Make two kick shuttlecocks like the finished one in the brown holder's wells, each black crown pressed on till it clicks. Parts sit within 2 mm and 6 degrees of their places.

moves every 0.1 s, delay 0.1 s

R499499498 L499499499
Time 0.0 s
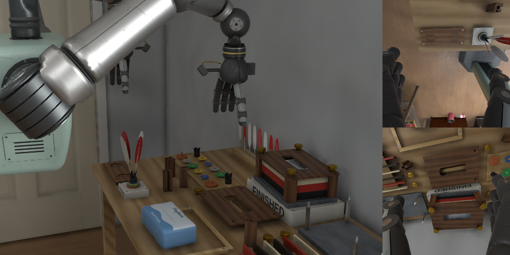C516 R530581576500600500474500597126t500425645i523574647m500574647r477574647e493500508 L445578654499600499526500404126t500576645i523426647m500426647r477426647e371493643

R499497498 L499497499
R499493499e500495503 L499493498e502493501
R499487499e500488502 L499486498e502487501
R499481498e500483502 L499480499e502482501
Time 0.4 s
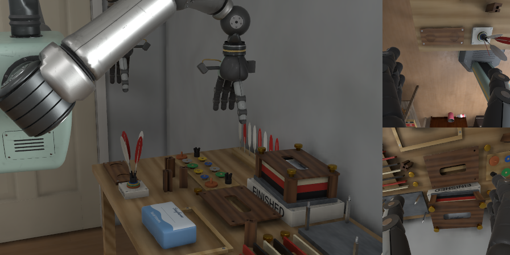C516 R530578576500600500474500597126t500425645i523574647m500574647r477574647e493497508 L445575654499600499526500404126t500576645i523426647m500426647r477426647e371489643

R499476498e498480503 L499476499e502479500
R499473499e497478503 L499473498e502477498
R499475499e498480503 L499475498e502478499
R499478498e500481503 L500478499e502480501
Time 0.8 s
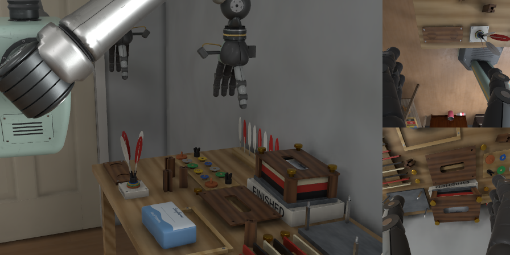C516 R530567576500600500474500597126t500425645i523574647m500574647r477574647e492487508 L445564654499600499526500404126t500576645i523426647m500426647r477426647e371480642

R499480499e500481502 L500479499e502480502
R499480499e500480502 L499479499e502479501
R499479498e500481502 L499479498e502479501
R499479498e500481502 L499479498e502480501
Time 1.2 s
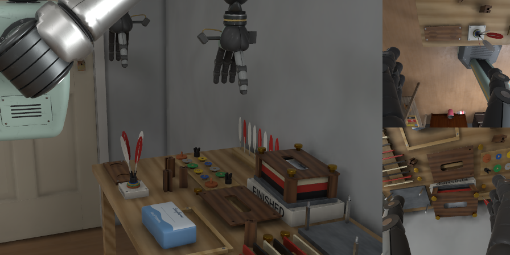C516 R530558576500600500474500597126t500425645i523574647m500574647r477574647e492478508 L445555654499600499526500404126t500576645i523426647m500426647r477426647e371471642

R499479498e500481502 L499480498e502480502
R499478498e499481503 L499478499e502479501
R499479499e499481503 L499478499e502479501
R499479499e499481503 L499479498e502480501
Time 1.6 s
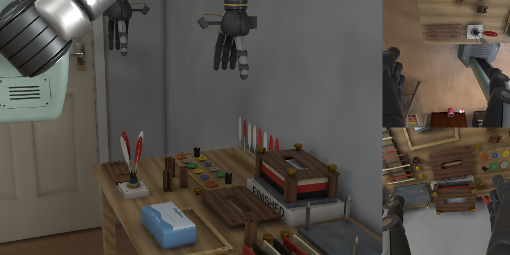C516 R530549576500600500474500597126t500425645i523574647m500574647r477574647e492469508 L445546654499600499526500404126t500576645i523426647m500426647r477426647e371462642

R499480498e500481502 L499480498e502480502
R499483498e502482501 L499483498e502481503
R499489498e502488502 L499489499e503486504
L500495499
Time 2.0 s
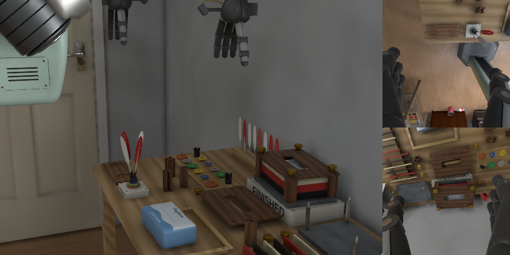C516 R530542576500600500474500597126t500425645i523574647m500574647r477574647e493461508 L445539654499600499526500404126t500576645i523426647m500426647r477426647e371454643

hold
hold
hold
L498498498
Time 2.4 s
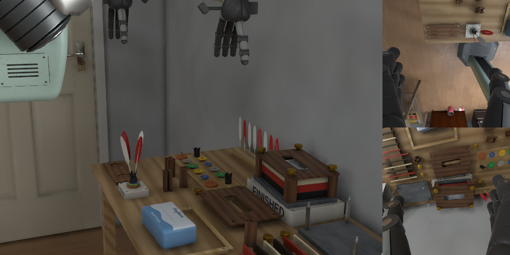C516 R530542576500600500474500597126t500425645i523574647m500574647r477574647e493461508 L445539654499600499526499404126t500576645i523426647m500426647r477426647e372454643

B501500500
B506501500
B516502499
B526504498
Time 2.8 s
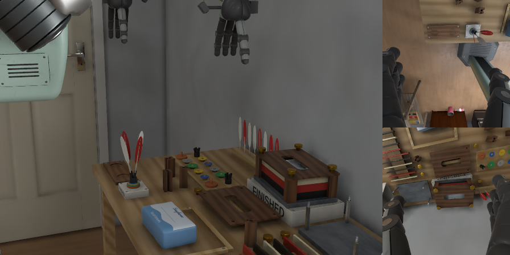C516 R531541576501600500474500597126t500425645i523574647m500574647r477574647e496461509 L447539655500600500526500404126t500576645i523426647m500426647r477426647e375454644

B536505498
B543507497
B548507497
B550507497
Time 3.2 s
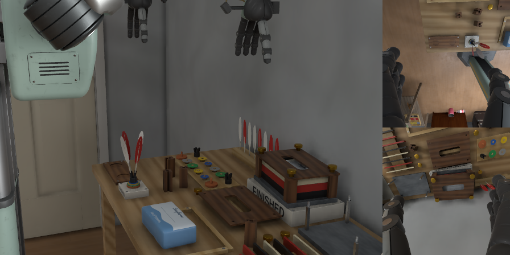C516 R550542583500600500475500597126t500425645i523574647m500574647r477574647e512461516 L466539663499600499525499403126t500576645i523426647m500426647r477426647e393454652

B550507497
B550507497
B545507497
B539506498
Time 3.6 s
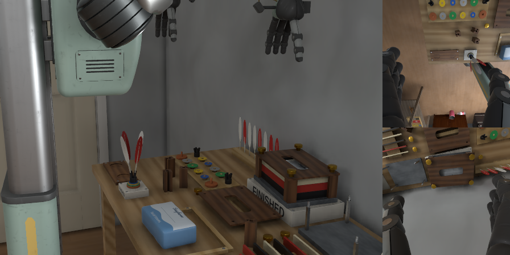C516 R571542590500600500476500597126t500425645i523574647m500574647r477574647e532461523 L487539670499600499525500403126t500576645i523426647m500426647r477426647e413454661

B531505498
B522503499
B512502499
hold
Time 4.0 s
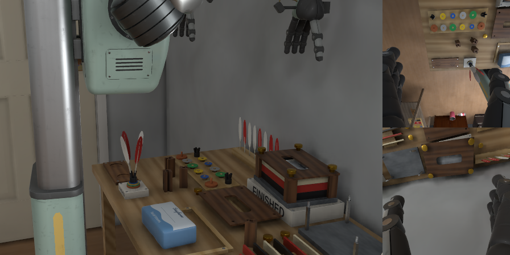C516 R581542594500600500476500597126t500425645i523574647m500574647r477574647e542461527 L498539675499600499524499403126t500576645i523426647m500426647r477426647e423454665

hold
hold
hold
hold
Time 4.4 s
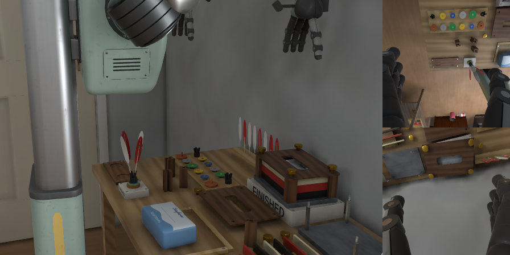C516 R579542593501600500476500597126t500425645i523574647m500574647r477574647e542461527 L496539674500600499524500403126t500576645i523426647m500426647r477426647e423454665

hold
hold
hold
hold
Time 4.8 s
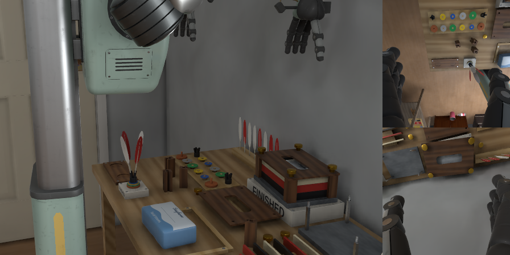C516 R580542594500600500476500597126t500425645i523574647m500574647r477574647e542461527 L497539674499600499524499403126t500576645i523426647m500426647r477426647e423454665

hold
Li500498499r500498499
Li500491496r500491496
Li500483491r500483491
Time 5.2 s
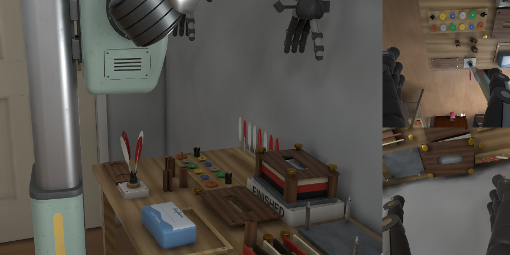C516 R580542594500600500476500597126t500425645i523574647m500574647r477574647e542461527 L497539674499600499524500403126t500576645i523423645m500426647r477423645e423454665

Li500481489r500481489
Li500481487r500481487
Li500486490r500486490
Li500492494r500492494
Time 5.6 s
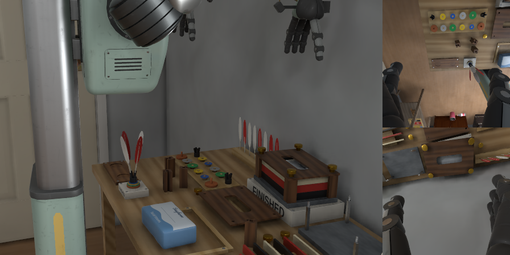C516 R580542594500600500476500597126t500425645i523574647m500574647r477574647e542461527 L497539674499600499524500403126t500576645i523400632m500426647r477400632e423454665

hold
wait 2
L498500499
L497501500499499499500
L496503502499497498500
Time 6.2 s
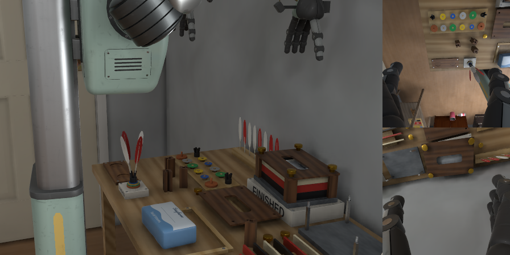C516 R580542594500600500476500597126t500425645i523574647m500574647r477574647e542461527 L497540674499600499524499403126t500576645i523397629m500426647r477397629e423454665

L496505504499497498500
L495507504498496498500
L494509504497495497500e490517509
L494511504496495496500e488521511
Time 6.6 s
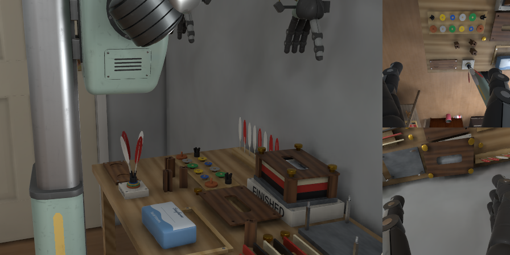C516 R580542594500600500476500597126t500425645i523574647m500574647r477574647e542461527 L495542676503600496530495405126t500576645i523397629m500426647r477397629e419459667

L494514504496495496500e489523511
L494516503496495497500e490524511
L496519502495495497500e492527513
L498521500494495496500e492529513
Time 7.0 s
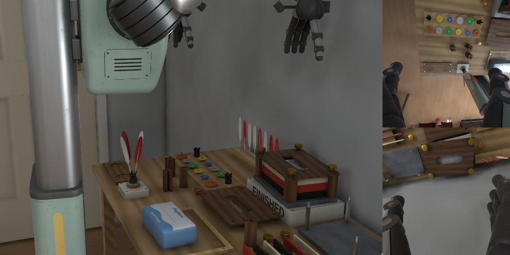C516 R580542594500600500476500597126t500425645i523574647m500574647r477574647e542461527 L493549678509599490537487408126t500576645i523397629m500426647r477397629e413470672

L500524498494496497500e493532514
L502526495494497497500e497534514
L504527492494497498500e500534514
L507527490495498498500e504534514
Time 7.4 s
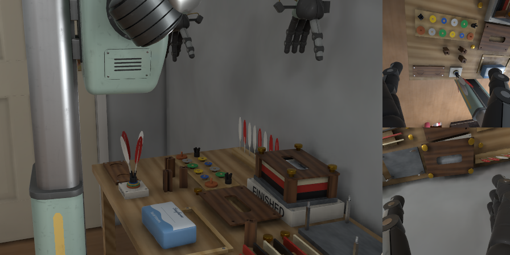C516 R580542594500600500476500597126t500425645i523574647m500574647r477574647e542461527 L494561677515597480541476412126t500576645i523397629m500426647r477397629e411484678

L510527487495500498500e508535514
L513526485495501499500e513532514
L515525483496502500500e518531514
L516524482497503500500e520530513
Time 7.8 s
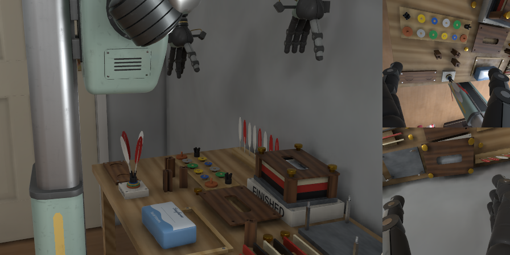C516 R580542594500600500476500597126t500425645i523574647m500574647r477574647e542461527 L499573672516595473540468414126t500576645i523397629m500426647r477397629e416499684

L517522482498504500500e522526512
L517519482499505500500e524521511
L517517482501506501500e528517511
L517514484502507501500e530512509
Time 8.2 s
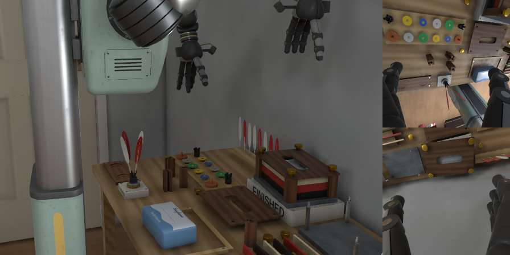C516 R580542594500600500476500597126t500425645i523574647m500574647r477574647e542461527 L507582665514594469535466413126t500576645i523397629m500426647r477397629e426508688

L516512486503507502500e531508508
L514510489504506502500
L513508492506506502500
L511506494507506502500e527500505
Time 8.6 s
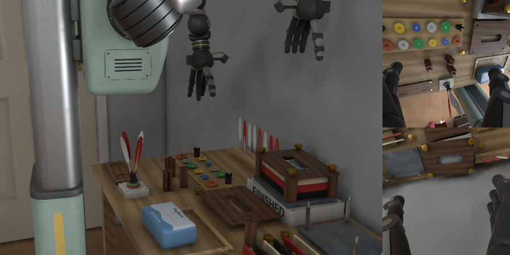C516 R580542594500600500476500597126t500425645i523574647m500574647r477574647e542461527 L514588660508596473527472408126t500576645i523397629m500426647r477397629e438511691

Re500500503 L510503497507506501500e525493503
L509502500507505501500e522491502
L509500503509505502500e524488501
L507499505509504502500e521488501
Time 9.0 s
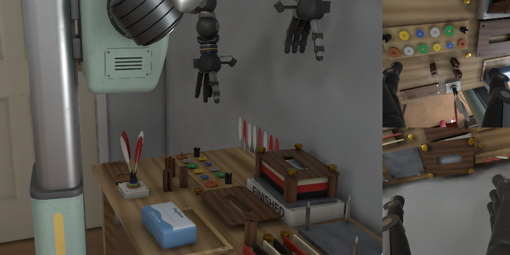C516 R580542594500600500476500597126t500425645i523574647m500574647r477574647e542461527 L519590660504598483519482403126t500576645i523397629m500426647r477397629e448508692

L505498506507504501500e516489499
L503497506507503501500e514489499
L502497506506502501500e512490499
L502497505505502501500e511492499
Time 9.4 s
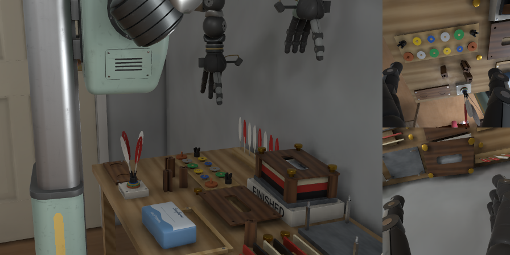C516 R580542594500600500476500597126t500425645i523574647m500574647r477574647e542461527 L521590663501600494514494401126t500576645i523397629m500426647r477397629e454503692

L502497504505502500500e508492499
L501497503504501500500
L500498502
hold
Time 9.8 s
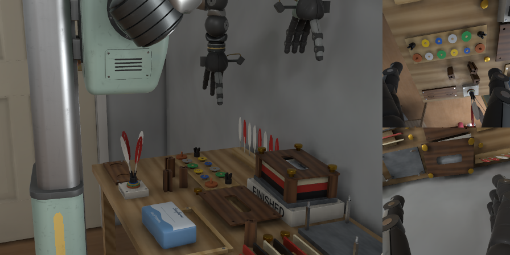C516 R580542594500600500476500597126t500425645i523574647m500574647r477574647e542461527 L522589665500600499512499401126t500576645i523397629m500426647r477397629e456501691

hold
hold
hold
L499498498
L499497497
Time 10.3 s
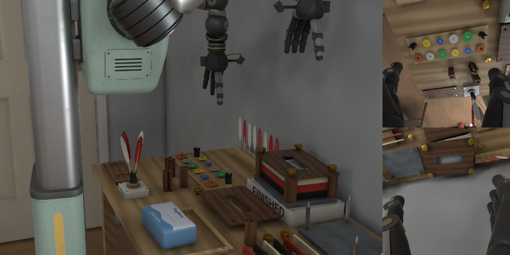C516 R580542594500600500476500597126t500425645i523574647m500574647r477574647e542461527 L522589666500600499513499401126t500576645i523397629m500426647r477397629e456501691

hold
hold
L498500499
L495505502501499500500t500496500m500504500
L490512506501497500500t500493500m500508500
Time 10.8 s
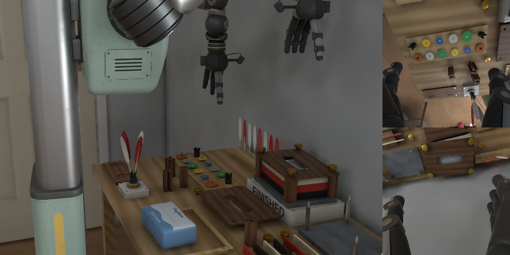C516 R580542594500600500476500597126t500425645i523574647m500574647r477574647e542461527 L522589665500600500513500401126t500575645i523397629m500426647r477397629e455501691

L485521511500495500500t500490500m500510500
L481527516500494500500t500490500m500510500
L478531518500493500500t500491500m500510500
L476535519500492500500t500492500m500510500
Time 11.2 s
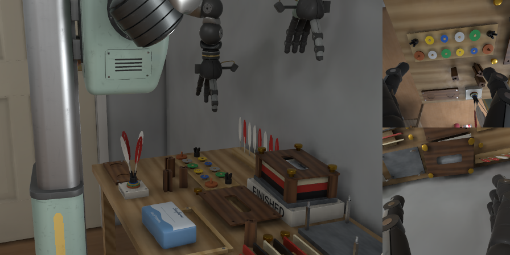C516 R580542594500600500476500597126t500425645i523574647m500574647r477574647e542461527 L515599671500600500520500402108t500564646i523397629m500439647r477397629e447508692

L476535520501492500500t500494500m500511500
L475535520501493500500t500494499m500511500
L476535519501493500500t500493499m500511500
L476535520501493500500t500493499m500511500
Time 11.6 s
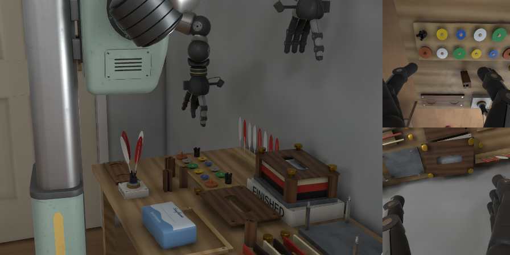C516 R580542594500600500476500597126t500425645i523574647m500574647r477574647e542461527 L505615681499600500532500405087t500556645i523397629m500452647r477397629e439513691

L476535520500493500500t500492500m500511500
L477535519500492500500t500491500m500512500
L480532516501493499500t500491500m500512500
L486527512501495499500t500491500m500512500
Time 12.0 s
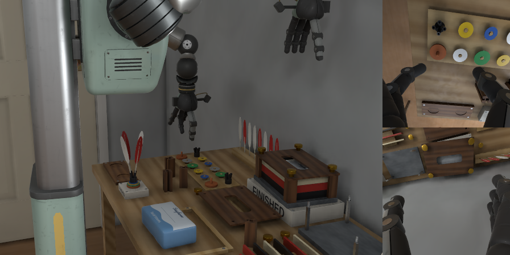C516 R580542594500600500476500597126t500425645i523574647m500574647r477574647e542461527 L495631689499600500542500409065t500548645i523397629m500465647r477397629e436515691

L491521506501497500500t500491500m500512500
L496514501t500491500m500506500
L499507499t500490500m500506500
Lt500489500m500504500
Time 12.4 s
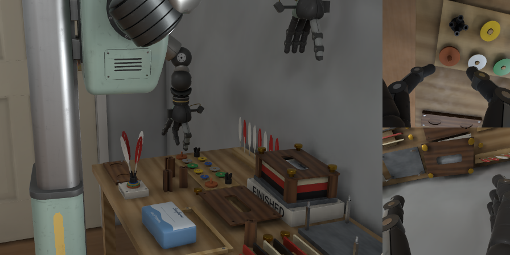C516 R580542594500600500476500597126t500425645i523574647m500574647r477574647e542461527 L492640692499600500545501411043t500538645i523397629m500477647r477397629e439516691

Lt500488500
Lt500488500
Lt500495498m500508497
Lt500485495i500503502m500526489r500503502
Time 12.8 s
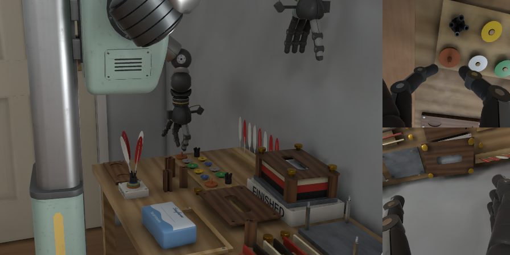C516 R580542594500600500476500597126t500425645i523574647m500574647r477574647e542461527 L492640692499600501545501411027t500525645i523397629m500481647r477397629e439516691

Lt500497500i500500499m500499500r500500499
Lt500496500i500500499m500500501r500500499
Lt500502502i500498498m500486505r500498498
Li500499500r500499500
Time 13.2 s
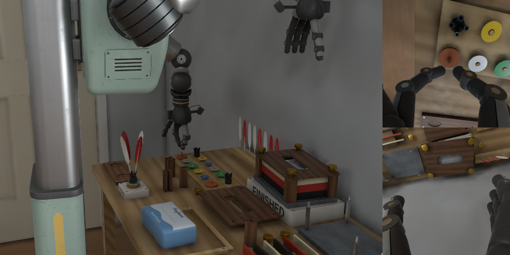C516 R580542594500600500476500597126t500425645i523574647m500574647r477574647e542461527 L492640692499600501545501411013t500519644i523399630m500489645r477399630e439516691

hold
hold
hold
hold
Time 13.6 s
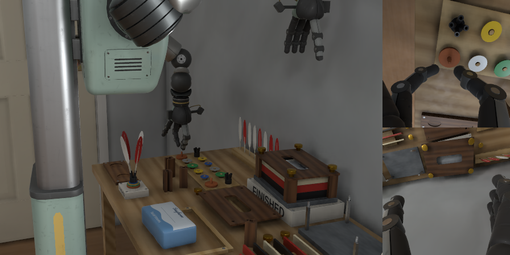C516 R580542594500600500476500597126t500425645i523574647m500574647r477574647e542461527 L492640692499600501545501411022t500521645i523398630m500481647r477398630e439516691

hold
Li500500499r500500499
hold
Li500499499r500499499
hold
Li500497498r500497498
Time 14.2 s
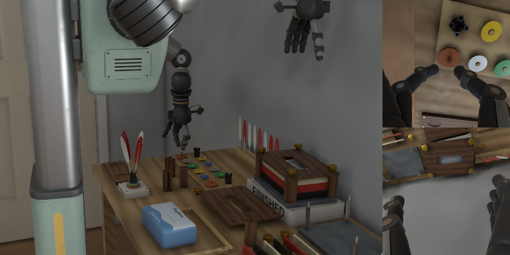C516 R580542594500600500476500597126t500425645i523574647m500574647r477574647e542461527 L492640692499600501545501411022t500521645i523401632m500481647r477401632e439516691

Li500497497r500497497
Li500498498r500498498
hold
hold
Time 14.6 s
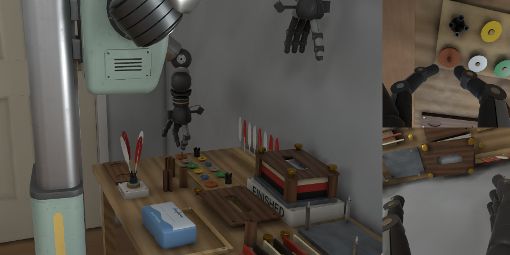C516 R580542594500600500476500597126t500425645i523574647m500574647r477574647e542461527 L492640692499600501545501411022t500521645i523398629m500481647r477398629e439516691

L500500499
L501502498
L501503497
L500504498
L500504498
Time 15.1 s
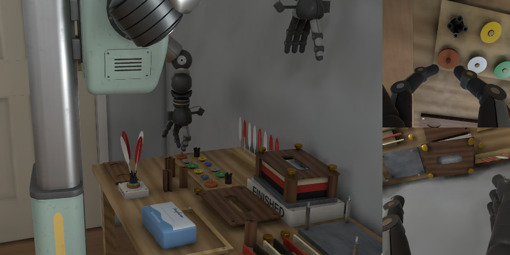C516 R580542594500600500476500597126t500425645i523574647m500574647r477574647e542461527 L492642692499600500545501411022t500521645i523398629m500481647r477398629e441516691

L500504498
L501504498
L501504498e504503499
L500504498e504504500
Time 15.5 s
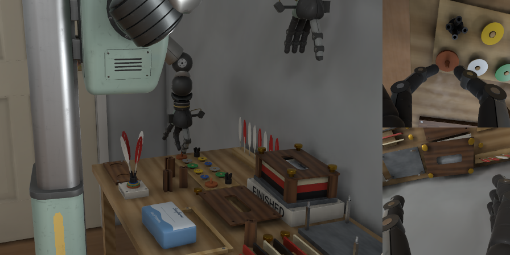C516 R580542594500600500476500597126t500425645i523574647m500574647r477574647e542461527 L493644691499600500545501411022t500521645i523398629m500481647r477398629e443516691

L498504499e505503500
L500504499e504502500
L500505499e505503500
L500504499e504503500
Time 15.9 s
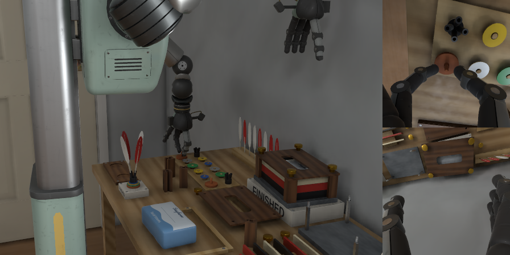C516 R580542594500600500476500597126t500425645i523574647m500574647r477574647e542461527 L493647691499600500545501411022t500521645i523398629m500481647r477398629e444518691

L499504499
L499504499
L499498499
hold
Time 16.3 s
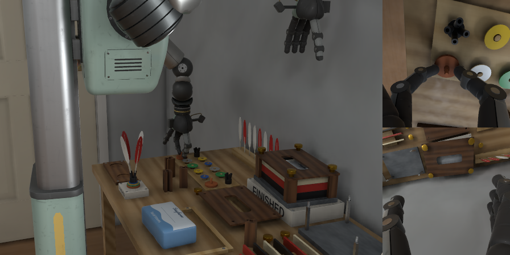C516 R580542594500600500476500597126t500425645i523574647m500574647r477574647e542461527 L493648691499600501545501411021t500521645i523398629m500482646r477398629e445518691

hold
hold
hold
hold
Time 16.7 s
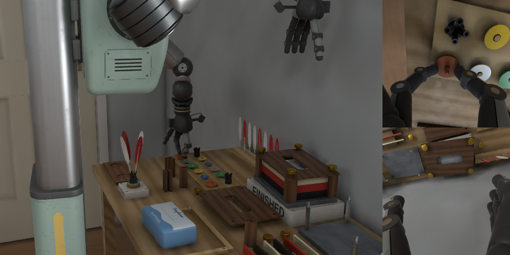C516 R580542594500600500476500597126t500425645i523574647m500574647r477574647e542461527 L493648691499600500545501411022t500521645i523398629m500481647r477398629e445518691

L499497498t500498500m500502500
L499496498t500495500m500505500
Lm500505500
Lt500495500m500505500
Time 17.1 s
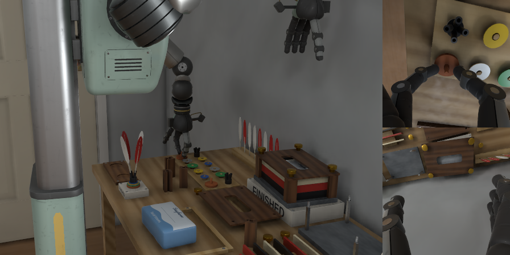C516 R580542594500600500476500597126t500425645i523574647m500574647r477574647e542461527 L493647691499600500546501411017t500518645i523398629m500484647r477398629e444518691

Lt500495500m500505500
Lt500495500m500505500
Lt500495500m500505500
Lt500495500m500505500
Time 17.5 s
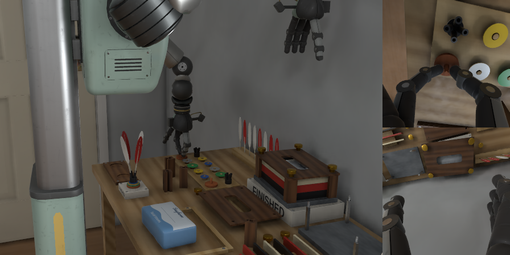C516 R580542594500600500476500597126t500425645i523574647m500574647r477574647e542461527 L493647691499600500545501411006t500513645i523398629m500489647r477398629e444518691

Lt500499500m500502499
Lt500497498i500502502m500506497r500502502
Lt500494497i500506505m500511495r500506505
Lm500510495
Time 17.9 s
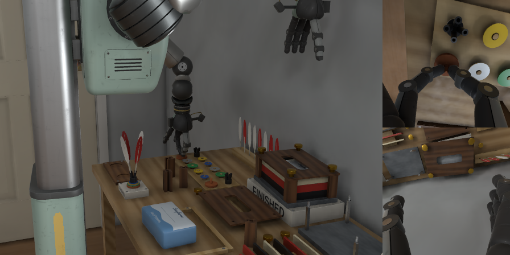C516 R580542594500600500476500597126t500425645i523574647m500574647r477574647e542461527 L493647691499600500546501411003t500511645i523399631m500491646r477399631e444518691

L499498499i500506505m500510496r500506505
L499493499i500506505r500506505
L499487499i500507505r500507505
L498484498i500507505r500507505
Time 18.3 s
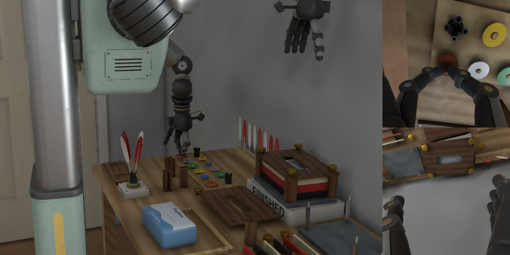C516 R580542594500600500476500597126t500425645i523574647m500574647r477574647e542461527 L493645691499600500545501411002t500511645i523407637m500492646r477407637e442517691

L495485497500499500500
L487487494500497500500i500505503r500505503
L479488490500494500500
L469490486500492499500
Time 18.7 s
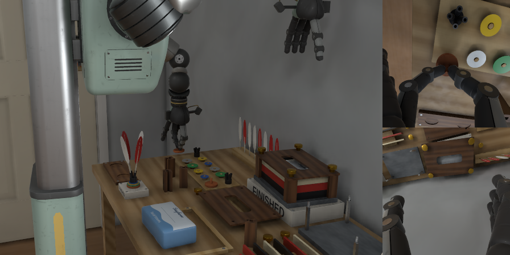C516 R580542594500600500476500597126t500425645i523574647m500574647r477574647e542461527 L488639689499600500550501413001t500511645i523414641m500492646r477414641e433515690

L460492482500491499500i500503501r500503501
L456493480500491500500
L454493479500490500500i500503502m500508497r500503502
L454494479500490500500i500505502r500505502e459491483
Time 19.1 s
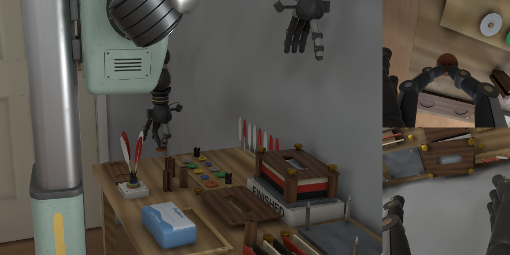C516 R580542594500600500476500597126t500425645i523574647m500574647r477574647e542461527 L469636681500600501561500421001t500511645i523417643m500492646r477417643e415512684

L454495479500491500500e461490479
L454495479499491500500i500502501r500502501e462488476
L453495479499490500500i500502501r500502501e463488474
L453495479500490500500e466486472
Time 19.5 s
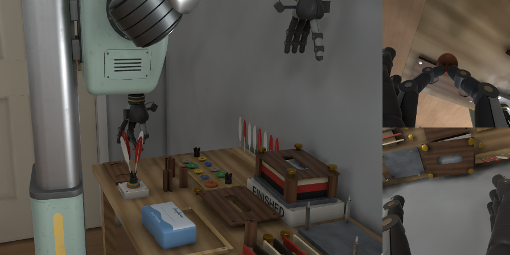C516 R580542594500600500476500597126t500425645i523574647m500574647r477574647e542461527 L449634672500600500572500431001t500511644i523421645m500492646r477421645e398507673

L454497479500491500500e469485471
L459499481500491500500e473488472
L467502484500491500500e484488482
L479508490500495500500e501491500
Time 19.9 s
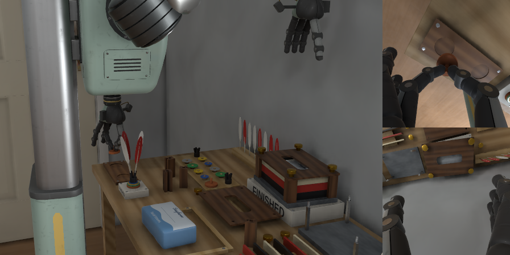C516 R580542594500600500476500597126t500425645i523574647m500574647r477574647e542461527 L432634664500600500581500442001t500511644i523422645m500492646r477422645e386501662

L491511496e513497513
L498508499500500500500e510500511
Le505500505
hold
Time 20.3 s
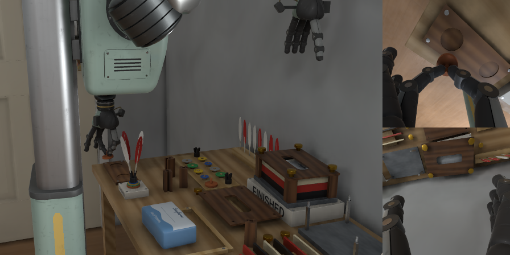C516 R580542594500600500476500597126t500425645i523574647m500574647r477574647e542461528 L430637664500600500582500443001t500511644i523422645m500492646r477422645e390500666

hold
L504504504e511503511
L510511509e524506523
L514514512e529508526
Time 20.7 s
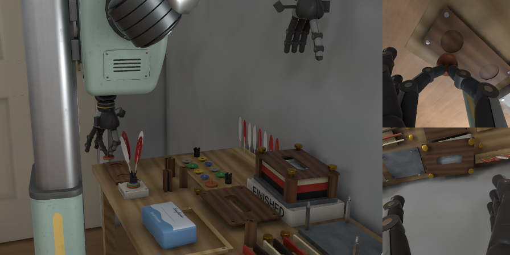C516 R580542593500600500476500597126t500425645i523574647m500574647r477574647e541461527 L432640665500600500582500443001t500511644i523422645m500492646r477422645e395501670

L513513511e527508522
L508510507e521506516
L503508502e515504511
L499507499e515504510
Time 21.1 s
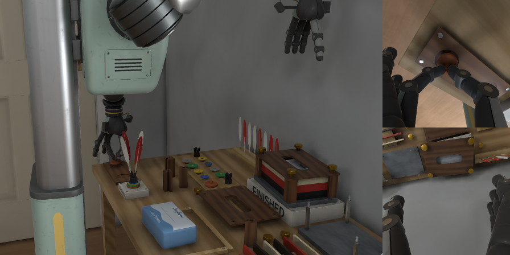C516 R580542594500600500476500597126t500425645i523574647m500574647r477574647e542461527 L436645669500600500582500443001t500511644i523422645m500492646r477422645e404503678

L499507498e514504509
Le508503505
L500501500
hold
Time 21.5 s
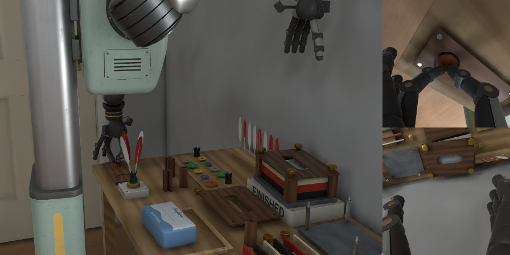C516 R580542594500600500476500597126t500425645i523574647m500574647r477574647e542461527 L436647669500600500582500443001t500511644i523422645m500492646r477422645e408504680

hold
hold
Lt500497499m500504498
Lt500501500m500501500
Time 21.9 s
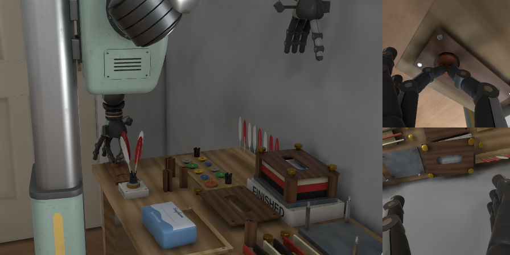C516 R580542594500600500476500597126t500425645i523574647m500574647r477574647e542461527 L436647669500600500582500443001t500511644i523422645m500492646r477422645e408504680

Lm500499500
Lt500501500
Lt500501500m500499500
Lt500501500m500498500
Lt500505500i500498499m500494500r500498499
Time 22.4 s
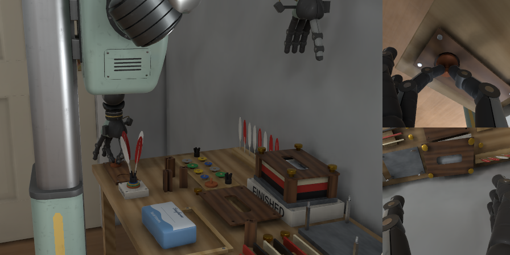C516 R580542594500600500476500597126t500425645i523574647m500574647r477574647e542461527 L436647669500600500582500443005t500513645i523422645m500490647r477422645e408504680

Lt500508500i500487493m500492500r500487493
Lt500506500i500483490m500494500r500483490
Lt500503500i500484490m500497500r500484490
Li500487491r500487491
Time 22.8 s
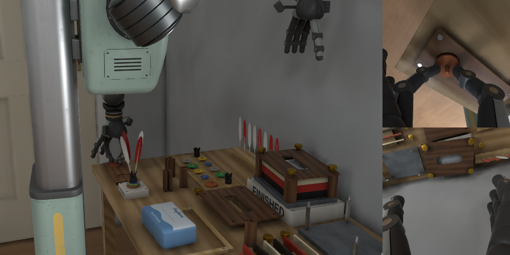C516 R580542594500600500476500597126t500425645i523574647m500574647r477574647e542461527 L436647669500600500582500443018t500519645i523407637m500483646r477407637e408504680

Li500491493r500491493
hold
Li500498498r500498498
L500494499i500497497r500497497
L500485498e497487497
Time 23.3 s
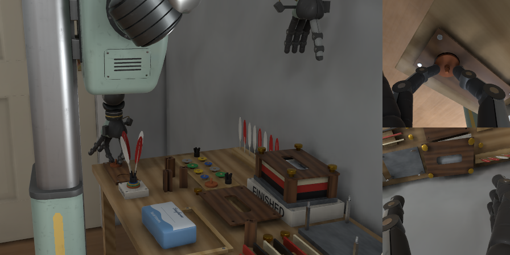C516 R580542594500600500476500597126t500425645i523574647m500574647r477574647e542461527 L436647669500600500582500443018t500519645i523400632m500483646r477400632e407504680

L502481497501496499500t500502500m500498500e498483497
L504483496501488500500i500496496r500496496e501486499
L509485495500480500500e502490500
L513487494500474500500e499496499
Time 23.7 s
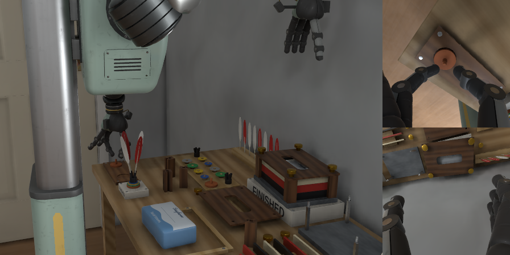C516 R580542594500600500476500597126t500425645i523574647m500574647r477574647e542461527 L437640668500600500589500454021t500520645i523400631m500482647r477400631e407497679

L516489492500470499500e497501498
L518490490500468499500e500505500
L519491489500467500500e502508502
L521492489500467500500
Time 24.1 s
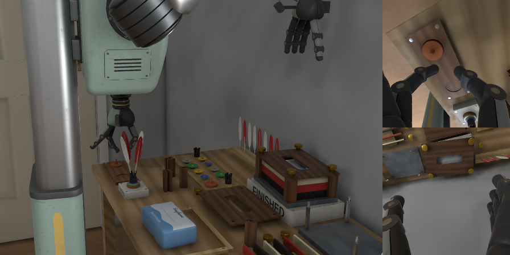C516 R580542594500600500476500597126t500425645i523574647m500574647r477574647e542461527 L445635664500600500600500498022t500521645i523400631m500481647r477400631e406498678

L522493489500467500500
L523494489501467500500
L524494487500467500500
L523494487500467500500
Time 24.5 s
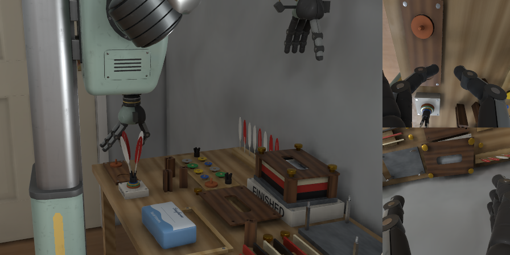C516 R580542594500600500476500597126t500425645i523574647m500574647r477574647e541461527 L454632660500600500589500546022t500521645i523400631m500481647r477400631e411503682

L524494487500467499500
L525495487501468499500
L525496487500467500500
L525496487500467500500
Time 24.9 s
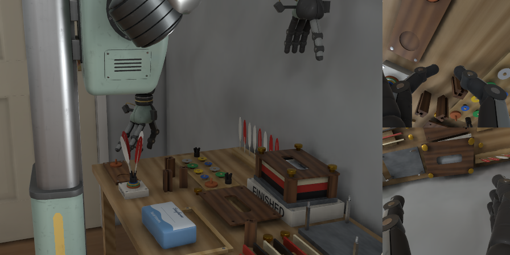C516 R580542594500600500476500597126t500425645i523574647m500574647r477574647e541461527 L465630655500600500557500582022t500521645i523400631m500481647r477400631e420508686

L525496486500467500500
L525497486500467500500
L525498486500467500500
L525498486500467500500
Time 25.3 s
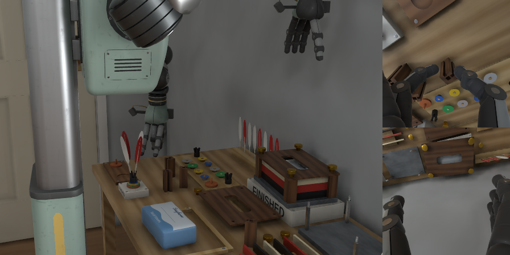C516 R580542594500600500476500597126t500425645i523574647m500574647r477574647e541461527 L476629649499600500511500599022t500521645i523400631m500481647r477400631e432515690

L525499485500467500500
L524499485501467499500
L525500485501467499500e536510503
L524500486500467500500
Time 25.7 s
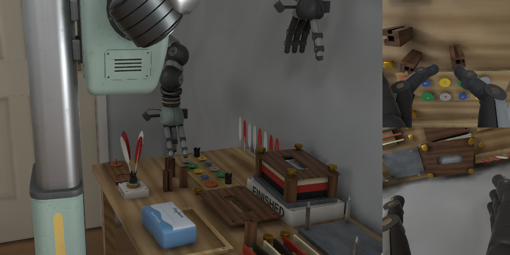C516 R580542594500600500476500597126t500425645i523574647m500574647r477574647e541461527 L488629643500600500462500592022t500521645i523400631m500481647r477400631e447520691

L524500486500468500500
L523502485500468500500
L523502485500467500500
L522502486500467499500
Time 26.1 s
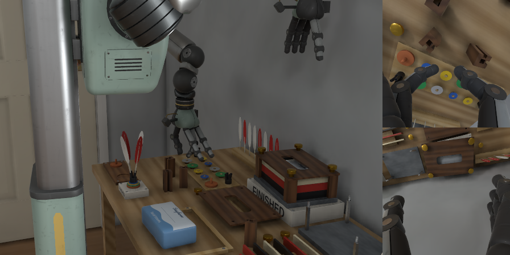C516 R580542594500600500476500597126t500425645i523574647m500574647r477574647e542461527 L498630637499600500423499564022t500521645i523400631m500481647r477400631e462525690

L521503486500467499500e528507494
L521504486500467499500e528507493
L521504486500467500500e526508493
L520506486500468500500e525510491
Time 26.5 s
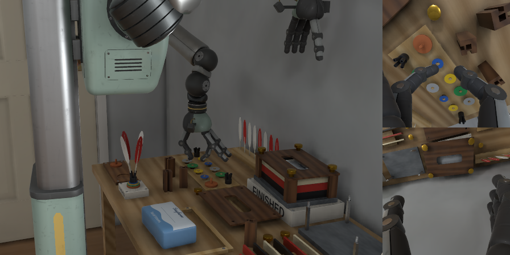C516 R580542594500600500476500597126t500425645i523574647m500574647r477574647e541461527 L508632632500600500402500519022t500521645i523400631m500481647r477400631e474528687

L518507487500469499500e521510491
L514508489500471499500e516509492
L509510491500479500500
L505513494500491500500
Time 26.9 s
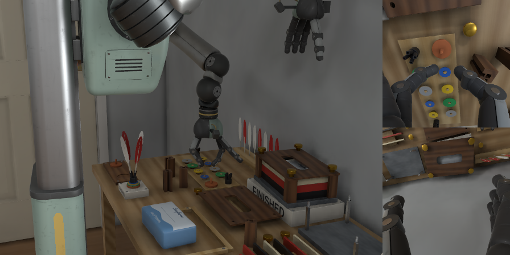C516 R580542594500600500476500597126t500425645i523574647m500574647r477574647e541461527 L515635627500600500403500474022t500521645i523400631m500481647r477400631e482533684

L502511497
L500505499
hold
hold
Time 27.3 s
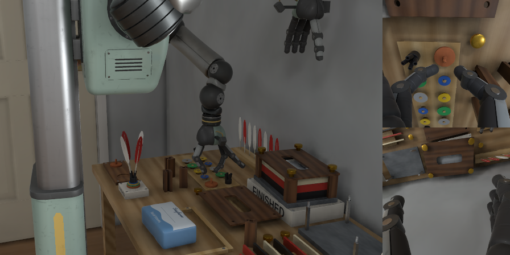C516 R580542594500600500476500597126t500425645i523574647m500574647r477574647e541461527 L517639626500600499405499470022t500521645i523400631m500481647r477400631e483535683

L500505499
L501510499
L501512498
L501511498
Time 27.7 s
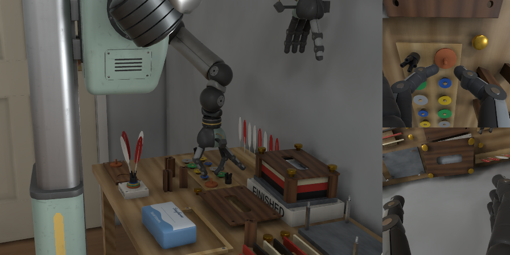C516 R580542594500600500476500597126t500425645i523574647m500574647r477574647e541461527 L517642626500600499404500470022t500521645i523400631m500481647r477400631e483536682

L499510499
L499508499
L499504499
hold
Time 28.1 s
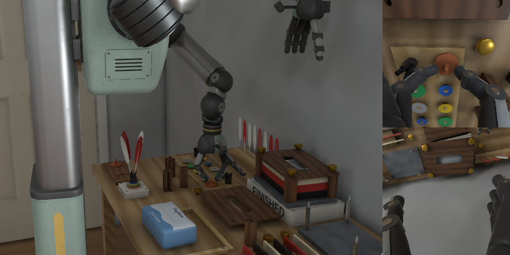C516 R580542594500600500476500597126t500425645i523574647m500574647r477574647e541461527 L517647626500600499404499470022t500521645i523400631m500481647r477400631e483538681

hold
Lt500499500i500497498m500502500r500497498
Lt500495500m500505500
hold
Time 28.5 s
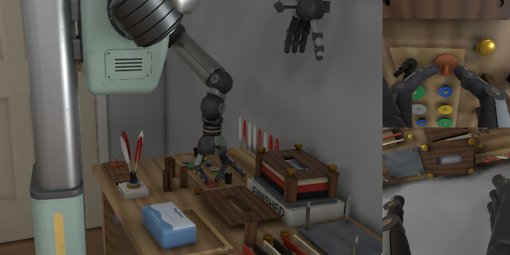C516 R580542594500600500476500597126t500425645i523574647m500574647r477574647e541461527 L517647626500600499404500470019t500520645i523398630m500483647r477398630e483538681

Lt500495500m500505500
Lt500495500m500505500
Lt500495500m500505500
Lt500495500m500505500
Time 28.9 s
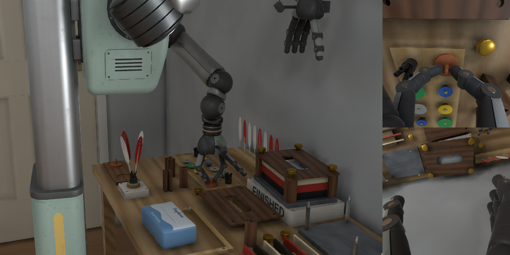C516 R580542594500600500476500597126t500425645i523574647m500574647r477574647e541461527 L517647626500600499404500470008t500514645i523397629m500489647r477397629e483538681

Lt500495500m500505500
Lt500499500m500501500
Lt500497498i500502502m500506497r500502502
Lt500494497i500506505m500510495r500506505
L499500499
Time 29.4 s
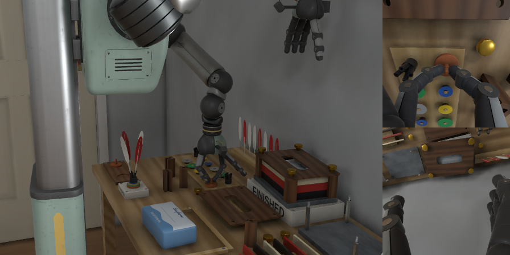C516 R580542594500600500476500597126t500425645i523574647m500574647r477574647e541461527 L517647626500600499404500470003t500512645i523398630m500491647r477398630e483538681

Lt500494498i500506505m500510496r500506505
Li500506505r500506505
Li500507505r500507505
Li500507505m500509496r500507505
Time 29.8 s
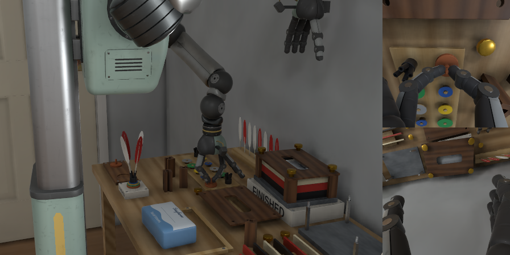C516 R580542594500600500476500597126t500425645i523574647m500574647r477574647e541461527 L517647626500600499404500470002t500511645i523406636m500492646r477406636e483538681

hold
Li500505503r500505503
hold
hold
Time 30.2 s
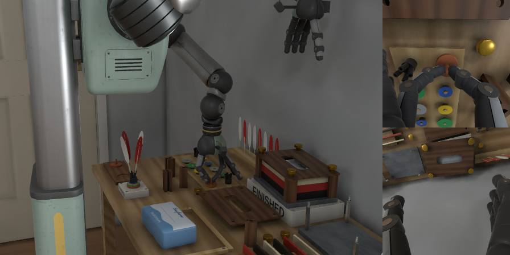C516 R580542594500600500476500597126t500425645i523574647m500574647r477574647e541461527 L517647626500600499404500470002t500511645i523413641m500492646r477413641e483538681

L500493499i500503502r500503502
L499486499
L498483499500499500500
L496483500
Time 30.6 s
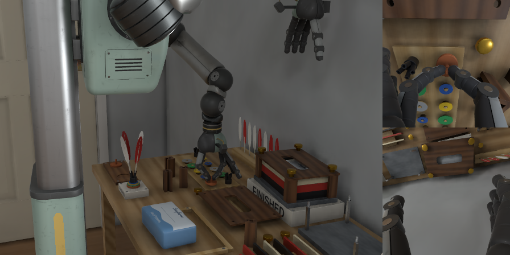C516 R580542594500600500476500597126t500425645i523574647m500574647r477574647e541461527 L517643626500600499405500470001t500511645i523416643m500492646r477416643e482536682

L492480502500497500500i500500499r500499499
L486476505500494500500
L475472509500491500500i500501500r500500499e477480513
L465470512500489500500i500504502r500502501
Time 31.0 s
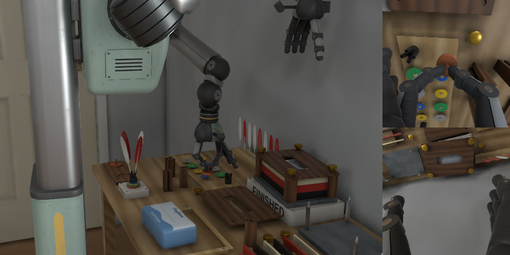C516 R580542594500600500476500597126t500425645i523574647m500574647r477574647e541461527 L512634628500600499407500464001t500511645i523417643m500492646r477416642e476530686

L457477513500488500500i500505502r500504502
L451486513501488500500
L448495513501488501500
L448500513500488501500
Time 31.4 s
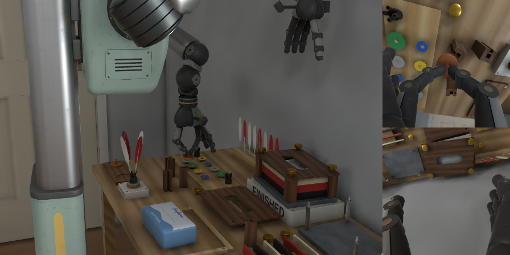C516 R580542594500600500476500597126t500425645i523574647m500574647r477574647e541461527 L493626634501600500415500448001t500511645i523422645m500492646r477419644e454523691

L447503512500489500500r500502501
L446504512500489500500
L447505512500489500500
L447506512500489500500e446468485
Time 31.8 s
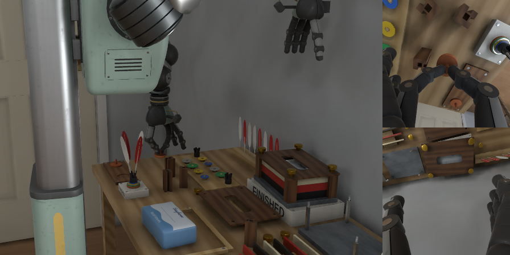C516 R580542594500600500476500597126t500425645i523574647m500574647r477574647e542461527 L470627640500600499425499433001t500511645i523422645m500492646r477421645e427512689

L447507512501489500500e451469481
L448508511500488500500e459471480
L454509509500487500500e474477485
L460512508500488500500e491485493
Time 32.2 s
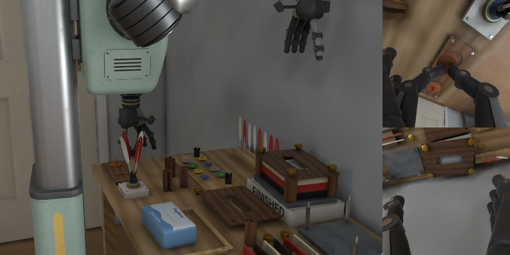C516 R580542594500600500476500597126t500425645i523574647m500574647r477574647e542461527 L448631645499600500439499421001t500511645i523422645m500492646r477421645e410500681

L476514505500493499500e509495504
L491514502e516505509
L498508500e511507506
L500502499
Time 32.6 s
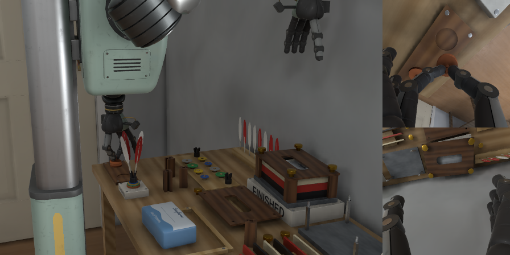C516 R580542594500600500476500597126t500425645i523574647m500574647r477574647e542461527 L439637648500600500446500416001t500511645i523422645m500492646r477421645e414500683

hold
hold
L506505495
L512511492e522518511
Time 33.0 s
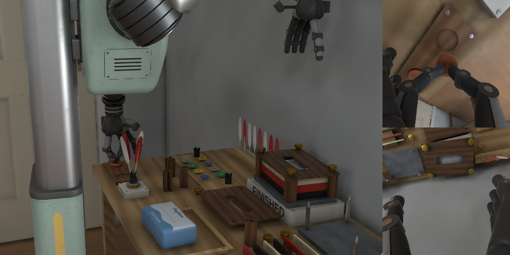C516 R580542594500600500476500597126t500425645i523574647m500574647r477574647e542461527 L439637647500600500446500416001t500511645i523422645m500492646r477421645e416501684

L515514491
L513514492
L510511494
L504508495
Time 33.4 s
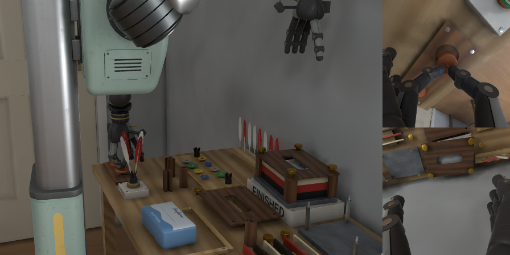C516 R580542594500600500476500597126t500425645i523574647m500574647r477574647e541461527 L446644644500600499446500416001t500511645i523422645m500492646r477421645e424510688

L500507498
L499507499
L499504499
hold
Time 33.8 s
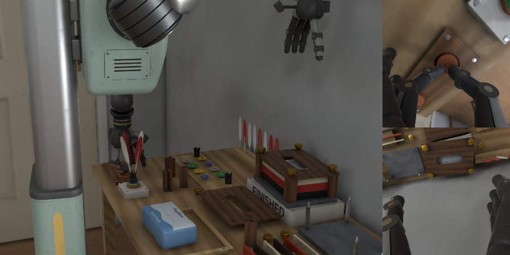C516 R580542594500600500476500597126t500425645i523574647m500574647r477574647e541461527 L446647643500600500446500416001t500511645i523422645m500492646r477421645e427513688

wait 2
Lt500497499m500504499
Lt500501500m500501500
Lm500499500
Lt500501500
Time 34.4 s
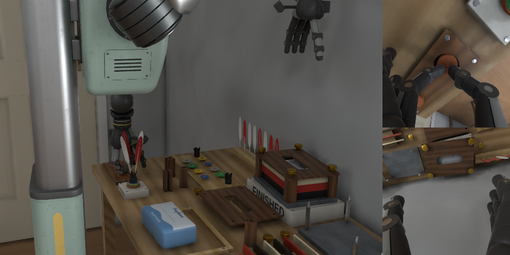C516 R580542594500600500476500597126t500425645i523574647m500574647r477574647e541461527 L446647643500600500446500416003t500512645i523422645m500492646r477421645e426513688

Lt500501500m500499500
Lt500501500m500498500
Lt500505500i500498499m500494500r500498499
Lt500507500i500488494m500493500r500488493
Li500483491r500486492
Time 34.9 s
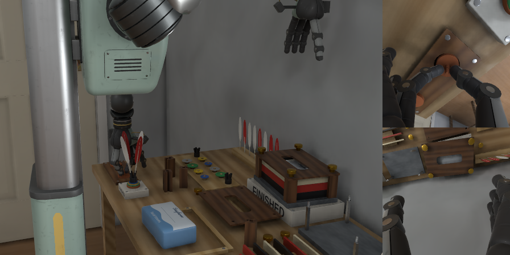C516 R580542594500600500476500597126t500425645i523574647m500574647r477574647e541461527 L446647644500600500446500416012t500516645i523418643m500486646r477418643e427513688

Li500484490r500487492
Li500489492r500488491
Lt500501500i500496496r500490492
Lt500499500
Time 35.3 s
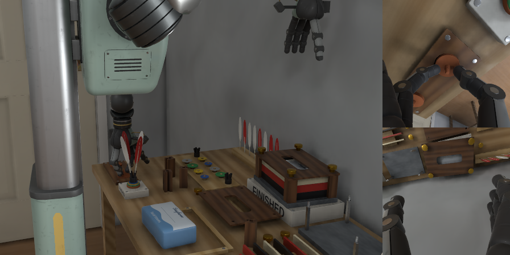C516 R580542594500600500476500597126t500425645i523574647m500574647r477574647e541461527 L446647644500600500446500416019t500520645i523404635m500484646r477402633e427513688

Li500496497
Li500495496
Li500496497r500499499
L500497499i500496497
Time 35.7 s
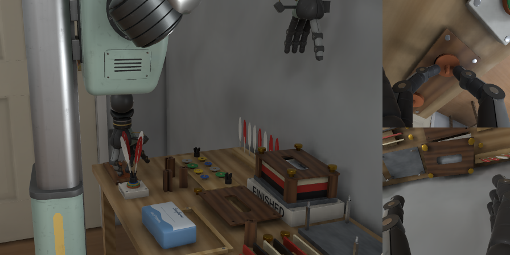C516 R580542594500600500476500597126t500425645i523574647m500574647r477574647e541461527 L446647644500600500446500416018t500519645i523401633m500484646r477398630e427513688

L500491499i500496496
L499488499
L499488498
L499492499i500497498
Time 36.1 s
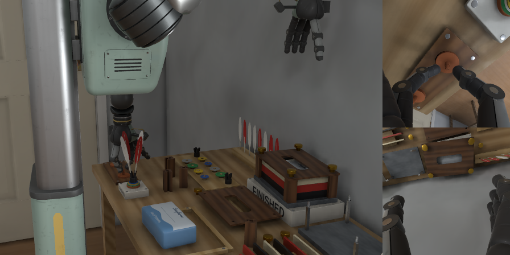C516 R580542594500600500476500597126t500425645i523574647m500574647r477574647e541461527 L446643644500600500446500416018t500519645i523401632m500484646r477398629e424509688

L499496499
Li500497497
hold
hold
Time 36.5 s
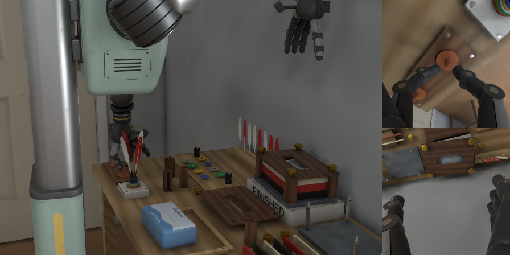C516 R580542594500600500476500597126t500425645i523574647m500574647r477574647e541461527 L446642644500600500446500416018t500519645i523398629m500483646r477398629e423508687

hold
Lm500499500
Lt500508503m500491503
Lt500525506m500473505
Lt500542504m500456503
Lt500547498m500454497
Lm500468495
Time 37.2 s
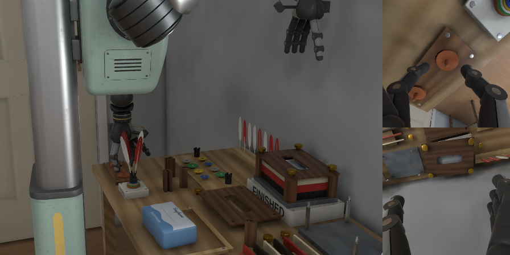C516 R580542594500600500476500597126t500425645i523574647m500574647r477574647e541461527 L446642644500600500446500416079t500547651i523397629m500450652r477398629e423508687

Lt500522494
hold
hold
L500491499t500501499m500501499
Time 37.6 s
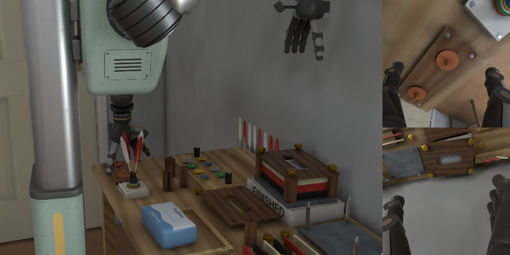C516 R580542594500600500476500597126t500425645i523574647m500574647r477574647e541461527 L446642644500600500446500416126t500574646i523397629m500427647r477398629e423508687

L502482499t500496499m500505499
L510480499501501500500t500493500m500508500
L520483499500503500500t500491500m500509500
L533486500500505500500t500490500m500510500
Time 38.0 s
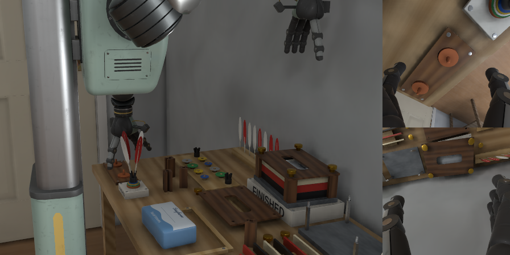C516 R580542594500600500476500597126t500425645i523574647m500574647r477574647e541461527 L449635644500600500445500417117t500569645i523397629m500434647r477398629e420504686

L544490501500506500500t500491500m500510500
L549495501500506500500t500493500m500510500
L550498500500505500500t500494500m500511500
L550500499501506500500t500494499m500511500
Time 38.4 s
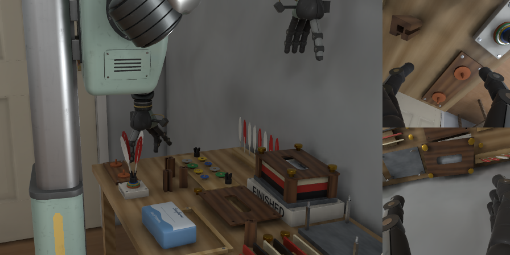C516 R580542594500600500476500597126t500425645i523574647m500574647r477574647e541461527 L469632644501600500438500422095t500559646i523397629m500446647r477398629e431513690

L550501499501506500500t500493499m500511495
L550502498500506501500t500492499m500511491
L549502499500506500500t500492500m500511488e545519500
L550503499500506500500t500491497m500510488e545516498
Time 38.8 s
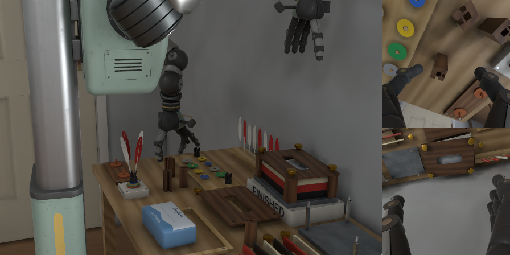C516 R580542594500600500476500597126t500425645i523574647m500574647r477574647e541461527 L491633644500600500431500428072t500551645i523397629m500462640r477398629e449524691

L550503500501505500500t500491494m500504493
L548504498501505500500t500491491m500503496
L549505498500506499500t500491488m500502499
L543507499500506500500t500490489
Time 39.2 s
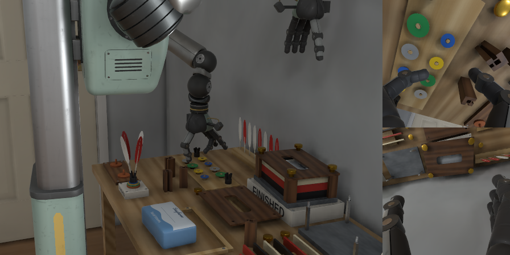C516 R580542594500600500476500597126t500425645i523574647m500574647r477574647e541461527 L513635644500600500425500434053t500540638i523397629m500469631r477398629e467531688

L535509499501506500500t500494498i500501501m500503499r500501501
L521511499t500500504i500505504m500507498r500505504
L508512499t500504502i500499500m500499500r500499500
L500508499t500499496m500498501
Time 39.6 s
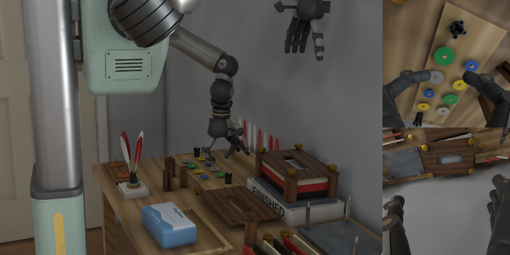C516 R580542594500600500476500597126t500425645i523574647m500574647r477574647e541461527 L526640644500600500421500439042t500533634i523400631m500474630r477400631e476535685

Lt500500498i500498498m500499501r500498498
Lt500498499i500503503m500504499r500503503
Lt500499498i500499500m500499500r500499500
Lt500498498
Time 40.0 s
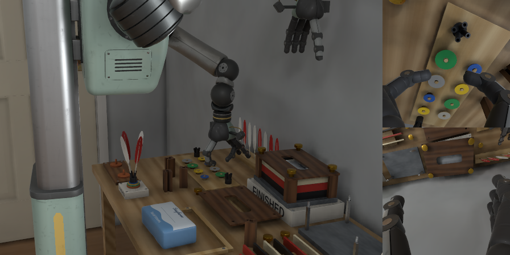C516 R580542594500600500476500597126t500425645i523574647m500574647r477574647e541461527 L526641644500600501421500439042t500533631i523399630m500473630r477399630e475535685

hold
hold
Lr500498498
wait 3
L500507499
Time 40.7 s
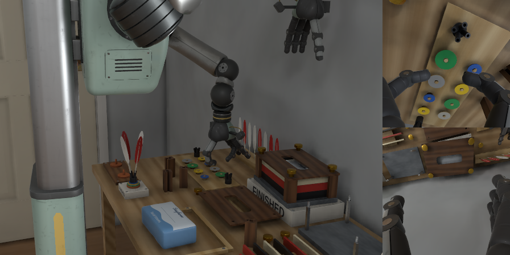C516 R580542594500600500476500597126t500425645i523574647m500574647r477574647e541461527 L526641644500600501421500439043t500532629i523399630m500471630r477399631e475535685

L501515499e505505497
L500518499e506506496
L501516499
L500514499
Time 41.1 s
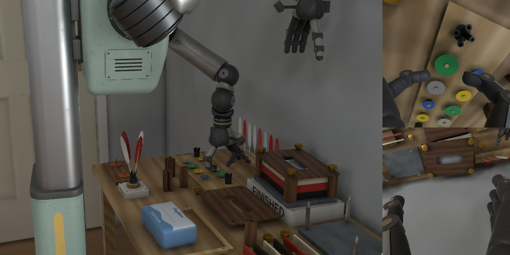C516 R580542594500600500476500597126t500425645i523574647m500574647r477574647e542461527 L527648644500600501421500439043t500532629i523399630m500471630r477399631e477538683

L499510499
L499505499
hold
hold
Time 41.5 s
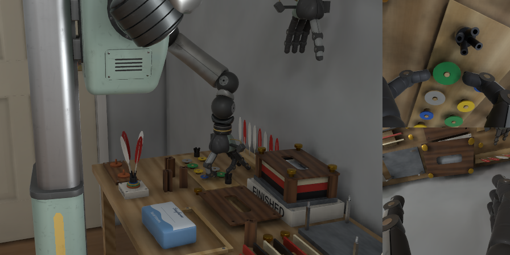C516 R580542594500600500476500597126t500425645i523574647m500574647r477574647e542461527 L527652644500600501421500439043t500532629i523399631m500471630r477399631e478539683

Lt500497500m500502500r500498498
Lt500494500m500505500
Lt500494500
Lm500505500
Lt500497500m500505500
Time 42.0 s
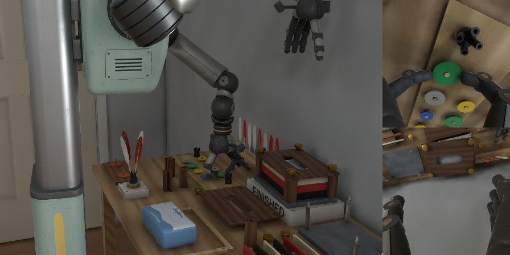C516 R580542594500600500476500597126t500425645i523574647m500574647r477574647e542461527 L527652644500600501421500439034t500527629i523399631m500475630r477400631e478539683

hold
Lt500501499i500499499m500502499r500498498
Lt500500498i500502502m500503498r500501501
Li500504503r500503502
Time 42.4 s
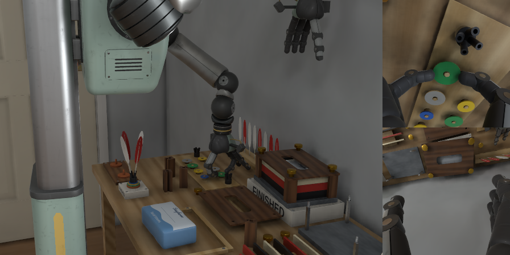C516 R580542594500600500476500597126t500425645i523574647m500574647r477574647e542461527 L527652644500600501421500439031t500526629i523399631m500477630r477400632e478539683

Lt500497499i500505504m500504499r500504503
Li500504503m500503500r500504503
Li500506504r500506504
Lr500506504
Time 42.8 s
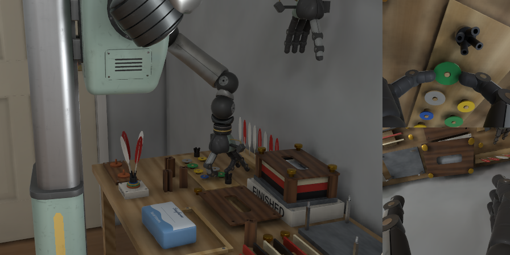C516 R580542594500600500476500597126t500425645i523574647m500574647r477574647e542461527 L527652644500600501421500439030t500526628i523404635m500478630r477405635e478539683

Li500505503m500504499r500505503
Li500505503r500505503
hold
hold
L499494499
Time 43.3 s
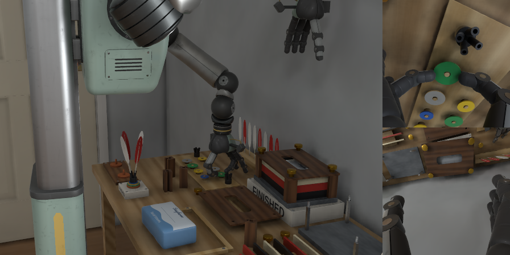C516 R580542594500600500476500597126t500425645i523574647m500574647r477574647e542461527 L527652644500600501421500439030t500526629i523412640m500478630r477412640e478539683

L499487499
L498484500
L495484501
L487483502
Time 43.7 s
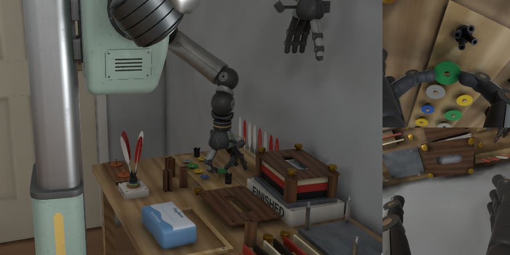C516 R580542594500600500476500597126t500425645i523574647m500574647r477574647e542461527 L526647645500600501421501439030t500526629i523412640m500478630r477413640e476537684

L479482504
L468481508
L459481511
L454483513
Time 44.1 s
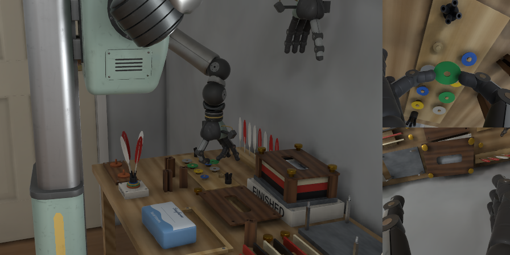C516 R580542594500600500476500597126t500425645i523574647m500574647r477574647e542461527 L515639648500600501421501439030t500526629i523412640m500478630r477413640e463530689

L451485513
L450488513
L449490513
L450494513
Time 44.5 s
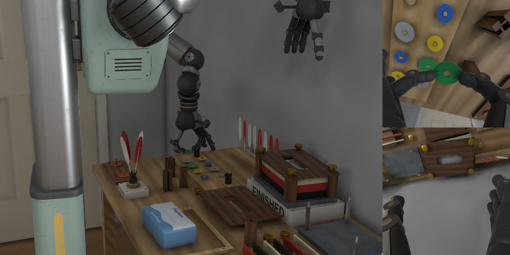C516 R580542594500600500476500597126t500425645i523574647m500574647r477574647e542461527 L494633654500600501421501439030t500526629i523412640m500478630r477413640e441519691

L449498513
L449502512
L449504512499500500500e462475489
L449506513
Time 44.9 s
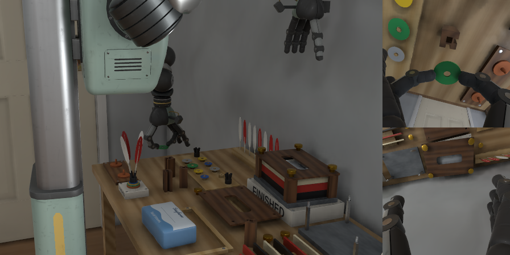C516 R580542594500600500476500597126t500425645i523574647m500574647r477574647e542461527 L472633660500600500421500439030t500526629i523412640m500478630r477413640e423507687

L449507513500500500500
L448509512
L450510512
L455511511
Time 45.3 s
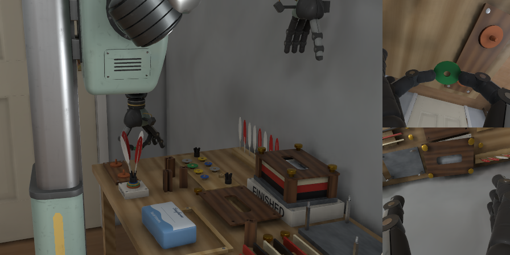C516 R580542594500600500476500597126t500425645i523574647m500574647r477574647e542461527 L450637666500600500421500439030t500526629i523412640m500478630r477413640e414498683

L463513509e495499497
L477514505
L491513501
L497508499500501500500
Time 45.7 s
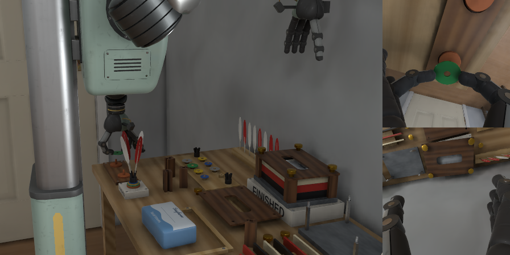C516 R580542594500600500476500597126t500425645i523574647m500574647r477574647e542461527 L437643669500600500421500439030t500526629i523412640m500478630r477413640e414500683

hold
hold
hold
L498504498
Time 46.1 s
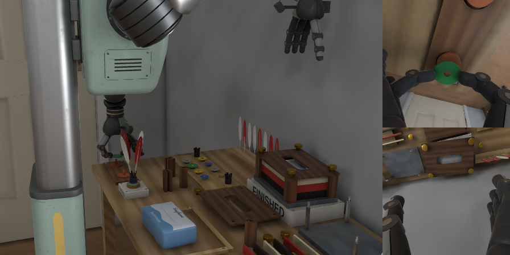C516 R580542594500600500476500597126t500425645i523574647m500574647r477574647e542461527 L437645669500600500420500439030t500526629i523412640m500478630r477413640e414500683

L497509498
L498510499
L499508499
L500508498
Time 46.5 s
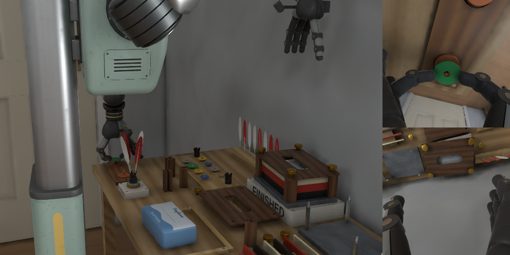C516 R580542594500600500476500597126t500425645i523574647m500574647r477574647e542461527 L436648669500600500420500439030t500526629i523412640m500478630r477413640e417504685

L499507499
L499504499
Lt500499500
Lm500501499
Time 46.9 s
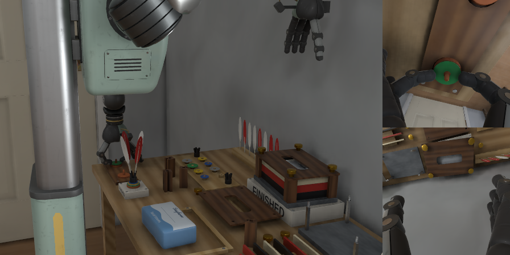C516 R580542594500600500476500597126t500425645i523574647m500574647r477574647e542461527 L436651669500600499421500439030t500526629i523412640m500478630r477413640e419506686

Lt500501500m500499500
hold
Lt500502500m500498500
Lt500504500i500493496m500495500r500493496
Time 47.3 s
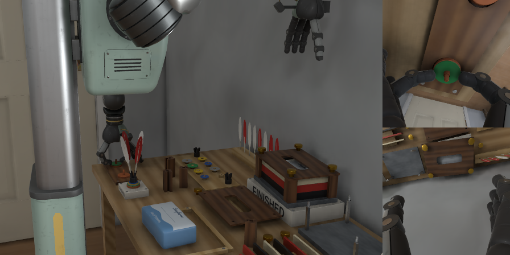C516 R580542594500600500476500597126t500425645i523574647m500574647r477574647e542461527 L436651669500600500420500439031t500526629i523412640m500477630r477413640e419506686

Lt500505500i500490493m500493500r500489493
Li500489492r500489492
Lt500502500i500492494m500497500r500492494
Li500495495
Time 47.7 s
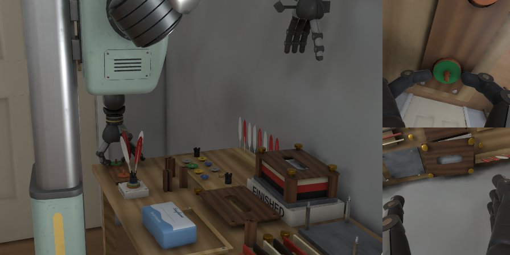C516 R580542594500600500476500597126t500425645i523574647m500574647r477574647e542461527 L436651669500600500420500439042t500531629i523402633m500471631r477402633e419506686

Lr500496496
Li500498498
hold
hold
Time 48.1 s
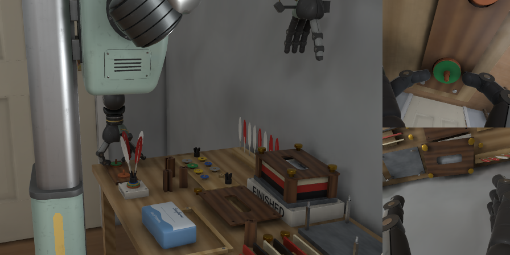C516 R580542594500600500476500597126t500425645i523574647m500574647r477574647e542461527 L436651669500600500420500439043t500531629i523401632m500471631r477398630e419506686

hold
Li500496497
hold
Li500498498
hold
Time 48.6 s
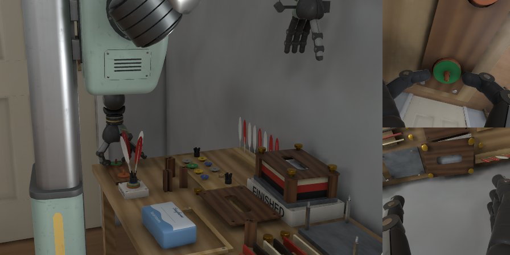C516 R580542594500600500476500597126t500425645i523574647m500574647r477574647e542461527 L436651669500600500420500439043t500531629i523397629m500471631r477398629e419506686

L500498499
L500490499
L502482499t500498500m500502500
L511478497500499500500t500497500i500501501m500503499r500501501
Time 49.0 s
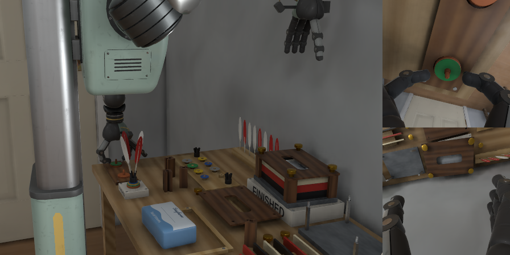C516 R580542594500600500476500597126t500425645i523574647m500574647r477574647e542461527 L437647669500600500420500439042t500531629i523397629m500471631r477398629e416502684

L523479496t500496500i500506505m500504499r500504504
L536482495500498500500t500499500i500501500m500501500r500499500
L546485494i500499499r500499499
L551487494500498500500m500499501
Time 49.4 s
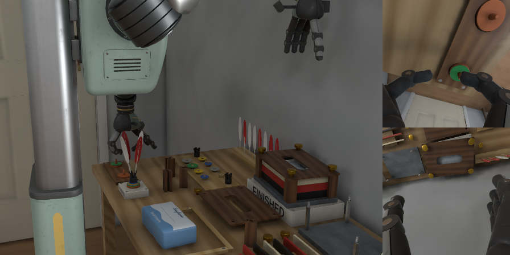C516 R580542594500600500476500597126t500425645i523574647m500574647r477574647e542461527 L451639667500600500422500438038t500529629i523399630m500473630r477399630e416501684

L553488493500497500500r500498498
L552489493
L553490493501498500500
L553492492501497500500
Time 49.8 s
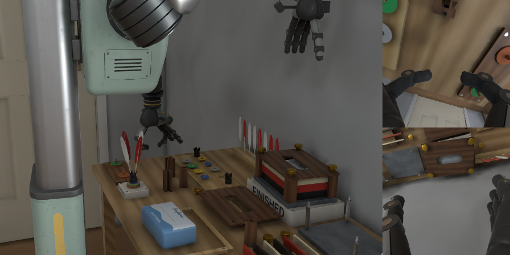C516 R580542594500600500476500597126t500425645i523574647m500574647r477574647e542461527 L475635665500600500424500435038t500529629i523398629m500473631r477399631e426509688

L553494491500497500500
L553497491500497500500
L553500491500497500500
L552503491500498500500
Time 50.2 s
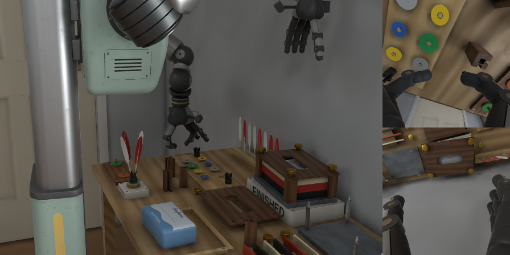C516 R580542594500600500476500597126t500425645i523574647m500574647r477574647e541461527 L498634661500600500427500432038t500529629i523398629m500473631r477399631e444520691

L552505490500498500500e549521498
L546508490500497500500e547517495
L539510492
L523513495501499500500
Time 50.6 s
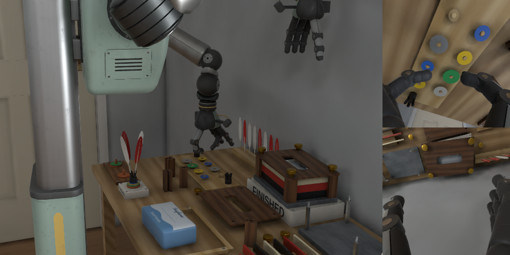C516 R580542594500600500476500597126t500425645i523574647m500574647r477574647e542461527 L519637658499600499429499429038t500529629i523398629m500473631r477399631e463528689

L509514498
L501508499
L499502499500500499500
hold
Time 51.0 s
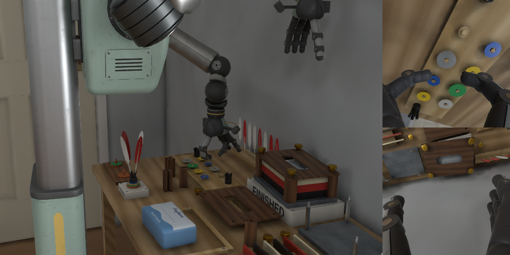C516 R580542594500600500476500597126t500425645i523574647m500574647r477574647e542461527 L521642658500600500430500429038t500529629i523398629m500473631r477399631e466531688

hold
L500506499
L501514499
L500517499
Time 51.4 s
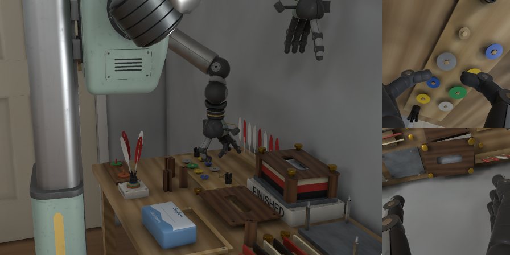C516 R580542594500600500476500597126t500425645i523574647m500574647r477574647e542461527 L522645657500600500430500429038t500529629i523398629m500473631r477399631e467533688

L500516498
L499513499
L500510499
L500505499
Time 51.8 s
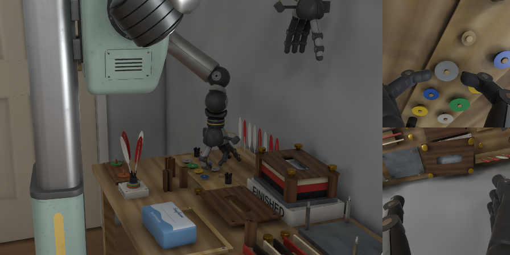C516 R580542594500600500476500597126t500425645i523574647m500574647r477574647e542461527 L522651657500600500430500429038t500529629i523398629m500473631r477399631e469536686

hold
L499499499
Lt500498500m500502500r500498498
Lt500495500m500505500
Lm500505500
Lt500496500m500505500r500498498
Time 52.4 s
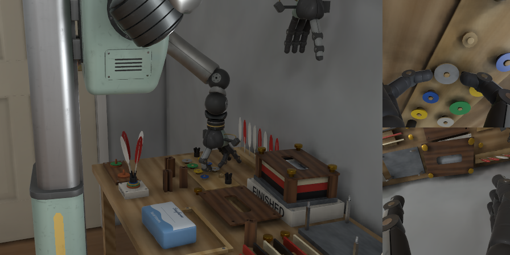C516 R580542594500600500476500597126t500425645i523574647m500574647r477574647e542461527 L522652657500600500430500429033t500526629i523398629m500476631r477399631e469536686

Lt500497500m500504500
Lm500503500
Lt500499500m500501500
Lt500500499i500501501m500503499r500498498
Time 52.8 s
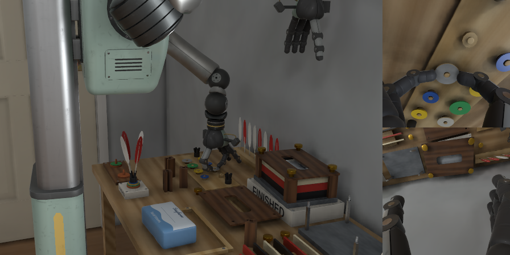C516 R580542594500600500476500597126t500425645i523574647m500574647r477574647e542461527 L522652657500600500430500429027t500524629i523398629m500479631r477400632e469536686

Li500506505m500504498r500501501
Lt500498499m500506498r500503503
Li500506505r500504503
Li500506505m500504499r500504503
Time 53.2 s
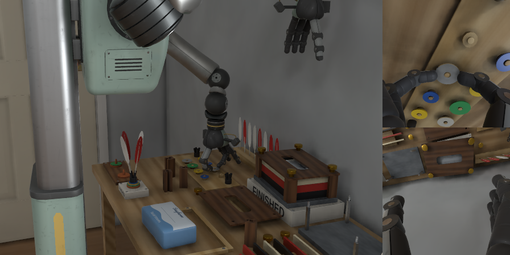C516 R580542594500600500476500597126t500425645i523574647m500574647r477574647e542461527 L522652657500600500430500429026t500524629i523402633m500480630r477403634e469536686

Li500507505r500503502
Lr500504503
Li500503502r500504503
Li500503502r500504502
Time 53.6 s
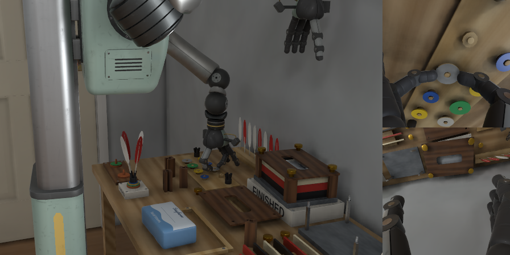C516 R580542594500600500476500597126t500425645i523574647m500574647r477574647e542461527 L522652657500600500430500429026t500524629i523410639m500480631r477407637e469536686

hold
hold
L499493499r500503502
L499486499
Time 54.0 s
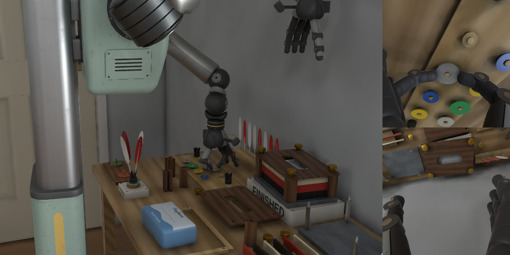C516 R580542594500600500476500597126t500425645i523574647m500574647r477574647e542461527 L522651657500600500430500429026t500524629i523412640m500480631r477411639e469536687

L497484500
L493484501
L486483503
L477482505
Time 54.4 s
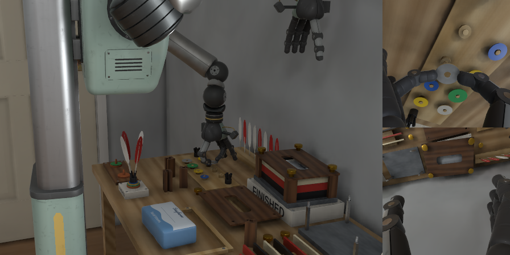C516 R580542594500600500476500597126t500425645i523574647m500574647r477574647e542461527 L519644658500600500430500429026t500524629i523412640m500480631r477413641e464532689

L465483508
L455484510
L450485511
L449487510
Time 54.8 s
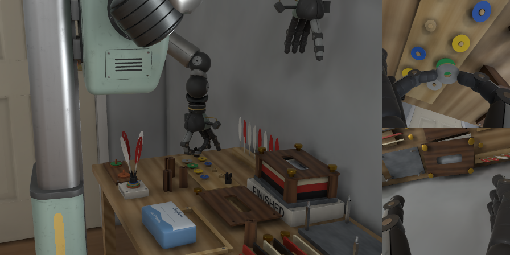C516 R580542594500600500476500597126t500425645i523574647m500574647r477574647e542461527 L501637663500600500430500429026t500524629i523412640m500480631r477414641e447522691

L447491509
L446496507
L446499505
L446501504e466476491
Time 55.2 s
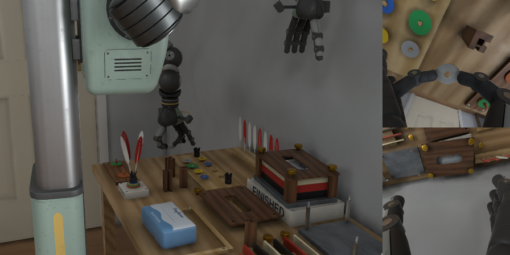C516 R580542594500600500476500597126t500425645i523574647m500574647r477574647e542461527 L478635666500600500430500429026t500524629i523412640m500480631r477414641e429510689

L445503503e469479489
L446505502e474479489
L445505501e479480489
L446506502e483483490
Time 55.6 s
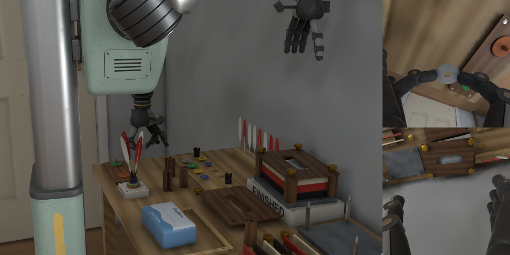C516 R580542594500600500476500597126t500425645i523574647m500574647r477574647e542461527 L454637668500600500430500429026t500524629i523412640m500480631r477414641e416500684

L451508502501500500500e489489493
L459510501
L474512501
L489514500
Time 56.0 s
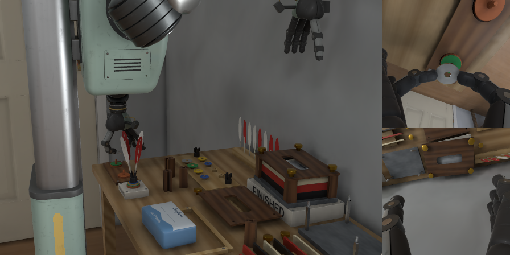C516 R580542594500600500476500597126t500425645i523574647m500574647r477574647e542461527 L437642669500600501430500429026t500524629i523412640m500480631r477414641e414498682

L497509499
hold
hold
hold
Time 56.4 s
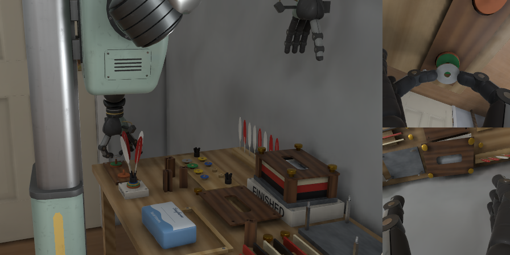C516 R580542594500600500476500597126t500425645i523574647m500574647r477574647e542461527 L436644669500600500430500428026t500524629i523412640m500480631r477414641e415500683

L500504498
L500509499
L500510499
L500509499
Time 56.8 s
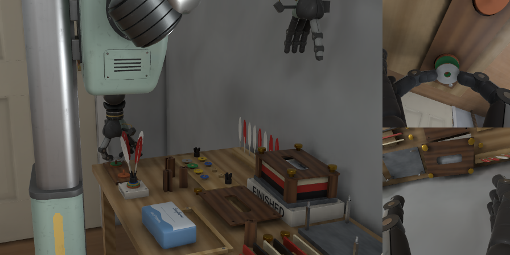C516 R580542594500600500476500597126t500425645i523574647m500574647r477574647e542461527 L436648669500600500430500428026t500524629i523412640m500480631r477414641e417503685

L500508499
L500507499
hold
L499502499t500498499m500504499
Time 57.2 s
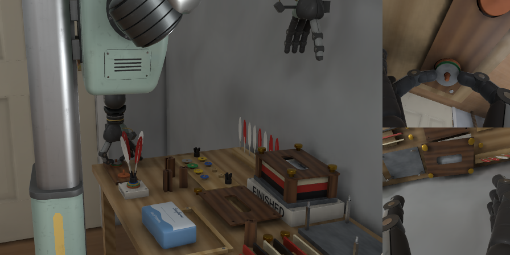C516 R580542594500600500476500597126t500425645i523574647m500574647r477574647e542461527 L437650669500600500430500428027t500524629i523412640m500480631r477414641e420505686

Lt500499500m500501500
Lt500501500m500500501
Lm500499500
Lt500502500
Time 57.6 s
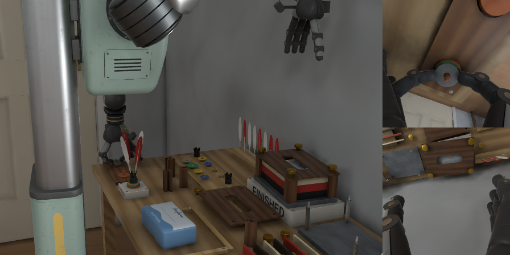C516 R580542594500600500476500597126t500425645i523574647m500574647r477574647e542461527 L437651669500600500430500428028t500525629i523412640m500480631r477414641e420505686

Lm500498500
Lt500503500m500497500
Lt500506501i500494496m500494500r500493496
Lt500504501i500490493r500489492
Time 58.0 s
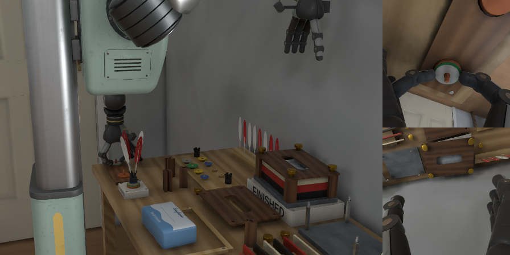C516 R580542594500600500476500597126t500425645i523574647m500574647r477574647e542461527 L437651669500600500430500428034t500528629i523411639m500476631r477412640e420506686

Lt500502500i500489492r500489492
Li500492493r500491493
Lt500499500i500495496r500494495
Li500497497r500497497
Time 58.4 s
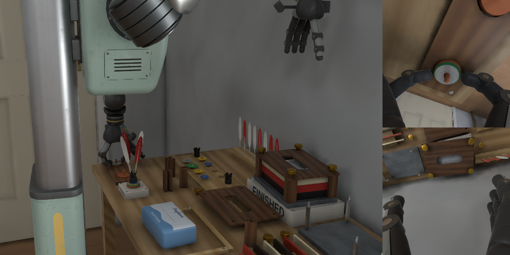C516 R580542594500600500476500597126t500425645i523574647m500574647r477574647e542461527 L437651669500600500430500428039t500530629i523401632m500473631r477399631e420506686

Lr500499499
Li500496497r500496496
Lr500496496
hold
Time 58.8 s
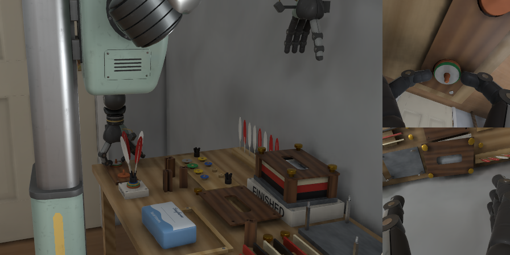C516 R580542594500600500476500597126t500425645i523574647m500574647r477574647e542461527 L437651669500600500430500428038t500529629i523398630m500473631r477400632e420506686

Li500499499r500497498
hold
Lr500497497
hold
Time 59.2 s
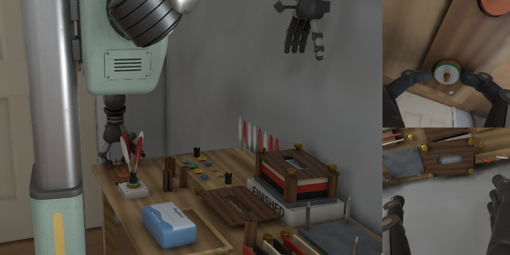C516 R580542594500600500476500597126t500425645i523574647m500574647r477574647e542461527 L437651669500600500430500428038t500529629i523397629m500473631r477398630e420506686

L500498499
L500490499
L502481500t500498500m500502500
L512479502t500498499i500501501m500503499r500501501
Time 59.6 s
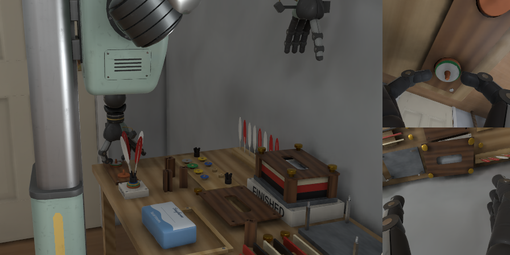C516 R580542594500600500476500597126t500425645i523574647m500574647r477574647e542461527 L437647669500600500430500428038t500529629i523397629m500473631r477397629e417502685

L525482504500499500500t500499500i500501500m500501500r500500501
L538486507500498500500t500499500i500500499
L547490509500497500500i500499499
L553493509499497500500
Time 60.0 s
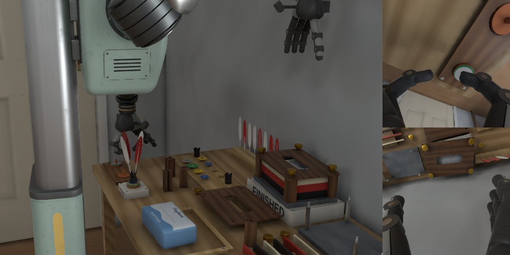C516 R580542594500600500476500597126t500425645i523574647m500574647r477574647e542461527 L453641672500600500432501427035t500528629i523398629m500475631r477398630e418502685

L553494509500498500500r500499499
L553494510500498500500
L553494509500497500500
L552495509500497500500
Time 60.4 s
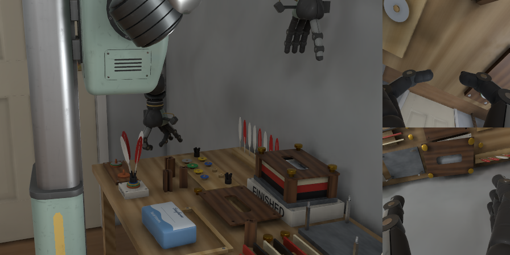C516 R580542594500600500476500597126t500425645i523574647m500574647r477574647e542461527 L476639677500600500435500424035t500527629i523397629m500474631r477399630e427510689

L554495510500497500500
L553496509500497500500
L552497509501497500500
L547499508501498500500e537515503
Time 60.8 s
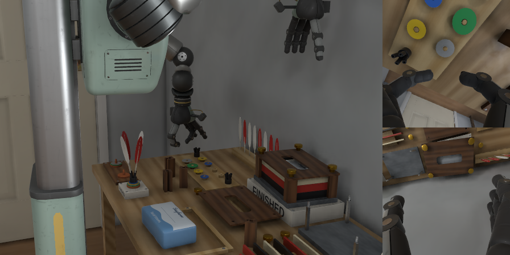C516 R580542594500600500476500597126t500425645i523574647m500574647r477574647e542461527 L500637681500600500438500421035t500527629i523397629m500474631r477399630e442519691

L540502507500498500500e534512501
L526506505
L510512501
L502508499
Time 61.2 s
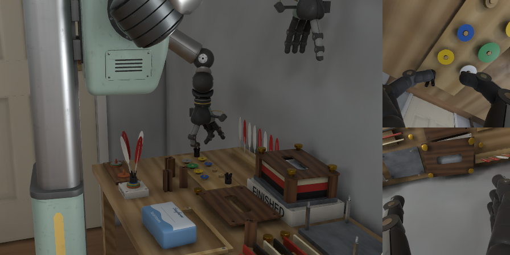C516 R580542594500600500476500597126t500425645i523574647m500574647r477574647e541461527 L512641684499600499440499420035t500527629i523397629m500474631r477399630e453524691

L499502499
L499499499
hold
L500500499
L500507499
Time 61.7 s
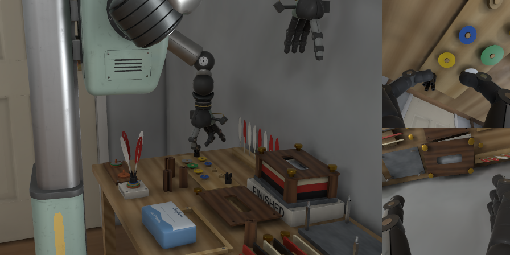C516 R580542594500600500476500597126t500425645i523574647m500574647r477574647e541461527 L512641684500600500440500420035t500527629i523397629m500474631r477399630e453524691

L499515498
L499517498
L500515499
L499513499
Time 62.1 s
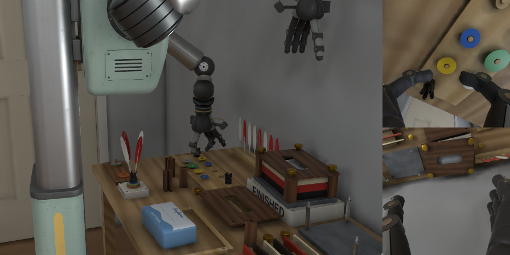C516 R580542594500600500476500597126t500425645i523574647m500574647r477574647e541461527 L512648684500600500440499420035t500527629i523397629m500474631r477399630e456528690

L499511499
hold
L499501499
hold
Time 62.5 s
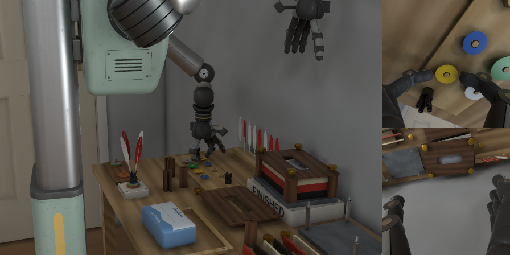C516 R580542594500600500476500597126t500425645i523574647m500574647r477574647e541461527 L512652683500600500440499420035t500527629i523397629m500474631r477399630e457529690

Lt500497500m500504500
Lt500495500m500505500
Lm500505500
Lm500505500
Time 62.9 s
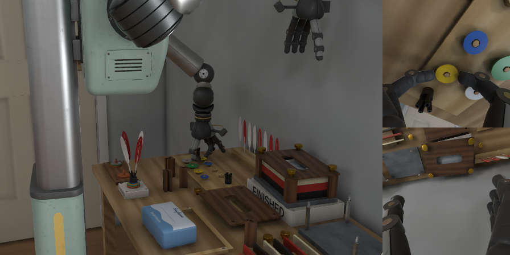C516 R580542594500600500476500597126t500425645i523574647m500574647r477574647e541461527 L512652684500600500440500420028t500524629i523397629m500479631r477399630e457529690

Lt500497500m500504500
Lt500502500m500501500
Lt500500499i500503502m500503498r500501500
Li500506505m500504498r500503503
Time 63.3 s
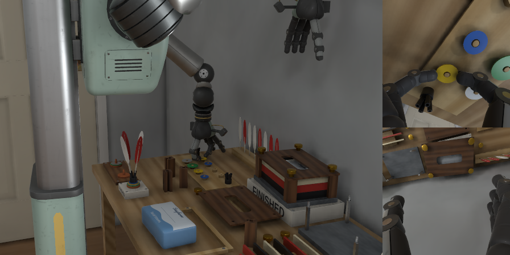C516 R580542594500600500476500597126t500425645i523574647m500574647r477574647e541461527 L512652684500600500440500420025t500524629i523398629m500481631r477399631e457529690

Lt500497499i500506505m500505498r500504503
Li500505504r500503503
Li500506504r500503502
Li500506504r500505504
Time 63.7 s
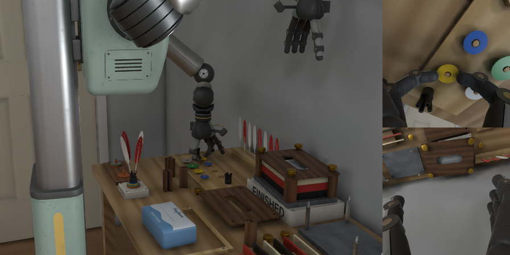C516 R580542594500600500476500597126t500425645i523574647m500574647r477574647e541461527 L512652684500600500440500420024t500523629i523405635m500482630r477404635e457529690

hold
Li500504503
Li500504503r500500499
hold
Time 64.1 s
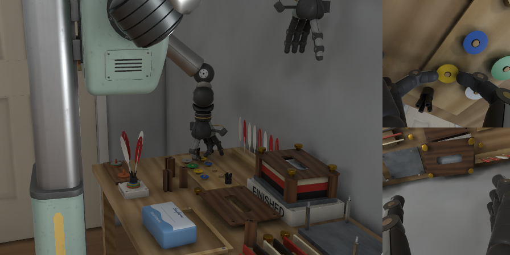C516 R580542594500600500476500597126t500425645i523574647m500574647r477574647e541461527 L512652684500600500440499420024t500523629i523410639m500482630r477408638e457529690

Li500503502r500499499
Lr500505503
hold
L500496499
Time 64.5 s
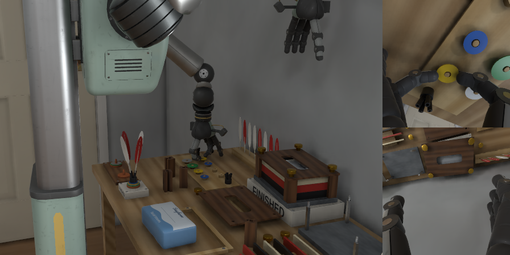C516 R580542594500600500476500597126t500425645i523574647m500574647r477574647e541461527 L512652684500600500440500420024t500523629i523413640m500482630r477411640e457529690

L500489499
L498484498
L495483498
L488484497
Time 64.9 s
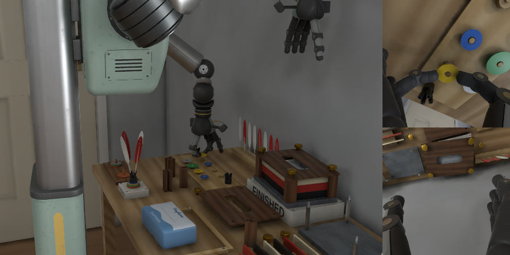C516 R580542594500600500476500597126t500425645i523574647m500574647r477574647e541461527 L511647683500600500440500420023t500523629i523413640m500482630r477413640e454526691

L480483495
L469483494
L458485492
L450488490
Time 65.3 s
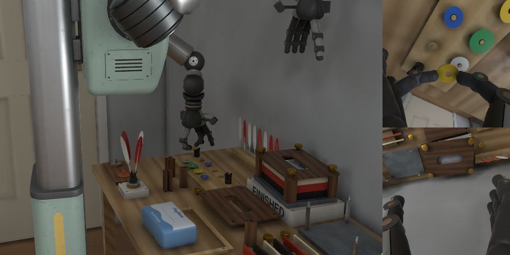C516 R580542594500600500476500597126t500425645i523574647m500574647r477574647e541461527 L498640681500600500440500420023t500523629i523413640m500482630r477413640e442519691

L447491489
L446495488500500500500
L446498489
L446500489
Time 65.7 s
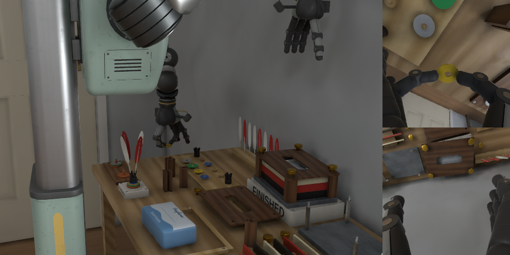C516 R580542594500600500476500597126t500425645i523574647m500574647r477574647e541461527 L475638676500600500440500420023t500523629i523413640m500482630r477413640e426509688

L446501489e474479490
L446502489e475482489
L446503489
L448504489501500500500
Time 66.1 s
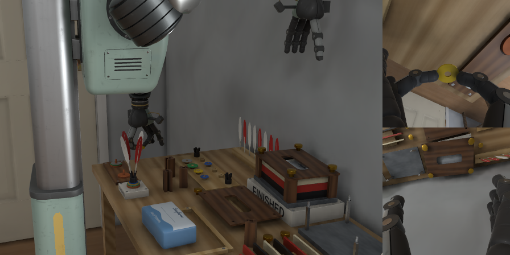C516 R580542594500600500476500597126t500425645i523574647m500574647r477574647e542461527 L451639672500600500440500420023t500523629i523413640m500482630r477413640e415500684

L453506490
L466510493
L482513496
L493511498
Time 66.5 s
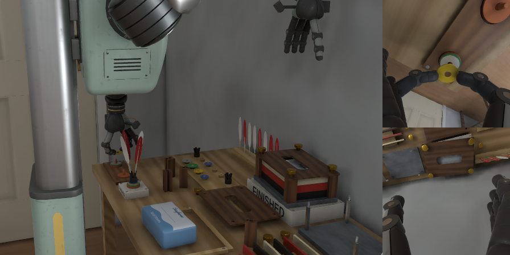C516 R580542594500600500476500597126t500425645i523574647m500574647r477574647e542461527 L437643669500600501440501420023t500523629i523413640m500482630r477413640e414499683

L498505499
hold
hold
L499504499
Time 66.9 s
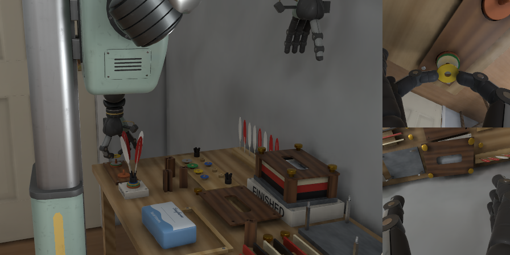C516 R580542594500600500476500597126t500425645i523574647m500574647r477574647e542461527 L436645669500600501440500420023t500523629i523413640m500482630r477413640e415500684

L498509500
L499510500
L499509500
L500508499
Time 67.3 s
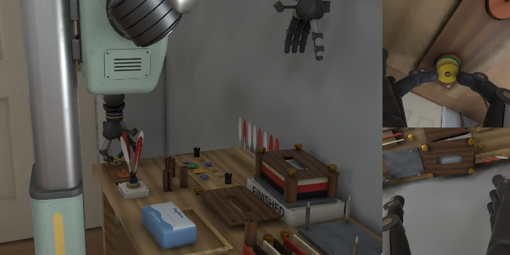C516 R580542594500600500476500597126t500425645i523574647m500574647r477574647e542461527 L436649669500600500440500420023t500523629i523413640m500482630r477413640e418504685

L500507499
Lt500497498m500504499
L499501499t500498500
Lt500500501i500496497m500501499r500496497
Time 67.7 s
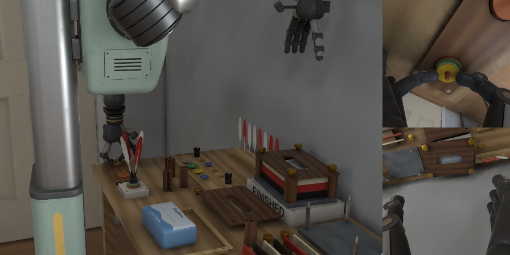C516 R580542594500600500476500597126t500425645i523574647m500574647r477574647e542461527 L436651669500600500440500420022t500522628i523413640m500482630r477413640e420505686

Lt500503501i500489493m500496500r500489493
Lt500505501i500487491m500493500r500487491
Lt500506501i500489491r500489491
Lt500506502
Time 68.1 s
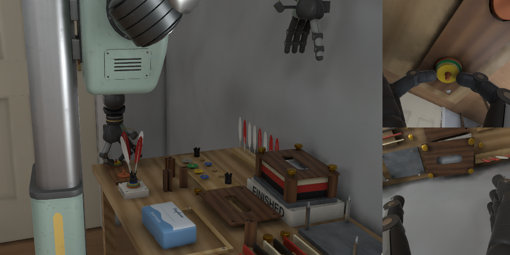C516 R580542594500600500476500597126t500425645i523574647m500574647r477574647e542461527 L436651670500600500440500420029t500524627i523401632m500477630r477401632e420505686

Lt500505502m500498500
hold
Lt500503502
Lt500501501i500496496r500496496
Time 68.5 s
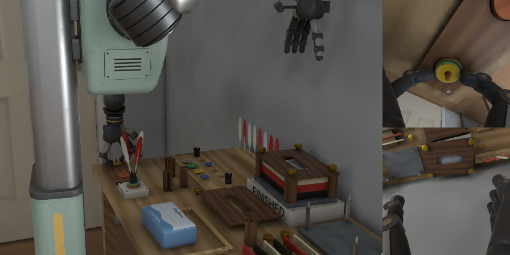C516 R580542594500600500476500597126t500425645i523574647m500574647r477574647e542461527 L436651670500600500440500420035t500528628i523402633m500475630r477402633e420506686

hold
Lt500500501
hold
Li500496496r500496496
hold
Li500494494
hold
L500498499r500496496
L500491499i500496496
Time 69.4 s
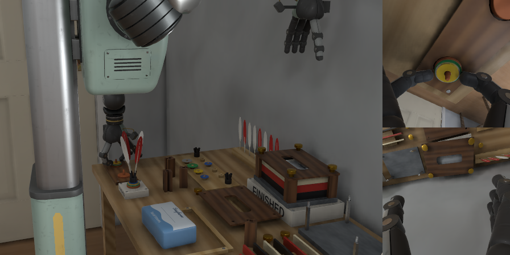C516 R580542594500600500476500597126t500425645i523574647m500574647r477574647e542461527 L436651669500600500440500420035t500528629i523401632m500475630r477402633e420505686

L502483499t500498500m500502500r500495496
L510480499t500498499i500497497m500503499
L520482499t500497499i500499500m500504499r500499499
L533486499t500500499i500496496m500501500r500497497
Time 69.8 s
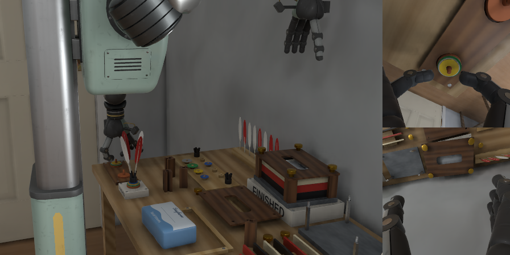C516 R580542594500600500476500597126t500425645i523574647m500574647r477574647e542461527 L439644670500600501440501420032t500527629i523402633m500477630r477400631e416500684

L543490499t500498499i500497497m500503499r500499499
L548492500t500499500i500497497m500499501r500496496
L550493501
L551494500i500499499m500498501
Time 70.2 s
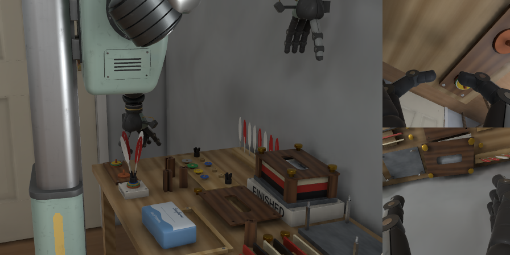C516 R580542594500600500476500597126t500425645i523574647m500574647r477574647e542461527 L458640670500600501440500420029t500525629i523398630m500478630r477401632e421505686

L550495500
L551495500
L551495499499500500500
L551496499
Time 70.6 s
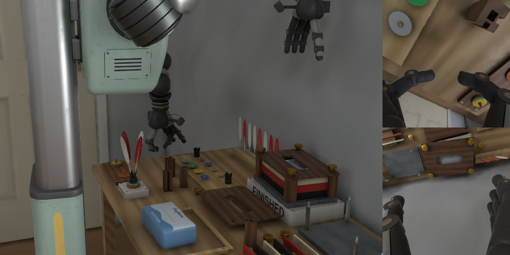C516 R580542594500600500476500597126t500425645i523574647m500574647r477574647e542461527 L481638670500600500440500420031t500525629i523398629m500477631r477401633e433514690

L551496499
L550497499
L549498499
L543500498e537515499
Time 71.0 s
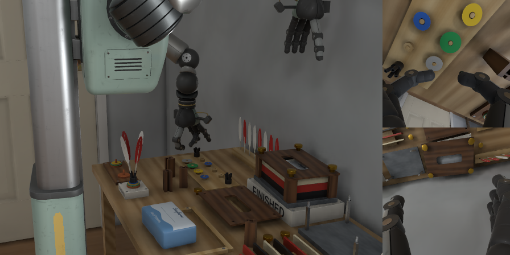C516 R580542594500600500476500597126t500425645i523574647m500574647r477574647e542461527 L503637670500600499440499420031t500525629i523398629m500477631r477401633e448523691

L537503498e534511498
L523508499
L509512499
L501508499
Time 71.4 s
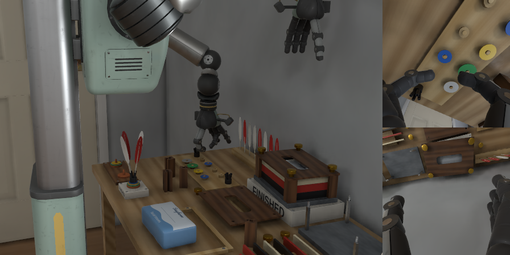C516 R580542594500600500476500597126t500425645i523574647m500574647r477574647e542461527 L517640670499600500440499420031t500525629i523398629m500477631r477401633e459527690

hold
hold
hold
L499507499
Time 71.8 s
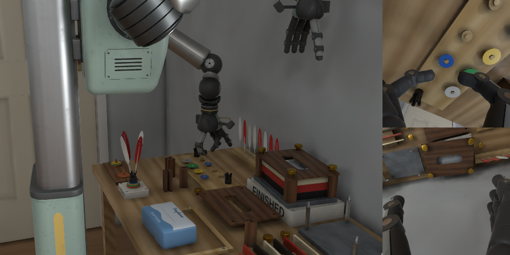C516 R580542594500600500476500597126t500425645i523574647m500574647r477574647e542461527 L517642670500600500440500420031t500525629i523398629m500477631r477401633e459527690

L499515500
L499518500
L499516500
L498513500
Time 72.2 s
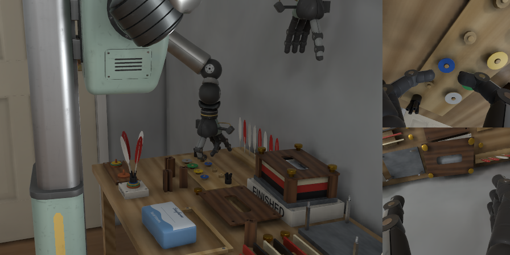C516 R580542594500600500476500597126t500425645i523574647m500574647r477574647e542461527 L517648670500600500440500420031t500525629i523398629m500477631r477401633e461531689

L499510499
L499506498
hold
hold
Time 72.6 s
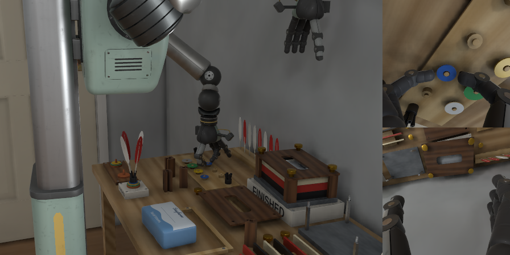C516 R580542594500600500476500597126t500425645i523574647m500574647r477574647e542461527 L516652670500600500440500420031t500525629i523398629m500477631r477401633e462532689

Lt500498500m500502500
Lt500495500m500505500
hold
Lt500496500m500505500
Lt500497500m500505500
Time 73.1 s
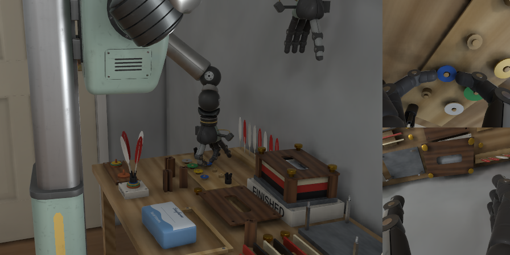C516 R580542594500600500476500597126t500425645i523574647m500574647r477574647e542461527 L517652670500600500440500420022t500521629i523398629m500481631r477401633e462532689

Lt500501500m500502499r500496497
Lt500500499i500503503m500504498r500499499
Li500505504r500502501
Lt500497499i500506505m500504499r500504504
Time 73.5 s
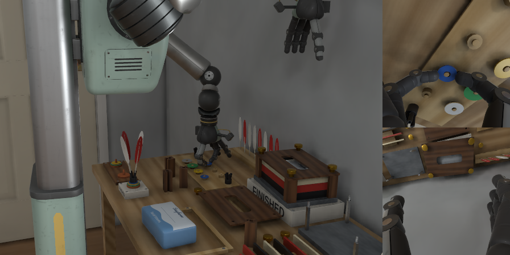C516 R580542594500600500476500597126t500425645i523574647m500574647r477574647e542461527 L517652671500600500440500420021t500521629i523400631m500483630r477401632e462532689

L499499499i500506505r500506505
Li500506505r500506505
Li500507505
Lm500504499r500501501
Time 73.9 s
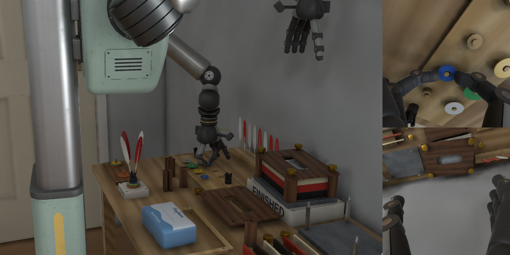C516 R580542594500600500476500597126t500425645i523574647m500574647r477574647e542461527 L517652670500600500440500420020t500520629i523407637m500483630r477407637e462532689

Lr500499499
Li500503502
hold
hold
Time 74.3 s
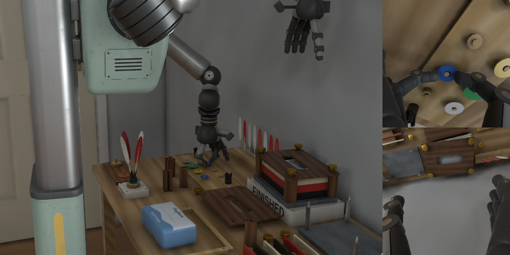C516 R580542594500600500476500597126t500425645i523574647m500574647r477574647e542461527 L517652671500600500440500420019t500520629i523411640m500483630r477409639e462532689

L500494499
L499487499
L498484499
L494485499
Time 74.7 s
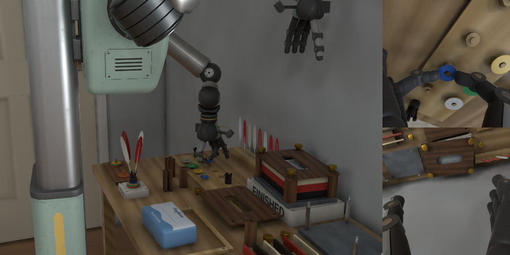C516 R580542594500600500476500597126t500425645i523574647m500574647r477574647e542461527 L516648671500600500440500420019t500520629i523412640m500484631r477410639e460530689

L487485498
L479484497
L468484498
L458486498
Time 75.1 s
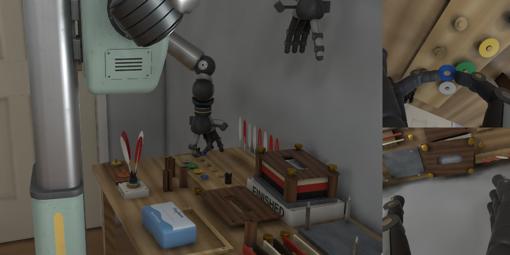C516 R580542594500600500476500597126t500425645i523574647m500574647r477574647e542461527 L507641670500600500440500420019t500520629i523412640m500484631r477410639e451525691

L452489498
L449492498
L448496498
L448498499
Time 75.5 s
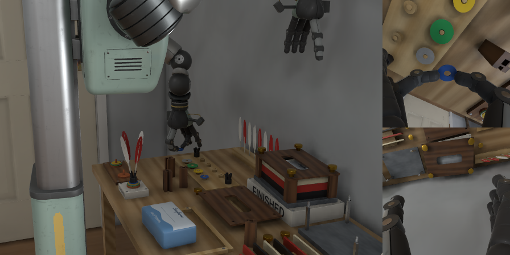C516 R580542594500600500476500597126t500425645i523574647m500574647r477574647e542461527 L486638670500600500440500420019t500520629i523412640m500484631r477410639e435515690

L448499499e466478493
L449500499
L449501499
L447501499
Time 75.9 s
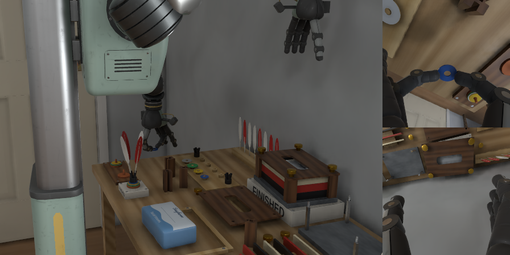C516 R580542594500600500476500597126t500425645i523574647m500574647r477574647e541461527 L463639670500600500440500420019t500520629i523412640m500484631r477410639e421505687

L448501499
L450502499e482485490
L455505499e487489493
L462507499
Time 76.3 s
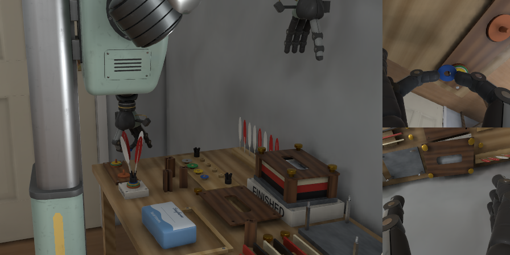C516 R580542594500600500476500597126t500425645i523574647m500574647r477574647e542461527 L442640669500600500440500420019t500520629i523412640m500484631r477410639e414498683

L476511499
L489512499501500500500
L498508499
hold
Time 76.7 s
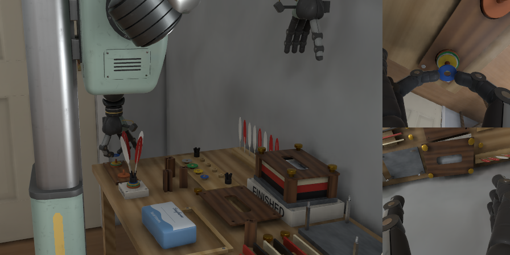C516 R580542594500600500476500597126t500425645i523574647m500574647r477574647e542461527 L436645670500600500440500420019t500520629i523412640m500484631r477410639e415500684

hold
L499499498
L499500498
L499504498
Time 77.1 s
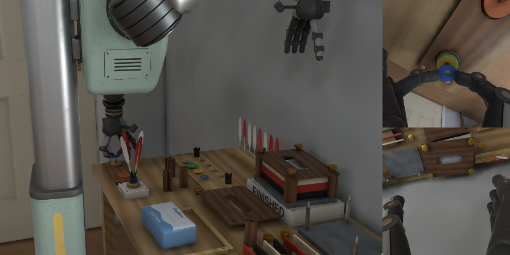C516 R580542594500600500476500597126t500425645i523574647m500574647r477574647e542461527 L436645669500600500440500420019t500520629i523412640m500484631r477410639e416500684

L499507499
L500508499
L499508499
L499508498
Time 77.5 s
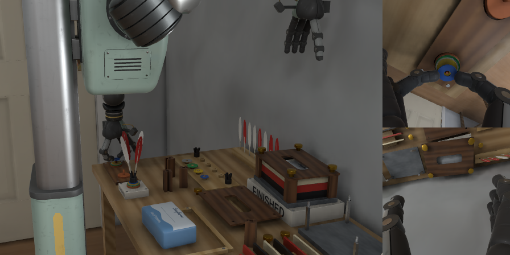C516 R580542594500600500476500597126t500425645i523574647m500574647r477574647e542461527 L436648669500600500440500420019t500520629i523412640m500484631r477410639e418503685

L499507499
hold
Lt500498499i500501500m500502500r500497498
Lt500499500i500501500m500501501r500499499
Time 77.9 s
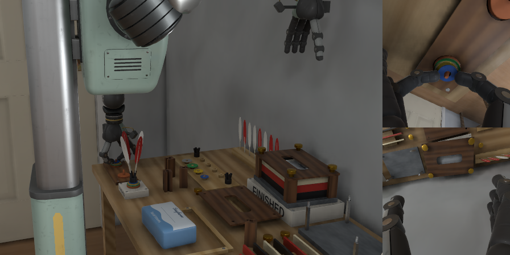C516 R580542594500600500476500597126t500425645i523574647m500574647r477574647e542461527 L436650669500600500440500420019t500521629i523413640m500484630r477410639e419505686

Lt500501500i500499500m500500501r500501500
Li500499500m500499501r500501501
Lt500501500m500498501
Lt500502500
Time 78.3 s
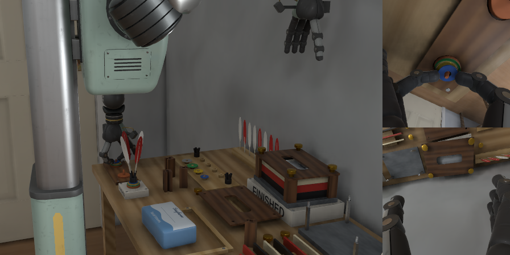C516 R580542594500600500476500597126t500425645i523574647m500574647r477574647e542461527 L436650669500600500440500420021t500521628i523412640m500483630r477409639e419505686

Lt500504500m500496500
Lt500506501i500495496m500493500r500496497
Lt500506501i500491493m500494500r500492494
Lt500502500i500489492m500497500
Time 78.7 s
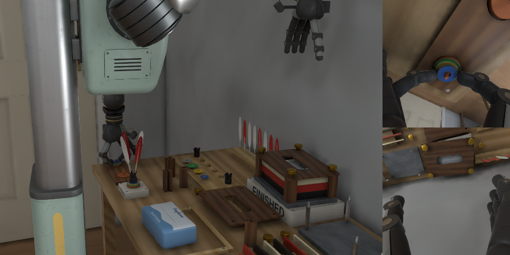C516 R580542594500600500476500597126t500425645i523574647m500574647r477574647e542461527 L436651669500600500440500420031t500526629i523409638m500477630r477406637e420505686

Li500490493r500493494
Lt500499500i500493495r500495495
hold
hold
Li500499499r500493494
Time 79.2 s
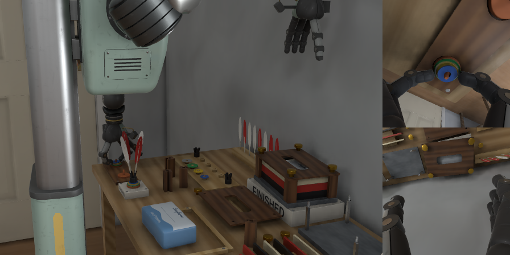C516 R580542594500600500476500597126t500425645i523574647m500574647r477574647e542461527 L436650669500600500440500420032t500526629i523398630m500476631r477403634e420505686

hold
Lr500496496
hold
hold
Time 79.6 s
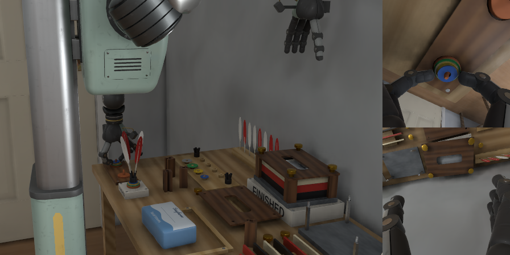C516 R580542594500600500476500597126t500425645i523574647m500574647r477574647e542461527 L436650669500600500440500420032t500526629i523398629m500476631r477398630e420505686

L500499498
L500498497t500498500m500502500
Lt500495500m500505500
hold
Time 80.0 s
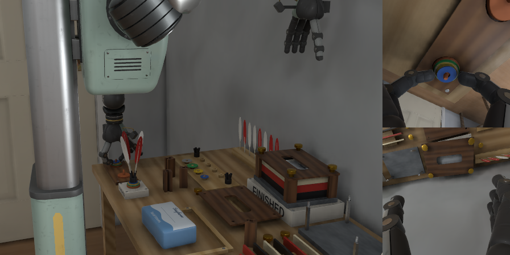C516 R580542594500600500476500597126t500425645i523574647m500574647r477574647e542461527 L436650669500600500440500420028t500524629i523398629m500478630r477398629e419505686

Lt500496500m500505500
Lt500497500m500505500
hold
Lt500497500m500499500
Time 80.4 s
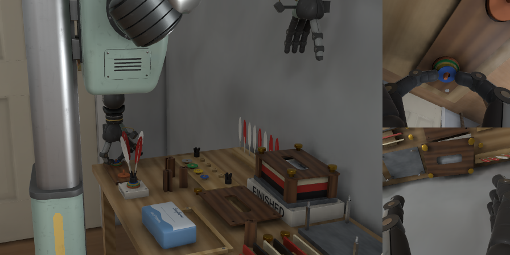C516 R580542594500600500476500597126t500425645i523574647m500574647r477574647e542461527 L436650669500600500440500420021t500521629i523398629m500482631r477398629e419505686

Lt500500499i500501501m500503498r500501501
Lt500499499i500505504m500505498r500504503
Li500506505m500505498r500505505
Lt500498499i500506505m500505499r500506505
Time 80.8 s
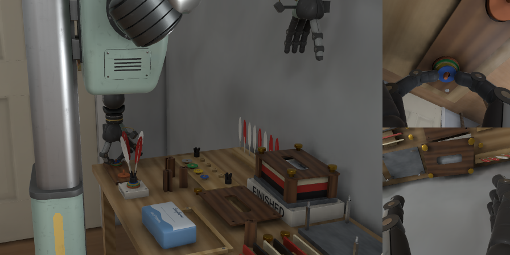C516 R580542594500600500476500597126t500425645i523574647m500574647r477574647e542461527 L436650669500600500440500420020t500521629i523401633m500483630r477400631e419505686

Li500506505r500506505
Li500506504r500506505
Li500503502r500506504
Li500501501r500504502
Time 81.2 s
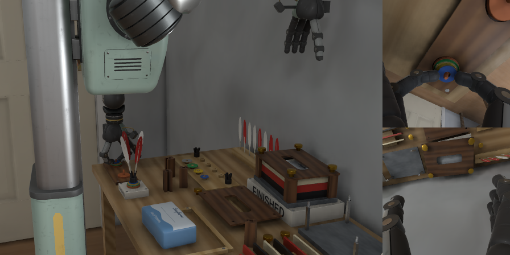C516 R580542594500600500476500597126t500425645i523574647m500574647r477574647e542461527 L436650669500600500440500420020t500521629i523408638m500483631r477407637e419505686

Li500503502r500501501
Li500502501r500503502
Li500501500
Li500501500r500501500
L499499499i500503502r500501500
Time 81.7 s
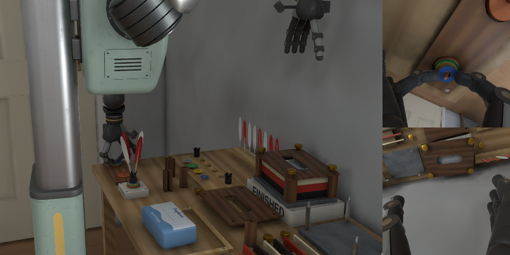C516 R580542594500600500476500597126t500425645i523574647m500574647r477574647e542461527 L436650669500600500440500420020t500520629i523410639m500483631r477412640e419505686

L499496499
L499493499r500502501
L499491499
L499491498
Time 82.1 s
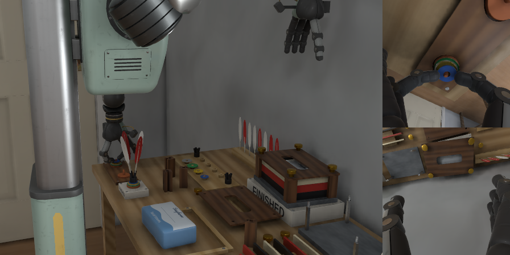C516 R580542594500600500476500597126t500425645i523574647m500574647r477574647e542461527 L436648669500600500440500420019t500520629i523413641m500484631r477413640e418502685

L499491498
L500492499
L499494500
hold
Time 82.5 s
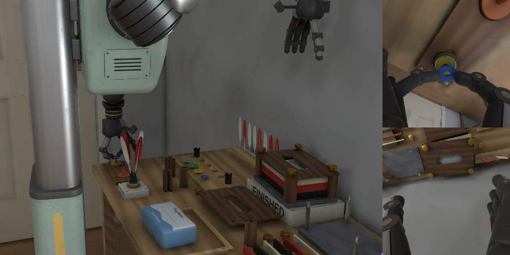C516 R580542594500600500476500597126t500425645i523574647m500574647r477574647e542461527 L436645669500600500440500420019t500520629i523413641m500484631r477413640e416500684

hold
L500500499
hold
L500504499
L501508500
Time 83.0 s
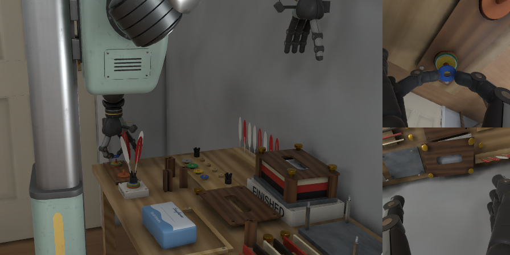C516 R580542594500600500476500597126t500425645i523574647m500574647r477574647e542461527 L436645669500600500440500420019t500520629i523413641m500484631r477413640e416500684

L500509500
L499508500
L500507499
L500506499
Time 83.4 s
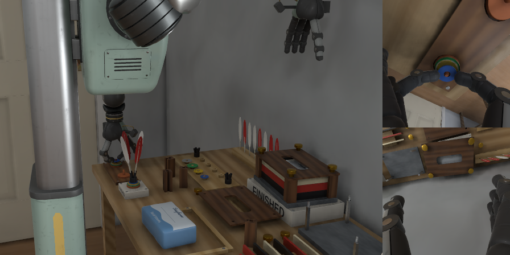C516 R580542594500600500476500597126t500425645i523574647m500574647r477574647e542461527 L436649669500600500440500420019t500520629i523413641m500484631r477413640e419504686

L499504498
Lm500503498
L499500499t500499500m500501499
Lt500501501m500501500
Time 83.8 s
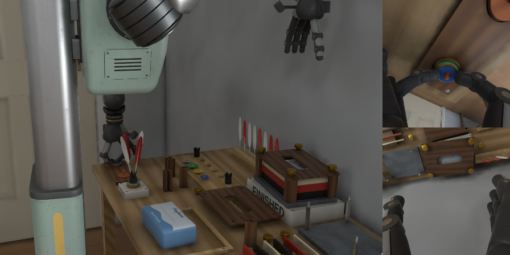C516 R580542594500600500476500597126t500425645i523574647m500574647r477574647e542461527 L436650669500600500440500420019t500520628i523413641m500483631r477413640e420505686

Lm500499500
Lt500502500
Lt500503500m500498500
Lt500505501m500496500
Lt500507501i500495497m500493500r500495497
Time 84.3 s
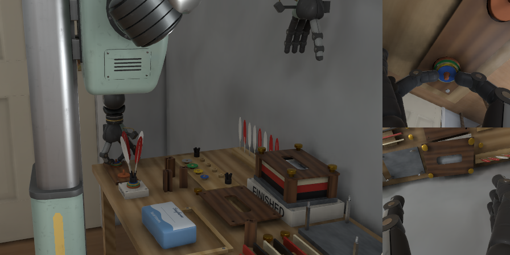C516 R580542594500600500476500597126t500425645i523574647m500574647r477574647e542461527 L436650669500600500440500420022t500521628i523413641m500482630r477413640e420505686

Lt500507501i500490493m500492500r500490493
Lt500504501i500489492m500496500r500489492
Lt500499500i500490492m500499500r500490493
Lm500501500
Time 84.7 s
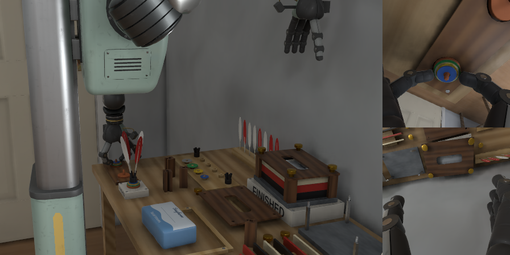C516 R580542594500600500476500597126t500425645i523574647m500574647r477574647e542461527 L436651669500600500440500420035t500527629i523403634m500475630r477404634e420505686

Li500496496r500496497
hold
Lr500499499
Li500499499
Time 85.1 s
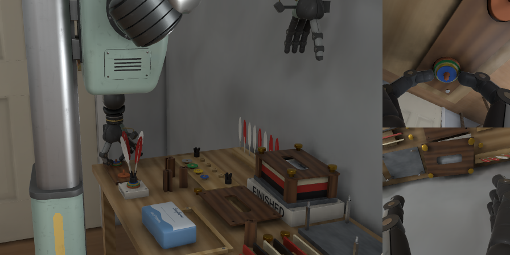C516 R580542594500600500476500597126t500425645i523574647m500574647r477574647e542461527 L436651669500600500440500420032t500525629i523398629m500476630r477398630e420505686

hold
Lr500498498
Lr500498498
L499498499
L500491499
L502484499t500502500m500498500
L509481499500502500500t500506500m500495500
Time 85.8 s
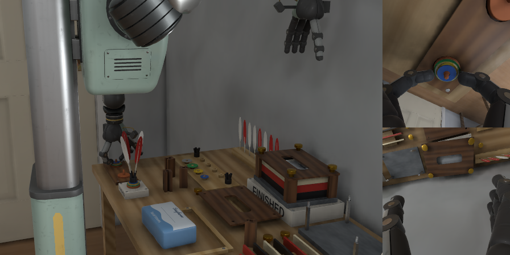C516 R580542594500600500476500597126t500425645i523574647m500574647r477574647e542461527 L436648669500600500440500420032t500525629i523398629m500476630r477399631e418502685

L519482498500504500500m500495500
L531486497500505500500e498500499
L541490497500506500500e504508503
L548493497500506500500e513516507
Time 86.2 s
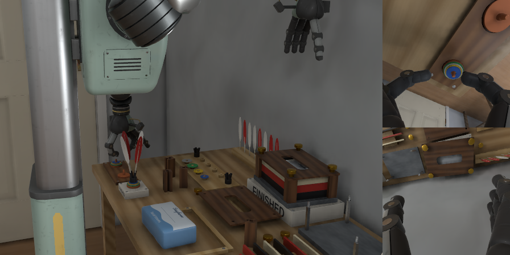C516 R580542594500600500476500597126t500425645i523574647m500574647r477574647e542461527 L447641668500600500435500424042t500530629i523398629m500471630r477399631e417501684

L548494497500506500500
L549494497500507500500
L548494496500507500500
L549495496500507500500
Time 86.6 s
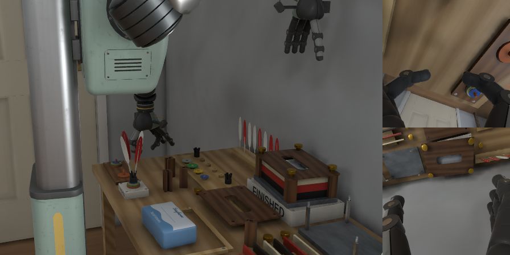C516 R580542594500600500476500597126t500425645i523574647m500574647r477574647e542461527 L468639668501600500428500431043t500531629i523398629m500471630r477399631e425509688

L549496496500507500500
L548496496500507500500
L548497495500507500500
L543500495500507500500
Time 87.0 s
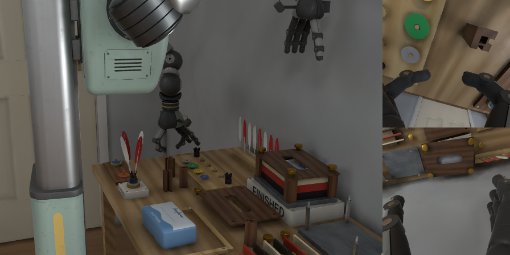C516 R580542594500600500476500597126t500425645i523574647m500574647r477574647e542461527 L490638666500600500421500439043t500531629i523398629m500471630r477399631e439518691

L535503496500506500500
L520507497500504500500
L508511498
L501508499
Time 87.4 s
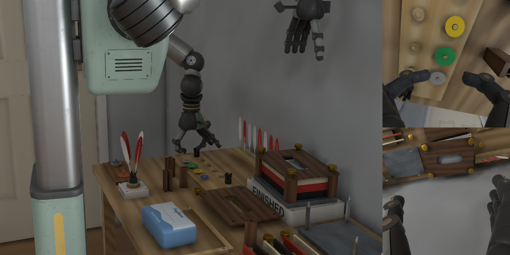C516 R580542594500600500476500597126t500425645i523574647m500574647r477574647e542461527 L502640665500600499416500445043t500531629i523398629m500471630r477399631e448524691

L499502499
hold
hold
L499507499
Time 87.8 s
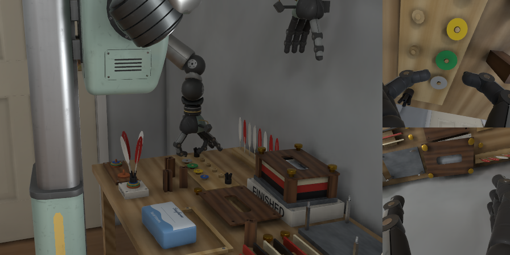C516 R580542594500600500476500597126t500425645i523574647m500574647r477574647e542461527 L503642665500600499416500445043t500531629i523398629m500471630r477399631e449524691

L500515499
L500517499e512506499
L500515499e511505499
L500512499e507508498
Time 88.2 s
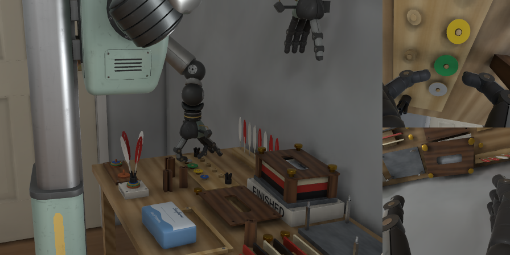C516 R580542594500600500476500597126t500425645i523574647m500574647r477574647e542461527 L503648665500600499416500445043t500531629i523398629m500471630r477399631e452527691

L499510498e505508498
L499505499
L499501499
hold
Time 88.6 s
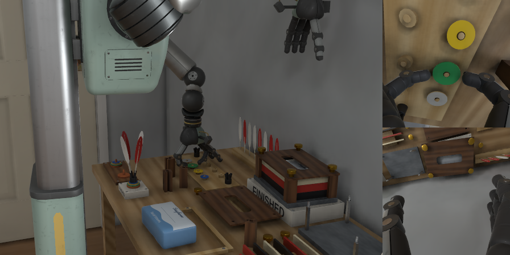C516 R580542594500600500476500597126t500425645i523574647m500574647r477574647e542461527 L503652665500600499416500445043t500531629i523398629m500471630r477399631e453529690

Lt500497500m500502500r500498498
Lt500493500m500505500
hold
Lm500505500
Lm500505500
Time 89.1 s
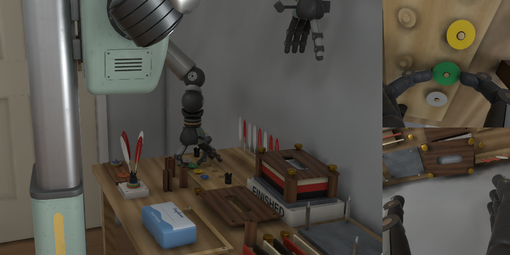C516 R580542594500600500476500597126t500425645i523574647m500574647r477574647e542461527 L503652665500600499416500445033t500526629i523398629m500475630r477400631e453529690

Lt500502500m500501500
Lt500500499i500502502m500504498r500500499
Li500504503m500503498r500503502
Lt500498499i500505504m500504499r500504503
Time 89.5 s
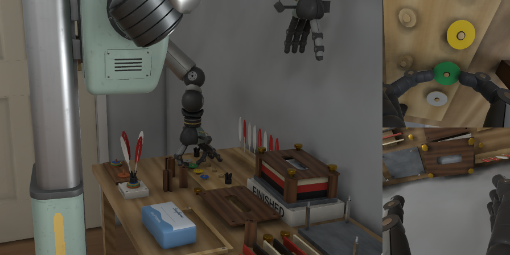C516 R580542594500600500476500597126t500425645i523574647m500574647r477574647e542461527 L503652665500600499416500445032t500526629i523399630m500477630r477402633e453529690

Li500506504r500502502
Li500504504
Lt500497499i500504503m500504499r500499499
Li500505503
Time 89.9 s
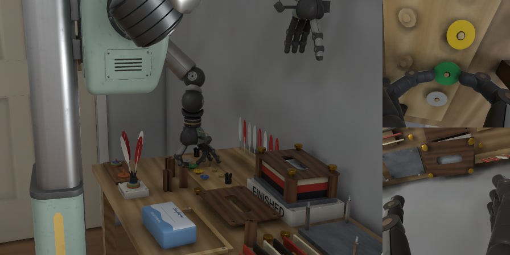C516 R580542594500600500476500597126t500425645i523574647m500574647r477574647e542461527 L503652665500600499416500445031t500526629i523404634m500477630r477406636e453529690

Li500507504
Li500504503r500503502
hold
Li500502502r500503502
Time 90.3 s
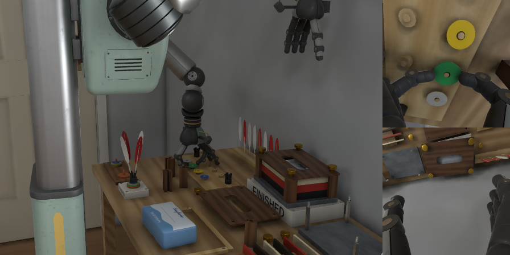C516 R580542594500600500476500597126t500425645i523574647m500574647r477574647e542461527 L503652665500600499416500445031t500526629i523410638m500478630r477408637e453529690

hold
Li500503502r500502501
L499498499
L499493499i500502501r500502501
L499488499r500503501
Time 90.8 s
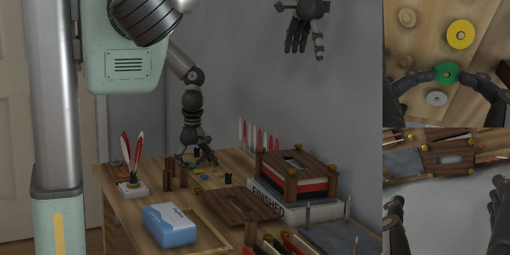C516 R580542594500600500476500597126t500425645i523574647m500574647r477574647e542461527 L503651665500600499416500445031t500526629i523413641m500477630r477411640e452528690

L499485499
L497484498
L493483497500498501500
L487481496500496501500
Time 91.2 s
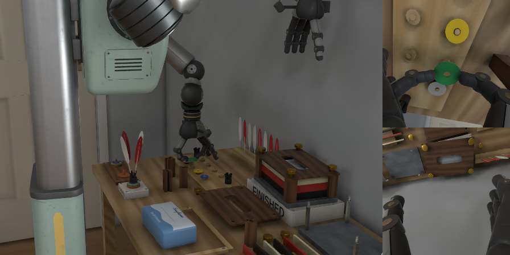C516 R580542594500600500476500597126t500425645i523574647m500574647r477574647e542461527 L501644665500600499417500444031t500526629i523414641m500477630r477414640e449525691

L479477494500495500500
L470475491501493500500
L462479487501492500500
L456484483500492500500
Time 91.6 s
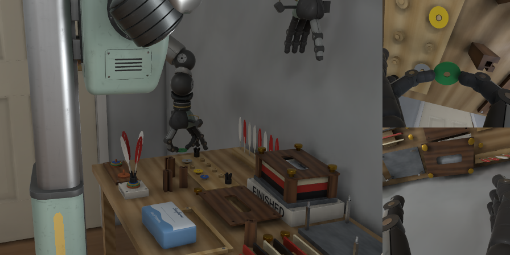C516 R580542594500600500476500597126t500425645i523574647m500574647r477574647e542461527 L489635661500600500423500436031t500526629i523414641m500477630r477414640e438517691

L454492481500492500500
L455498481500491500500
L454504481500491500500
L455508481500492500500e482489495
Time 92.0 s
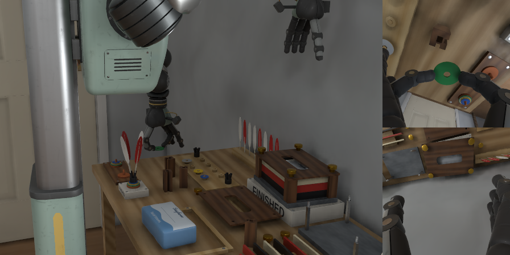C516 R580542594500600500476500597126t500425645i523574647m500574647r477574647e542461527 L469633653500600500432500427031t500526629i523414641m500477630r477414640e427509688

L455511480500492500500e485492495
L457512481500491500500
L461514483500491500500
L469515487500492500500
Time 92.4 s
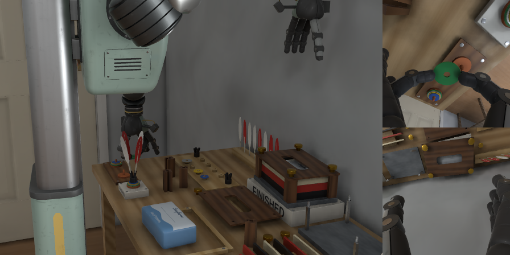C516 R580542594500600500476500597126t500425645i523574647m500574647r477574647e542461527 L451639645500600500443500418031t500526629i523414641m500477630r477414640e423507687

L481515492
L493514496
L498508498
L499502499
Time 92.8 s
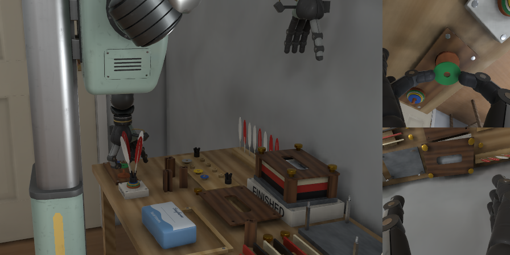C516 R580542594500600500476500597126t500425645i523574647m500574647r477574647e542461527 L446645643499600500446500416031t500526629i523414641m500477630r477414640e426511688

hold
hold
L500504498
L500509498
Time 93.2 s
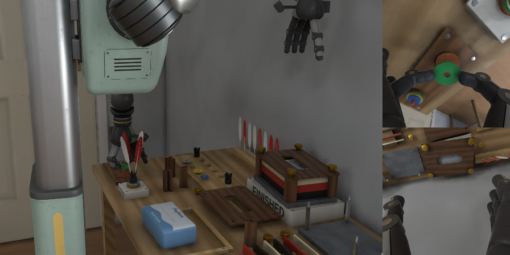C516 R580542594500600500476500597126t500425645i523574647m500574647r477574647e542461527 L446646643499600500446500416031t500526629i523414641m500477630r477414640e426512688

L499510499
L499508499
L499508499
L499507499
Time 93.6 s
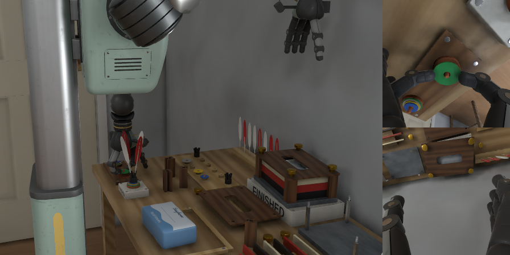C516 R580542594500600500476500597126t500425645i523574647m500574647r477574647e542461527 L446650643499600500446500416031t500526629i523414641m500477630r477414640e429516689

L499504499
Lt500498500m500503499
Lt500499500m500501500
Lt500501500m500499500
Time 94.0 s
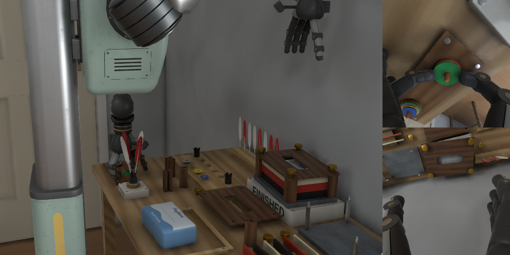C516 R580542594500600500476500597126t500425645i523574647m500574647r477574647e542461527 L446651643499600500446500416031t500526629i523414641m500477630r477414640e430517689

hold
Lt500502500m500498500
Lt500504500i500494496m500496500r500494497
Lt500505500i500489493m500494500r500491494
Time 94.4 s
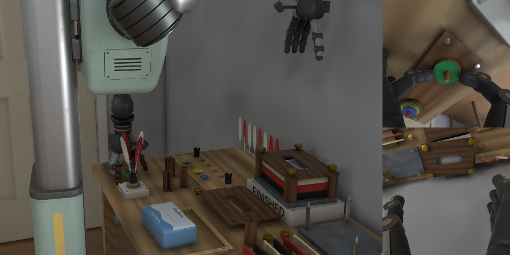C516 R580542594500600500476500597126t500425645i523574647m500574647r477574647e542461527 L446651643499600500446500416035t500528629i523413640m500475630r477412640e430517689

Li500489492r500490493
Lt500502500i500491493r500491493
Li500494495
Li500495496r500496497
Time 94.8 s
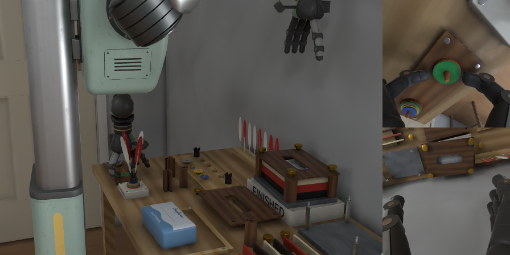C516 R580542594500600500476500597126t500425645i523574647m500574647r477574647e542461527 L446651643499600500446500416043t500531629i523400632m500471631r477401632e430517689

Lr500497498
Lr500497498
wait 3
L500491499
L502482500t500498500m500502500
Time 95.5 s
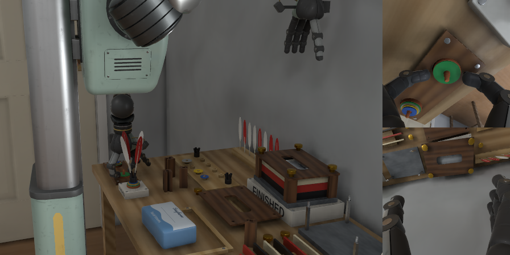C516 R580542594500600500476500597126t500425645i523574647m500574647r477574647e542461527 L446650643499600500446500416043t500531629i523398629m500471631r477397629e429516689

L509480506500503500500t500497500i500501501m500503499r500501501
L519482512500507500500t500496500i500506505m500504499r500504503
L531486520500510500500t500499500i500499500m500501500r500500499
L538490526500512500500r500499499
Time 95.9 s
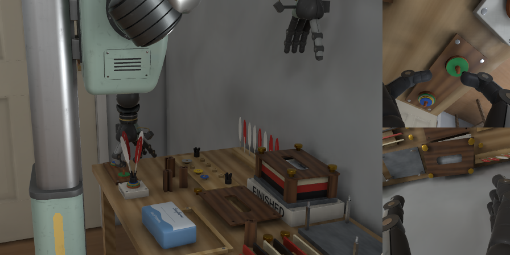C516 R580542594500600500476500597126t500425645i523574647m500574647r477574647e542461527 L454642649500600500438500422037t500528629i523401632m500474630r477400631e425510688

L542492528500512500500
L543493528500512500500
L544493528500513500500
L544493528500513500500
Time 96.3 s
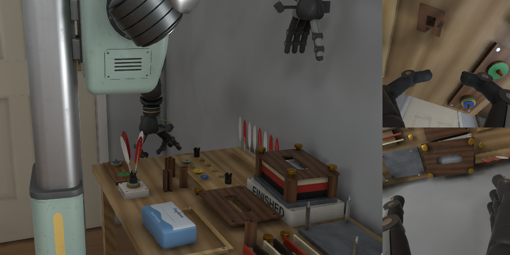C516 R580542594500600500476500597126t500425645i523574647m500574647r477574647e542461527 L473639662500600500424500435038t500529629i523397629m500473630r477398629e429512689

L543494528500512500500
L543495528500513500500
L539497525501513500500
L533500521501511500500
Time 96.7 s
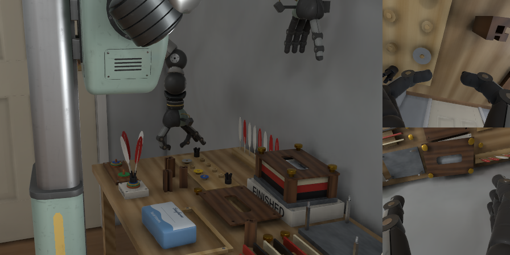C516 R580542594500600500476500597126t500425645i523574647m500574647r477574647e542461527 L492638674500600500413500451038t500529629i523397629m500473630r477398629e438517691

L520507513500507500500
L507511505
L501508501501501499500
hold
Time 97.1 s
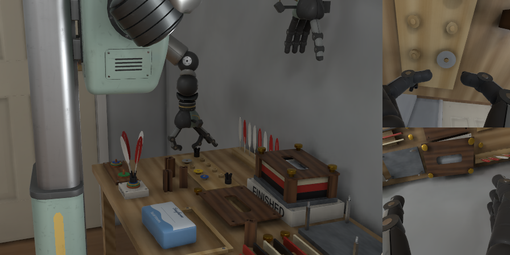C516 R580542594500600500476500597126t500425645i523574647m500574647r477574647e542461527 L498642678500600500410500457038t500529629i523397629m500473630r477398629e443520691

hold
hold
L500507498
L500515498
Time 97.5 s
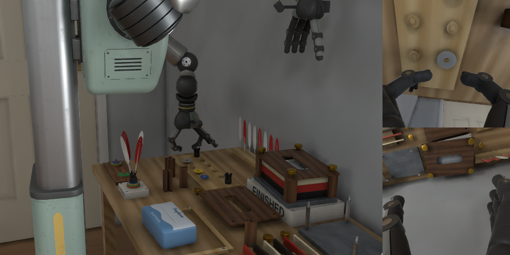C516 R580542594500600500476500597126t500425645i523574647m500574647r477574647e542461527 L498643678501600500410501457038t500529629i523397629m500473630r477398629e443521691

L500517498
L500516499
L500513499e512505500
L499510498e509504500
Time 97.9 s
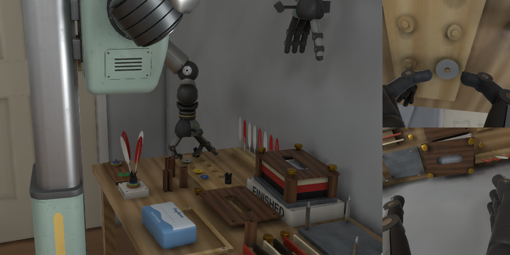C516 R580542594500600500476500597126t500425645i523574647m500574647r477574647e542461527 L498650678500600500410500457038t500529629i523397629m500473630r477398629e447524691

L500505499
hold
hold
Lt500498500m500501500
Lt500495500m500505500
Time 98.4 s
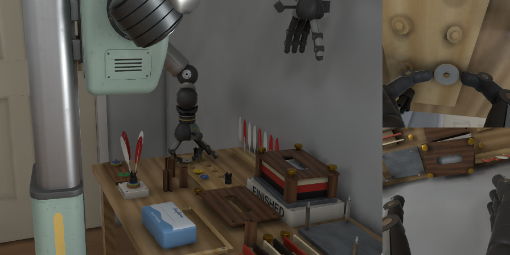C516 R580542594500600500476500597126t500425645i523574647m500574647r477574647e542461527 L498652678500600500410500457038t500529629i523397629m500473630r477398629e448525691

hold
Lt500496500m500505500
Lt500497500m500504500
Lt500502500m500501500
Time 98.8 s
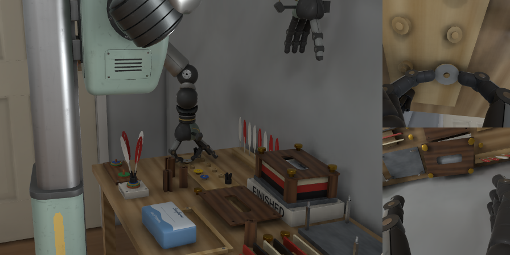C516 R580542594500600500476500597126t500425645i523574647m500574647r477574647e542461527 L498652678500600500410500457029t500525629i523397629m500478630r477398629e448525691

Lt500500499i500504503m500504499r500504503
Li500506505r500506505
Lt500497499i500506505m500504499r500506505
Li500505504m500504499r500506505
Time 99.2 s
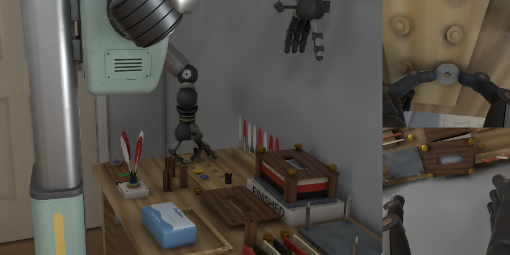C516 R580542594500600500476500597126t500425645i523574647m500574647r477574647e542461527 L498652678500600500410500457028t500525628i523402633m500480630r477403633e448525691

Li500506504r500506505
Li500506504r500506504
Li500505504r500503502
Li500504503
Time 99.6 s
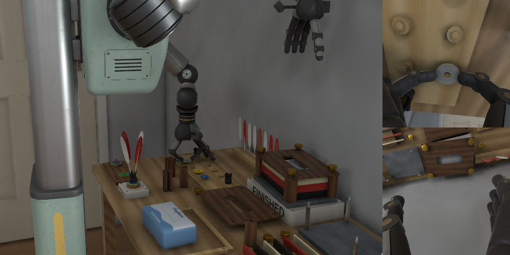C516 R580542594500600500476500597126t500425645i523574647m500574647r477574647e542461527 L498652678500600500410500457027t500525629i523409637m500480630r477409639e448525691

Li500505503r500502501
hold
hold
L499493499t500497499m500504498r500502501
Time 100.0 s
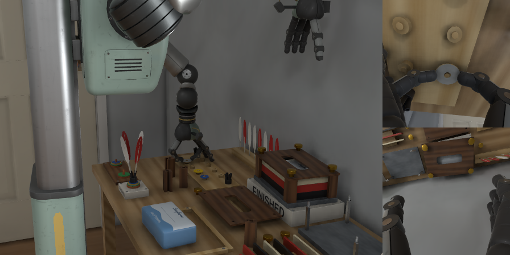C516 R580542594500600500476500597126t500425645i523574647m500574647r477574647e542461527 L498652678501600500410500457027t500525629i523413640m500480630r477411640e448525691

L499487499
L498484497
L496485494500499500500
L489486489500497500500
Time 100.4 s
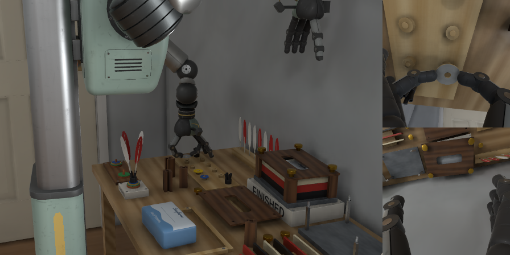C516 R580542594500600500476500597126t500425645i523574647m500574647r477574647e542461527 L497646677500600500410500457027t500524629i523413640m500480630r477413640e444522691

L482487483500495500500
L470489478500492500500
L460492475500489500500
L456495474500487500500
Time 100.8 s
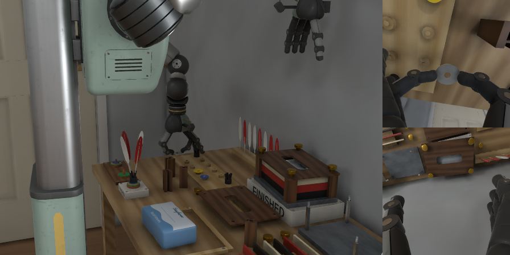C516 R580542594500600500476500597126t500425645i523574647m500574647r477574647e542461527 L485642668500600500416500446027t500524629i523413640m500480630r477413640e436517690

L454496473500486500500
L454497472500486500500
L454497471499487500500
L455498470499487500500
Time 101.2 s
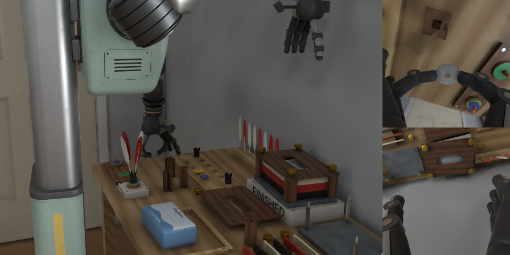C516 R580542594500600500476500597126t500425645i523574647m500574647r477574647e542461527 L465640656500600500429500430027t500524629i523413640m500480630r477413640e427510688

L457499470500486500500
L461501473500487500500
L466504477500488500500
L479509485500493500500
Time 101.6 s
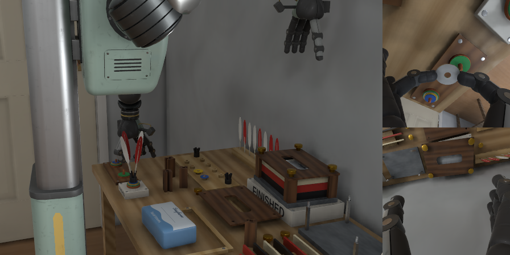C516 R580542594500600500476500597126t500425645i523574647m500574647r477574647e542461527 L449641645500600500444500417027t500524629i523413640m500480630r477413640e424508688

L490512492500497500500
L497508497
hold
L499500499
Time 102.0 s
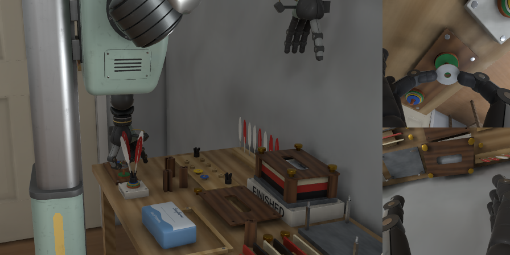C516 R580542594500600500476500597126t500425645i523574647m500574647r477574647e542461527 L446645643500600500447500416027t500524629i523413640m500480630r477413640e426511688

L499500499
hold
L500504500
L500509500
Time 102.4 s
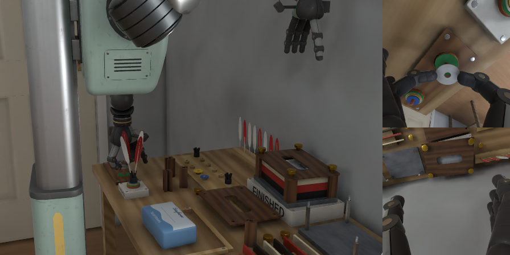C516 R580542594500600500476500597126t500425645i523574647m500574647r477574647e542461527 L446646644500600500446500416027t500524629i523413640m500480630r477413640e426512688

L500510499
L500509499
L499508498
L499507498
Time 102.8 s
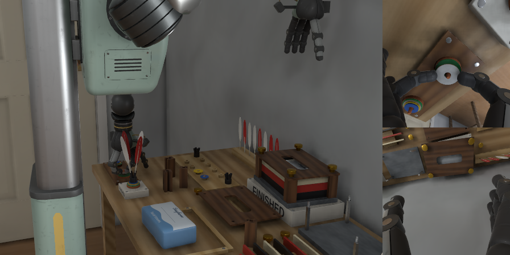C516 R580542594500600500476500597126t500425645i523574647m500574647r477574647e542461527 L446650643500600500446500416027t500524629i523413640m500480630r477413640e429516689

L499505499
Lt500498499m500503499
Lt500499500m500501500
Lt500501500m500500501
Lm500499500
Lt500502500
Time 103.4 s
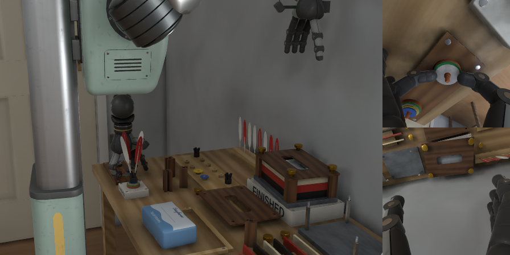C516 R580542594500600500476500597126t500425645i523574647m500574647r477574647e541461527 L446651643500600500446500416027t500525628i523413640m500480630r477413640e430517689

Lm500498500
Lt500505501m500496501
Lt500507501i500495497m500492501r500495497
Lt500507501i500490494m500491501r500490493
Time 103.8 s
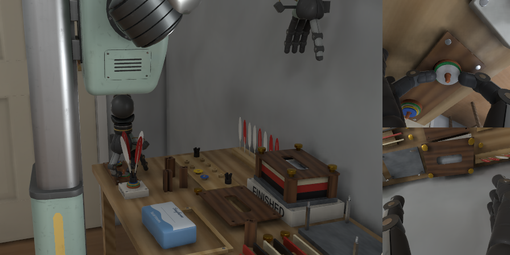C516 R580542594500600500476500597126t500425645i523574647m500574647r477574647e541461527 L446651643500600500446500416031t500527628i523413640m500478630r477413640e430517689

Lt500503500i500490493m500494500r500488492
Lt500499500i500490493m500499500r500490493
Li500493494r500494495
hold
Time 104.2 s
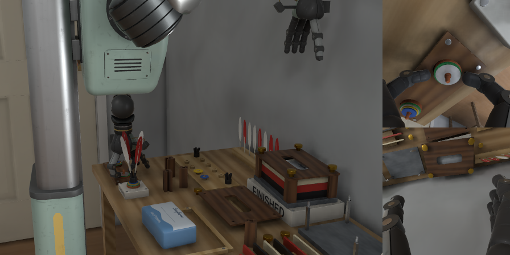C516 R580542594500600500476500597126t500425645i523574647m500574647r477574647e542461527 L446651644500600500446500416042t500531629i523401632m500471630r477399631e430517689

Lm500501500r500497498
hold
Li500499499r500497497
hold
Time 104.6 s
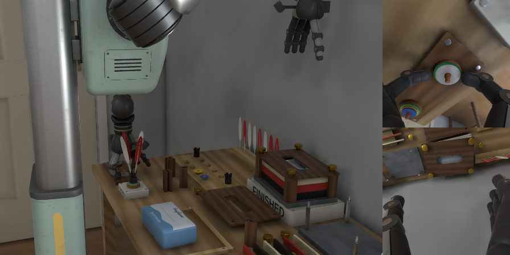C516 R580542594500600500476500597126t500425645i523574647m500574647r477574647e542461527 L446651643500600500446500416040t500529629i523398630m500472630r477398630e430517689

hold
L500491499
L501482500t500498500m500502500
L506479501500502500500i500501501r500501501
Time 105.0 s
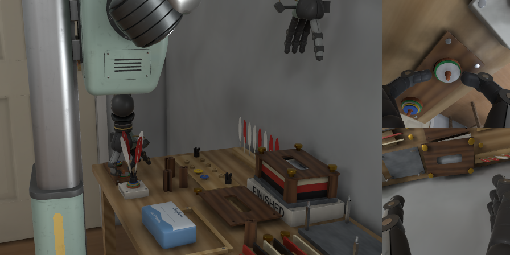C516 R580542594500600500476500597126t500425645i523574647m500574647r477574647e542461527 L447648644500600500446500416039t500529629i523398629m500473630r477397629e428514689

Re499500503 L514479503500504500500t500497499i500503503m500504499r500505504e487485496
L525479506500505500500t500500499i500499500m500501500r500500501
L534479509500507500500t500498499i500501501m500503499r500501501
L540480509500508500500t500500501i500499499m500499501r500497498
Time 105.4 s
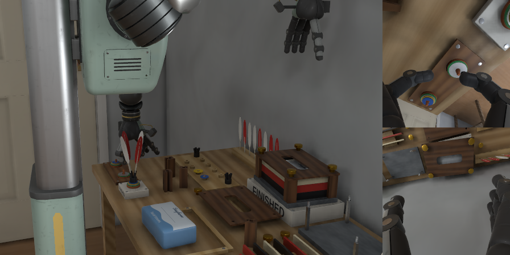C516 R580542594500600500476500597126t500425645i523574647m500574647r477574647e541461527 L457639646500600499440500420034t500527628i523398630m500475630r477399631e424509688

L544483508500509500500t500500501i500499499
L546487506501510500500i500496497
L547492505501510500500
L547497503500511501500i500499499
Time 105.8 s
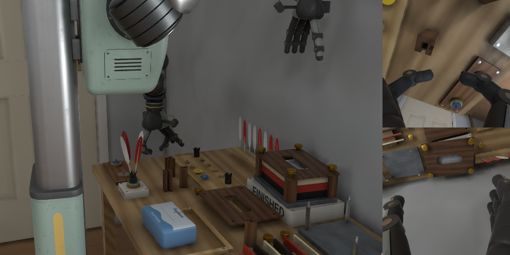C516 R580542594500600500476500597126t500425645i523574647m500574647r477574647e541461527 L477633650501600500429500430035t500527629i523398629m500475631r477397629e432514690

L548502502500511501500
L548505502500511500500
L547506501500511500500
L540508500501511500500
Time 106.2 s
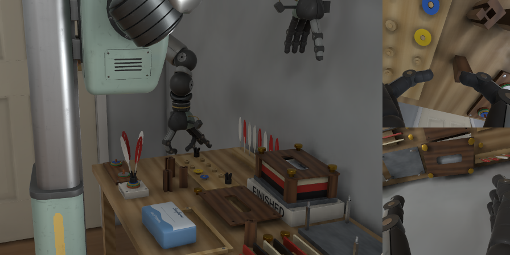C516 R580542594500600500476500597126t500425645i523574647m500574647r477574647e541461527 L498635651500600499418499443035t500528629i523398629m500475631r477397629e449524691

L532510500501510499500
L518512500500506499500e520508497
L506512500
L501507500
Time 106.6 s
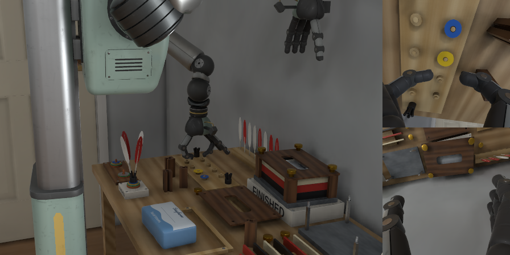C516 R580542594500600500476500597126t500425645i523574647m500574647r477574647e541461527 L508641652500600500413500451035t500528629i523398629m500475631r477397629e458528690

L499502499
hold
L499499499
L499500499
L499507499
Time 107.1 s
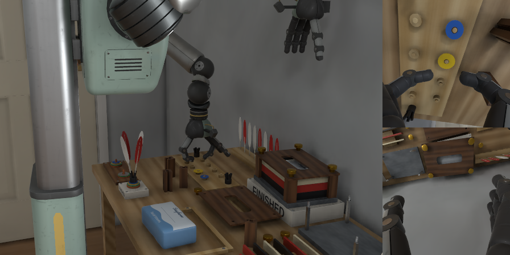C516 R580542594500600500476500597126t500425645i523574647m500574647r477574647e541461527 L508642652500600500413500451035t500528629i523398629m500475631r477397629e458528690

L499514500
L499517500
L499516499
L500514498
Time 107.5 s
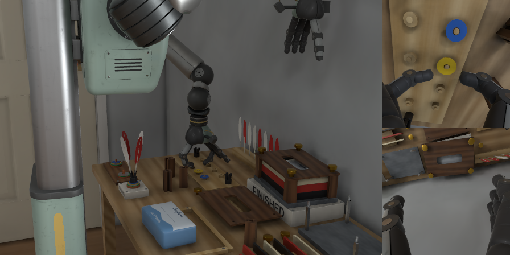C516 R580542594500600500476500597126t500425645i523574647m500574647r477574647e541461527 L508649652500600500413500451035t500528629i523398629m500475631r477397629e460532689

L499511499
L499505499
L499501499
hold
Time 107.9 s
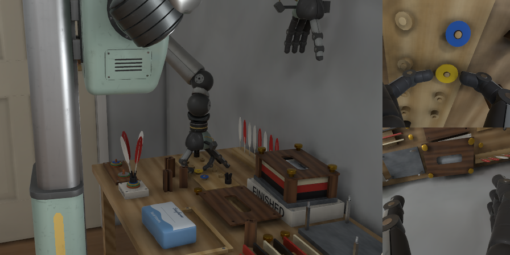C516 R580542594500600500476500597126t500425645i523574647m500574647r477574647e541461527 L508652652500600500413500451035t500528629i523398629m500475631r477397629e461533688

L499499499t500498500m500502500
Lt500495500m500505500
Lt500495500m500505500
Lt500496500m500505500
Lt500497500m500505500
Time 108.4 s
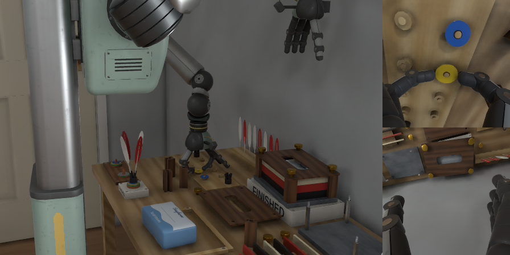C516 R580542594500600500476500597126t500425645i523574647m500574647r477574647e541461527 L508652652500600500413500451027t500524629i523398629m500479631r477397629e461533689

Lt500502499m500501499
Lt500500499i500503502m500504498r500502502
Li500506505r500505504
Lt500498499i500506505m500505498r500506505
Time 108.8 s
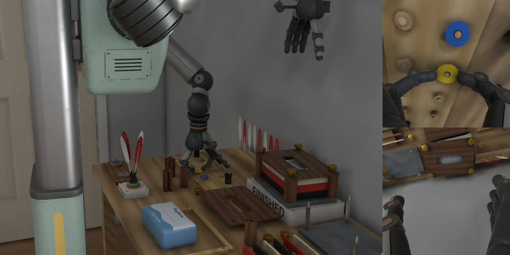C516 R580542594500600500476500597126t500425645i523574647m500574647r477574647e541461527 L508652652500600500413500451025t500524629i523400631m500481630r477398630e461533689

Li500506505m500504499r500506505
Lt500498499i500506505r500506505
Li500506504r500506504
Li500503502r500502502
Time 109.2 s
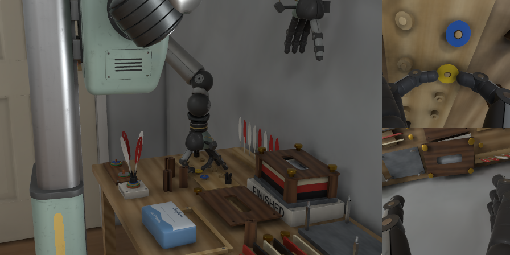C516 R580542594500600500476500597126t500425645i523574647m500574647r477574647e541461527 L508652652500600500413500451024t500523628i523406637m500482630r477405636e461533689

Lr500501500
Li500502501r500502501
hold
Li500502501r500504503
Li500503501r500504503
hold
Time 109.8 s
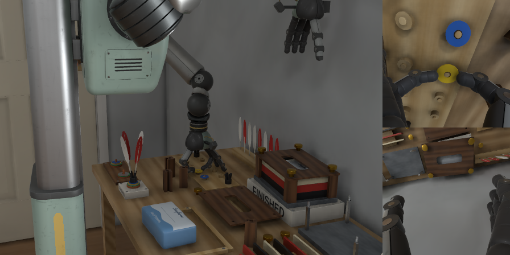C516 R580542594500600500476500597126t500425645i523574647m500574647r477574647e541461527 L508652652500600500413500451024t500523628i523411639m500482630r477410639e461533689

L499498499r500501500
L499493499
L499488499
L499485499m500504498r500501501
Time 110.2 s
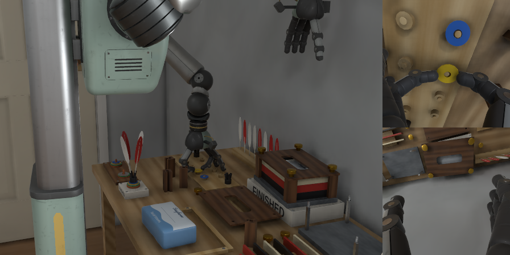C516 R580542594500600500476500597126t500425645i523574647m500574647r477574647e541461527 L507650652500600500413500451024t500523628i523414640m500482630r477412640e460532689

L497484498
L492482498500498500500
L486480498500495500500
L477477497501493500500r500499499
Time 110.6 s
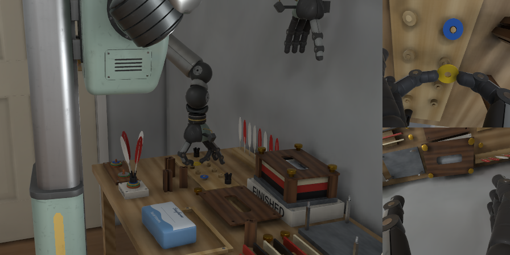C516 R580542594500600500476500597126t500425645i523574647m500574647r477574647e541461527 L505643652501600500414500449024t500523628i523414640m500482630r477413641e455528690

L468475496500491500500
L459478495500490500500
L454485495500490501500r500501500
L450492495500490501500
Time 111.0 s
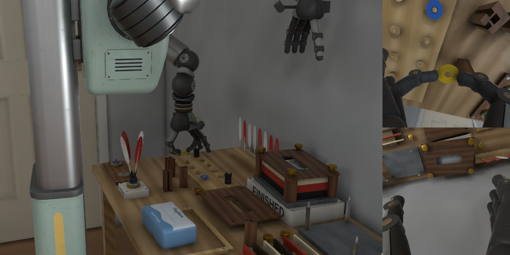C516 R580542594500600500476500597126t500425645i523574647m500574647r477574647e541461527 L490634650500600500422500438024t500523628i523414640m500482630r477412640e441519691

L450499494500490500500
L450504494500489500500
L450507493500489500500
L452510491500491500500e478485494
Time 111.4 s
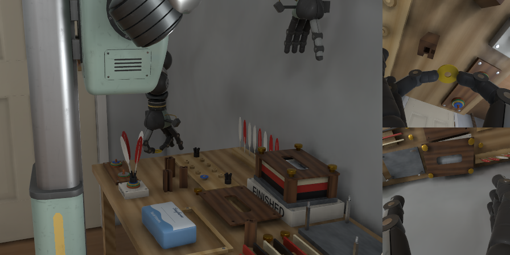C516 R580542594500600500476500597126t500425645i523574647m500574647r477574647e541461527 L468634648500600500433500426024t500523628i523414640m500482630r477414641e427510689

L453513490500491500500e484490495
L460514491500491499500e491496497
L466515492500492500500
L480516495
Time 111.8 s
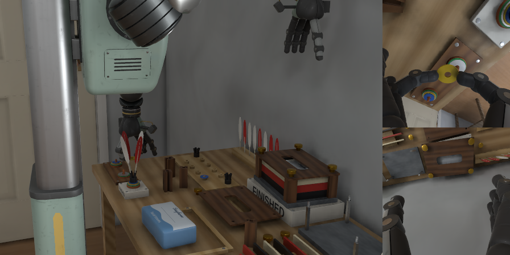C516 R580542594500600500476500597126t500425645i523574647m500574647r477574647e542461527 L449640645500600500444500417024t500523628i523414640m500482630r477414641e423508687

L492514497
L498508499
hold
hold
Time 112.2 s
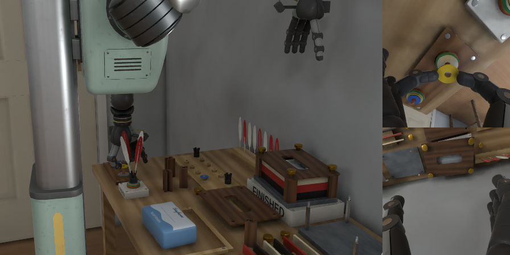C516 R580542594500600500476500597126t500425645i523574647m500574647r477574647e542461527 L446645644499600500446500416024t500523628i523414640m500482630r477414641e425511688

hold
L500504498
L500509499
L500509499
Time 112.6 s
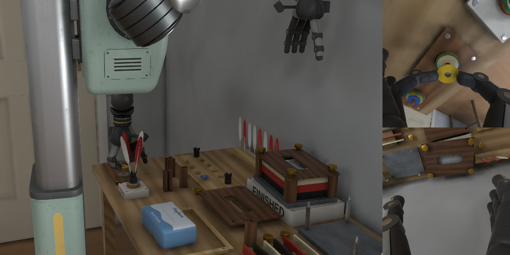C516 R580542594500600500476500597126t500425645i523574647m500574647r477574647e541461527 L446646644500600500446500416024t500523628i523414640m500482630r477414641e427513688

L499508499
L499508499
L499507499
L499504499
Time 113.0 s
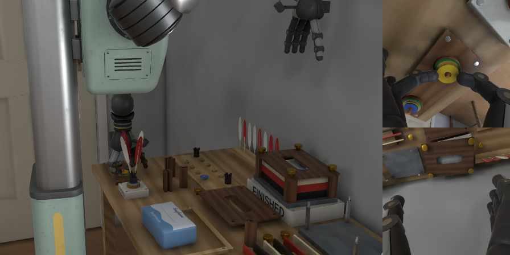C516 R580542594500600500476500597126t500425645i523574647m500574647r477574647e541461527 L446650644500600500446500416024t500523628i523414640m500482630r477414641e429516689

Lt500498500m500503499
Lt500499500m500501500
Lt500501500m500499500
hold
Lt500502500m500499500
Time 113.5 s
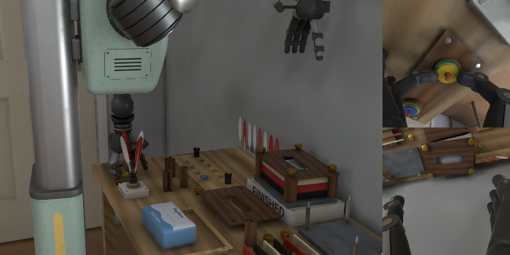C516 R580542594500600500476500597126t500425645i523574647m500574647r477574647e541461527 L446651644500600500446500416024t500524628i523414640m500482630r477414641e430517689

Lt500502500m500498500
Lt500504500m500496500
Lt500506500m500494500
Lt500506500m500496500
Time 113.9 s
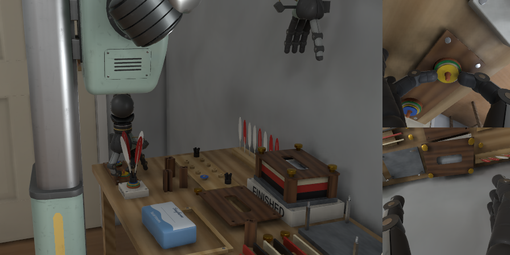C516 R580542594500600500476500597126t500425645i523574647m500574647r477574647e541461527 L446651644500600500446500416029t500526628i523414640m500479630r477414641e430517689

Lt500502500i500496498m500497500r500496498
Lt500499501i500491495r500491494
Lt500498501i500488492m500499501r500488492
Li500490492r500490493
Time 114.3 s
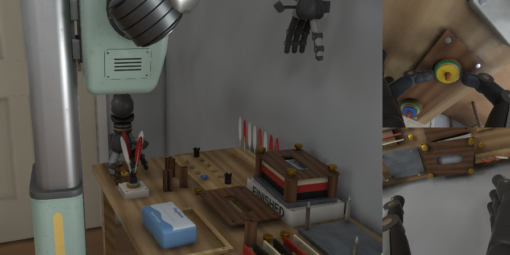C516 R580542594500600500476500597126t500425645i523574647m500574647r477574647e541461527 L446651644499600500446500416036t500529628i523407637m500475630r477408637e430517689

Li500493494r500492494
Lt500499500i500495496
hold
Lr500499499
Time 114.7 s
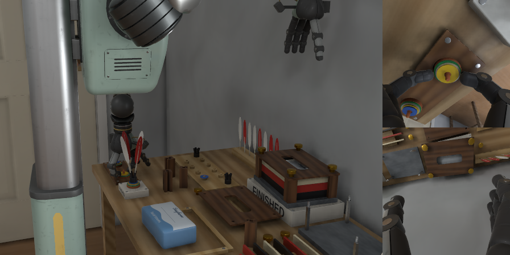C516 R580542594500600500476500597126t500425645i523574647m500574647r477574647e541461527 L446651644499600500446500416035t500527629i523397629m500475631r477398630e430517689

Lr500499499
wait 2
L500490499
L500482499t500498500m500502500
L501480501501506499500i500501501m500503499r500501501
L502482503500513500500t500497499i500505504m500505498r500505504
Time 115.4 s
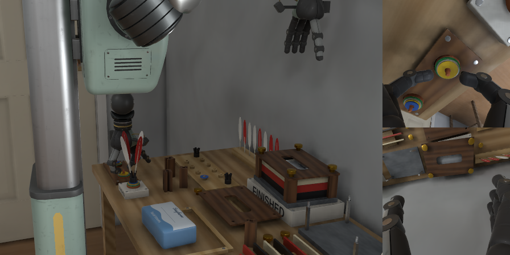C516 R580542594500600500476500597126t500425645i523574647m500574647r477574647e541461527 L446646644500600500445500417033t500527629i523397629m500476631r477398629e426511688

L504483505500521500500t500501500i500500499m500501500r500500499
L506484506500527500500t500499500i500499499m500499501r500498499
L507484507500530500500m500498501
L508484507500531500500t500499500i500498499e490488495
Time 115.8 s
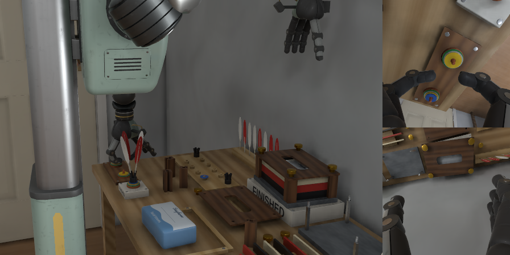C516 R580542594500600500476500597126t500425645i523574647m500574647r477574647e541461527 L449639646500600500420500440031t500526629i523398630m500478631r477398629e421504686

L508486505500531501500e491492496
L510488505500531501500
L511489504500532500500
L512491503500532500500
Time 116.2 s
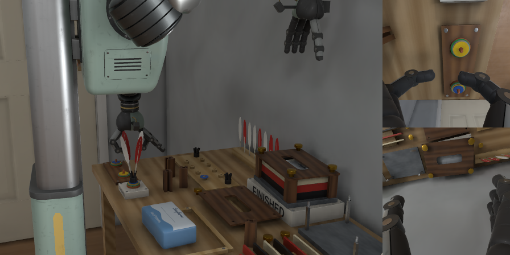C516 R580542594500600500476500597126t500425645i523574647m500574647r477574647e541461527 L453633649500600500401500484031t500525629i523397629m500477631r477397629e418501685

L512492502500531500500
L513492501500531500500
L514493500500531500500
L515494499500532500500
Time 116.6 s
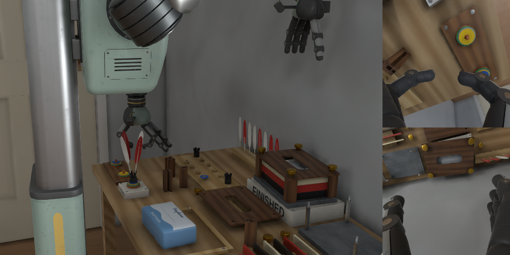C516 R580542594500600500476500597126t500425645i523574647m500574647r477574647e541461527 L459630651500600500405500532031t500525629i523397629m500477631r477397629e420501686

L515495499500532500500
L515496498500531501500
L516497497500531501500
L516497497500531500500
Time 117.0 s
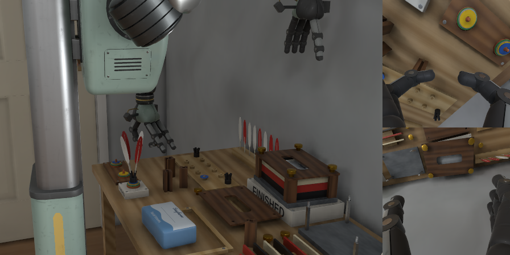C516 R580542594500600500476500597126t500425645i523574647m500574647r477574647e541461527 L466628650500600499431500573031t500525629i523397629m500477631r477397629e424505687

L516497496500531500500
L516497496500531500500
L517498496500532500500
L517499496500532500500
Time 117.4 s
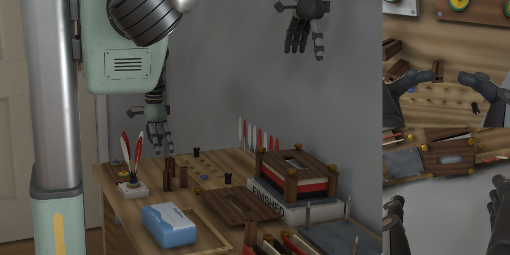C516 R580542594500600500476500597126t500425645i523574647m500574647r477574647e541461527 L473627649499600499473501596031t500525629i523397629m500477631r477397629e429510689

L517499495500531500500
L517499495500531500500
L516500494500531500500
L516500494500531500500
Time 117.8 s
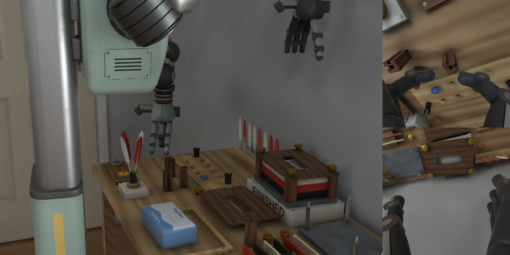C516 R580542594500600500476500597126t500425645i523574647m500574647r477574647e541461527 L481627648499600499521501598031t500525629i523397629m500477631r477397629e436515690

L515500495501531500500
L516500495501532500500
L516500494500532500500
L516501494500531500500
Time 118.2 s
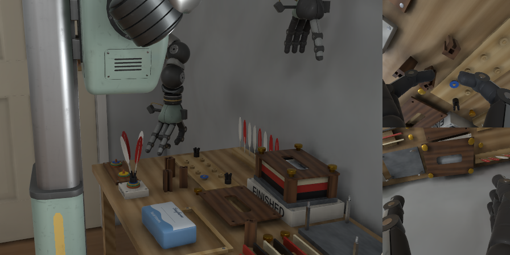C516 R580542594500600500476500597126t500425645i523574647m500574647r477574647e541461527 L488628646499600500564501576031t500525629i523397629m500477631r477397629e442521691

L515501495500531500500e519508500
L515501495500531500500
L515501495500531500500
L514503494500532500500
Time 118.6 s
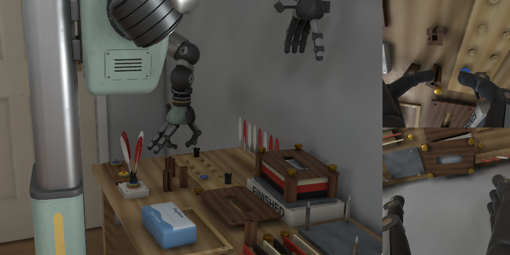C516 R580542594500600500476500597126t500425645i523574647m500574647r477574647e541461527 L495629644499600500592501538031t500525629i523397629m500477631r477397629e450525691

L514503494500532500500
L514502495500531500500
L513503495500532500500
L512504495500532500500
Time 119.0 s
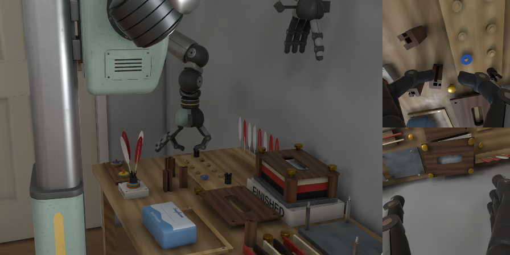C516 R580542594500600500476500597126t500425645i523574647m500574647r477574647e541461527 L501630642499600500600501491031t500525629i523397629m500477631r477397629e457528690

L512504495500532500500
L512504495500531499500
L511505495500531499500
L509506496501532500500
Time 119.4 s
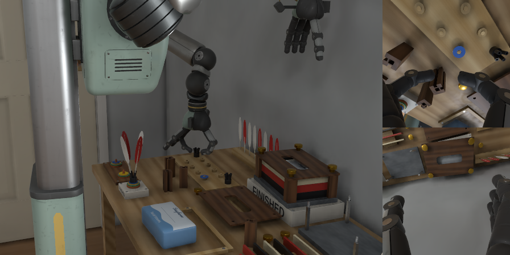C516 R580542594500600500476500597126t500425645i523574647m500574647r477574647e541461527 L507632640500600500584500445031t500525629i523397629m500477631r477397629e462531689

L509507496501532500500
L508508496500531500500e512503497
L506508496500528500500
L505508497500524500500
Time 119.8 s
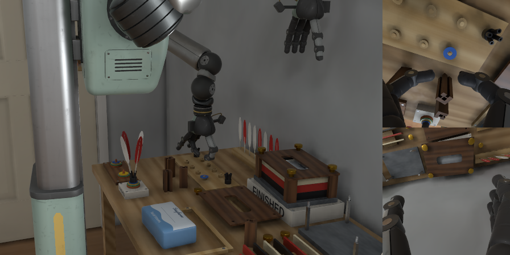C516 R580542594500600500476500597126t500425645i523574647m500574647r477574647e541461527 L511636639500600500549501413031t500525629i523397629m500477631r477397629e467533688

L503511498500514500500
L501513499
L500508499
hold
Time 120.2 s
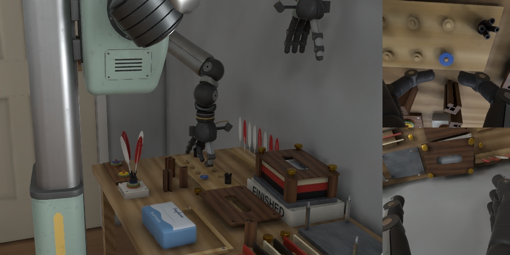C516 R580542594500600500476500597126t500425645i523574647m500574647r477574647e541461527 L512641639500600500533501406031t500525629i523397629m500477631r477397629e468536687

hold
L498507499
L498516500
L498518500
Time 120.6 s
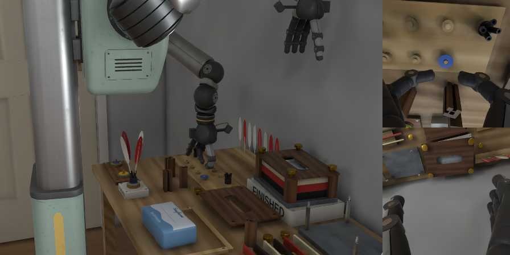C516 R580542594500600500476500597126t500425645i523574647m500574647r477574647e541461527 L512644639500600500533501406031t500525629i523397629m500477631r477397629e468537686

L499516500
L499514499
L499511499
L499505499
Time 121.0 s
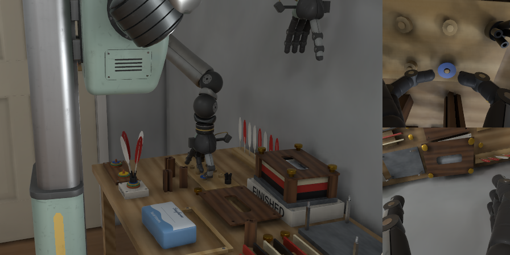C516 R580542594500600500476500597126t500425645i523574647m500574647r477574647e541461527 L512651639499600500533501406031t500525629i523397629m500477631r477397629e469540685

hold
L500499499
Lt500496500m500504500
Lt500495500m500505500
Lm500505500
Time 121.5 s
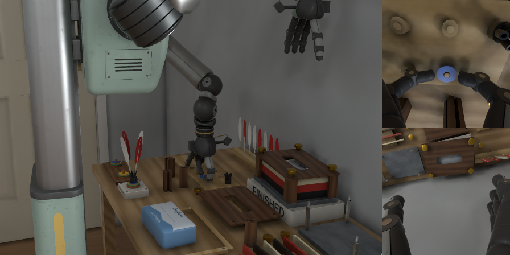C516 R580542594500600500476500597126t500425645i523574647m500574647r477574647e541461527 L512652639500600500533500406028t500524629i523397629m500479631r477397629e469540685

Lt500497500m500505500
Lt500501500m500502499r500501501
Lt500500499i500503503m500504498r500505504
Li500506505r500506505
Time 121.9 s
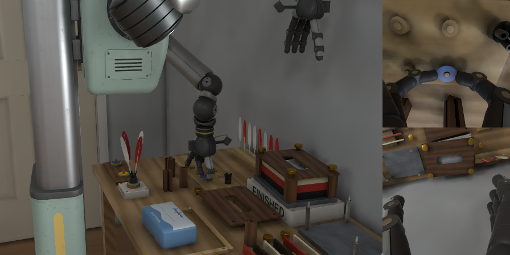C516 R580542594500600500476500597126t500425645i523574647m500574647r477574647e541461527 L512652639500600500533500406023t500522629i523398629m500482630r477399630e469540685

Lt500497499i500507506m500504499r500506505
Lt500497499r500506505
Li500505504r500506505
Li500503502r500507505
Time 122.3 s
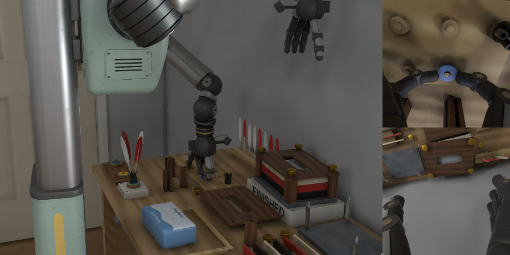C516 R580542594500600500476500597126t500425645i523574647m500574647r477574647e541461527 L512652639500600500533500406021t500522629i523405635m500483630r477406636e469540685

Lt500497499r500504502
Lm500503499r500501501
Li500503502r500502501
hold
Li500504502r500500499
Li500503502r500502501
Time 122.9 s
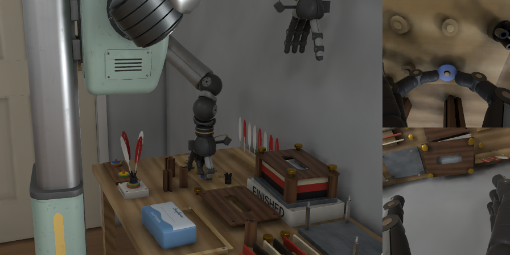C516 R580542594500600500476500597126t500425645i523574647m500574647r477574647e541461527 L512652639500600500533500406020t500521628i523409638m500483630r477411640e469540685

L500497499i500503502
L500490499
L499485499
L497485500
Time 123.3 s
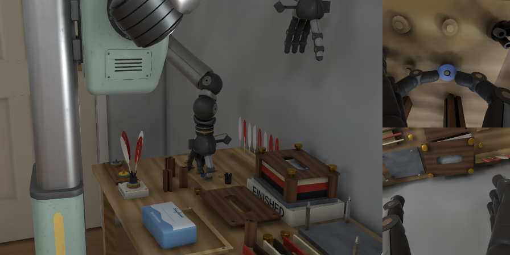C516 R580542594500600500476500597126t500425645i523574647m500574647r477574647e541461527 L512649639500600500533500406020t500521628i523412640m500483630r477413641e468539686

L492484502500499500500
L486481505500497500500
L478479507500495500500
L468476509500493500500
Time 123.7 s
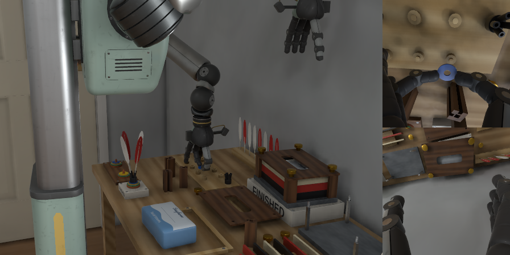C516 R580542594500600500476500597126t500425645i523574647m500574647r477574647e541461527 L508642641500600500536500407020t500521628i523413641m500483630r477413641e462533688

L459477508500491500500
L453482505500489500500
L450488501500487500500
L448495499500486500500
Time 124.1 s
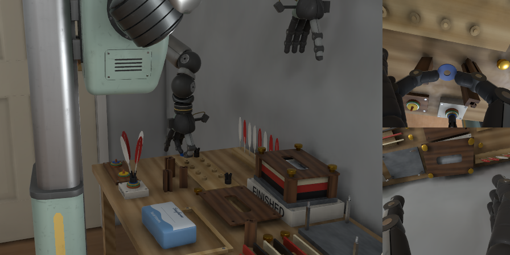C516 R580542594500600500476500597126t500425645i523574647m500574647r477574647e541461527 L489633644500600500550500413020t500521628i523413641m500483630r477413641e443522691

L447502498500486500500
L447507498500486500500
L448509498500486500500
L449511497500487500500
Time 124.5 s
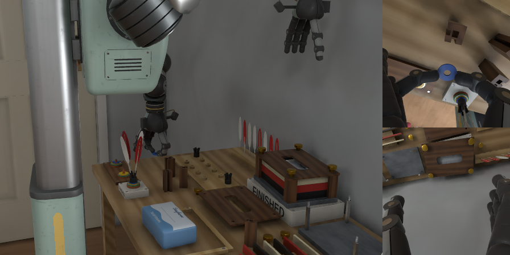C516 R580542594500600500476500597126t500425645i523574647m500574647r477574647e541461527 L467635643500600500567500426020t500521628i523413641m500483630r477413641e429512689

Re499501504 L452513497500487500500e483486495
L458514499500486499500
L471514499500489499500
L484514499
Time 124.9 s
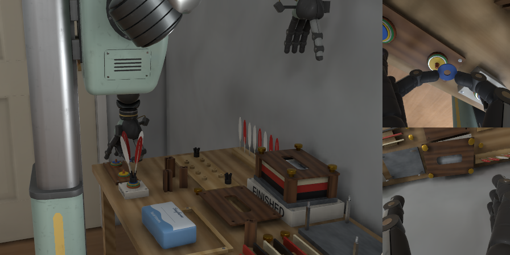C516 R580542594500600500476500597126t500425645i523574647m500574647r477574647e541461527 L447641643500600500581500441020t500521628i523413641m500483630r477413641e425508688

L495511499
L499505499
hold
hold
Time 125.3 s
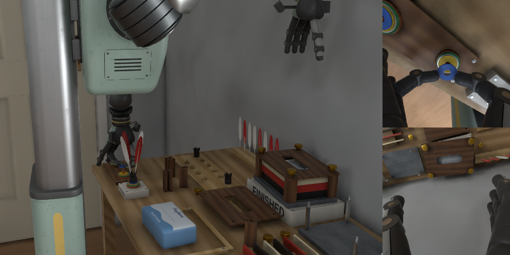C516 R580542594500600500476500597126t500425645i523574647m500574647r477574647e541461527 L445645643500600500582500443020t500521628i523413641m500483630r477413641e426511688

L500504498
L500508497
L499509498
L499508499
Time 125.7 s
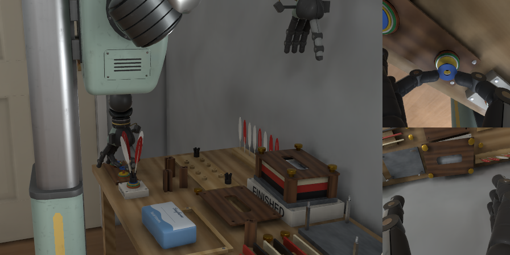C516 R580542594500600500476500597126t500425645i523574647m500574647r477574647e541461527 L445647643500600500582500443020t500521628i523413641m500483630r477413641e428514689

L499508499
L499507499
L499504499
hold
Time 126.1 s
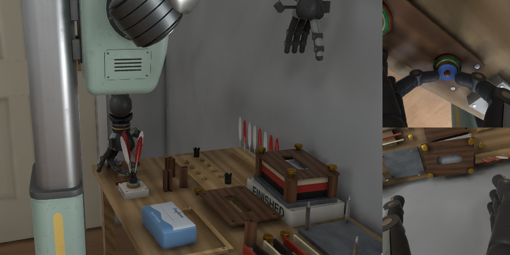C516 R580542594500600500476500597126t500425645i523574647m500574647r477574647e541461527 L445650643500600500582500443020t500521628i523413641m500483630r477413641e429517689

L500500499t500499500m500501500
Lt500501500m500499500
hold
Lt500502500m500498500
Lt500502501
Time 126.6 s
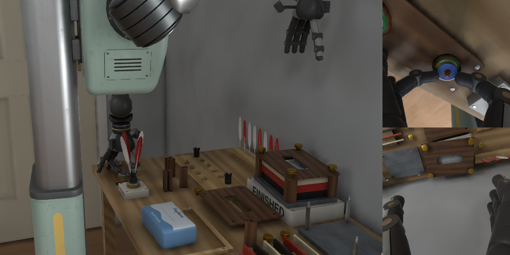C516 R580542594500600500476500597126t500425645i523574647m500574647r477574647e541461527 L445651643500600500582500443021t500521628i523413641m500482630r477413641e430517689

Lt500505501m500496501
Lt500506501m500494501
L499500499t500506501m500494501
Lt500502500i500498499r500498499
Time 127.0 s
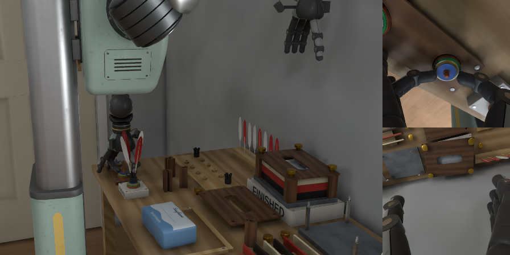C516 R580542594500600500476500597126t500425645i523574647m500574647r477574647e541461527 L445651643500600500582500443031t500526629i523413641m500477630r477413641e430517689

Li500496498m500499500r500496498
Lt500499500r500497498
Li500494496r500494496
Li500493494r500491494
Li500493494r500491493
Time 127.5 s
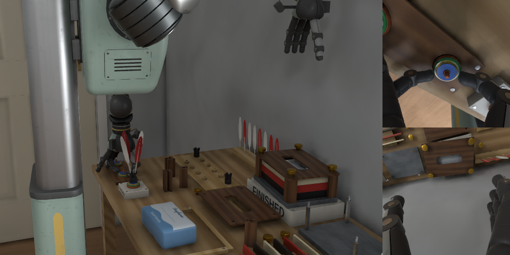C516 R580542594500600500476500597126t500425645i523574647m500574647r477574647e541461527 L445651643500600500582500443032t500526628i523406636m500476630r477405636e430517689

Li500493494r500493494
hold
hold
L499494499i500494495
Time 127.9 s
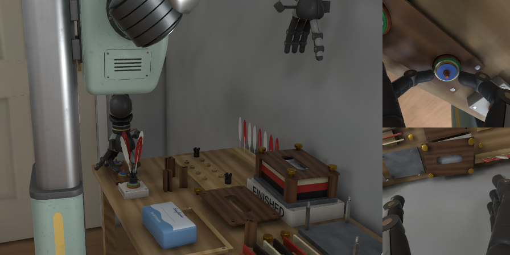C516 R580542594500600500476500597126t500425645i523574647m500574647r477574647e541461527 L445651643500600500582500443032t500526628i523403634m500476630r477401633e430517689

L499488499r500496496
L500487499
L500490499r500497498
L500494499
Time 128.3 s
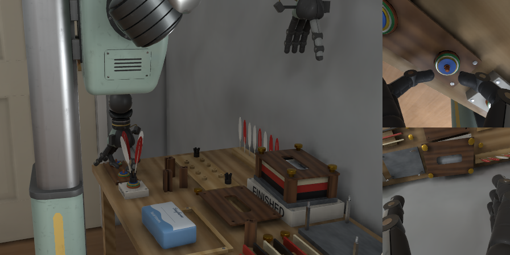C516 R580542594500600500476500597126t500425645i523574647m500574647r477574647e541461527 L445646643500600500582500443032t500526628i523398630m500476630r477401632e427513689

Lr500496496
L499499499r500498498
hold
hold
hold
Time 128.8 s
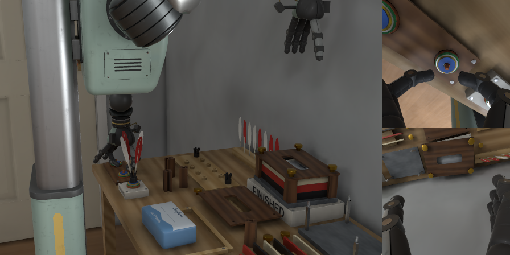C516 R580542594500600500476500597126t500425645i523574647m500574647r477574647e541461527 L445646643500600500582500443032t500526629i523398629m500476631r477398629e427512689

Lt500501503m500498503
Lt500511511m500488511
Lt500528517m500470516
Lt500540514m500463513
Lt500536507m500468506
Lt500524500m500478499
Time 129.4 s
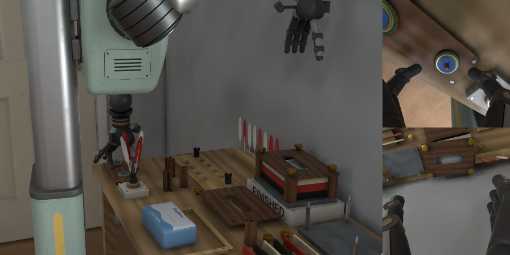C516 R580542594500600500476500597126t500425645i523574647m500574647r477574647e541461527 L445646643500600500582500443097t500557647i523398629m500442648r477398629e427512689

Lt500513498
Lm500495499
hold
L499495499t500497499m500505500
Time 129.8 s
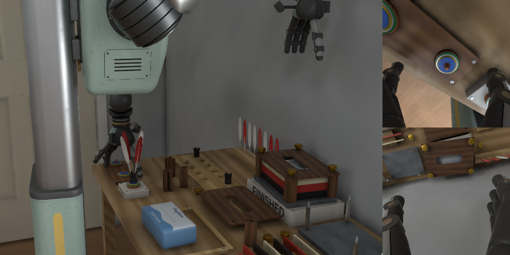C516 R580542594500600500476500597126t500425645i523574647m500574647r477574647e541461527 L445646643500600500582500443126t500575645i523398629m500426646r477398629e427512689

L500486500t500493499m500509500
L504481504t500491500m500511500
L510480511500498500500t500490500m500510500
L518482520500496500500t500491500m500510500
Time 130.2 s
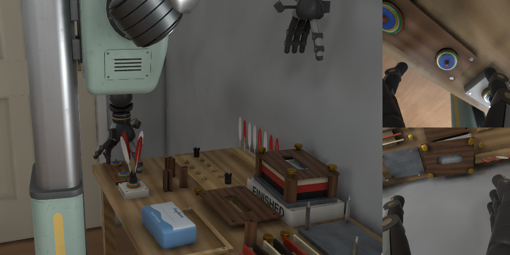C516 R580542594500600500476500597126t500425645i523574647m500574647r477574647e541461527 L446640644500600500582500443112t500567645i523398629m500437647r477398629e423505687

L526486528500496500500t500492500m500510500
L531489535501495500500t500494500m500511500
L534491536500495500500t500494500m500511500e499501500
L536493535500495500500t500493499m500511500e503507502
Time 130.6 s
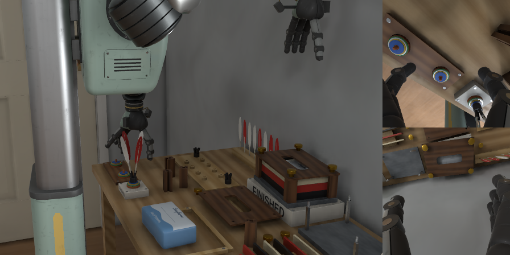C516 R580542594500600500476500597126t500425645i523574647m500574647r477574647e541461527 L458634657500600500586500449091t500558646i523397629m500449647r477398629e421502686

L538495534500496500500t500492499m500511500e508512504
L538496532500496500500t500492500m500512500
L540497531501496500500t500491500m500512500
L541498530501496500500t500491500m500512500
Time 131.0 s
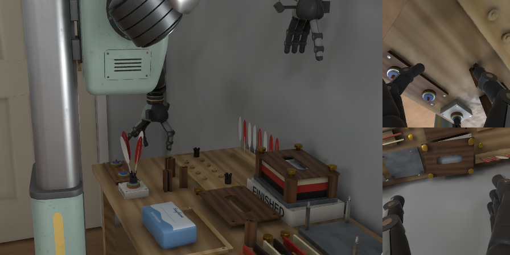C516 R580542594500600500476500597126t500425645i523574647m500574647r477574647e541461527 L475632673500600500589500455069t500550645i523397629m500463647r477398629e426507688

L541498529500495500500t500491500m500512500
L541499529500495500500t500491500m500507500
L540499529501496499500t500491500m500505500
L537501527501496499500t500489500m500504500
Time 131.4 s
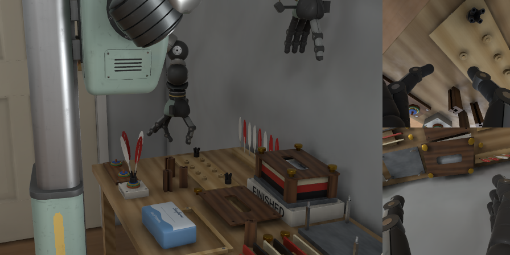C516 R580542594500600500476500597126t500425645i523574647m500574647r477574647e541461527 L494632686500600500592500461047t500540645i523397629m500475647r477398629e437515691

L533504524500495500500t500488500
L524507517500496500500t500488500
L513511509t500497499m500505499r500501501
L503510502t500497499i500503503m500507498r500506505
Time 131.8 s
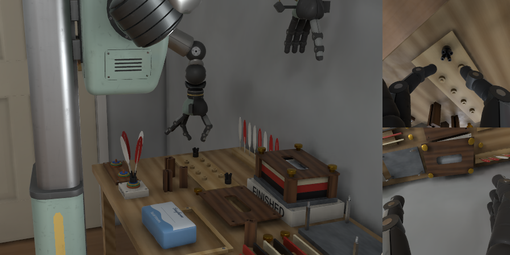C516 R580542594500600500476500597126t500425645i523574647m500574647r477574647e541461527 L507635696500600500594500467032t500528645i523397629m500478647r477398629e446522691

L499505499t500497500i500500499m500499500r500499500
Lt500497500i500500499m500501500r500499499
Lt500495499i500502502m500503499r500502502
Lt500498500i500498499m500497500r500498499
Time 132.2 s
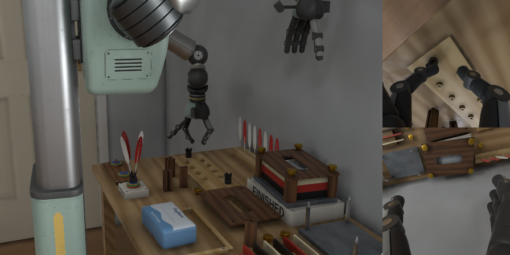C516 R580542594500600500476500597126t500425645i523574647m500574647r477574647e541461527 L507638696500600500594500466026t500525645i523399630m500481646r477399630e446522691

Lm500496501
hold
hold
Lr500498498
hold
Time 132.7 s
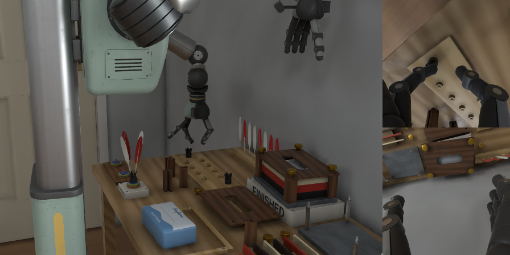C516 R580542594500600500476500597126t500425645i523574647m500574647r477574647e541461527 L507638696500600500594500466027t500523645i523397629m500479647r477399631e446522691

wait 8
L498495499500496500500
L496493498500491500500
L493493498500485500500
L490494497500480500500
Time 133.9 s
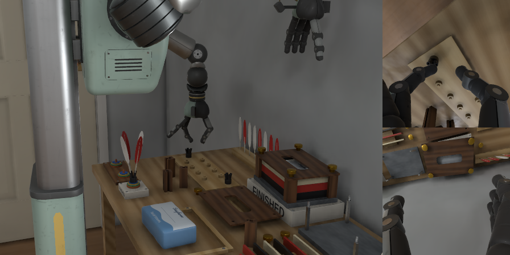C516 R580542594500600500476500597126t500425645i523574647m500574647r477574647e541461527 L506636696500600500597500475027t500523645i523397629m500479647r477399631e445521691

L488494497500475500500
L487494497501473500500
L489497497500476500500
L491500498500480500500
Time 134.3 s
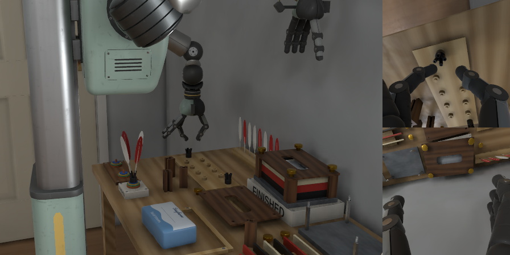C516 R580542594500600500476500597126t500425645i523574647m500574647r477574647e541461527 L501634695500600500599500512027t500523645i523397629m500479647r477399631e441518691

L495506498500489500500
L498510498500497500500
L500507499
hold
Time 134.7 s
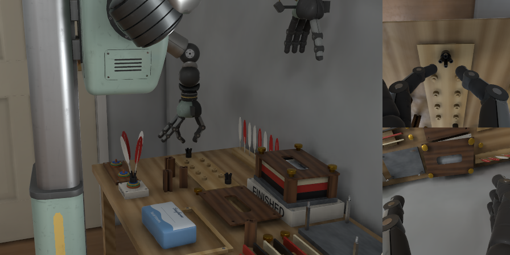C516 R580542594500600500476500597126t500425645i523574647m500574647r477574647e541461527 L500637695500600500596500526027t500523645i523397629m500479647r477399631e441519691

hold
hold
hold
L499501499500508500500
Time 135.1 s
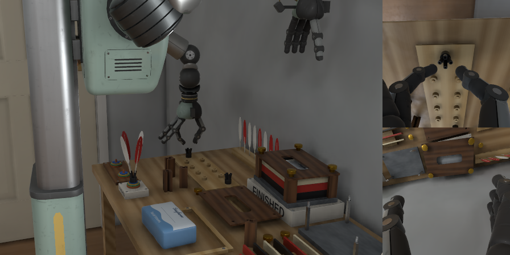C516 R580542594500600500476500597126t500425645i523574647m500574647r477574647e541461527 L500637695500600500597500526027t500523645i523397629m500479647r477399631e441519691

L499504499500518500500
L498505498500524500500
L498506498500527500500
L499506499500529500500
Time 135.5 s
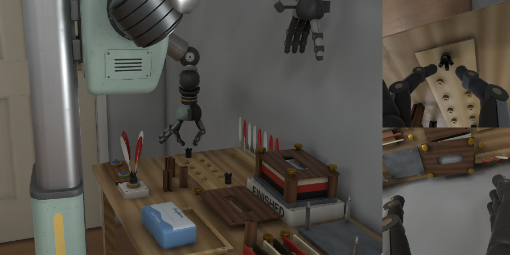C516 R580542594500600500476500597126t500425645i523574647m500574647r477574647e541461527 L499640695500600500600500493027t500523645i523397629m500479647r477399631e442520691

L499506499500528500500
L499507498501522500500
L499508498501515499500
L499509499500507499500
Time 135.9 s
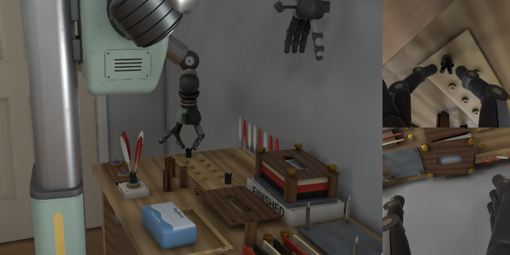C516 R580542594500600500476500597126t500425645i523574647m500574647r477574647e541461527 L499644695500600500592500460027t500523645i523397629m500479647r477399631e443522691

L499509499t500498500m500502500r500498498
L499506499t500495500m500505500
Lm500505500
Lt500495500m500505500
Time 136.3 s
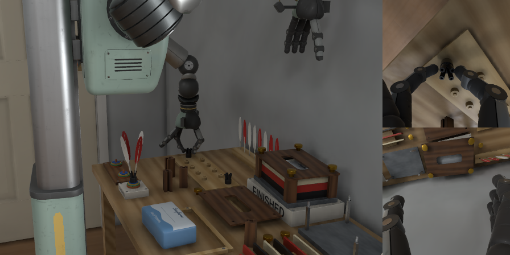C516 R580542594500600500476500597126t500425645i523574647m500574647r477574647e541461527 L499647695500600500591500459020t500520645i523397629m500482647r477400631e444523691

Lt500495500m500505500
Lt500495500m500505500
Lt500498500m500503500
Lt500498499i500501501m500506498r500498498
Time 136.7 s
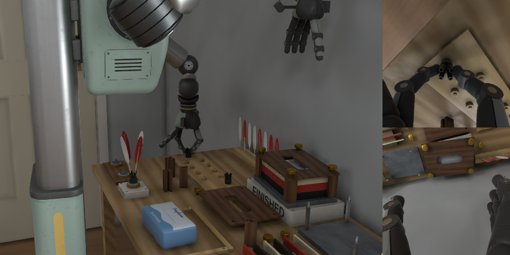C516 R580542594500600500476500597126t500425645i523574647m500574647r477574647e541461527 L499646695500600500591500459014t500517645i523397629m500485647r477400631e444523691

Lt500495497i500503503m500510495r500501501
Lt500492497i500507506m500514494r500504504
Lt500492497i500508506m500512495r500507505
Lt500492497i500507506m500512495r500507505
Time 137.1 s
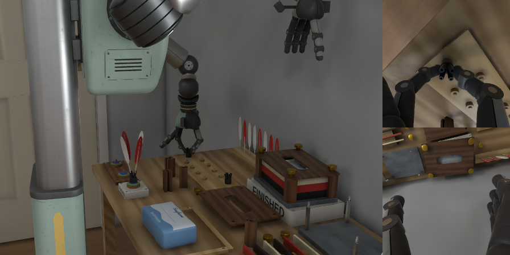C516 R580542594500600500476500597126t500425645i523574647m500574647r477574647e541461527 L499646695500600500591500459012t500516644i523403634m500487646r477404635e444523691

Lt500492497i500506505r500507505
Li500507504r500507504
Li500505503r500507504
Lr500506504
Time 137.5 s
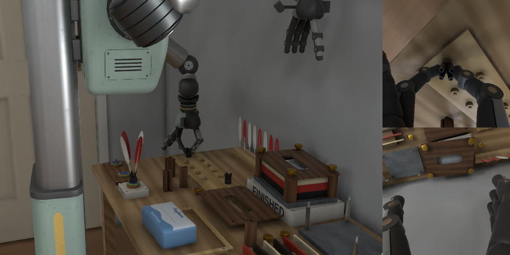C516 R580542594500600500476500597126t500425645i523574647m500574647r477574647e541461527 L499646695500600500591500459011t500516644i523414642m500487646r477413641e444523691

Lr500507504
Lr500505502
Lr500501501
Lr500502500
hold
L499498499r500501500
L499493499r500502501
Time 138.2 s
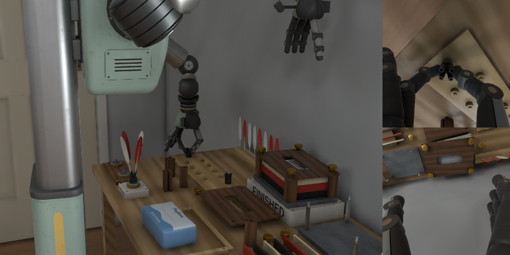C516 R580542594500600500476500597126t500425645i523574647m500574647r477574647e541461527 L499646695500600500591500459011t500516644i523416643m500487646r477421644e444523691

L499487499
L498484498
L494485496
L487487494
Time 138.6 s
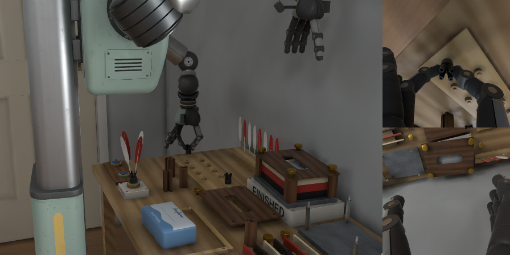C516 R580542594500600500476500597126t500425645i523574647m500574647r477574647e541461527 L499641695501600500591500459011t500516644i523416643m500487646r477422645e441520691

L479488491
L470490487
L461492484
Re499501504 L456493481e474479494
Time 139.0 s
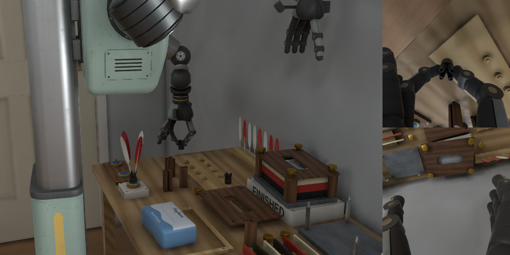C516 R580542594500600500476500597126t500425645i523574647m500574647r477574647e541461527 L488637690500600500591500459011t500516644i523416643m500487646r477423645e432512690

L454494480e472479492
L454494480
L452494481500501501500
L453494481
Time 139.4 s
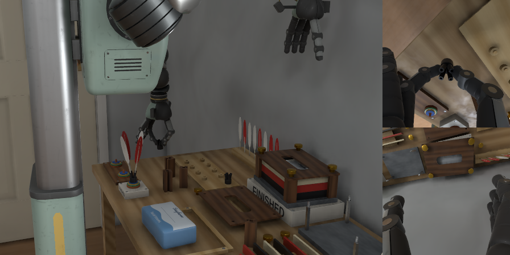C516 R580542594500600500476500597126t500425645i523574647m500574647r477574647e541461527 L468635682500600500591500459011t500516644i523416643m500487646r477423645e420501686

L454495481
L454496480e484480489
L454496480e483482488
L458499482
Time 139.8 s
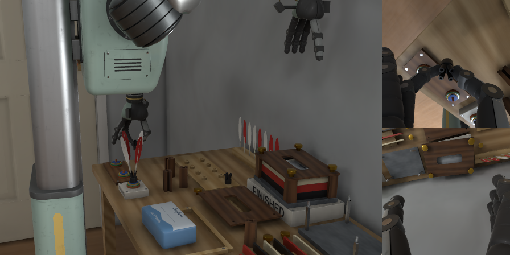C516 R580542594500600500476500597126t500425645i523574647m500574647r477574647e541461527 L448633674500600500591500459011t500516644i523416643m500487646r477423645e413492681

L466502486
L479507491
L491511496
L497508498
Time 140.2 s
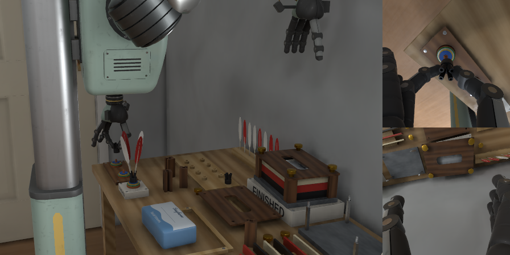C516 R580542594500600500476500597126t500425645i523574647m500574647r477574647e541461527 L436635669500600500591500459011t500516644i523416643m500487646r477423645e412491680

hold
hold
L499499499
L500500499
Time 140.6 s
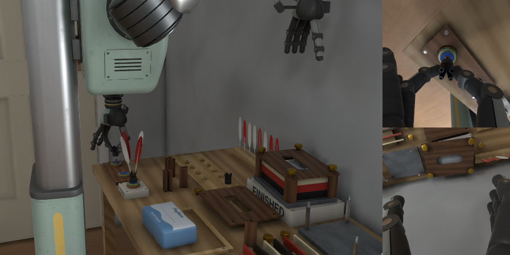C516 R580542594500600500476500597126t500425645i523574647m500574647r477574647e541461527 L435637669500600500591500459011t500516644i523416643m500487646r477423645e412492681

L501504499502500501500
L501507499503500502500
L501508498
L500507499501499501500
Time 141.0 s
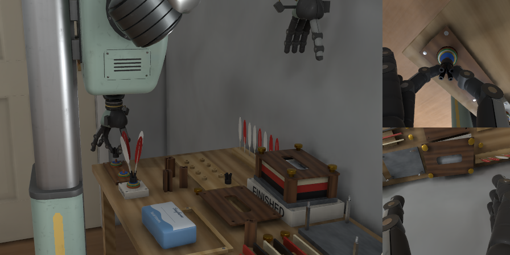C516 R580542594500600500476500597126t500425645i523574647m500574647r477574647e541461527 L436639669498600502591503459011t500516644i523416643m500487646r477423645e415495682

L499507499
L499506498500500500500t500494498i500496497m500509497
L499503498t500498499i500499499m500503499
Lt500501500i500499500m500499500
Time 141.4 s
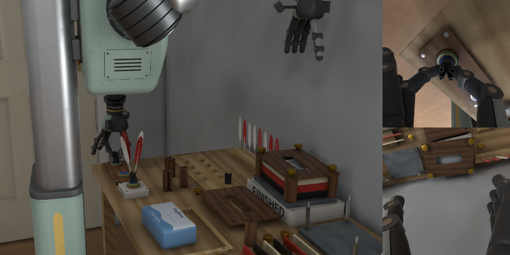C516 R580542594500600500476500597126t500425645i523574647m500574647r477574647e541461527 L436642669498600503591503459012t500516644i523417644m500487646r477423645e416498684

hold
Lt500501500
Lt500501500m500499500
Lt500503500i500496498m500496500r500495498
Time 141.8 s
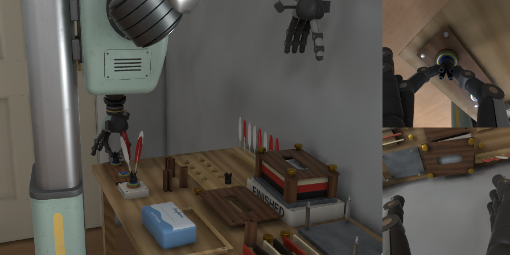C516 R580542594500600500476500597126t500425645i523574647m500574647r477574647e541461527 L436642669498600503591503459015t500518645i523416643m500485647r477423645e416498684

Lt500503500m500496500
Li500495497r500493496
Lt500501500i500490493r500488493
Li500492494r500487491
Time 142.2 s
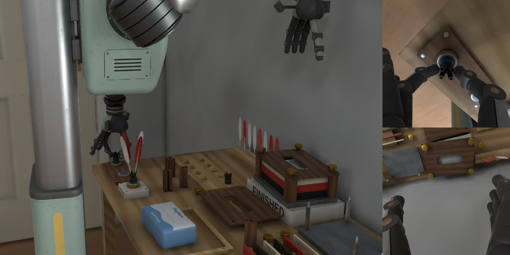C516 R580542594500600500476500597126t500425645i523574647m500574647r477574647e541461527 L436642669498600503591503459021t500520645i523412641m500482647r477416642e416498684

Li500490492r500487491
Li500491493r500489492
hold
Li500496496r500496497
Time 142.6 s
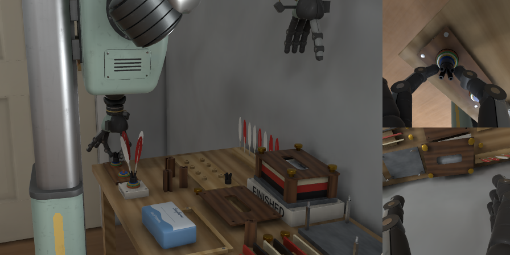C516 R580542594500600500476500597126t500425645i523574647m500574647r477574647e541461527 L436642669498600503591503459022t500521645i523401632m500481647r477400632e416498684

Li500498498
Lr500499499
hold
hold
L499493499499500499500
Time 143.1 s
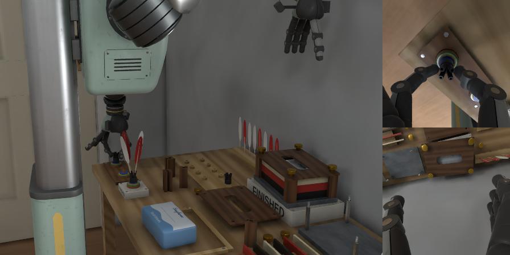C516 R580542594500600500476500597126t500425645i523574647m500574647r477574647e541461527 L436642669498600503591503459022t500521645i523398629m500481647r477398630e416498684

L499487499498500498500t500499500m500502500
L499486499t500496500m500505500
L499488499499500499500
Lt500496500m500505500
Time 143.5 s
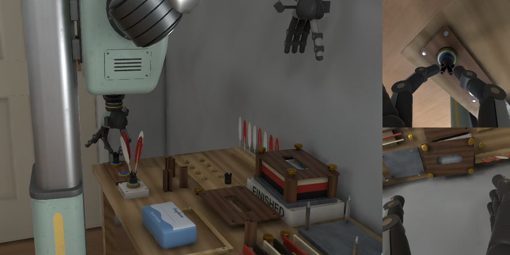C516 R580542594500600500476500597126t500425645i523574647m500574647r477574647e541461527 L436637669500600501591501459017t500519645i523398629m500484647r477399630e413492681

Lt500496500m500505500
L500499499t500496500m500505500
Lt500496500m500505500
Lt500496500m500505500
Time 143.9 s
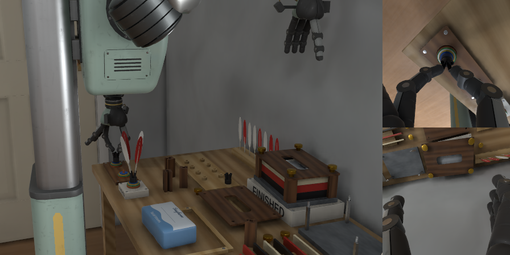C516 R580542594500600500476500597126t500425645i523574647m500574647r477574647e541461527 L436636669500600500591500459007t500514645i523398629m500490647r477399630e413492681

Lt500496500m500505500
Lt500496500m500504500
Lt500496500
Lt500496500
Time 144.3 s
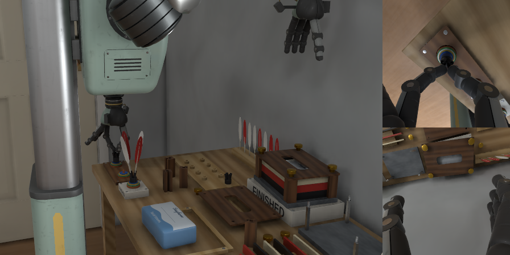C516 R580542594500600500476500597126t500425645i523574647m500574647r477574647e541461527 L436636669500600500591500459000t500510645i523398629m500494647r477399630e413492681

Lt500499500m500503499
Lt500497498i500503502m500507497r500501500
Li500505505r500502502
Li500505504r500503502
L499500499t500497499i500505504r500502501
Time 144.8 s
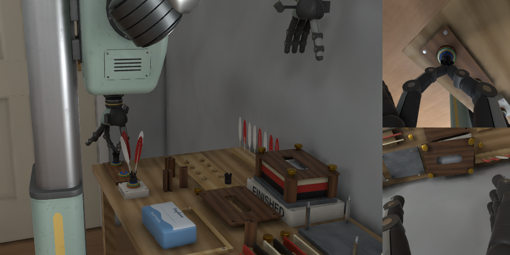C516 R580542594500600500476500597126t500425645i523574647m500574647r477574647e541461527 L436636669500600500591500459000t500509645i523401632m500495647r477402633e413492681

L499502499i500505504
L499505499i500505504r500499499
L499506499
L499507499t500495498i500502501m500507497
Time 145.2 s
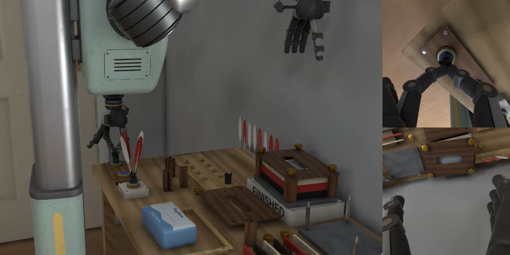C516 R580542594500600500476500597126t500425645i523574647m500574647r477574647e541461527 L436638669500600500591500459000t500509645i523407637m500498646r477408638e414493682

L498508500
L498509500i500502501r500497498
L498510500
L498510500i500503502m500506498
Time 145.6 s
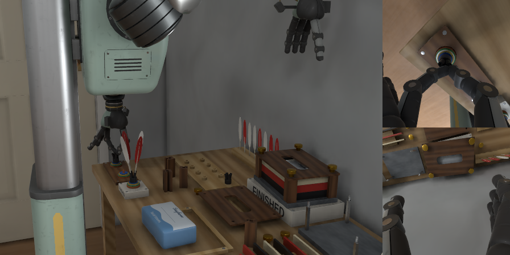C516 R580542593500600500476500597126t500425645i523574647m500574647r477574647e541461528 L436639669500600500591500459000t500511645i523409638m500499644r477407637e415494682

L498512500i500503502r500499499
Li500502501
L498512500t500492497i500502501m500506498r500501500
Lt500491497i500503502m500508498r500503502
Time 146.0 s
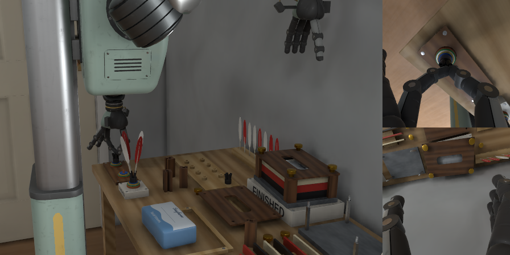C516 R580542593500600500476500597126t500425645i523574647m500574647r477574647e541461528 L436639669500600501591500459000t500511644i523413640m500499644r477407636e415495682

Li500504503m500509497r500506504
Lt500490497i500506503m500510497r500507504
L499501500r500507504
L499503500r500507504
L498507500t500494498i500501501m500506497r500506503
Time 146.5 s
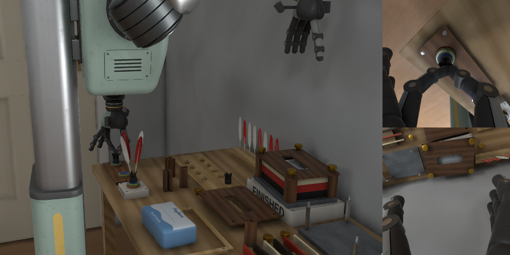C516 R580542594500600500476500597126t500425645i523574647m500574647r477574647e541461528 L436639669500600500591500459000t500510645i523419643m500499645r477414641e415494682

L498504500i500497499m500505498r500501501
L498500500t500495498m500504498r500498499
L498493500t500498499i500500499m500502499r500498499
L498486500t500501500i500498499m500499500r500497498
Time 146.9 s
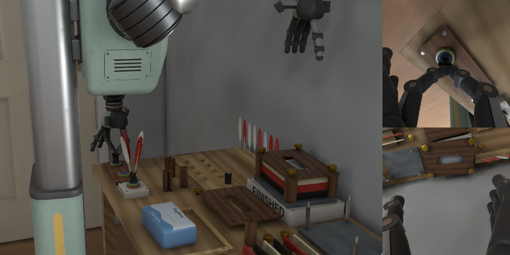C516 R580542594500600500476500597126t500425645i523574647m500574647r477574647e541461527 L436638669500600500591500459000t500511645i523417643m500498645r477416642e414493682

L499483498t500504500i500489493m500493501r500490493
L499484497t500507500i500485490m500490501r500487491
L500490498t500509500i500487491m500487501r500488492
L500496499t500511500i500491493m500487500r500492494
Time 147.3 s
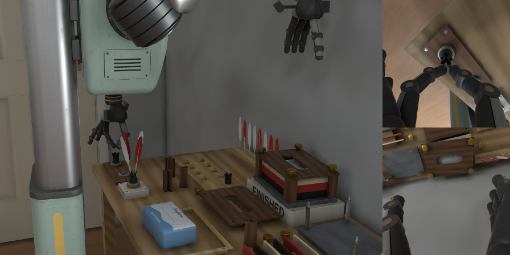C516 R580542594500600500476500597126t500425645i523574647m500574647r477574647e541461527 L436632669500600500591500459008t500516645i523406636m500490646r477406635e412487679

Lt500508500i500494495r500494496
Lt500504500m500494500
Lt500500499r500497498
hold
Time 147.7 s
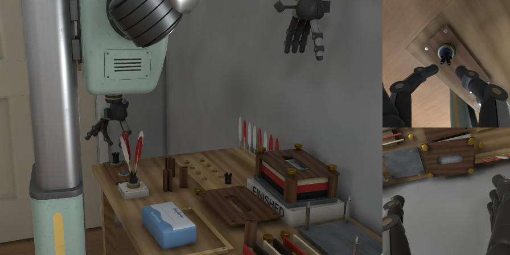C516 R580542594500600500476500597126t500425645i523574647m500574647r477574647e541461527 L436632669500600500591500459027t500524645i523399630m500479646r477399630e412487679

L504499497i500499499
L512498494
L523498490
L533497486
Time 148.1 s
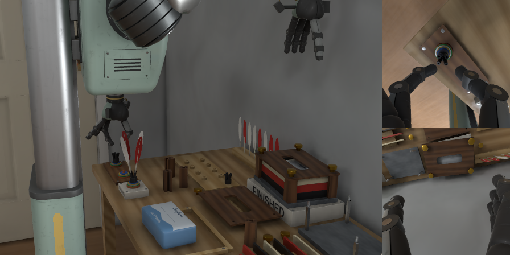C516 R580542594500600500476500597126t500425645i523574647m500574647r477574647e541461527 L440631667500600500591500459026t500523644i523398629m500479646r477397629e413489680

L541496483e510519510
L546496481e513525512
L548497480
L548497480
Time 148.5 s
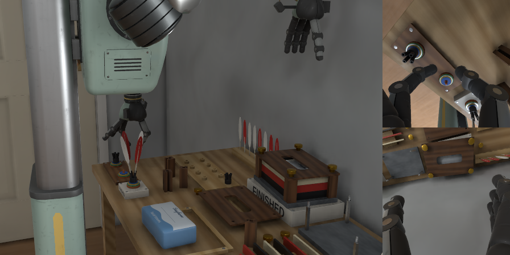C516 R580542594500600500476500597126t500425645i523574647m500574647r477574647e541461527 L458630660500600500591500459026t500523644i523398629m500479646r477397629e419499685

L548497481
L548498480
L548499480
L547500480499500500500
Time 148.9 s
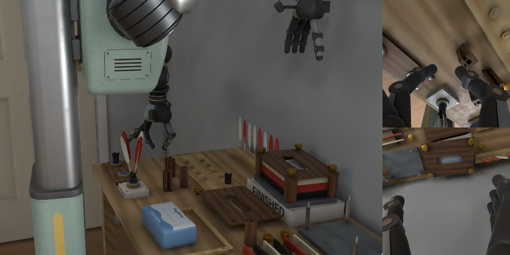C516 R580542594500600500476500597126t500425645i523574647m500574647r477574647e541461527 L479629652500600500591500459027t500523644i523398629m500479646r477397629e435515690

L547500479
L547501479
L547502479
L547502480e550525492
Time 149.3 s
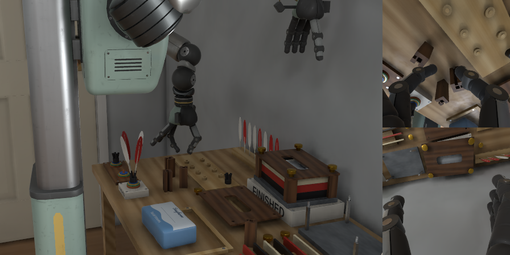C516 R580542594500600500476500597126t500425645i523574647m500574647r477574647e541461527 L500630644500600499591500459027t500523644i523398629m500479646r477397629e455529690

L547503479500501499500e550519489
L546504479e550513487
L543506480e548509485
L538508483e543504485
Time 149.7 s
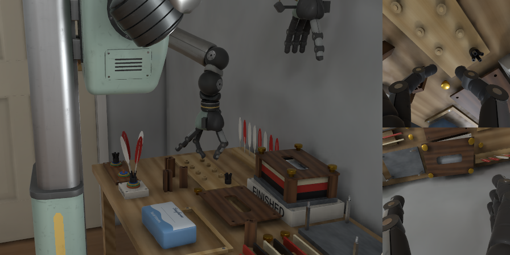C516 R580542594500600500476500597126t500425645i523574647m500574647r477574647e541461527 L521632635500600499591500458027t500523644i523398629m500479646r477397629e477536684

L527510488e530503488
L513512494e515505492
L503511498
hold
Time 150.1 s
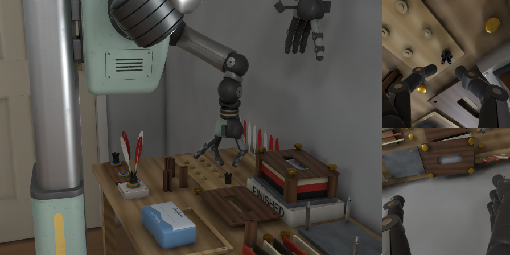C516 R580542594500600500476500597126t500425645i523574647m500574647r477574647e541460527 L531637631500600499591500458027t500523644i523398629m500479646r477397629e485537681

hold
hold
L500499498
L500503498
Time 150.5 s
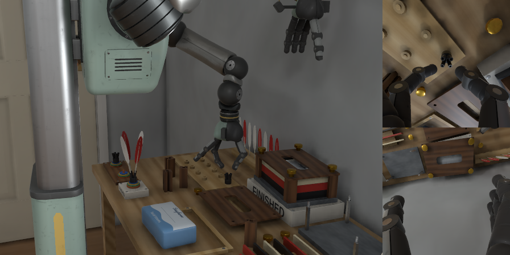C516 R580542594500600500476500597126t500425645i523574647m500574647r477574647e541460527 L531638631500600499591499458027t500523644i523398629m500479646r477397629e485538681

L499509499501500500500
L499513499
L499514499
L499513499
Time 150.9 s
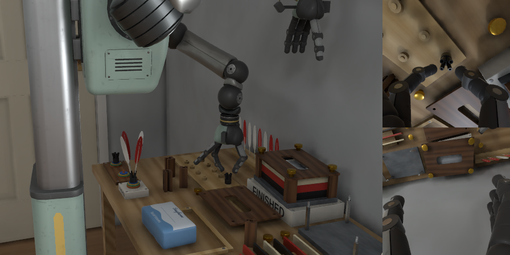C516 R580542594500600500476500597126t500425645i523574647m500574647r477574647e541460527 L531642631500600500591500458027t500523644i523398629m500479646r477397629e485540679

L499511499
L499507499
hold
hold
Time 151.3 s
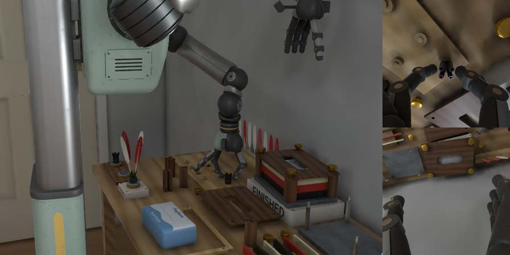C516 R580542594500600500476500597126t500425645i523574647m500574647r477574647e541460527 L531646631500600500591500458027t500523644i523398629m500479646r477397629e485542679

L500499499m500501500
Lt500496500m500505500
hold
Lm500505500
Lt500496501m500505500
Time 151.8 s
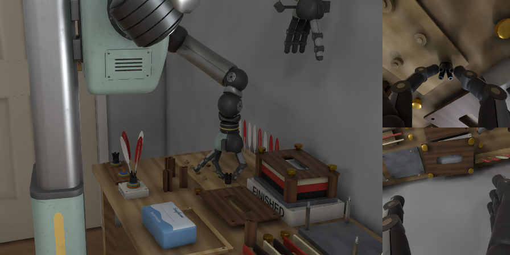C516 R580542594500600500476500597126t500425645i523574647m500574647r477574647e541460527 L531646631500600500591500458019t500520644i523398629m500483646r477397629e486542679

Lm500505500
Lt500496500m500505500
Lt500499499m500502499
Lt500496498i500502502m500506497r500501501
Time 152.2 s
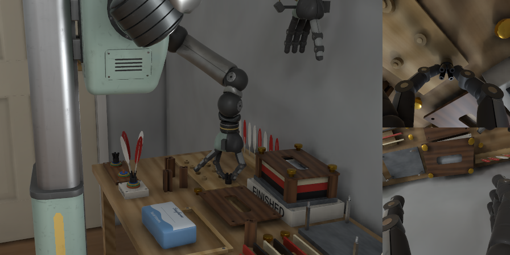C516 R580542594500600500476500597126t500425645i523574647m500574647r477574647e541460527 L531646631500600500591500458014t500518645i523398629m500486647r477397629e486542679

Lt500493497i500504503m500511495r500505504
Lt500492497i500506505m500513495r500506505
Li500506505r500506505
Li500506505r500506505
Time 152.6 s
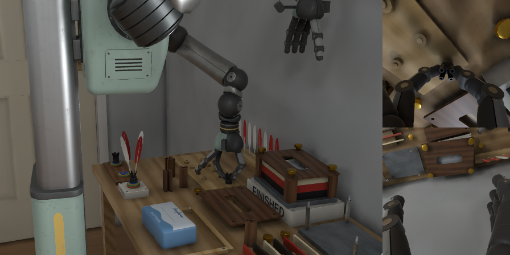C516 R580542594500600500476500597126t500425645i523574647m500574647r477574647e541460527 L531646631500600500591500458012t500517644i523403633m500487646r477403634e486542679

Li500507505r500506505
Li500507504r500507505
Li500507504
Li500507504
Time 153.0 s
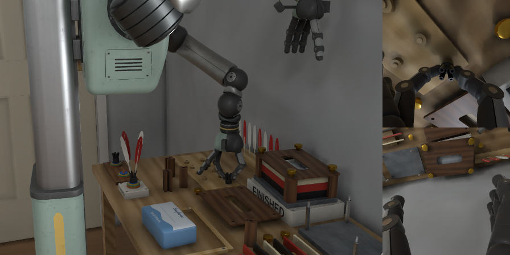C516 R580542594500600500476500597126t500425645i523574647m500574647r477574647e541460527 L531646631500600500591500458012t500517644i523411639m500487646r477410639e486542679

Li500506503r500503502
Li500506503
hold
Li500503502
L499498499i500503502
L499493499
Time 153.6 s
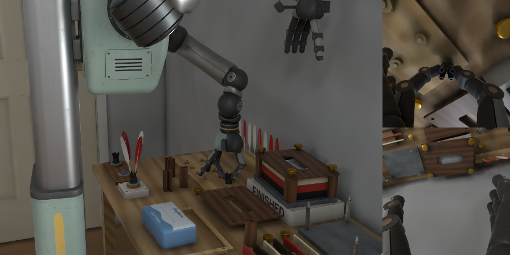C516 R580542594500600500476500597126t500425645i523574647m500574647r477574647e541460527 L531646631500600500591500458012t500517644i523419643m500487646r477413641e486542679

L499487499i500503502
L498485500
L495485500
L489484501
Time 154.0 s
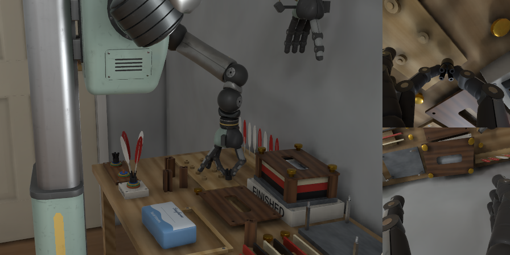C516 R580542594500600500476500597126t500425645i523574647m500574647r477574647e541460527 L531642631500600500591500458012t500517644i523422645m500487646r477413641e484539680

L483483503
L472482506
L463481509
L457482510
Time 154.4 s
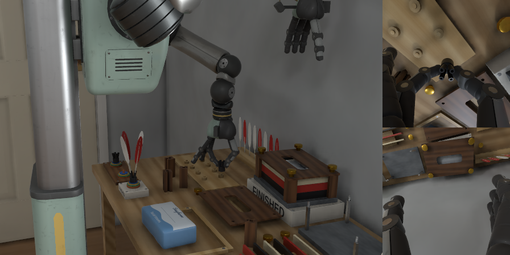C516 R580542594500600500476500597126t500425645i523574647m500574647r477574647e541460527 L521634634500600500591500458012t500517644i523422645m500487646r477413641e474534686

L454483510
L453486509
L452489507
L450492505
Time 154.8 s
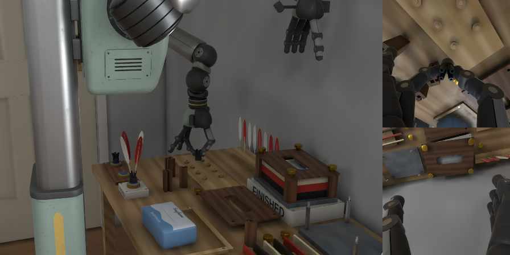C516 R580542594500600500476500597126t500425645i523574647m500574647r477574647e541461527 L501628638501600500591499458012t500517644i523422645m500487646r477413641e455526691

L450496503
L449499503
L449502503500499501500
L450504503
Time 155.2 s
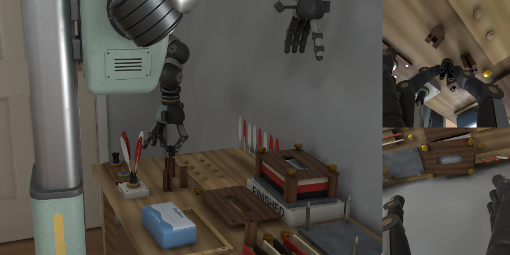C516 R580542594500600500476500597126t500425645i523574647m500574647r477574647e541461527 L479626640500600500591500458012t500517644i523422645m500487646r477413641e436517690

L449506503
L450508503e463470489
L451509503e468475488
L458511503500501499500
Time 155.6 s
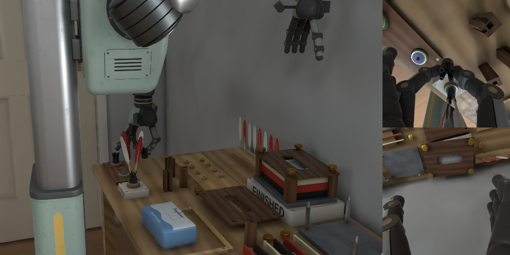C516 R580542594500600500476500597126t500425645i523574647m500574647r477574647e541461527 L458630642499600500591501459012t500517644i523422645m500488646r477413641e421504686

L465512502
L478513501
L492513500500500500500
L499508499
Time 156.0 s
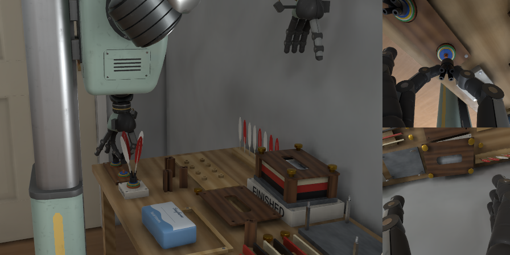C516 R580542594500600500476500597126t500425645i523574647m500574647r477574647e541461527 L445635643500600500591500459012t500517644i523422645m500488646r477413641e419503686

hold
hold
hold
L499504498501500502500
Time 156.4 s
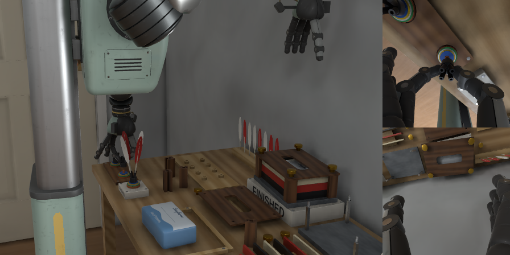C516 R580542594500600500476500597126t500425645i523574647m500574647r477574647e541461527 L445637643500600500591500459012t500517644i523422645m500488646r477413641e420504686

L500508499502499504500
L501508500
L501507499
L499507499
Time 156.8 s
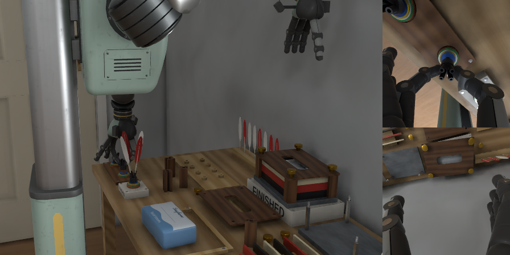C516 R580542594500600500476500597126t500425645i523574647m500574647r477574647e541461527 L445640643496600501591504460012t500517644i523422645m500488646r477413641e424509688

L499506499t500494498m500508497
Lt500498499m500503499
Lt500501500m500499500
L499500499
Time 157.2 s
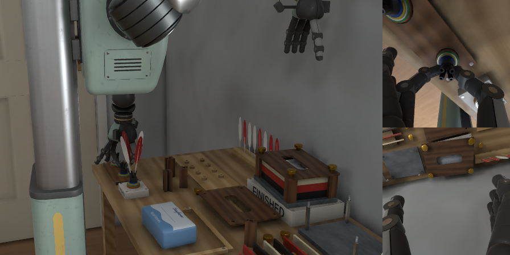C516 R580542594500600500476500597126t500425645i523574647m500574647r477574647e541461527 L445642643496600501591504460013t500517644i523422645m500487646r477413641e425510688

Lt500501500
Lt500501500m500499500
Lt500503500m500498500
Lt500503500m500498500
hold
Lt500501500i500488493m500497500r500492495
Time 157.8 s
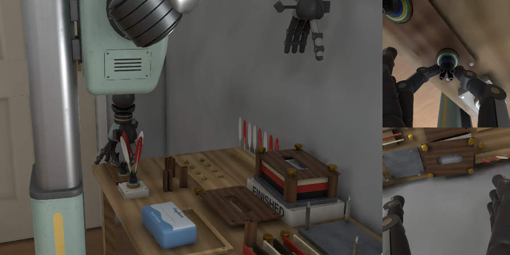C516 R580542594500600500476500597126t500425645i523574647m500574647r477574647e541461527 L445642643496600501591504460019t500521645i523422645m500484646r477413641e425511688

Li500483490
Li500483490r500492494
Li500488492r500492494
Li500491493r500492493
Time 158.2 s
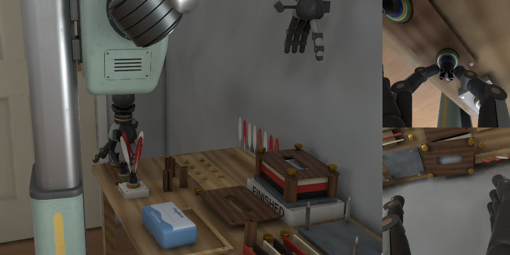C516 R580542594500600500476500597126t500425645i523574647m500574647r477574647e541461527 L445642643496600501591504460022t500521645i523403634m500482646r477404635e425511688

hold
Lr500496497
Li500497497
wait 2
L499493499500500499500i500497497
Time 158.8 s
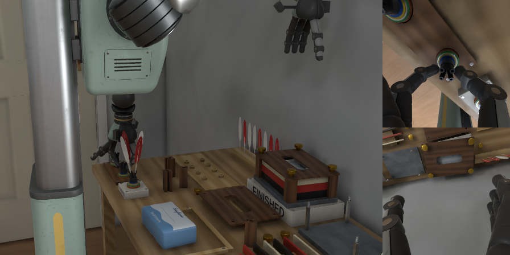C516 R580542594500600500476500597126t500425645i523574647m500574647r477574647e541461527 L445642643496600501591504460022t500521645i523400631m500481646r477398629e425510688

L499486499499500497500t500499500i500497498m500501500
L499485499499500497500t500496500m500504500
L499488499
L500493499500500499500t500496500m500504500
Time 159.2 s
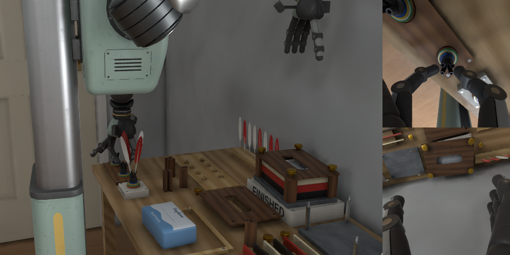C516 R580542594500600500476500597126t500425645i523574647m500574647r477574647e541461527 L445637643499600500591501460018t500519645i523398630m500483646r477398629e420504686

L500497499t500496500m500505500
Lt500496500
Lt500496500m500505500
Lt500496500m500505500
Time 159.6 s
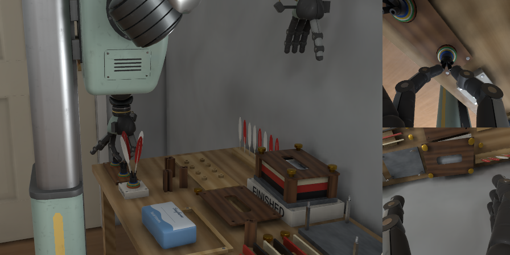C516 R580542594500600500476500597126t500425645i523574647m500574647r477574647e541461527 L446636643500600500591500460009t500515644i523397629m500488646r477398629e420504686

Lt500496500m500505500
Lt500496500m500505500
Lt500496500m500504500
Lt500496500
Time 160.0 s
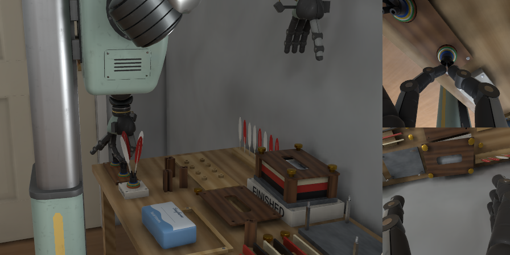C516 R580542594500600500476500597126t500425645i523574647m500574647r477574647e541461527 L445636643500600500591500460000t500510645i523397629m500494647r477398629e420504686

Lt500496501
Lt500498499i500501501m500505498
Lt500497498i500505504m500507497r500504503
Lt500497498i500506505r500505504
L500502499i500506505r500506505
L500505499i500506504r500506505
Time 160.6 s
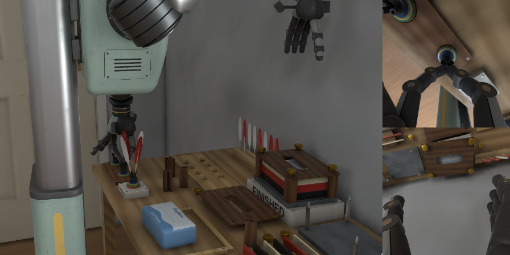C516 R580542594500600500476500597126t500425645i523574647m500574647r477574647e541461527 L446636643500600500591500460000t500509645i523402633m500495647r477401632e420504686

L500507499i500506504m500506498r500506504
L498508500t500494498m500510496
L498510501i500504503m500511496r500504503
L498511502t500493497i500505503m500512495r500506504
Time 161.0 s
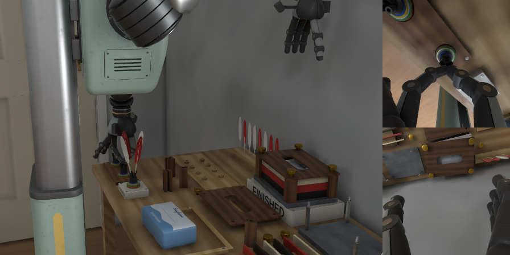C516 R580542593500600500476500597126t500425645i523574647m500574647r477574647e541461527 L446637642500600500591500460000t500508644i523408637m500496646r477408637e421505686

L498511502t500492497i500506504r500507504
L498509501t500492497i500506504
L498511501t500491497i500506503m500511496r500505503
L498512501i500506503m500512495r500505503
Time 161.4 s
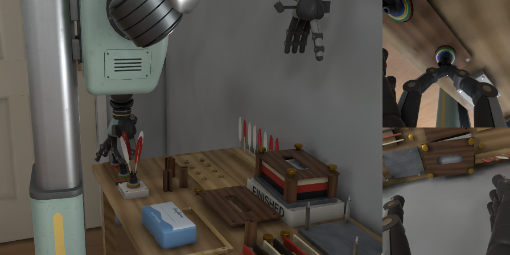C516 R580542594500600500476500597126t500425645i523574647m500574647r477574647e541461528 L446639643500600500591500460000t500510644i523415642m500498645r477415641e422506687

Li500505502r500505503
Li500504502
hold
hold
hold
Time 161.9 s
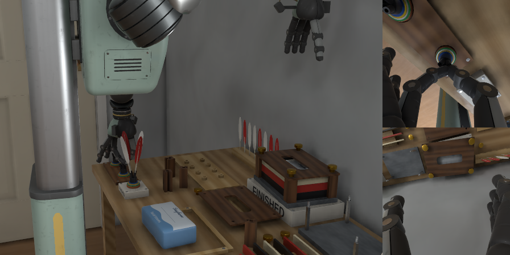C516 R580542593500600500476500597126t500425645i523574647m500574647r477574647e541461528 L446639643499600501591501459000t500510645i523422645m500498645r477420645e422506687

L499503500
L498504501
L497503501
L498500500m500511495r500501500
L498493500t500496497i500494497m500504497r500495497
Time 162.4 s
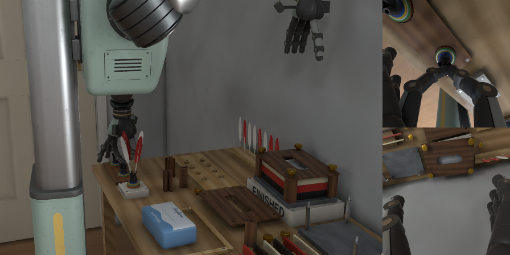C516 R580542594500600500476500597126t500425645i523574647m500574647r477574647e541461527 L446638643500600500591500460000t500510645i523422645m500498646r477420645e421505687

L498486500t500506499i500486492m500491500r500486492
L498483499t500512500i500478486m500483501r500486492
L498485498t500512500i500484489m500483501r500487491
L500491498i500489492r500489491
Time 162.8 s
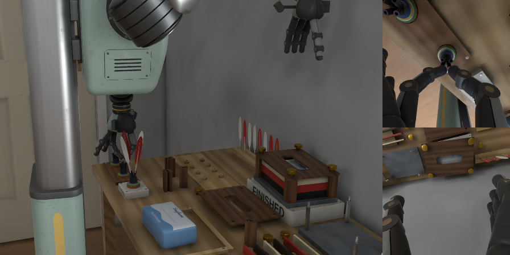C516 R580542594500600500476500597126t500425645i523574647m500574647r477574647e541461527 L446633643500600500591500460012t500516645i523405635m500487646r477408638e418499684

Lt500505500r500491493
Lr500494495
Li500499499
hold
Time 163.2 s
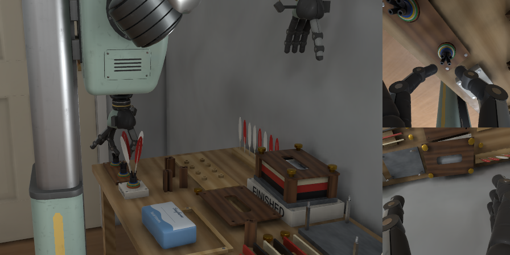C516 R580542594500600500476500597126t500425645i523574647m500574647r477574647e541461527 L446631643500600500591501460027t500523645i523398629m500479646r477398630e417499684

Lr500497498
R499498498 L499497498
R499492498e500494502 L499492499r500498498e499493499
R499485498e500486502 L499485499e499486500
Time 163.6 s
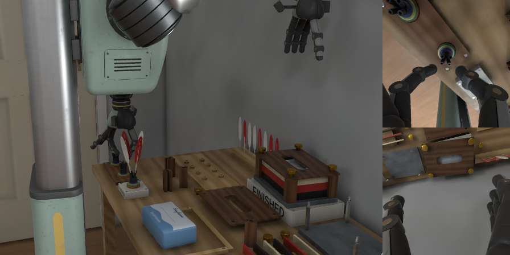C516 R580541594500600500476500597126t500425645i523574647m500574647r477574647e541460527 L446631643500600500591500460027t500523645i523397629m500479646r477398629e417497684

R499478498e499481503 L499479499e499479500
R499474498e497479504 L499474499e497475498
R499476499e498479504 L499476499e498476499
R499478498e499480503 L499479499e501479500
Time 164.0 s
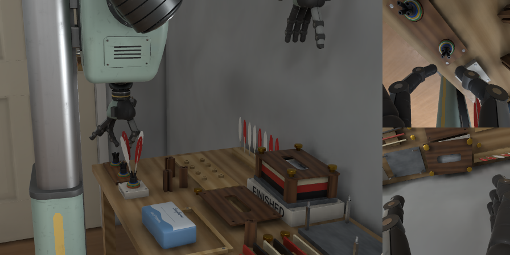C516 R580531594500600500476500597126t500425645i523574647m500574647r477574647e540450528 L446621643500600500591500460027t500523645i523397629m500479646r477397629e416487683

R499480498e500482503 L499480499e501481501
R499479499e500481502 L499479499e500480500
R499479498e500481502 L500479499e500480500
R499479498e499481502 L499479498e501480500
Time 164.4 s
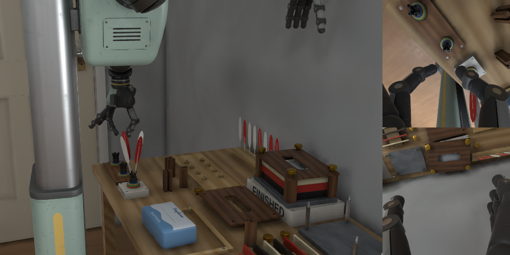C516 R580522594500600500476500597126t500425645i523574647m500574647r477574647e541441527 L446612643500600500591500460027t500523645i523397629m500479646r477397629e416478683

R499480498e499482503 L499480498e501481501
R498485498e501484502 L499485499e503485502
R499491499e502489502 L500492499e504491503
R499497499
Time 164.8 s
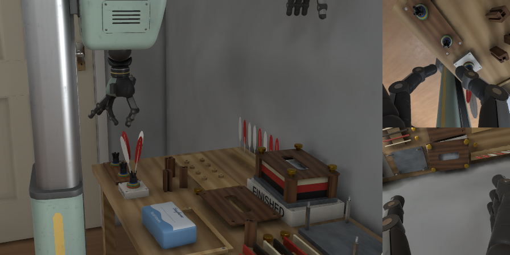C516 R580515594500600500476500597126t500425645i523574647m500574647r477574647e541434527 L446604643500600500591500460027t500523645i523397629m500479646r477397629e417472684

hold
hold
hold
L500498499
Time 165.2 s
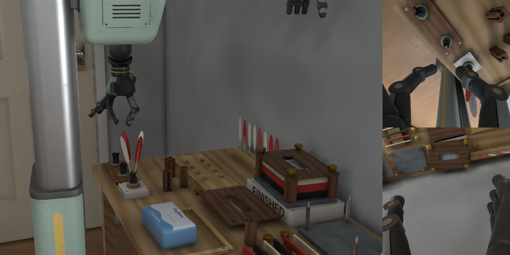C516 R580515594500600500476500597126t500425645i523574647m500574647r477574647e541434527 L446604643500600500591500460027t500523645i523397629m500479646r477397629e417472684

L507499503499496499500t500497500m500504500
L516500509498490498500t500498500i500501500m500503500
L527500515497486498500t500495499i500504503m500508498r500503503
L535500519497483498500t500498500i500499500m500502500r500499500
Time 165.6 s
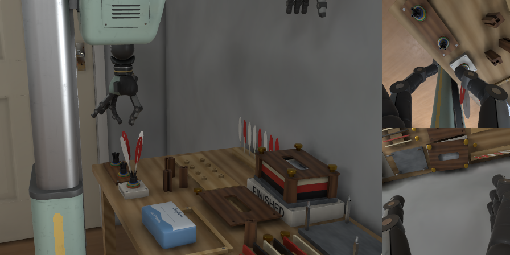C516 R580515594500600500476500597126t500425645i523574647m500574647r477574647e541434527 L451604646501600498595498469022t500521645i523398630m500481646r477397629e418472684

L542500522497482498500i500499499m500502500r500500499
L544500524496482498500t500496499i500501501m500505498r500501501
L546500525496482499500t500501500i500499500m500499500r500499499
L545501524496483499500t500498499i500500501m500503499r500498498
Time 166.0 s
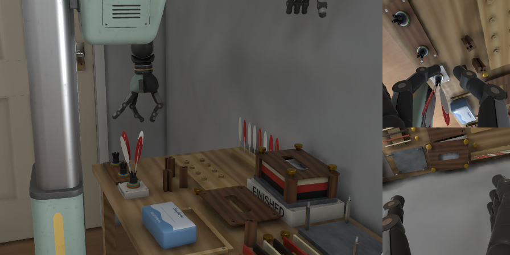C516 R580515594500600500476500597126t500425645i523574647m500574647r477574647e541433527 L470605656505600493600495496015t500518644i523399630m500486645r477400632e423478687

L545501524496483499500t500500501i500499499m500497502r500497497
L545500524496483499500
L545500524496484499500i500498498
L544500524496485499500r500496497
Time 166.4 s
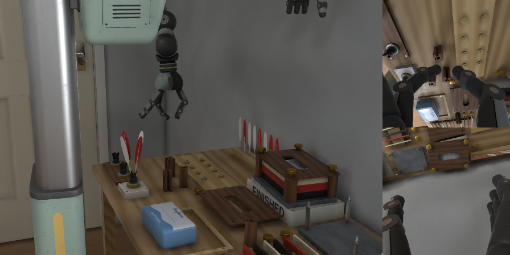C516 R580515594500600500476500597126t500425645i523574647m500574647r477574647e541433527 L490606667508599488597495522017t500519645i523401632m500484647r477400631e431485690

L544500524497484499500
L545501524496484500500r500498498
L545501524496484500500
L544500524496484500500e535515502
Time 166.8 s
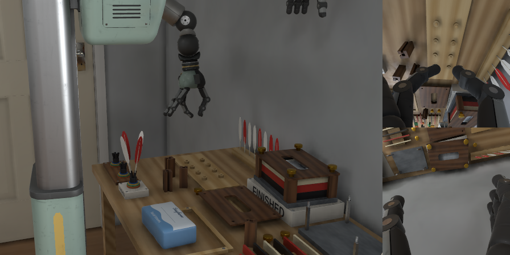C516 R580515594500600500476500597126t500425645i523574647m500574647r477574647e541433527 L510607679512598484590497544017t500518645i523399630m500484647r477397629e443492691

L544500524495484500500i500498498e536513500
L545499524495484500500e538516498
L543501523495483501500
L543501523495483501500
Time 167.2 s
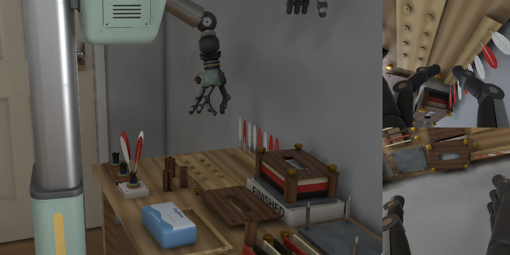C516 R580515594500600500476500597126t500425645i523574647m500574647r477574647e541433527 L530607690515597479576502565017t500518645i523399631m500484647r477397629e459499690

L540502521495483501500
L534503518495484501500
L524503512496488501500
L513503505498493501500
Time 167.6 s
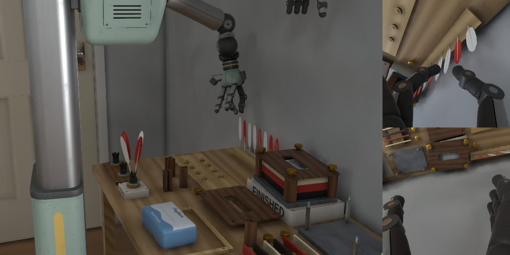C516 R580515594500600500476500597126t500425645i523574647m500574647r477574647e541433527 L547609699518595475558510581017t500518645i523399631m500484647r477397629e476505686

L504502501500496500500
L499500499
hold
hold
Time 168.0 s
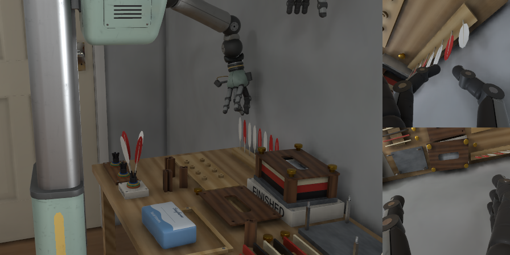C516 R580515594500600500476500597126t500425645i523574647m500574647r477574647e541433527 L550610700519595475553511584017t500518645i523399631m500484647r477397629e477506685

R500500498 L500505497499500499500
L501512495498501498500
L500514496
L499513497499500499500
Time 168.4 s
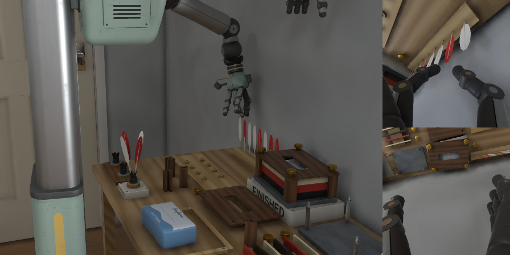C516 R580515594500600500476500597126t500425645i523574647m500574647r477574647e541433527 L550614699521594473554512583017t500518645i523399631m500484647r477397629e479508684

L499511498
L499509497
hold
hold
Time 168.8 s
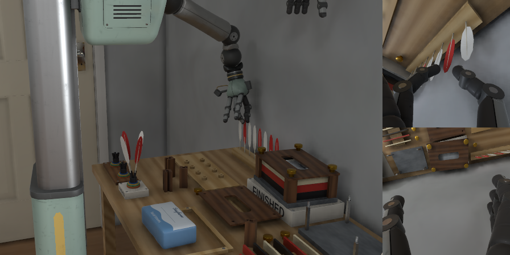C516 R580515594500600500476500597126t500425645i523574647m500574647r477574647e541433527 L550619698521594472554512583017t500518645i523399631m500484647r477397629e480511682

L499499499
Lt500496500i500498498m500504500
Lt500495500m500506500
L499498498t500495500
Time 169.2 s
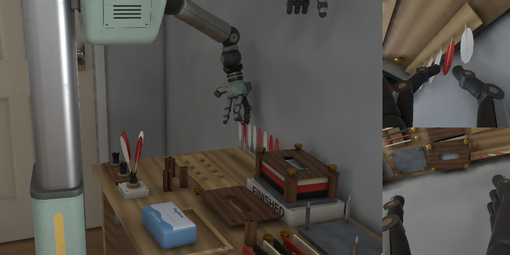C516 R580515594500600500476500597126t500425645i523574647m500574647r477574647e541433527 L550619698521594473554512583014t500517645i523399631m500485647r477397629e481511682

Lt500495500i500498498m500506500
Lt500495500m500506500
Lt500495500m500506500
Lt500495500
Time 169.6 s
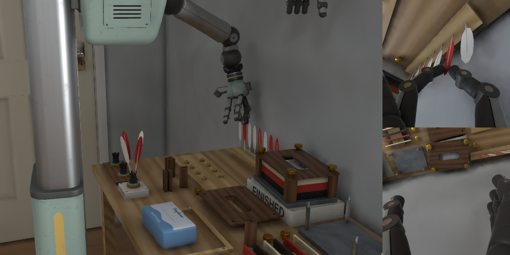C516 R580515594500600500476500597126t500425645i523574647m500574647r477574647e541433527 L550619698521594473554512583001t500511645i523400631m500492647r477397629e481511682

Lt500499500m500503499
Lt500496498i500499499m500507496r500503502
Lt500495497i500502502m500510495r500506505
Lt500494497i500505504r500506505
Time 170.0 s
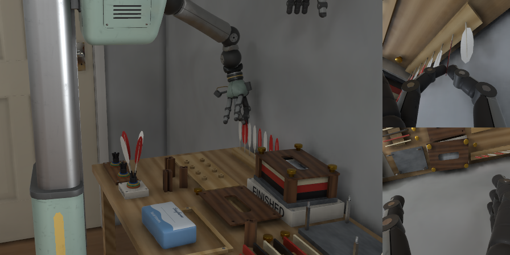C516 R580515594500600500476500597126t500425645i523574647m500574647r477574647e541433527 L550619698521594473554512583000t500509645i523401632m500494647r477399630e481511682

Li500505504r500506505
Li500505504r500506505
Li500504503r500507505
Lr500507504
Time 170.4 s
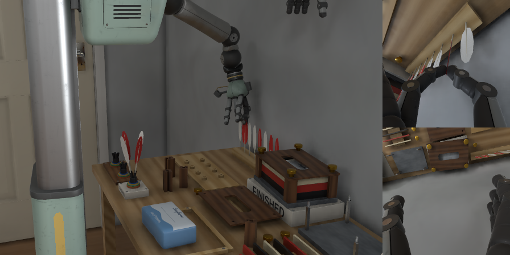C516 R580515594500600500476500597126t500425645i523574647m500574647r477574647e541433527 L550619698521594473554512583000t500509645i523406637m500495646r477406636e481511682

hold
Lr500506503
Li500501501r500506503
hold
hold
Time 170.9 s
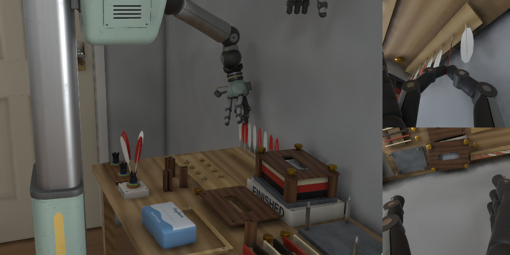C516 R580515594500600500476500597126t500425645i523574647m500574647r477574647e541433527 L550619698521594473554512583000t500509645i523408638m500495646r477416642e481511682

L499490498
L498481498
L497477499
L496477498501501500500
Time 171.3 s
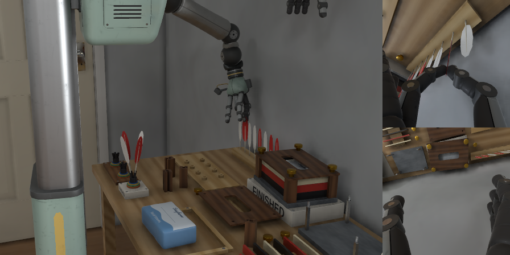C516 R580515594500600500476500597126t500425645i523574647m500574647r477574647e541433527 L550614698521594473554512583000t500509645i523410639m500495646r477418642e477508685

L493476496503505500500
L486477493505511501500
L475479488507519501500
L464481484509525502500
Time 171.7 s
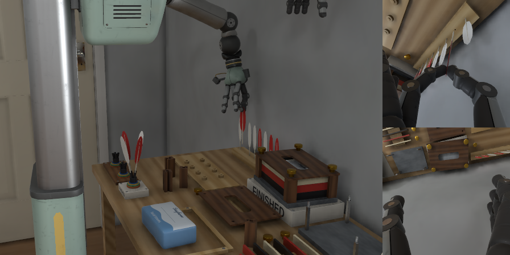C516 R580515594500600500476500597126t500425645i523574647m500574647r477574647e541433527 L546604697518595476564507577000t500509645i523410639m500495646r477418642e469501688

L456484481511528502500
L452489479510529503500
L450493478509528504500
L451495478508528505500
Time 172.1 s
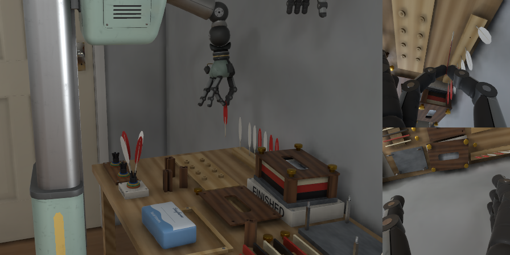C516 R580515594500600500476500597126t500425645i523574647m500574647r477574647e541433527 L526599689506599486590501544000t500509645i523410639m500495646r477418642e454494691

L451497478506527506500
L451498478505526507500
L450499478505527507500
L451499478504527507500
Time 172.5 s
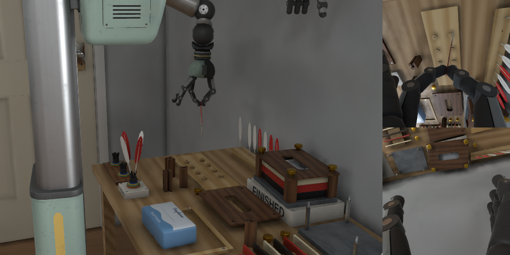C516 R580515594500600500476500597126t500425645i523574647m500574647r477574647e541433527 L504598680494600496600506505000t500509645i523410639m500495646r477418642e443490691

L451499478503526508500
L450499478503526509500
L450500478502527510500
L451501478501527511500
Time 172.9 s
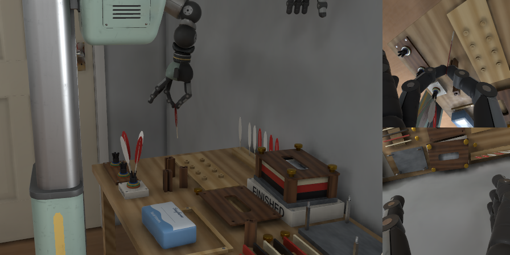C516 R580515594500600500476500597126t500425645i523574647m500574647r477574647e541433527 L482598672483598506592518465000t500509645i523410639m500495646r477418642e437488691

L451501479501527511500
L451501479500527512500
L451502479499528514500
L456504481498527514500
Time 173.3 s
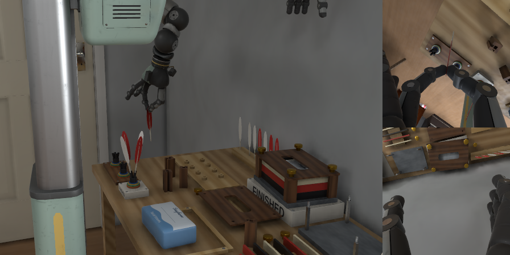C516 R580515594500600500476500597126t500425645i523574647m500574647r477574647e541434527 L460599663471594517565532432000t500509645i523410639m500495646r477418642e438491691

L466505485497522512500e518514500
L476505489497518511500e524511501
L484506494499514508500e525509501
L487509498500508505500e516507500
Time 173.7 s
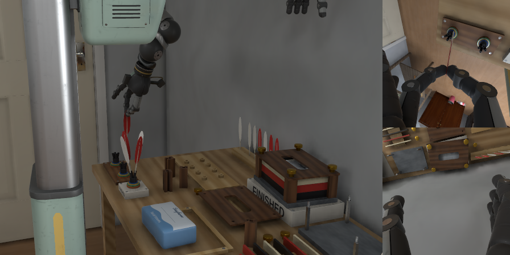C516 R580515594500600500476500597126t500425645i523574647m500574647r477574647e541433527 L447601658462589524534538414000t500509645i523410639m500495646r477418642e447496691

L492511500500503502500e506503501
L496507500
hold
hold
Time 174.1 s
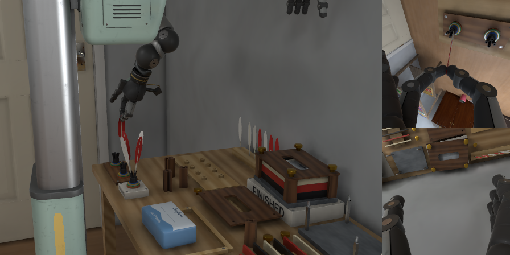C516 R580515594500600500476500597126t500425645i523574647m500574647r477574647e541433527 L444605658460588526528539412000t500509645i523410639m500495646r477418642e449497691

hold
L495500497
L491501497
L489502496
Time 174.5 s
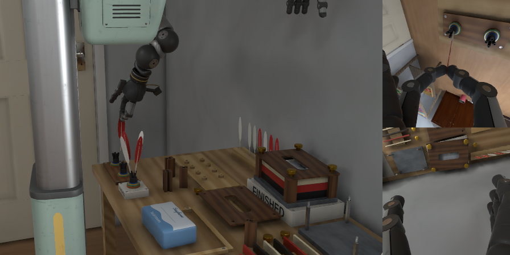C516 R580515594500600500476500597126t500425645i523574647m500574647r477574647e541433527 L443605658460588526528539412000t500509645i523410639m500495646r477418642e448497691

L490502497500501500500
L494501498
hold
hold
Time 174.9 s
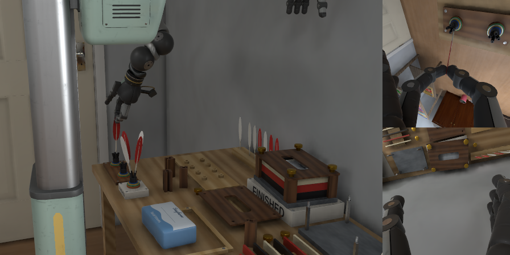C516 R580515594500600500476500597126t500425645i523574647m500574647r477574647e541433527 L440606657460588526528539412000t500509645i523410639m500495646r477418642e447497691

Li500499499m500507497
L500500499t500495498i500498499m500506498r500498500
L500502500t500496498i500497498m500505498r500496499
L499503500t500496499i500495496r500495498
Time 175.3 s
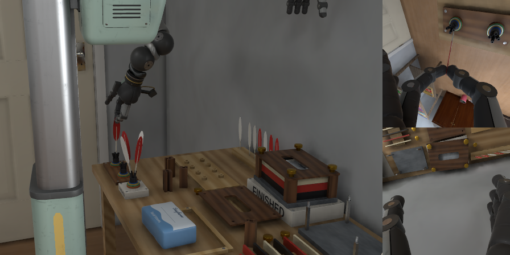C516 R580515594500600500476500597126t500425645i523574647m500574647r477574647e541433527 L440606657460588526528539412000t500509645i523410639m500494647r477416642e447498691

L499504500t500497499i500496497r500496497
L499505500i500497497m500504499r500496497
L499505501i500496497r500496497
L499504500i500495496r500496497
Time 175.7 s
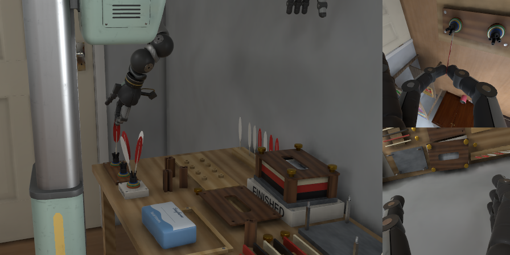C516 R580515594500600500476500597126t500425645i523574647m500574647r477574647e541433527 L440608658460588526528539412000t500509645i523408638m500494647r477411639e447498691

L499504500r500497498
L499505500r500497498
L499505500t500497499
L499505500i500496497
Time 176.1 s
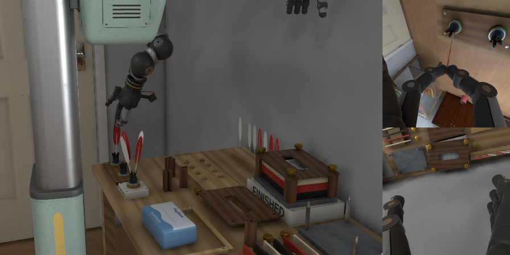C516 R580515594500600500476500597126t500425645i523574647m500574647r477574647e541433527 L440611659460588526528539412000t500509645i523406636m500494647r477407637e448499691

L499504501
L498503501
L499499498
hold
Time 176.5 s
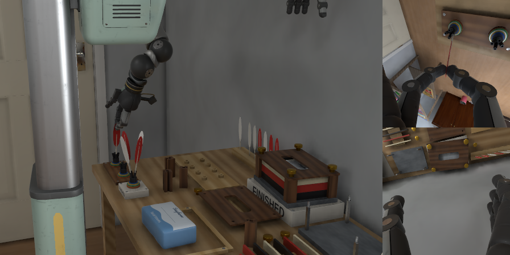C516 R580515594500600500476500597126t500425645i523574647m500574647r477574647e541433527 L439612659460588526528539412000t500509645i523403634m500494647r477407636e448499691

hold
hold
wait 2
L499500500
L499501500t500498499m500503498r500499499
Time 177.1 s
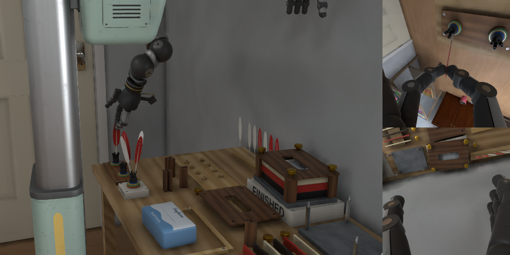C516 R580515594500600500476500597126t500425645i523574647m500574647r477574647e541433527 L440612659460588526528539412000t500509645i523402634m500494647r477406636e448499691

L499501499t500499500m500501500r500499500
Lt500501500m500499500r500501500
Lr500501501
Lt500502500m500499500
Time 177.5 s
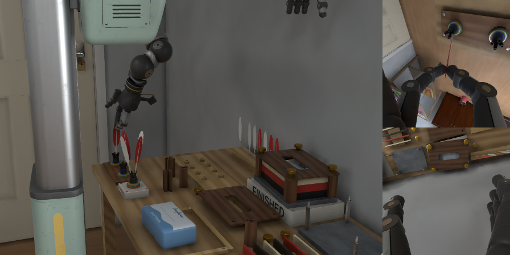C516 R580515594500600500476500597126t500425645i523574647m500574647r477574647e541433527 L440613659460588526528539412000t500510645i523402634m500492648r477406636e448499690

Lm500499500
Lt500503500m500497500
Lt500506500i500498499m500493500r500498498
Lt500504500i500497497m500495499r500495495
Li500496497r500493494
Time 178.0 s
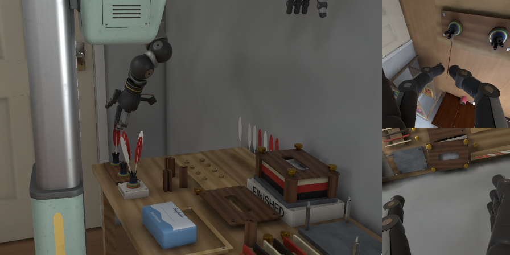C516 R580515594500600500476500597126t500425645i523574647m500574647r477574647e541433527 L440613659460588526528539412010t500514645i523402633m500487647r477405635e448499690

Lr500494495
Li500496496
Lr500497498
hold
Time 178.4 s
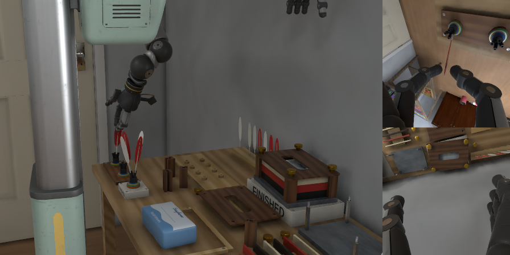C516 R580515594500600500476500597126t500425645i523574647m500574647r477574647e541433527 L440613659460588526528539412011t500515645i523399630m500486647r477398630e448499690

hold
hold
L499498499
L500491497
L503483494500499499500t500502500m500499500
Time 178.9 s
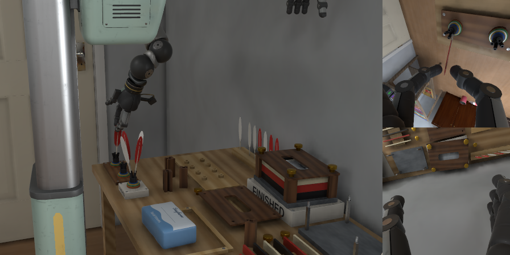C516 R580515594500600500476500597126t500425645i523574647m500574647r477574647e541433527 L439612659460588526528539412011t500515645i523398629m500486647r477397629e447499691

L509480493501495497500t500503500m500497500
L516481493502490495500t500503500
L529485494502483491500
L541489495502478488500
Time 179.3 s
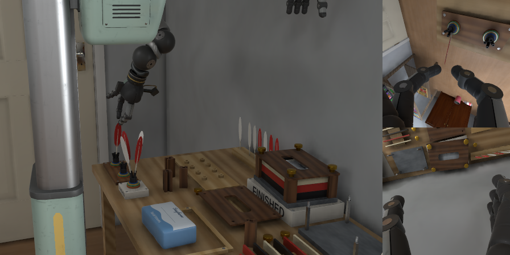C516 R580515594500600500476500597126t500425645i523574647m500574647r477574647e541433527 L445604657463590523540538416016t500518645i523398629m500484647r477397629e445495691

L548493496502476488500
L550496497502476489500
L551499498501476490500
L551500497500477490500
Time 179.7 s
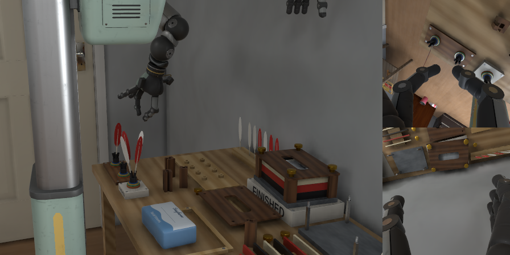C516 R580515594500600500476500597126t500425645i523574647m500574647r477574647e541433527 L467602655472595514573530438017t500518645i523398629m500483647r477397629e449494691

L551501497500478491500
L551501498499478491500e520498500
L551501499499478492500e521498500
L551502499498478493500
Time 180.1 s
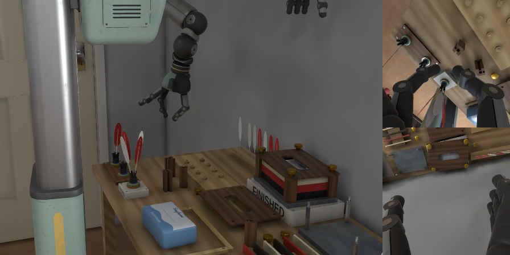C516 R580515594500600500476500597126t500425645i523574647m500574647r477574647e541433527 L490603655482598505593519467017t500518645i523398629m500483647r477397629e458494691

L550502498497478493500
L551502498497477493500
L550502498497478494500
L551502498496478495500
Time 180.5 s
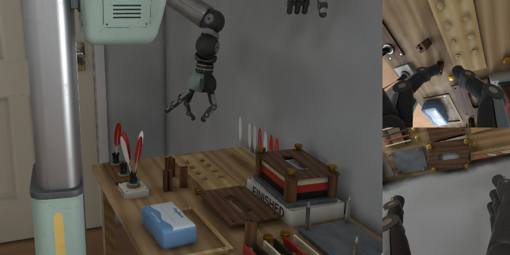C516 R580515594500600500476500597126t500425645i523574647m500574647r477574647e541433527 L513604654491599496600509500017t500518645i523398629m500483647r477397629e467496690

L551503498496477495500
L550503498495477495500
L549503498494477496500e524506492
L551502499494476496500
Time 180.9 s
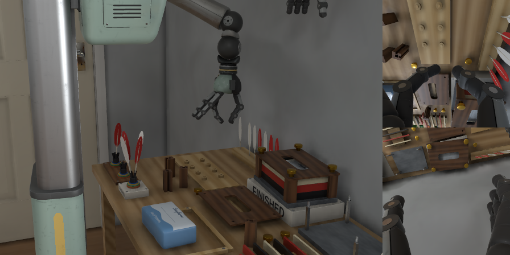C516 R580515594500600500476500597126t500425645i523574647m500574647r477574647e541433527 L536606653500599487594505534017t500518645i523398629m500483647r477397629e477499687

L551503499493476496500
L548504498492475497500
L542504498492476498500
L535504498492478498500
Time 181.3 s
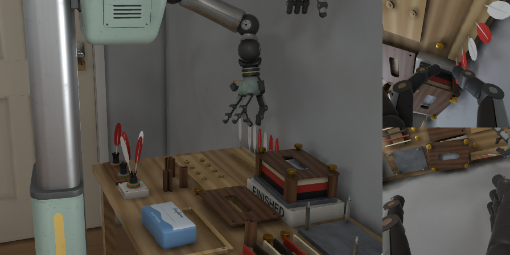C516 R580515594500600500476500597126t500425645i523574647m500574647r477574647e541433527 L558608653510597478575507565017t500518645i523398629m500483647r477397629e487504682

L523504498494484498500
L511505498497492499500
L504502498499497499500
L500500498
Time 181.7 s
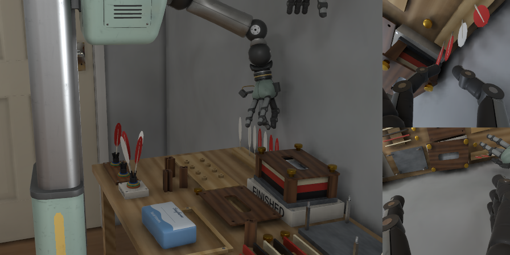C516 R580515594500600500476500597126t500425645i523574647m500574647r477574647e541433527 L568610652516595473561512578017t500518645i523398629m500483647r477397629e490507679

hold
hold
L497507497499500499500
L496514496499500498500
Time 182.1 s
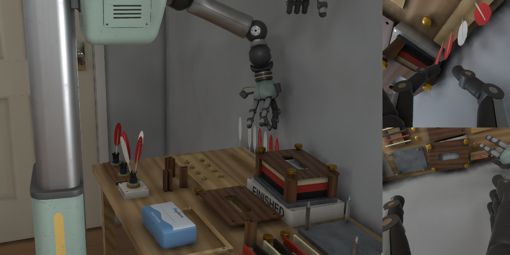C516 R580515594500600500476500597126t500425645i523574647m500574647r477574647e541433527 L568611652517595473561512579017t500518645i523398629m500483647r477397629e489508679

L497516497499500498500
L499513498
L499507498
L499502498
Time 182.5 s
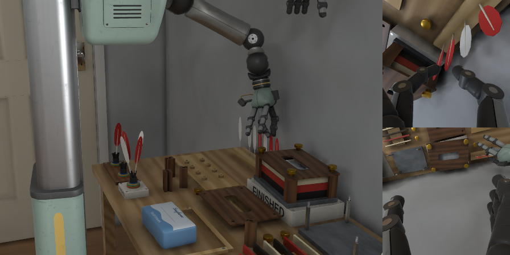C516 R580515594500600500476500597126t500425645i523574647m500574647r477574647e541433527 L567618651518594471561512578017t500518645i523398629m500483647r477397629e489511678

hold
Lt500498500m500502500
Lt500494500m500505500
Lm500505500
Lt500494500m500505500
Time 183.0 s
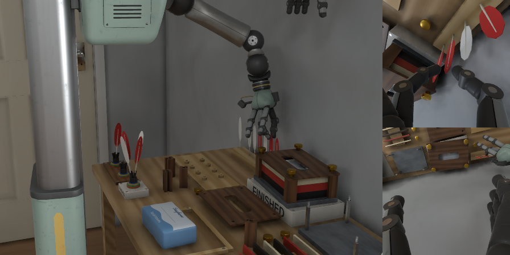C516 R580515594500600500476500597126t500425645i523574647m500574647r477574647e541433527 L567618651519594471561512578012t500515645i523398629m500486647r477397629e489511678

Lt500494500m500505500
Lt500495500m500505500
Lt500494500m500506500
Lt500498499m500503499
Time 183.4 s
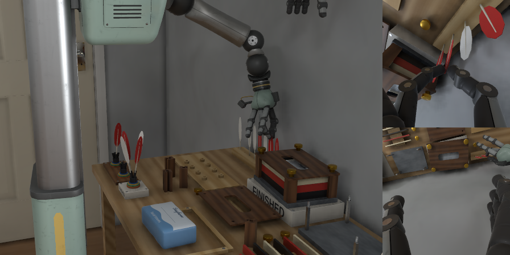C516 R580515594500600500476500597126t500425645i523574647m500574647r477574647e541433527 L567618651519594471561512578000t500509645i523398629m500492647r477397629e489511678

Lt500495497i500503503m500508496r500502502
Lt500495497i500506505m500509495r500506505
Lt500494497i500506505r500508506
Lt500494498i500506505m500508497r500507505
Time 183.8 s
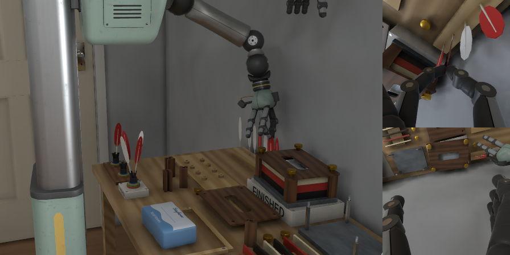C516 R580515594500600500476500597126t500425645i523574647m500574647r477574647e541433527 L567618651519594471561512578000t500508645i523401632m500493646r477401632e489511678

Li500506505r500506505
Li500507505r500507504
Lt500495498i500507504r500507504
hold
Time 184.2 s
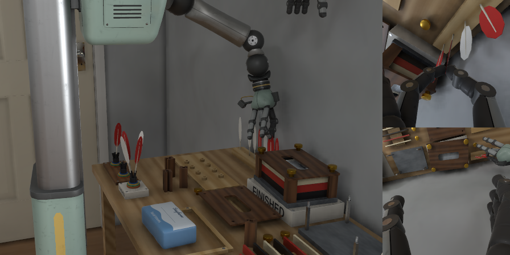C516 R580515594500600500476500597126t500425645i523574647m500574647r477574647e541433527 L567618651519594471561512578000t500508645i523409638m500493647r477410639e489511678

Li500505503r500506503
Li500506503r500505503
hold
hold
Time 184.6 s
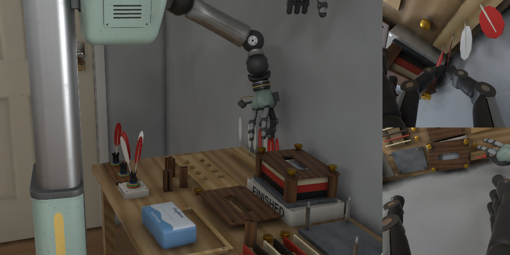C516 R580515594500600500476500597126t500425645i523574647m500574647r477574647e541433527 L567618651519594471561512578000t500508645i523417642m500493647r477417642e489511678

L499491499
L499482499
L498478500
L497477500
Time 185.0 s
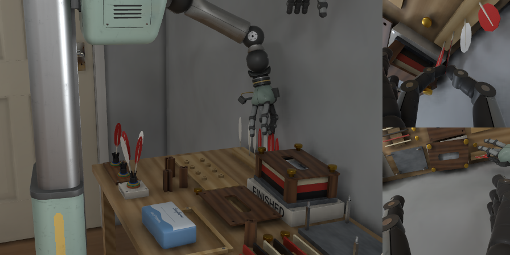C516 R580515594500600500476500597126t500425645i523574647m500574647r477574647e541433527 L567612652519594471561512578000t500508645i523418643m500493647r477418643e487508680

L493477499501504499500
L487478499502509499500e494485507
L475478499504517499500
L464479500505523499500
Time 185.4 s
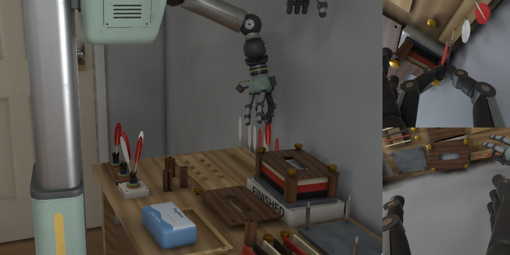C516 R580515594500600500476500597126t500425645i523574647m500574647r477574647e541433527 L561603652516595472571508569000t500508645i523418643m500493647r477418643e483502684

L455483500505525498500
L450488500504526498500
L449492500504526499500
L449494500504525499500
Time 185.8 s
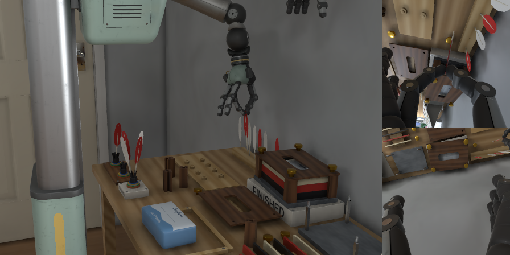C516 R580515594500600500476500597126t500425645i523574647m500574647r477574647e541433527 L540597653509596474593502537000t500508645i523418643m500493647r477418643e469496689

L448496500503524499500
L448497500502524500500
L448498499502524500500
L448498500501524500500
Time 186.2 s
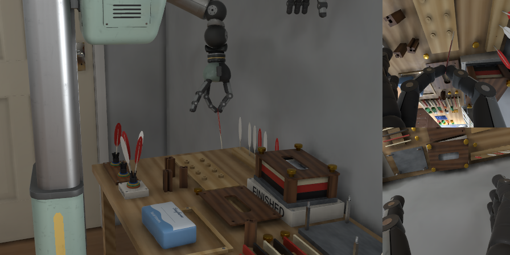C516 R580515594500600500476500597126t500425645i523574647m500574647r477574647e541433527 L517596653501597476600499502000t500508645i523418643m500493647r477418643e454492692

L448499500501524500500
L448499500500523499500
L448499500500524500500
L448499500500524500500
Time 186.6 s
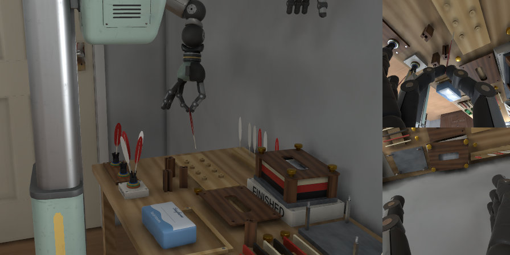C516 R580515594500600500476500597126t500425645i523574647m500574647r477574647e541433527 L494596654494597478594498466000t500508645i523418643m500493647r477418643e439488691

L449500500499524500500
L448501500499525500500
Re499502505 L448501500498525501500e471491492
L449501500498526501500
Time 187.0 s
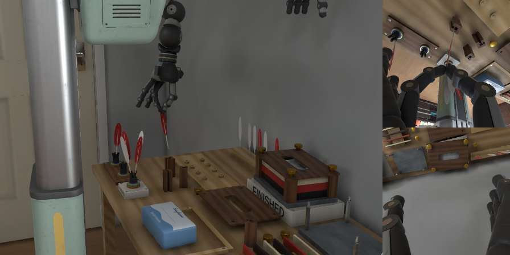C516 R580515594500600500476500597126t500425645i523574647m500574647r477574647e541433527 L472597654486597480575497434000t500508645i523418643m500493647r477418643e425483688

L449502500497528500500
L450503499496528501500
L459505498496527501500
L469508498496523501500
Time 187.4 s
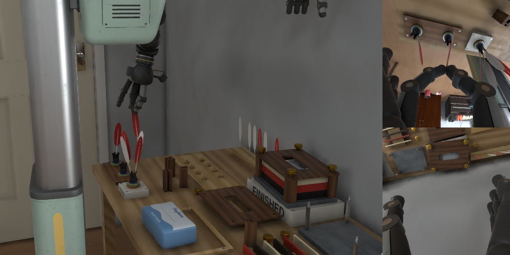C516 R580515594500600500476500597126t500425645i523574647m500574647r477574647e541433527 L451598655478596482542493410000t500508645i523418643m500493647r477418643e417478685

L482511497497514500500
L493512497499505500500
L498508498
hold
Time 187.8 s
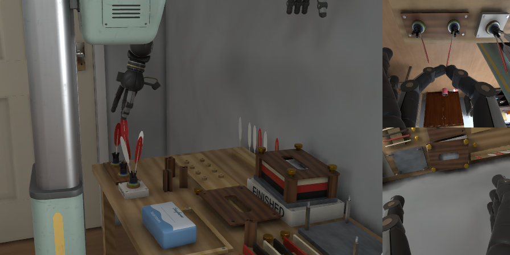C516 R580515594500600500476500597126t500425645i523574647m500574647r477574647e541434527 L446603654475595482531490405000t500508645i523418643m500493647r477418643e418479685

hold
L499498498
L498499498
L495500498501500499500
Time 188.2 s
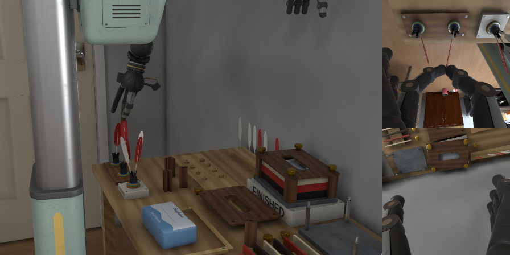C516 R580515594500600500476500597126t500425645i523574647m500574647r477574647e541433527 L446603654475595482531491405000t500508645i523418643m500493647r477418643e418479685

L492502497502501499500e495500498
L490502497e493502497
L492501497501500499500e496498498
L495500497e498499499
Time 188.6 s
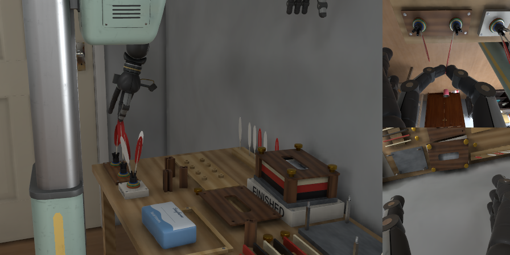C516 R580515594500600500476500597126t500425645i523574647m500574647r477574647e541434527 L443604653476596484530492405000t500508645i523418643m500493647r477418643e416478684

hold
hold
hold
hold
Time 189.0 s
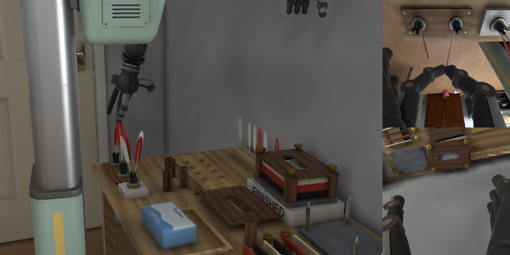C516 R580515594500600500476500597126t500425645i523574647m500574647r477574647e541433527 L443604653476596485530492405000t500508645i523418643m500493647r477418643e415479684

hold
L499500499t500496499i500499500m500507497r500499500
L499502499t500497499i500497499r500498499
L499503499i500496498m500506498r500496498
L499504498i500495497m500505498r500495497
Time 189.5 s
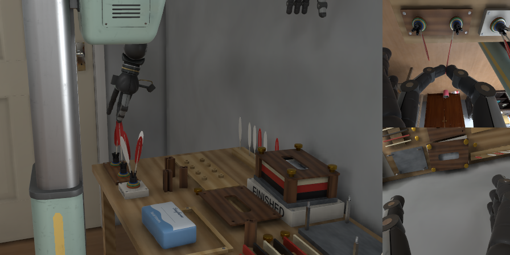C516 R580515594500600500476500597126t500425645i523574647m500574647r477574647e541433527 L442605653476596485530492405000t500508645i523415642m500493647r477416642e416479684

L499505498t500497499i500495497r500494497
L500505498i500495497m500505498r500495497
L500505498t500498499i500496497r500496497
L500505498i500497498m500504498r500496497
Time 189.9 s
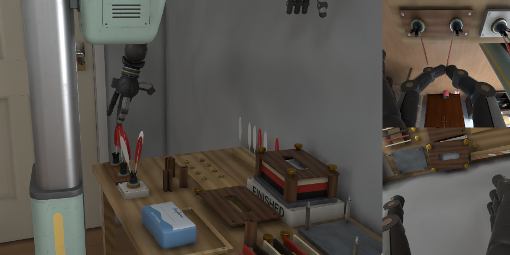C516 R580515594500600500476500597126t500425645i523574647m500574647r477574647e541433527 L443608653476596484530492405000t500508645i523410638m500493647r477409639e418480685

L499504497i500497498r500497498
L499504497
L500505497i500498499r500499499
L500505498
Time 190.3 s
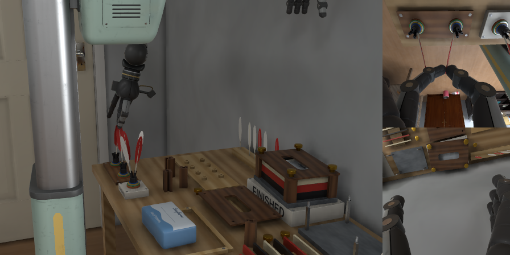C516 R580515594500600500476500597126t500425645i523574647m500574647r477574647e541433527 L443610652476596484530492405000t500508645i523406636m500493647r477406636e420482686

L499504498
L499499499
hold
hold
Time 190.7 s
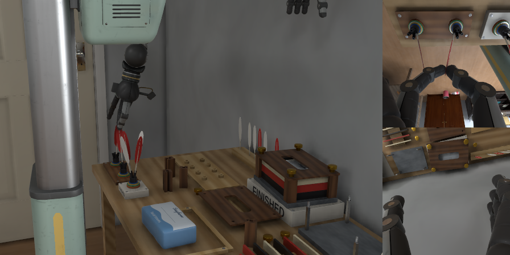C516 R580515594500600500476500597126t500425645i523574647m500574647r477574647e541433527 L443610652476596484530492405000t500508645i523406636m500493646r477406636e420482686

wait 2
L500499499
hold
L500500499
L499501498m500503499
L499501498t500499500m500501500
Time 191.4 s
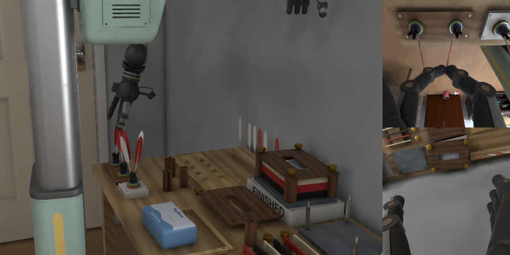C516 R580515594500600500476500597126t500425645i523574647m500574647r477574647e541433527 L443611652476596484530492405000t500508645i523406636m500493647r477406636e421482687

L500500498t500501500m500499500
hold
L500499498t500501500m500499500
Lt500502500
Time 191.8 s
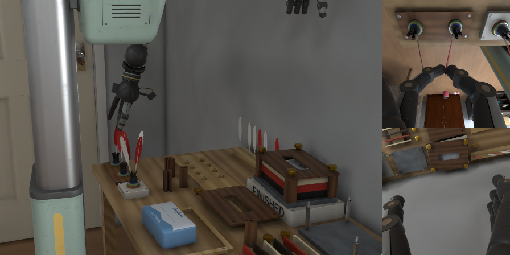C516 R580515594500600500476500597126t500425645i523574647m500574647r477574647e541433527 L443611652476596484530492405000t500509645i523406636m500491647r477406636e421482687

Lt500503500m500497500
L498491500t500503500
L498482502t500503500i500496497m500498500r500496497
L497480502i500494495r500494495
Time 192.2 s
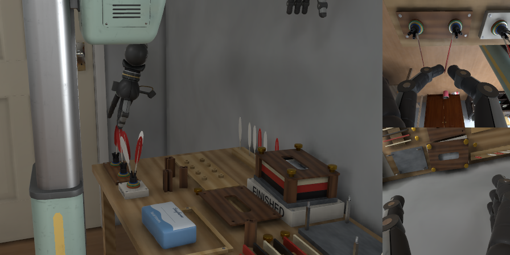C516 R580515594500600500476500597126t500425645i523574647m500574647r477574647e541433527 L443607652476596485530492405006t500512645i523405635m500489647r477405635e418480685

L498482502i500494495r500494495
L499488501i500495496r500495496
hold
hold
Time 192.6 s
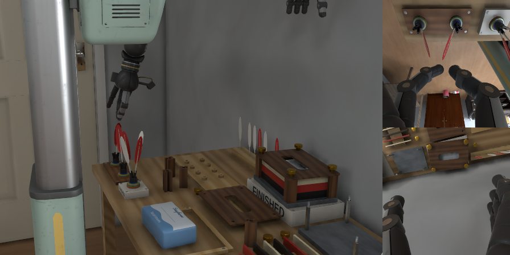C516 R580515594500600500476500597126t500425645i523574647m500574647r477574647e541433527 L442602653476596485530492405007t500513645i523398630m500489647r477398630e414477684

hold
L505500502501494500500t500501500m500499500
L513500506503487500500t500504500m500496500
L524500512504480499500t500505500m500495500
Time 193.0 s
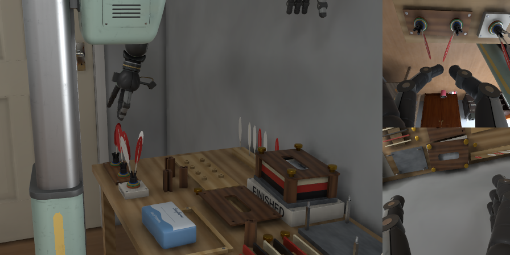C516 R580515594500600500476500597126t500425645i523574647m500574647r477574647e541433527 L445602655478596484539494408009t500514645i523398629m500487647r477398629e415478684

L533501517504475499500
L541501521504472499500
L546501524504470499500
L547502525503471500500
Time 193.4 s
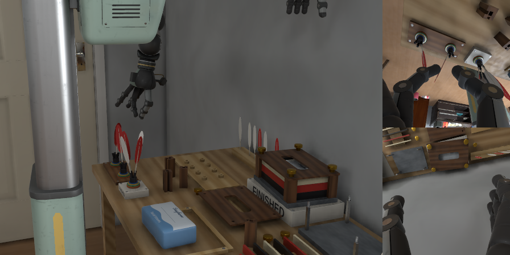C516 R580515594500600500476500597126t500425645i523574647m500574647r477574647e541433527 L463603664486597482573498431017t500518645i523398629m500484647r477398629e421481687

L547502525502472500500
L546501524502473500500
L546501524502473499500
L546501524501473500500
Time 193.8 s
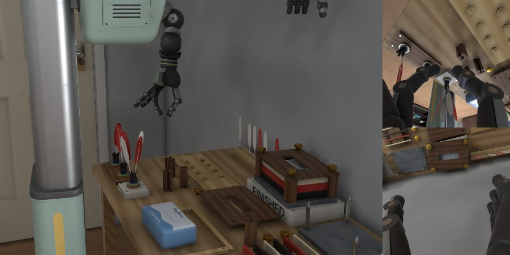C516 R580515594500600500476500597126t500425645i523574647m500574647r477574647e541433527 L484605675493598480594500467017t500518645i523398629m500484647r477398629e432486690

L546501524500474500500
L547501525500474500500
L546501525499473500500e534509504
L546501524499473500500
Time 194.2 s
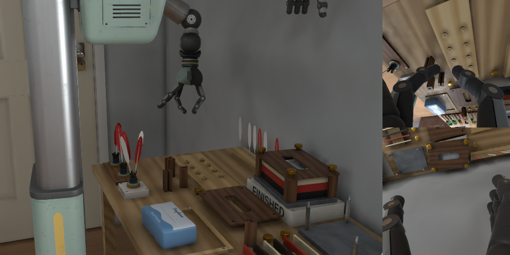C516 R580515594500600500476500597126t500425645i523574647m500574647r477574647e541433527 L505606687501597477600501507017t500518645i523398629m500484647r477398629e445491692

L547501525499473500500
L545502524498473501500
L545502524497473501500
L546502523497472501500
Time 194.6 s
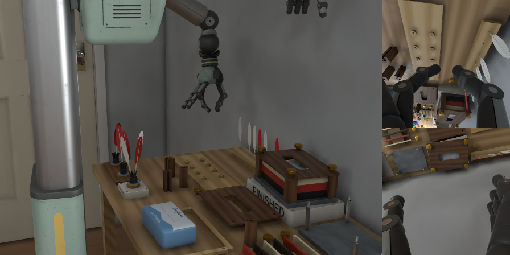C516 R580515594500600500476500597126t500425645i523574647m500574647r477574647e541433527 L526607698509597476588504547017t500518645i523398629m500484647r477398629e462495691

L544502523496471501500
L540502520495472501500
L531503516496475501500
L521503509498482501500
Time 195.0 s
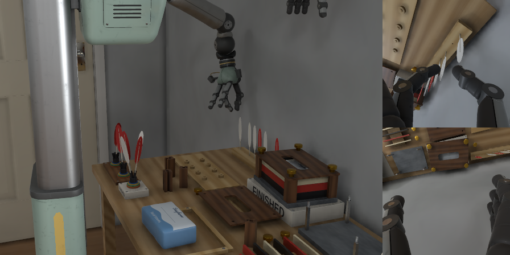C516 R580515594500600500476500597126t500425645i523574647m500574647r477574647e541433527 L544609707516595474562511578017t500518645i523398629m500484647r477398629e479502685

L511503504499490500500
L503502501500495500500
L499500499
hold
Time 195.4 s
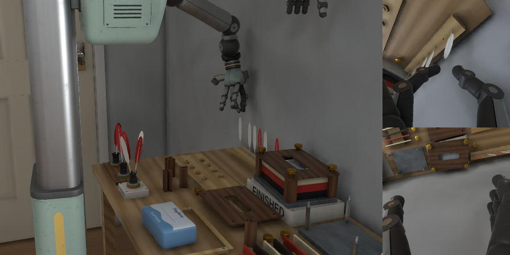C516 R580515594500600500476500597126t500425645i523574647m500574647r477574647e541433527 L548610709518595475553512584017t500518645i523398629m500484647r477398629e483504683

hold
L497505497499500498500
L495511496498500496500
L495513497498500497500
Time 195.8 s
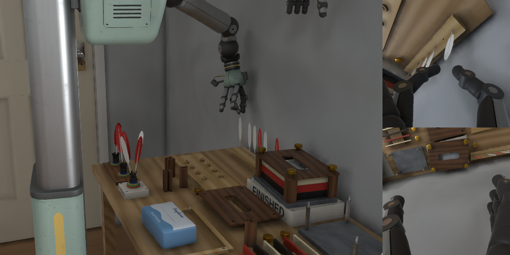C516 R580515594500600500476500597126t500425645i523574647m500574647r477574647e541433527 L547613708521594473554512584017t500518645i523398629m500484647r477398629e481506683

L497512498
L499511497
L500508497
L499504497
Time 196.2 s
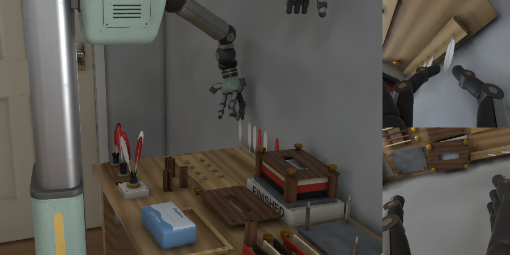C516 R580515594500600500476500597126t500425645i523574647m500574647r477574647e541433527 L547618708522593472554512583017t500518645i523398629m500484647r477398629e484510681

hold
hold
Lt500498500m500503500
Lt500494500m500506500
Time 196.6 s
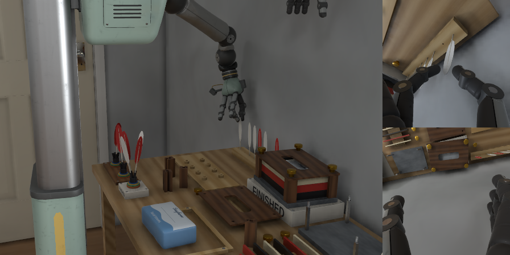C516 R580515594500600500476500597126t500425645i523574647m500574647r477574647e541433527 L547619708522594472554512583016t500518645i523398629m500484647r477398629e484510681

hold
Lt500494500m500506500
Lt500494500m500506500
Lt500494500m500506500
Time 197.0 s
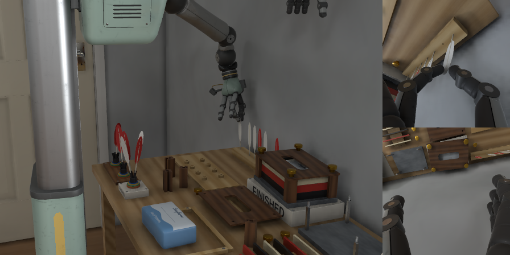C516 R580515594500600500476500597126t500425645i523574647m500574647r477574647e541433527 L547619708522594472554512583003t500511645i523398629m500491647r477398629e484510681

Lt500494500
Lt500496498m500506497r500501501
Lt500495497i500504503m500510495r500505504
Li500507506r500506505
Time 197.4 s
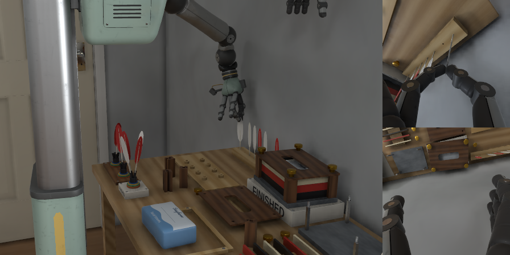C516 R580515594500600500476500597126t500425645i523574647m500574647r477574647e541433527 L547619708522594472554512583000t500508645i523399631m500494647r477399631e484510681

Lt500494498m500510496r500506505
Lt500494498i500506505r500506505
Li500505504r500506505
hold
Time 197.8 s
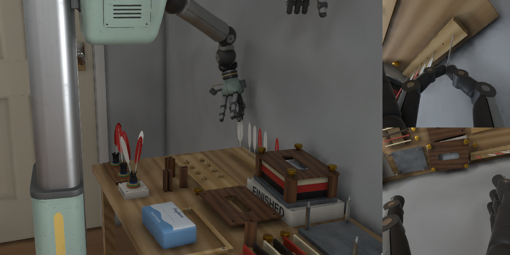C516 R580515594500600500476500597126t500425645i523574647m500574647r477574647e541433527 L547619708522594472554512583000t500508645i523406637m500494647r477406637e484510681

hold
hold
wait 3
L498498497
hold
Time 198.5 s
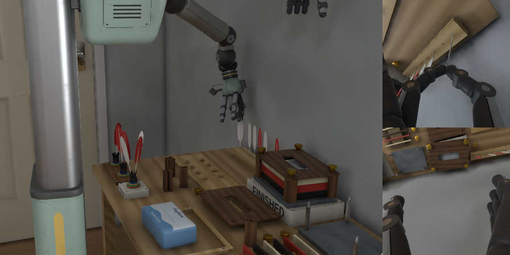C516 R580515594500600500476500597126t500425645i523574647m500574647r477574647e541433527 L547619708522594472554512583000t500508645i523408638m500494647r477409639e484510681

hold
hold
L498489498
L498481499
L497477499
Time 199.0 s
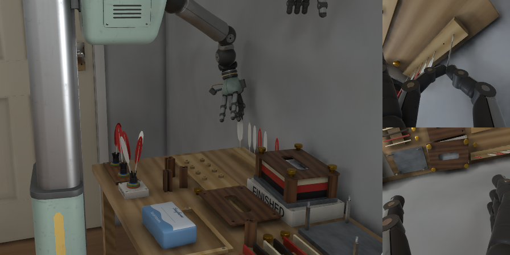C516 R580515594500600500476500597126t500425645i523574647m500574647r477574647e541433527 L546616708522594472554512583000t500508645i523408638m500494647r477409639e481507683

L496477497500501499500
L490476496500502499500
L483477494501503499500
L471478490502505498500
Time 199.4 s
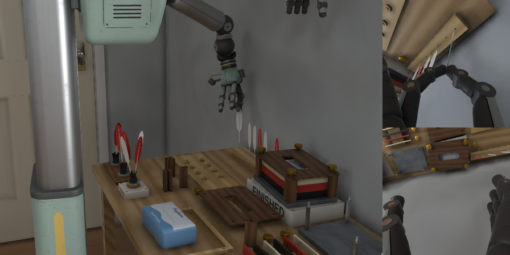C516 R580515594500600500476500597126t500425645i523574647m500574647r477574647e541433527 L544606707522593472555511582000t500508645i523408638m500494647r477409639e471501688

L459481486502508498500
L451486484502508498500
L449490483502508497500
L449493482502508497500
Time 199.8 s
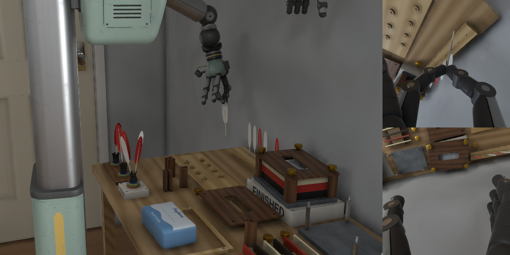C516 R580515594500600500476500597126t500425645i523574647m500574647r477574647e541433527 L525600702522594473564506576000t500508645i523408638m500494647r477409639e447492692

L450495482502508498500
L449497482502507498500
L448498483502507498500
L448499483502507498500e463482491
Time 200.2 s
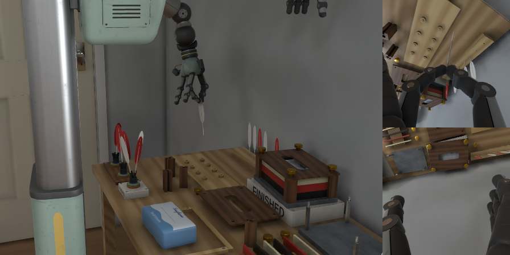C516 R580515594500600500476500597126t500425645i523574647m500574647r477574647e541433527 L503598695523594474572501569000t500508645i523408638m500494647r477409639e428483689

L447499482502508498500e464483488
L448498482502508498500
L448499483502507498500
L448500483502507498500
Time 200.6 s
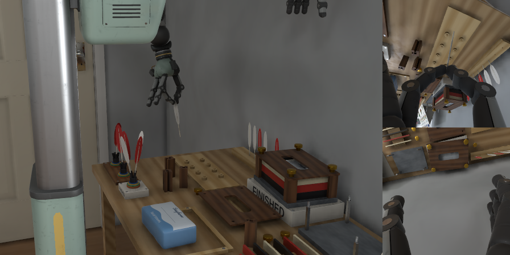C516 R580515594500600500476500597126t500425645i523574647m500574647r477574647e541433527 L480598687523594475580496560000t500508645i523408638m500494647r477409639e413474683

L448499482502507498500e474480483
L449499482502507498500e475483482
L448500483502507498500
L447500483502507498500
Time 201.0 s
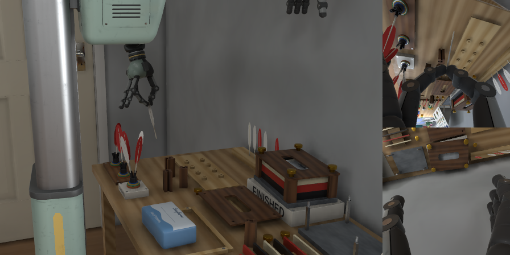C516 R580515594500600500476500597126t500425645i523574647m500574647r477574647e541433527 L458598680524594476585492551000t500508645i523408638m500494647r477409639e402466675

L447500483503508498500
L448501482503508498500e485487484
L449502482503508498500e486490485
L453504484503509498500e491494490
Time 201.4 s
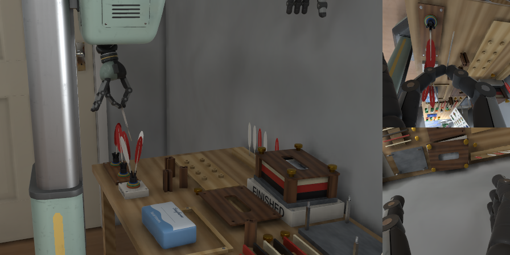C516 R580515594500600500476500597126t500425645i523574647m500574647r477574647e541433527 L435599673524594477590487541000t500508645i523408638m500494647r477409639e396459667

L460507487503508498500e494499494
L476511492502505498500
L491512496500503499500
L499508498
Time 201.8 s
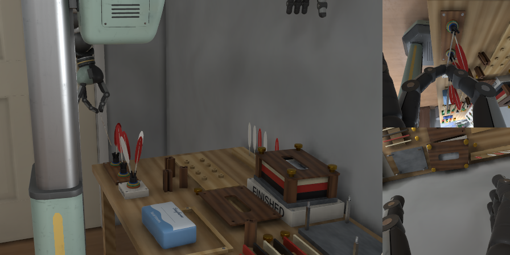C516 R580515594500600500476500597126t500425645i523574647m500574647r477574647e541434527 L421603669525594478593482531000t500508645i523408638m500494647r477409639e394460667

L500503499
hold
hold
L501500494501500501500
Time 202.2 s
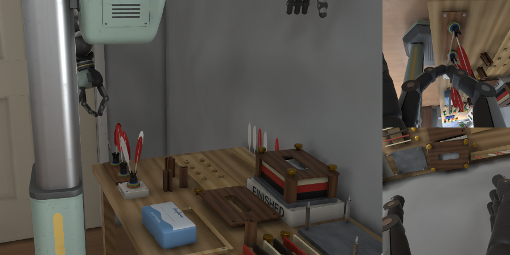C516 R580515594500600500476500597126t500425645i523574647m500574647r477574647e541433527 L422604669525594477594483530000t500508645i523408638m500494647r477409639e395461667

L503501491
L504502491501500501500
L504502492
L502501494501500500500
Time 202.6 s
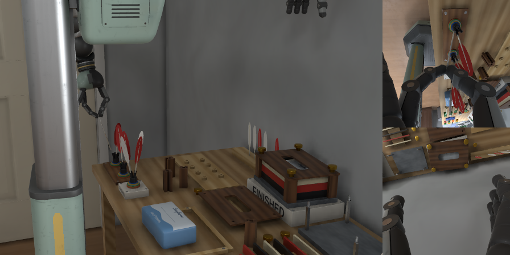C516 R580515594500600500476500597126t500425645i523574647m500574647r477574647e541433527 L423605666523595478594484530000t500508645i523408638m500494647r477409639e395462668

hold
hold
hold
L499499499
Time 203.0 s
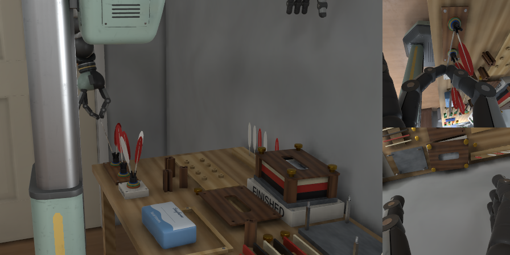C516 R580515594500600500476500597126t500425645i523574647m500574647r477574647e541433527 L423605665523595479594484530000t500508645i523408638m500494647r477409639e395462667

hold
L499500500
L500500500
hold
hold
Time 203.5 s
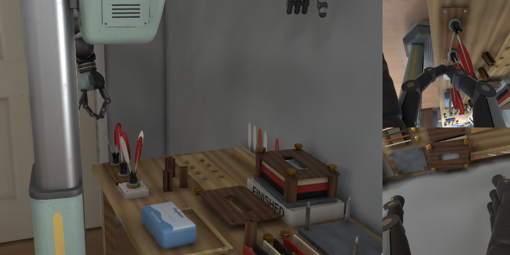C516 R580515594500600500476500597126t500425645i523574647m500574647r477574647e541433527 L424606665523595479594484530000t500508645i523408638m500494647r477409639e395462668

hold
L499501498
L499502498
hold
hold
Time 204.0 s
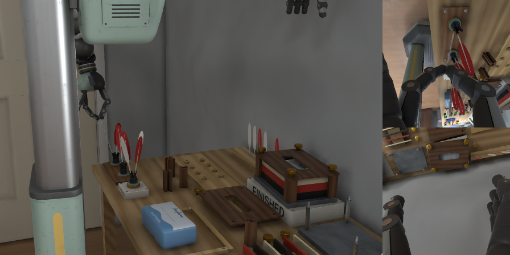C516 R580515594500600500476500597126t500425645i523574647m500574647r477574647e541433527 L424606665523595479594484530000t500508645i523408638m500494647r477409639e395462668

hold
L500500499t500495498m500508497r500499499
L501500499m500507497r500498499
L501501499t500496498i500498499m500506497r500497498
L501503499i500498498m500506498r500496497
L501505499i500497498r500496497
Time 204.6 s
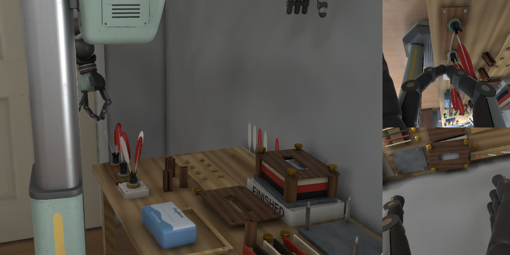C516 R580515594500600500476500597126t500425645i523574647m500574647r477574647e541433527 L424607665523595479594484530000t500508645i523408638m500494647r477407638e395463669

L501505500t500497499i500496497
L500504500i500495496m500506498r500497497
L501504499i500496497
L501505499m500505498r500498498
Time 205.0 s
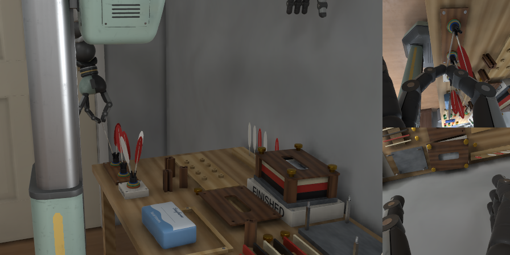C516 R580515594500600500476500597126t500425645i523574647m500574647r477574647e541433527 L425609666523595479594484530000t500509645i523406636m500494647r477406636e396466670

L501505499i500497497r500496497e499507501
L501505499
L501504499
L499499499
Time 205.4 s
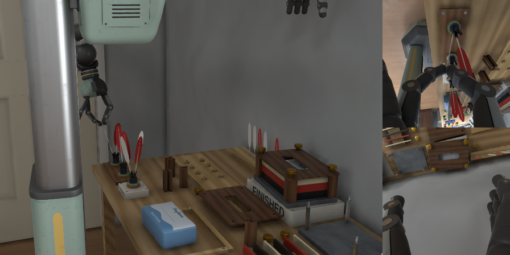C516 R580515594500600500476500597126t500425645i523574647m500574647r477574647e541433527 L425612666523595479594484530000t500509645i523406636m500494647r477404635e396468671

hold
hold
hold
hold
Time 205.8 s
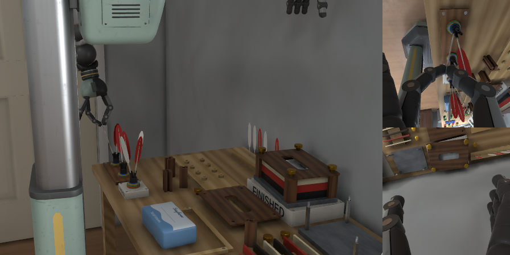C516 R580515594500600500476500597126t500425645i523574647m500574647r477574647e541434527 L425612666523595479594484530000t500509645i523407637m500494647r477403634e396468670

hold
L500500499
L500501499t500498499i500496497m500504498
L500501499t500499500i500498499m500501500
Lt500501500i500500501m500499500
hold
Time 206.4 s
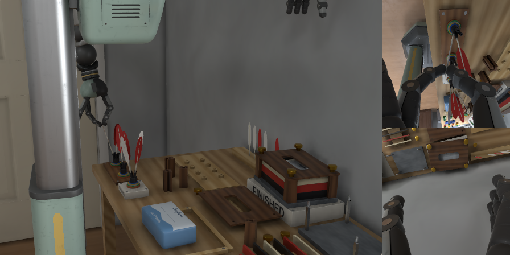C516 R580515594500600500476500597126t500425645i523574647m500574647r477574647e541433527 L426612666523595479594484530000t500509645i523406636m500493648r477403634e396468671

Lt500501500i500501501m500499500
Lt500502500
Lt500504500m500497500
Lt500507500i500496497m500494500r500498499
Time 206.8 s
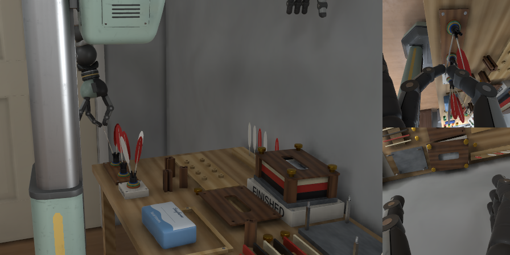C516 R580515594500600500476500597126t500425645i523574647m500574647r477574647e541434527 L426612666523595479594484530002t500511645i523407637m500491648r477403634e396468671

Lt500505500i500493495m500495499r500497497
Lt500502500r500496496
Li500495496
hold
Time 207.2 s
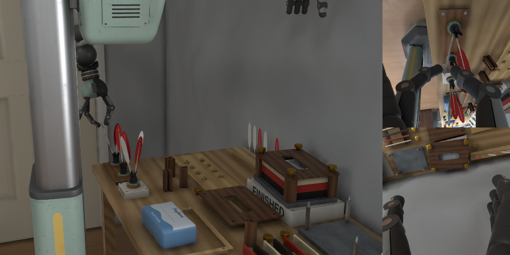C516 R580515594500600500476500597126t500425645i523574647m500574647r477574647e541433527 L426612666523595479594484530011t500515645i523402634m500487647r477403634e396468671

Li500496496
Li500497497r500496497
Li500497497
Li500497498
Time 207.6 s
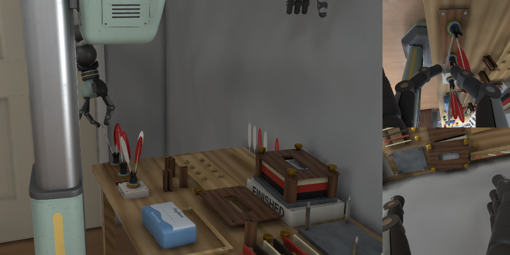C516 R580515594500600500476500597126t500425645i523574647m500574647r477574647e541433527 L426612666523595479594484530011t500515645i523401633m500486647r477401633e396468671

L499498499r500496496
L497491498i500497497
L497482498t500501500m500499500r500496497
L506478499500497501500t500504500m500497500r500497498
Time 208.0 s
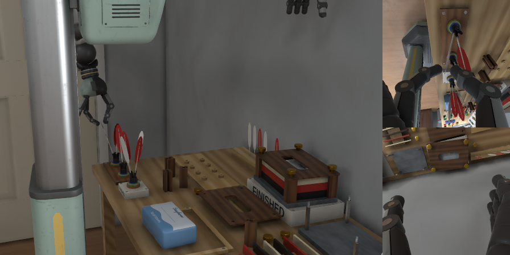C516 R580515594500600500476500597126t500425645i523574647m500574647r477574647e541433527 L425608666523595479594484530011t500515645i523398630m500486647r477400632e395465669

L518479501499494502500r500497497
L532483505498493502500e503495501
L544488508497492502500r500498498e505504506
L550493509497491502500
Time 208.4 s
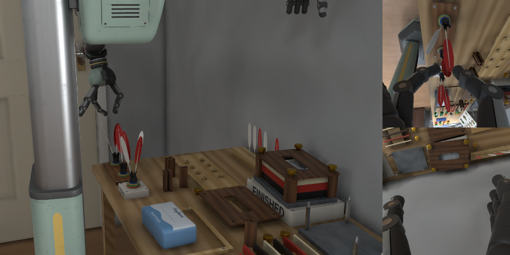C516 R580515594500600500476500597126t500425645i523574647m500574647r477574647e541433527 L438601668522595478591488540018t500519646i523398629m500484647r477400631e396462669

L551496509498492502500
L552498509498493502500
L552500509498493502500e521521520
L552501509498492502500e522524519
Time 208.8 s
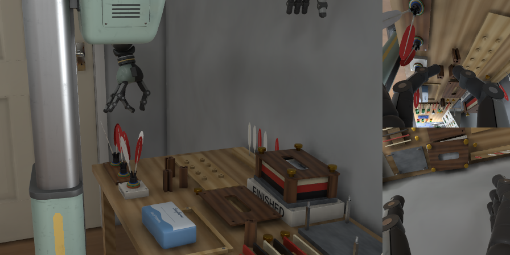C516 R580515594500600500476500597126t500425645i523574647m500574647r477574647e541433527 L461601672521595477586493551018t500519646i523398629m500483647r477399631e404469677

L551502509498493501500
L552503509498493501500
L552503509498493502500
L551503509499493502500
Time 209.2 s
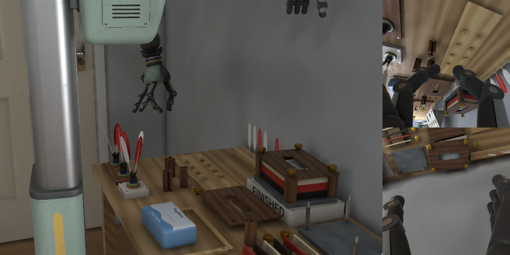C516 R580515594500600500476500597126t500425645i523574647m500574647r477574647e541433527 L484602677521595476580497560018t500519646i523398629m500483647r477399631e417478685

L551503509499493502500
L551503509498494502500
L551503508498494502500
L550503509499493502500
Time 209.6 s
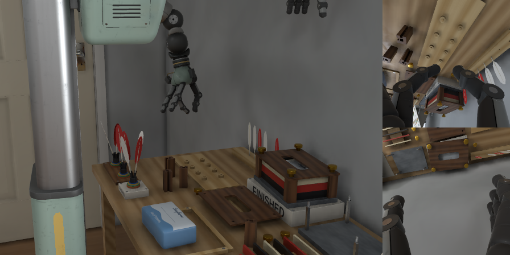C516 R580515594500600500476500597126t500425645i523574647m500574647r477574647e541433527 L506604681520595476574502567018t500519646i523398629m500483647r477399631e434487690

L551503509499493502500
L551504509499493502500e547516502
L550504508499492502500
L551503509498492502500
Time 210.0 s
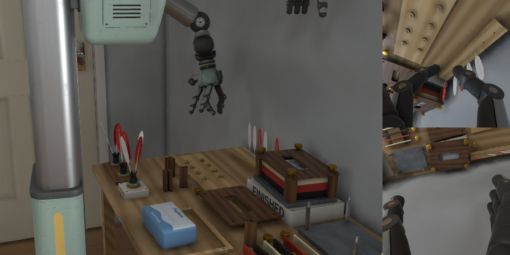C516 R580515594500600500476500597126t500425645i523574647m500574647r477574647e541433527 L529606686519595476566506575018t500519646i523398629m500483647r477399631e454494691

L549504508498492502500
L545504507499492502500
L539504506499493502500
L527505503499495502500
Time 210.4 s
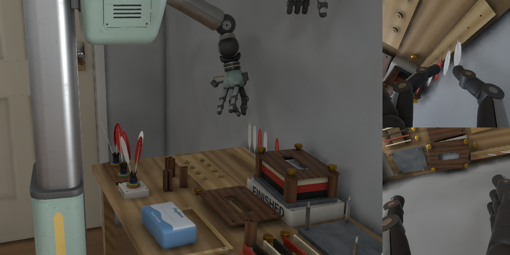C516 R580515594500600500476500597126t500425645i523574647m500574647r477574647e541433527 L550609689519595475556511582018t500519646i523398629m500483647r477399631e474500687

L516506500500496501500
L506503499
hold
hold
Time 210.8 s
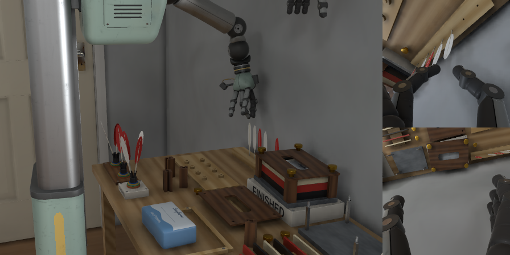C516 R580515594500600500476500597126t500425645i523574647m500574647r477574647e541433527 L554611690519595475553512584018t500519646i523398629m500483647r477399631e479502685

L498499499500500500500
hold
hold
hold
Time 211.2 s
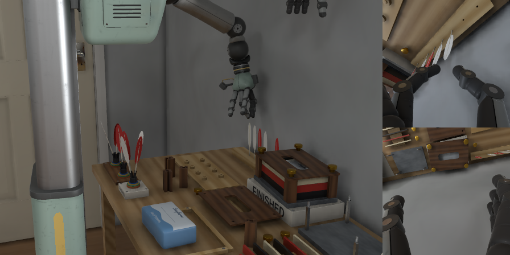C516 R580515594500600500476500597126t500425645i523574647m500574647r477574647e541433527 L554611690519595475553512584018t500519646i523398629m500483647r477399631e479503685

hold
hold
L499498498
L499498498
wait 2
L497504498499500498500
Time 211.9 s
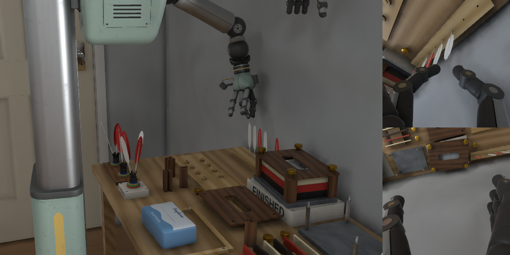C516 R580515594500600500476500597126t500425645i523574647m500574647r477574647e541433527 L554611690519595475553512584018t500519646i523398629m500483647r477399631e479502685

L496510497498500496500
L496513497498500497500
L498512498
L500510498
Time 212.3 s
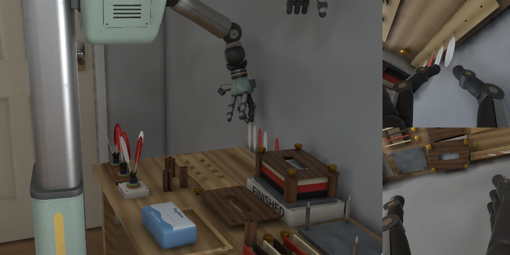C516 R580515594500600500476500597126t500425645i523574647m500574647r477574647e541433527 L553616689522594472554512584018t500519646i523398629m500483647r477399631e478505685

L500509498
hold
L498500499
Lt500497500m500502500r500498498
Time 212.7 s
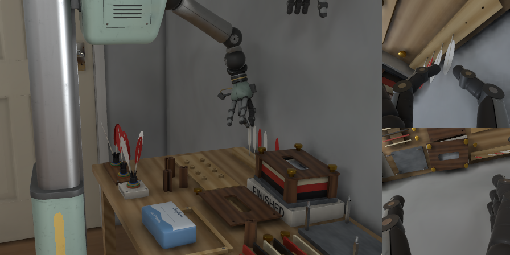C516 R580515594500600500476500597126t500425645i523574647m500574647r477574647e541433527 L553619689522594472554512584018t500519646i523398629m500483647r477399631e479507684

Lt500494500m500506500
Lt500494500
Lt500494500m500506500r500498498
Lt500494500m500506500
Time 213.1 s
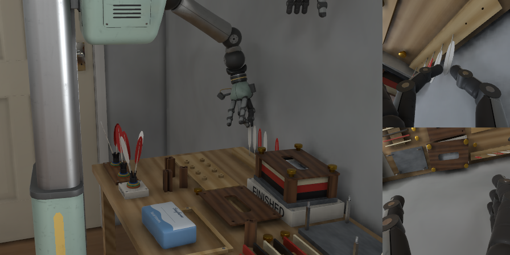C516 R580515594500600500476500597126t500425645i523574647m500574647r477574647e541433527 L553619689522594472554512584007t500513646i523398629m500489647r477400631e479507684

Lt500494500m500506500
Lt500496499m500503499
Lt500495498i500502501m500506497r500498498
Lt500494497i500506505m500509496r500502501
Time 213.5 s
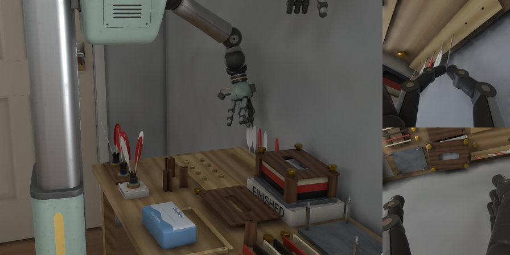C516 R580515594500600500476500597126t500425645i523574647m500574647r477574647e541433527 L553619689522594472554512584000t500509645i523398630m500493647r477400632e479507684

Li500506505r500504504
Li500506505r500505504
Li500506505r500503502
Li500507505r500503502
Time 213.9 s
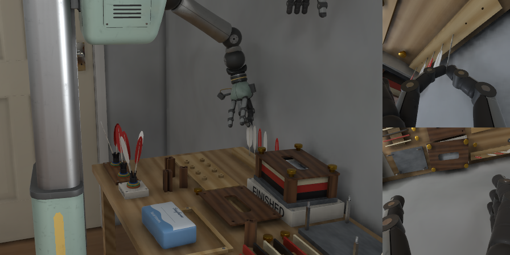C516 R580515594500600500476500597126t500425645i523574647m500574647r477574647e541433527 L553619689522594472554512584000t500508645i523405635m500494646r477406637e479507684

Li500507504r500504503
Li500507504r500505503
Li500507504r500503502
hold
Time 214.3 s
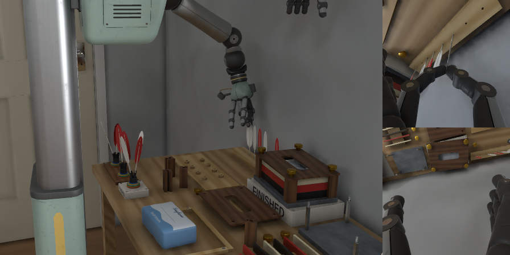C516 R580515594500600500476500597126t500425645i523574647m500574647r477574647e541433527 L553619689522594472554512584000t500508645i523414641m500494646r477411640e479507684

L499497498i500504502r500502501
L499490498
L499483499
L498478499r500502501
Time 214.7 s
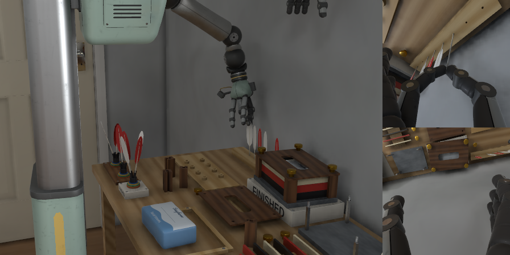C516 R580515594500600500476500597126t500425645i523574647m500574647r477574647e541433527 L553615689522594473553512584000t500508645i523418643m500494646r477413641e478505685

L496477498500501500500
L492478497500502501500r500502501
L485479494500504502500
L474481489500507503500r500502501e484485506
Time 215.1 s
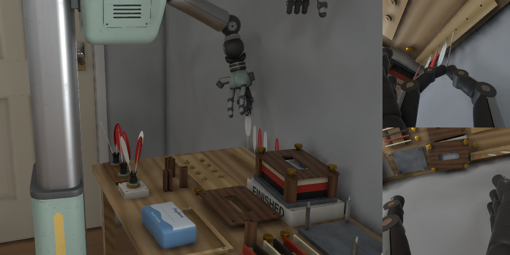C516 R580515594500600500476500597126t500425645i523574647m500574647r477574647e541433527 L550606688520594472556513582000t500508645i523418643m500494646r477415642e473500688

L463484485499509504500e478485506
L456487481499510504500e474487506
L453491480499510504500r500502501
L451495480499510505500
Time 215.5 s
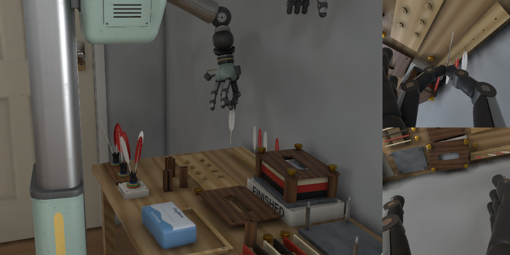C516 R580515594500600500476500597126t500425645i523574647m500574647r477574647e541433527 L532601681510595469566516573000t500508645i523418643m500494646r477417643e460494691

L452497480498510505500
L453497480498509504500
L451498480498509504500
L451498479498509504500
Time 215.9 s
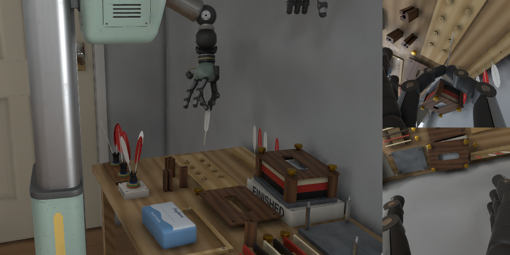C516 R580515594500600500476500597126t500425645i523574647m500574647r477574647e541433527 L510600673500594467575522563000t500508645i523418643m500494646r477418643e448491692

L451498479498509504500
L452498480498509503500
L452499480497509504500
L452499480497509504500
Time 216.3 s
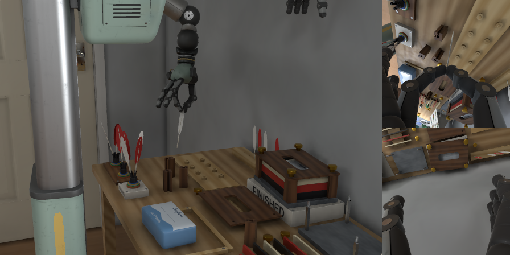C516 R580515594500600500476500597126t500425645i523574647m500574647r477574647e541433527 L489599664490593464581528551000t500508645i523418643m500494646r477418643e436487691

L451499480497510504500
L451500480496510504500
L453501480496510504500
L457503482496510503500
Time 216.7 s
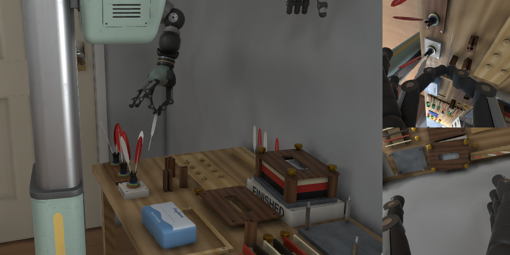C516 R580515594500600500476500597126t500425645i523574647m500574647r477574647e541433527 L468600656479590462586535537000t500508645i523418643m500494646r477418643e428484689

L464506484496509503500e495502499
L476510490497505502500
L488511495499502501500
L495507497
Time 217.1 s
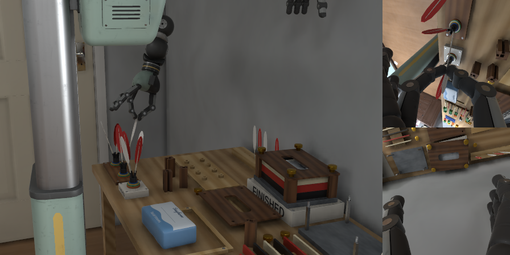C516 R580515594500600500476500597126t500425645i523574647m500574647r477574647e541434527 L456604652474588460588539528000t500508645i523418643m500494646r477418643e427485689

hold
hold
hold
hold
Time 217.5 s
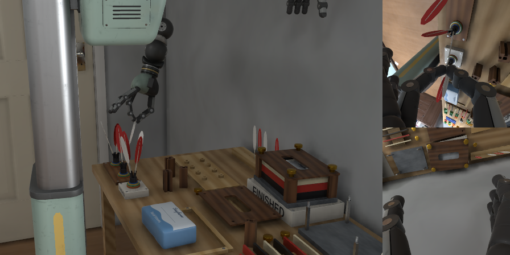C516 R580515594500600500476500597126t500425645i523574647m500574647r477574647e541434527 L456604651473588460588539528000t500508645i523418643m500494646r477418643e427485689

hold
L500500500
hold
L500499499
hold
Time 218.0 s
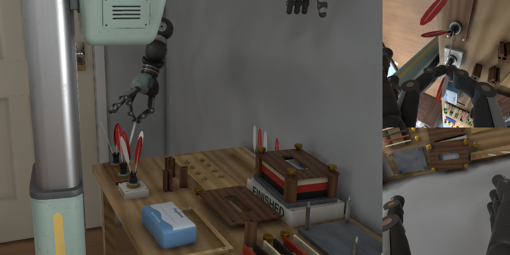C516 R580515594500600500476500597126t500425645i523574647m500574647r477574647e541434527 L456604652473588460588539528000t500508645i523418643m500494646r477418643e428485689

hold
L500501495
L502502491501501500500
L502502490502501500500
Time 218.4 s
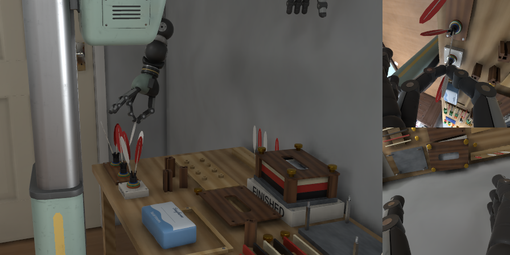C516 R580515594500600500476500597126t500425645i523574647m500574647r477574647e541434527 L457605650473588461588539527000t500508645i523418643m500494646r477418643e429486689

L502501491
L500501494
L499500497
L499499499
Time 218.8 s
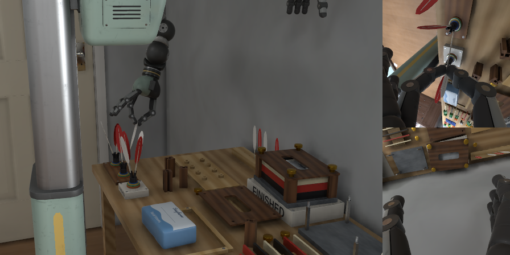C516 R580515594500600500476500597126t500425645i523574647m500574647r477574647e541434527 L457606648473588462588539528000t500508645i523418643m500494646r477418643e430486689

hold
hold
L499501499t500496498i500498499m500506497r500498499
L499502499t500497499i500496498m500505498r500496498
L498503499i500495497r500495497
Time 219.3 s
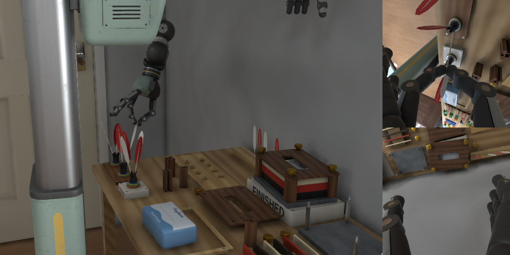C516 R580515594500600500476500597126t500425645i523574647m500574647r477574647e541434527 L457606648473588462588539528000t500508645i523416642m500494646r477416642e430486689

L497504499i500494497m500504498r500495497
L497505498t500497499i500495497r500495497
L498505498i500495497r500495497
L498505498t500498499m500504499r500496497
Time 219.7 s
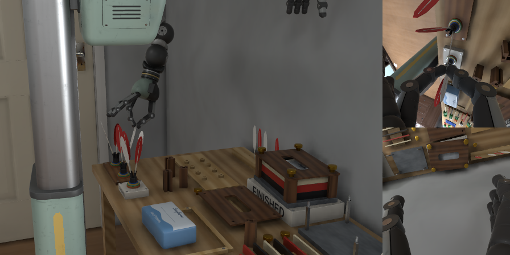C516 R580515594500600500476500597126t500425645i523574647m500574647r477574647e541434527 L457609648473588462588539528000t500509645i523410638m500493646r477410639e431487690

L498504498i500497498r500497498
L498504498
L498505499i500498499r500498499
L497505499i500498499
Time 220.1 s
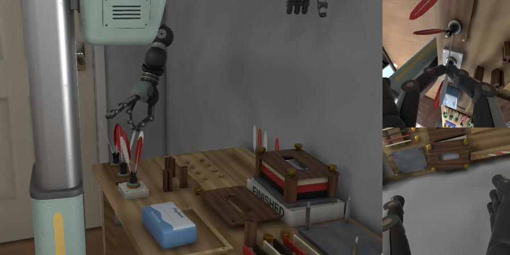C516 R580515594500600500476500597126t500425645i523574647m500574647r477574647e541434527 L456611648473588462588539528000t500509645i523407637m500493647r477407637e432488690

L498504498
L498503498
L499499499r500499499
hold
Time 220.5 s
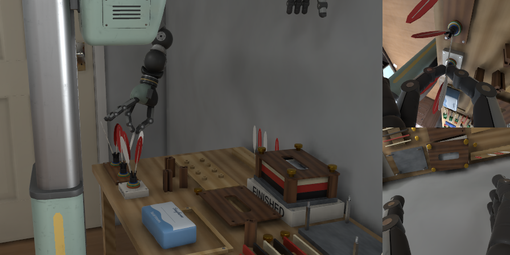C516 R580515594500600500476500597126t500425645i523574647m500574647r477574647e541434527 L456612648473588462588539528000t500509645i523406636m500493647r477406636e433489690

hold
hold
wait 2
L500500498
L499501498t500499500m500503499
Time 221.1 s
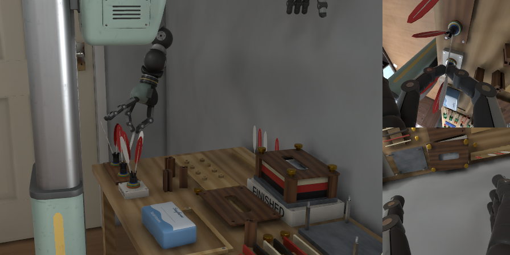C516 R580515594500600500476500597126t500425645i523574647m500574647r477574647e541434527 L456612647473588462588539528000t500509645i523406636m500493647r477405635e433489690

L499501499m500501500
Lt500501500m500499500
L499500499
Lt500501500m500499500
Lt500502500m500499500
Lt500503500m500497500
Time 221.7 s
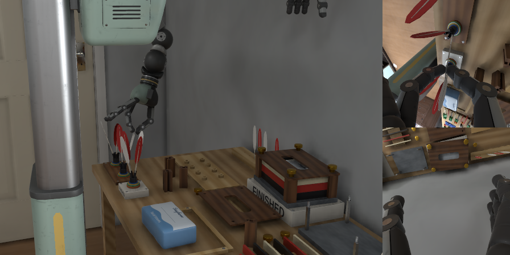C516 R580515594500600500476500597126t500425645i523574647m500574647r477574647e541434527 L456613647473588462588539528001t500510645i523406636m500492647r477405635e433489690

Lt500505500i500497498m500494500r500498498
Li500495496m500495500r500495496
Li500494495r500494495
Lr500495496
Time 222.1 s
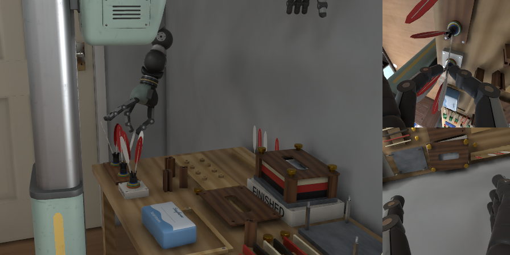C516 R580515594500600500476500597126t500425645i523574647m500574647r477574647e541434527 L456613647473588462588539528010t500514645i523402633m500487647r477402633e433489690

Lr500497497
Li500496496r500498498
hold
Li500496496
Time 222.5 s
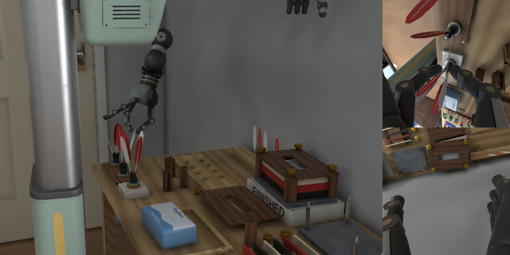C516 R580515594500600500476500597126t500425645i523574647m500574647r477574647e541434527 L456613647473588462588539528011t500515645i523401632m500486647r477398629e433489690

hold
L499498499i500496496
L502491499
L505483500t500501500
L512480503501499499500t500504500m500497500
L519482506503496499500
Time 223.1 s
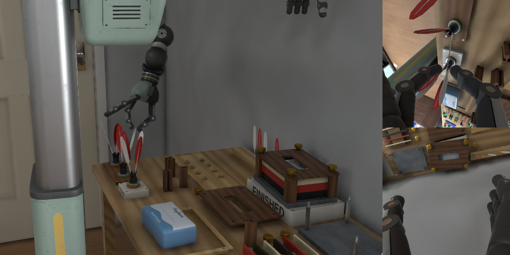C516 R580515594500600500476500597126t500425645i523574647m500574647r477574647e541434527 L458608648473588462588539528012t500515645i523401632m500486647r477398629e430487689

L530487508504493499500
L540491512504492498500
L546496514504491498500
L548499514504491497500m500500499
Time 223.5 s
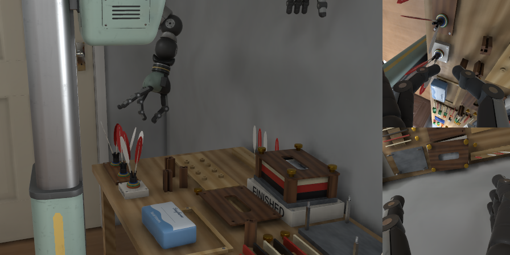C516 R580515594500600500476500597126t500425645i523574647m500574647r477574647e541434527 L472603653479591464585535539018t500519645i523401632m500483647r477398629e435488690

L548500514504491497500
L547501514504491497500
L548501514504491497500
L548502514504491497500
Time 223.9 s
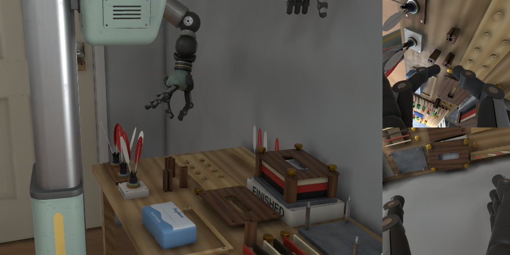C516 R580515594500600500476500597126t500425645i523574647m500574647r477574647e541434527 L494604660488594467580529552018t500519645i523401632m500483646r477398629e445493691

L547502514504491497500e530509500
L547502514503491497500e532507499
L548502515503491497500
L547502514503491497500
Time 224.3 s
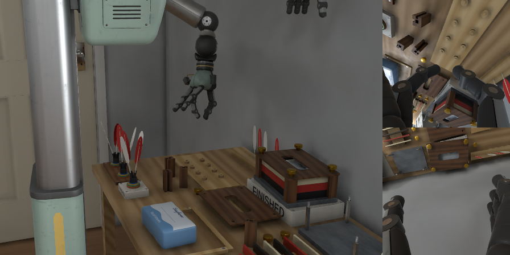C516 R580515594500600500476500597126t500425645i523574647m500574647r477574647e541433527 L516605667495595471573523564018t500519645i523401632m500483646r477398629e458496691

L547502514503491497500
L547502514503491497500
L547503514503491496500
L547503514503491496500
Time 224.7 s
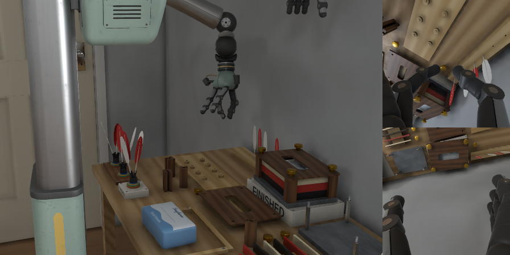C516 R580515594500600500476500597126t500425645i523574647m500574647r477574647e541433527 L537607674503597474564518574018t500519645i523401632m500483646r477398629e472501688

L541503512502491496500
L536503510502491496500
L524504506502493497500
L514505502
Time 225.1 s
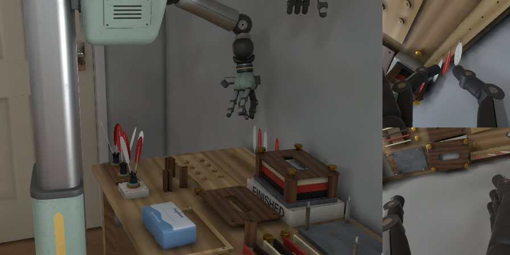C516 R580515594500600500476500597126t500425645i523574647m500574647r477574647e541433527 L555609679511597477555513583018t500519645i523401632m500483646r477398629e482504684

L505503500501498499500
hold
hold
L499499499
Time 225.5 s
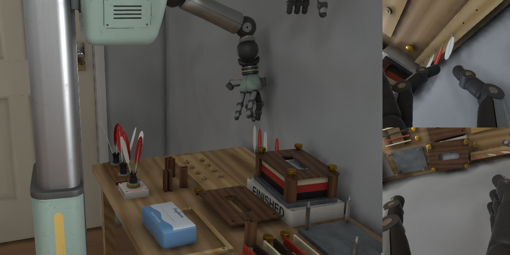C516 R580515594500600500476500597126t500425645i523574647m500574647r477574647e541433527 L558610680513597479553512584018t500519645i523401632m500483646r477398629e483505683

hold
L499500499
L498505498499500499500
L496510498498501497500
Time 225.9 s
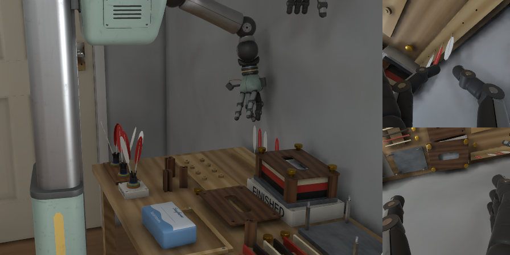C516 R580515594500600500476500597126t500425645i523574647m500574647r477574647e541433527 L558612680514597478553512584018t500519645i523401632m500483646r477398629e483505683

L496512498
L498511499499500499500
L499511498
L500509498
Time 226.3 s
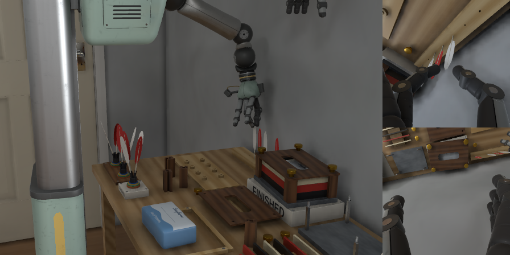C516 R580515594500600500476500597126t500425645i523574647m500574647r477574647e541433527 L557617680515596476553512584018t500519645i523401632m500483646r477398629e483508682

L499504498
hold
hold
L499499499t500498500i500497497m500501500
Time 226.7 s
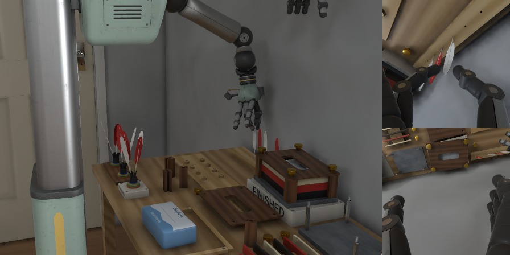C516 R580515594500600500476500597126t500425645i523574647m500574647r477574647e541433527 L557619679515596476553512584018t500519645i523401632m500483646r477398629e484509682

Lt500494500m500504500
hold
Lt500494500m500505500
Lt500494500i500496496m500505500
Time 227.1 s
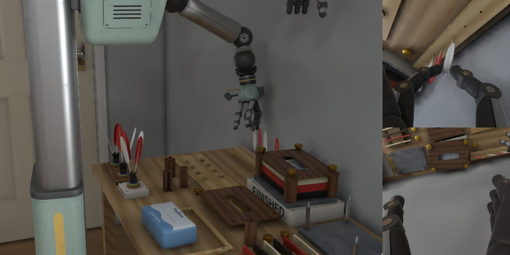C516 R580515594500600500476500597126t500425645i523574647m500574647r477574647e541433527 L557619679515596476553512584009t500514645i523402633m500487646r477398629e484509682

Lt500494500m500505500
Lt500494500m500505500
Lm500505500
Lt500499499m500501499
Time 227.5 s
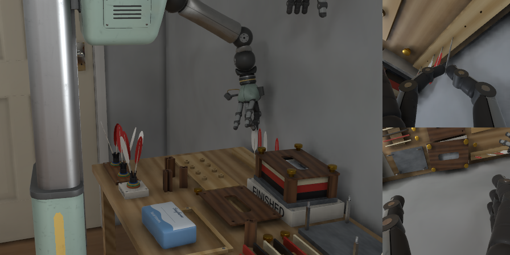C516 R580515594500600500476500597126t500425645i523574647m500574647r477574647e541433527 L557619679515596476553512584000t500508645i523402633m500492647r477398629e484509682

Lt500496498i500497497m500506497r500501501
Lt500494497i500501500m500508496r500504503
Li500503502r500506505
Li500503502r500506505
Li500501501r500506504
Li500499499r500507505
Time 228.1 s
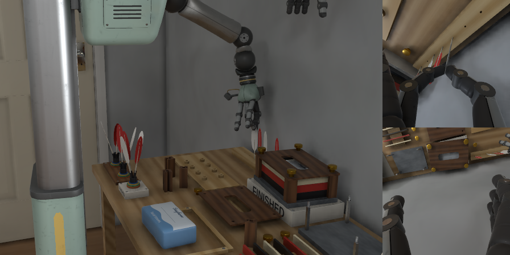C516 R580515594500600500476500597126t500425645i523574647m500574647r477574647e541433527 L557619679515596476553512584000t500507645i523409639m500492646r477404634e484509682

hold
Lr500505503
Li500503502r500505503
Li500505503r500505503
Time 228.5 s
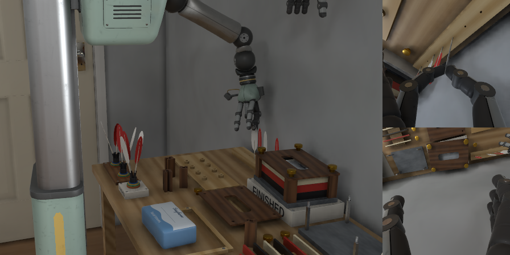C516 R580515594500600500476500597126t500425645i523574647m500574647r477574647e541433527 L557619679515596476553512584000t500507645i523409638m500492646r477411639e484509682

hold
Li500503502r500504502
L499497499i500503502r500504502
L499491499
L498483499
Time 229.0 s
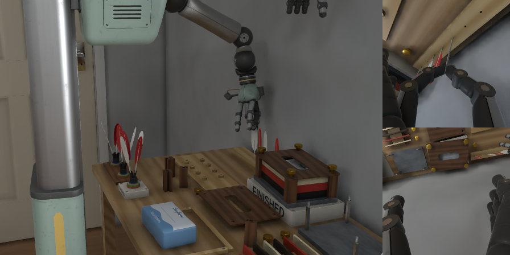C516 R580515594500600500476500597126t500425645i523574647m500574647r477574647e541433527 L557618680515596476553512584000t500507645i523414642m500492646r477417642e483509682

L498479499
L497477498
L493478499500501500500e495487506
L487479499500503501500
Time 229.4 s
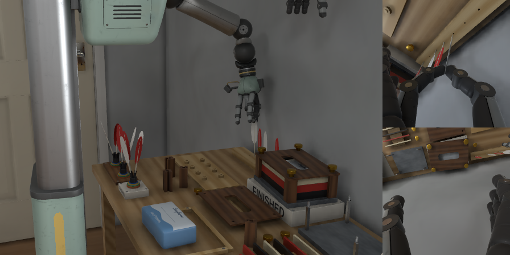C516 R580515594500600500476500597126t500425645i523574647m500574647r477574647e541433527 L556610680515596476554512584000t500507645i523415642m500492646r477418642e479503685

L475480499500506502500
L463482498499508504500
L455486498499509504500
L452490498499509504500
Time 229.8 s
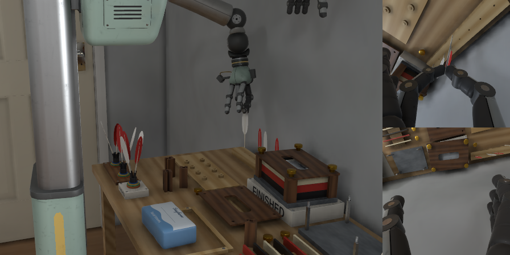C516 R580515594500600500476500597126t500425645i523574647m500574647r477574647e541433527 L544602680509596475561515578000t500507645i523415642m500492646r477418642e469498689

L450494498499509504500
L449496497499509504500
L449497497498508504500
L450497498498508503500
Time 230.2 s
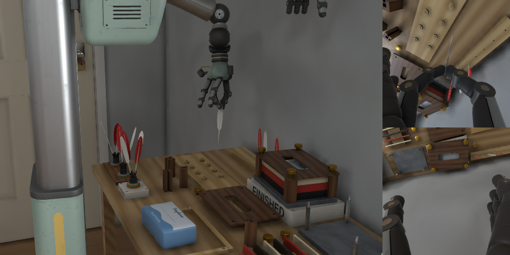C516 R580515594500600500476500597126t500425645i523574647m500574647r477574647e541434527 L522600679501596473570519569000t500507645i523415642m500492646r477418642e455494691

L448498498498509503500
L449499498498508504500
L450499498498508504500
L450499497498508503500
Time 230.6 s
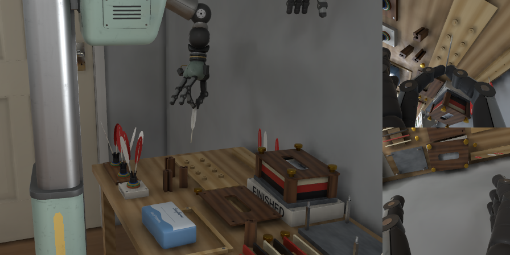C516 R580515594500600500476500597126t500425645i523574647m500574647r477574647e541434527 L500599679492595470577525559000t500507645i523415642m500492646r477418642e442490691

L449498497498508503500
L448499498498508503500
L450499498497508503500
L450500498497508504500
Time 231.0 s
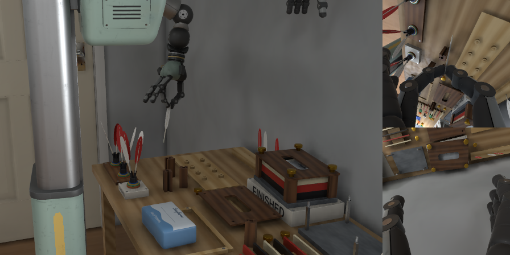C516 R580515594500600500476500597126t500425645i523574647m500574647r477574647e541434527 L477599678485594469582530549000t500507645i523415642m500492646r477418642e430485689

Re499502505 L449501498497509504500e482494495
L451502498496509504500e484495496
L456504497496509503500e490496497
L462506497497508503500e495499498
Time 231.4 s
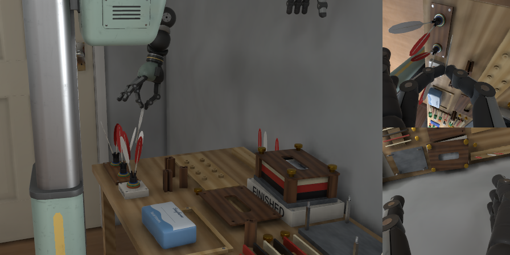C516 R580515594500600500476500597126t500425645i523574647m500574647r477574647e541434527 L456600678475591466586537535000t500507645i523415642m500492646r477418642e423482687

L476509498498505502500
L488511498
L495507498
hold
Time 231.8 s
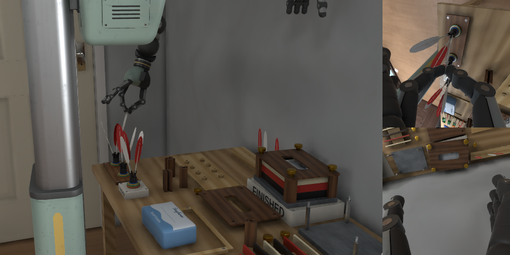C516 R580515594500600500476500597126t500425645i523574647m500574647r477574647e541434527 L446604677471589465587540529000t500507645i523415642m500492646r477418642e423482687

hold
hold
L501500495501500499500
L503501492502500499500
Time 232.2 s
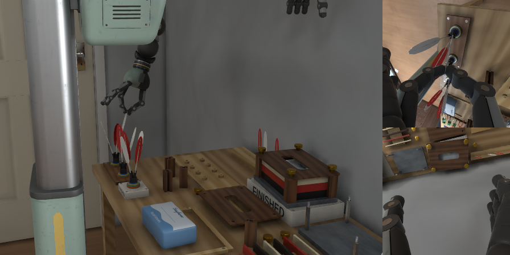C516 R580515594500600500476500597126t500425645i523574647m500574647r477574647e541434527 L446605677471589466587539529000t500507645i523415642m500492646r477418642e423482687

L502502491
L502501493501500499500
L501500495
hold
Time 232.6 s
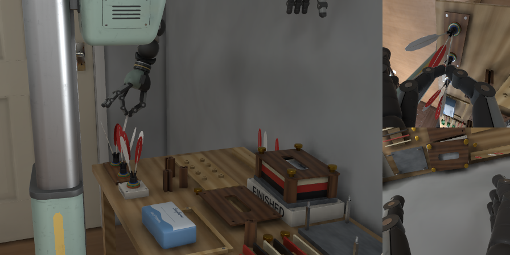C516 R580515594500600500476500597126t500425645i523574647m500574647r477574647e541434527 L448606674472590467588537530000t500507645i523415642m500492646r477418642e422482687

hold
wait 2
Lt500496498i500499499
L499500499m500506498r500498500
L498502499t500497499i500498498m500505498r500497499
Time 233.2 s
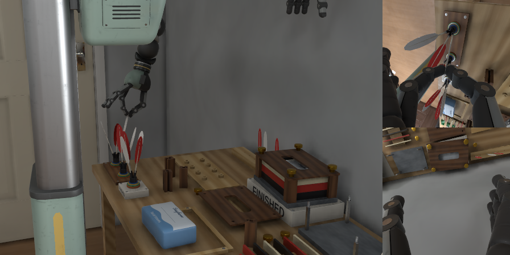C516 R580515594500600500476500597126t500425645i523574647m500574647r477574647e541434527 L448606674473590467588537530000t500507645i523415642m500492646r477417642e422482687

L497504499i500497498r500495498
L497504498t500498499i500496498m500504498r500495497
L498504498i500496497r500495497
L498504498i500496498m500504499r500496497
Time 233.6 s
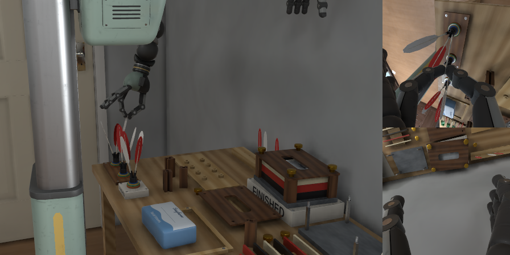C516 R580515594500600500476500597126t500425645i523574647m500574647r477574647e541434527 L447608674473590467588538530000t500508645i523411639m500492646r477411639e423483687

L498504498i500497498r500496498
L498505498i500497498m500503499r500497498
L498505498i500498498
L498504499r500496497
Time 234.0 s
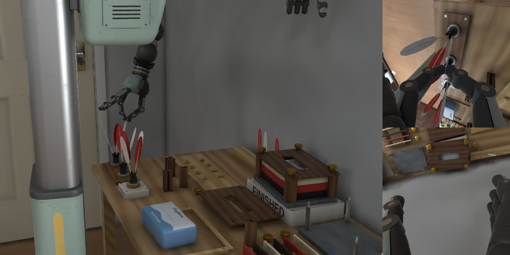C516 R580515594500600500476500597126t500425645i523574647m500574647r477574647e541434527 L446610674473590467588537530000t500508645i523407637m500492647r477409638e425483688

L498504499t500498499
L498505498
L498504498
hold
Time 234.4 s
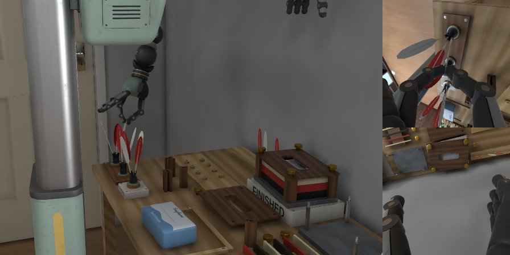C516 R580515594500600500476500597126t500425645i523574647m500574647r477574647e541434527 L446612674473590467588538530000t500507645i523406636m500492646r477403634e426484688

hold
L499499499
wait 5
L499501498
L499502498t500499500i500499500m500503499
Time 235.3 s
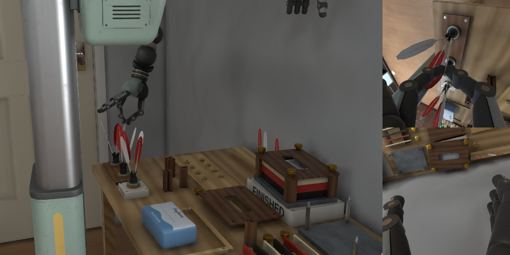C516 R580515594500600500476500597126t500425645i523574647m500574647r477574647e541434527 L446613674473590467588537530000t500507645i523406636m500492646r477402634e426484688

Li500499500m500501500
Lt500501500i500501500m500499500
hold
Lt500501500m500499500
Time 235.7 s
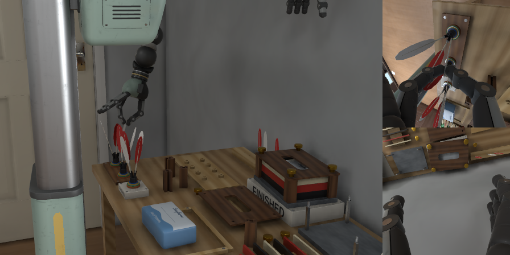C516 R580515594500600500476500597126t500425645i523574647m500574647r477574647e541434527 L446613673473590467588538530000t500508645i523407636m500491647r477402634e426485688

Lt500502500m500499500
Lt500504500m500497500
Lt500506500i500497498m500496500r500498499
Li500495497m500497500r500497497
Li500495496r500496497
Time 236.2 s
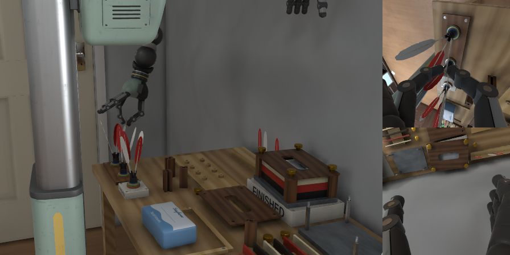C516 R580515594500600500476500597126t500425645i523574647m500574647r477574647e541434527 L445613673473590467588538530007t500512645i523405635m500488647r477402633e426485688

Li500495496
Lt500501500i500496497r500496496
hold
Li500499499
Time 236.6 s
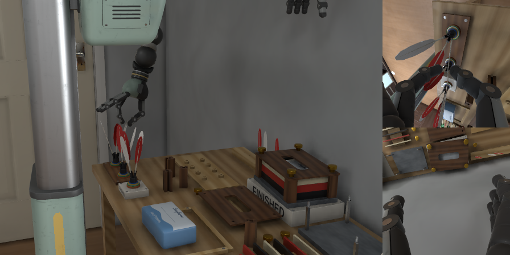C516 R580515594500600500476500597126t500425645i523574647m500574647r477574647e541434527 L446613673473590467588538530010t500515645i523398630m500487647r477399630e426485688

L499498499
L501491500i500499499
L505483500t500502500i500496497m500499500
L511479499501499500500t500504500m500496500
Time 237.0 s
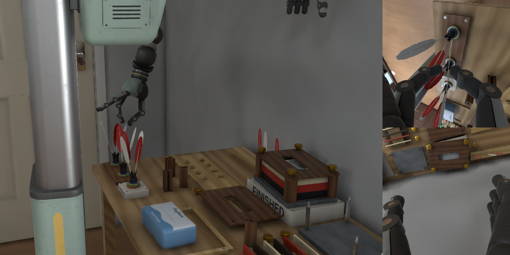C516 R580515594500600500476500597126t500425645i523574647m500574647r477574647e541434527 L446611674473590467588537530011t500515645i523400631m500487647r477398629e424483688

L518480499501497499500i500499498
L530485497502494498500
L541490496503492497500m500499500
L547494495503492497500i500499500
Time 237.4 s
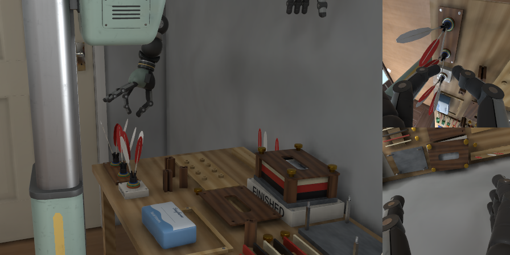C516 R580515594500600500476500597126t500425645i523574647m500574647r477574647e541434527 L457604673477592468586535537018t500518645i523398629m500483647r477398629e425483688

L550497494502492496500i500501501
L552500493502491496500i500500501
L551501493502491497500
L551501493502492497500
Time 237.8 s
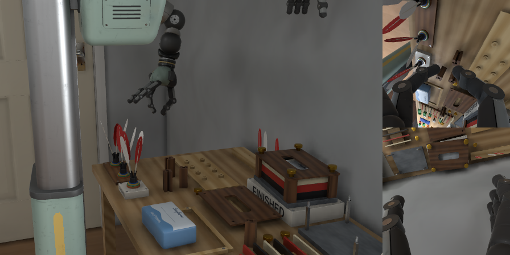C516 R580515594500600500476500597126t500425645i523574647m500574647r477574647e541434527 L479603671485594469582529549018t500519645i523398629m500483647r477398629e435488690

L551502493502492496500
L551502493502492496500
L550502493502492496500
L550502493502492496500e533511500
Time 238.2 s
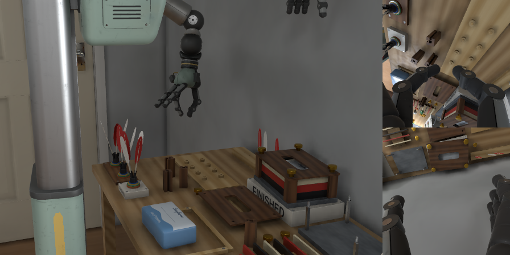C516 R580515594500600500476500597126t500425645i523574647m500574647r477574647e541434527 L502604669494595470577524559018t500519645i523397629m500483647r477398629e447493691

L550502493502492496500e535510499
L551502493501492496500e535509497
L550503493501492497500
L550503493501492496500
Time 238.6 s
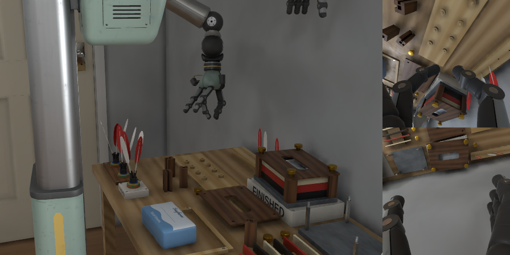C516 R580515594500600500476500597126t500425645i523574647m500574647r477574647e541433527 L525606666502596471570519568018t500519645i523397629m500483647r477398629e462497690

L550503492501492496500
L549503493501492496500
L549503493501491496500
L545503493500491496500
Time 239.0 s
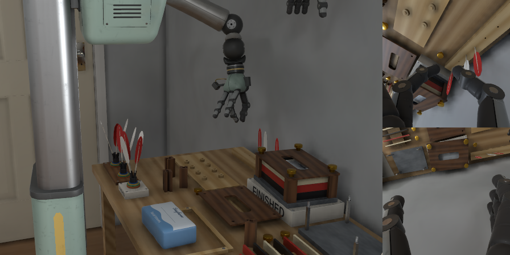C516 R580515594500600500476500597126t500425645i523574647m500574647r477574647e541433527 L548608664510596473562515577018t500519645i523397629m500483647r477398629e476502686

L539503493500492496500
L526505495500494497500
L516505496501496497500e513505494
L506502497e508500498
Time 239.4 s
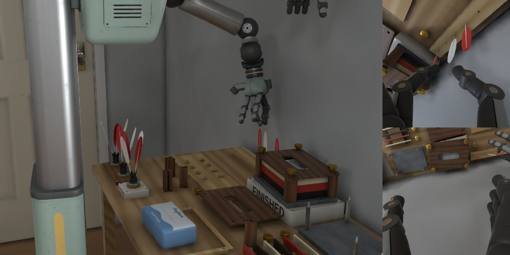C516 R580515594500600500476500597126t500425645i523574647m500574647r477574647e541433527 L563610661517595474554513583018t500519645i523397629m500483647r477398629e484506682

L501499498e504500499
L498499499500500500500
hold
L499500498
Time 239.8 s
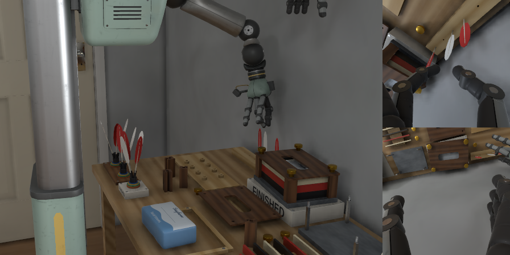C516 R580515594500600500476500597126t500425645i523574647m500574647r477574647e541434527 L564611661519595475553512584018t500519645i523397629m500483647r477398629e485506682

L498504498499500498500
L497509498498500497500
L497512498498500497500
L499512499
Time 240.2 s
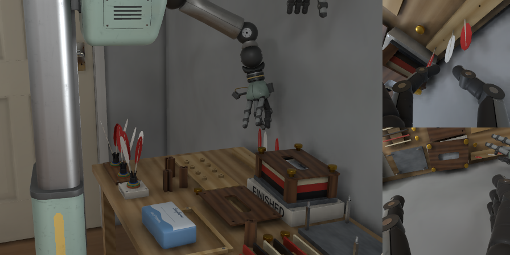C516 R580515594500600500476500597126t500425645i523574647m500574647r477574647e541434527 L563614661521594473554512583018t500519645i523397629m500483647r477398629e483508683

L499511499
L499508498
L499504498
hold
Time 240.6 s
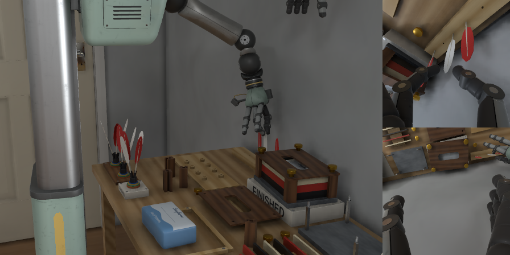C516 R580515594500600500476500597126t500425645i523574647m500574647r477574647e541434527 L563618661522594472554512583018t500519645i523397629m500483647r477398629e484510682

hold
Lt500498500m500502500
Lt500495500m500505500
Lm500505500
Lt500495500m500506500
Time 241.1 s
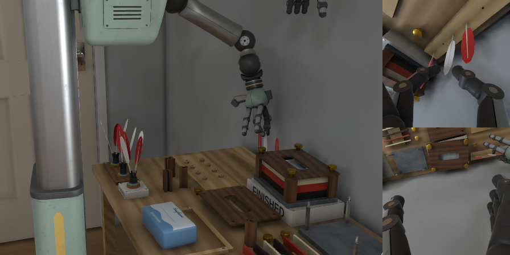C516 R580515594500600500476500597126t500425645i523574647m500574647r477574647e541434527 L563619661522594472554512583013t500516645i523397629m500486647r477398629e484510682

Lt500495500m500506500
Lt500495500m500506500
Lt500495500m500506500
Lt500495500
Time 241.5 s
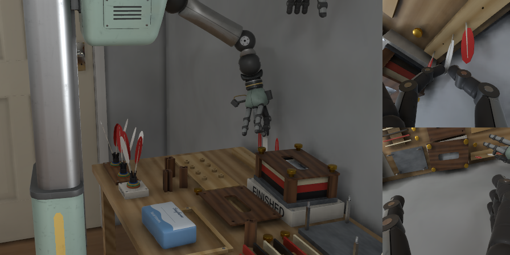C516 R580515594500600500476500597126t500425645i523574647m500574647r477574647e541434527 L563619661522594473554512583001t500511645i523397629m500492647r477398629e484510682

Lt500499500m500503499
Lt500497498i500502502m500508496r500503503
Lt500496497i500506505m500509495r500505504
Lt500494497i500506505m500510496r500506505
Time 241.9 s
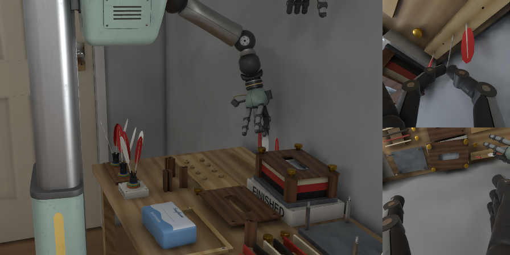C516 R580515594500600500476500597126t500425645i523574647m500574647r477574647e541434527 L563619661522594473554512583000t500510645i523398630m500494647r477399630e484510682

Li500506505m500509497r500506505
Li500506505r500506505
Lt500494498i500506505r500507505
Li500504503m500508496r500507504
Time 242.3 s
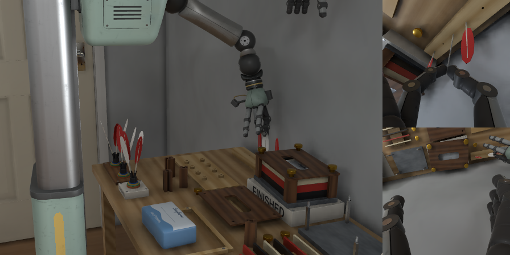C516 R580515594500600500476500597126t500425645i523574647m500574647r477574647e541434527 L563619661522594473554512583000t500509645i523406636m500495647r477406636e484510682

Lr500506504
Lr500506503
Lr500506503
hold
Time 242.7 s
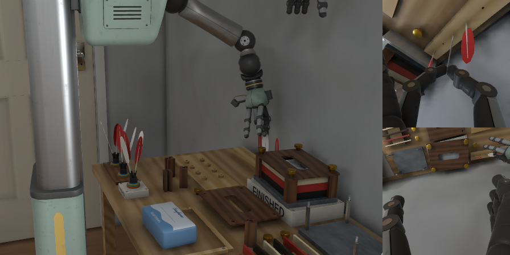C516 R580515594500600500476500597126t500425645i523574647m500574647r477574647e541434527 L563619661522594473554512583000t500509645i523408638m500495647r477415641e484510682

hold
L499491499
L499482499
L498477499
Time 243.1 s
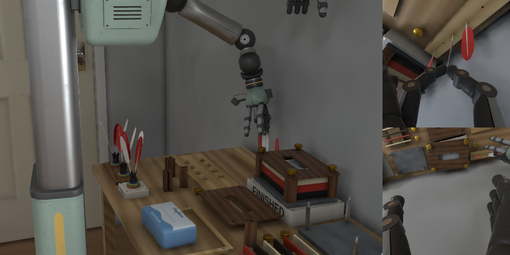C516 R580515594500600500476500597126t500425645i523574647m500574647r477574647e541434527 L563615661522594473554512583000t500509645i523408638m500495647r477417643e483508683

L496476499
L491476499500501500500
L485475499501502500500
L473474499501504499500
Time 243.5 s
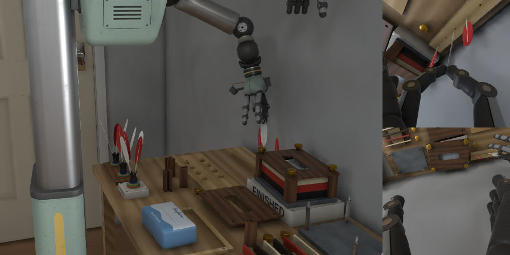C516 R580515594500600500476500597126t500425645i523574647m500574647r477574647e541434527 L560605661522594473555511583000t500509645i523408638m500495647r477417643e477503686

L462473499501506498500
L454474499502506498500
L451478499502506498500
L449481498502506498500
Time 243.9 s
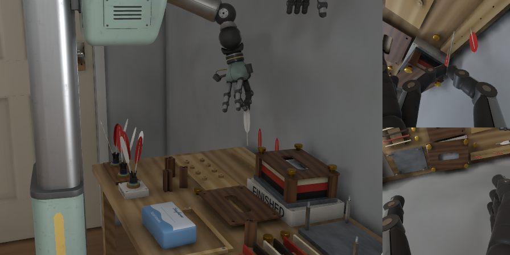C516 R580515594500600500476500597126t500425645i523574647m500574647r477574647e541434527 L541594661522594474562507578000t500509645i523408638m500495647r477417643e458495691

L449483498501506499500
L448484498501506499500
L448485497502506499500
L448486497502506498500
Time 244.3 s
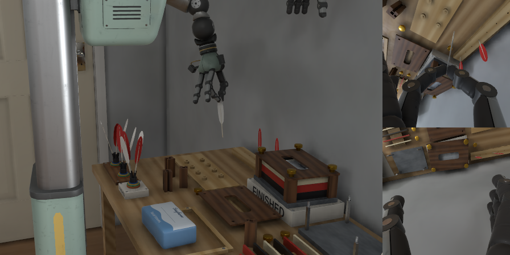C516 R580515594500600500476500597126t500425645i523574647m500574647r477574647e541434527 L519588661522594474569503572000t500509645i523408638m500495647r477417643e436487691

L446486497501506498500
L446486497501506499500e452480484
L447487496502505499500e453481480
L447488496502505499500e455479476
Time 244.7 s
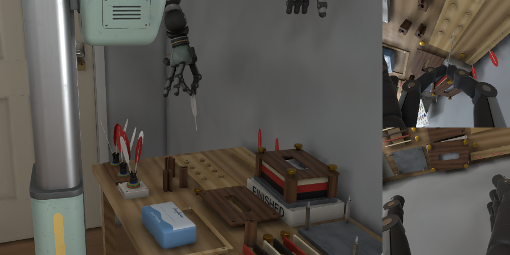C516 R580515594500600500476500597126t500425645i523574647m500574647r477574647e541434527 L496582660523594475575499566000t500509645i523408638m500495647r477417643e414477683

L446489495501506499500e456476472
L447490494501506499500e458477468
L448490494502506498500e462476464
L446492492502506498500e464476460
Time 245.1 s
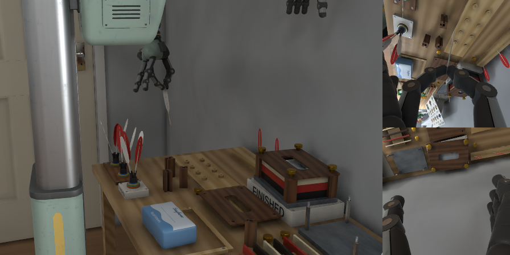C516 R580515594500600500476500597126t500425645i523574647m500574647r477574647e541434527 L473578658523594475580496559000t500509645i523408638m500495647r477417643e395466669

L446494491502507498500e469476459
L447498487502507499500e474479460
L448503483502508499500e478480462
L454512479503510498500e493478477
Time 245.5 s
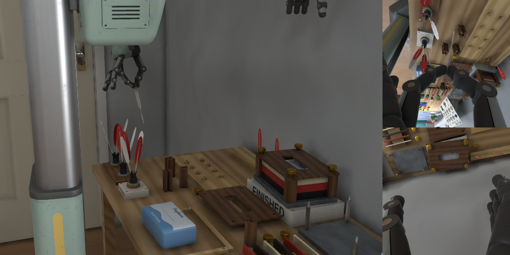C516 R580515594500600500476500597126t500425645i523574647m500574647r477574647e541434527 L450577653523594476586492550000t500509645i523408638m500495647r477417643e382456650

L459521475504512497500e507477495
L466532476504512497500e515489516
L473539481503510497500e519506531
L479541488503508498500e521519538
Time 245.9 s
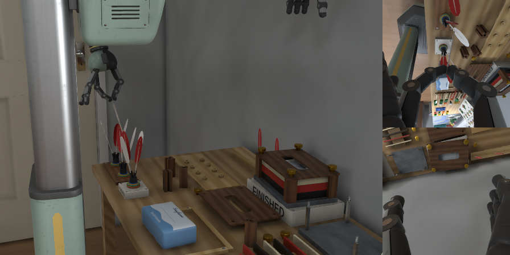C516 R580515594500600500476500597126t500425645i523574647m500574647r477574647e541434528 L435590643524594477592485535000t500509645i523408638m500495647r477417643e387452655

L485538496502506499500e517527533
L493529499
L500519500
L501509499501500500500
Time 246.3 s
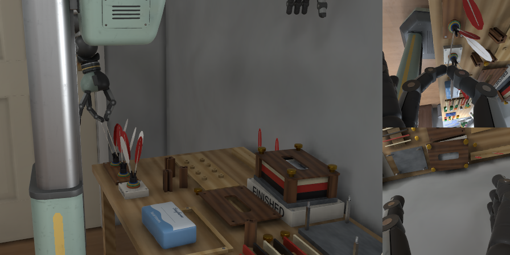C516 R580515594500600500476500597126t500425645i523574647m500574647r477574647e541434527 L431603643524594477594483530000t500509645i523408638m500495647r477417643e392462665

hold
hold
hold
L502501496
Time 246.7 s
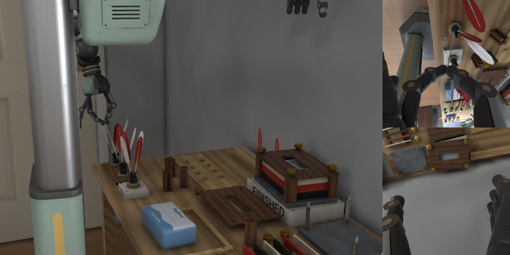C516 R580515594500600500476500597126t500425645i523574647m500574647r477574647e541434527 L432604643524594478594483530000t500509645i523408638m500495647r477417643e392463666

L504502492500499501500
L505502490
L504502491
L502501494
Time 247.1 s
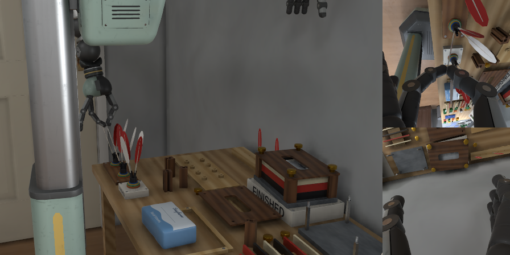C516 R580515594500600500476500597126t500425645i523574647m500574647r477574647e541434527 L434605640523595478594484531000t500509645i523408638m500495647r477417643e393465667

hold
hold
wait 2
L499501498
L499502498
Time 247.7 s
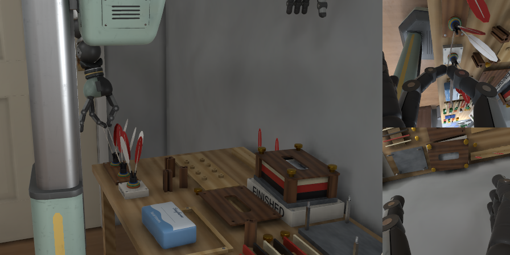C516 R580515594500600500476500597126t500425645i523574647m500574647r477574647e541434528 L434606639523595478594484531000t500509645i523408638m500495647r477417643e393466667

L499502499
hold
hold
hold
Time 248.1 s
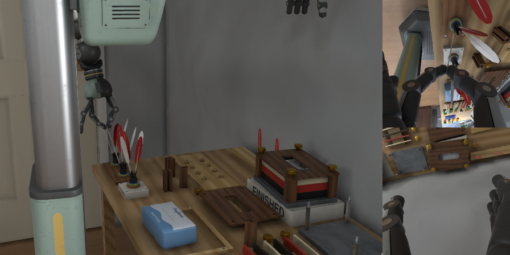C516 R580515594500600500476500597126t500425645i523574647m500574647r477574647e541434527 L434607639523595478594484531000t500509645i523408638m500495647r477417643e393467668

Lt500495498m500507497
L501499499i500499499m500506497r500498499
L501501499t500496499i500498498m500505498r500496498
L501503499r500494497
L501504499t500497499i500500499m500505498r500494497
L501505500i500501501r500495497
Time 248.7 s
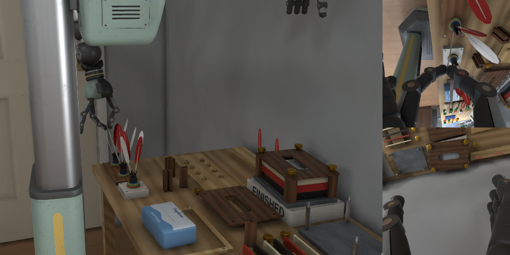C516 R580515594500600500476500597126t500425645i523574647m500574647r477574647e541434527 L434608640523595478594484531000t500509645i523407637m500494647r477413640e394468668

L500505500r500496497e511504511
L500504500i500499500m500504498r500497498e519504516
L501505499i500499499r500497498e522505518
L502505499i500497497e521507516
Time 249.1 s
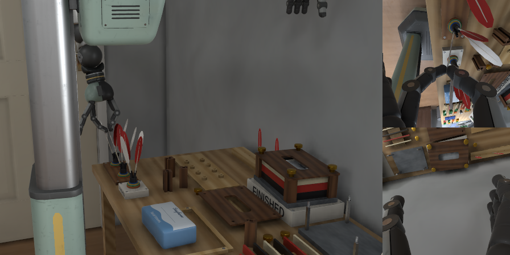C516 R580515594500600500476500597126t500425645i523574647m500574647r477574647e541434527 L435610640523595478594484531000t500509645i523407637m500494647r477408637e401470674

L501505499i500497497e514506511
L501505499i500499499r500499499e510506508
L499499498e500500500
hold
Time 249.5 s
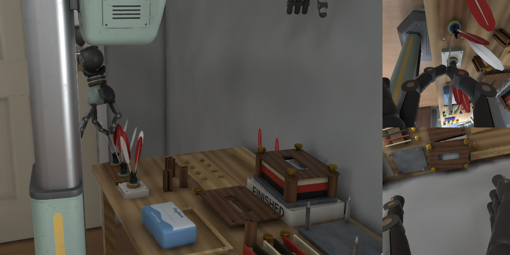C516 R580515594500600500476500597126t500425645i523574647m500574647r477574647e541434527 L436612640523595477594484531000t500509645i523405635m500494647r477407636e404472677

L499498499
hold
hold
hold
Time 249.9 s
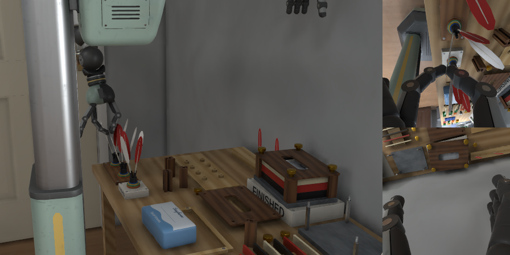C516 R580515594500600500476500597126t500425645i523574647m500574647r477574647e541434527 L435611640523595478594484531000t500509645i523406636m500494647r477406636e404471677

L499500499
L500502499t500498499m500503499e508503506
Lt500499500m500501500
Lt500501500m500499500
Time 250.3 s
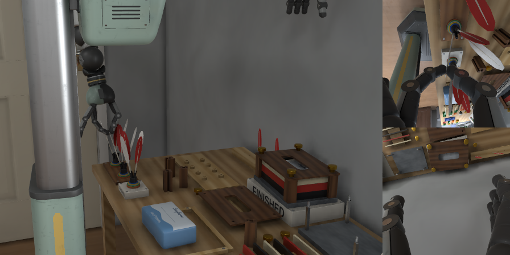C516 R580515594500600500476500597126t500425645i523574647m500574647r477574647e541434527 L436612640523595477594484531000t500509645i523406636m500493647r477406636e406472678

hold
Lt500501500
Lt500502500m500499500
Lt500504500m500497500
Lt500506500i500497498m500494500r500497498
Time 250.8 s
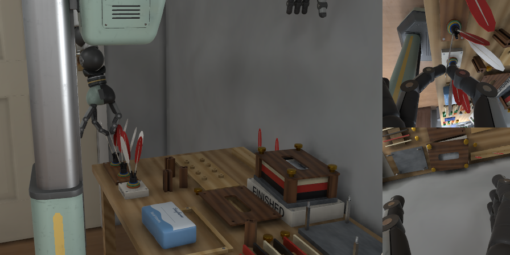C516 R580515594500600500476500597126t500425645i523574647m500574647r477574647e541434527 L436612640523595478594484531001t500511645i523406636m500492647r477406636e406472678

Lt500504500i500495496r500494496
Li500494495r500494495
Li500495496r500496496
Li500496497r500498498
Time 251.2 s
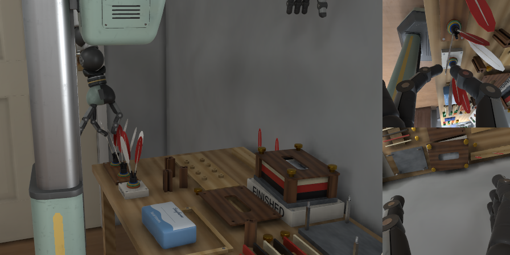C516 R580515594500600500476500597126t500425645i523574647m500574647r477574647e541434527 L436612640523595478594484531011t500515645i523401632m500486647r477400632e406472678

hold
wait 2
Lr500496496
L499498498
L497490498m500500499e501490499
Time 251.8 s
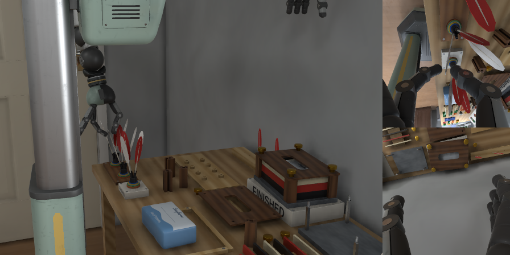C516 R580515594500600500476500597126t500425645i523574647m500574647r477574647e541434527 L436612640523595478594484531011t500515645i523397629m500486647r477401632e406472678

L496483498t500501500e502482498
L504479500500498501500t500504500m500497500e508479500
L517480503499495502500
L532485506498493503500m500497500
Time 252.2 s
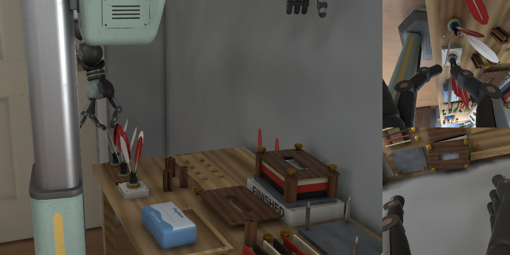C516 R580515594500600500476500597126t500425645i523574647m500574647r477574647e541434527 L437605640523595478593486533014t500517645i523397629m500485647r477401632e407463677

L543489510498491503500t500501500
L549493511498491503500
L551497512498492503500
L551499512499492503500
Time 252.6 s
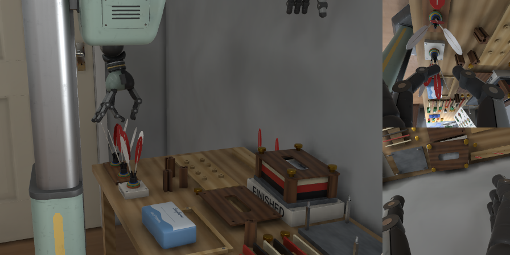C516 R580515594500600500476500597126t500425645i523574647m500574647r477574647e541434528 L456601645521595477589491545018t500519645i523397629m500483647r477401632e411466680

L551500512499492502500e517523513
L550501511499493502500e519527513
L550502511499493502500
L551502512499493502500
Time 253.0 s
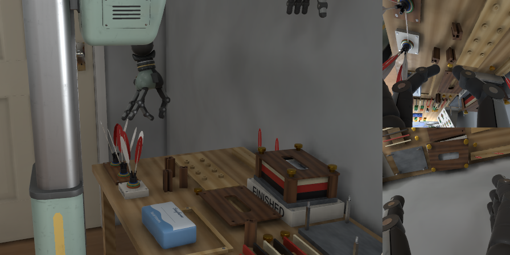C516 R580515594500600500476500597126t500425645i523574647m500574647r477574647e541434527 L478601650519596478584496554018t500519645i523398629m500483647r477401632e420476686

L550503511499493503500
L551503512499493503500
L550503511499493502500
L550503511499493502500
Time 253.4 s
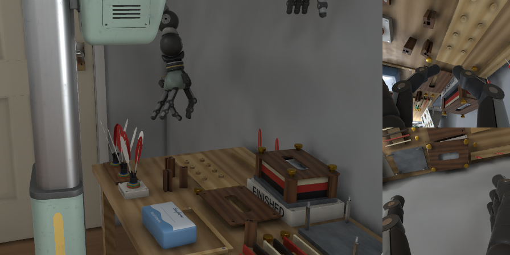C516 R580515594500600500476500597126t500425645i523574647m500574647r477574647e541434527 L501603656517596478578500563018t500519645i523398629m500483647r477401632e434487690

L550503511499494502500
L549502512499494503500
L549502511499493503500
L549503511499492502500
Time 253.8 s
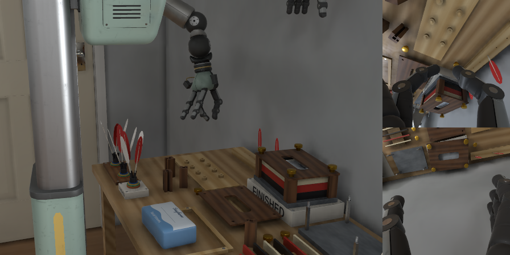C516 R580515594500600500476500597126t500425645i523574647m500574647r477574647e541433527 L523605662516596477571505570018t500519645i523398629m500483647r477401632e452497691

L549504511500492502500e546516494
L549504511500492503500e549514491
L549503511499492503500e549513488
L545504510499492503500
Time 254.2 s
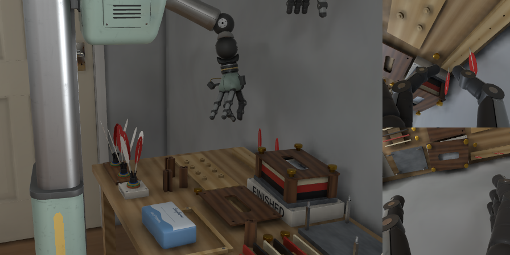C516 R580515594500600500476500597126t500425645i523574647m500574647r477574647e541434527 L545607667514596477562509578018t500519645i523398629m500483647r477401632e472503687

L538504508500492502500
L526505505500494502500
L515505502500497501500
L506503500
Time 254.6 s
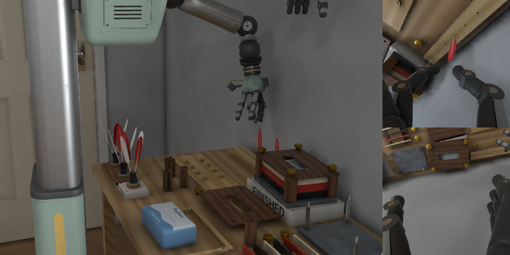C516 R580515594500600500476500597126t500425645i523574647m500574647r477574647e541433527 L560610671512597477553513584018t500519645i523398629m500483647r477401632e485507682

L500500499501499500500
hold
hold
L498505497499500498500
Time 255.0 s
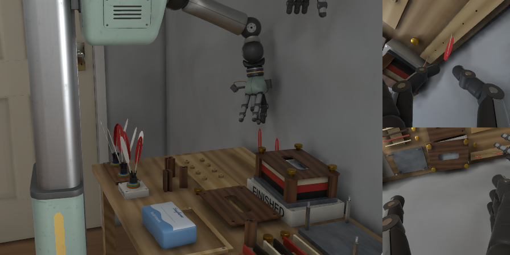C516 R580515594500600500476500597126t500425645i523574647m500574647r477574647e541433527 L561610671512597478553512584018t500519645i523398629m500483647r477401632e485507682

L497511496498500497500
L497513497
L498511498500500499500
L499511498
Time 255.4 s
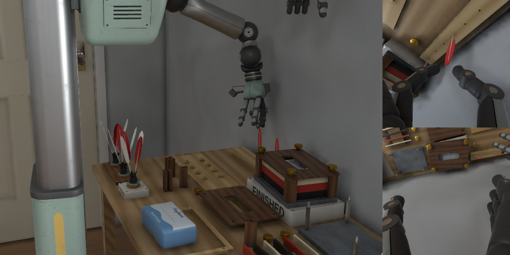C516 R580515594500600500476500597126t500425645i523574647m500574647r477574647e541434527 L561615670515596476553513584018t500519645i523398629m500483647r477401632e484510681

L500509498
L499505498
hold
hold
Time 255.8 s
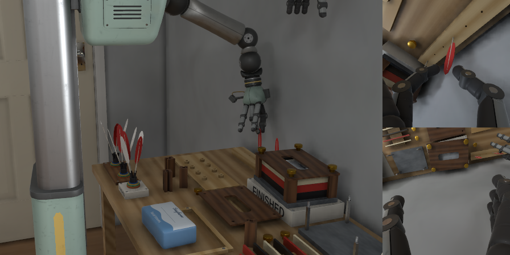C516 R580515594500600500476500597126t500425645i523574647m500574647r477574647e541434527 L561619670515596476553512584018t500519645i523398629m500483647r477401632e485511680

Lt500498500m500502500r500496497
Lt500494500m500505500
hold
Lt500494500m500505500
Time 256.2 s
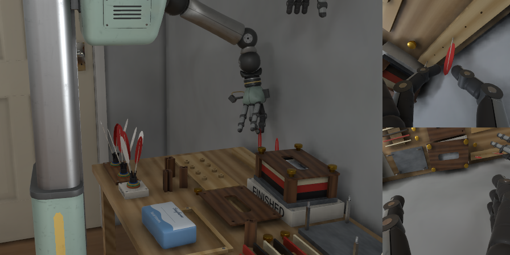C516 R580515594500600500476500597126t500425645i523574647m500574647r477574647e541434527 L560619670515596476553512584011t500515645i523398629m500486647r477398630e485511680

Lt500494500m500505500
Lt500494500m500505500
Lt500494500m500505500
Lm500505500
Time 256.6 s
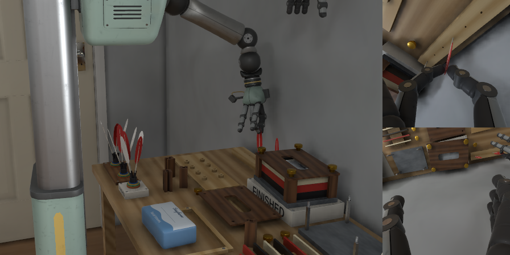C516 R580515594500600500476500597126t500425645i523574647m500574647r477574647e541434527 L561619670515596476553512584000t500509645i523398629m500491647r477397629e485511680

Lt500497498m500505498r500501501
Lt500495497i500504503m500509495r500505504
Li500507506r500506505
Lt500493497m500509496r500506505
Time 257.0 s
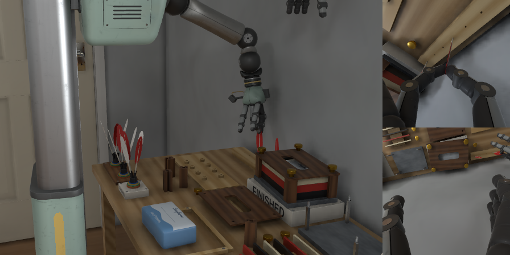C516 R580515594500600500476500597126t500425645i523574647m500574647r477574647e541434527 L561619670515596476553512584000t500508645i523401632m500493646r477401632e485511680

Lt500494498i500506505r500506505
Li500506504r500506505
Li500504503r500507505
Li500503502r500503502
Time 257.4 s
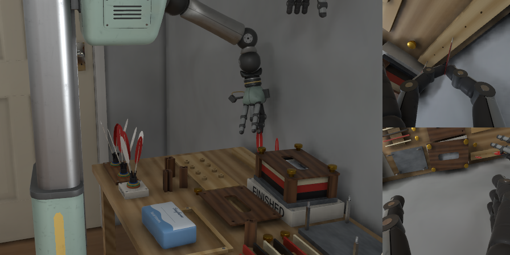C516 R580515594500600500476500597126t500425645i523574647m500574647r477574647e541434527 L561619670515596476553512584000t500507645i523408638m500493646r477408638e485511680

Li500504502
Li500503502r500502501
Li500503502
Li500504502r500503502
Li500502501r500503502
L499497499i500502501
L499490499i500503501
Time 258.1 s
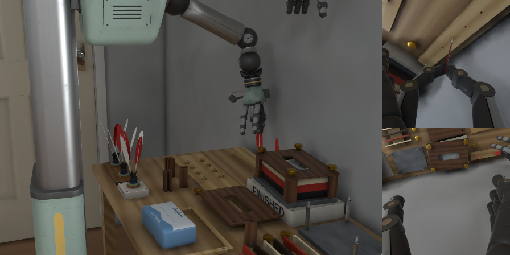C516 R580515594500600500476500597126t500425645i523574647m500574647r477574647e541434527 L560619670515596476553512584000t500507645i523414641m500493646r477413641e485511681

L499482499
L498478498
L496477498
L492476499500499500500
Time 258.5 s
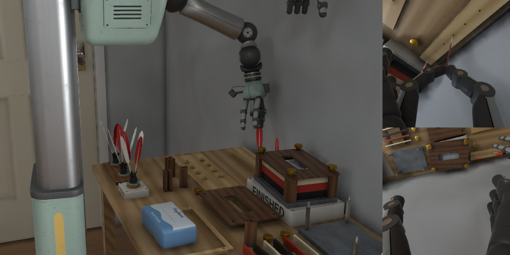C516 R580515594500600500476500597126t500425645i523574647m500574647r477574647e541433527 L560612670515596477553512584000t500507645i523417643m500493646r477414642e482507683

L485475499499497500500
L474473498498495500500
L463472497498493500500
L455474496498493500500
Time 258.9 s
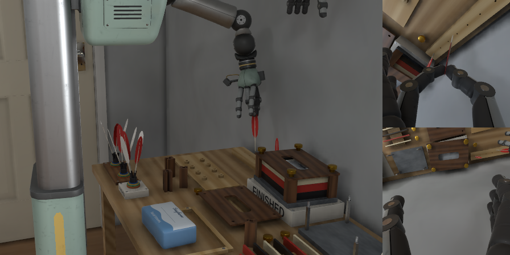C516 R580515594500600500476500597126t500425645i523574647m500574647r477574647e541434527 L552601670517596476548513587000t500507645i523417643m500493646r477414642e468501689

L451478496498493500500
L449480496498492500500
L449482496498493501500
L449484496497493501500
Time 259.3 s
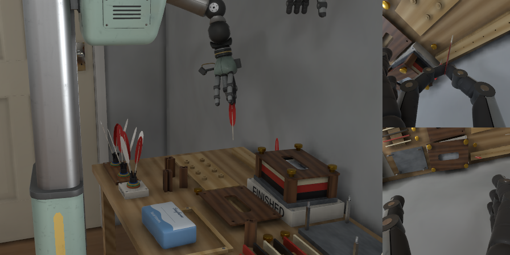C516 R580515594500600500476500597126t500425645i523574647m500574647r477574647e541434527 L530591669520595476537515592000t500507645i523417643m500493646r477414642e445491692

L448485496497493500500
L447486497498494500500
L447486497498494500500e453473487
L447487497498493500500e454476482
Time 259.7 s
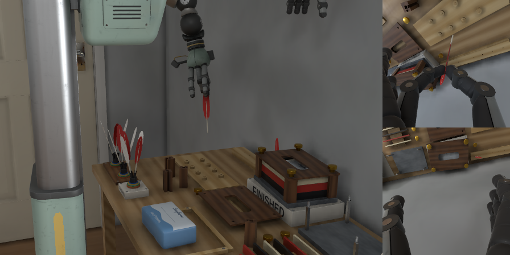C516 R580515594500600500476500597126t500425645i523574647m500574647r477574647e541434527 L508585668522594475528519594000t500507645i523417643m500493646r477414642e424479687

L448487497498493500500
L446488498497494501500
L446488499497494501500
L446489500498493501500
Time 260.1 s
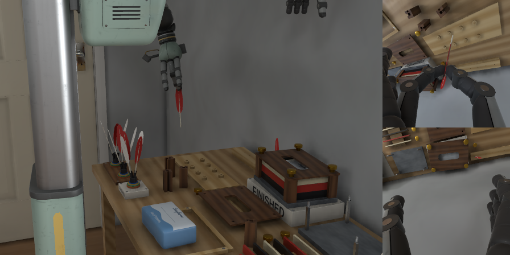C516 R580515594500600500476500597126t500425645i523574647m500574647r477574647e541434527 L485580667524594474518522596000t500507645i523417643m500493646r477414642e405466676

L446490500498493500500e466477467
L446492501497493500500e470481467
L447494503497493500500e476482469
L446499505497493501500e482485473
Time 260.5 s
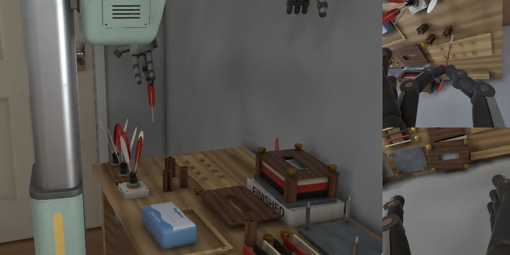C516 R580515594500600500476500597126t500425645i523574647m500574647r477574647e541434527 L461576668527593473507526596000t500507645i523417643m500493646r477414642e391456661

L448504508497491501500e487490479
L452513513496489501500e492501490
L457523517495488501500e495512501
L465534518495487501500
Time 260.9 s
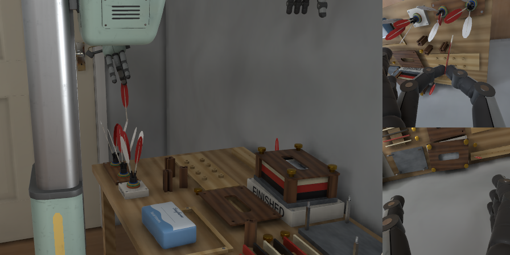C516 R580515594500600500476500597126t500425645i523574647m500574647r477574647e541434528 L440580673530591472492531595000t500507645i523417643m500493646r477414642e386456655

L472540518495486501500
L478540513495487502500
L483537507496490502500
L491528501
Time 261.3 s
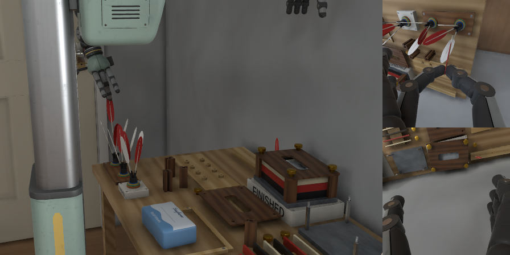C516 R580515594500600500476500597126t500425645i523574647m500574647r477574647e541434527 L429597680534589471473539588000t500507645i523417643m500493646r477414642e387469662

L497518497500499500500
L499508496
hold
hold
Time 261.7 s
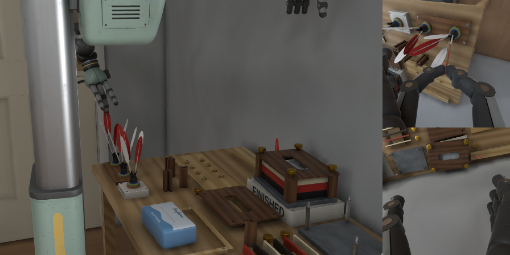C516 R580515594500600500476500597126t500425645i523574647m500574647r477574647e541434527 L427604680534589471471540587000t500507645i523417643m500493646r477414642e388472663

hold
L504501501501500501500
L508503502e503507504
L509502502500500501500e504507505
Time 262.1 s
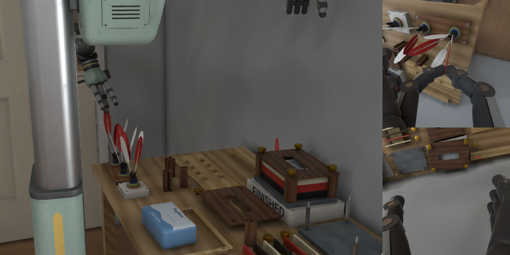C516 R580515594500600500476500597126t500425645i523574647m500574647r477574647e541434527 L429605680534590471471539588000t500507645i523417643m500493646r477414642e388473664

L507501502500500501500e504504505
L504500501
L501500499
hold
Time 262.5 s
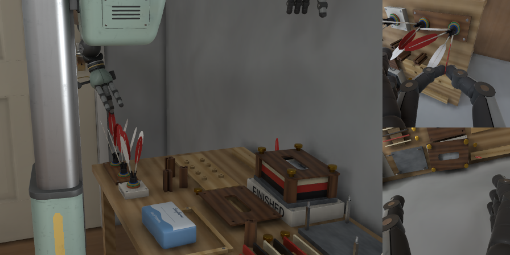C516 R580515594500600500476500597126t500425645i523574647m500574647r477574647e541434527 L431606682533590471471539587000t500507645i523417643m500493646r477414642e389474665

hold
Lm500508497r500500499
L500500498t500495498i500499500m500507498r500499499
L500502498t500496498i500497499m500506498
L500503498t500497499i500495498r500498499
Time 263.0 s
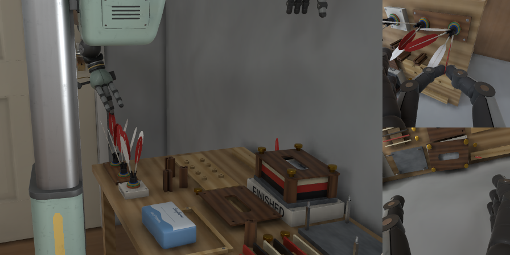C516 R580515594500600500476500597126t500425645i523574647m500574647r477574647e541434527 L431607681533590471471539587000t500507645i523416642m500492647r477414641e389475665

L499504498i500495497m500505498r500497498
L499505497i500495497r500496497
L500505496i500496497r500496497
L500504497i500496497r500496498
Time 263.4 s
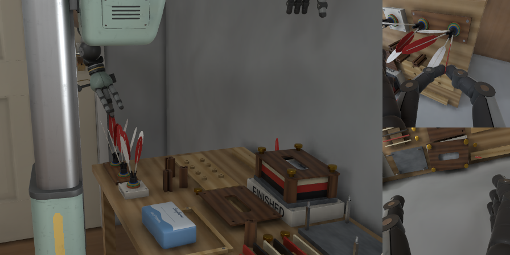C516 R580515594500600500476500597126t500425645i523574647m500574647r477574647e541434527 L432609680533590471471539587000t500508645i523410639m500492647r477410638e390476666

L500504497r500497498
L500504497i500498498r500498499
L500504498i500498499r500499499
L499505498t500497499
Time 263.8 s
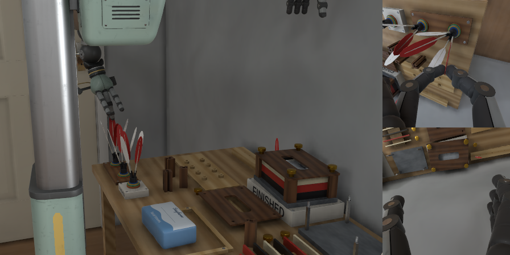C516 R580515594500600500476500597126t500425645i523574647m500574647r477574647e541434527 L432611680533590471471539587000t500508645i523407636m500492647r477406636e390478667

L499505497
hold
L499497499
hold
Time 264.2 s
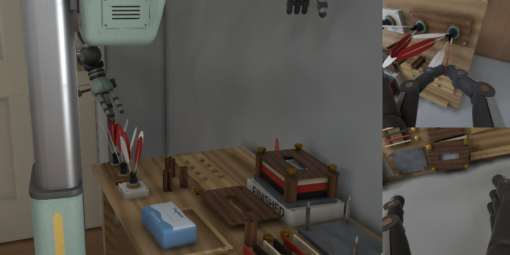C516 R580515594500600500476500597126t500425645i523574647m500574647r477574647e541434527 L432612680533590471471539587000t500508645i523406636m500492647r477406636e390478667

hold
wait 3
L500501499
L500502498t500498499i500499499m500503499r500499499
Lt500499500i500500499m500501500r500499500
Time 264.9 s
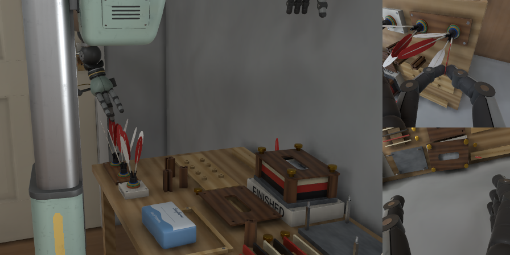C516 R580515594500600500476500597126t500425645i523574647m500574647r477574647e541434527 L432612680533590471471539587000t500508645i523406636m500492647r477406636e390479667

Lt500501500i500500501m500499500r500500501
Lr500501501
Lt500502500m500499500r500501500
hold
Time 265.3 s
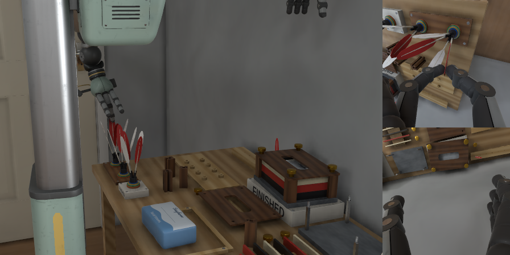C516 R580515594500600500476500597126t500425645i523574647m500574647r477574647e541434527 L432612679533590471471539587000t500508645i523406636m500491647r477406636e390479667

Lt500504500m500497500
Lt500507500i500497498m500495500r500497498
Lt500506500i500494496r500494496
Li500494495m500498499r500494495
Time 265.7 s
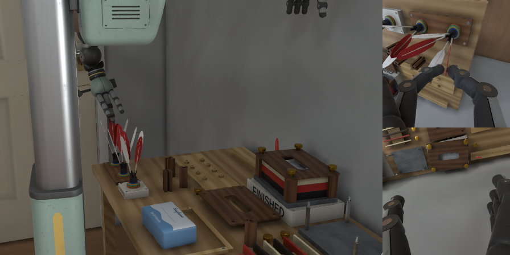C516 R580515594500600500476500597126t500425645i523574647m500574647r477574647e541434527 L432613679533590471471539587008t500513645i523404635m500488647r477404635e390479667

Lt500501499i500496496r500495496
Li500496496
Li500496496r500496496
Li500496496r500498498
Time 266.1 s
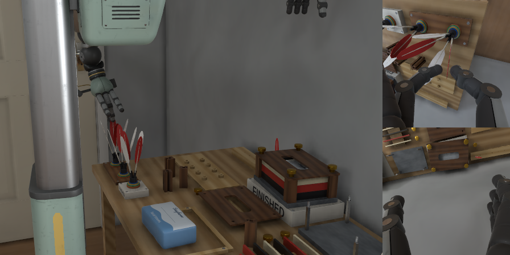C516 R580515594500600500476500597126t500425645i523574647m500574647r477574647e541434527 L432613679533590471471539587011t500515645i523402633m500487646r477399631e390479667

Li500494494r500498498
Lr500497497
L499498499
L499490501i500496496
L500482503t500503500m500497500
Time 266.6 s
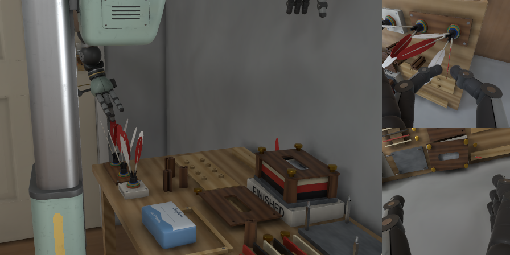C516 R580515594500600500476500597126t500425645i523574647m500574647r477574647e541434527 L432611680533590471471539588011t500515645i523401632m500487646r477400631e390477667

L508479501502503500500
L520481498503507499500
L534486494503509499500
L545491490503510499500i500496496e511502511
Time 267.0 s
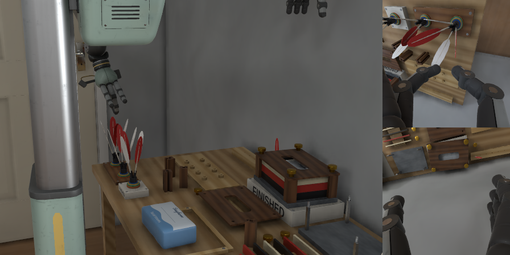C516 R580515594500600500476500597126t500425645i523574647m500574647r477574647e541434527 L440603680531591472479536591016t500518645i523402633m500484646r477400631e392472667

L550495487504511499500e512506513
L551497486504510498500
L551499485503510498500
L551500485503510499500i500496496
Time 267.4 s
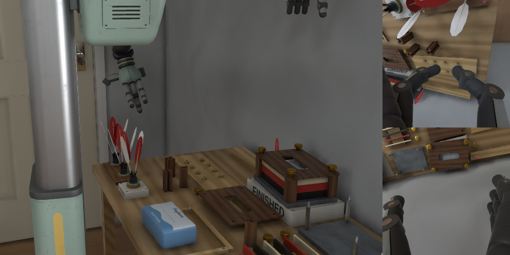C516 R580515594500600500476500597126t500425645i523574647m500574647r477574647e541434527 L463602674528592472494531595016t500518645i523402633m500484646r477400631e399476674

L551501485503509499500
L551501484503508498500e530516520
L550501485503508499500e534516520
L550501485503508499500i500494494e540516520
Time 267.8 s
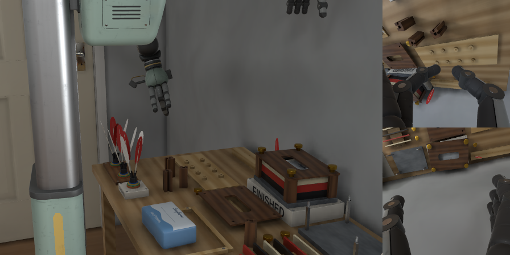C516 R580515594500600500476500597126t500425645i523574647m500574647r477574647e541434527 L485603668526593473507526596016t500518645i523402633m500484646r477400631e413482683

L551502484502509499500
L551501484502509499500i500496496
L551501484503509499500i500496496
L550502485503508499500
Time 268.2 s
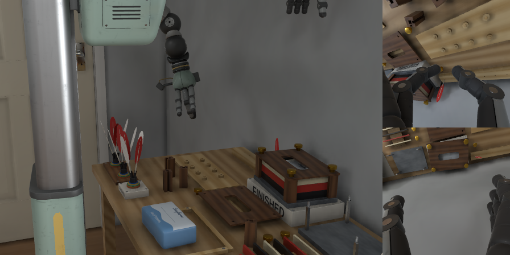C516 R580515594500600500476500597126t500425645i523574647m500574647r477574647e541434527 L508604661523593473521523595016t500518645i523402633m500484646r477400631e433488690

L550502484502508498500i500496496
L549502485502508498500
L550502485503509499500e557509499
L550502484503509499500e556505496
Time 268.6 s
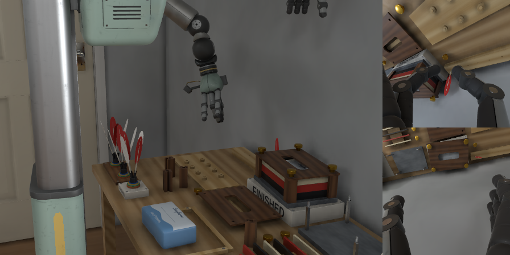C516 R580515594500600500476500597126t500425645i523574647m500574647r477574647e541434527 L530606655521594473533519592016t500518645i523402633m500484646r477400631e456493691

L551501484503509498500i500496496
L549502485503509499500
L550502484502510499500
L549503484502510499500
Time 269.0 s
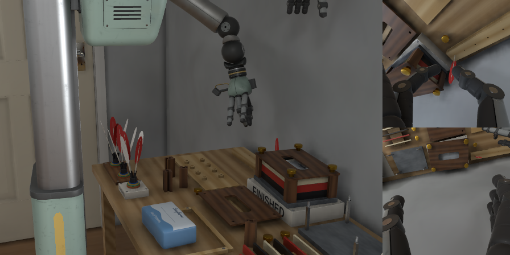C516 R580515594500600500476500597126t500425645i523574647m500574647r477574647e541434527 L552608648519594473547515587016t500518645i523402633m500484646r477400631e479496687

L545503485503510498500i500496496
L539503487503510498500
L527504490502508499500
L516505492501505499500
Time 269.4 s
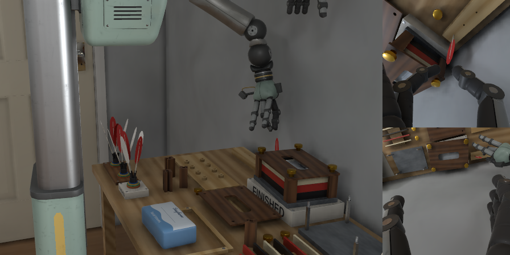C516 R580515594500600500476500597126t500425645i523574647m500574647r477574647e541434527 L570610643517595473559512580016t500518645i523402634m500484646r477400631e496499678

L505503496i500496496
L500500499
hold
hold
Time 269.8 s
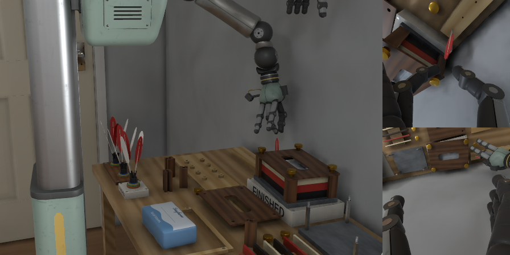C516 R580515594500600500476500597126t500425645i523574647m500574647r477574647e541434527 L571611643517595473561511579016t500518645i523403634m500484646r477400631e498499677

L498504498
L497510497i500496496
L496512497
L497512498
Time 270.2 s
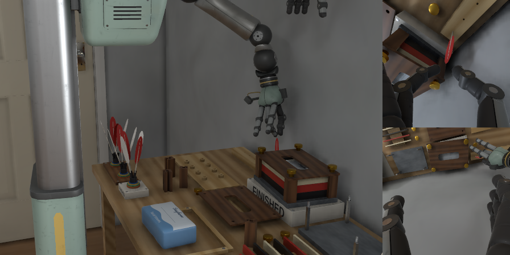C516 R580515594500600500476500597126t500425645i523574647m500574647r477574647e541434527 L570615642517595473561511579016t500518645i523403634m500484646r477400631e498502676

L499511499
L499509499i500496497
hold
L499500499
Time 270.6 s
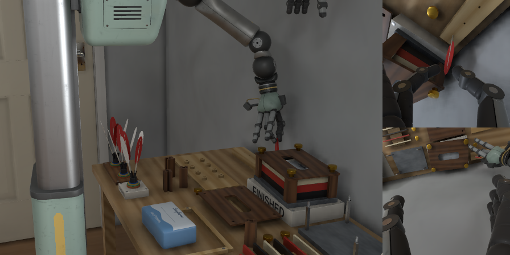C516 R580515594500600500476500597126t500425645i523574647m500574647r477574647e541434527 L570619642517595473560511579016t500518645i523402633m500484646r477400631e499504675

Lt500499500i500496496m500501500r500498498
Lt500496500m500504500
hold
Lt500496500m500504500r500497497
Lt500496500m500504500
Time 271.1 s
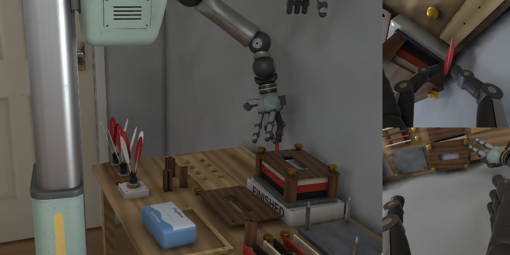C516 R580515594500600500476500597126t500425645i523574647m500574647r477574647e541434527 L570619642517595473560511579010t500515645i523401633m500487646r477401632e499504675

Lt500496500m500504500
Lt500496500m500504500
Lt500496500m500505500
Lt500496500
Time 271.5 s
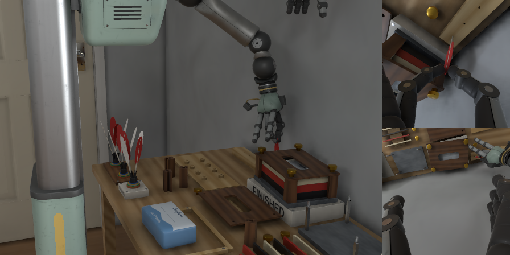C516 R580515594500600500476500597126t500425645i523574647m500574647r477574647e541434527 L570619642517595473560511579002t500511645i523402633m500491646r477401632e499504675

Lt500496500m500504500
Lt500498499i500496497m500504498r500497497
Lt500496498i500499500m500508496r500501500
Li500503502r500503502
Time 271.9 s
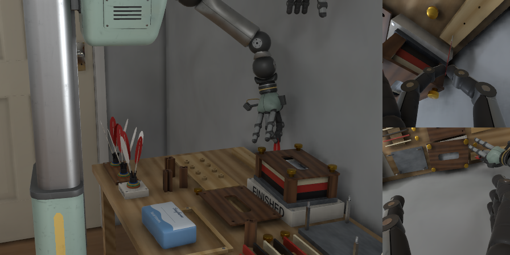C516 R580515594500600500476500597126t500425645i523574647m500574647r477574647e541434527 L570619642517595473560511579000t500509645i523400631m500494646r477402634e499504675

Lt500495498i500506505m500509497r500504503
Li500505504m500508497r500502501
Lt500495498i500503502
Lr500499499
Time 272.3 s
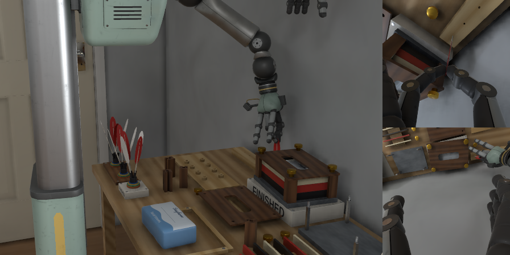C516 R580515594500600500476500597126t500425645i523574647m500574647r477574647e541434527 L570619642517595473560511579000t500509645i523407637m500494647r477411640e499504675

hold
Li500503502r500497498
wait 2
L499490499e503493500
L499482499
L499477498
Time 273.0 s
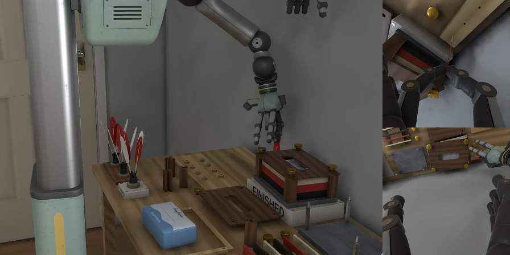C516 R580515594500600500476500597126t500425645i523574647m500574647r477574647e541433527 L570616642517595473561511579000t500509645i523411640m500494647r477411640e498501676

L496477498501501500500
L491476498503506500500
L484477497505512500500
L472479495507519501500
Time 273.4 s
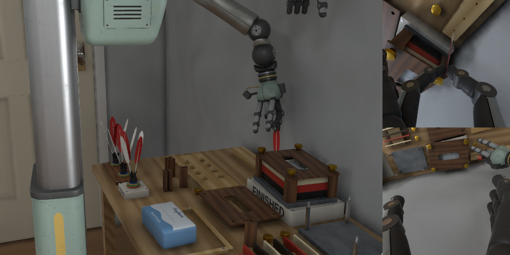C516 R580515594500600500476500597126t500425645i523574647m500574647r477574647e541434527 L568606642516596475565509575000t500509645i523411640m500494647r477411640e495495679

L460482494509524502500
L452486493510527503500
L448490493509528504500e490486506
L447493492508527504500e491488505
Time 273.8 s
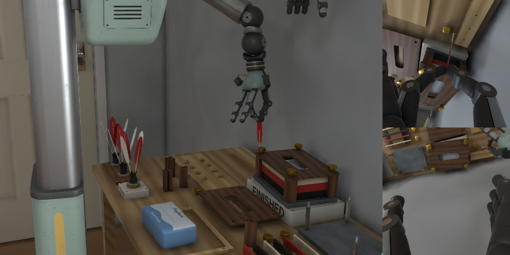C516 R580515594500600500476500597126t500425645i523574647m500574647r477574647e541434527 L549600640506599484588502547000t500509645i523411640m500494647r477411640e490488683

L447496492507526505500e493490504
L446498492506526505500
L446498492505525506500e491504503
L446498493505525507500e492507503
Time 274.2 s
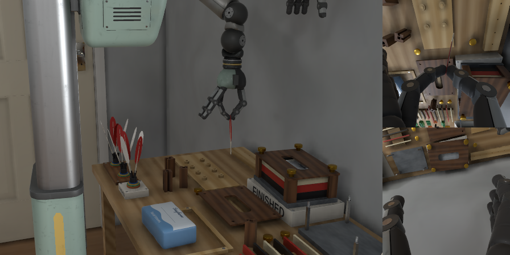C516 R580515594500600500476500597126t500425645i523574647m500574647r477574647e541434527 L526598637495600494599505509000t500509645i523411640m500494647r477411640e485486685

L446500493504525507500
L446500492503525508500
L447499492503525508500
L447500492502525509500
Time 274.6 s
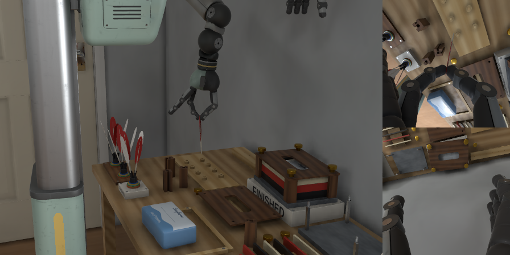C516 R580515594500600500476500597126t500425645i523574647m500574647r477574647e541434527 L502598635484599504595516472000t500509645i523411640m500494647r477411640e483488686

L447501492501525510500e511506495
L447501493501525511500
L447501493500526511500
L447502493499527512500e526514484
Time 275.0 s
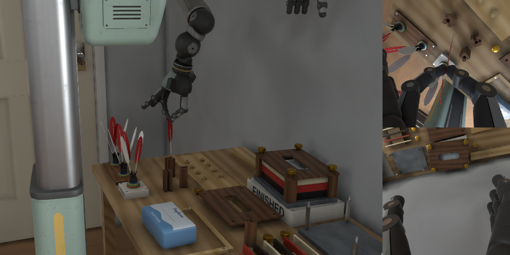C516 R580515594500600500476500597126t500425645i523574647m500574647r477574647e541434527 L478598633473595514573529438000t500509645i523411640m500494647r477411640e489493683

L449504494499527514500e532519480
L457505494498526514500
L466507496498522513500
L479510499499513508500
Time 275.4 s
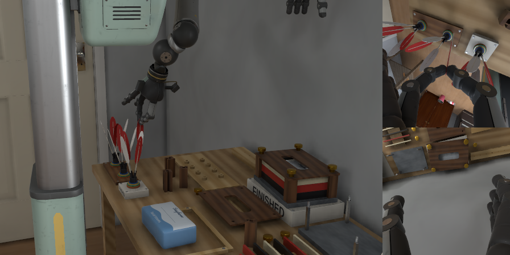C516 R580515594500600500476500597126t500425645i523574647m500574647r477574647e541434527 L458600631463590524537538415000t500509645i523411640m500494647r477411640e501503674

L489513502
L495508502
L498502500500500500500
hold
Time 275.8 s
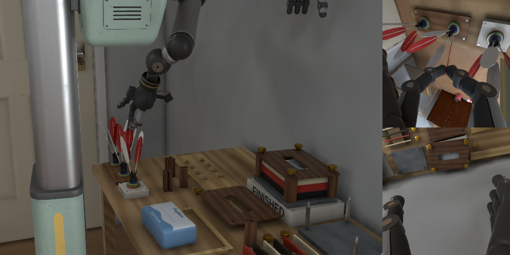C516 R580515594500600500476500597126t500425645i523574647m500574647r477574647e541434528 L454604632460588526528539412000t500509645i523411640m500494647r477411640e500507673

hold
hold
hold
L495501498500500499500
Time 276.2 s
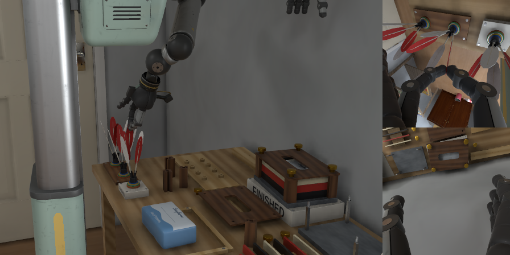C516 R580515594500600500476500597126t500425645i523574647m500574647r477574647e541434527 L454604632460588526528539412000t500509645i523411640m500494647r477411640e500507673

L490502498501501498500
L488502497502501498500
L490501497502501498500
L494500497
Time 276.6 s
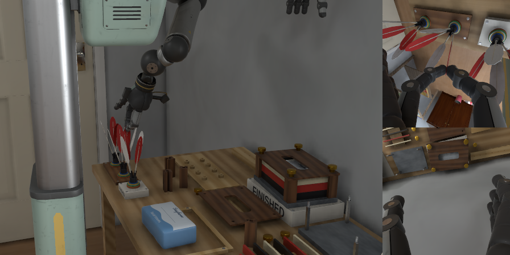C516 R580515594500600500476500597126t500425645i523574647m500574647r477574647e541434527 L450605632463588528528540413000t500509645i523411640m500494647r477411640e502511671

hold
hold
hold
L499501501
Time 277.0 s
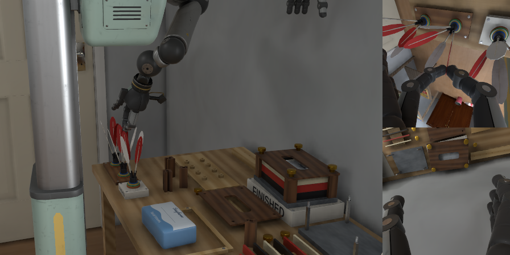C516 R580515594500600500476500597126t500425645i523574647m500574647r477574647e541434527 L450605631463588529528540413000t500509645i523411640m500494647r477411640e502512670

L498503503
hold
hold
hold
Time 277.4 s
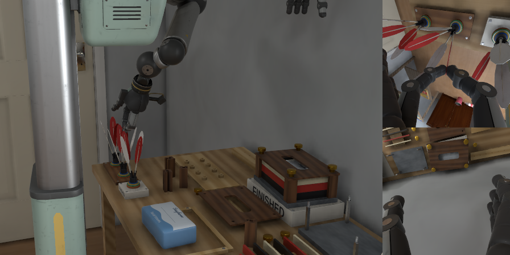C516 R580515594500600500476500597126t500425645i523574647m500574647r477574647e541434527 L449606633463588529528540413000t500509645i523411640m500494647r477411640e500512672

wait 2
Lt500496498i500501500m500507497
L500500498t500496499i500500499m500506498r500497497
L500501498t500497499i500499499m500505498r500496497
L499503499i500499499r500495496
L498505499i500498499m500504498r500493495
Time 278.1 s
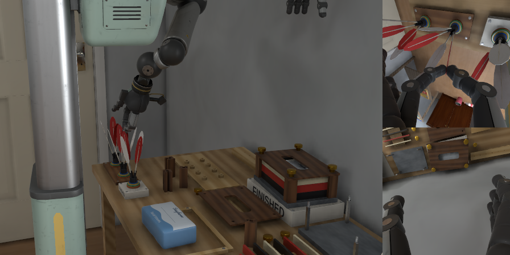C516 R580515594500600500476500597126t500425645i523574647m500574647r477574647e541434527 L449607632463588529528540413000t500509645i523411639m500494647r477411640e500512671

L498505500t500497499i500497498
L499505501i500497498r500494495
L499504501i500497498r500496497
L498504500
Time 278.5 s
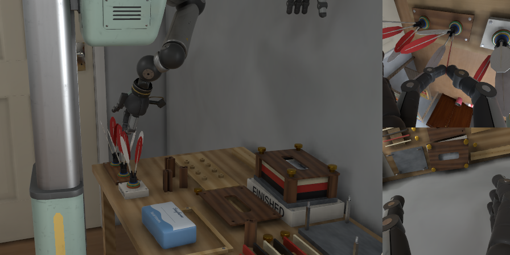C516 R580515594500600500476500597126t500425645i523574647m500574647r477574647e541434527 L449610633463588529528540413000t500509645i523408638m500493647r477406636e499513672

L498505500t500498499i500498499
L499505500i500498499r500498498
L499504500
L499499499
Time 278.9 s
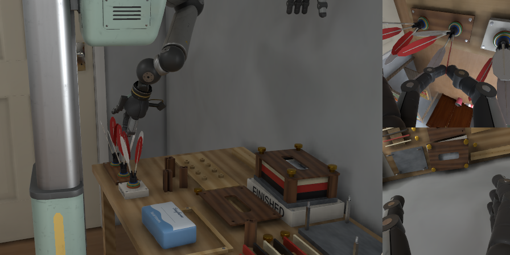C516 R580515594500600500476500597126t500425645i523574647m500574647r477574647e541434527 L449612634463588529528540413000t500509645i523406636m500494647r477405636e498514672

hold
Li500499499r500496497
hold
hold
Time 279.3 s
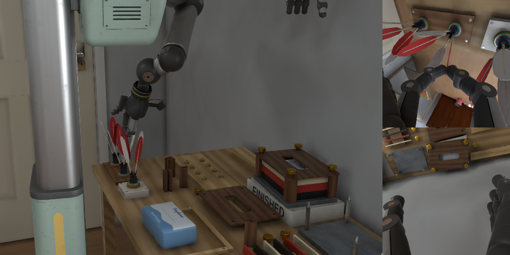C516 R580515594500600500476500597126t500425645i523574647m500574647r477574647e541434527 L449611634463588529528540413000t500509645i523405636m500494647r477404635e498514672

L500499498
hold
L500500499
L499501499m500503499
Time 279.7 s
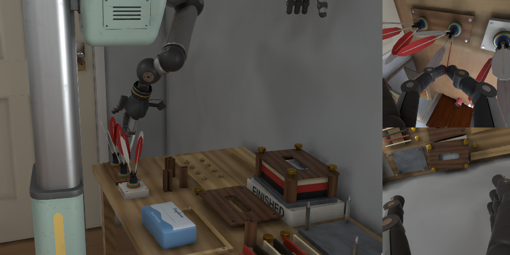C516 R580515594500600500476500597126t500425645i523574647m500574647r477574647e541434527 L449612634463588529528540413000t500509645i523405635m500494647r477402634e498514672

Lt500499500m500501500
Lt500501500m500499500
hold
Lt500501500
Lt500502500m500499500
Lt500503500m500498500
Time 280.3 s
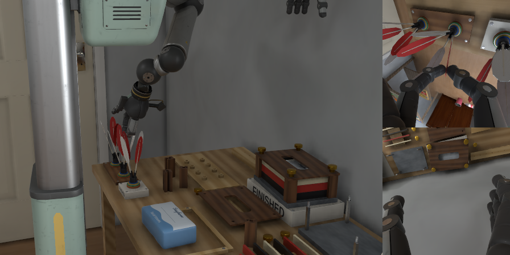C516 R580515594500600500476500597126t500425645i523574647m500574647r477574647e541434527 L449612634463588529528540413001t500510645i523405635m500492647r477402634e498514672

Lt500504500m500497500
Lt500502500i500497498m500497500r500498498
Li500495496r500497497
Li500495496r500496496
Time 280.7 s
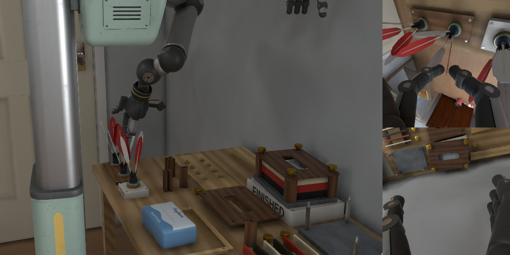C516 R580515594500600500476500597126t500425645i523574647m500574647r477574647e541434527 L449612634463588529528540413007t500513645i523401633m500489647r477403634e498514672

Li500497497m500499500r500496496
Li500496496r500495495
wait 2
L500493497
L500485496
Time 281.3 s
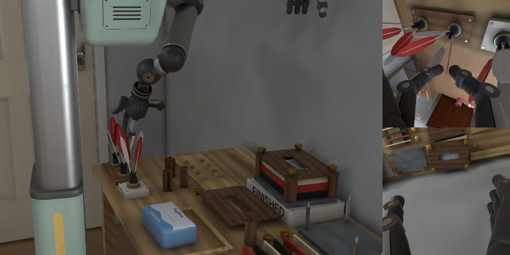C516 R580515594500600500476500597126t500425645i523574647m500574647r477574647e541434527 L449612634463588529528540413007t500513645i523401632m500488647r477403634e498514672

L499482503499498497500
L496483513498496494500t500501500
L493488519498496493500t500504500m500496500
L492493519498496494500t500508500m500493500
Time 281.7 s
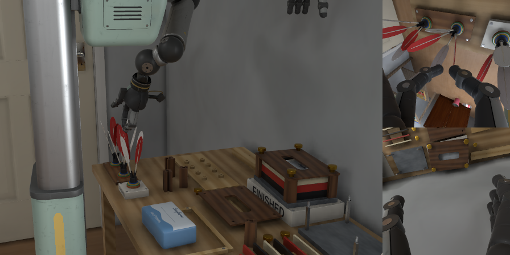C516 R581515594500600500476500597126t500425645i523574647m500574647r477574647e541434527 L449605637467591525533536413008t500514645i523401632m500488647r477403634e486504683

L492495518498496495500t500510500m500490500
L493494518498497495500t500512500m500489500
L493494517498497495500t500512500m500488500
L492493515498496495500t500510500m500491500
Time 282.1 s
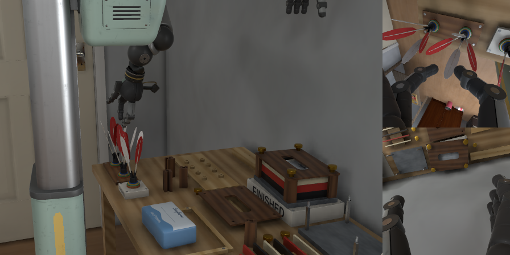C516 R580515594500600500476500597126t500425645i523574647m500574647r477574647e541434527 L446603645473594520541530414030t500524645i523401632m500477647r477403634e450493692

L491492513498496495500e400488484
L491491513498497495500e411488474
L491490515498497496500e426486471
L492490515498496495500e438483468
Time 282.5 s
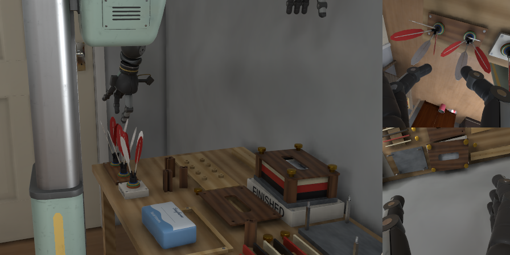C516 R580515594500600500476500597126t500425645i523574647m500574647r477574647e541434527 L443599652480597516547524415044t500532645i523401632m500470647r477403634e411487682

L489486519497495494500e440474460
L486481525496494492500e443466453
L485478528495493491500e451466450
L484478528495492490500e463475453
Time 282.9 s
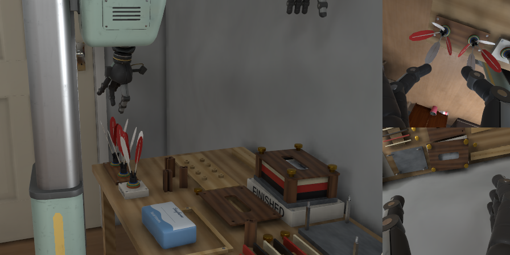C516 R580515594500600500476500597126t500425645i523574647m500574647r477574647e541434527 L439593661488599508556514418045t500532645i523401632m500470647r477403634e387474663

L487480524495493491500e478475466
L490485517496494493500e493475482
L494491510497496496500e499481493
L498496504e501491499
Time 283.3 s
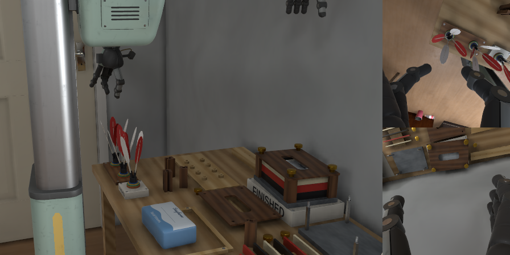C516 R580515594500600500476500597126t500425645i523574647m500574647r477574647e541434528 L434586671499600501565501424045t500532645i523401632m500470647r477402634e381464653

L499498500500500499500e501497500
hold
hold
hold
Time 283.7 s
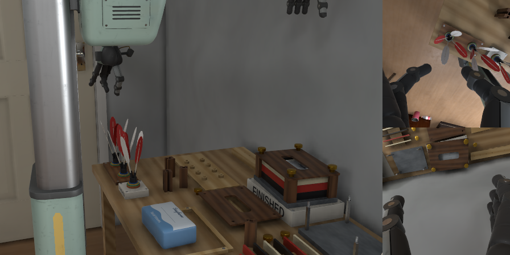C516 R580515594500600500476500597126t500425645i523574647m500574647r477574647e541434527 L434585672501600500565500424045t500532645i523401632m500470647r477402634e381463652

hold
L500500499
hold
hold
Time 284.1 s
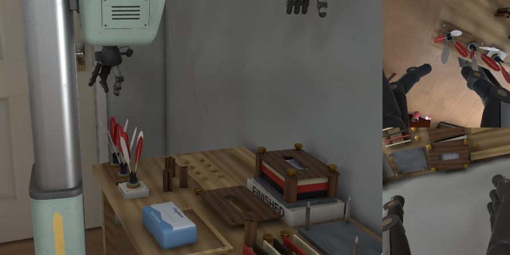C516 R580515594500600500476500597126t500425645i523574647m500574647r477574647e541434528 L434585671501600500565500424045t500532645i523401632m500470647r477402634e381463652

hold
L498499498
hold
hold
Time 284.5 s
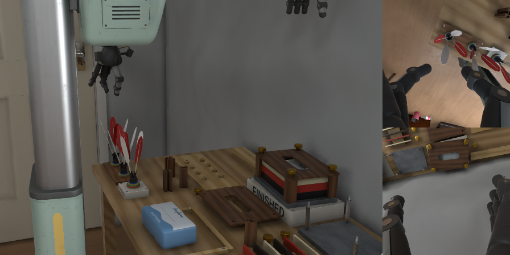C516 R580515594500600500476500597126t500425645i523574647m500574647r477574647e541434527 L434585671501600500565500424045t500532645i523401632m500470647r477402634e381463652

hold
hold
hold
hold
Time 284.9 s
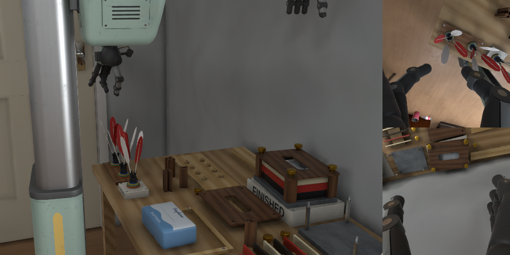C516 R580515594500600500476500597126t500425645i523574647m500574647r477574647e541434528 L434585671501600500565500424045t500532645i523401632m500470647r477402634e381463652

hold
hold
hold
hold
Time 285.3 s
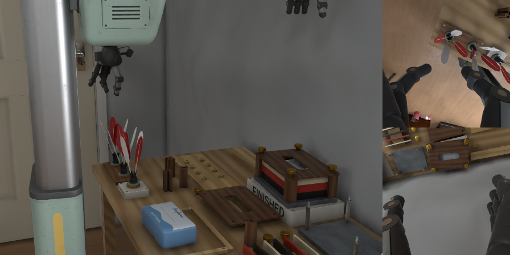C516 R580515594500600500476500597126t500425645i523574647m500574647r477574647e541434528 L434585671501600500565500424045t500532645i523401632m500470647r477402634e381463652

done
